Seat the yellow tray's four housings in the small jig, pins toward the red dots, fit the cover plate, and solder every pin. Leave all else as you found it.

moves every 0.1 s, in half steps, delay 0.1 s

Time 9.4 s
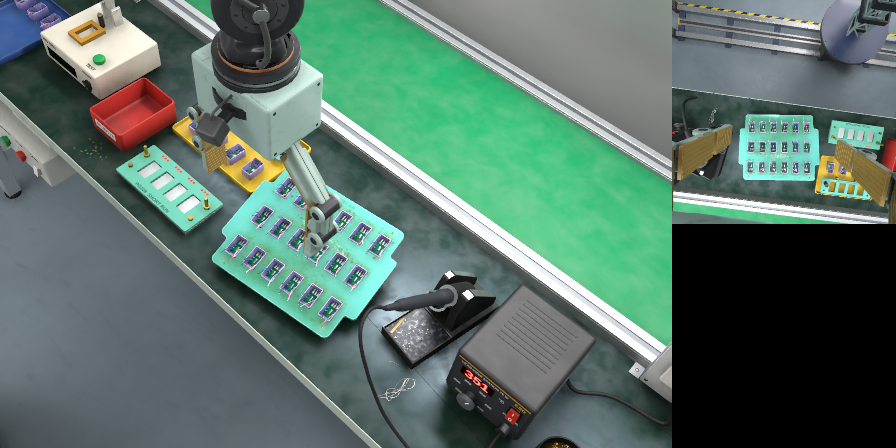C554 R486680395500600500428500569176e409507379

hold
R500500502500502500460
R500504508500508500460
R497508518500516500460
R494518536500532500460
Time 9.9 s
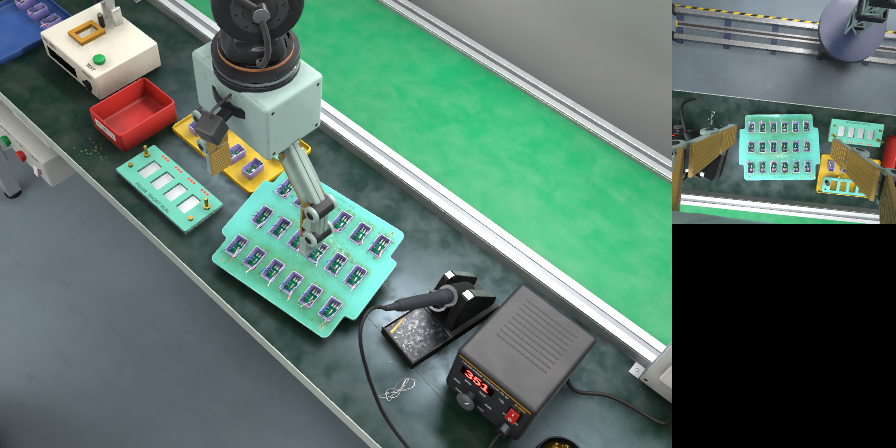C554 R486681396500600500431500572158e409507380

R491526552500548500460
R488534567500560500460
R488536577500568500460
R488536579500572500460
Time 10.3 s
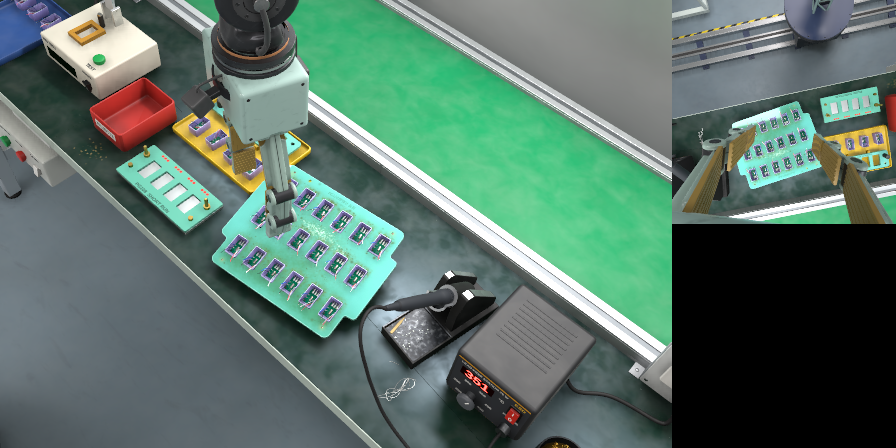C554 R484687410500600499468500595093e412512389

R488536577502572498460
R486536575502570498471
R486536575502570500500
R488538577502572500500
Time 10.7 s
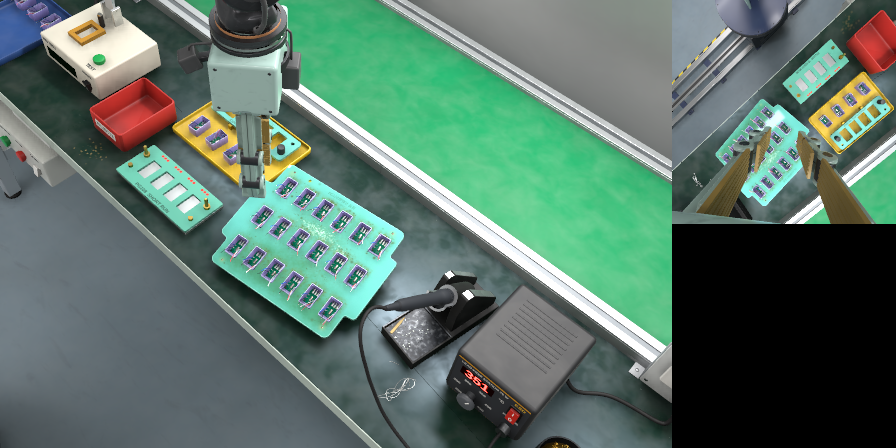C554 R481694424500600499513501599050e413516398

R488540579502570498500
R486548579502562498500
R488560575502550498500
R489566565504530500500
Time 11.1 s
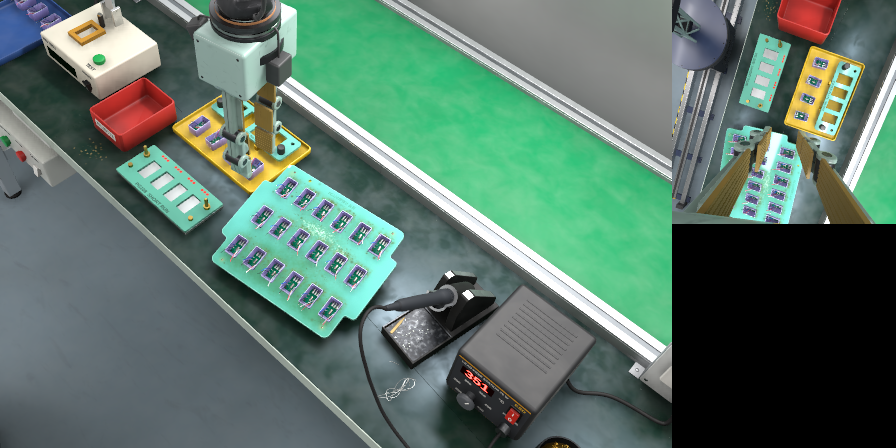C554 R479704441500600499558501582050e414523410

R493558550504512498500
R496546532
R497526518
R498510508
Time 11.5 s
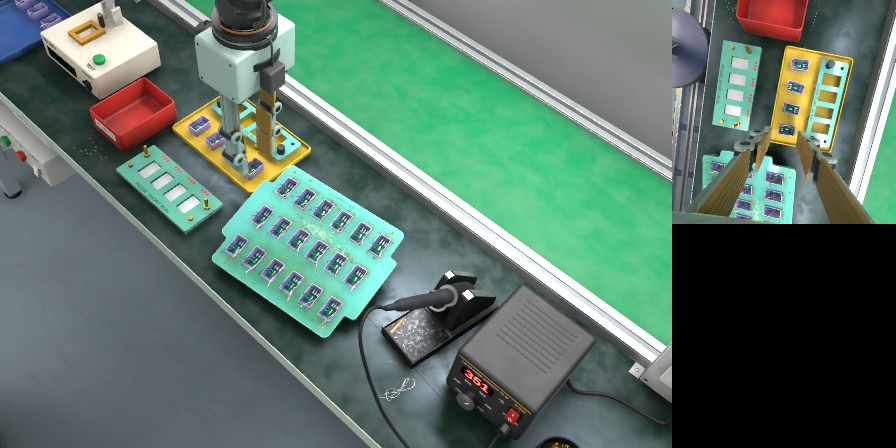C554 R477715450500600499565501576050e418533419

R500502502502500500500
hold
hold
hold
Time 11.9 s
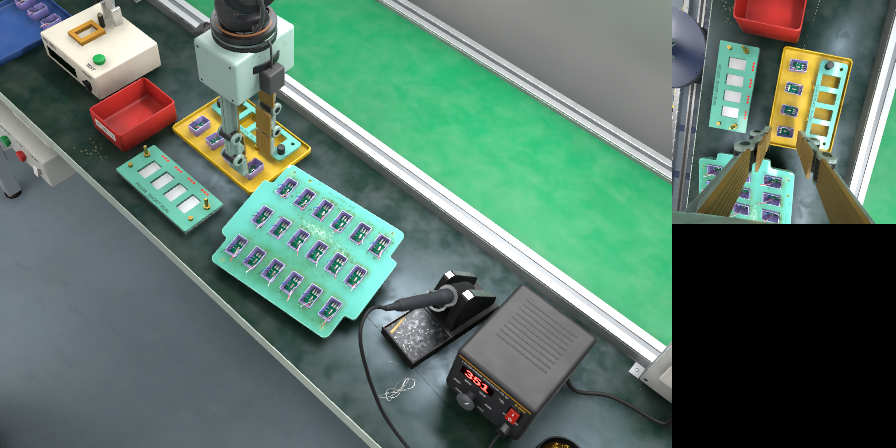C554 R477716451500600500565500576050e418534420

R500500500
R500506502
R498516504
R498526506
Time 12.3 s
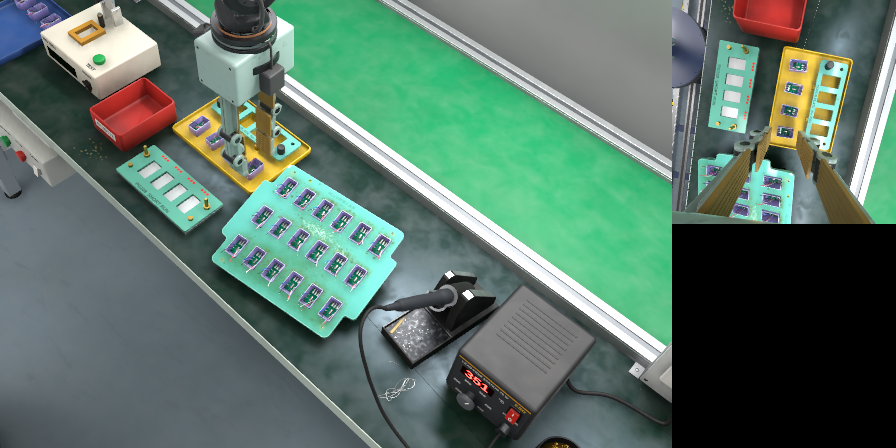C554 R477716451500600500565500576050e418534420

R498528504
R500524502
hold
hold
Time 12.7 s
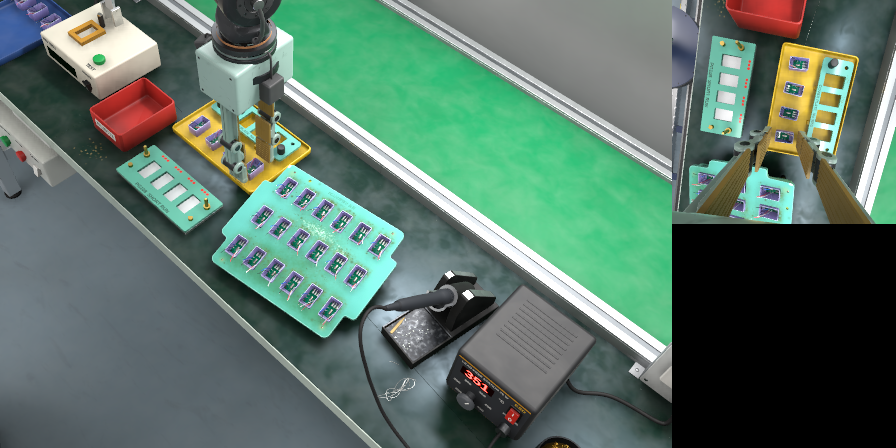C554 R477722452500600500565500576050e420538421

R500498500
hold
hold
R500500500500502500482
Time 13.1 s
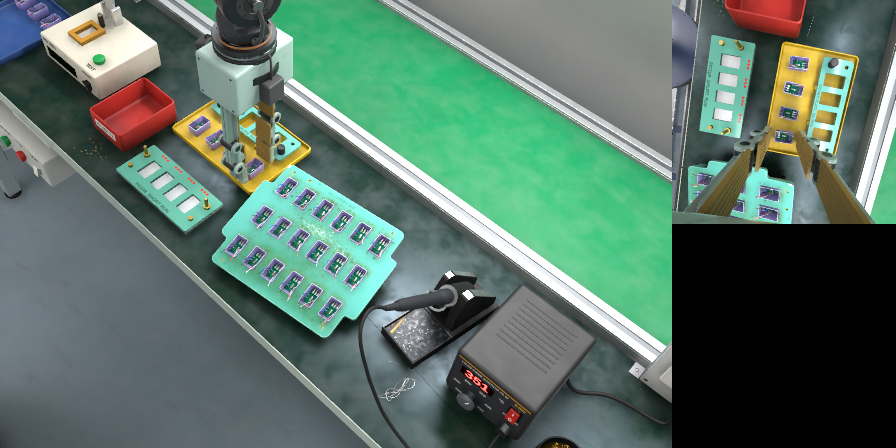C554 R477722452500600500565500576050e420538421

R500500500
R500500500500500500500
hold
hold
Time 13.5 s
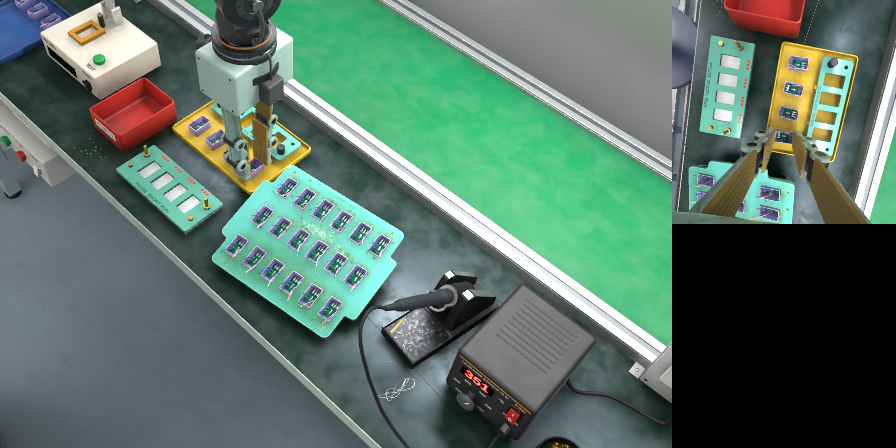C554 R477722452500600500566500575035e420538421

hold
R500500500500500500495
hold
hold
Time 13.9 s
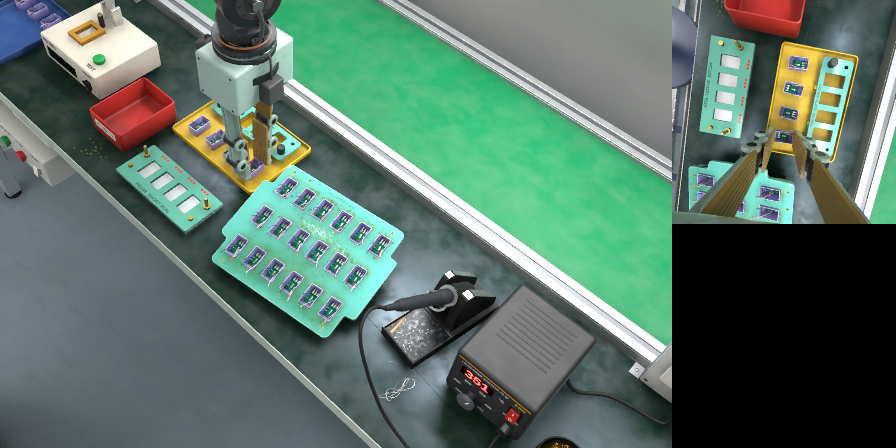C554 R477722452500600500566500576035e420538421

R500498500
R500484500
R500470500
R498454498500494500500
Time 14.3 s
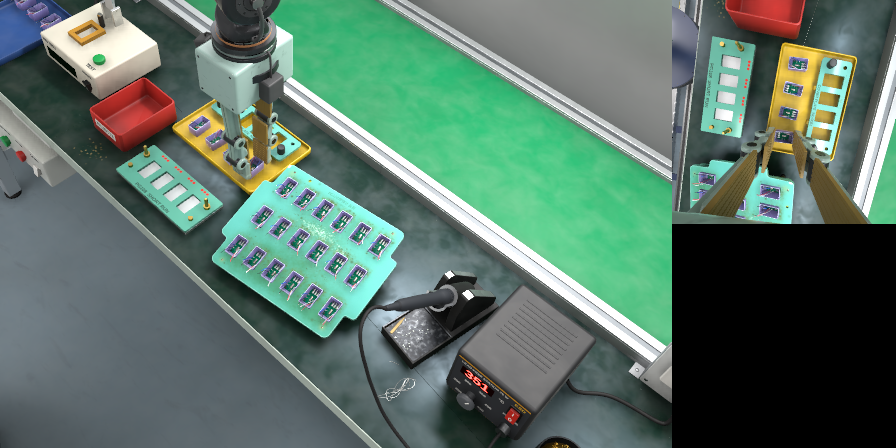C554 R477719452500600500566500576035e420537421

R494454496500482500500
R488466491500458502500
R483486485500436502500
R479500483498424502500
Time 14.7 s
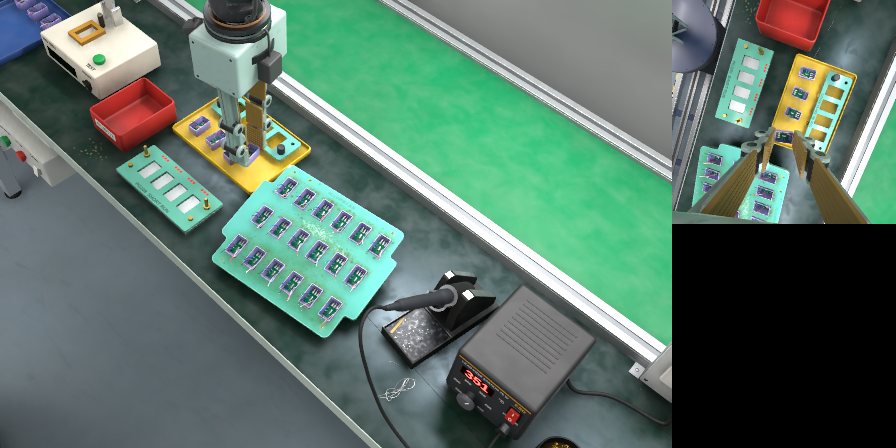C554 R475711450500600500548499588035e416530419

R477500481500418500500
R475500483498416500500
R477502481498418502500
R477502483498418502500
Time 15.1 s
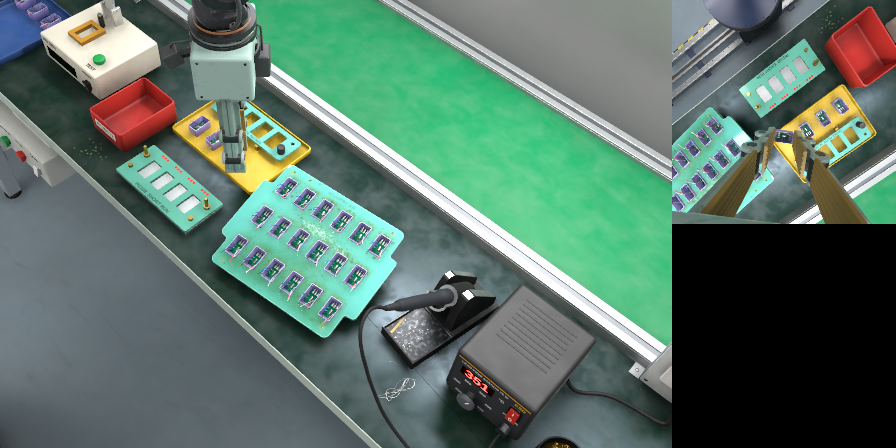C554 R470711447501600500490500600035e414527417

R477500481500416502500
R477500481500416502500
R477500481500416502500
R477500483500416502500
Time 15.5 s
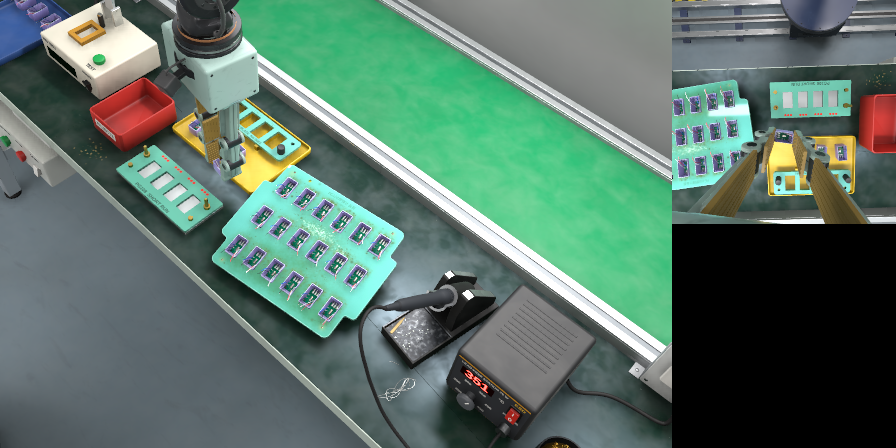C554 R466712443500600500435500576035e413525416

R477500483500418500500
R477500481500418500500
R477502481498416500500
R477500481498416502500
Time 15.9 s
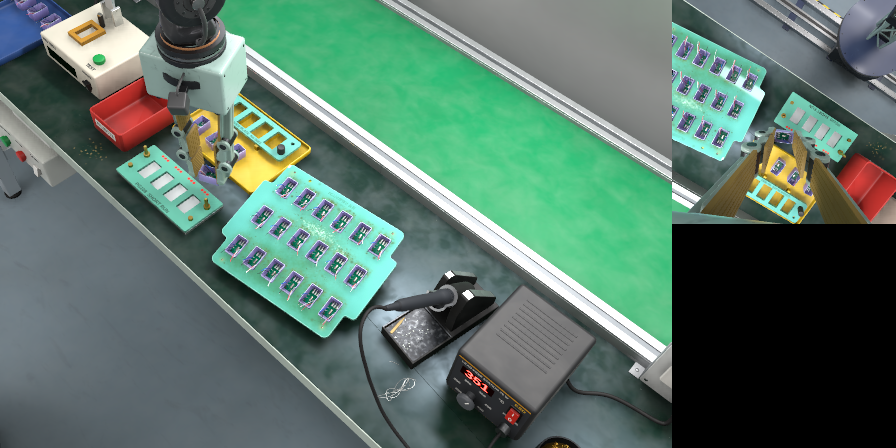C554 R461712439500600500403500524035e412523414

R477500483498416502500
R477500481500416502500
R477500481500416500500
R479500481500420500500
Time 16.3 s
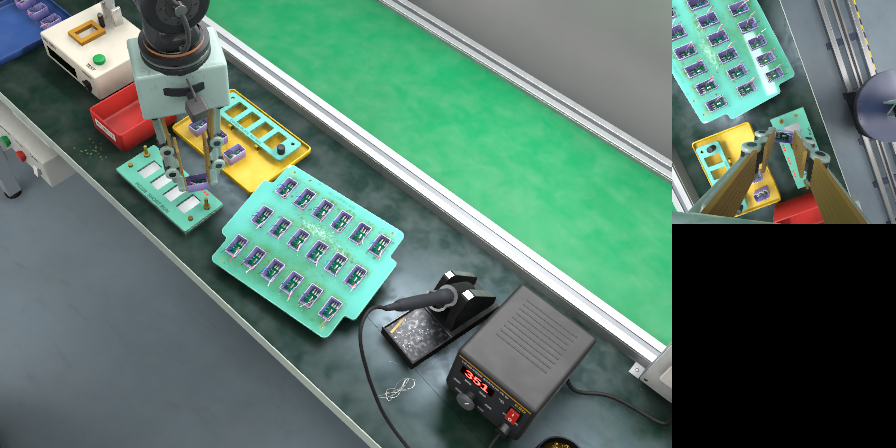C554 R456712435500600500407500463035e411521413

R483500487500436502500
R488500491500458502500
R494502496498480502500
R498500498500492500500
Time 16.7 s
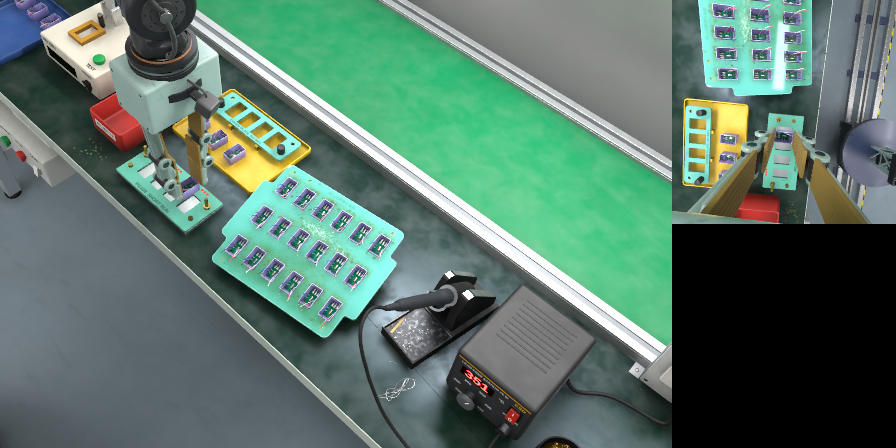C554 R452712432500600500429500429035e410519411

R500500500500498500500
hold
hold
hold
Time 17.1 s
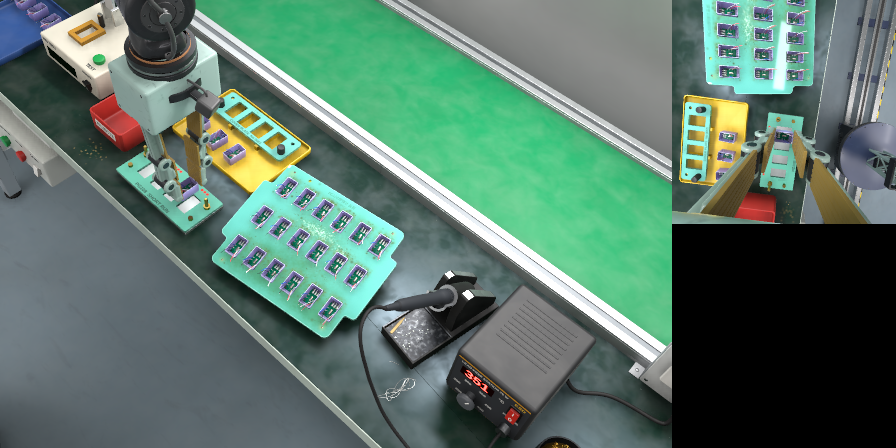C554 R452712432500600500430500428035e410519411

R500512502500498500500
R498524502
R498536502
R500534500
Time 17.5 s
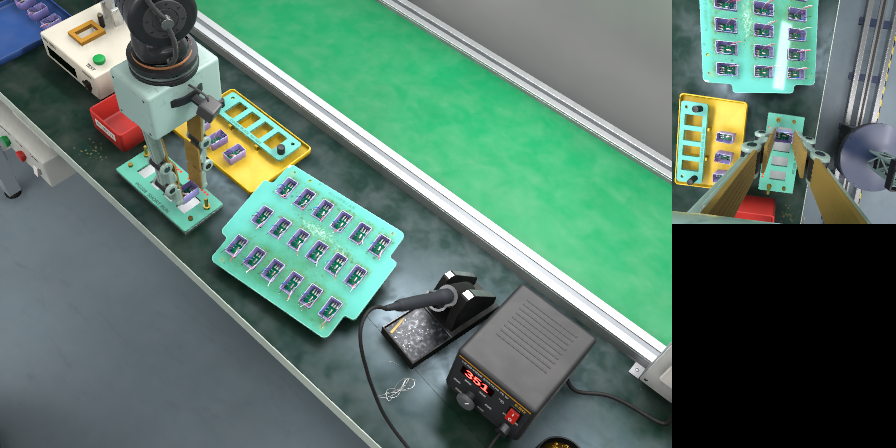C554 R452715432499600500431499428035e411521412

R500528500
R500520500
hold
R500502500
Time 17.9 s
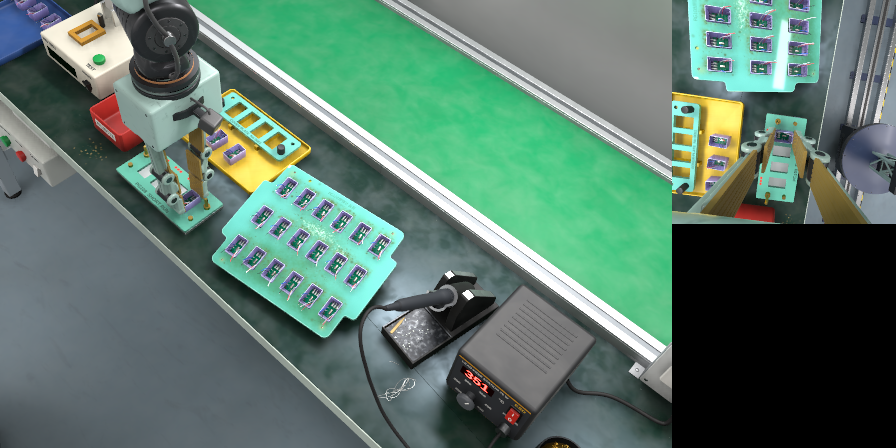C554 R452721433500600500431500428035e415526414

hold
hold
R500500500500500500514
hold
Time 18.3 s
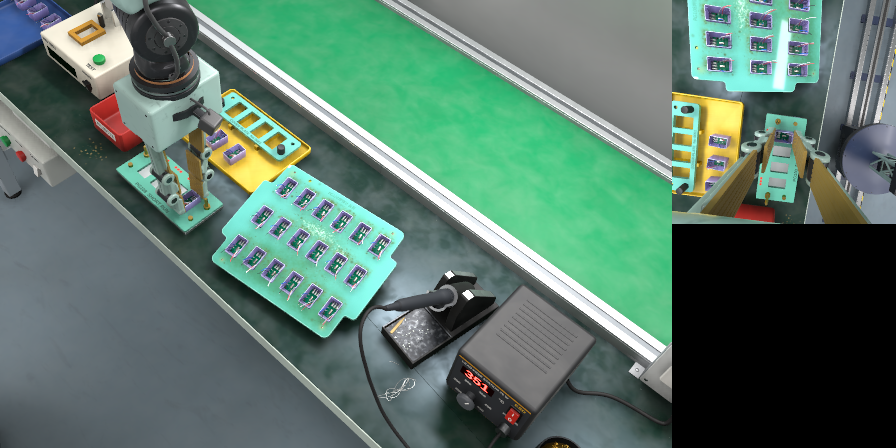C554 R452721433500600500431500428035e415526414

hold
hold
hold
hold
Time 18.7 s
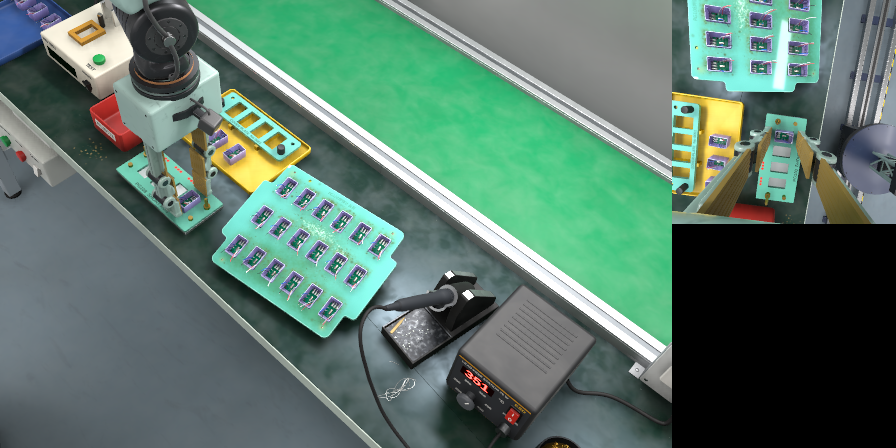C554 R452721433500600500431500428049e415526414

hold
hold
hold
hold
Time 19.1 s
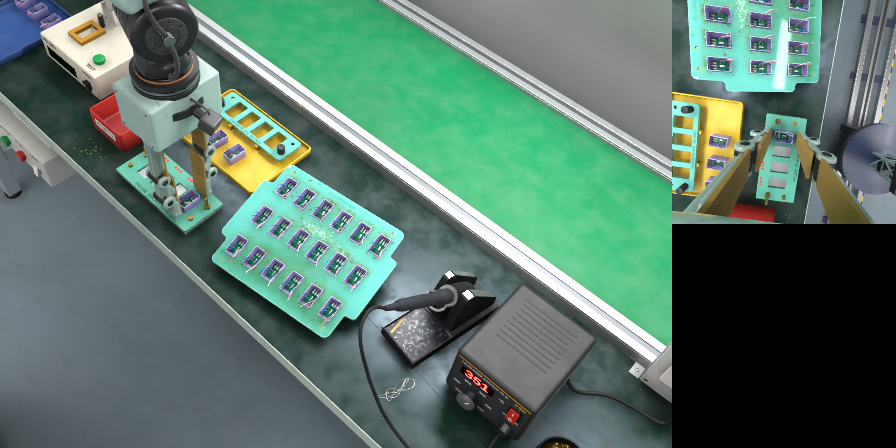C554 R452721433500600500431500428049e415526414

hold
hold
hold
hold
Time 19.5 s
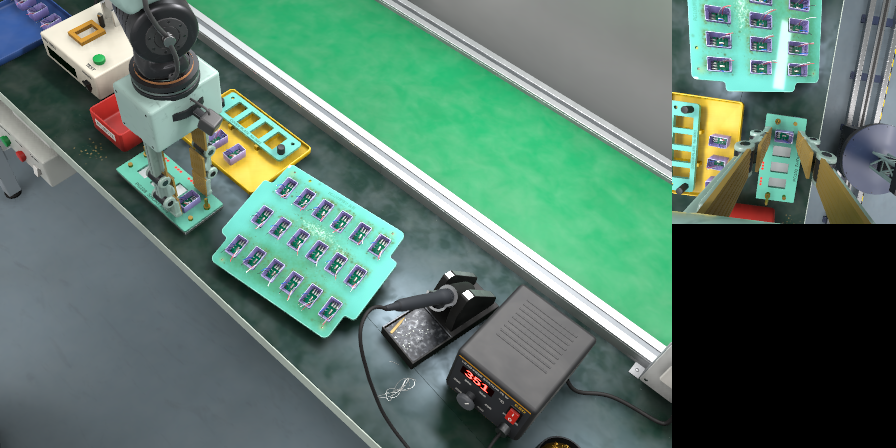C554 R452721433500600500431500428049e415526414

hold
hold
hold
hold
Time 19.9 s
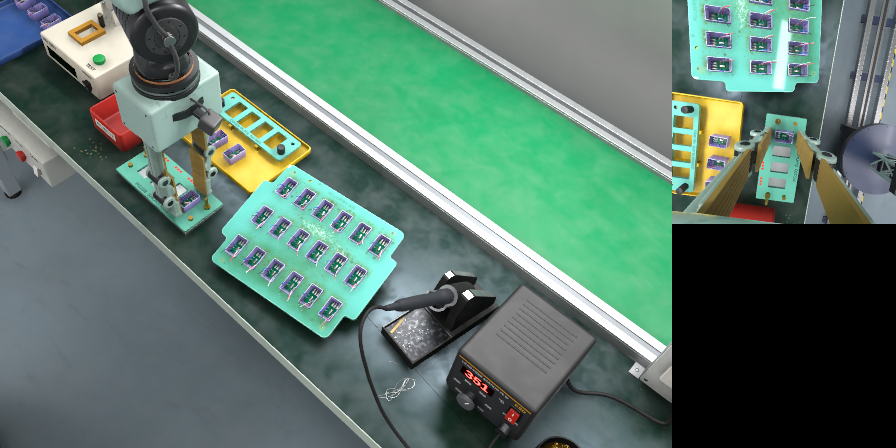C554 R452721433500600500431500428049e415526414

hold
hold
hold
hold
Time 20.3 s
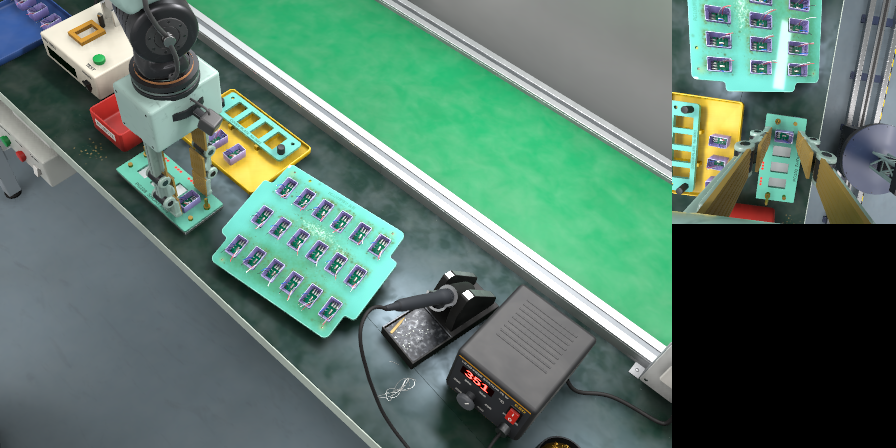C554 R452721433500600500431500428049e415526414

hold
hold
hold
hold
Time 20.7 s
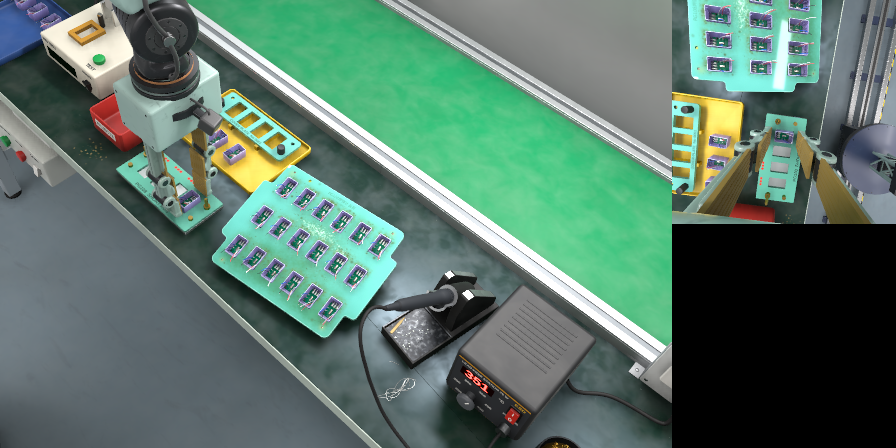C554 R452721433500600500431500428049e415526414

hold
hold
R500488500
R502474502
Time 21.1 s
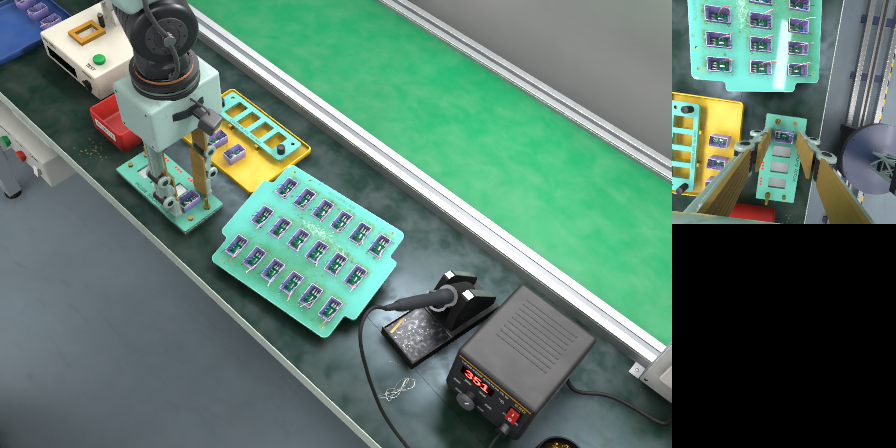C554 R452721432500600500431500428049e415526414

R505460510
R513460523
R528476546500502500500
R541492566500504500500
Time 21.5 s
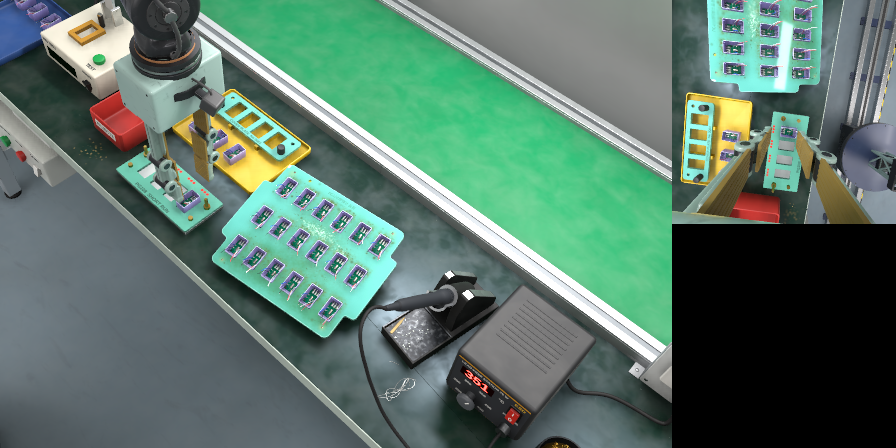C554 R454713436500600500431500428049e411521413

R552506583500506500500
R553506589500506500500
R548508579
R537508562502502498500
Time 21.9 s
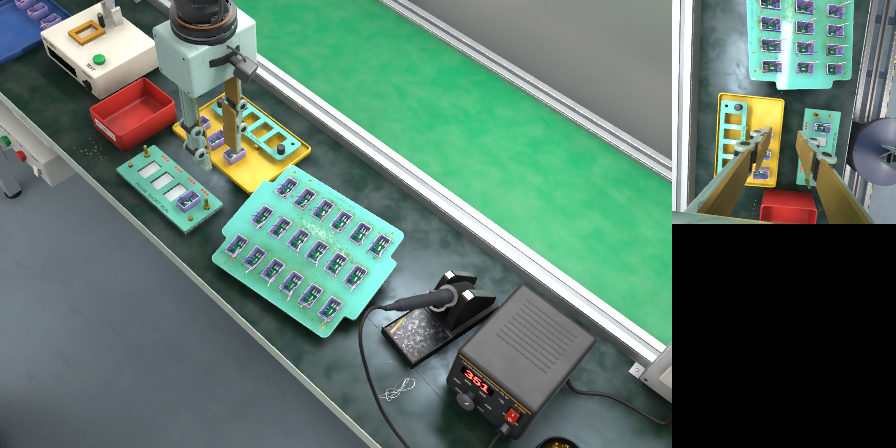C554 R465713453499600499428498430049e412527421

R522514535
R509520517504502496500
R502516504
R500506500
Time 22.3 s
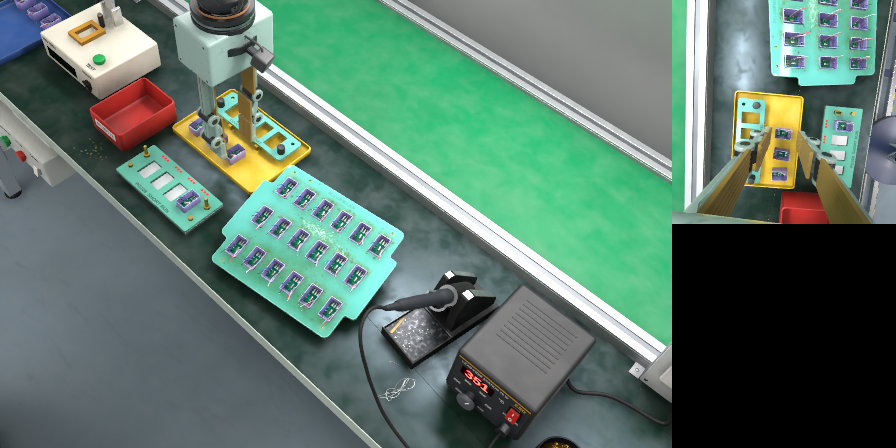C554 R469717460499600499427499431049e414533426

hold
hold
hold
R500500500
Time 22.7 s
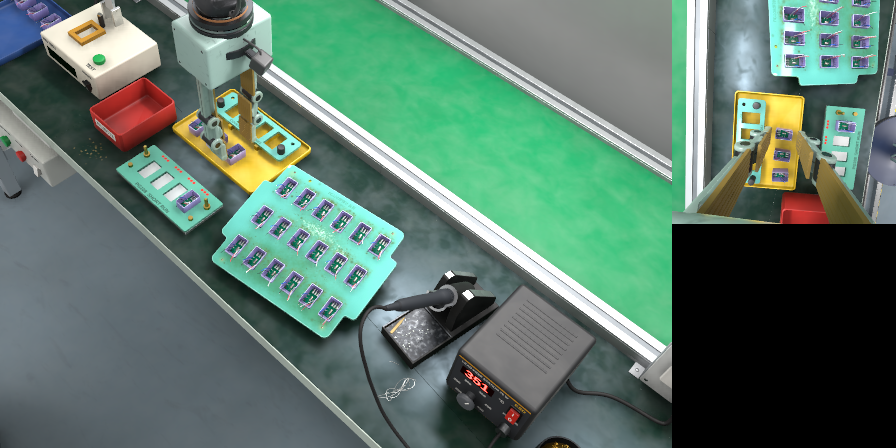C554 R469717459500600500427500431049e414533426

R500510502
R500520502
R500524500
R498520500
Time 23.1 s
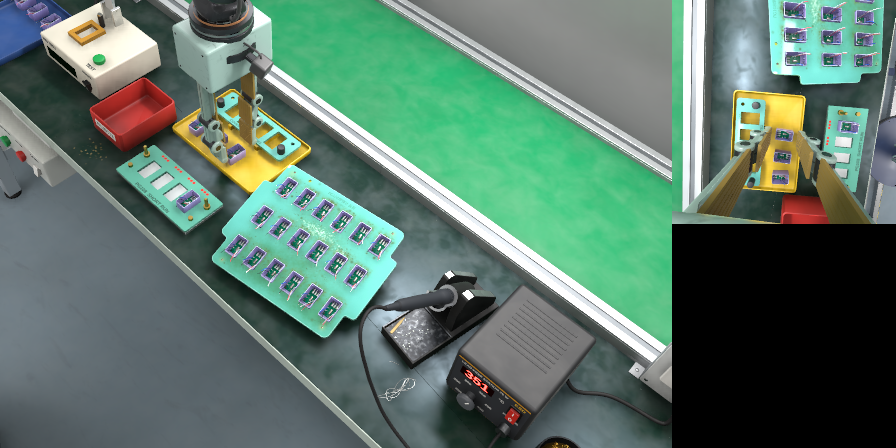C554 R469719460500600500427500431049e415534427

R498512500
hold
hold
hold
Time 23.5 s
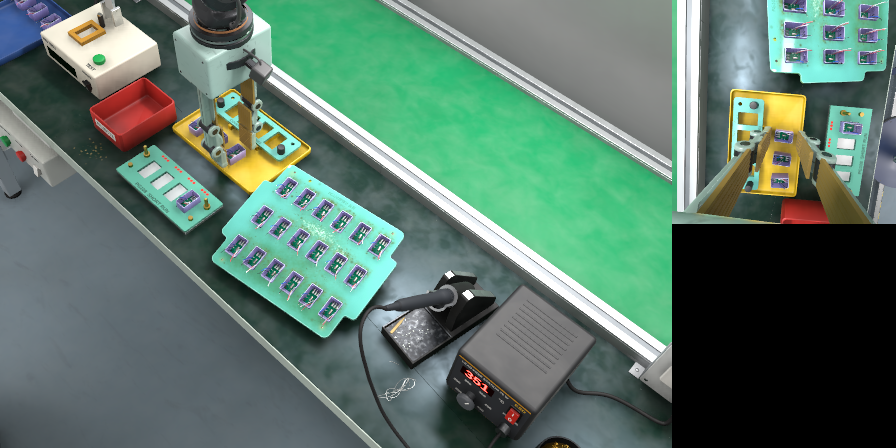C554 R468721460500600500427500431049e416536427

hold
R500500500500500500483
hold
hold
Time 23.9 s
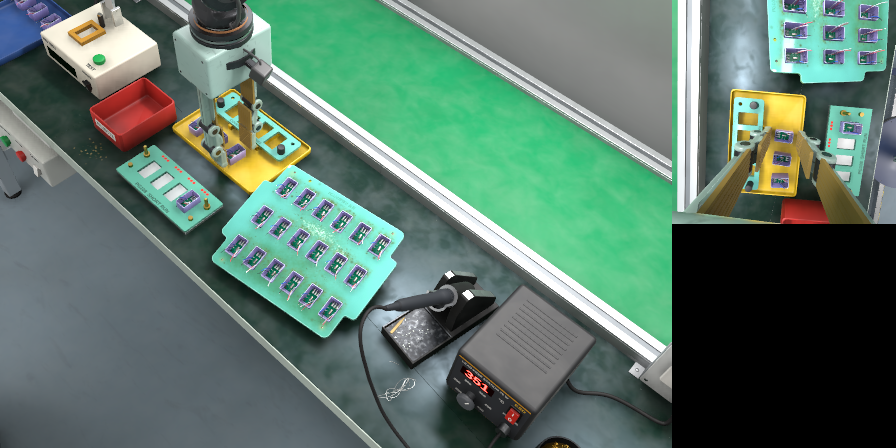C554 R468721460500600500427500431049e416536427

hold
hold
R500500500500500500495
hold
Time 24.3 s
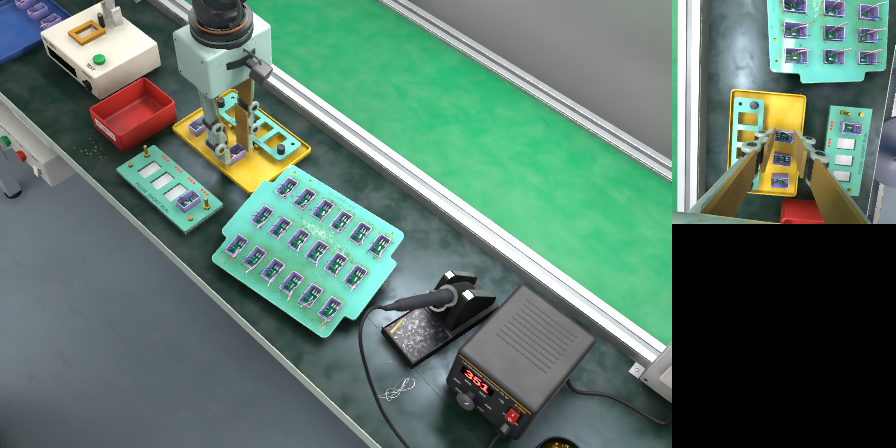C554 R468721460500600500427500431035e416536427

hold
hold
hold
R500488500
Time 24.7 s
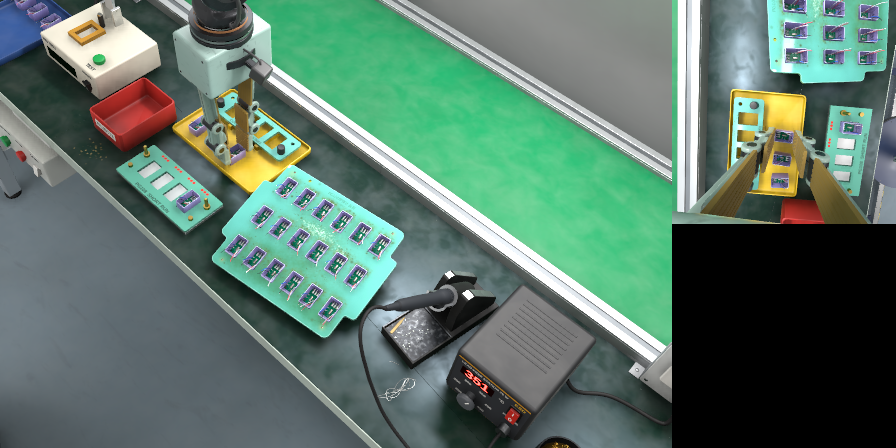C554 R468721460500600500427500431035e416536427

R500474500
R498458498
R492452492
R477462477
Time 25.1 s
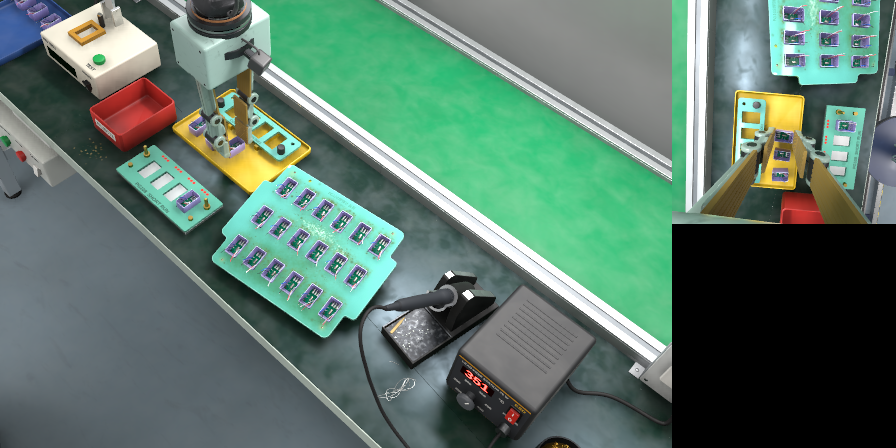C554 R468715459501600500427501431035e413532426

R460480462500498502500
R443496445498496502500
R429500434498494502500
R429502432
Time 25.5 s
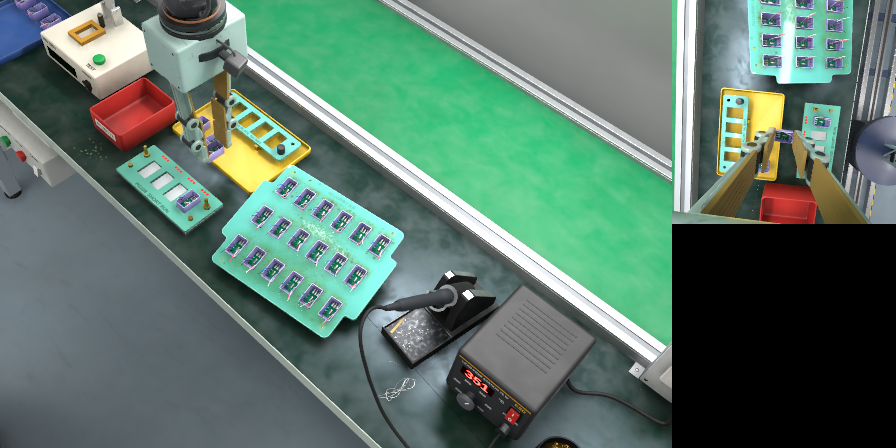C554 R459712450501600501429501430035e409524422

R437502439498496502500
R454500456498496504500
R471500472
R487502489
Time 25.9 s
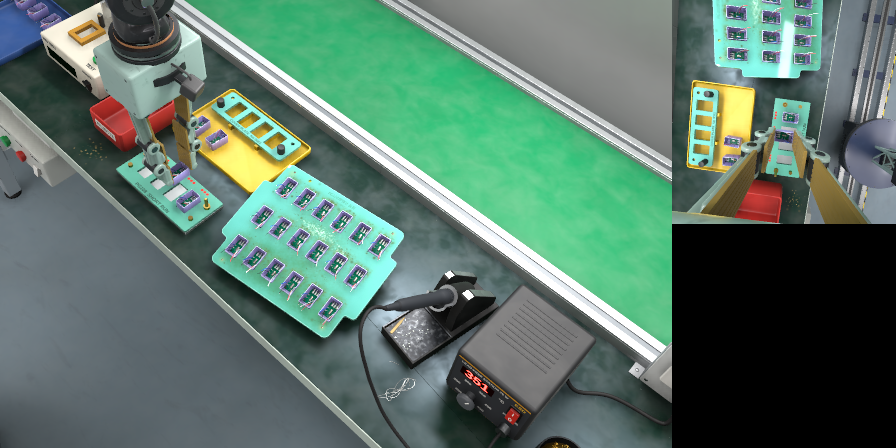C554 R447712439502600501431502428035e406518417

hold
hold
R502500500
hold
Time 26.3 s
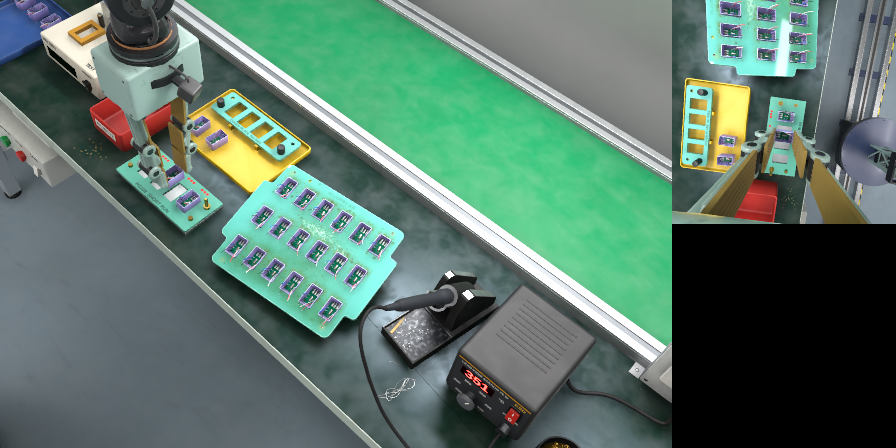C554 R446712438500600500431500428035e406518416

hold
hold
R500512500
R500524500
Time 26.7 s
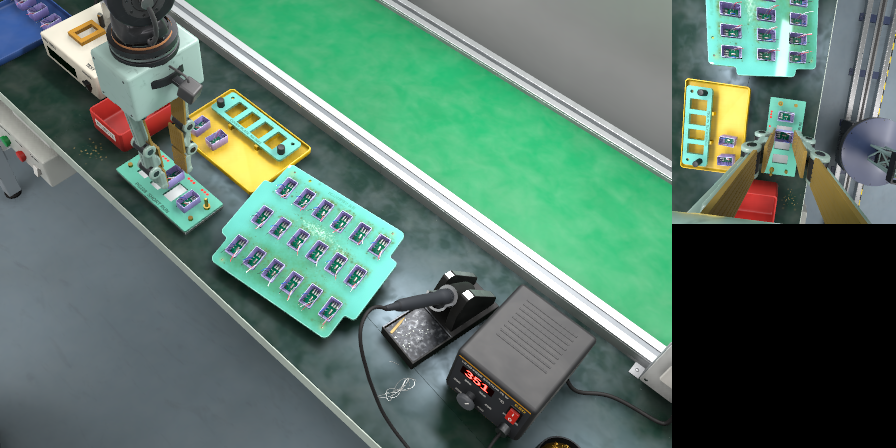C554 R446712438500600500431500428035e407518416

R500534500
R500534500
R500528500
R500518500
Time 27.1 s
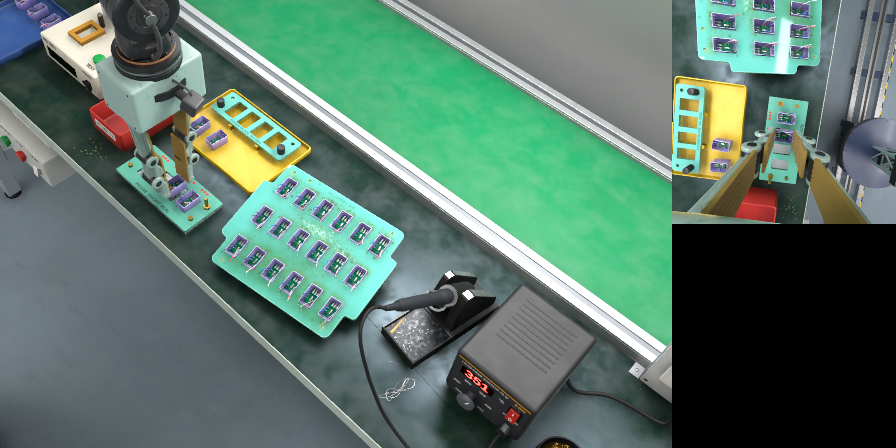C554 R446719438500600500431500428035e410523418

R498508500
hold
R500500500
hold
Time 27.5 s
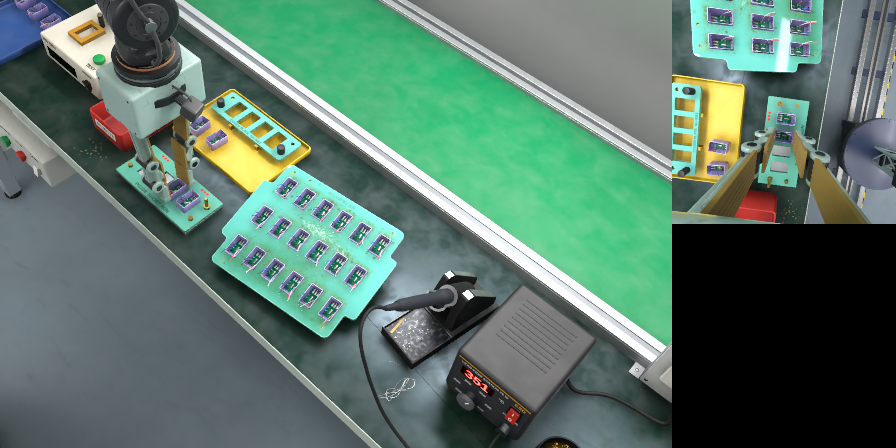C554 R446720438500600500431500428035e411525419

hold
R500500500500500500514
hold
hold
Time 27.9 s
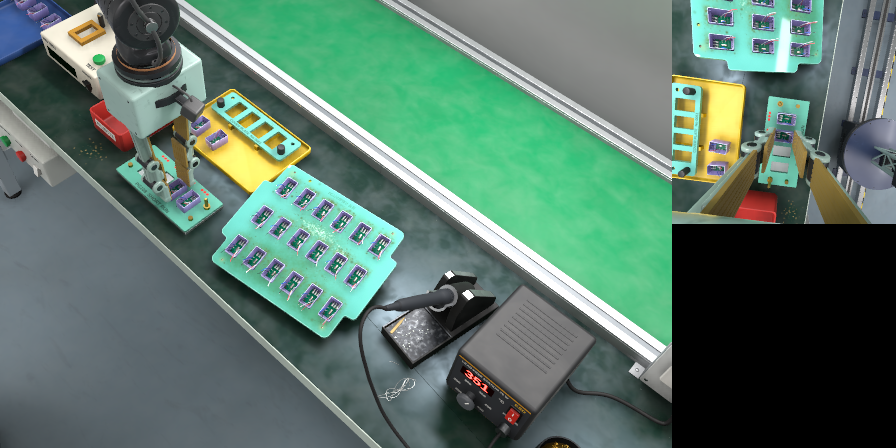C554 R446720438500600500431500428037e411525419

hold
hold
hold
R500486500
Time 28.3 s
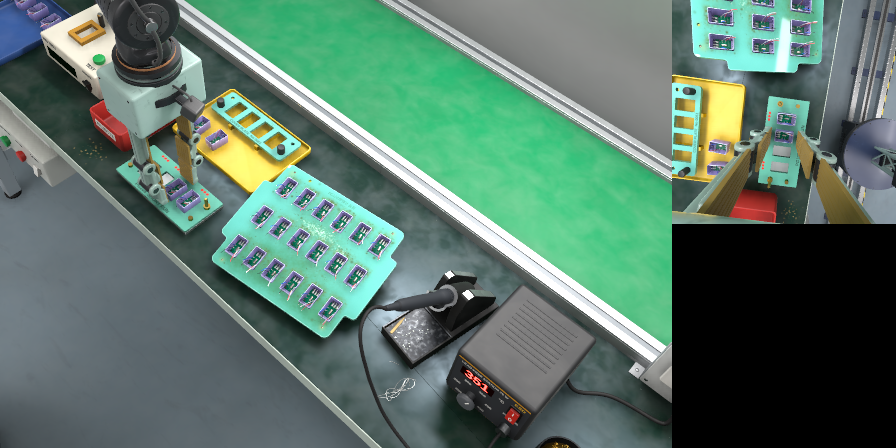C554 R446720438500600500431500428049e411525419

R500472502
R503460510
R513462525
R525476549500504500500
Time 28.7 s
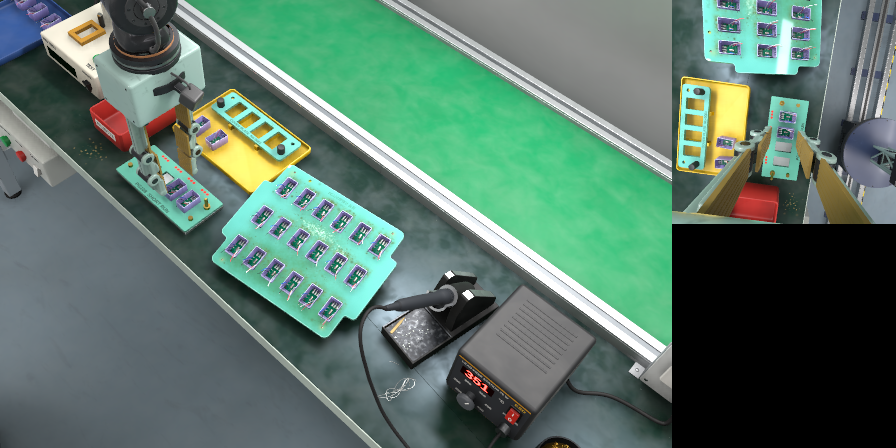C554 R447714440500600500431501428049e408521418

R536494574500506500500
R543506592500506502500
R547506595500506500500
R542506584500506498500
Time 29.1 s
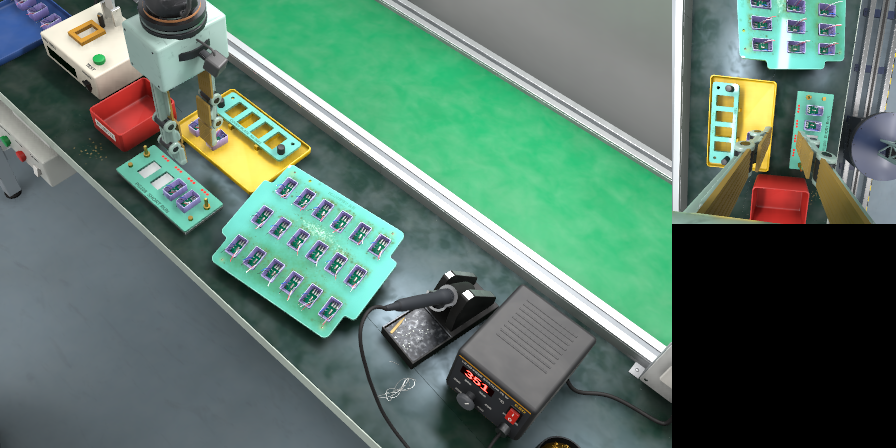C554 R454713456499600499428499431049e407523424

R533510566502504498500
R520514539
R509520519
R502516506
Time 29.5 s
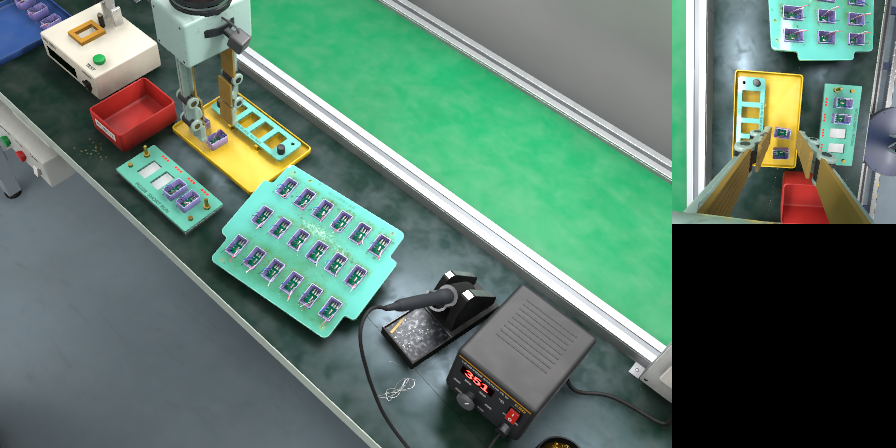C554 R460715467499600499426498433049e408531432

R500506500
hold
hold
hold
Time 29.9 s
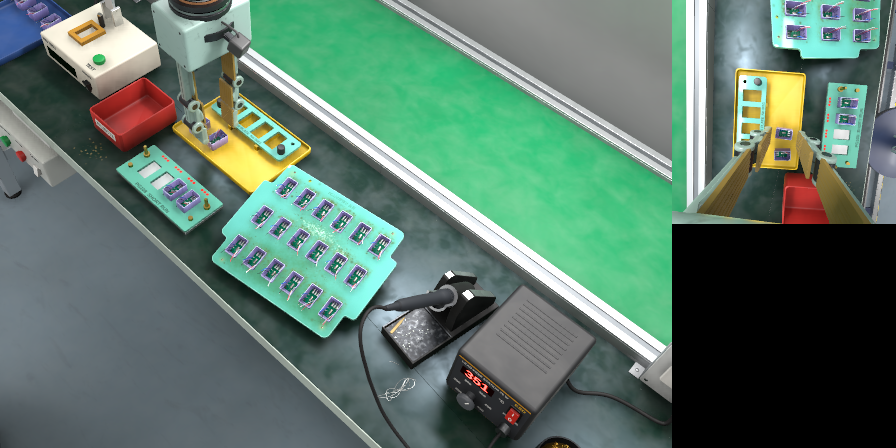C554 R460716468500600500426500432049e409532432

R500502500
R500512500
R500522500
R500526500
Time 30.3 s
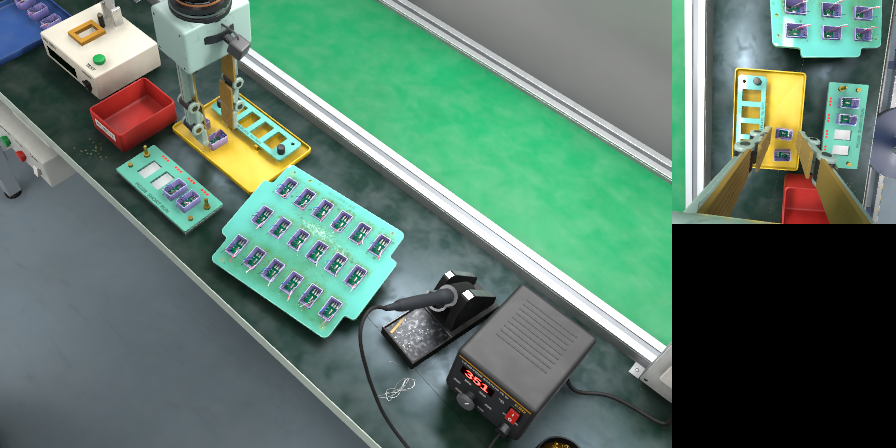C554 R460718468500600500426500432049e409532432

R500520500
R500512500
hold
hold
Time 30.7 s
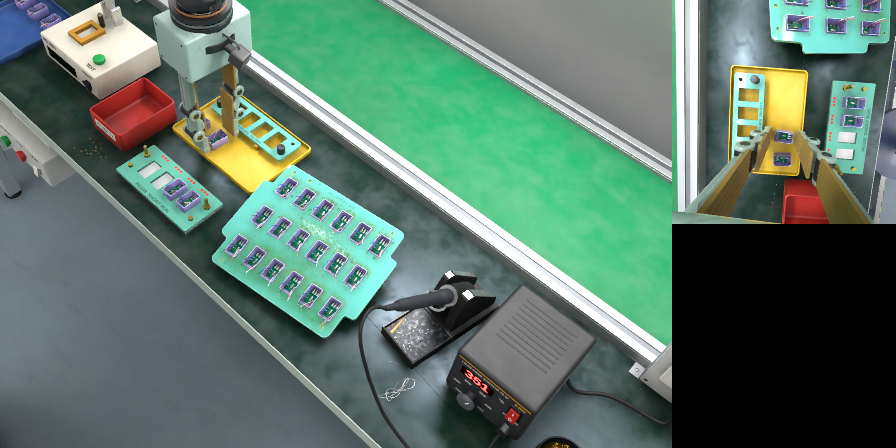C554 R460722468500600500426500432049e411535433

hold
hold
R500500500500500500483
hold
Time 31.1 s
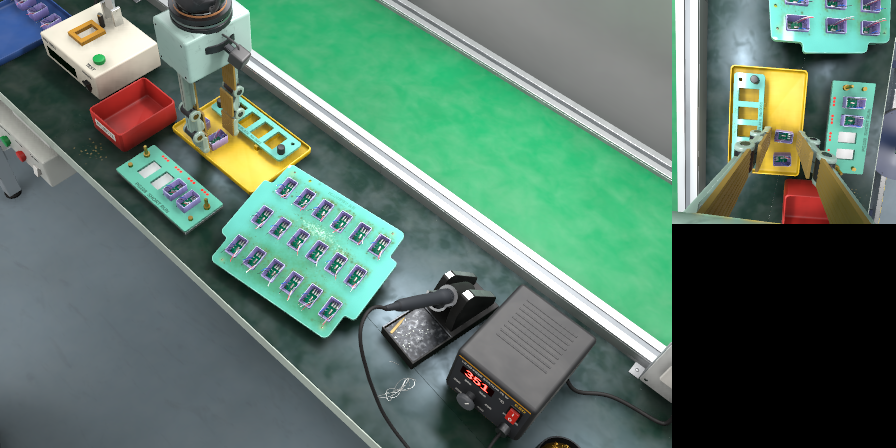C554 R460722468500600500426500432049e411535434

hold
hold
hold
R500500500500500500495
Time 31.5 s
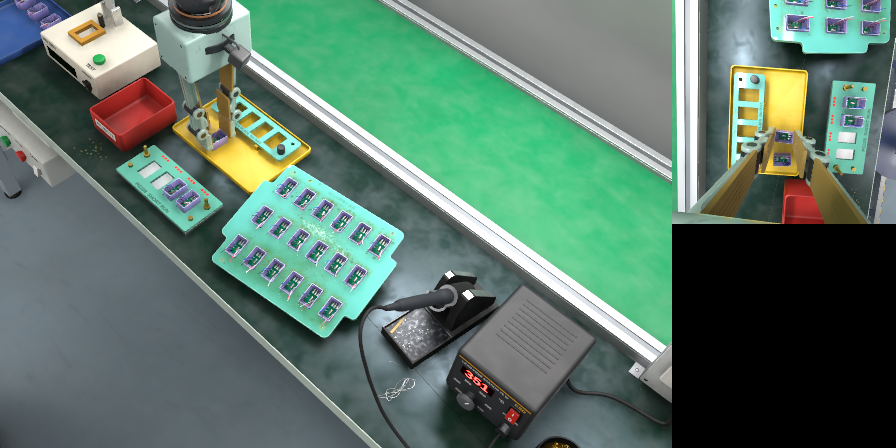C554 R460722468500600500426500432035e411535433

hold
hold
hold
hold
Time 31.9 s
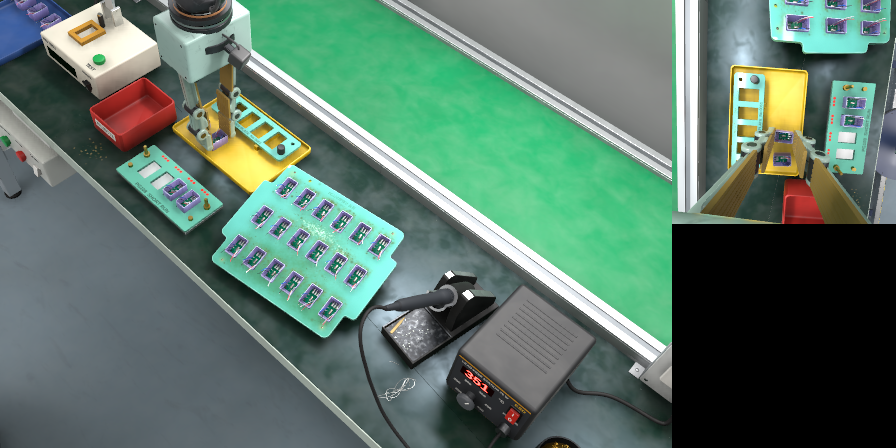C554 R460722468500600500426500432035e411535433

R500486500
R500470500
R498454498500506500500
R496452496500518500500
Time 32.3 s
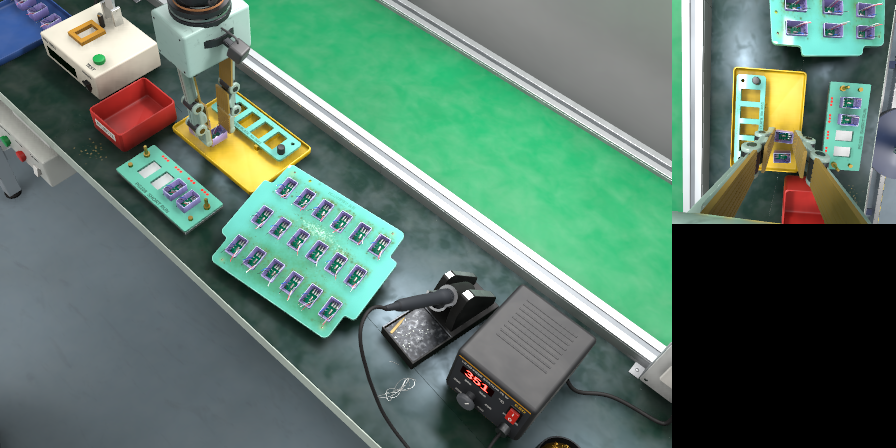C554 R460718467500600500426500433035e410533433

R491466489500542502500
R485486483500564502500
R483500479498576502500
R481502477498582500500
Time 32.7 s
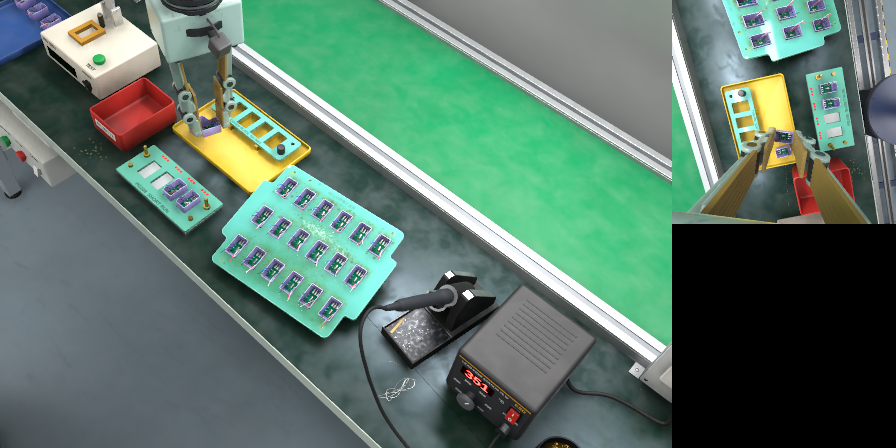C554 R458712465500600501407500463035e406527430

R481500477500584500500
R481500479500582500500
R481500479500582502500
R481500479498582502500
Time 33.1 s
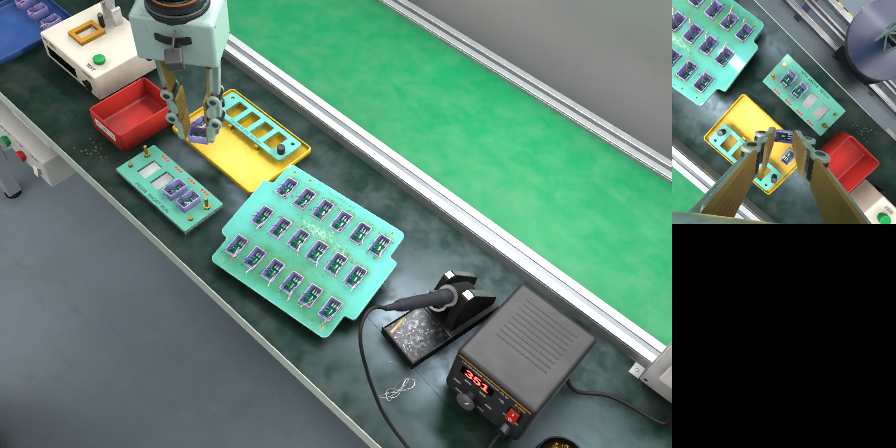C554 R454712460501600501402501522035e405524428

R479500477498582502500
R481500477500582502500
R481502477500584502500
R481500479500584502500
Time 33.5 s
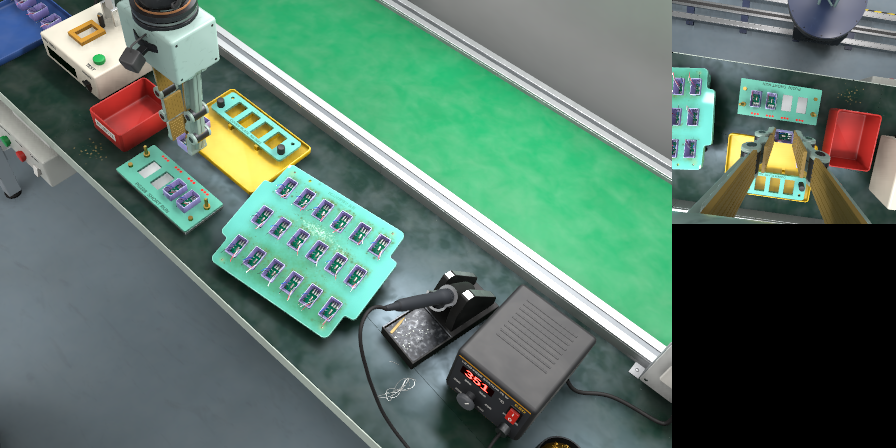C554 R450712455500600500433500574035e405522426

R481500479498582500500
R481500477498582500500
R481500479498584500500
R479500479500584502500
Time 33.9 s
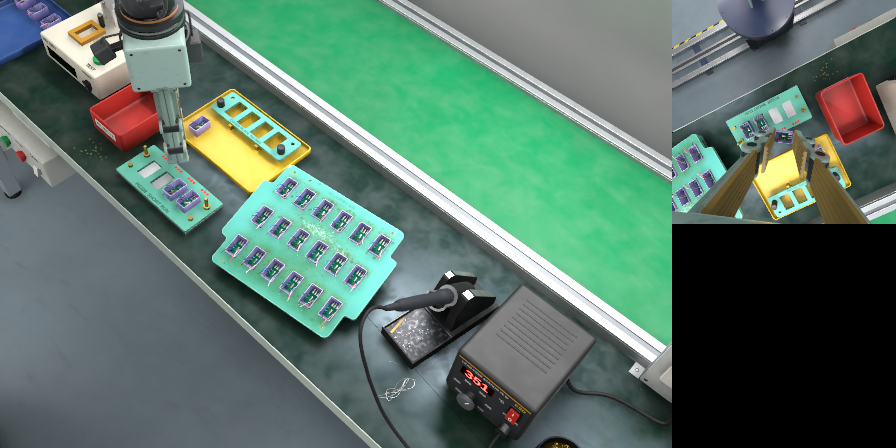C554 R446712451500600500488500599035e404521424

R481500479500582502500
R481500477500582502500
R481500477498580500500
R485502481498564500500
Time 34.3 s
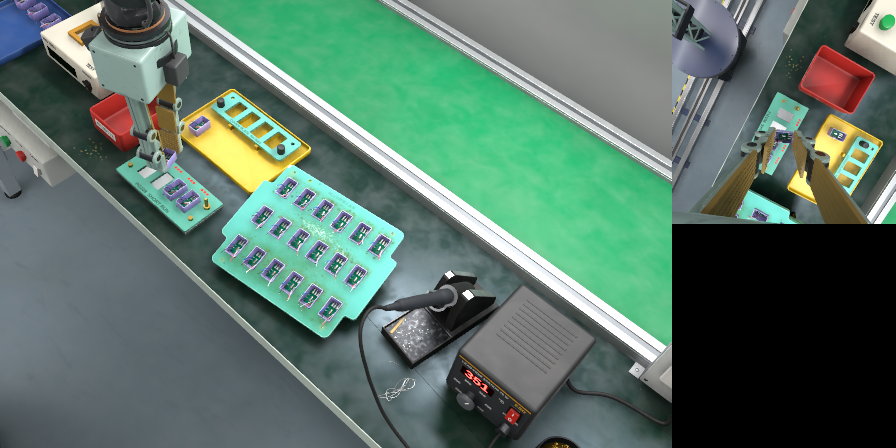C554 R442712446500600500547500588035e404519422

R491500489498542500500
R496500496500522502500
hold
R500500500500500500500
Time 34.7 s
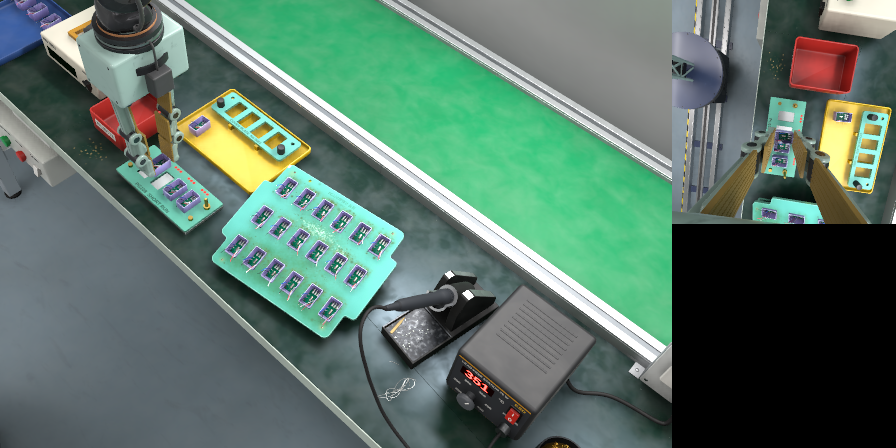C554 R440712444499600500569501572035e403518421

hold
hold
hold
R500500500500502500500
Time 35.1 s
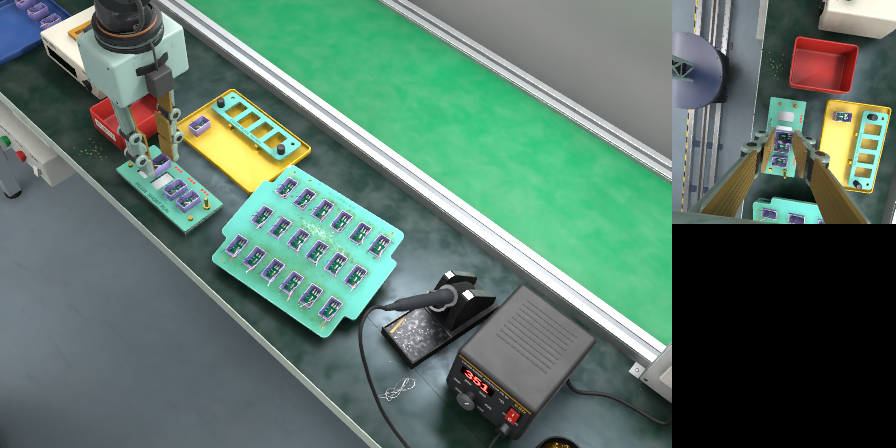C554 R440712444500600500569500573035e403518421

R500504500
R500516500
R500526500
R500534500
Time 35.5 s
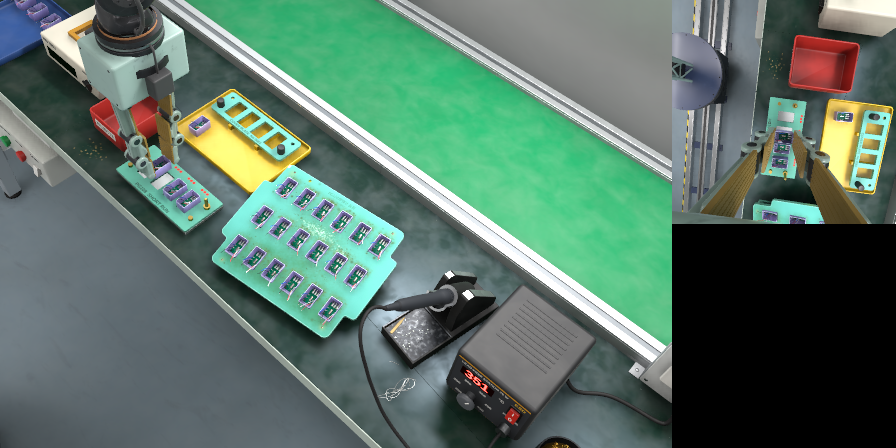C554 R440714444500600500569501572035e404519422

R500532498
R500526500
R500516500
hold
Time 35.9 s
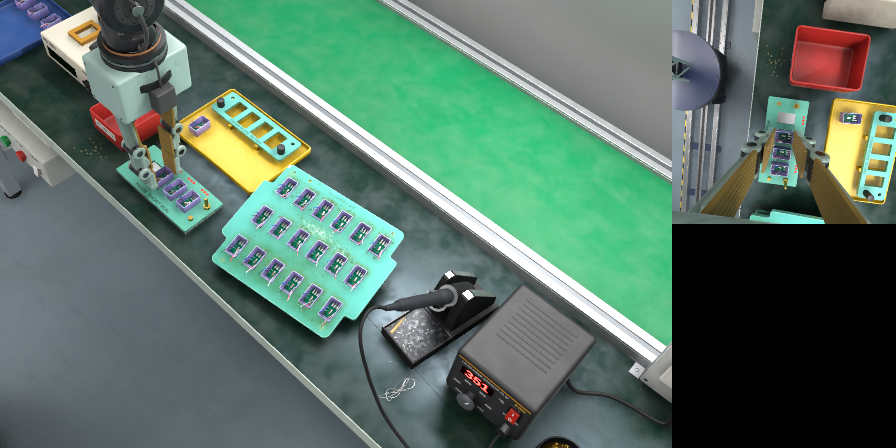C554 R440720444500600500569501572035e407524424

hold
hold
R500500500500500500514
hold
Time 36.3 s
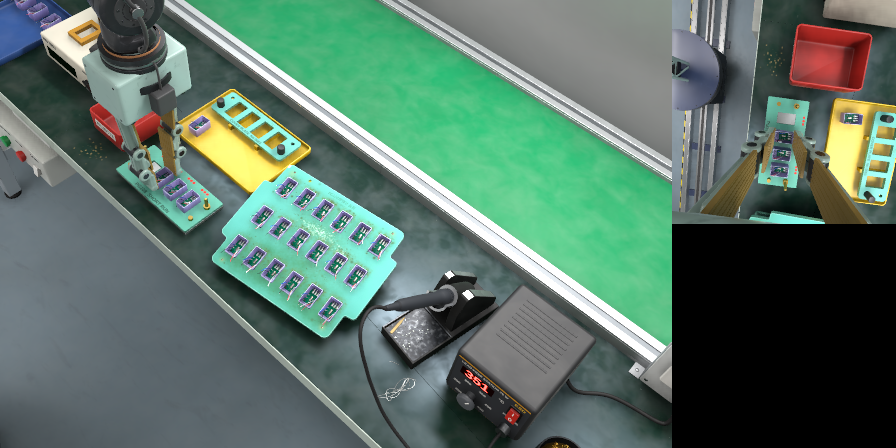C554 R440721444500600500569500572035e408524424

hold
hold
hold
hold
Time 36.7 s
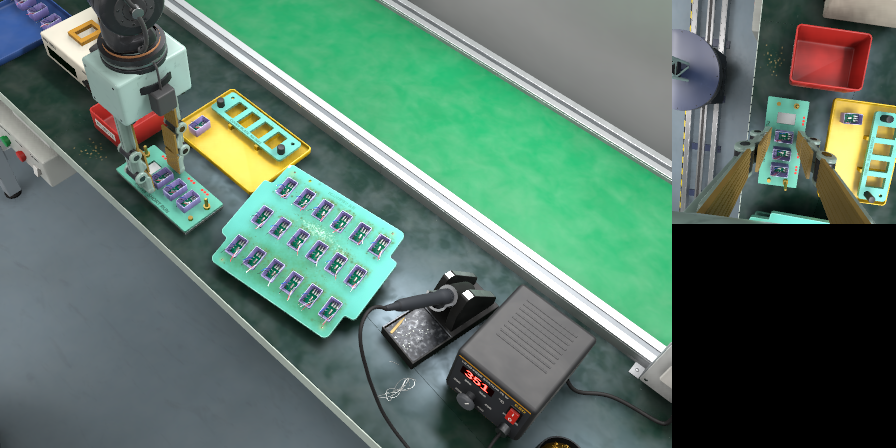C554 R440721444500600500569500572049e408524424

R500486500
R500472502
R503460510
R511462527
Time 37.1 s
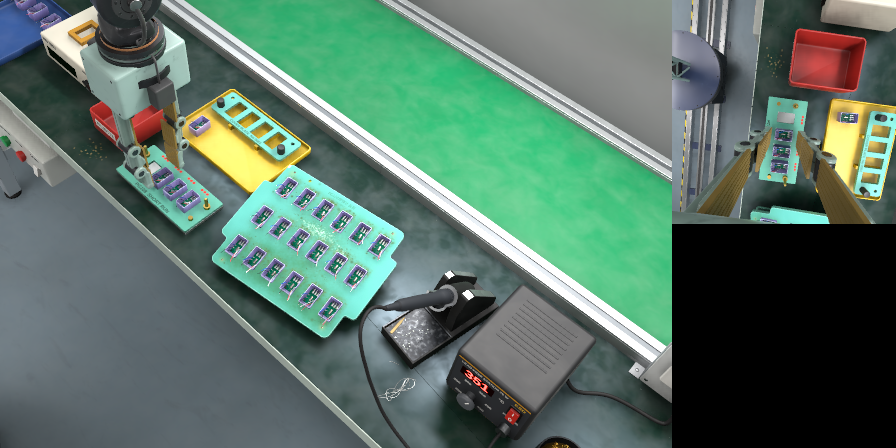C554 R440717444500600500569500572049e406522423

R521474553500498500500
R530492578500494500500
R537506598500494500500
R539508602500494500500
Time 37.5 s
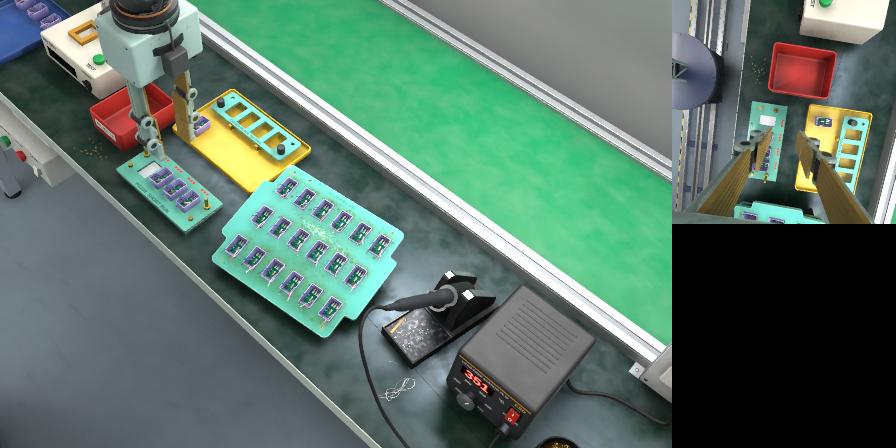C554 R445713457500600499567501574049e403521427

R535506592502494500500
R528510572502494498500
R516514543
R507520520
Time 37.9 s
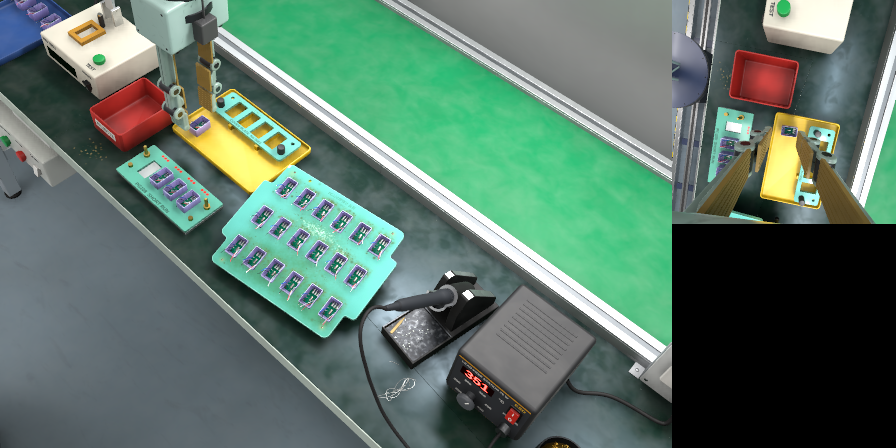C554 R451714474499600498565502576049e403529437

R504516504
hold
hold
hold
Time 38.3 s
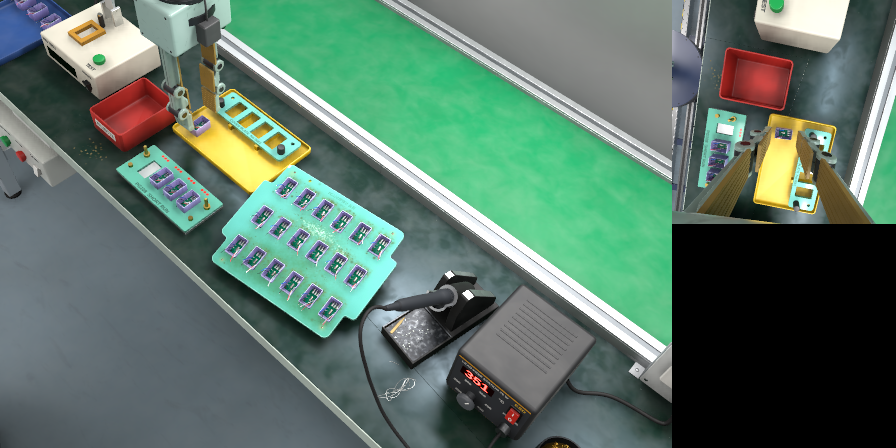C554 R452717476500600499564501576049e404531439

hold
R498510500502498500500
R498520498
R500526498500498500500
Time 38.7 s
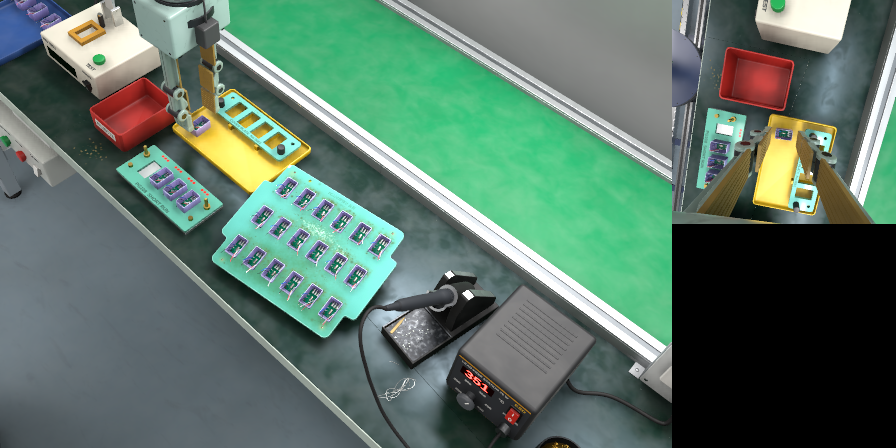C554 R452718476500600500564500577049e404531438

R500522500
R500512500
R500504500
hold
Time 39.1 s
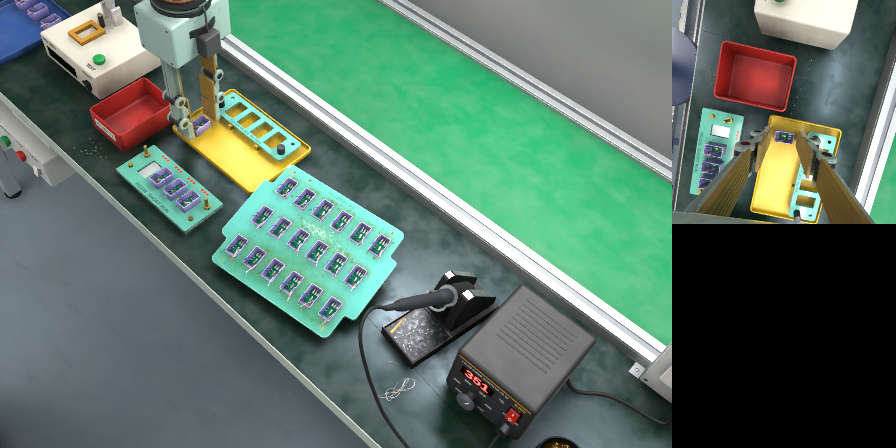C554 R452722475500600500563500577049e406534440

hold
hold
R500500500500500500483
hold
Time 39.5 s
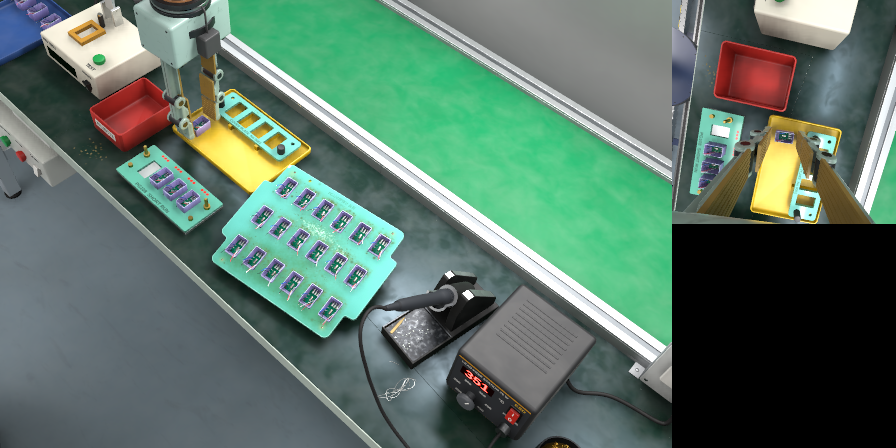C554 R452722475500600500563500577049e406534440

hold
hold
R500500500500500500495
hold
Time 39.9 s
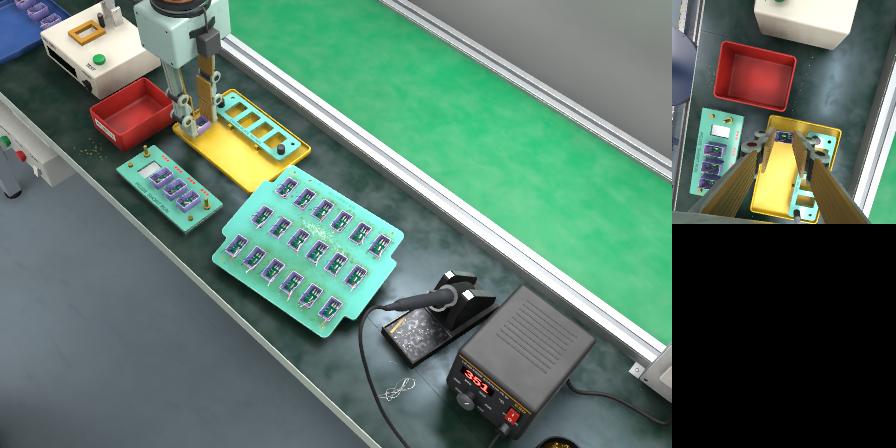C554 R452722475500600500563500577035e406534440

hold
hold
R500488500
R500474500
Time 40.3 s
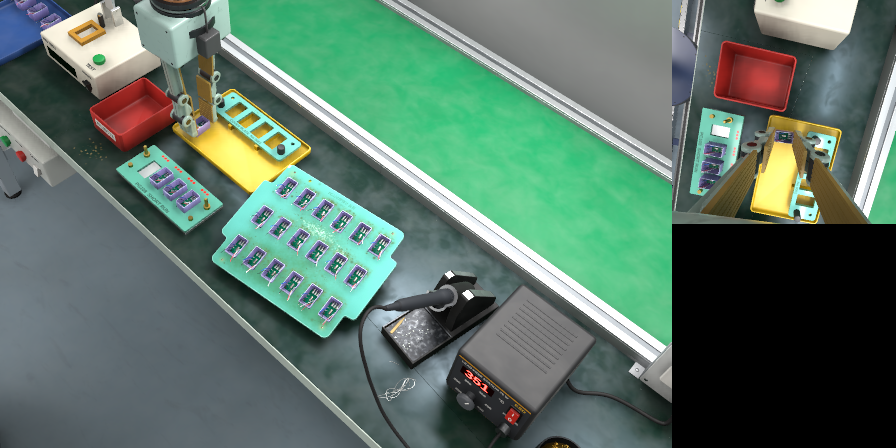C554 R452721475500600500563500577035e406534440

R498458496
R493452490
R481464473500502502500
R468482456500504502500
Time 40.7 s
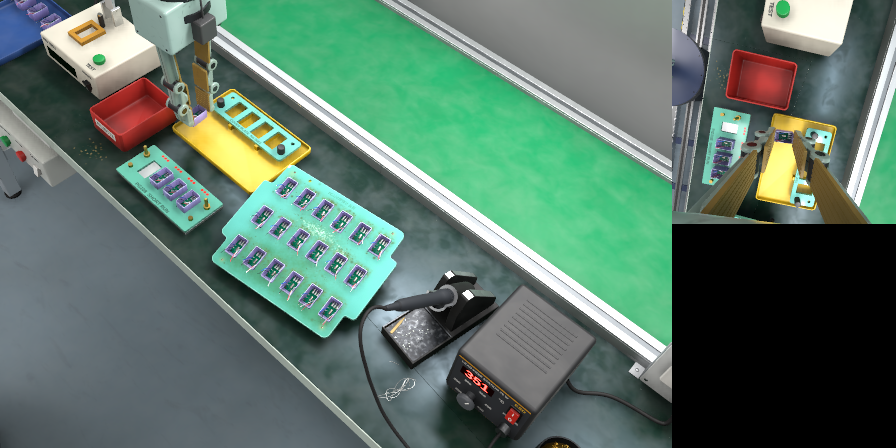C554 R451713474501600500563499577035e403528437

R453498433500506502500
R442500421498508500500
R442500419498508500500
R448502429
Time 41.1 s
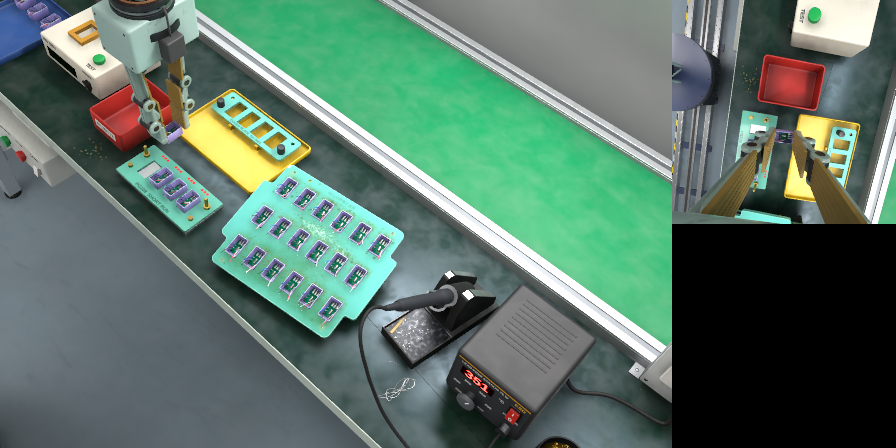C554 R441712460502600501567498574035e400521431

R463502448496504504500
R478502469
R489500485
hold
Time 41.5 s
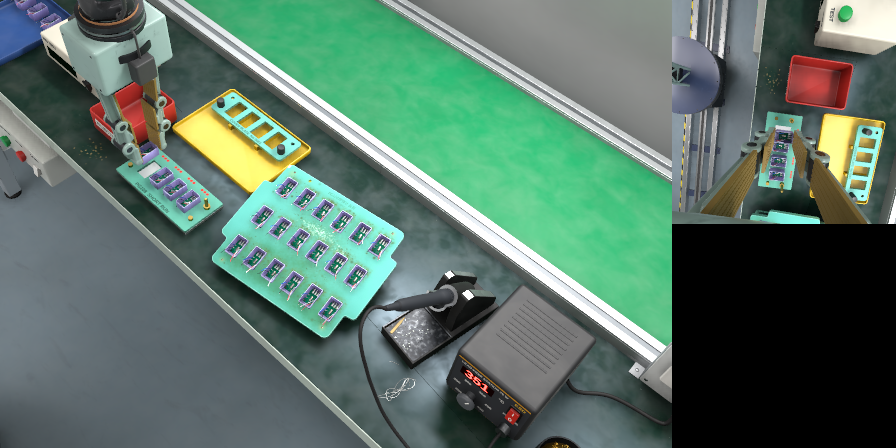C554 R434712450501600500569499572035e399517426

hold
hold
hold
R502512502
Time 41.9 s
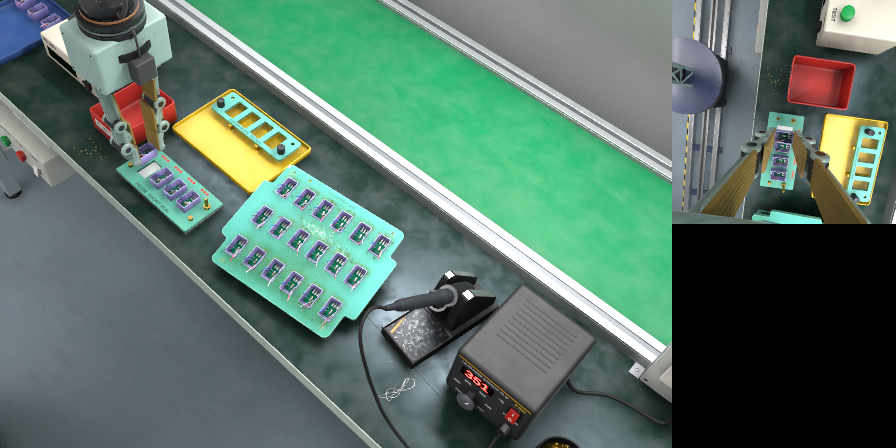C554 R434712450500600500569500572035e399517426

R502524502
R502534502
R500534500
R500528500
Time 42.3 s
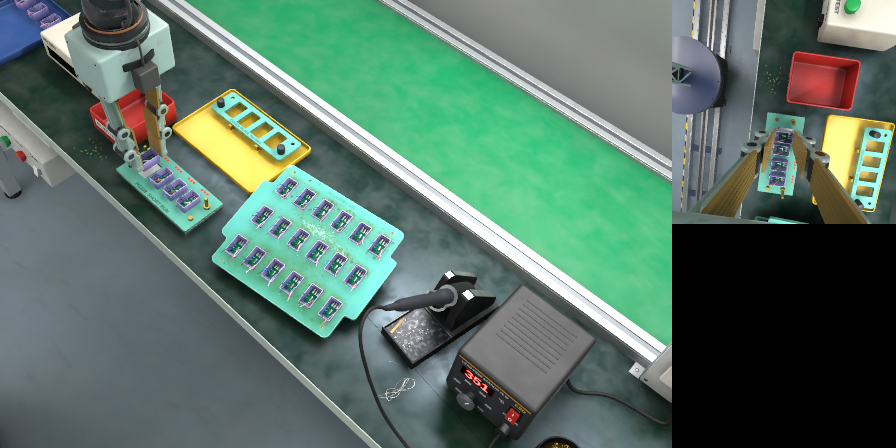C554 R434717450500600499569500572035e401520428

R498518500
R498508500
R500504500
hold
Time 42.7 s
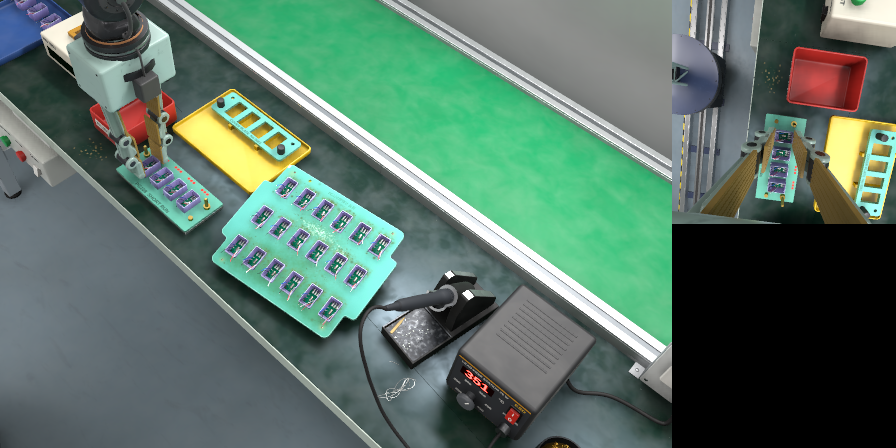C554 R434721450500600500569500572035e403524430

hold
hold
R500500500500502500514
hold
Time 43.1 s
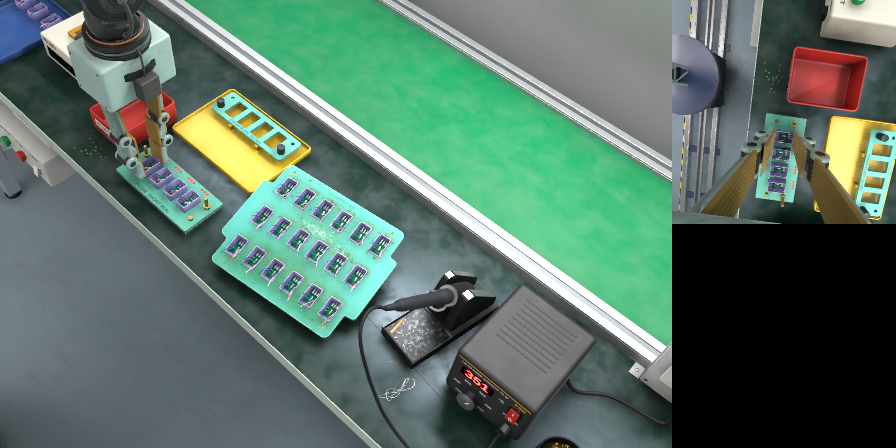C554 R434721450500600500569500572035e404524430

hold
hold
hold
hold
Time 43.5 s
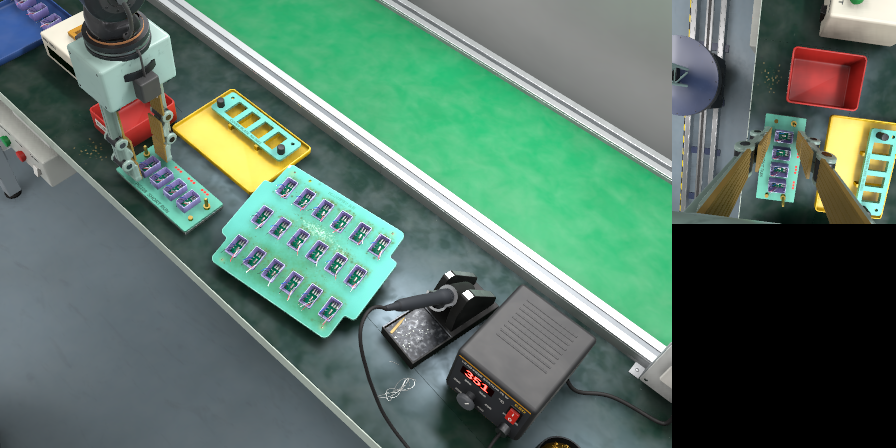C554 R434721450500600500570500572049e404524430

R500486500500500500523
R502470502
R512458507
R527462517
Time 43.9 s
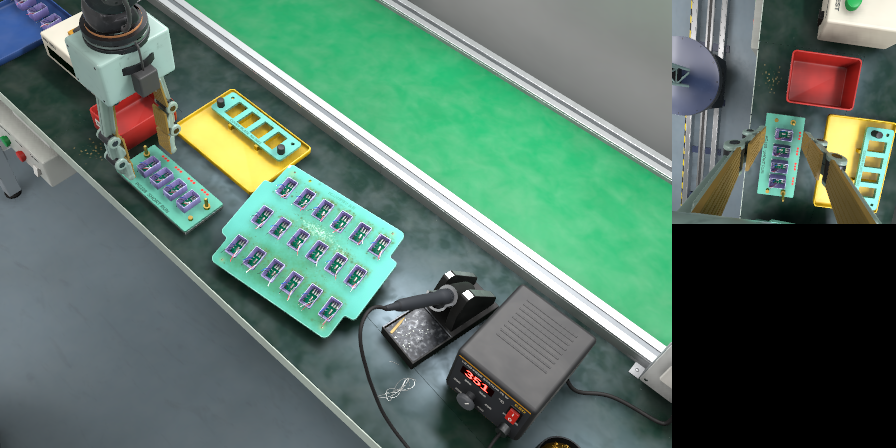C554 R434716450500600500570500572072e402521428

R554476533
R578494548
R595506557
R601506561
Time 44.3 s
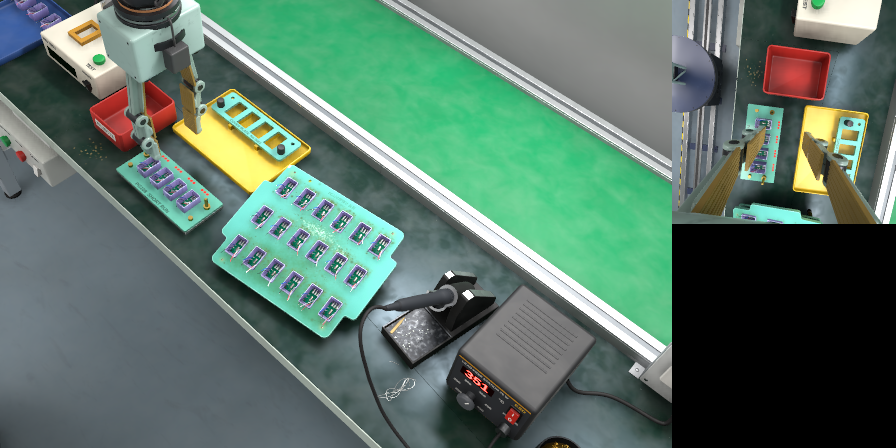C554 R447713458499600499570501572072e402521428

R605504564502498498500
R603504562
R591504553
R574506544
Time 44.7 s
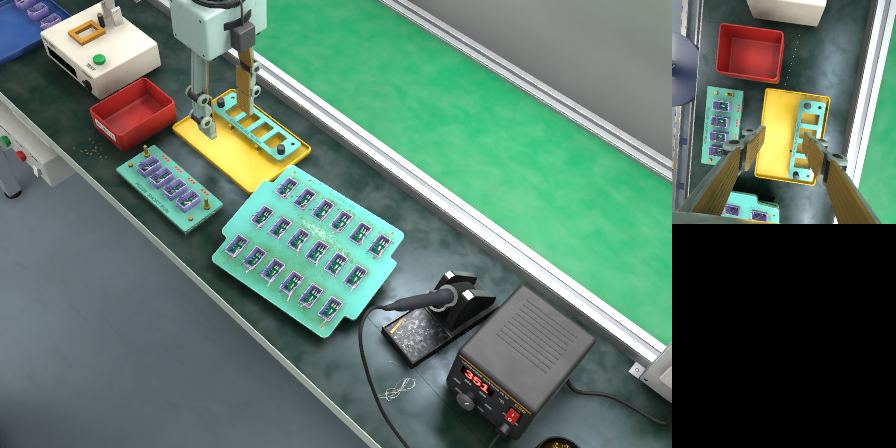C554 R468713471498600499569502573072e410532432

R547512528
R523516513
R508512504
hold
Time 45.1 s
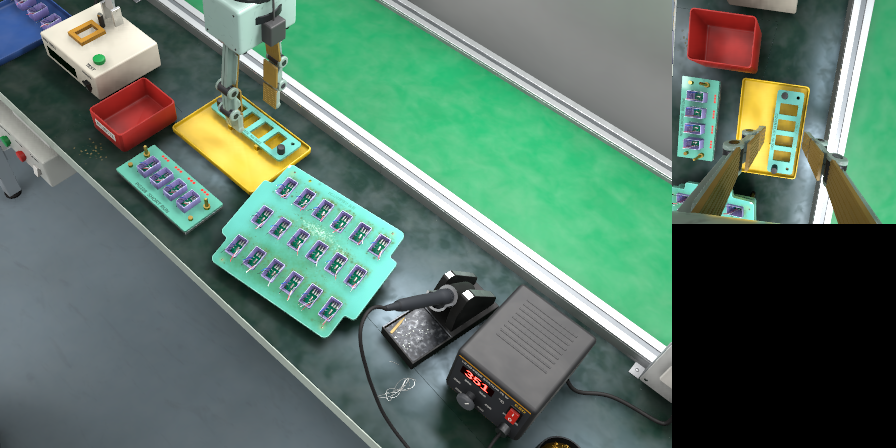C554 R476716476499600499569501572072e414540434

hold
hold
hold
hold
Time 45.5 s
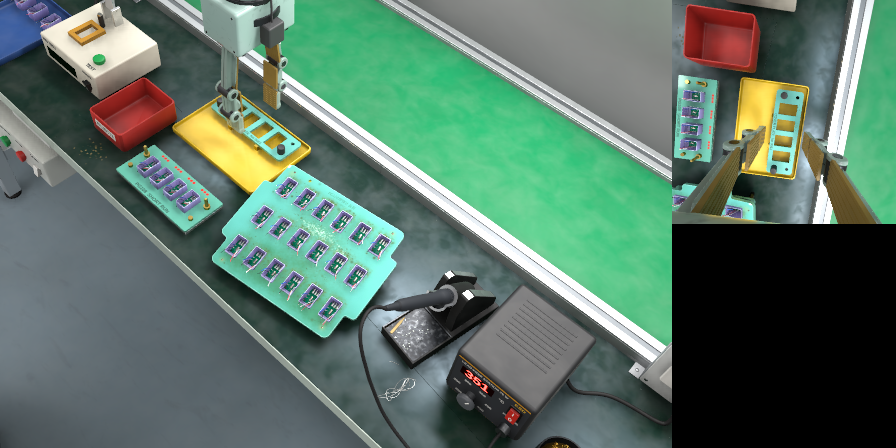C554 R476716476500600500569500572072e414540434

hold
hold
R502514500
R502526500502500500500
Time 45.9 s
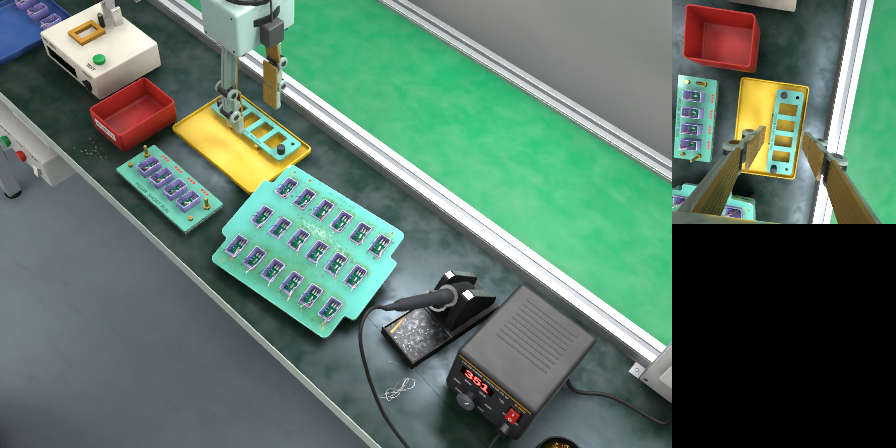C554 R476716476500600500569500572072e414540434

R502534500
R500526500
R500514500
R500506500
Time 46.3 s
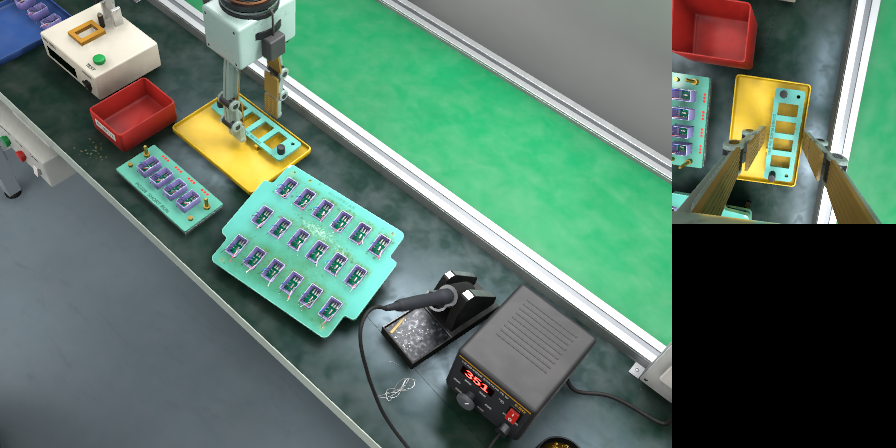C554 R477722476500600501569500572072e416544435

hold
hold
hold
hold
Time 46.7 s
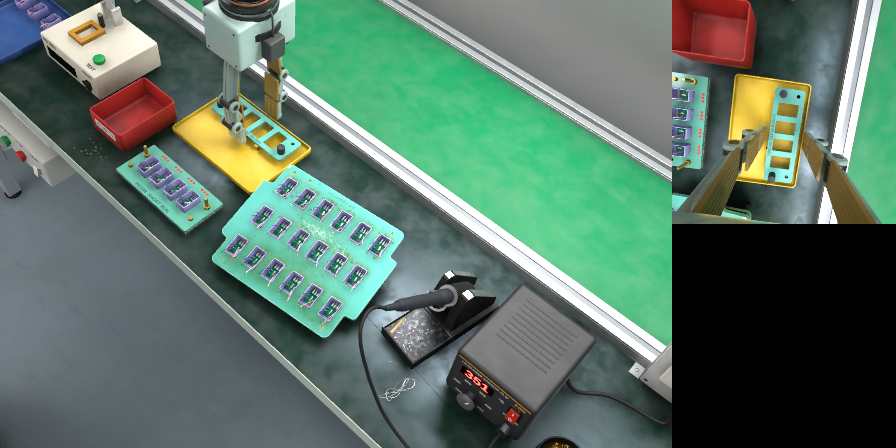C554 R477722476500600501569499572072e416544435

R500500500500500500477
hold
hold
hold
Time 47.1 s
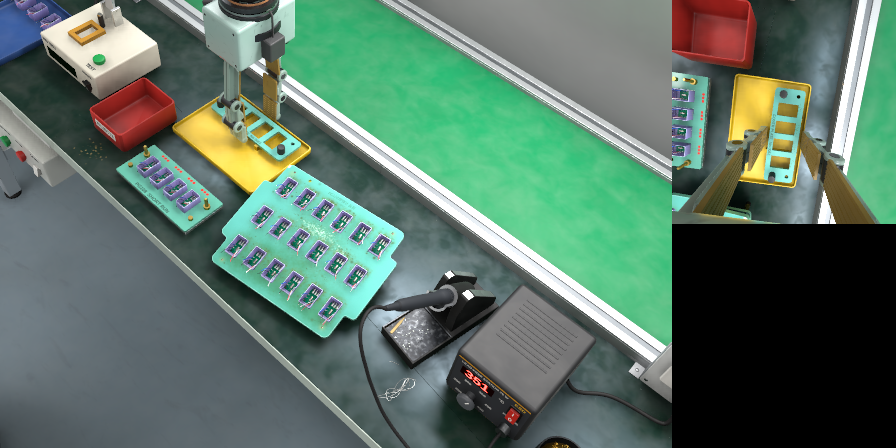C554 R477722476500600501569499572059e416544435

hold
hold
hold
R500500500500500500490
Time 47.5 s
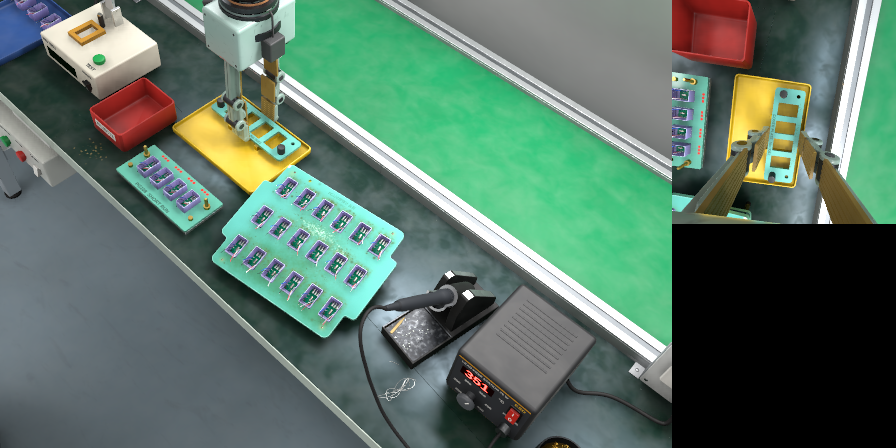C554 R477722476500600501569499572056e416544435

hold
hold
hold
hold
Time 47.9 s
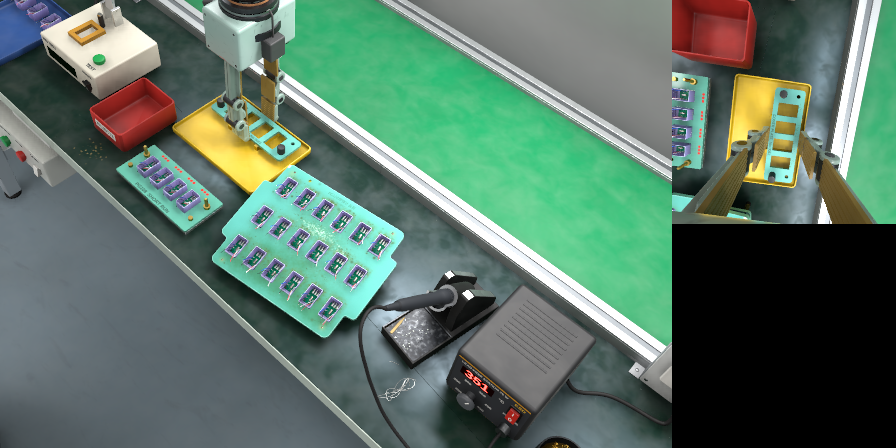C554 R477722476500600501569500572056e416544435

R500486500
R498470498
R490458491
R481458481
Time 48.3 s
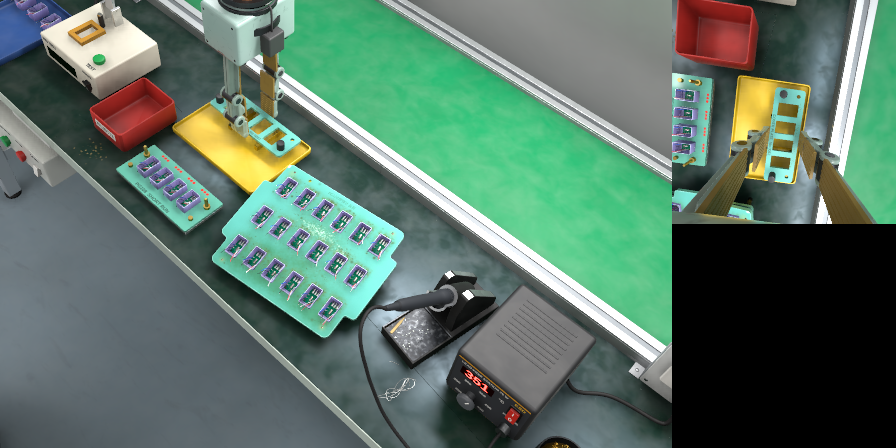C554 R476718476500600501569499572056e415542434

R460474458
R443490439
R430500426
R424498420
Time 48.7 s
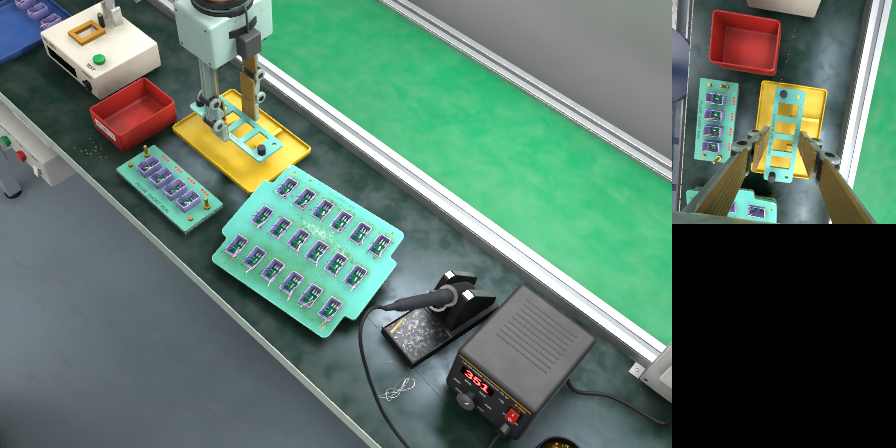C554 R467714466501600502569498572056e411532430

R420498418496500504500
R422500418
R430500426
R439500437
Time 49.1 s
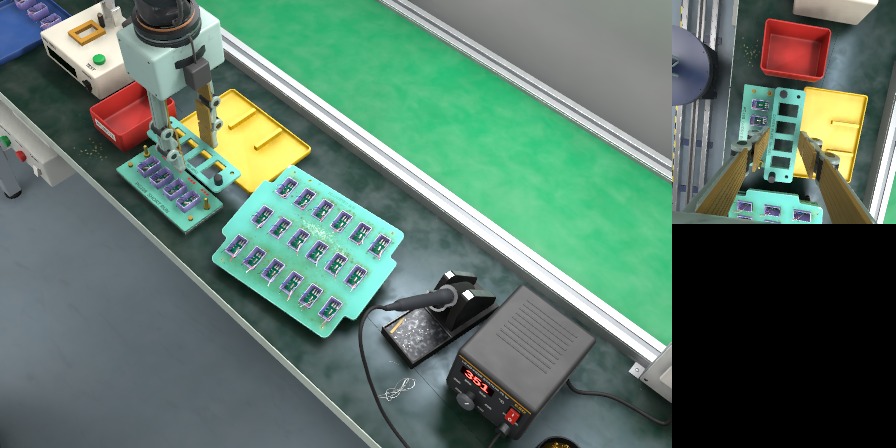C554 R451714449502600502569498572056e407523423

R458504458
R477506477
R492508492
hold
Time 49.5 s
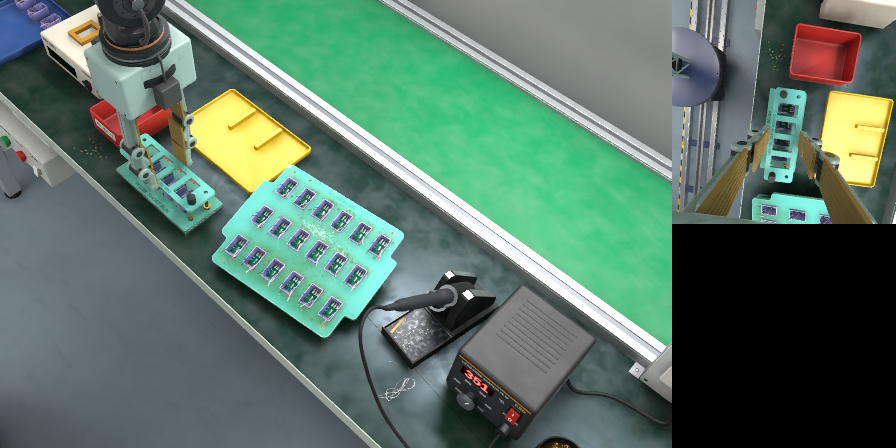C554 R443714441500600501569499572056e406519419

hold
hold
hold
hold
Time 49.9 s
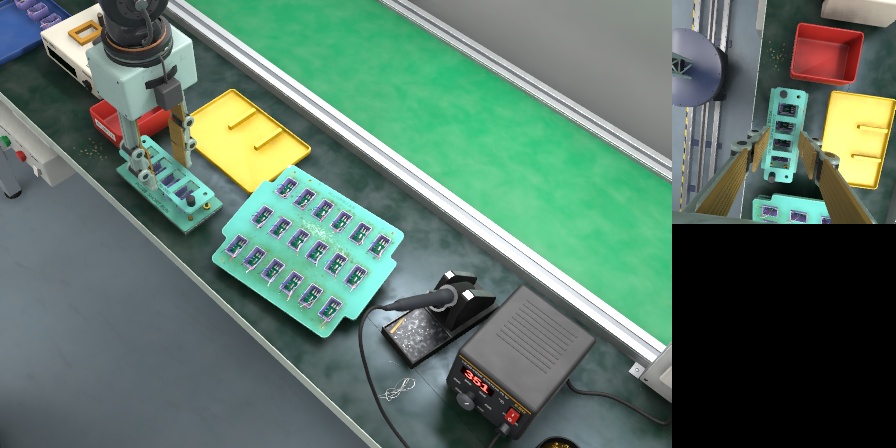C554 R443715441500600500569500572056e406520419

R500506500
R500514500
R500522500
R500522500
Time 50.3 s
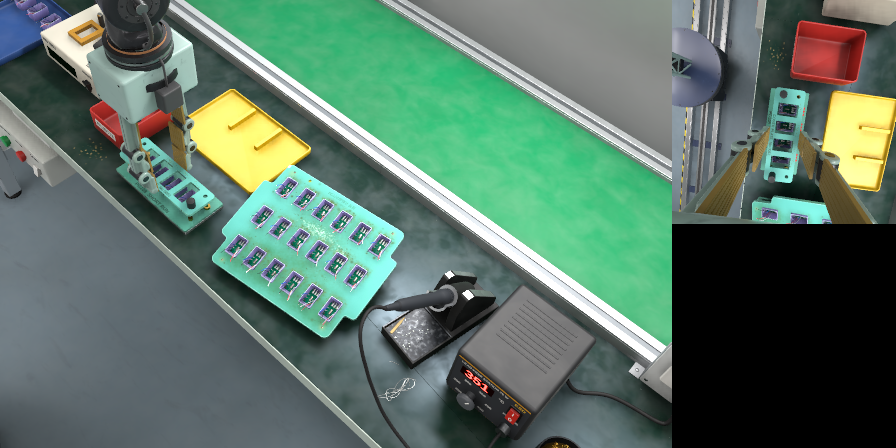C554 R443717441500600500569500572056e407521420

R502518500
R500516500
hold
R500504500
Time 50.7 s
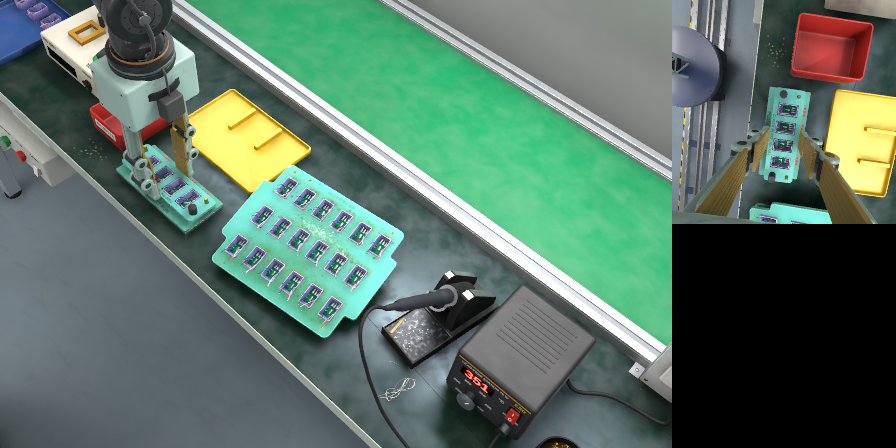C554 R443721441500600500569500572056e409524421

hold
hold
hold
R500498500500500500516
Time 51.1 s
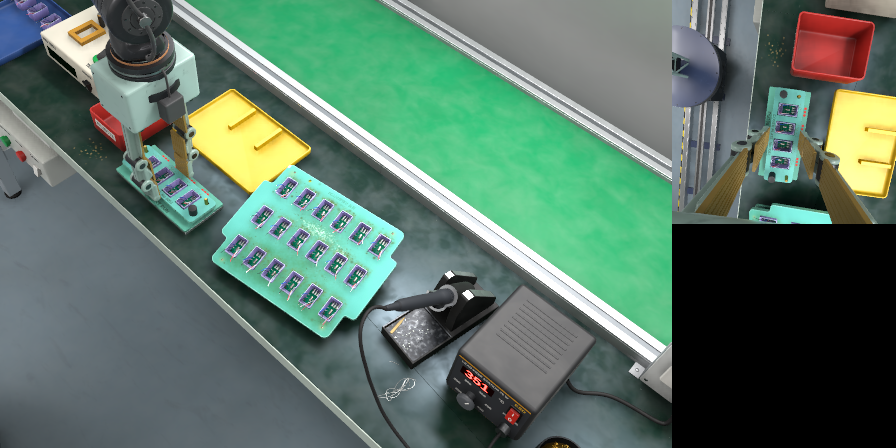C554 R443721441500600500569500572056e410525421

hold
hold
hold
hold
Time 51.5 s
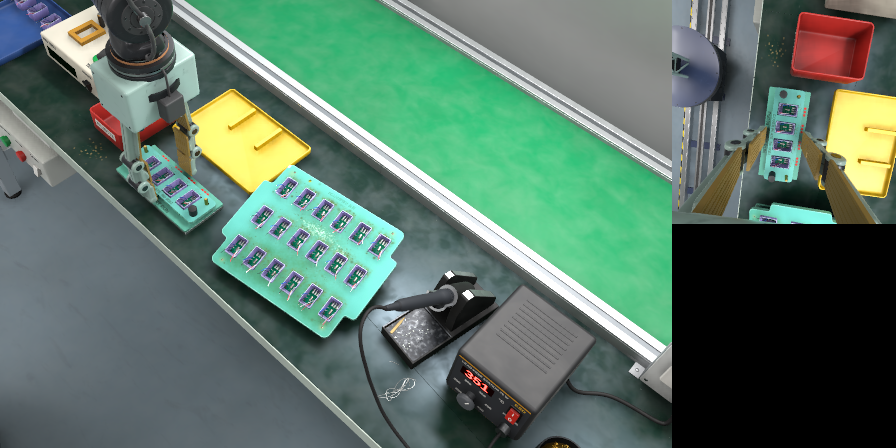C554 R443721441500600500569500572072e410525421

hold
hold
hold
hold
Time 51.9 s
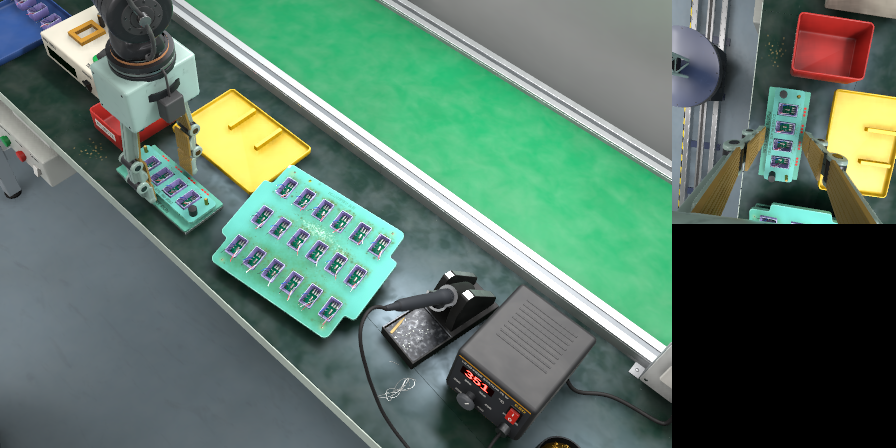C554 R443721441500600500569500572072e410525421

R500488500
R500470500
R500442498500502500500
R504424496500504500500
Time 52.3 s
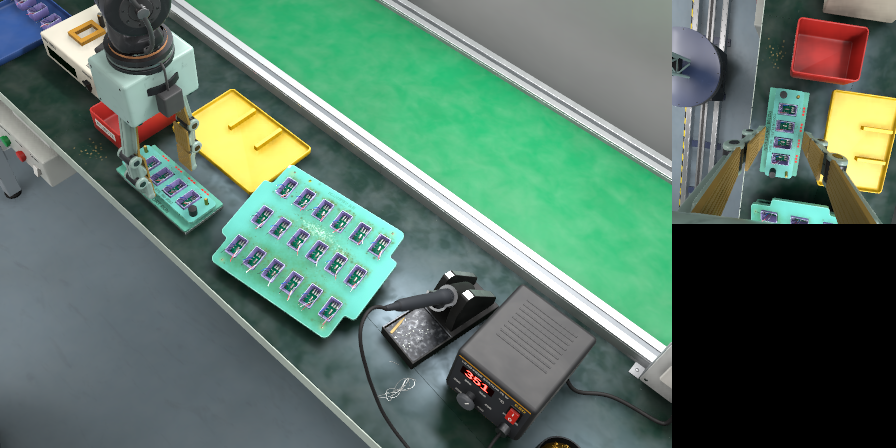C554 R443716441500600500569500572072e408522420

R519420485500510502500
R538432472502520504500
R563454451506534506500
R582466434508546506500
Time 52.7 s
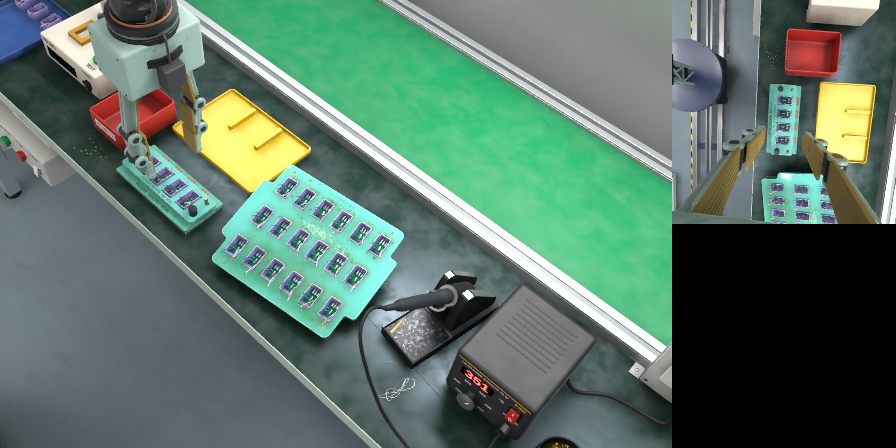C554 R448701437499600501576500565072e402512413

R596476425510552507500
R598476421510556505500
R600474419510556503500
R600474421510556501500
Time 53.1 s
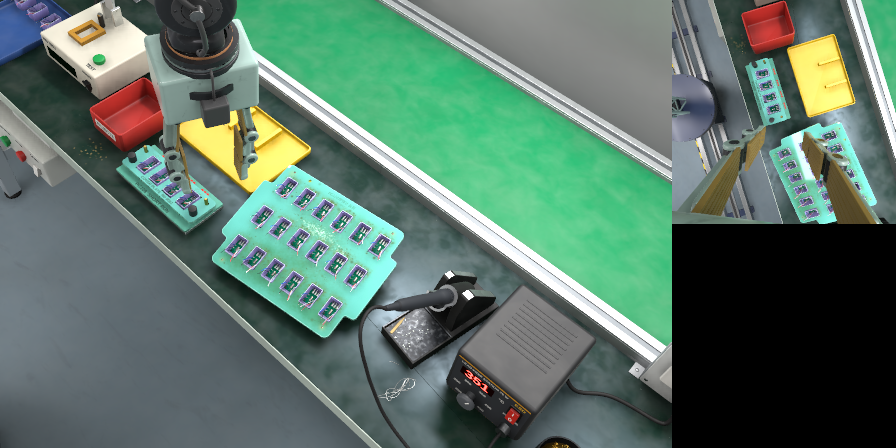C554 R468695421496599509595501531072e409512395

R600476421510556501500
R598476419510556499500
R600474419510556497500
R600472421510556495500
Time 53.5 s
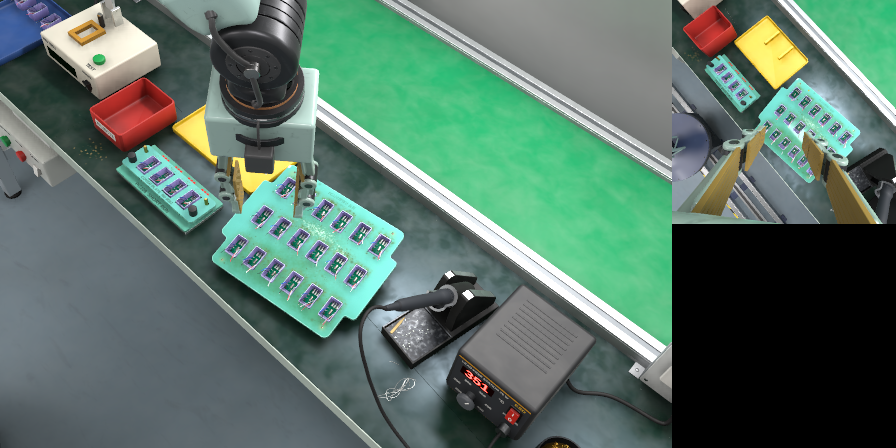C554 R489690404500598518600502490072e416514379

R602474421508556492500
R600476421508556492500
R600474421509556490500
R600474421509556488500
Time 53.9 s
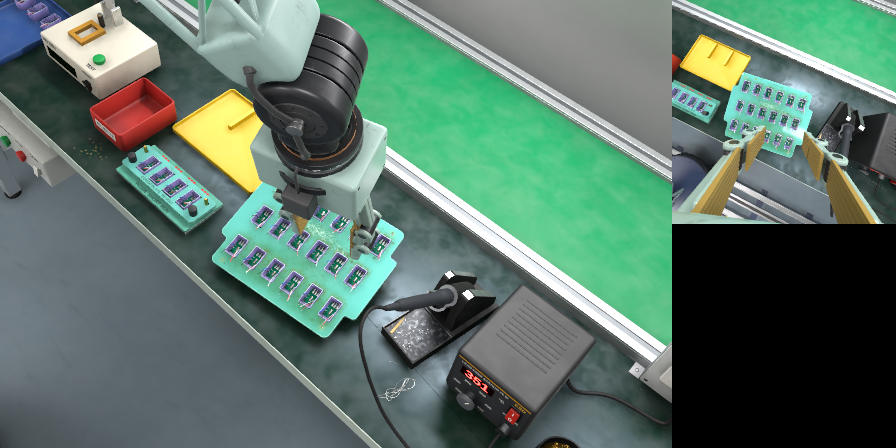C554 R510684388510597523588502452072e420516365

R592476427507552488500
R581480436505546490500
R565492453503536490500
R546506468500526492500
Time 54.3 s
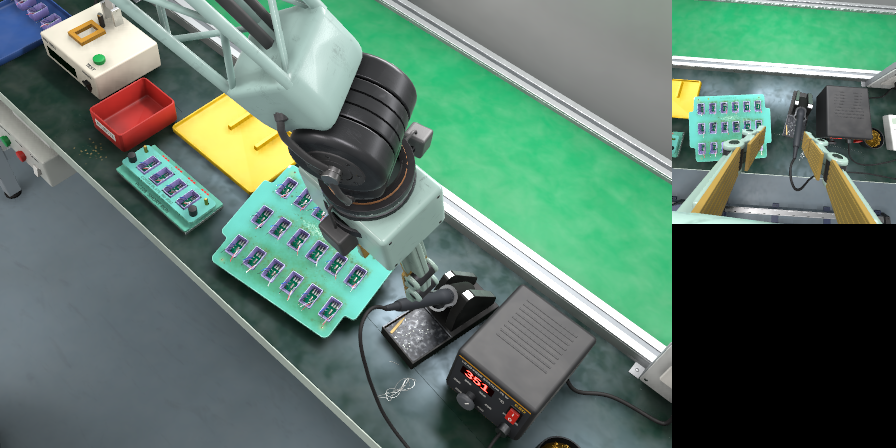C554 R529679373523595522565502424072e422518355

R527522487498514494500
R512528499
R504518504
R500506502
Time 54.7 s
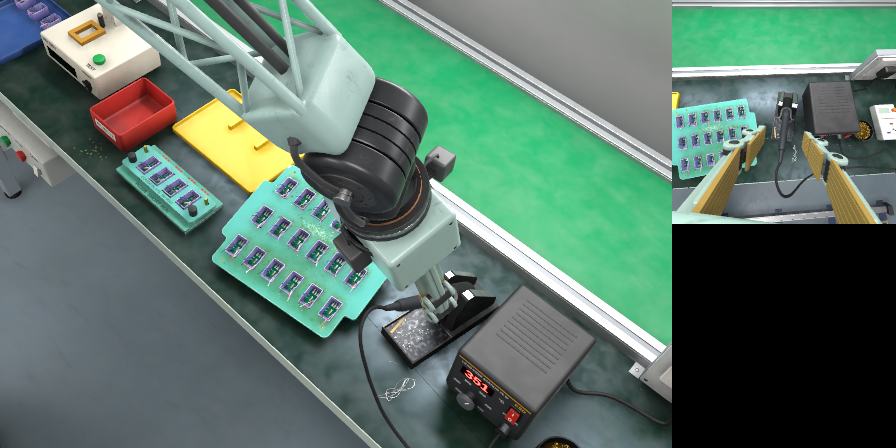C554 R534683370527594520558501419072e425522354

hold
hold
hold
hold
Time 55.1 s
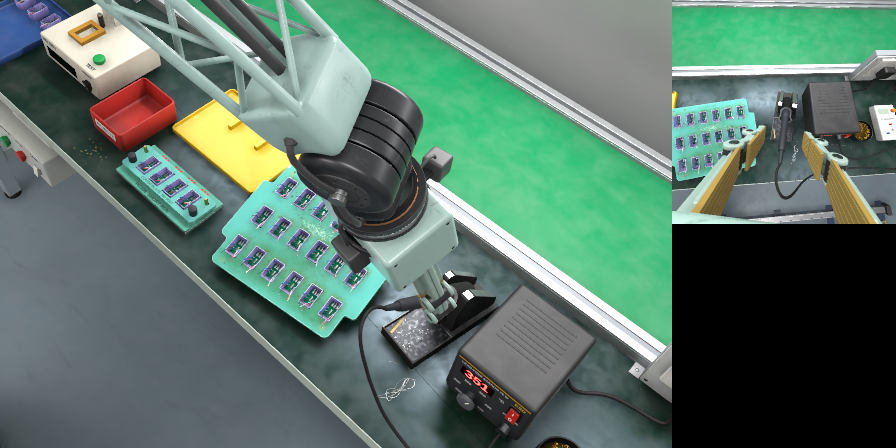C554 R534684370528594520558500419072e425522354

hold
hold
hold
R502512502500500500478
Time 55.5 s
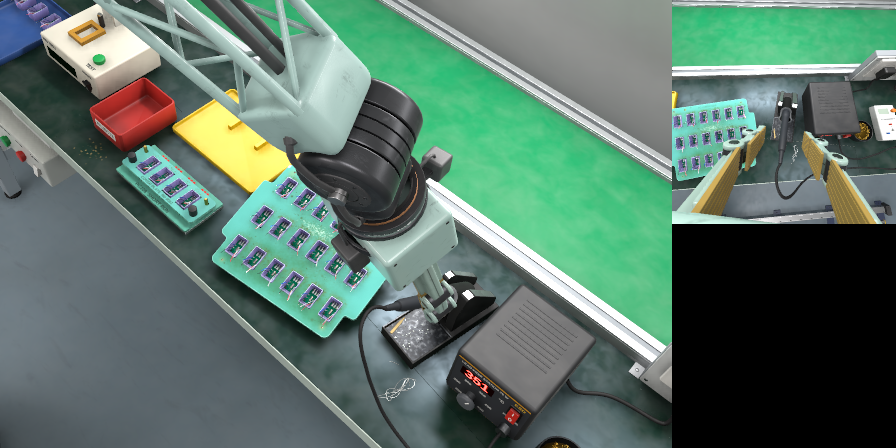C554 R534684370528594520558500419072e425522354

R506524506
R511544511500502500500
R515554511
R517556511
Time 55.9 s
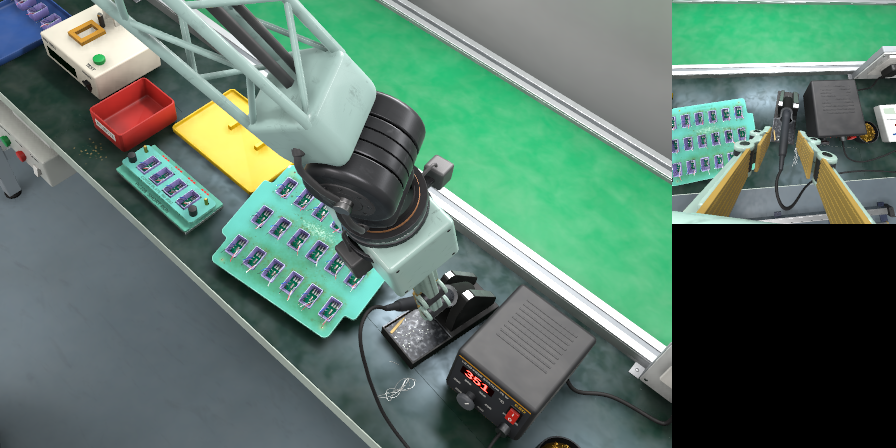C554 R535690372527594520558500418050e428525355

R516552509
R512540509
R508530506
R506514502
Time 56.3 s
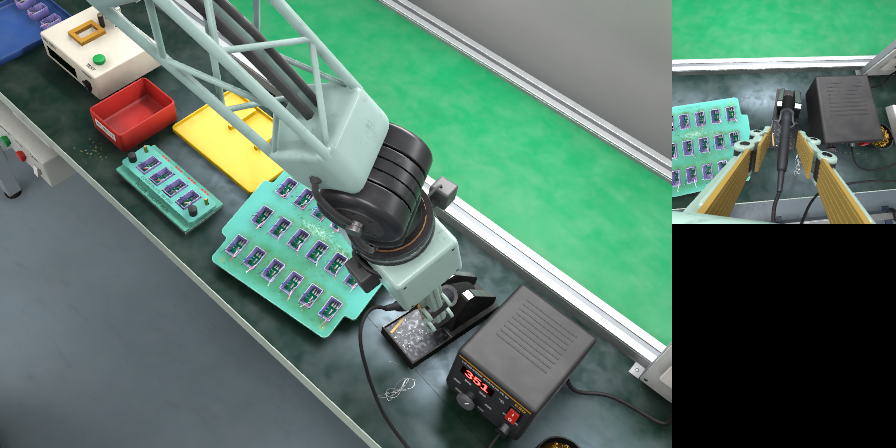C554 R538700373527594520558500418050e434534357

R502504500
hold
hold
hold
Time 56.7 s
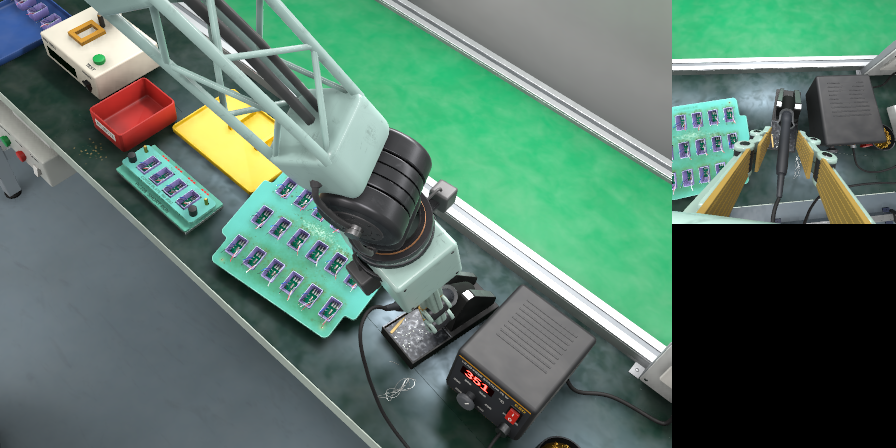C554 R539701374528594520558500418050e435535357

R500500500500500500460
R500500500500500500460
R500500500500500500460
hold
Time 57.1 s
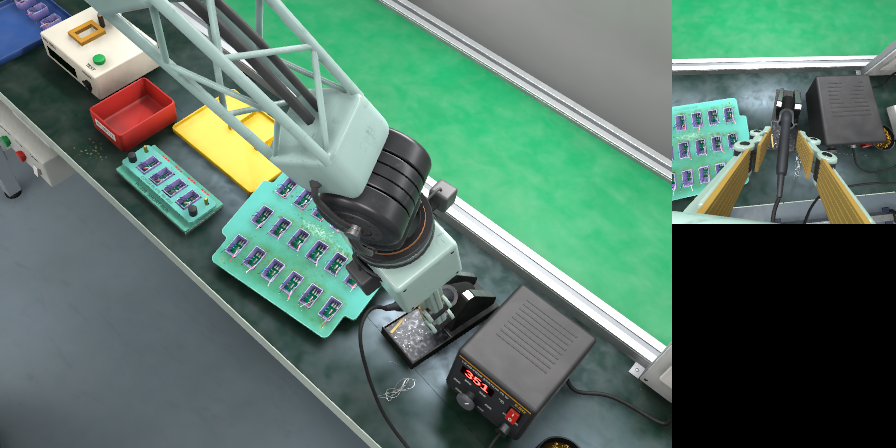C554 R539701374528594520558500418047e435535357

R500500500500500500467
hold
hold
hold
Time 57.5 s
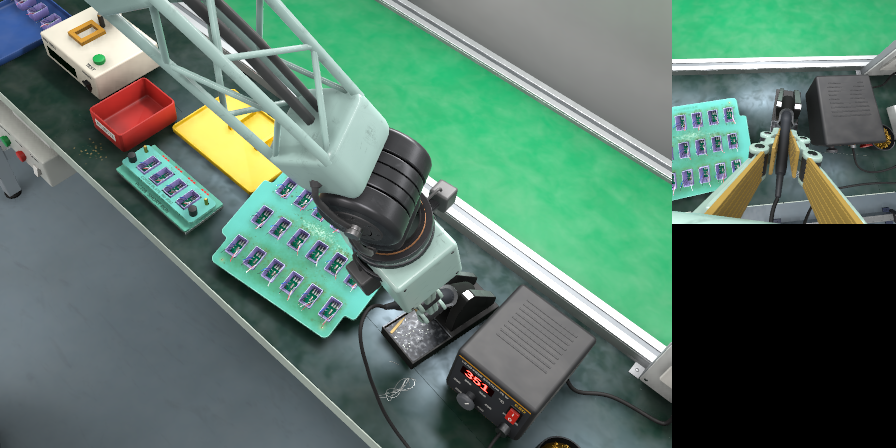C554 R539701374528594520558500418018e435535357

hold
hold
R492492496
R483482487
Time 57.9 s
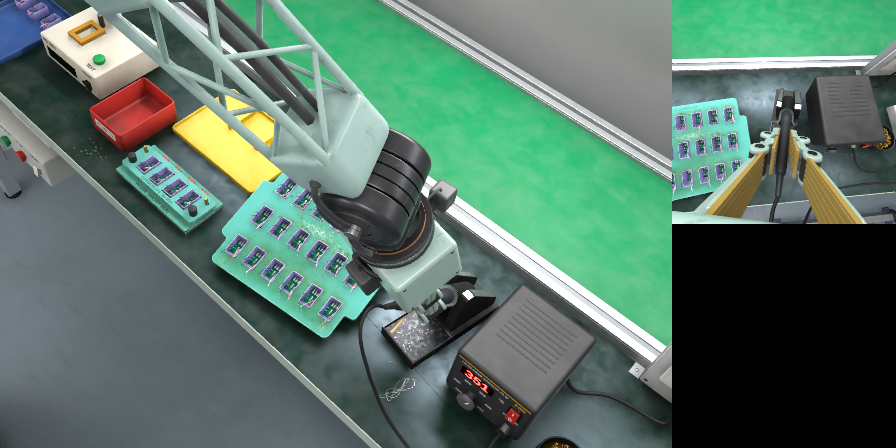C554 R539701374528594520558500418018e435535357

R467468476
R456460470
R448456465
R450456465
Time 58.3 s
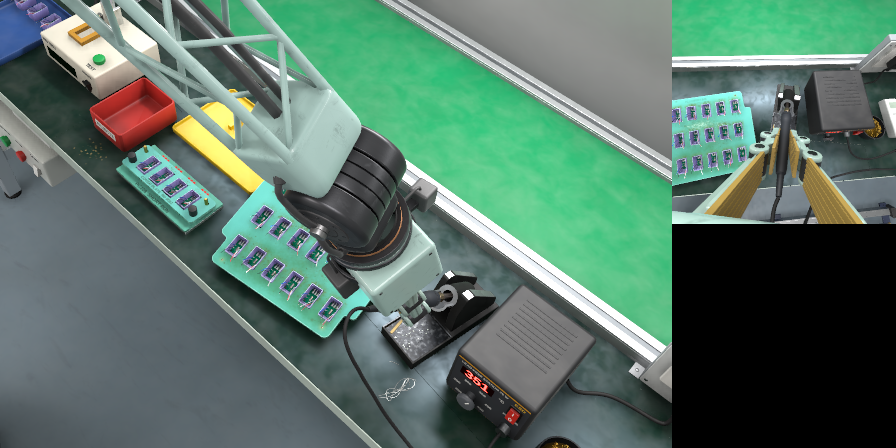C554 R531694368529594520557499418018e430528354

R452452465
R456446468498498508500
R473434481493494514500
R490428491487490519500
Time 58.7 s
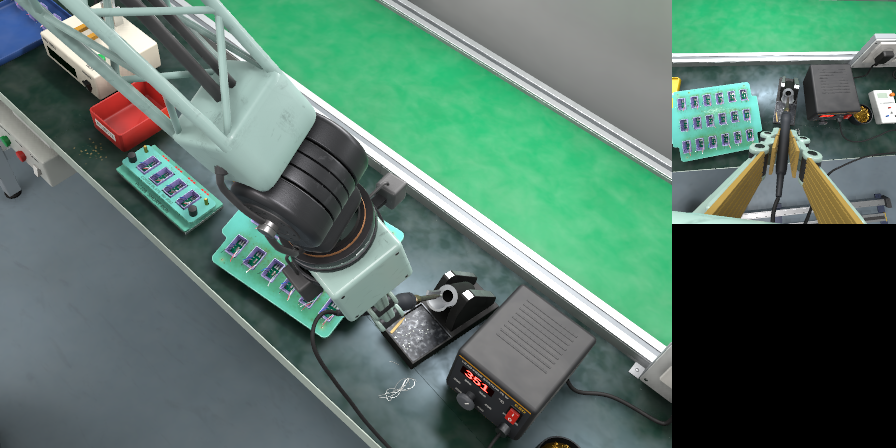C554 R521684361528594519558500419018e421517350

R488438507483490521500
R469456524485492519500
R445476547485492515500
R427486564485490517500
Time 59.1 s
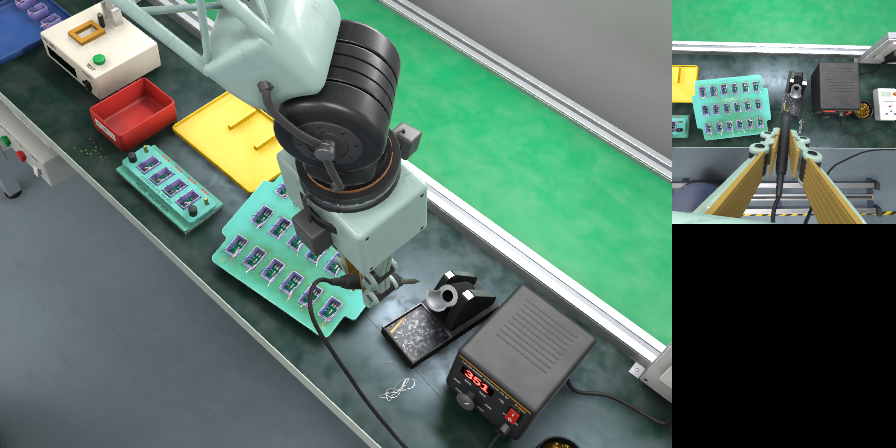C554 R517672364514598512563500423018e416512354

R414492578483490517500
R410494581483490519500
R407496583485490521500
R410496581485490521500
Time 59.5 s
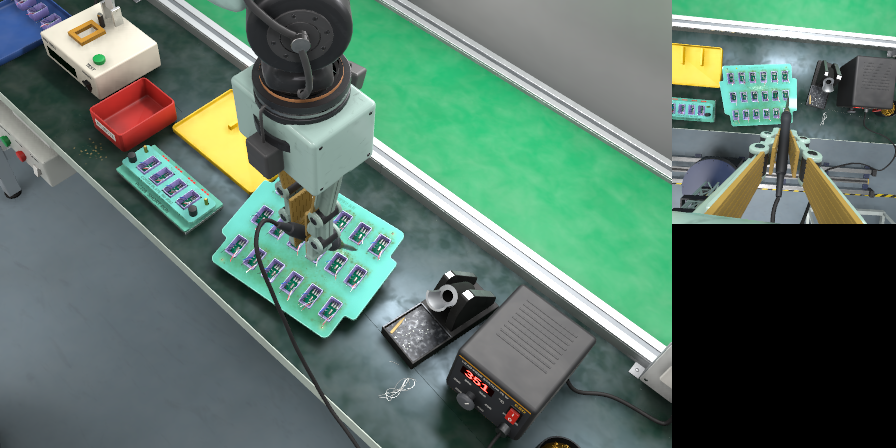C554 R499671380504600501569498427018e410506367

R407498583485492519500
R407498585483492519500
R409500587483490519500
R409502587483490519500
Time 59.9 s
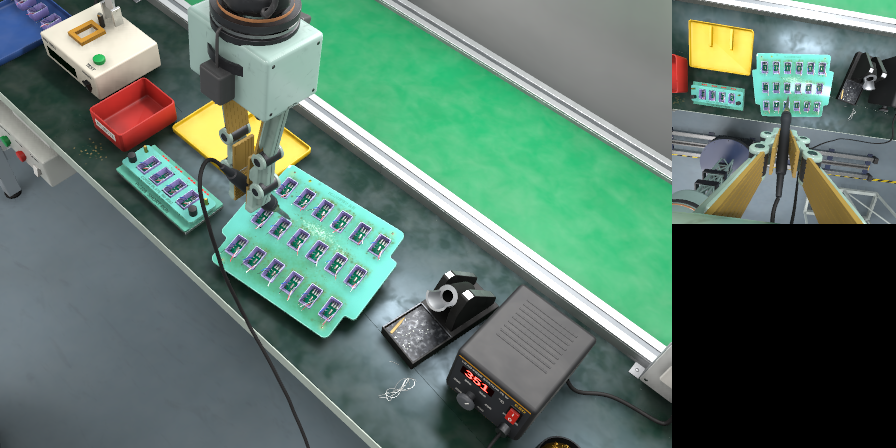C554 R480670397492599490573498432018e405504382

R409506583485492517500
R412512579487492515500
R420526570489494513500
R433538555493496510500
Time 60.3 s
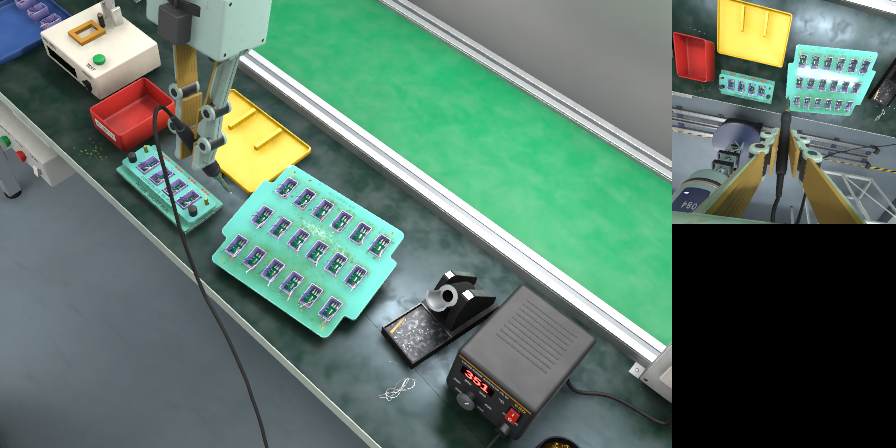C554 R461672414484596478578498437018e400504398

R444546541
R452548532502500504500
R463542524
R473534517
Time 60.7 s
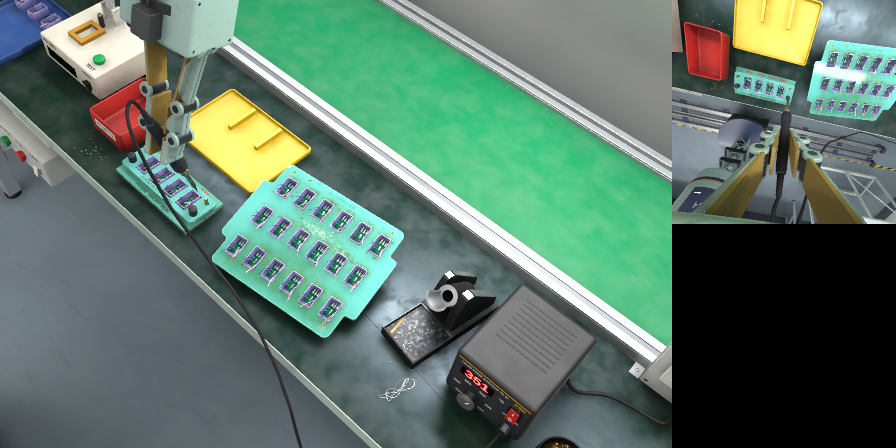C554 R449682423481595475579499439018e400509410

R481520509
hold
hold
hold
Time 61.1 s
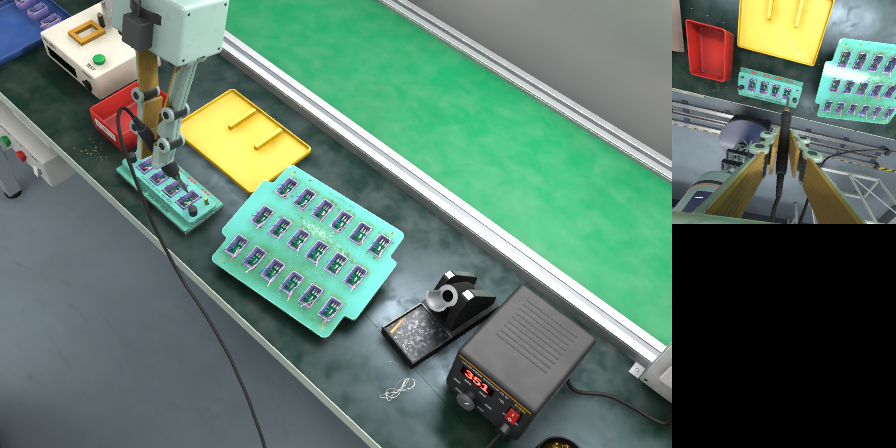C554 R447685424481595476579500438018e401510411

hold
hold
hold
hold
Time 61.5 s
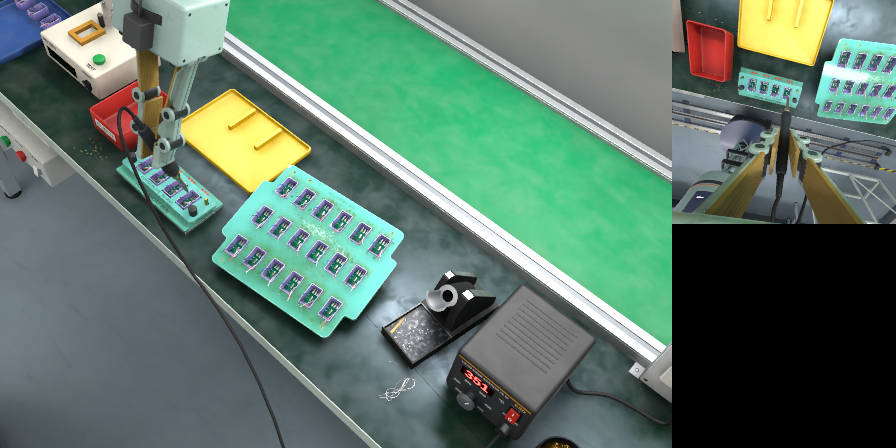C554 R447685424481595476579500438018e401510411

hold
hold
hold
hold
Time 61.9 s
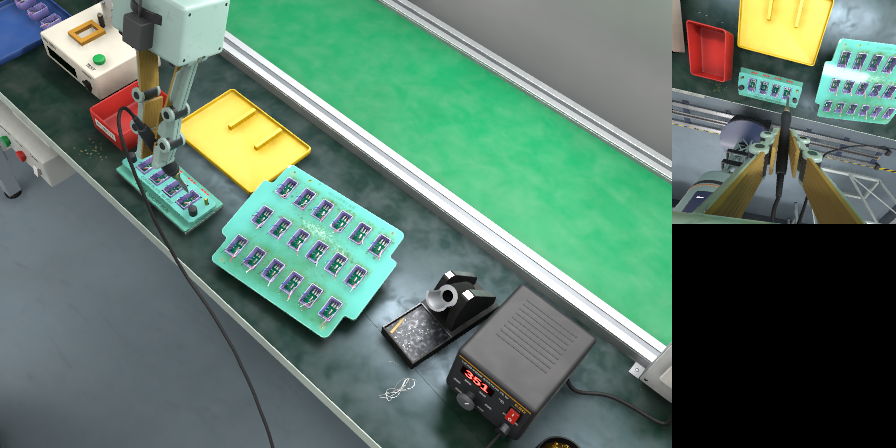C554 R447685424481595476579500438018e401510411

hold
hold
hold
hold
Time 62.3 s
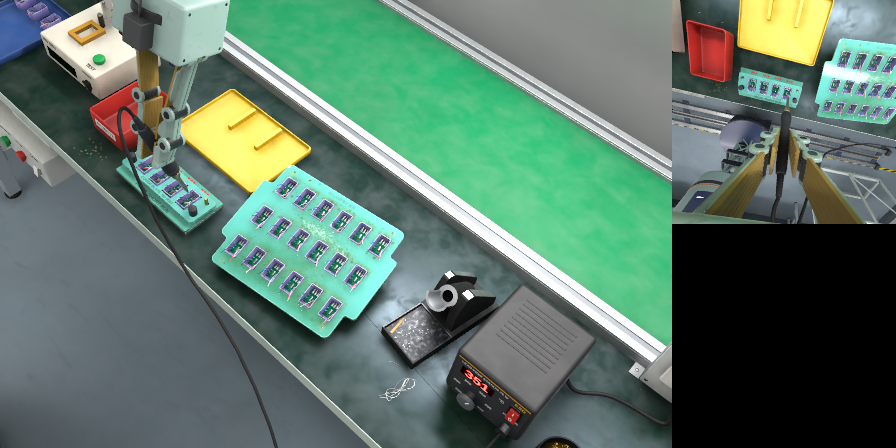C554 R447685424481595476579500438018e401510411

hold
hold
hold
hold
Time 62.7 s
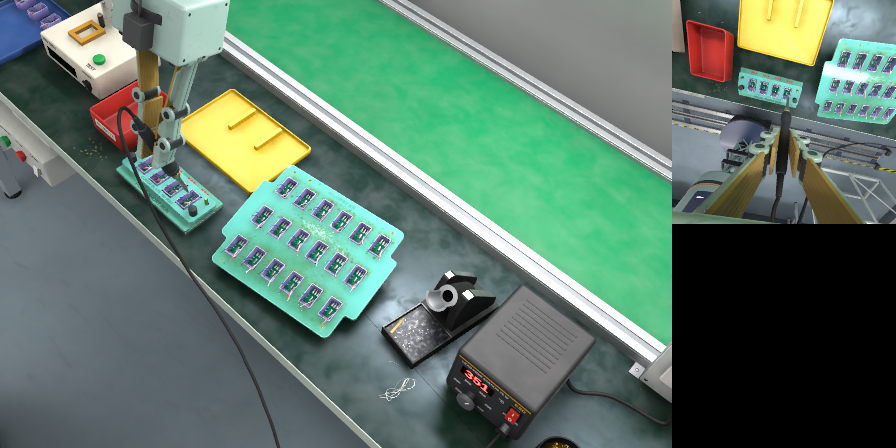C554 R447685424481595476579500438018e401510411

hold
hold
hold
hold
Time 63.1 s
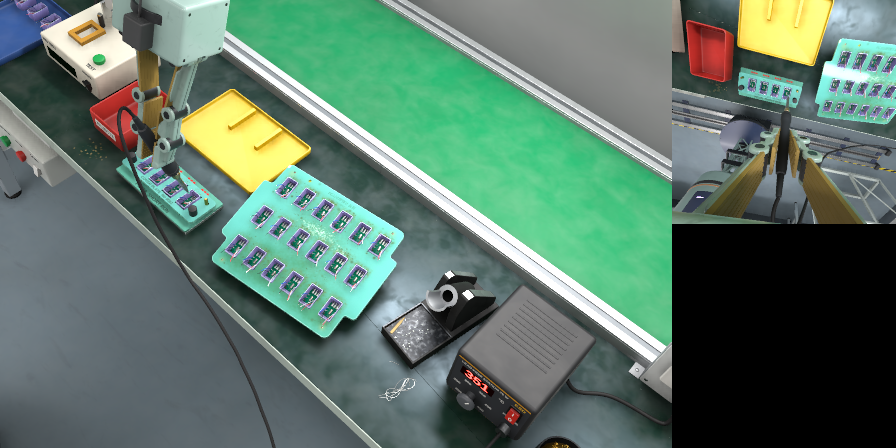C554 R447685424481595476579500438018e401510411

hold
hold
hold
hold
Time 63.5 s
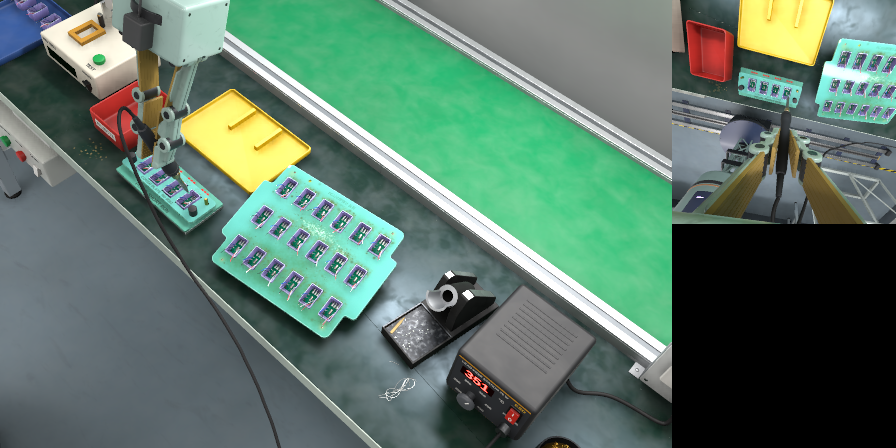C554 R447685424481595476579500438018e401510411

hold
hold
hold
hold
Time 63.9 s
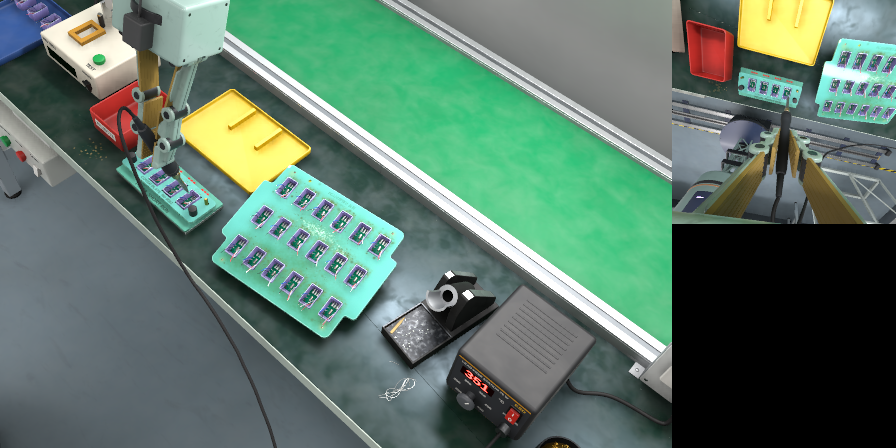C554 R447685424481595476579500438018e401510411

R504504504
R506510508
R506516508
R504518504
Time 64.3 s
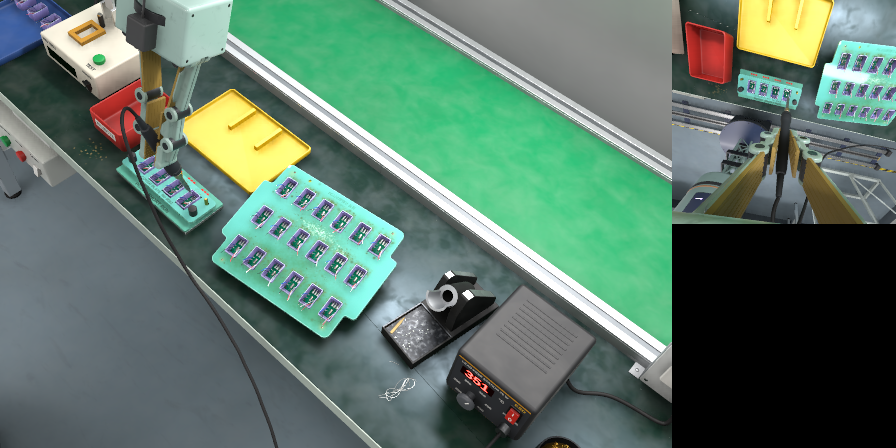C554 R448686425481595476579500438018e401511411

R504520502
R504520504
R502514504
R502510502
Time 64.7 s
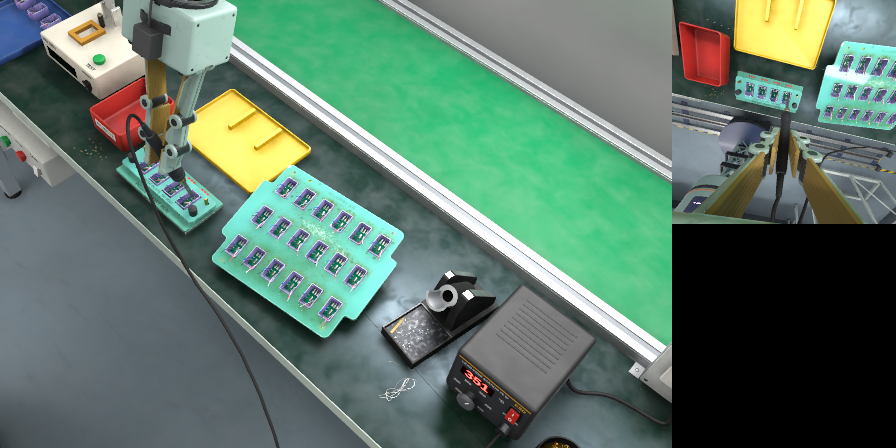C554 R448690426481595476579500438018e404514413

R502506502
R502506502
hold
hold
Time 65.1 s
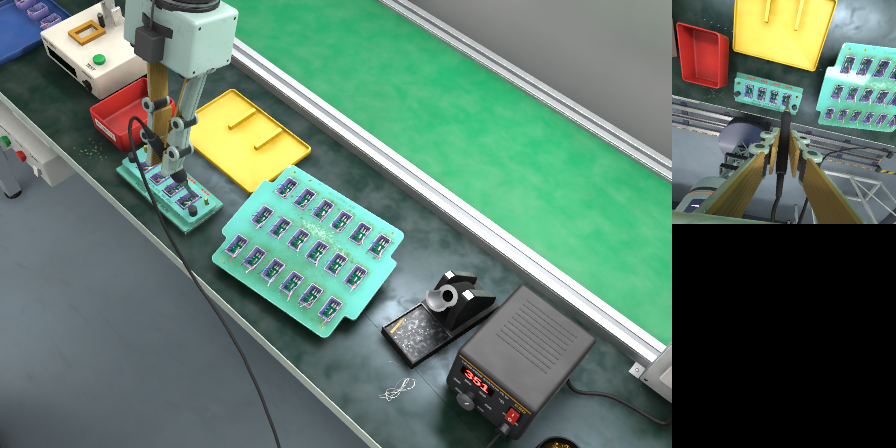C554 R449692426481595476579500438018e405515414

hold
hold
hold
hold
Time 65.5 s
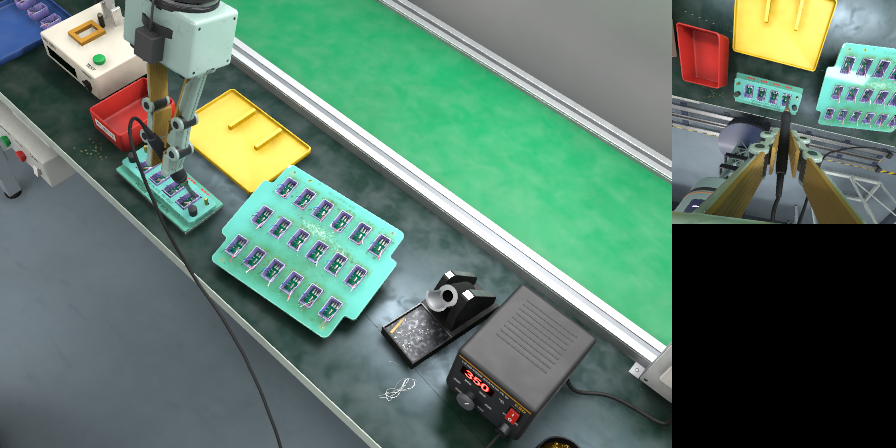C554 R449692426481595476579500438018e405515414

R500502500
hold
hold
hold
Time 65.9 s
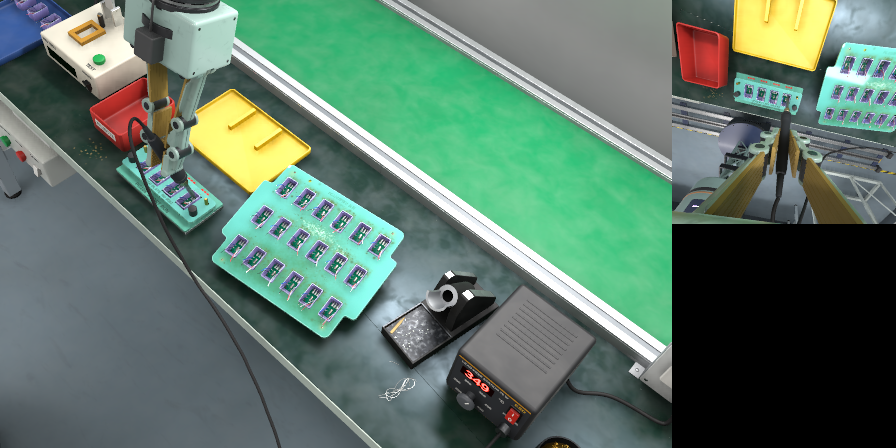C554 R449692426481595476579500438018e405515414

hold
R500502500
hold
hold
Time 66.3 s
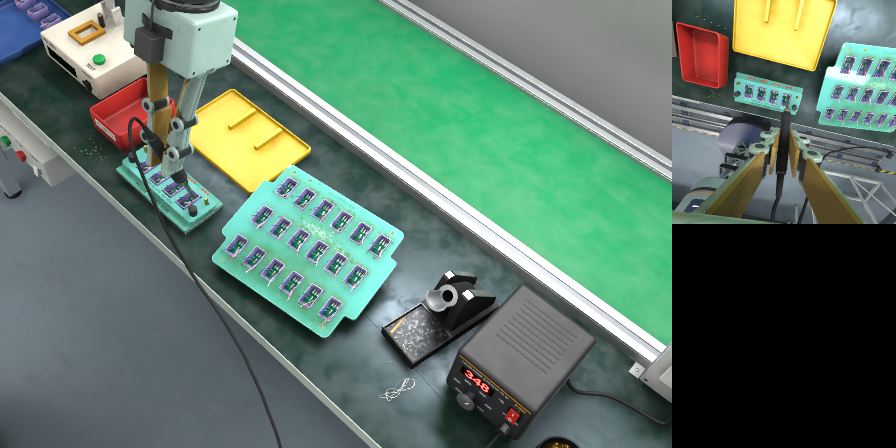C554 R449692426481595476579500438018e405515414

hold
R500504500
hold
hold
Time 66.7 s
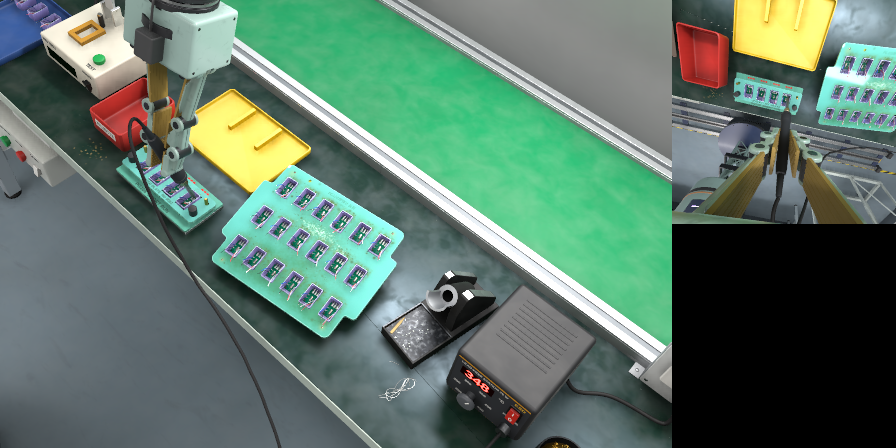C554 R449692426481595476579500438018e405515414

hold
hold
hold
hold
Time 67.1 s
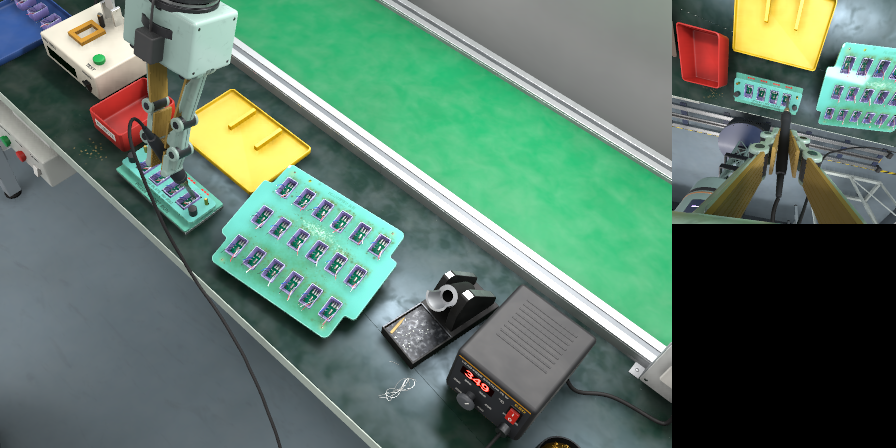C554 R449692426481595476579500438018e405515414

hold
hold
R500502500
R500498500
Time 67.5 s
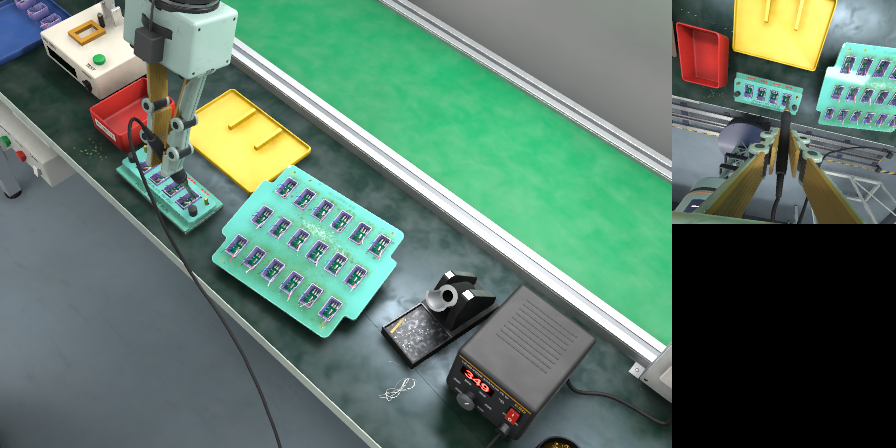C554 R449692426481595476579500438018e405515414

R498494498
R494494500
R492498502
R496502504
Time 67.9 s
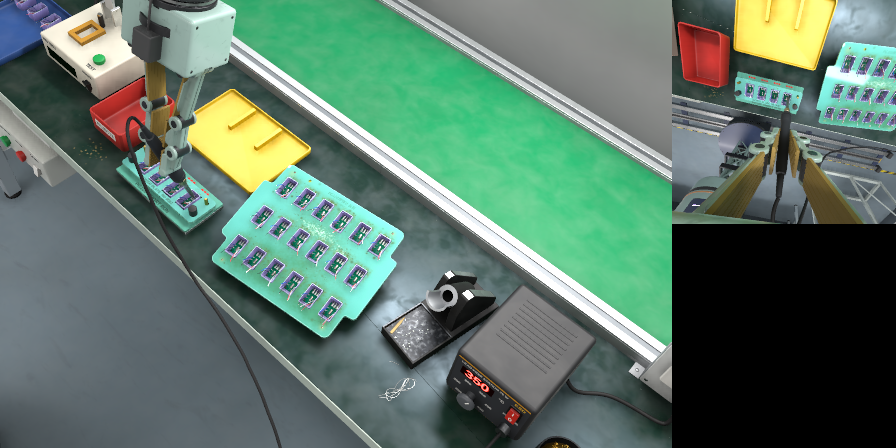C554 R448691426481595476579500438018e404514413

R500504502
R502504500
R500506500
hold
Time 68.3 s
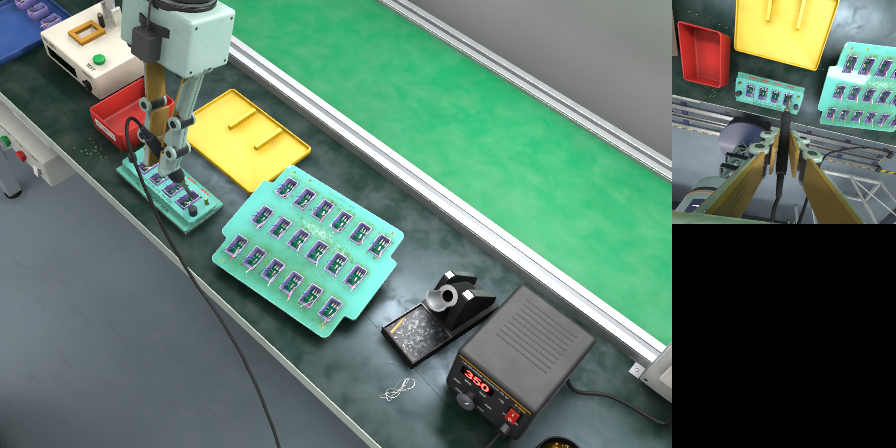C554 R448692426481595476579500438018e404515414

hold
hold
hold
hold
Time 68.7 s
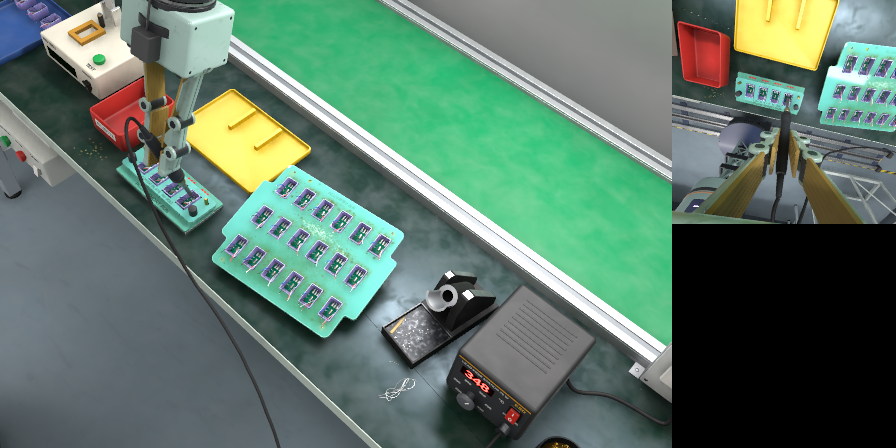C554 R448692426481595476579500438018e404515414

hold
hold
hold
hold
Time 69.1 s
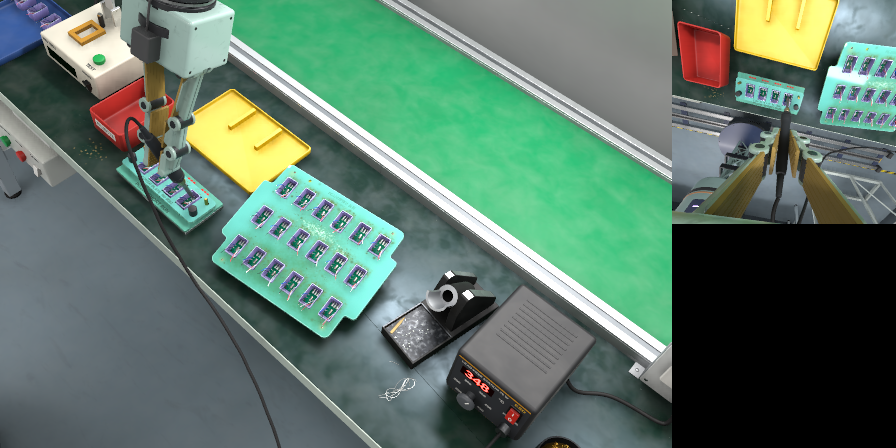C554 R448692426481595476579500438018e404515414

hold
hold
hold
hold
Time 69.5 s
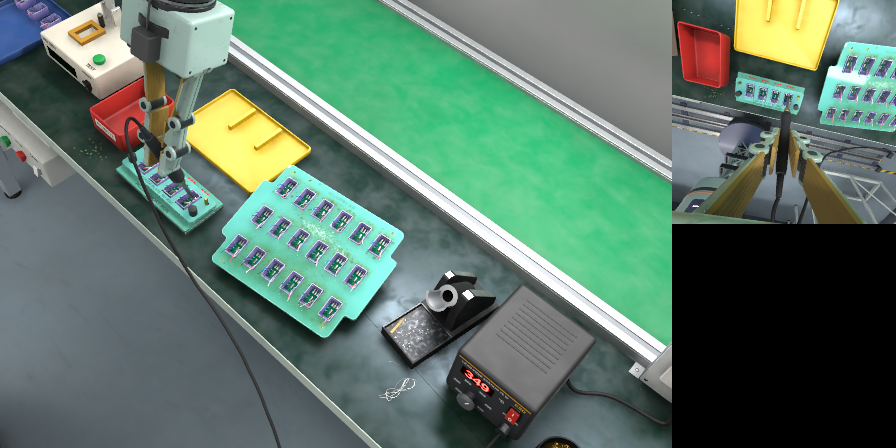C554 R448692426481595476579500438018e404515414

R500502500
R500498500
R498494500
R496494502
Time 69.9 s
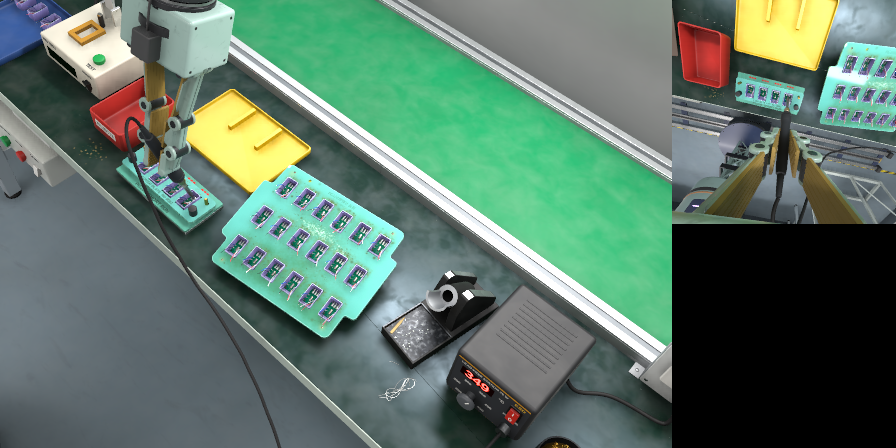C554 R448692426481595476579500438018e404515414

R494498506
R496502506
R500504502
R502506500
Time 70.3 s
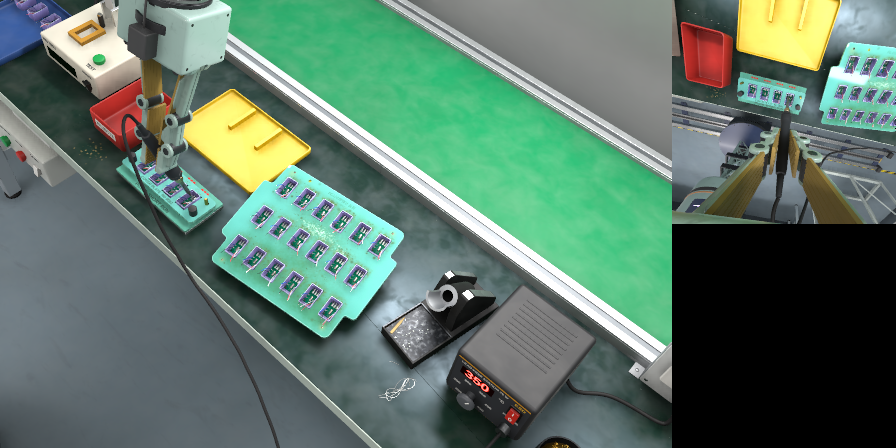C554 R447691427481595476579500438018e403514414

hold
R500504502
hold
hold
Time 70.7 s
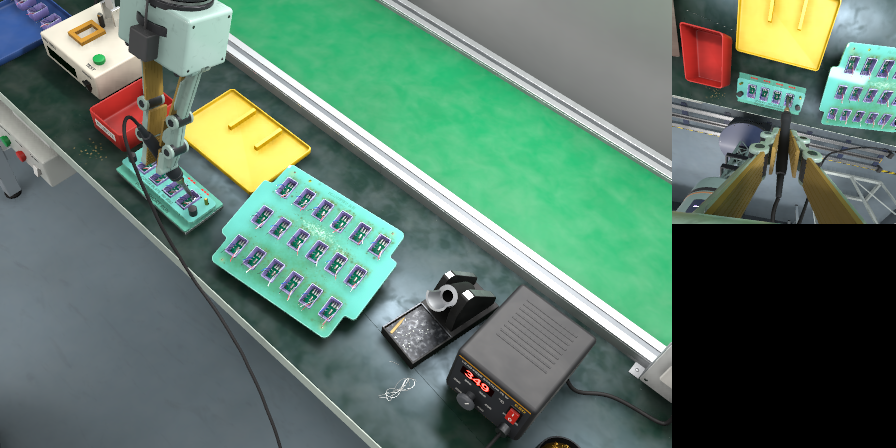C554 R447692427481595476579500438018e404515415

hold
hold
hold
hold
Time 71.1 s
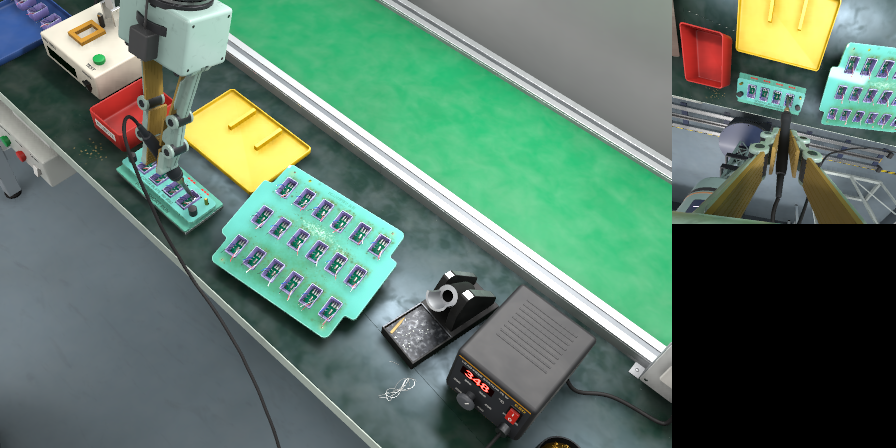C554 R447692427481595476579500438018e404515415

hold
hold
hold
hold
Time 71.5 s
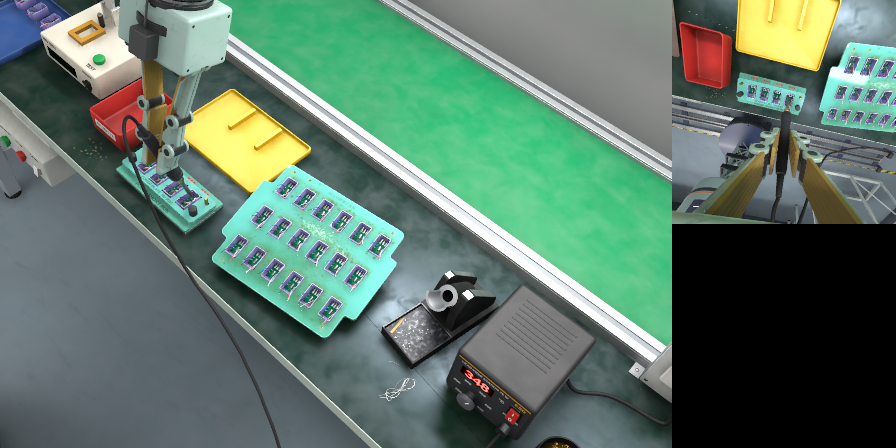C554 R447692427481595476579500438018e404515415

hold
hold
R500502500
R498492498
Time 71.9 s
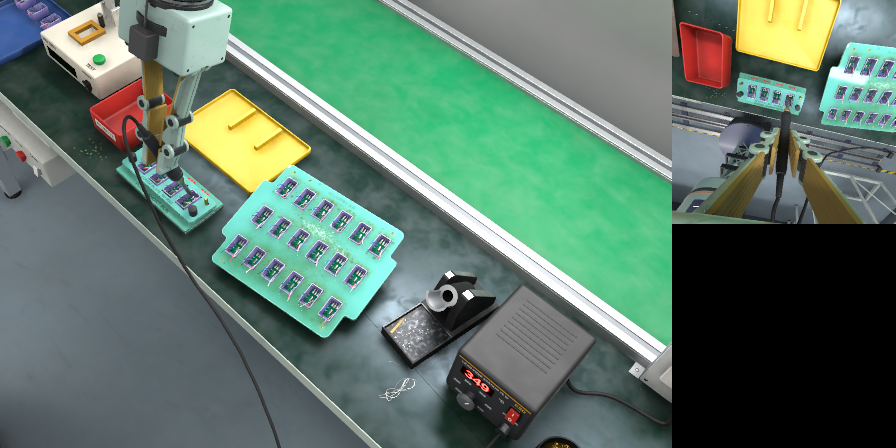C554 R447692427481595476579500438018e404515415

R496482496
R496474494
R494476496
R488484505
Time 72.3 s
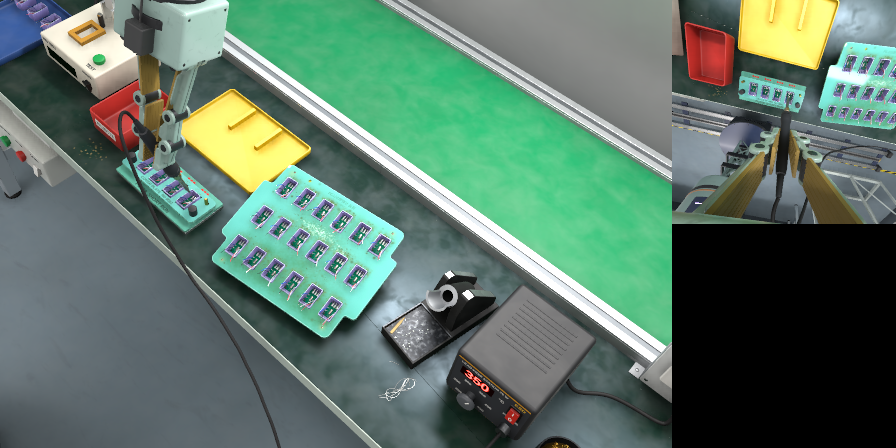C554 R446688426481595476579500438018e402512413

R481494515
R479498521
R481500519
R487500513
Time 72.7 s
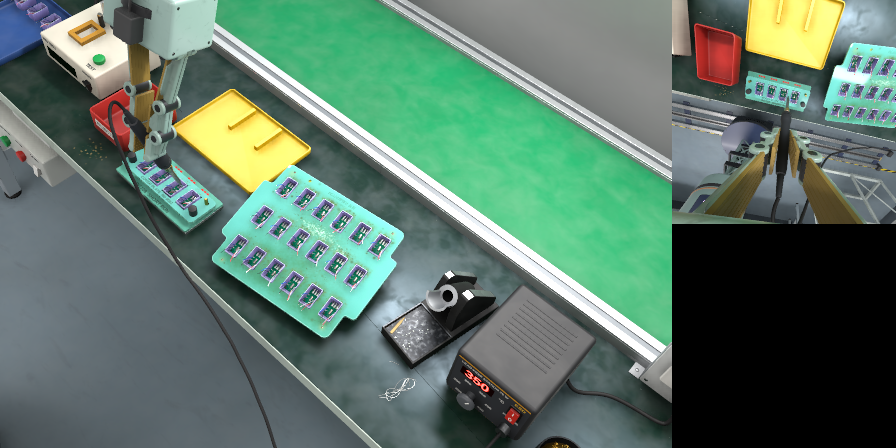C554 R442687429481595475579500439018e399510415

hold
hold
hold
hold
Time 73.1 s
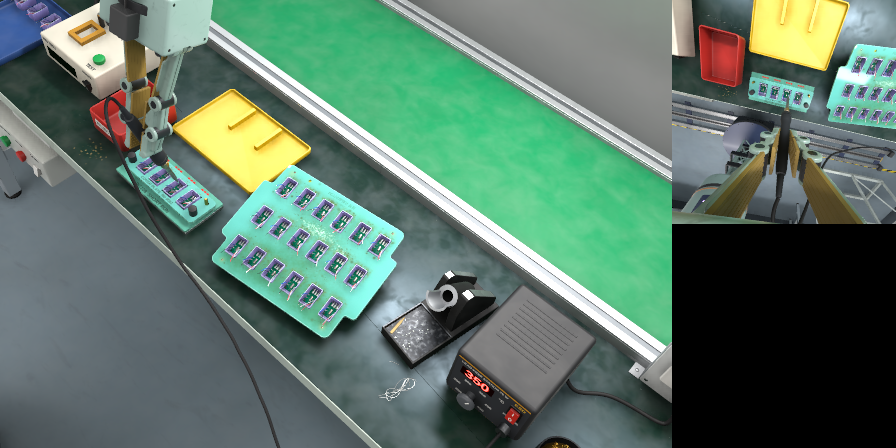C554 R441687430481595476579500438018e398510416

hold
hold
hold
hold
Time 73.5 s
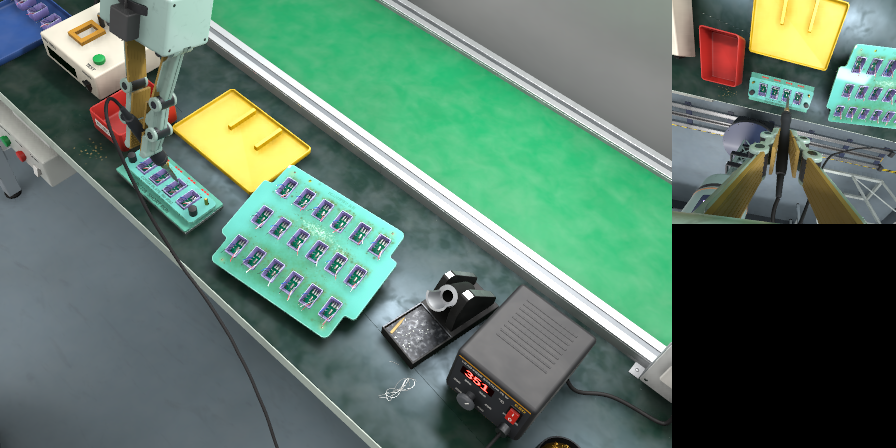C554 R441687430481595476579500438018e399510416

hold
hold
hold
hold
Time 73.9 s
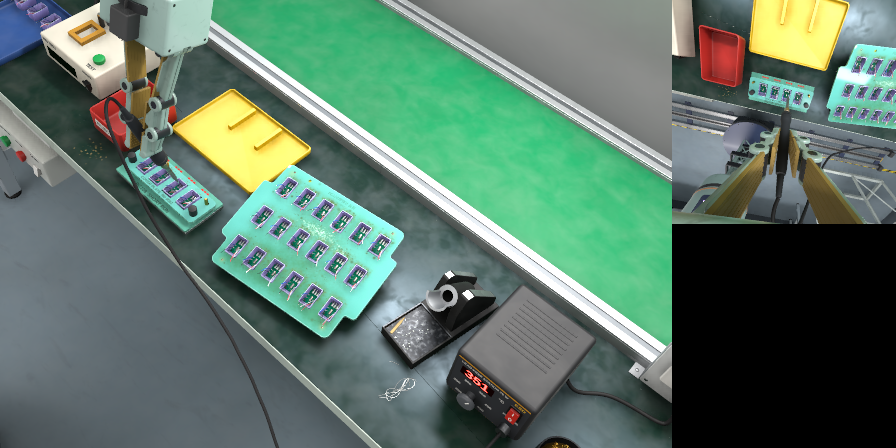C554 R441687430481595476579500438018e399510416

hold
hold
hold
hold
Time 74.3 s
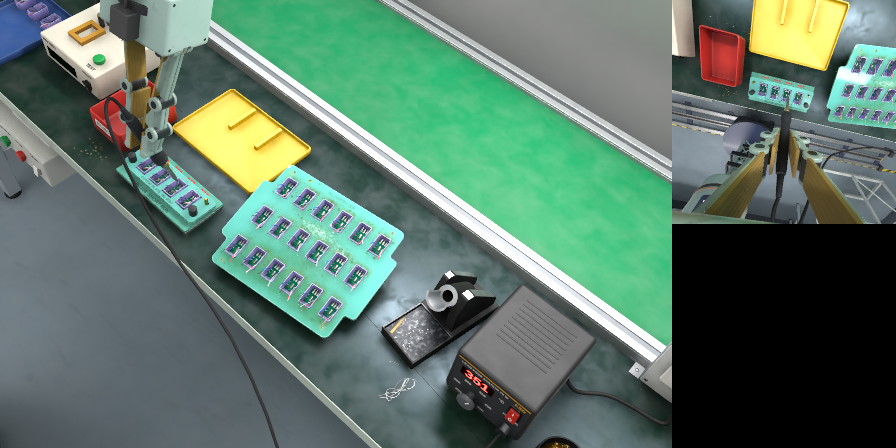C554 R441687430481595476579500438018e399510416

hold
hold
hold
hold
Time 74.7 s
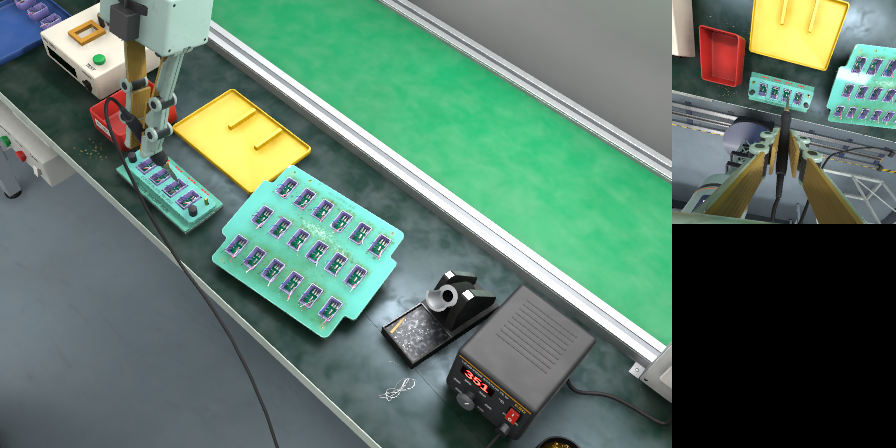C554 R441687430481595476579500438018e399510416

hold
hold
hold
hold
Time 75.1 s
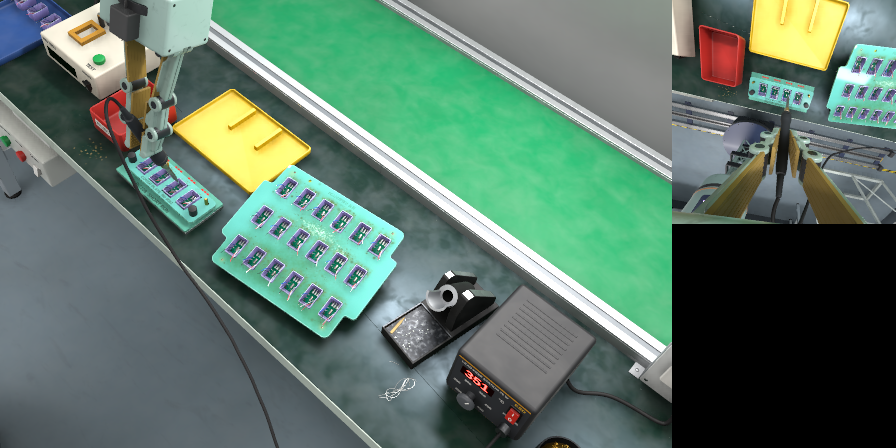C554 R441687430481595476579500438018e399510416

hold
hold
hold
hold
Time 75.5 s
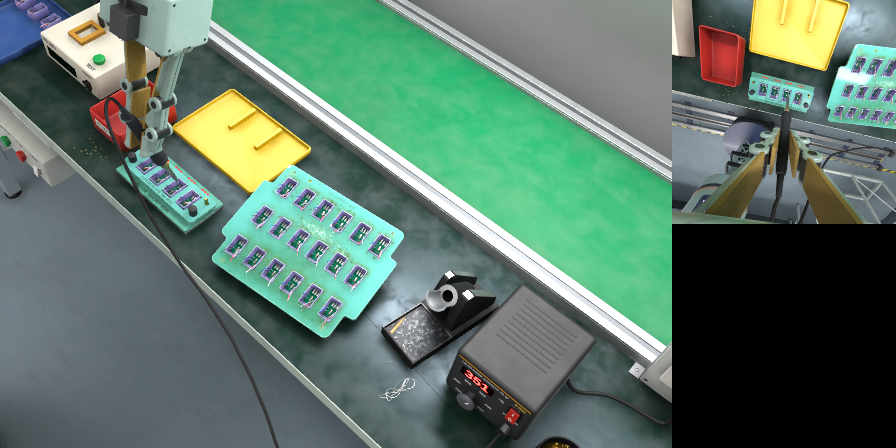C554 R441687430481595476579500438018e399510416

hold
hold
hold
hold
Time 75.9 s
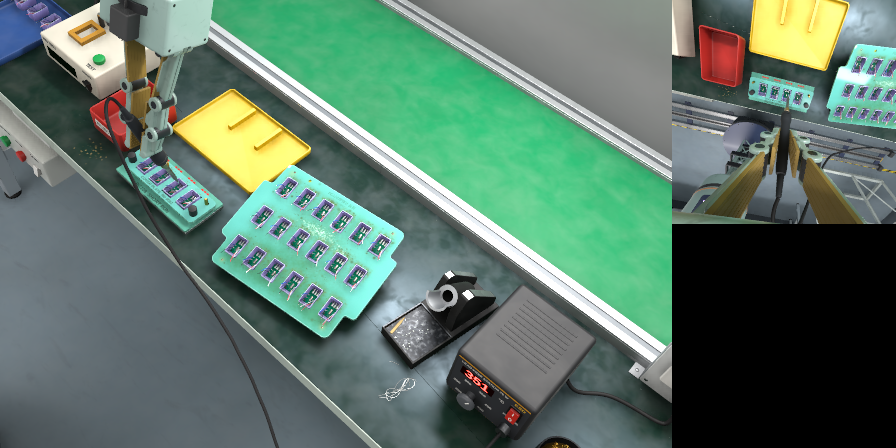C554 R441687430481595476579500438018e399510416

hold
hold
hold
hold
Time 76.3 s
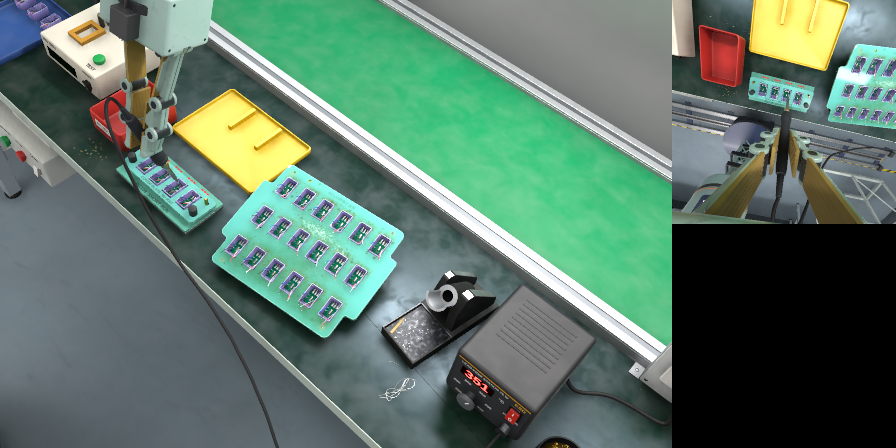C554 R441687430481595476579500438018e399510416

hold
hold
hold
hold
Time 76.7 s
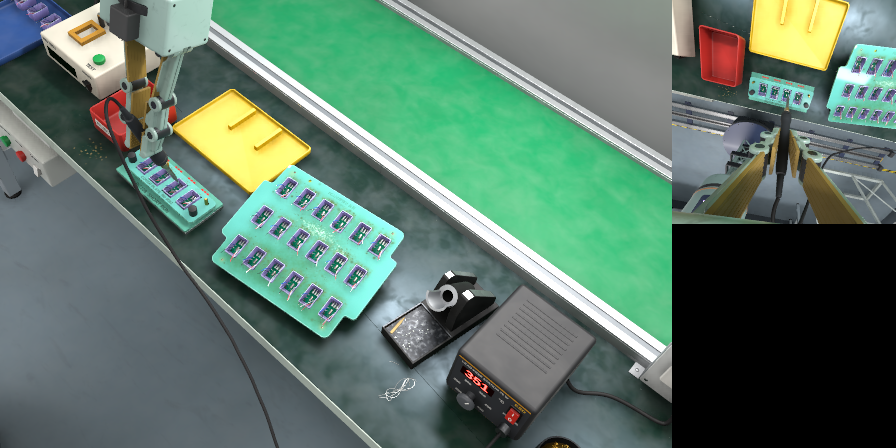C554 R441687430481595476579500438018e399510416

hold
hold
hold
hold
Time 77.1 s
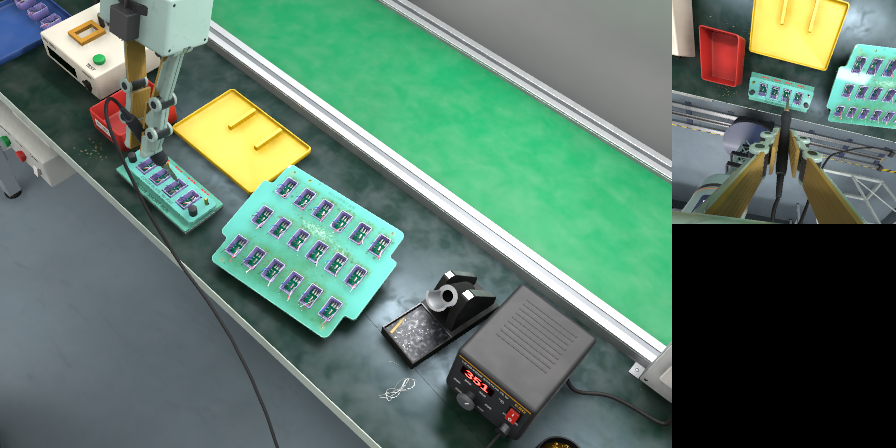C554 R441687430481595476579500438018e399510416

hold
hold
hold
hold
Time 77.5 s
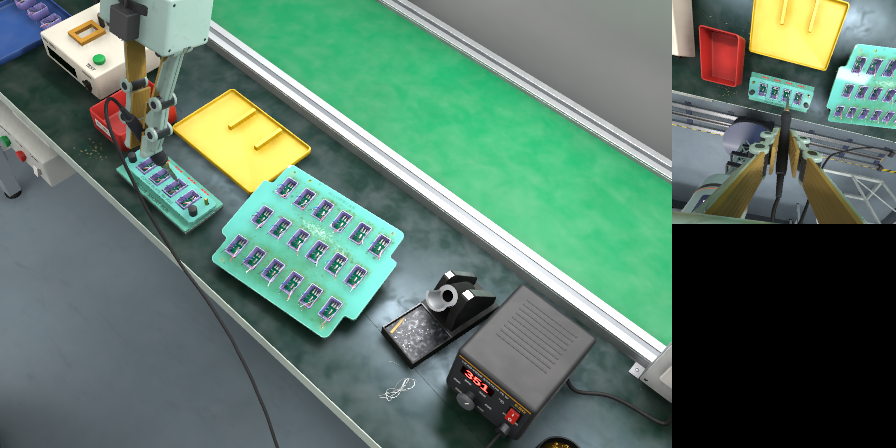C554 R441687430481595476579500438018e399510416

hold
hold
hold
hold
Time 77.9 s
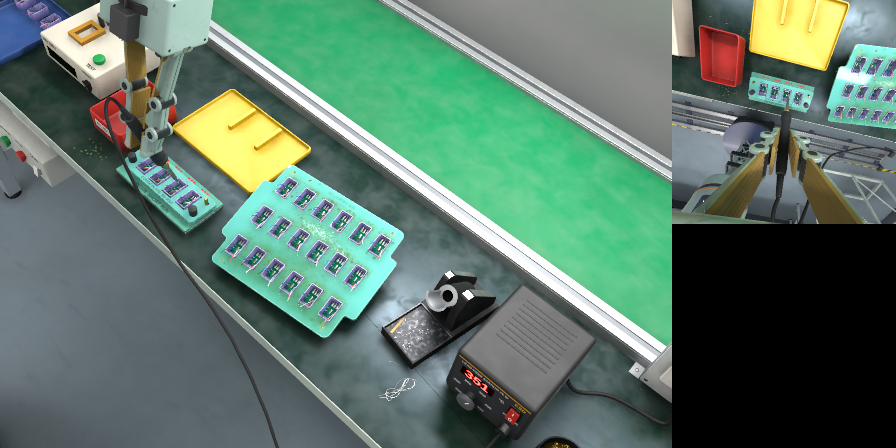C554 R441687430481595476579500438018e399510416

hold
hold
hold
hold
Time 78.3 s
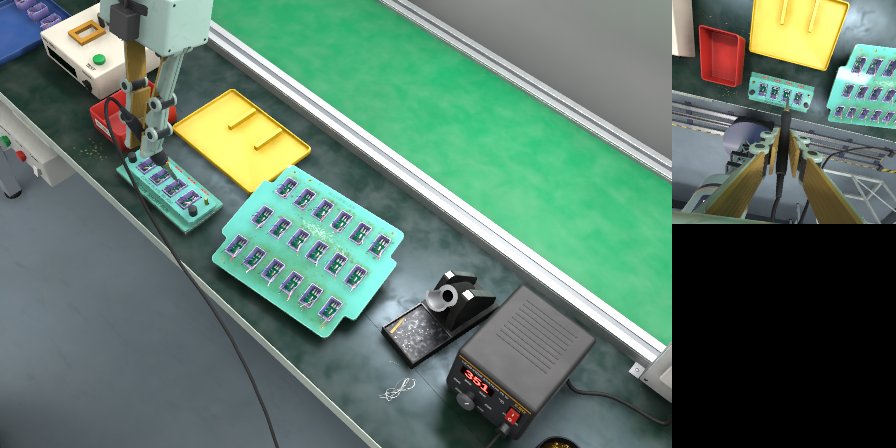C554 R441687430481595476579500438018e399510416

hold
R502506500
R504512500
R504518502
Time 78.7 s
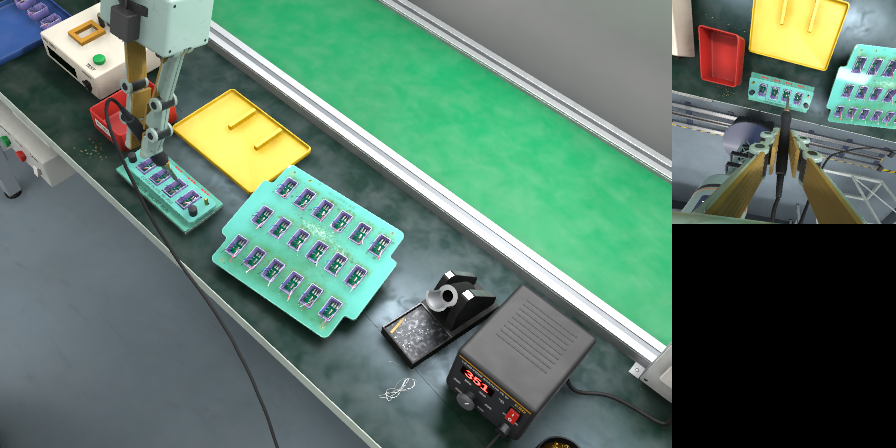C554 R442688430481595476579500438018e399510416

R502520504
R502516504
R502510502
R502506502
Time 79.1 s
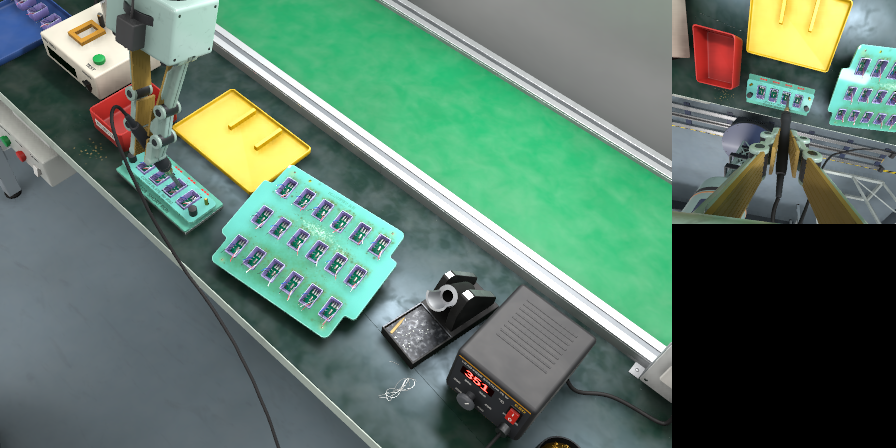C554 R442691431481595476579500438018e401513417

hold
hold
R500502500
hold
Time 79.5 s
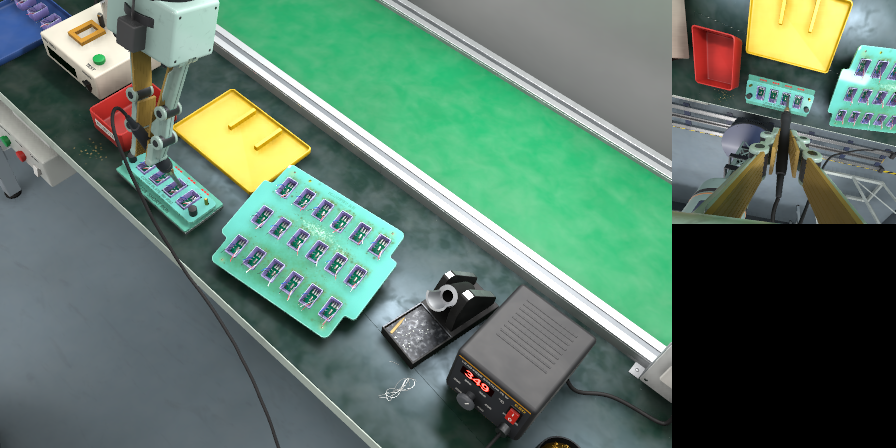C554 R442692431481595476579500438018e401514417

hold
hold
hold
hold
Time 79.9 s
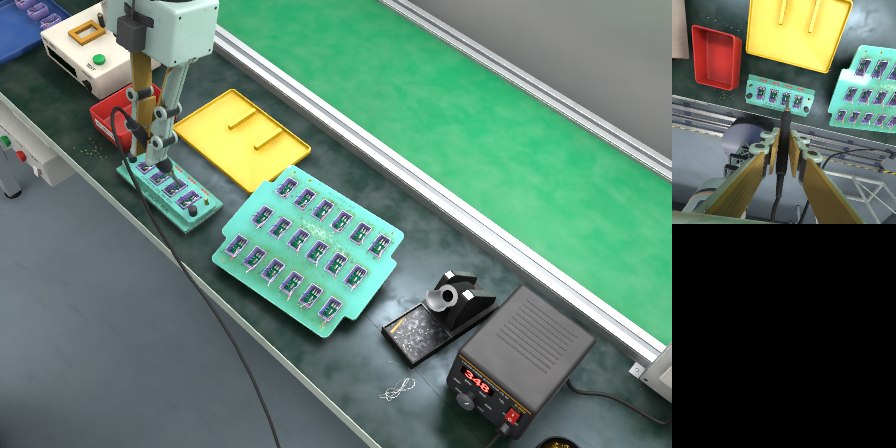C554 R442692431481595476579500438018e401514417

hold
hold
hold
hold
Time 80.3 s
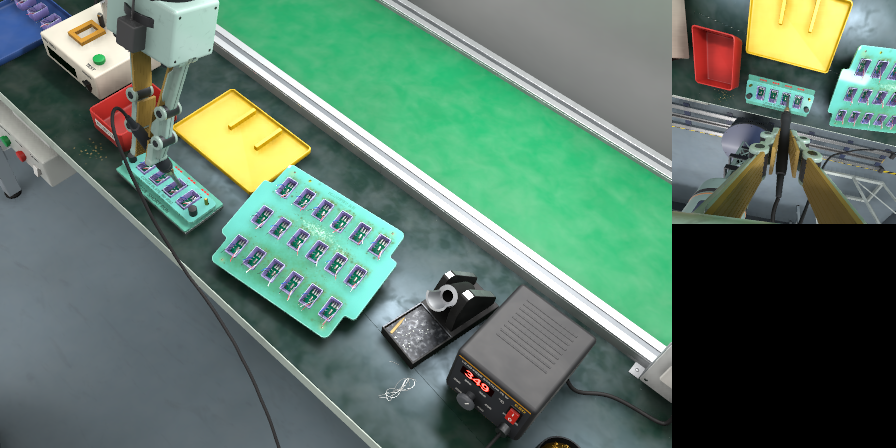C554 R442692431481595476579500438018e401514417

hold
hold
R500498500
R500494498
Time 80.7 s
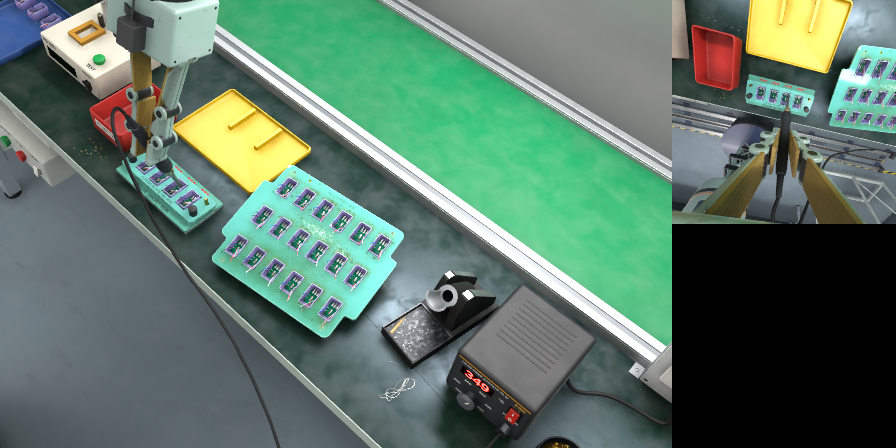C554 R442692431481595476579500438018e401514417

R496492500
R494496504
R494500506
R498504504
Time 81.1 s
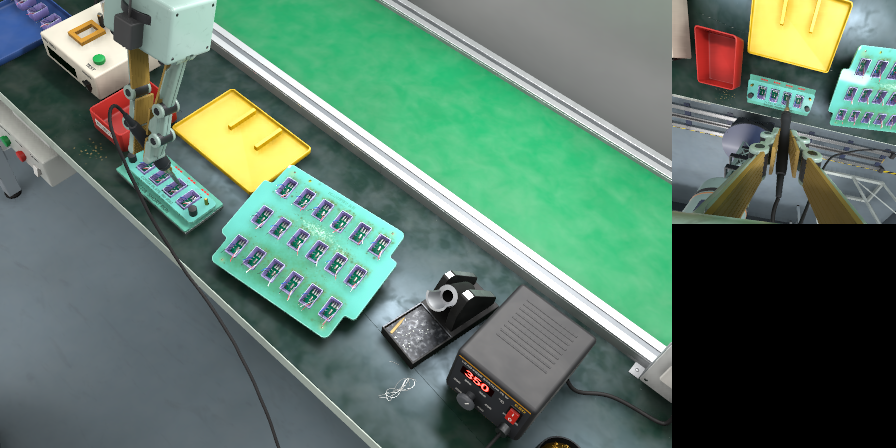C554 R442691431481595476579500438018e401513417

R500506502
R502506502
hold
hold
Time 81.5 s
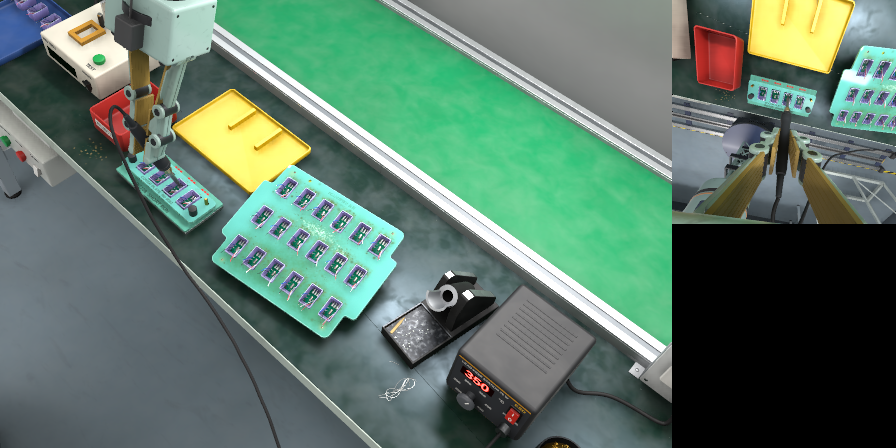C554 R442692432481595476579500438018e401514418

hold
hold
hold
hold
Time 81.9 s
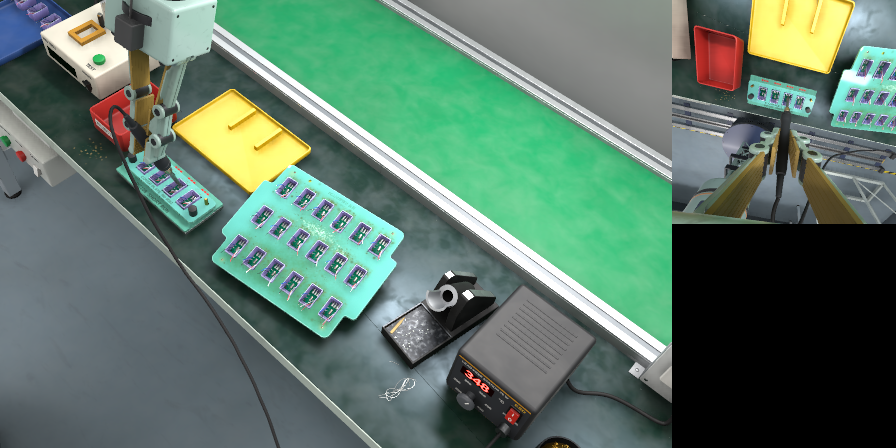C554 R442692432481595476579500438018e401514418

hold
hold
hold
hold
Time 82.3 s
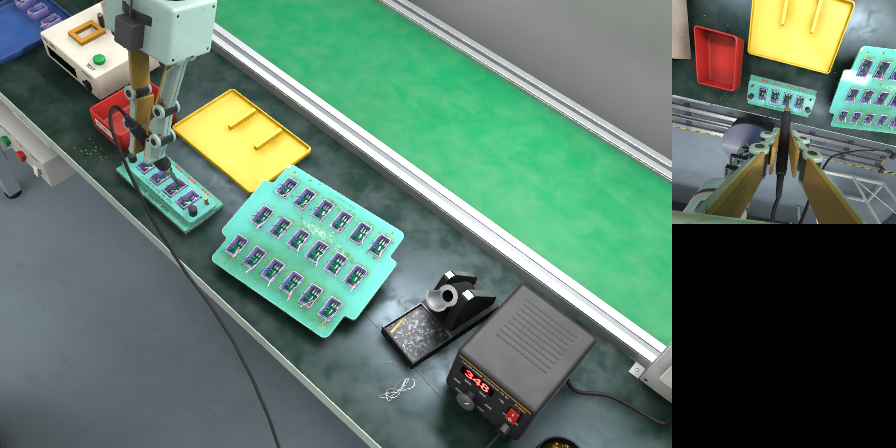C554 R442692432481595476579500438018e401514418

hold
hold
hold
hold
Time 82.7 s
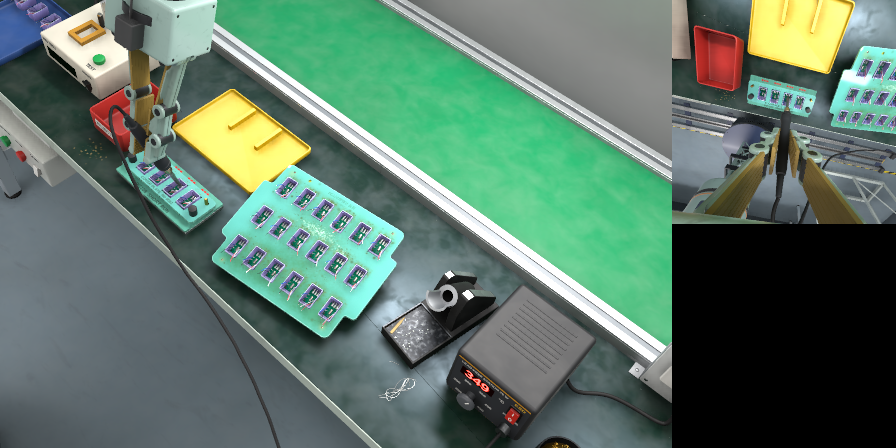C554 R442692432481595476579500438018e401514418

R500496500
R498494500
R494494502
R492498504
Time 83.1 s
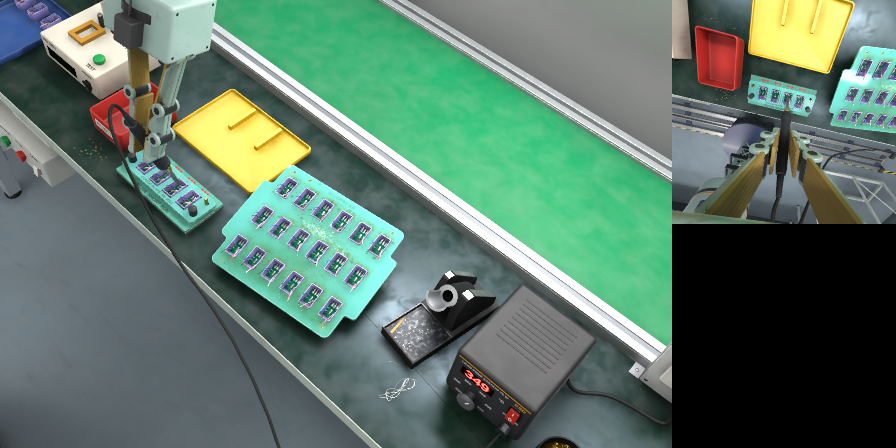C554 R441691432481595476579500438018e401513418

R496502504
R500504504
R502504502
R500504500
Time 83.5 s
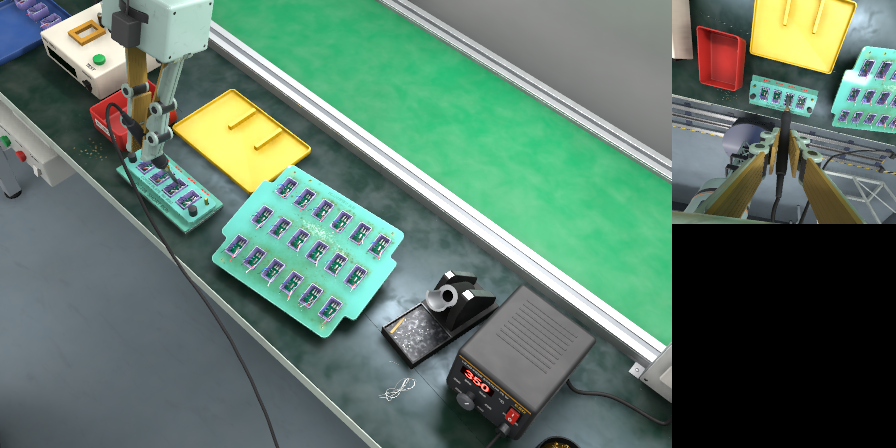C554 R441692433481595476579500438018e400513418

R500502500
hold
hold
hold
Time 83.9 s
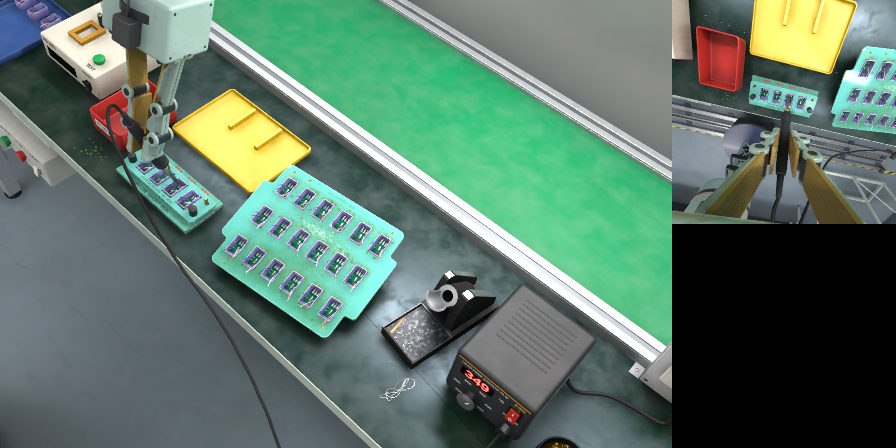C554 R441692433481595476579500438018e400514419

hold
hold
hold
hold
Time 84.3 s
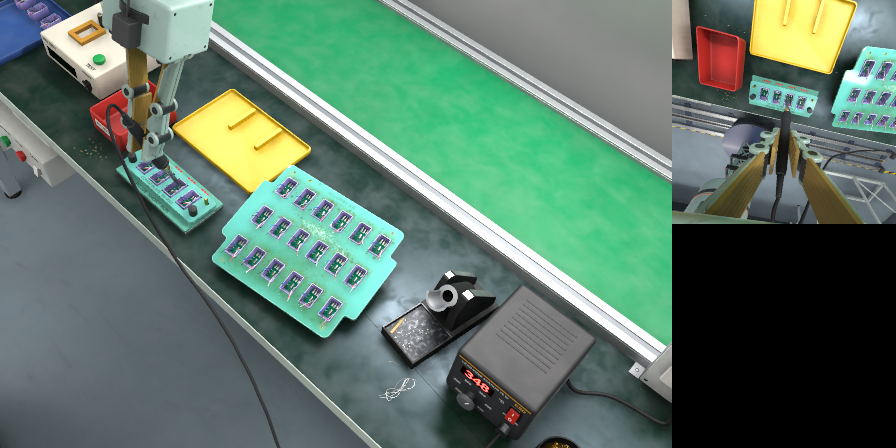C554 R441692433481595476579500438018e400514419

hold
hold
hold
hold
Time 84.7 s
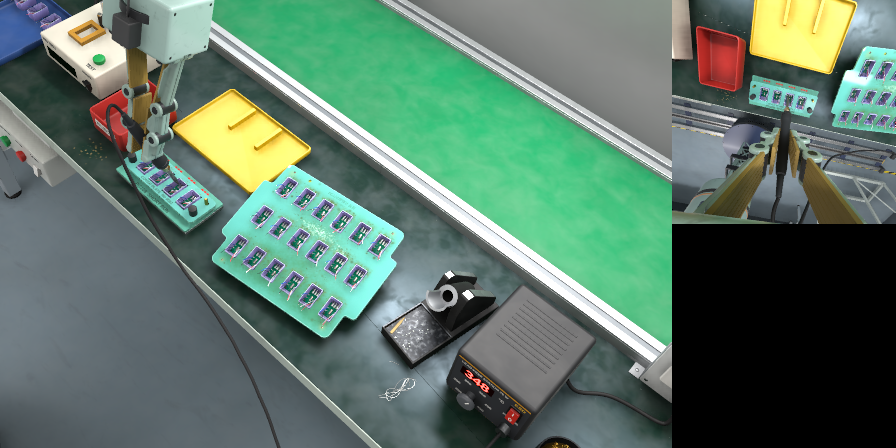C554 R441692433481595476579500438018e400514419

hold
hold
hold
R498490498
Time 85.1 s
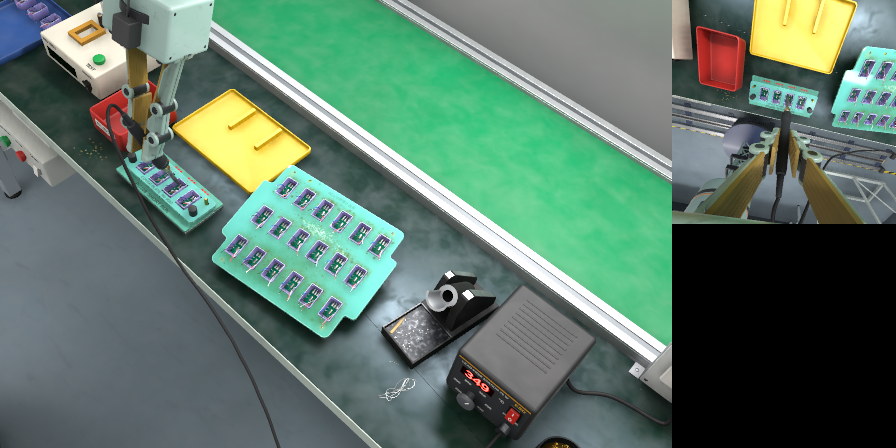C554 R441692433481595476579500438018e400514419

R496480496
R494474494
R494476496
R488486503
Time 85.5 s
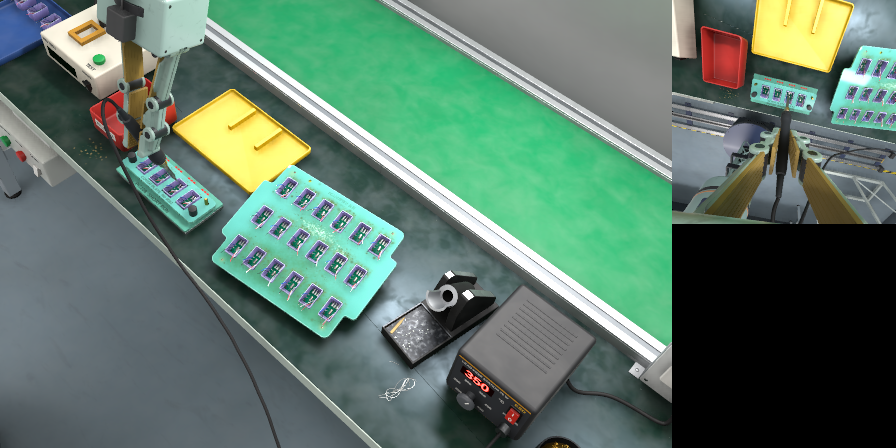C554 R440688432481595476579500438018e398511417

R481492513
R477498521
R479498519
R487500511
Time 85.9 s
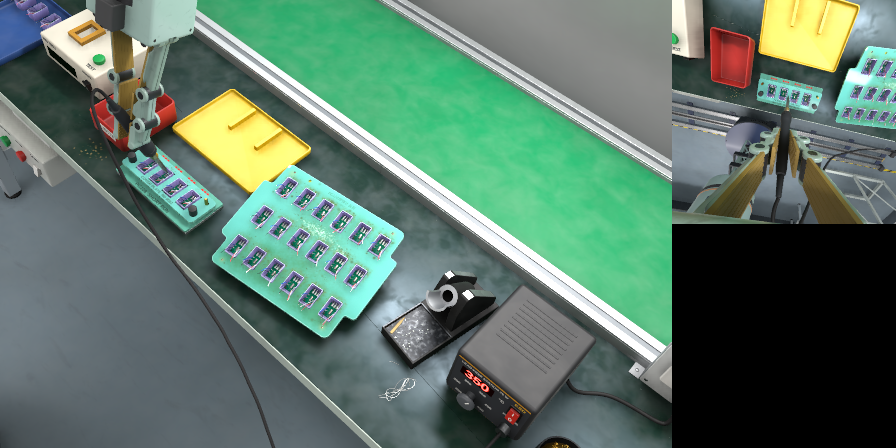C554 R436687435481595476579500438018e396509418

hold
hold
hold
hold
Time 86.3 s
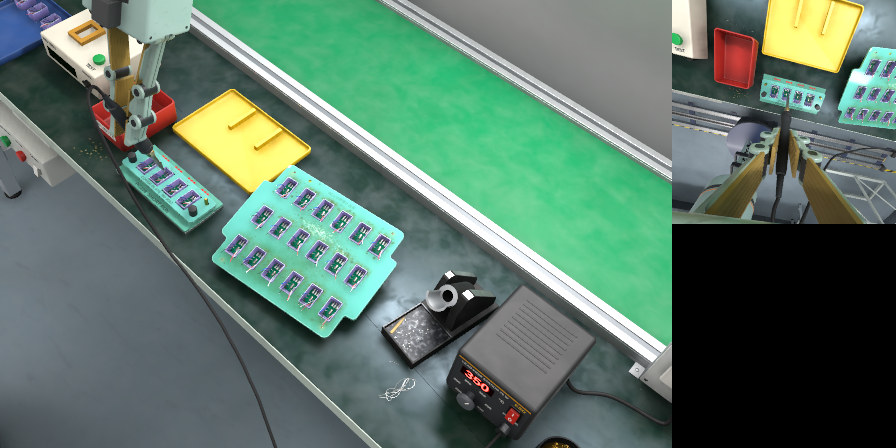C554 R435687436481595476579500438018e395509419

hold
R500508502
R502516502
R504520504
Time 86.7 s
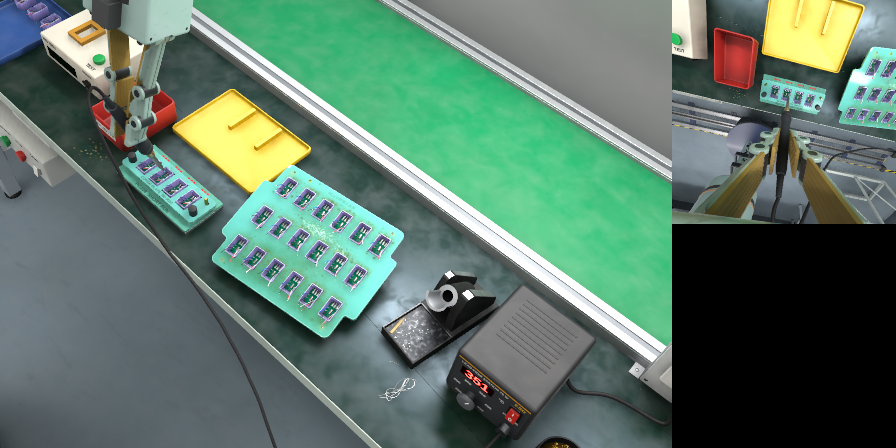C554 R435688436481595476579500438018e395509419

R504518504
R504516504
R504512502
R502506502
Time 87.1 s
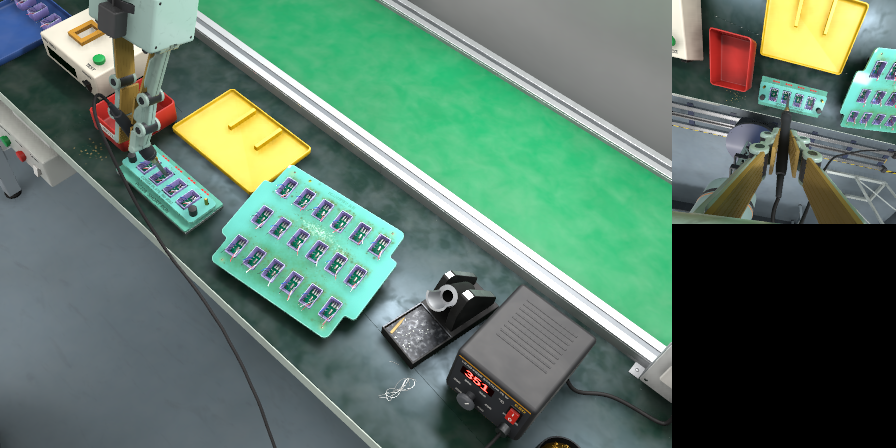C554 R436692436481595476579500438018e397512421

R502504502
hold
hold
hold
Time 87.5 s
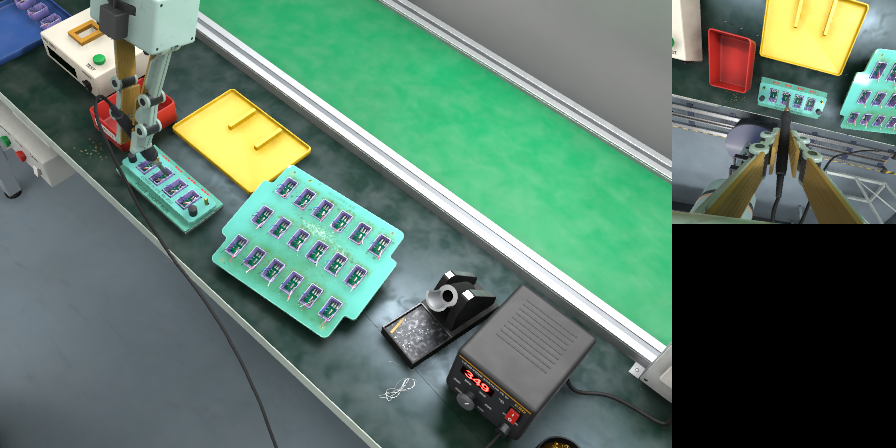C554 R436692437481595476579500438018e398513421

hold
hold
hold
hold
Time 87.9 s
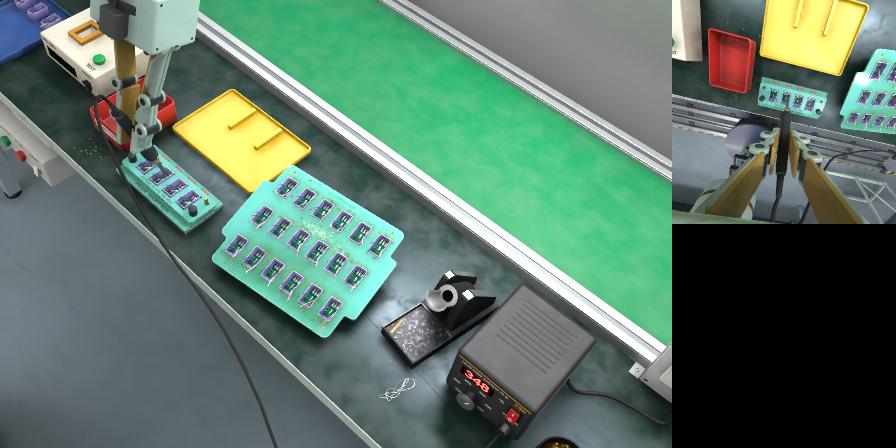C554 R436692437481595476579500438018e398513421

hold
hold
hold
hold
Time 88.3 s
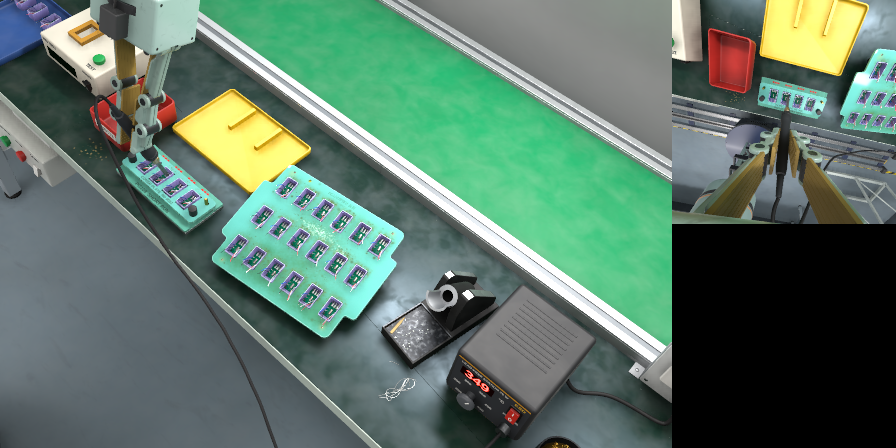C554 R436692437481595476579500438018e398513421

hold
hold
R498498500
R498494500
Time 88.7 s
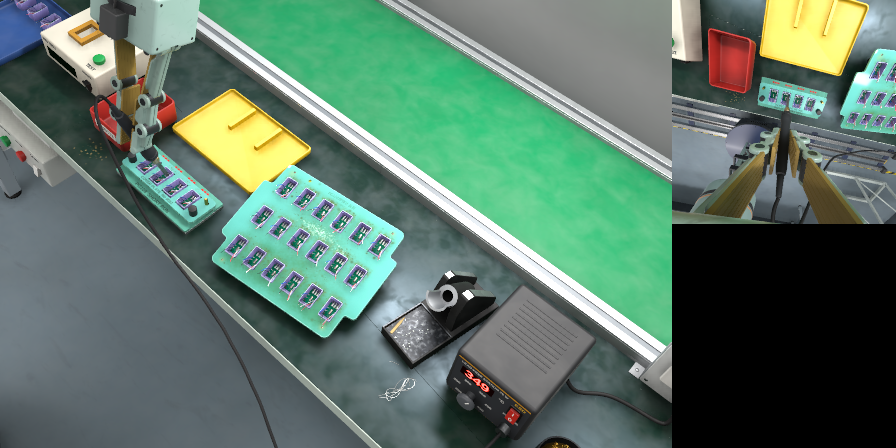C554 R436692437481595476579500438018e398513421

R496494502
R494498506
R496502506
R500504504
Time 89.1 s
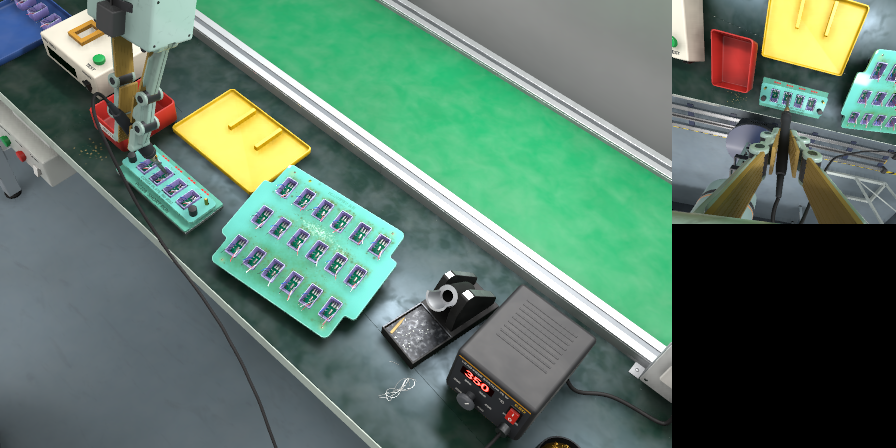C554 R435691437481595476579500438018e397512421

R502506500
R502506500
hold
hold
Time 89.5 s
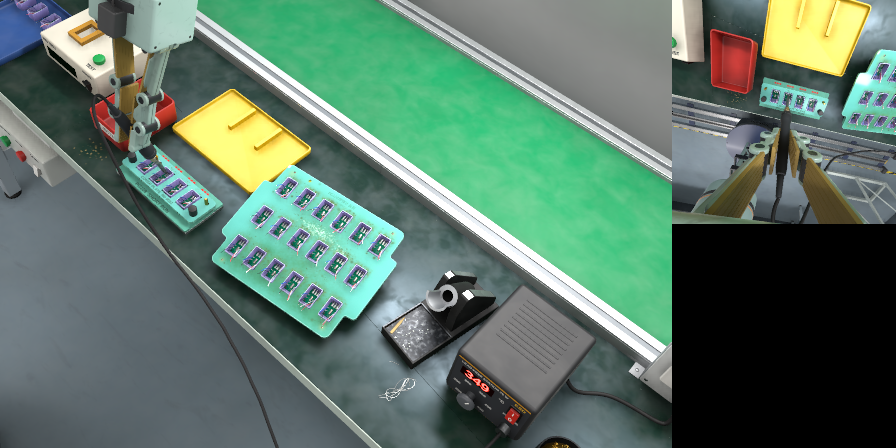C554 R435692438481595476579500438018e398513422

hold
hold
hold
hold
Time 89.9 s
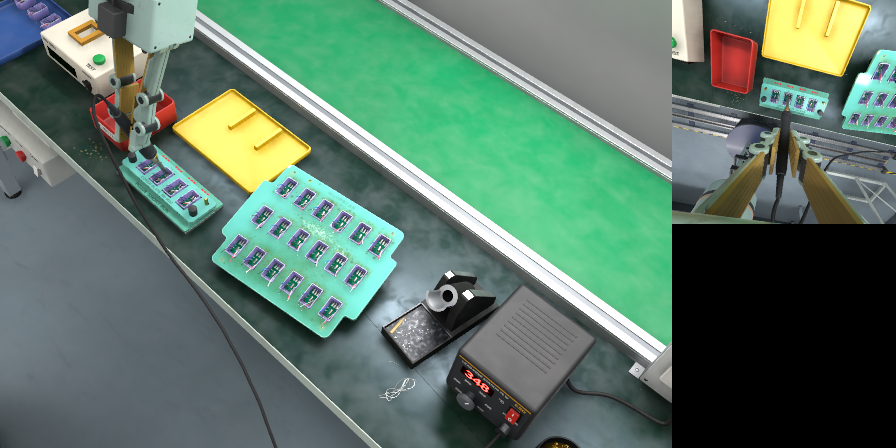C554 R435692438481595476579500438018e397513422

hold
hold
hold
hold
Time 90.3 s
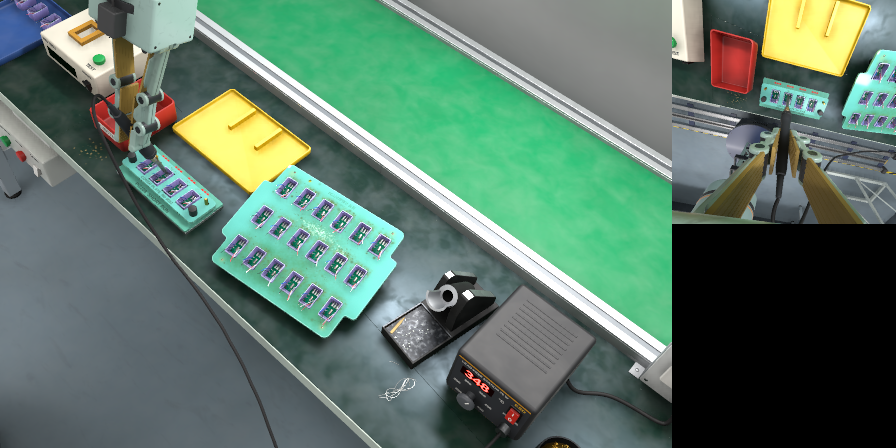C554 R435692438481595476579500438018e397513422

hold
hold
hold
hold
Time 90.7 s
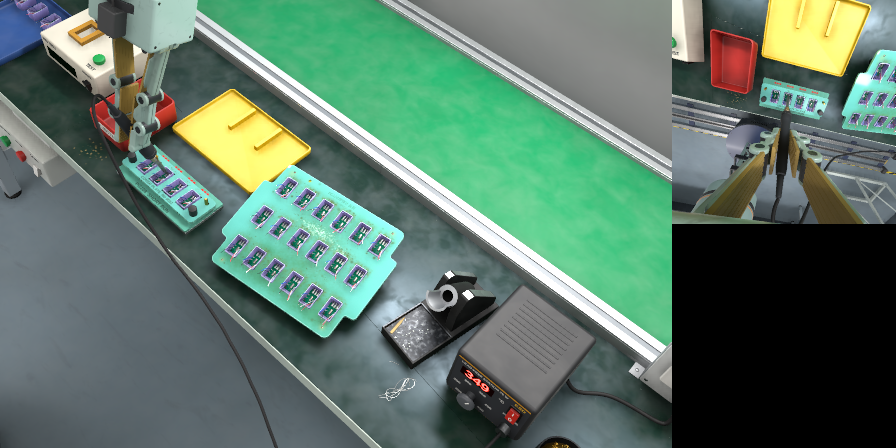C554 R435692438481595476579500438018e397513422

R498498500
R498494500
R494494502
R492496504
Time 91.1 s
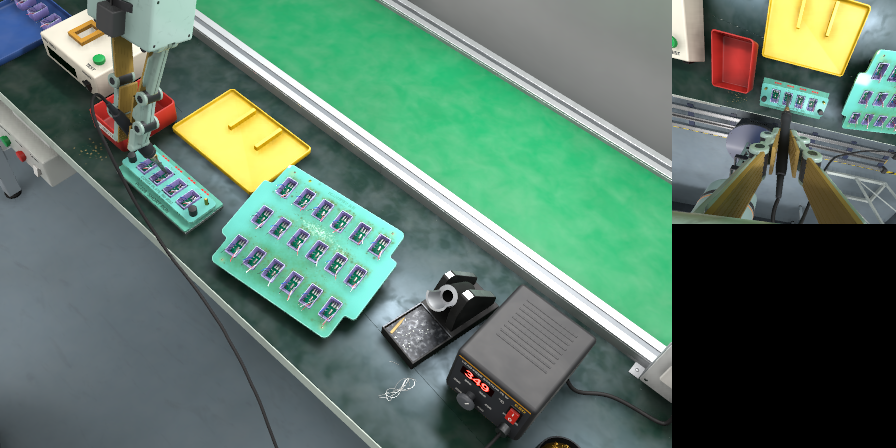C554 R435691438481595476579500438018e397513422

R494502504
R498504502
R502506500
R502504500
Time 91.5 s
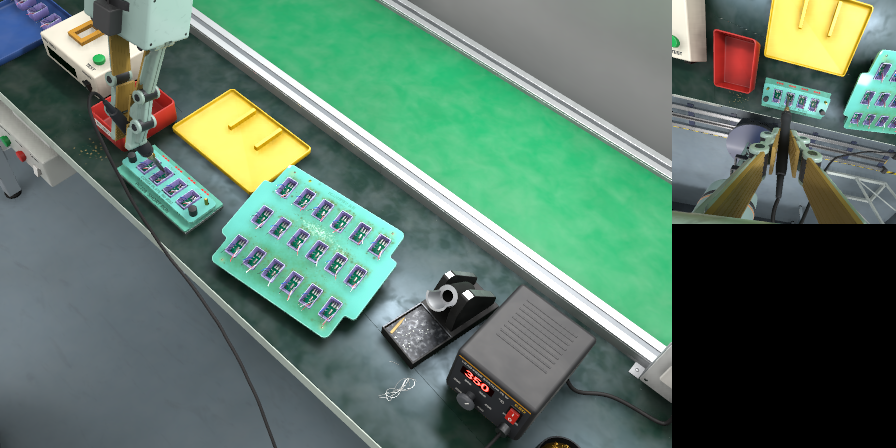C554 R434692438481595476579500438018e396512423

hold
hold
hold
hold
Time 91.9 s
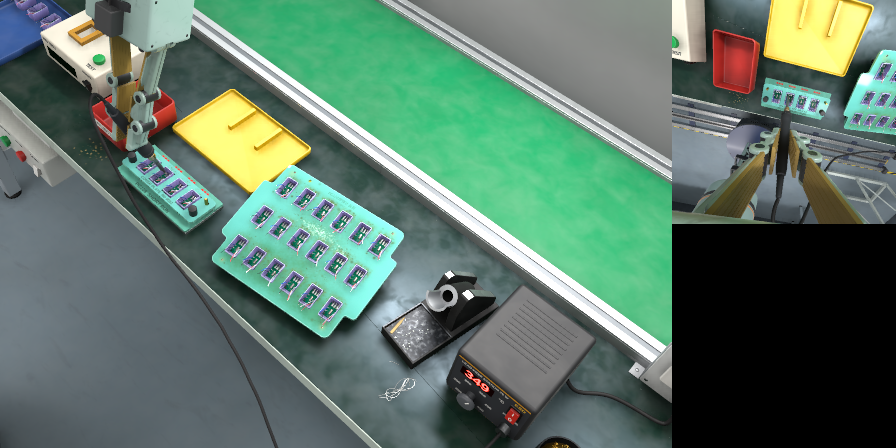C554 R434692438481595476579500438018e397513423

hold
R500502500
hold
hold
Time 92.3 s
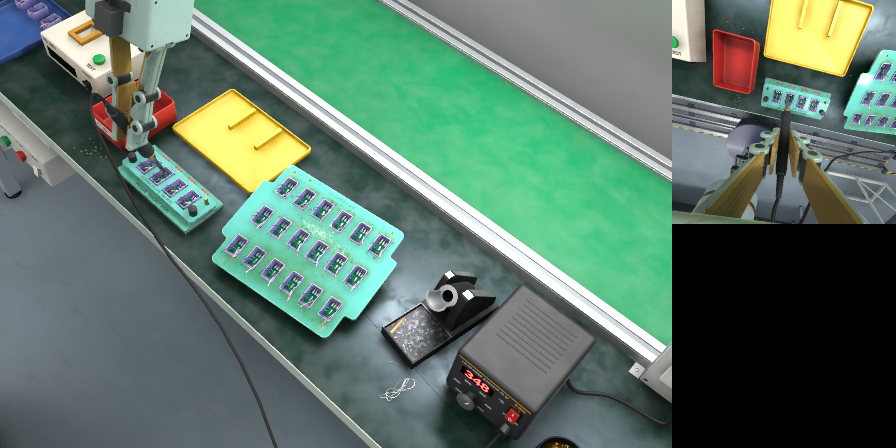C554 R434692438481595476579500438018e397513423

hold
hold
hold
hold
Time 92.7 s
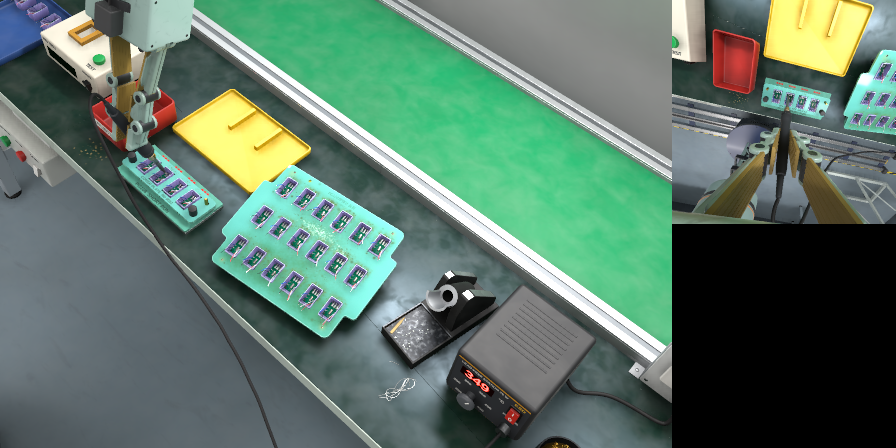C554 R434692438481595476579500438018e397513423

hold
R500500500
R498492498
R496482496
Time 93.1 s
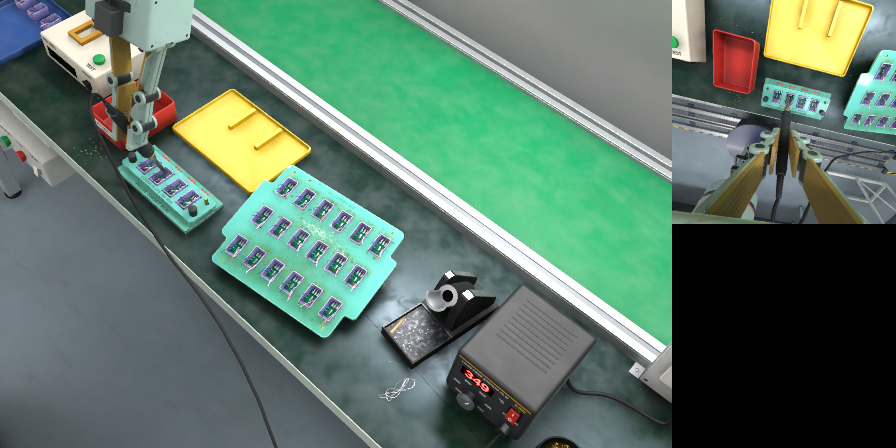C554 R434692438481595476579500438018e397513423

R494474494
R494476496
R488484503
R481492513
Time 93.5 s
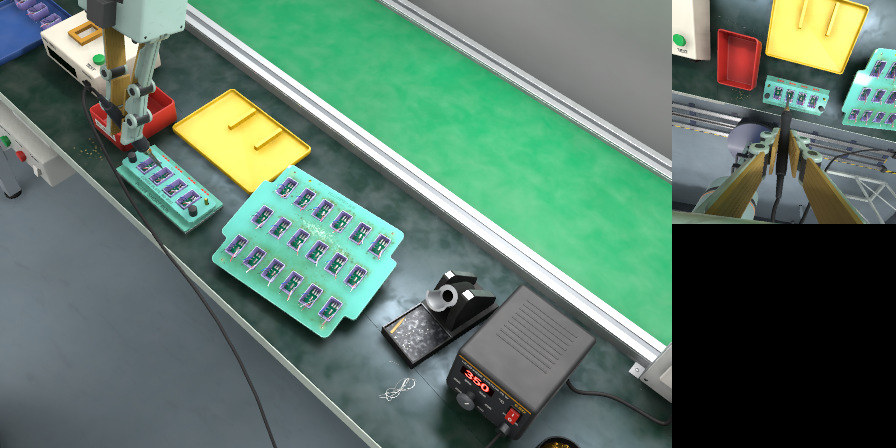C554 R433687437481595476579500438018e394509421

R479498519
R481500519
R487500513
hold
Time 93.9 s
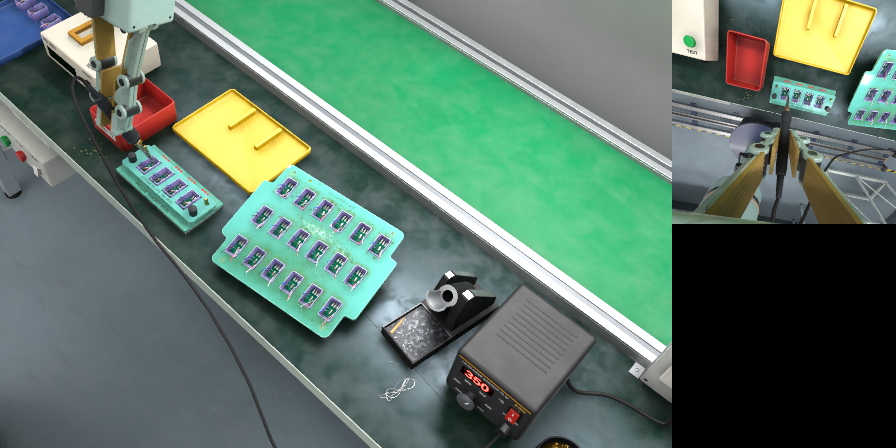C554 R429687441481595475579500439018e392508423

hold
hold
hold
hold
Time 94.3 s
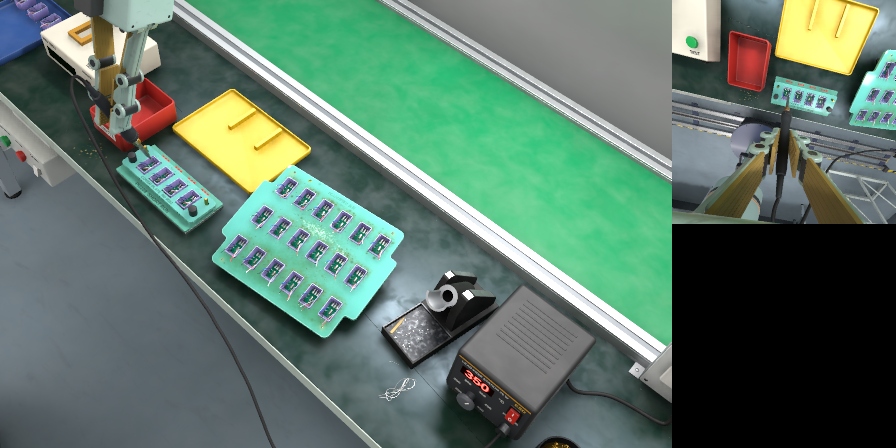C554 R429687441481595476579500438018e391508423

R502508502
R504516504
R504520506
R504518504
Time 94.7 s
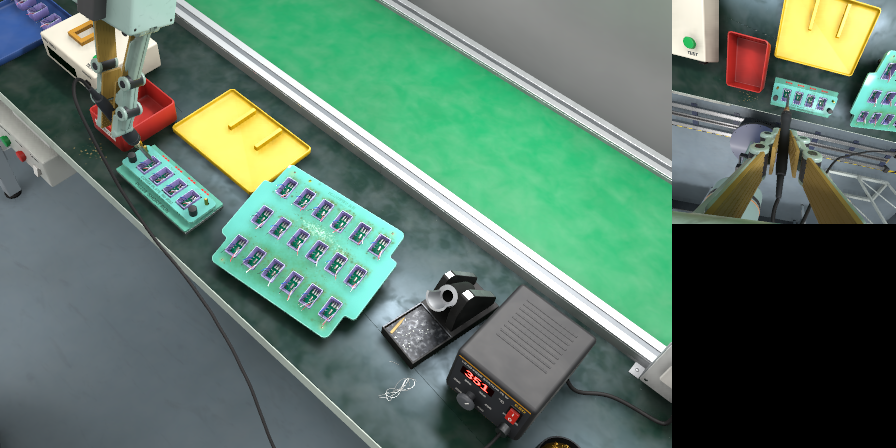C554 R429689442481595476579500438018e392510424

R504514504
R502512502
R500506502
R500504500
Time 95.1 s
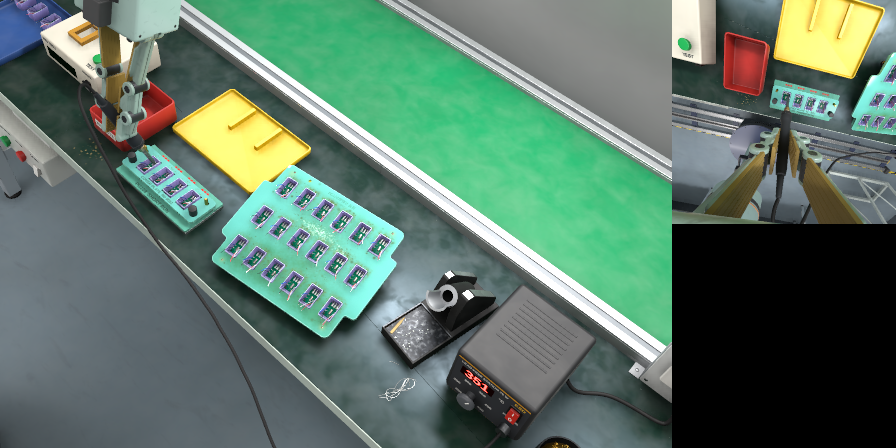C554 R430692442481595476579500438018e394512425

hold
R500502500
hold
hold
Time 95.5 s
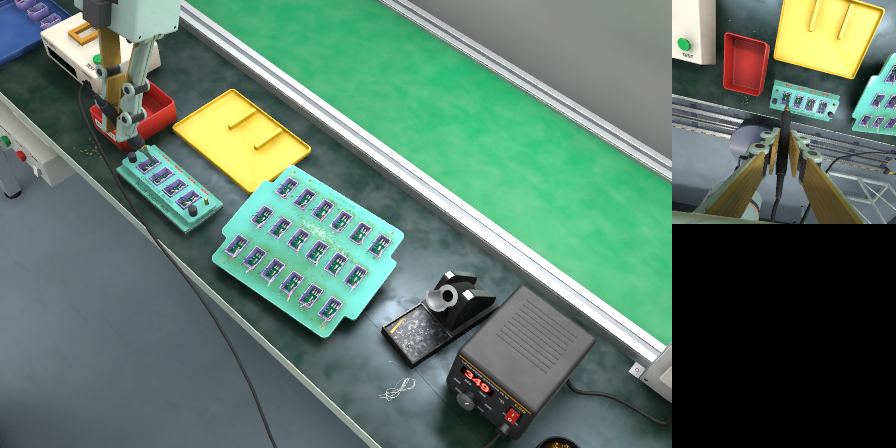C554 R430692442481595476579500438018e394512425

hold
hold
hold
hold
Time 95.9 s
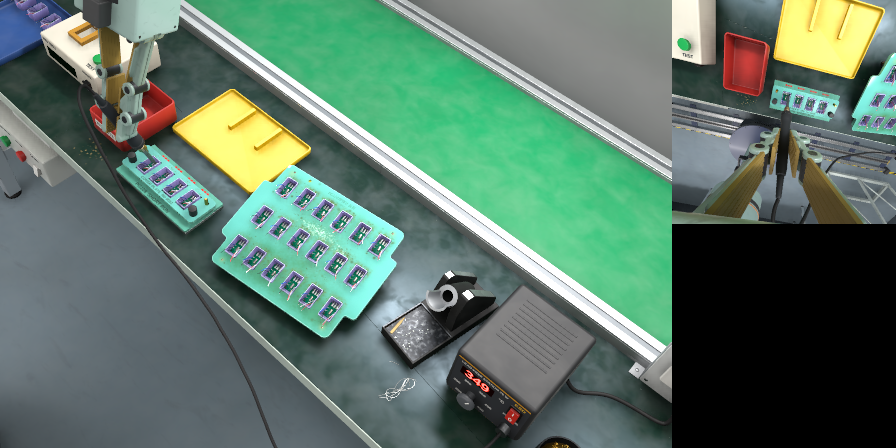C554 R430692442481595476579500438018e394512426

hold
hold
hold
hold
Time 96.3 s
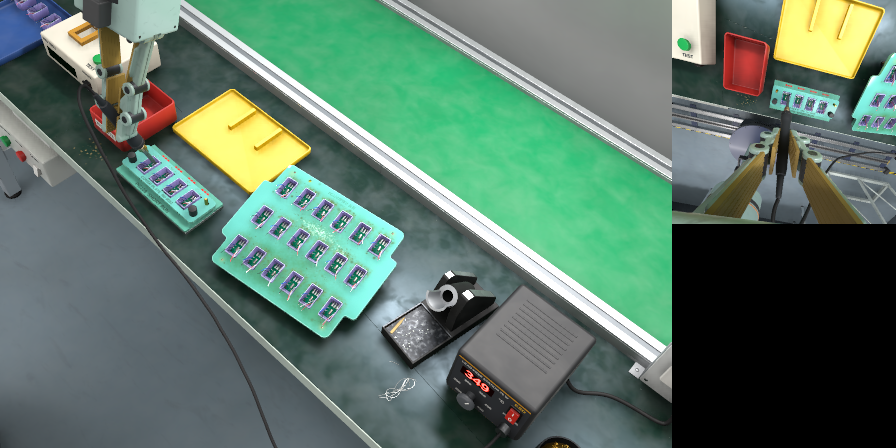C554 R430692442481595476579500438018e394512426

hold
hold
hold
R500498500
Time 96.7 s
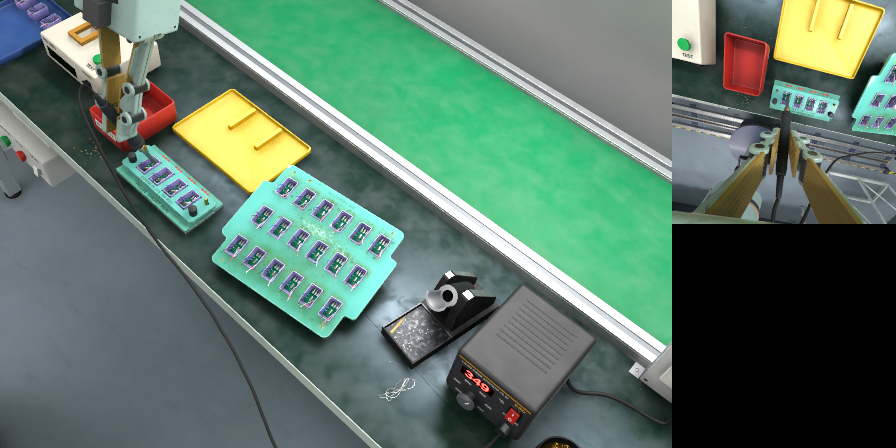C554 R430692442481595476579500438018e394512426

R498494498
R494494500
R494496504
R496502506
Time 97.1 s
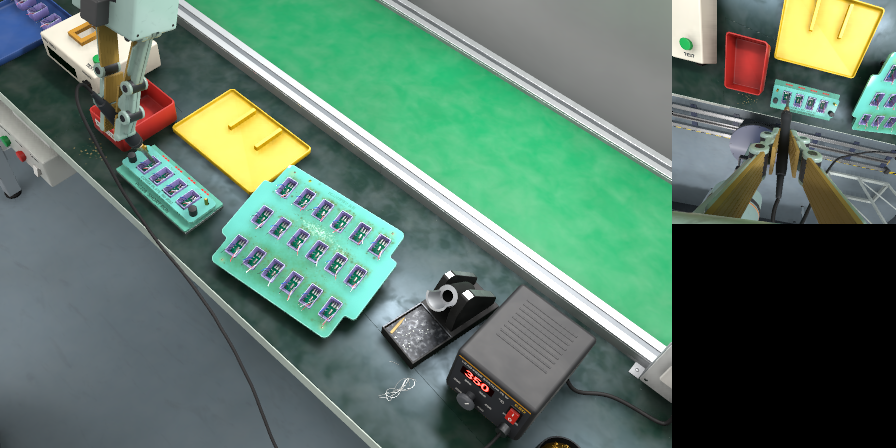C554 R429691442481595476579500438018e394511425

R500504504
R500506502
R500504500
R500502500
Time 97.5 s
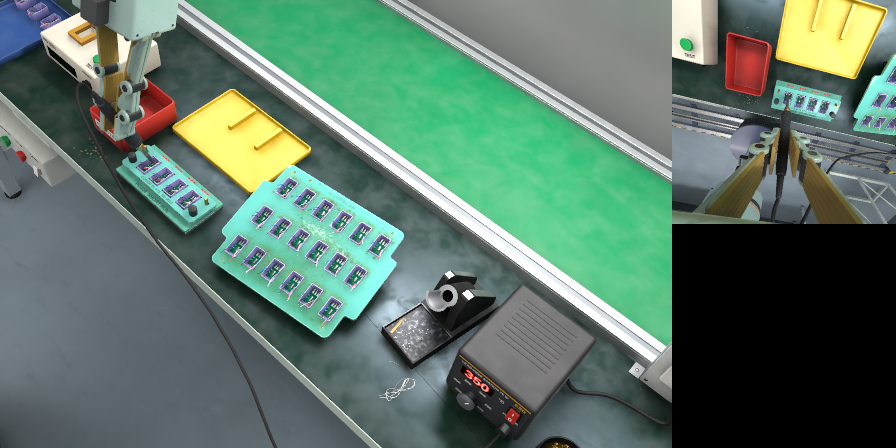C554 R429692443481595476579500438018e394512426

hold
hold
hold
R500502500
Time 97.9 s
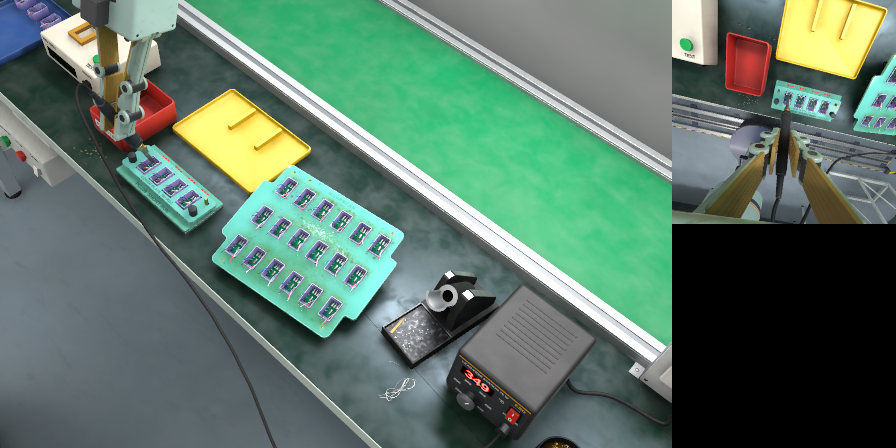C554 R429692443481595476579500438018e394512426

hold
hold
hold
hold
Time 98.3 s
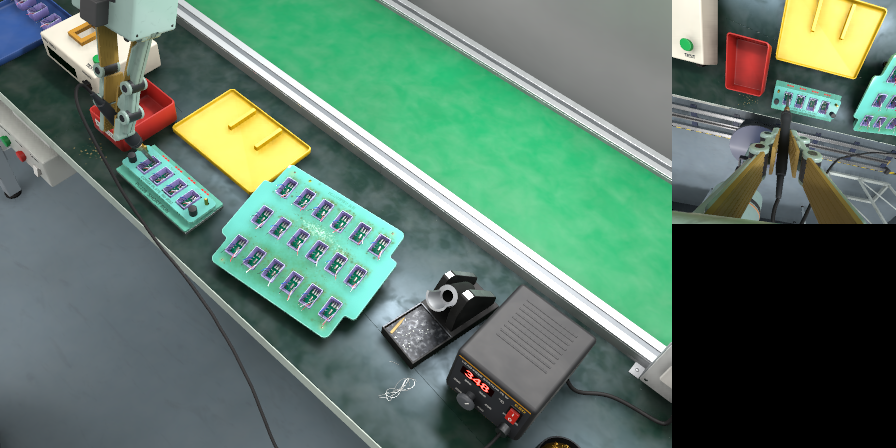C554 R429692443481595476579500438018e394512426

hold
hold
hold
hold
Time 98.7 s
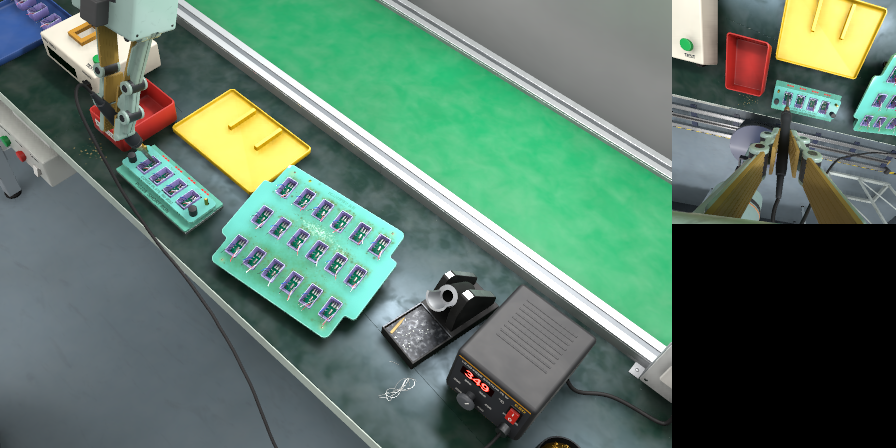C554 R429692443481595476579500438018e394512426

hold
R500498498
R498494498
R496494502
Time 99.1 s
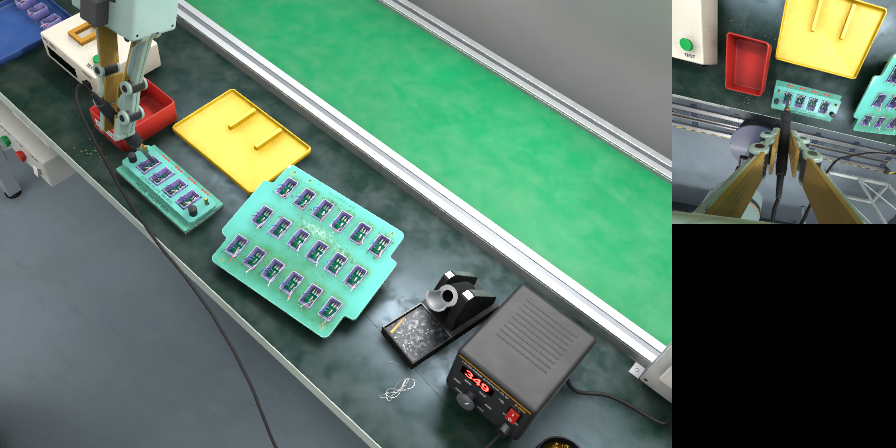C554 R429692443481595476579500438018e394512426

R494496506
R496502504
R498504502
R500506502
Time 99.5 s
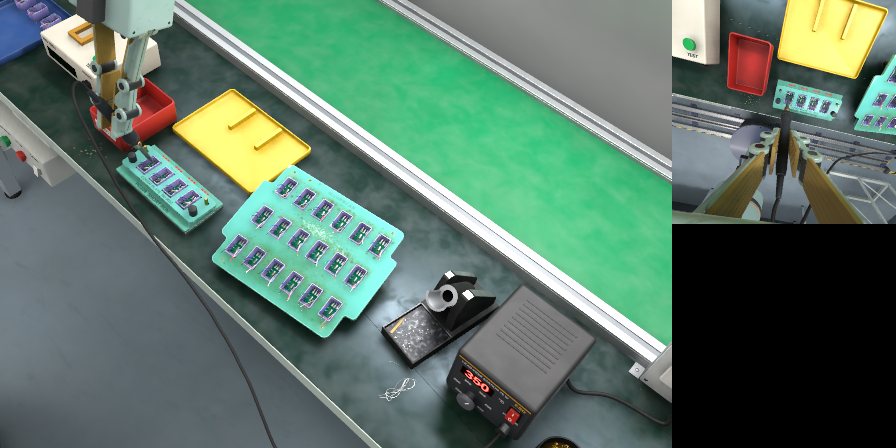C554 R428692444481595476579500438018e393511426

R502504502
hold
R500502500
hold
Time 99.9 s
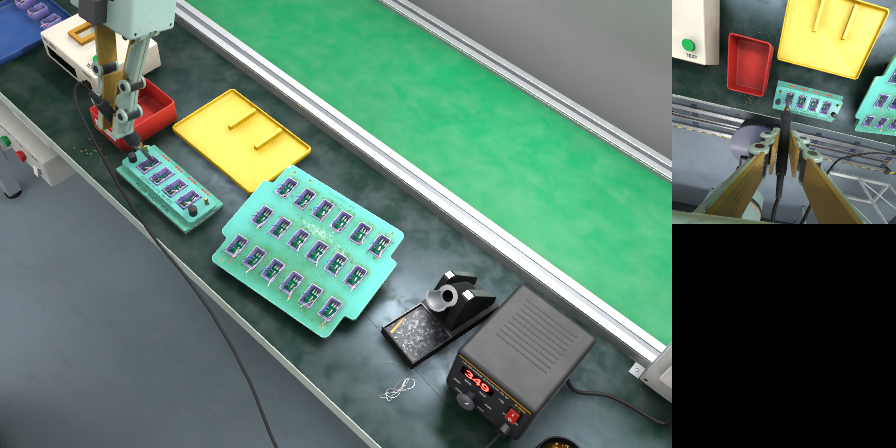C554 R428692444481595476579500438018e393512427

hold
hold
hold
hold
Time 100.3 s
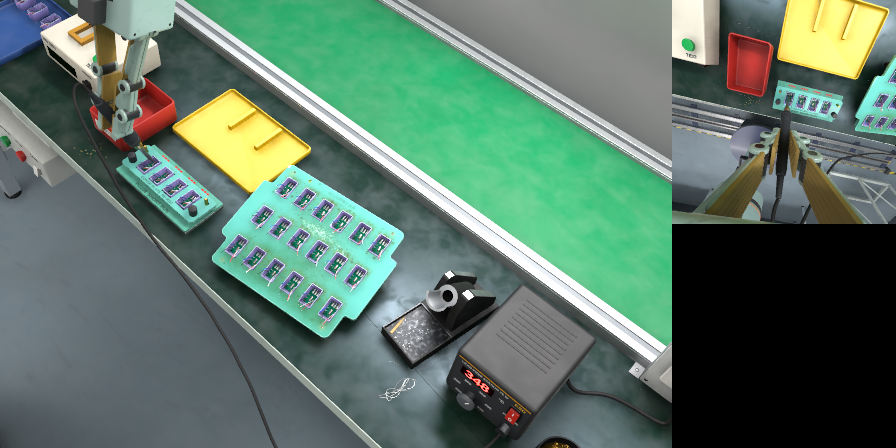C554 R428692444481595476579500438018e393512427

hold
hold
hold
hold
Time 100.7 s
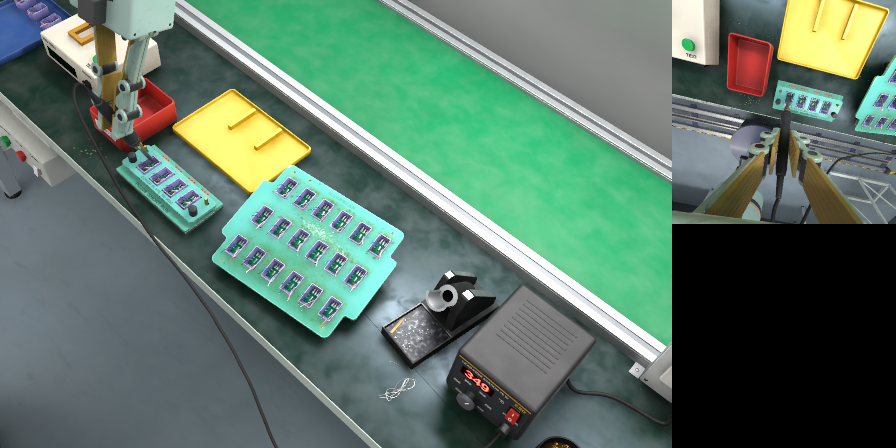C554 R428692444481595476579500438018e393512427

hold
hold
hold
hold
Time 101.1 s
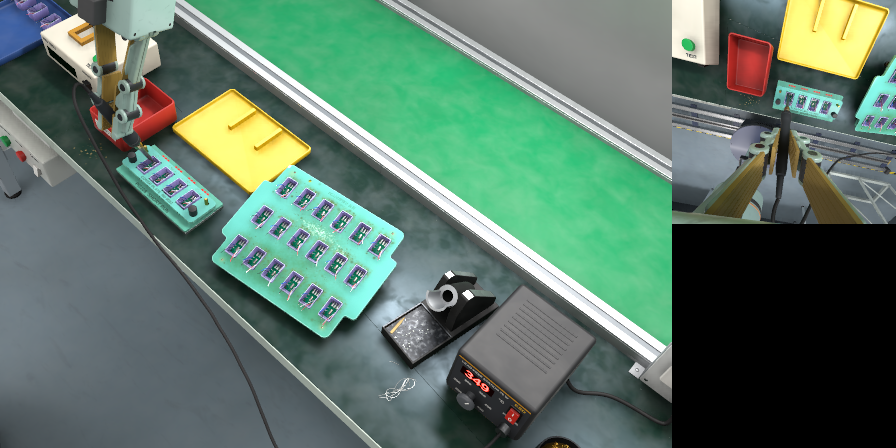C554 R428692444481595476579500438018e393512427

R500500500
R498488498
R494474494
R493466490
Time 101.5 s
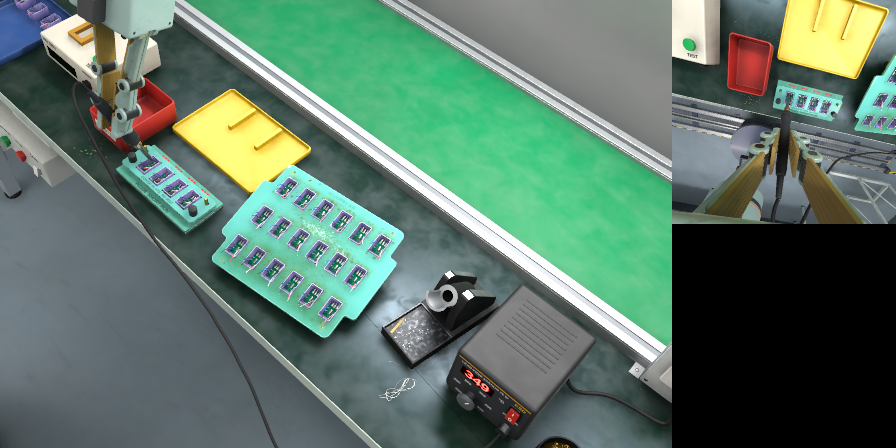C554 R428691444481595476579500438018e393512426

R492468492
R496480494
R498492498
hold
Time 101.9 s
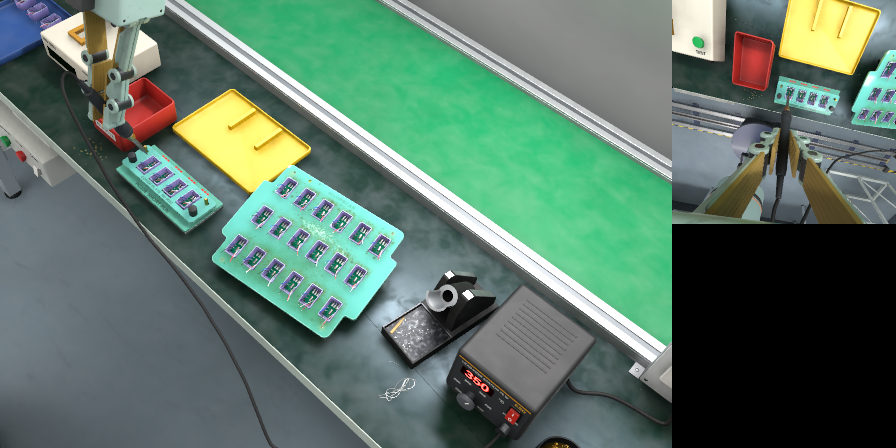C554 R426686442481595476579500438018e389507423

hold
hold
hold
hold
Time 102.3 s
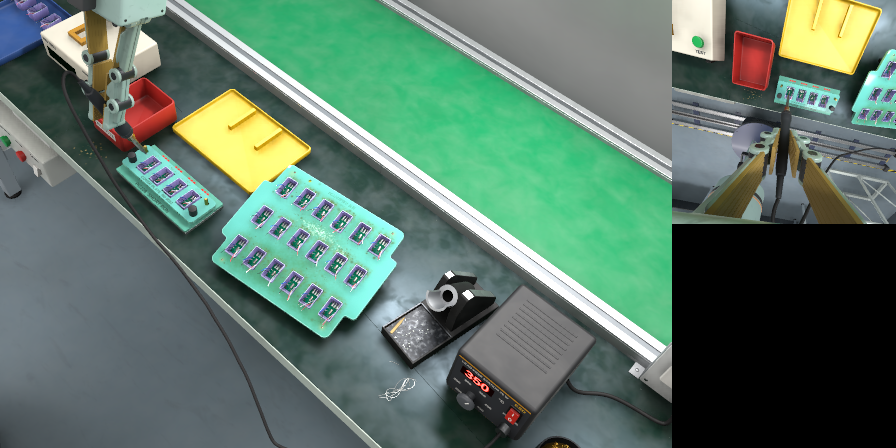C554 R426686442481595476579500438018e390507423

hold
hold
hold
hold
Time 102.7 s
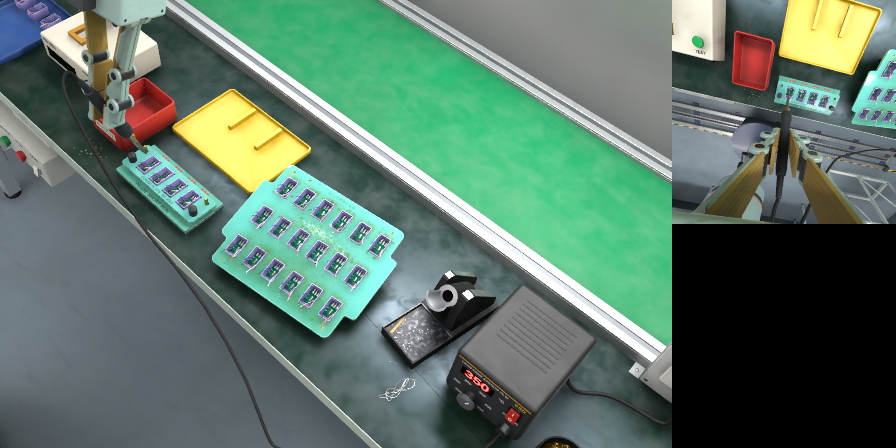C554 R426686442481595476579500438018e389507423

hold
hold
hold
hold
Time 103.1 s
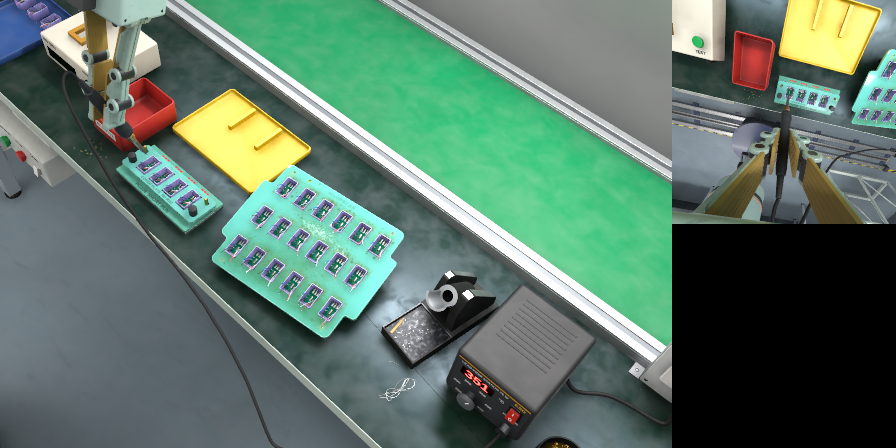C554 R426686442481595476579500438018e389507423

hold
hold
hold
hold
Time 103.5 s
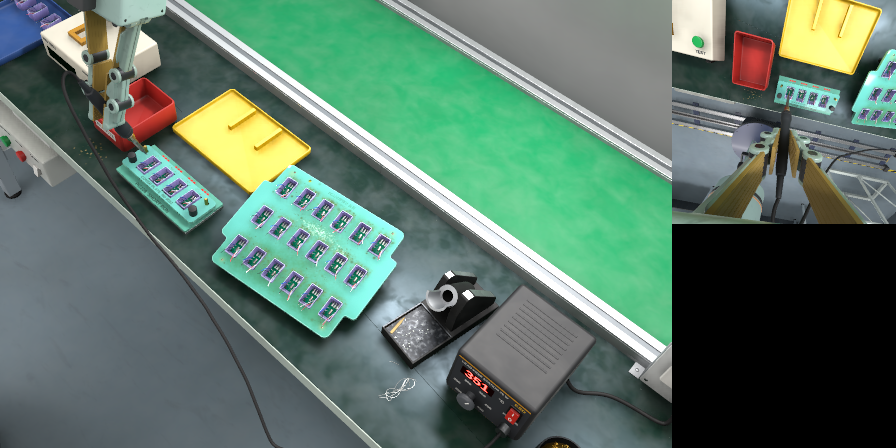C554 R426686442481595476579500438018e389507423

hold
hold
hold
hold
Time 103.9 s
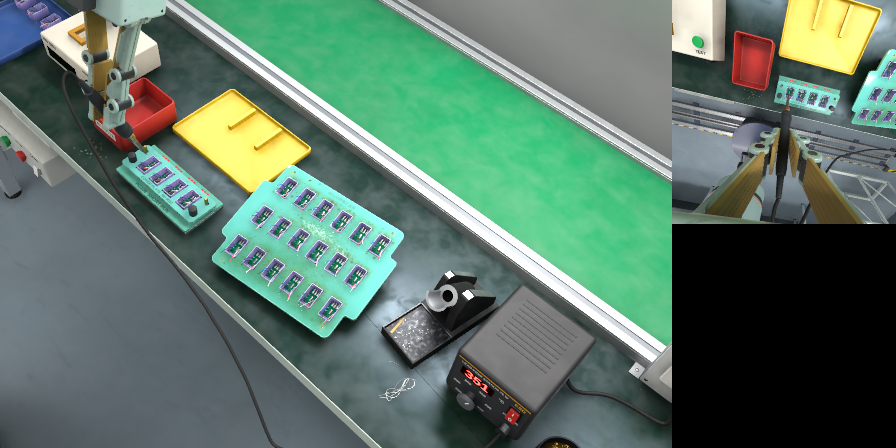C554 R426686442481595476579500438018e389507423

hold
hold
hold
hold
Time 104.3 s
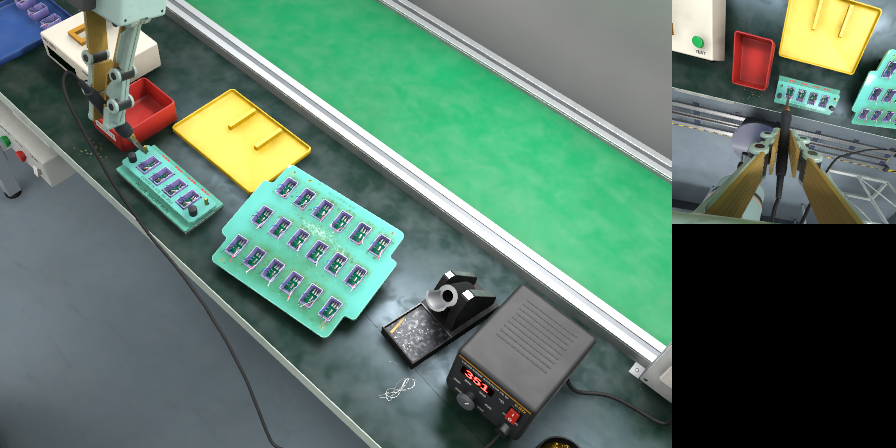C554 R426686442481595476579500438018e389507423

R508492494
R521480487
R539460476
R556446465
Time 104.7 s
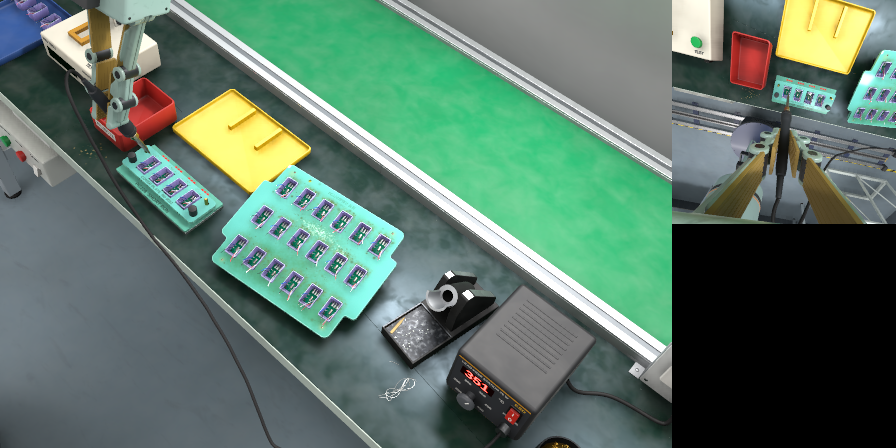C554 R429683440481595476579500439018e390506422

R571436454500502500500
R581438444500502498500
R588452433502504494500
R592470425507504490500
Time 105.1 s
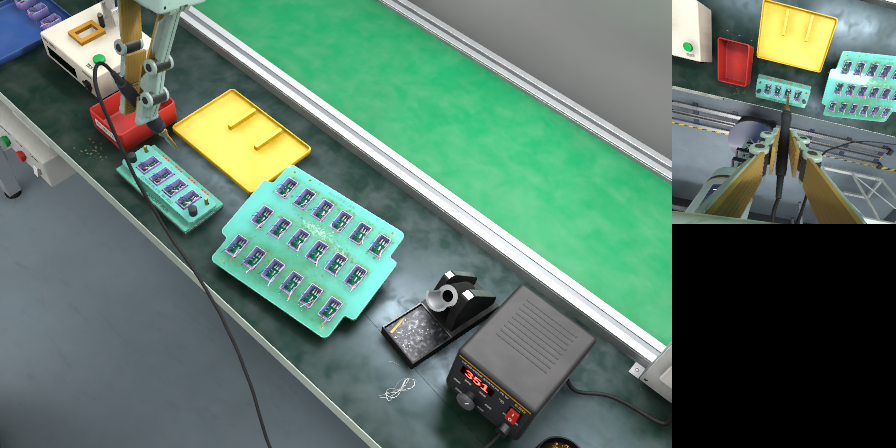C554 R444670430481596478578501437018e391502411

R592490419509506488500
R593502415511508487500
R591510413513508485500
R591510415513508483500
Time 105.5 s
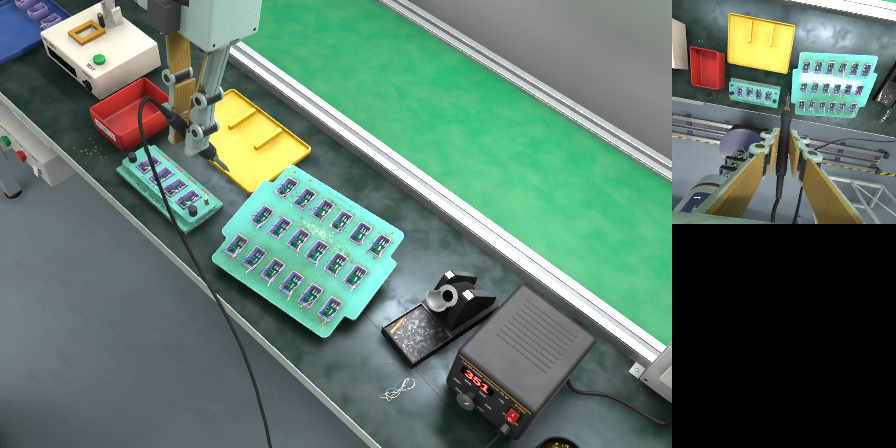C554 R464668413486598487575502433018e397501396

R591510417513508483500
R593510417511508483500
R593512417511510483500
R592512419511510483500
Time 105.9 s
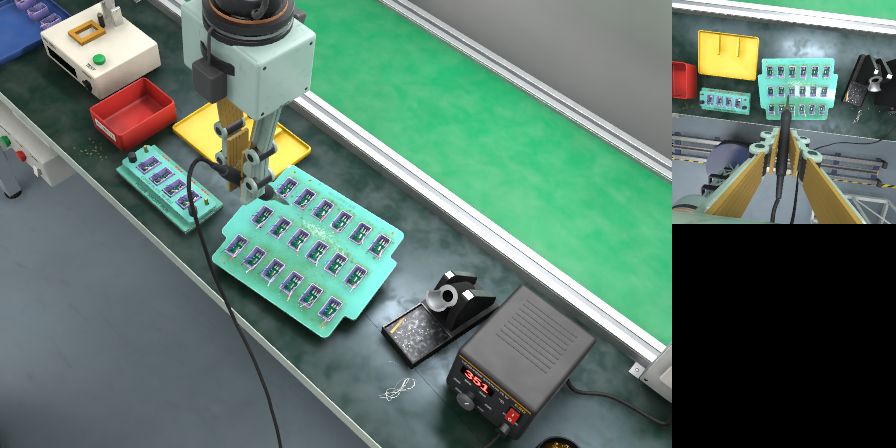C554 R483670395495600497571502429018e404502381

R592512419511508481500
R590514419511508481500
R590514421511510481500
R590516423511510483500
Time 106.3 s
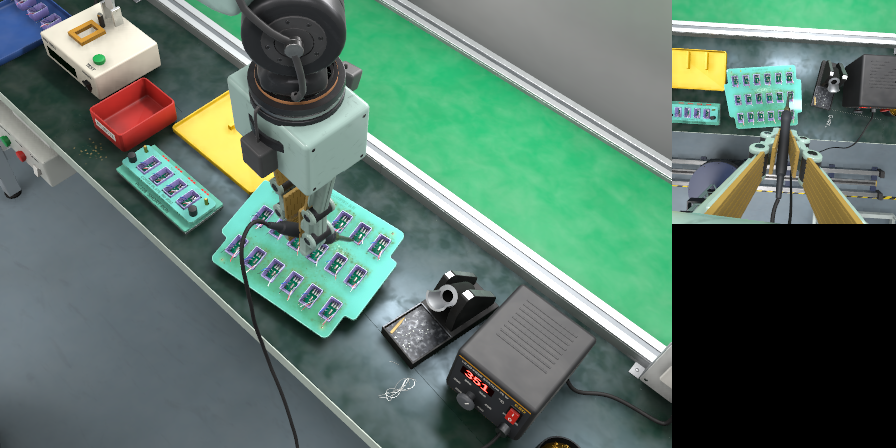C554 R502672378505600506566501425018e411506367

R588516429511508483500
R579520436511508483500
R558536455511510481500
R537552474509510480500
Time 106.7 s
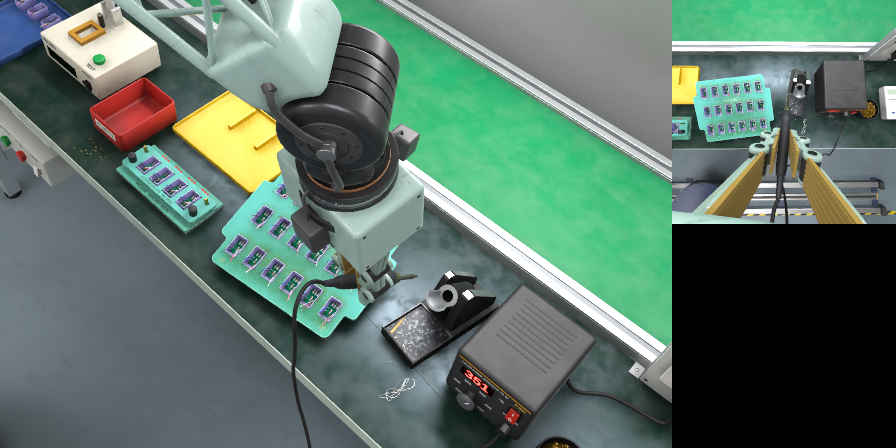C554 R519676364515598514561502421018e418513355

R517554489507508482500
R502542498505506488500
R498526502
hold
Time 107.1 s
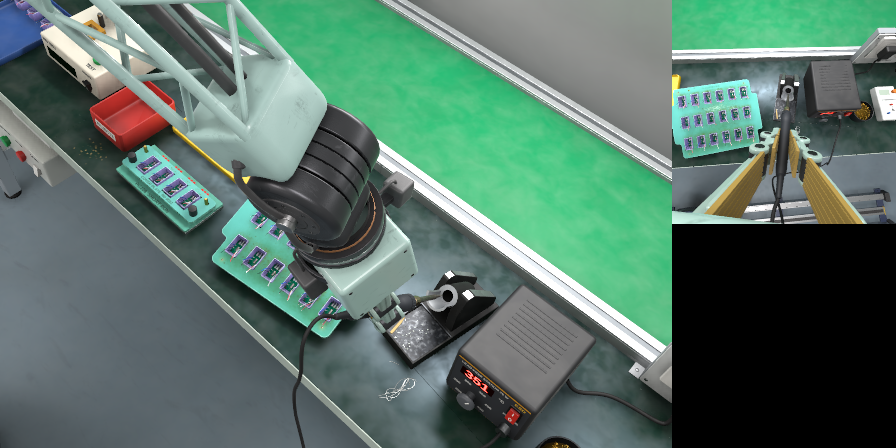C554 R522686362526595518557500418018e421517350

hold
hold
hold
R510508507
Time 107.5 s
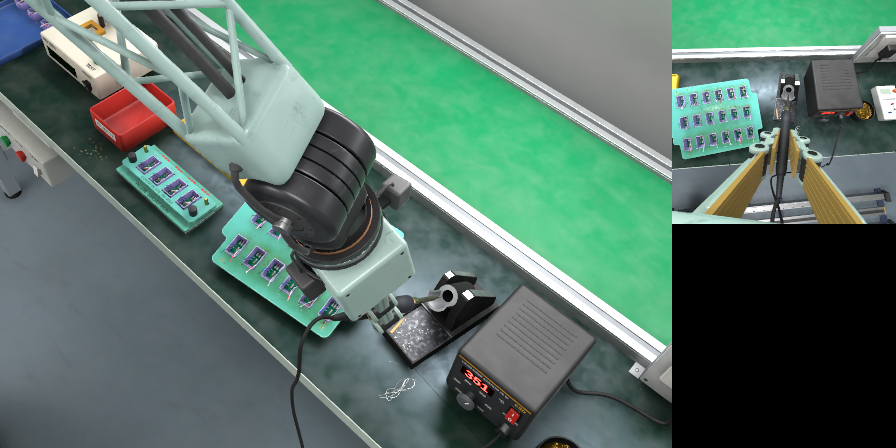C554 R522686362526595518557500418018e422518350

R519516515500498498500
R531528522
R537532526
R541532528
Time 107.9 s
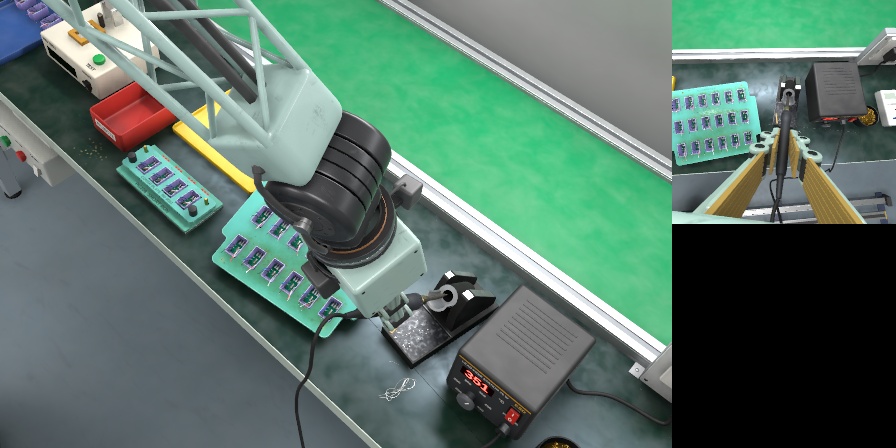C554 R526690365525595518558500419018e425521352

R537530526
R529522522
R521518515
R515514513
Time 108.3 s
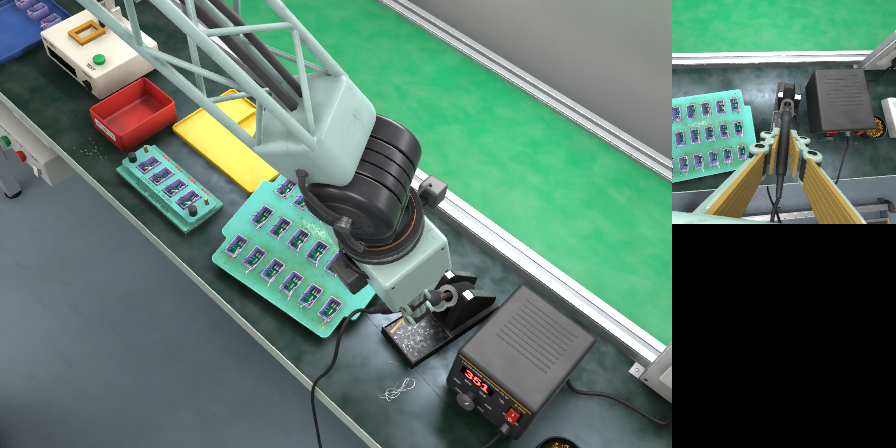C554 R534696370525595518558500419018e431529355

R513512511
R513512511
R516512509
R514510509
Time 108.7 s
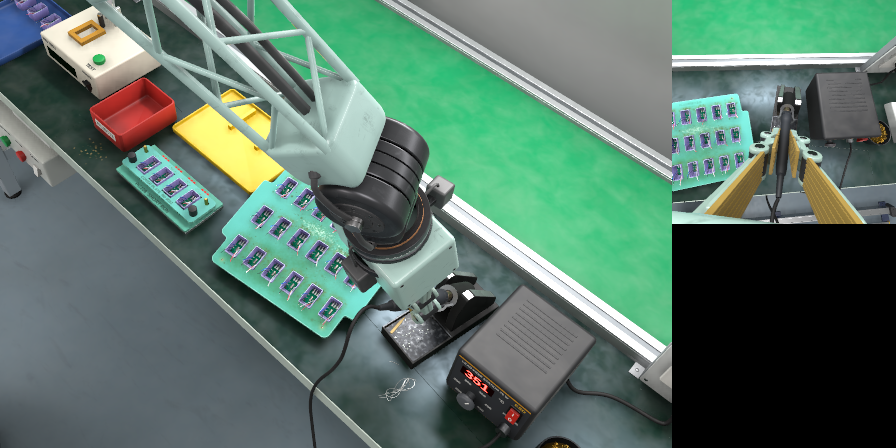C554 R537699372526595518558500419018e433533357

R512508509
R508504504
hold
R500500500502500498500
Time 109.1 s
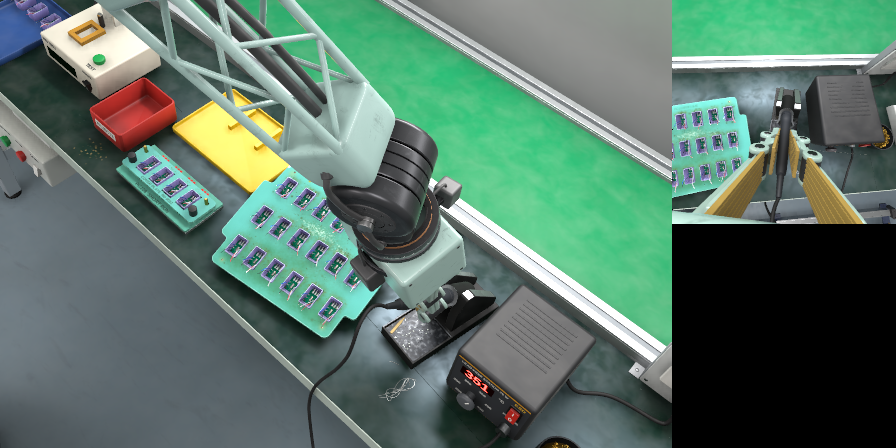C554 R539701373526595518558499419018e435535358

hold
hold
hold
R500500500500500502532
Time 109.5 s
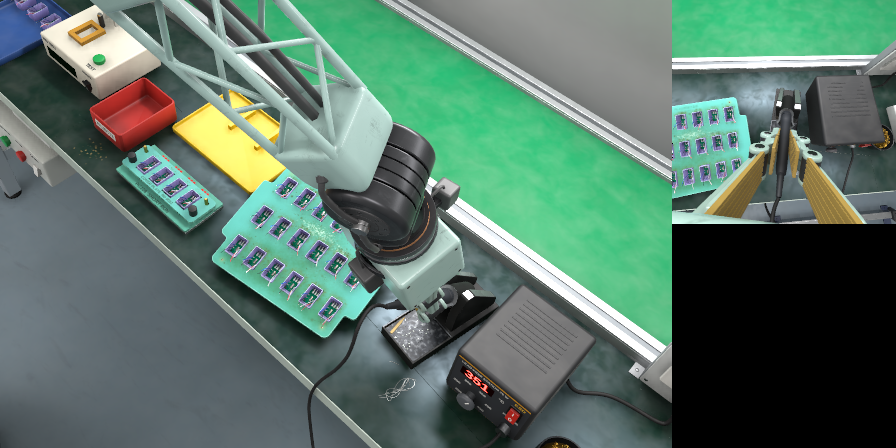C554 R539701374527595519558500418018e435535357

hold
hold
hold
hold
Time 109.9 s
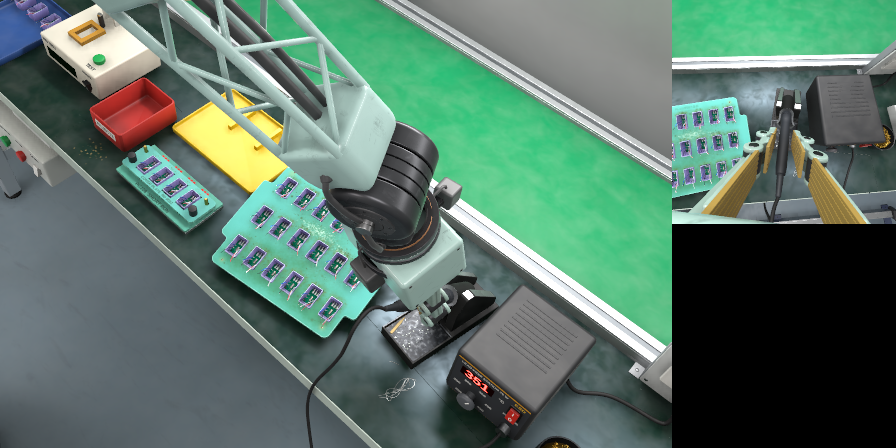C554 R539701374526595519558500418038e435535357

hold
R498496500
R494482498
R490462493
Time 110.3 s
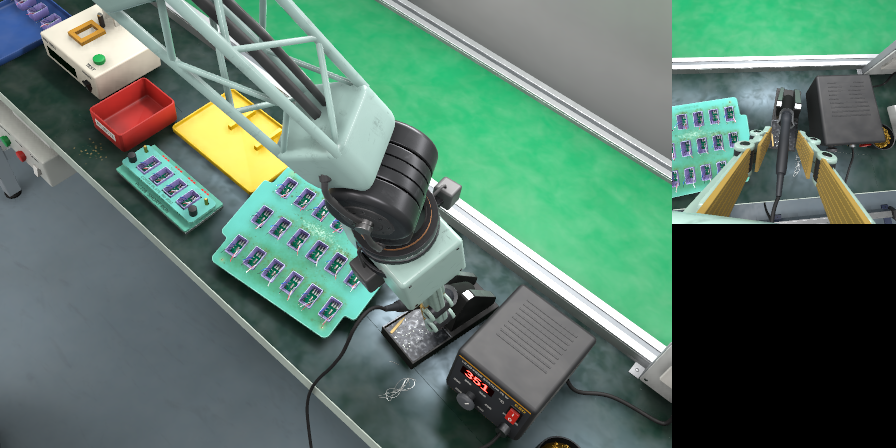C554 R538700374526595519558500418050e435535357

R485436487498500500500
R479418483496500506500
R473410483489500515500
R475418483485500523500
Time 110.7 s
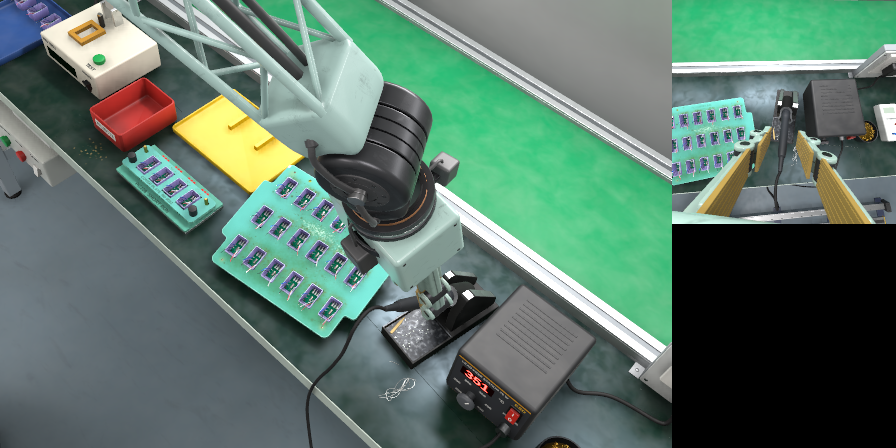C554 R535686371525595517558500418050e429526356

R483440487485500523500
R491464489489500517500
R496486496493500510500
hold
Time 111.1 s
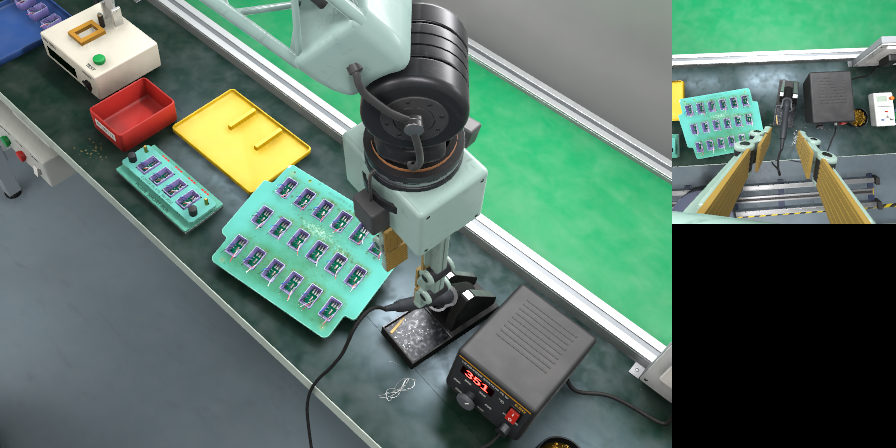C554 R531675368512599509558500418050e425522359

hold
hold
hold
hold
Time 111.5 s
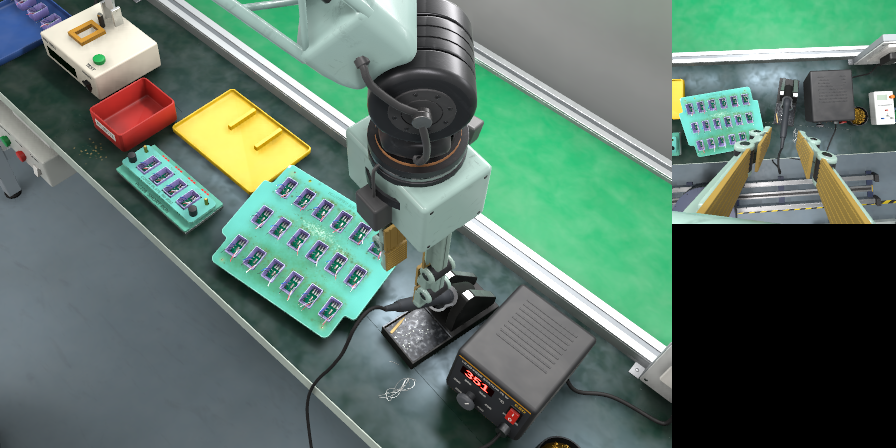C554 R531675368511599508558500418050e425522359

hold
hold
hold
hold
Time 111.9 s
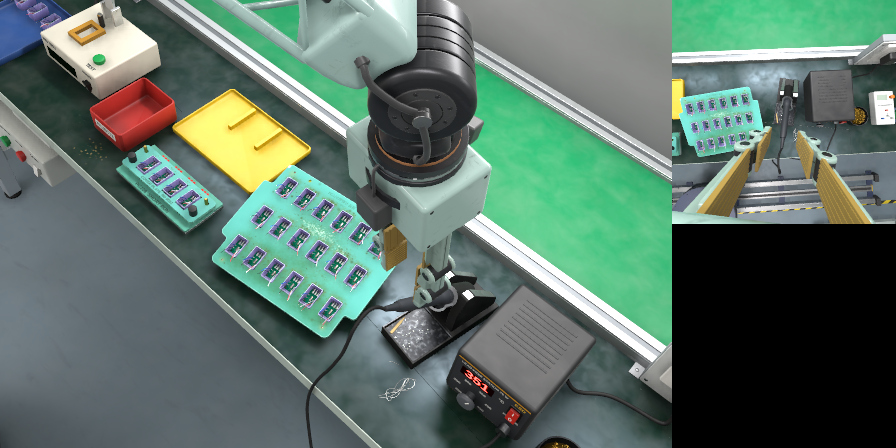C554 R531675368511599508558500418050e426522359

hold
hold
hold
hold
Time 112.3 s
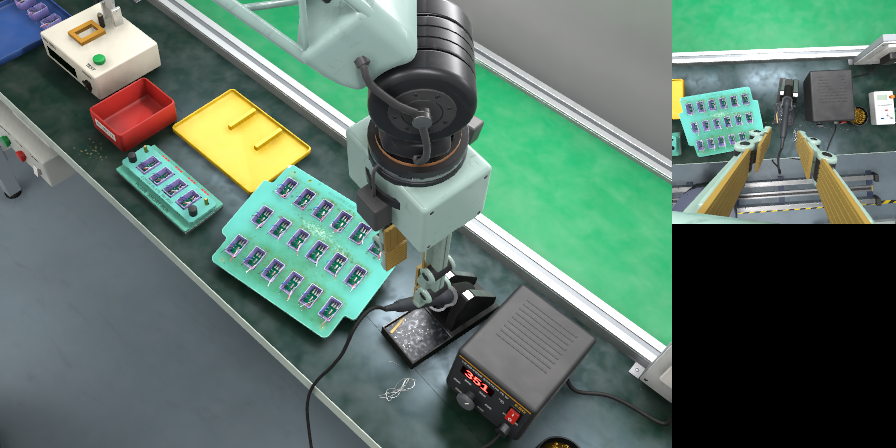C554 R531675368511599508558500418050e426522359

hold
hold
hold
hold
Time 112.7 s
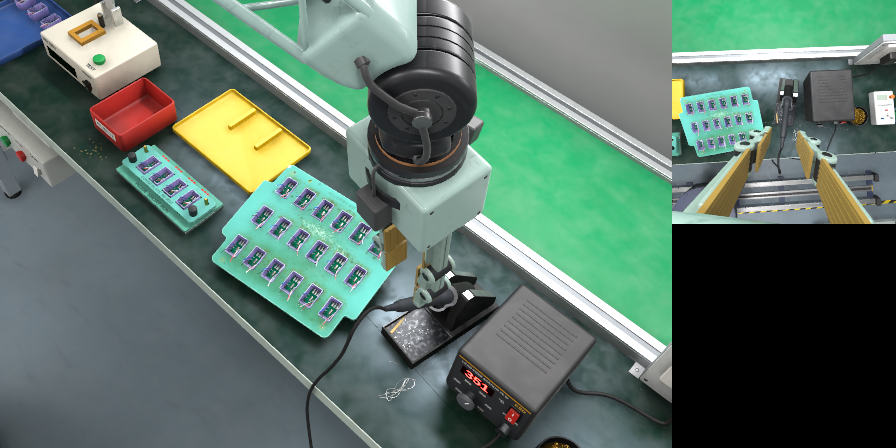C554 R531675368511599508558500418050e426522359

hold
hold
hold
hold
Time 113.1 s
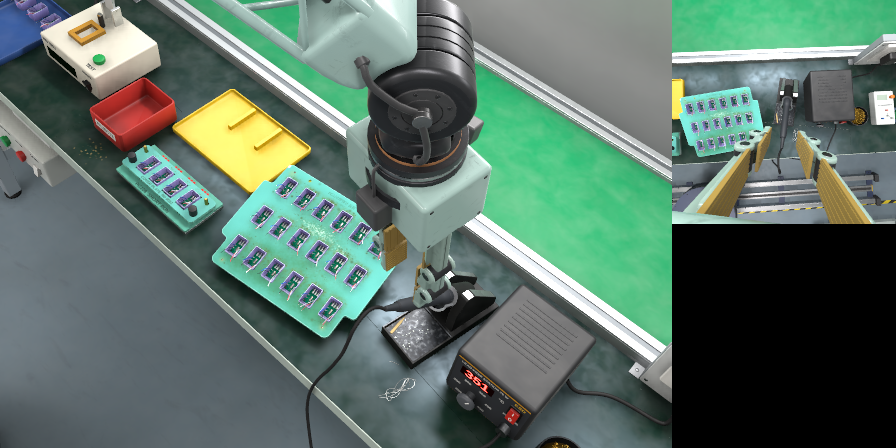C554 R531675368511599508558500418050e426522359

done
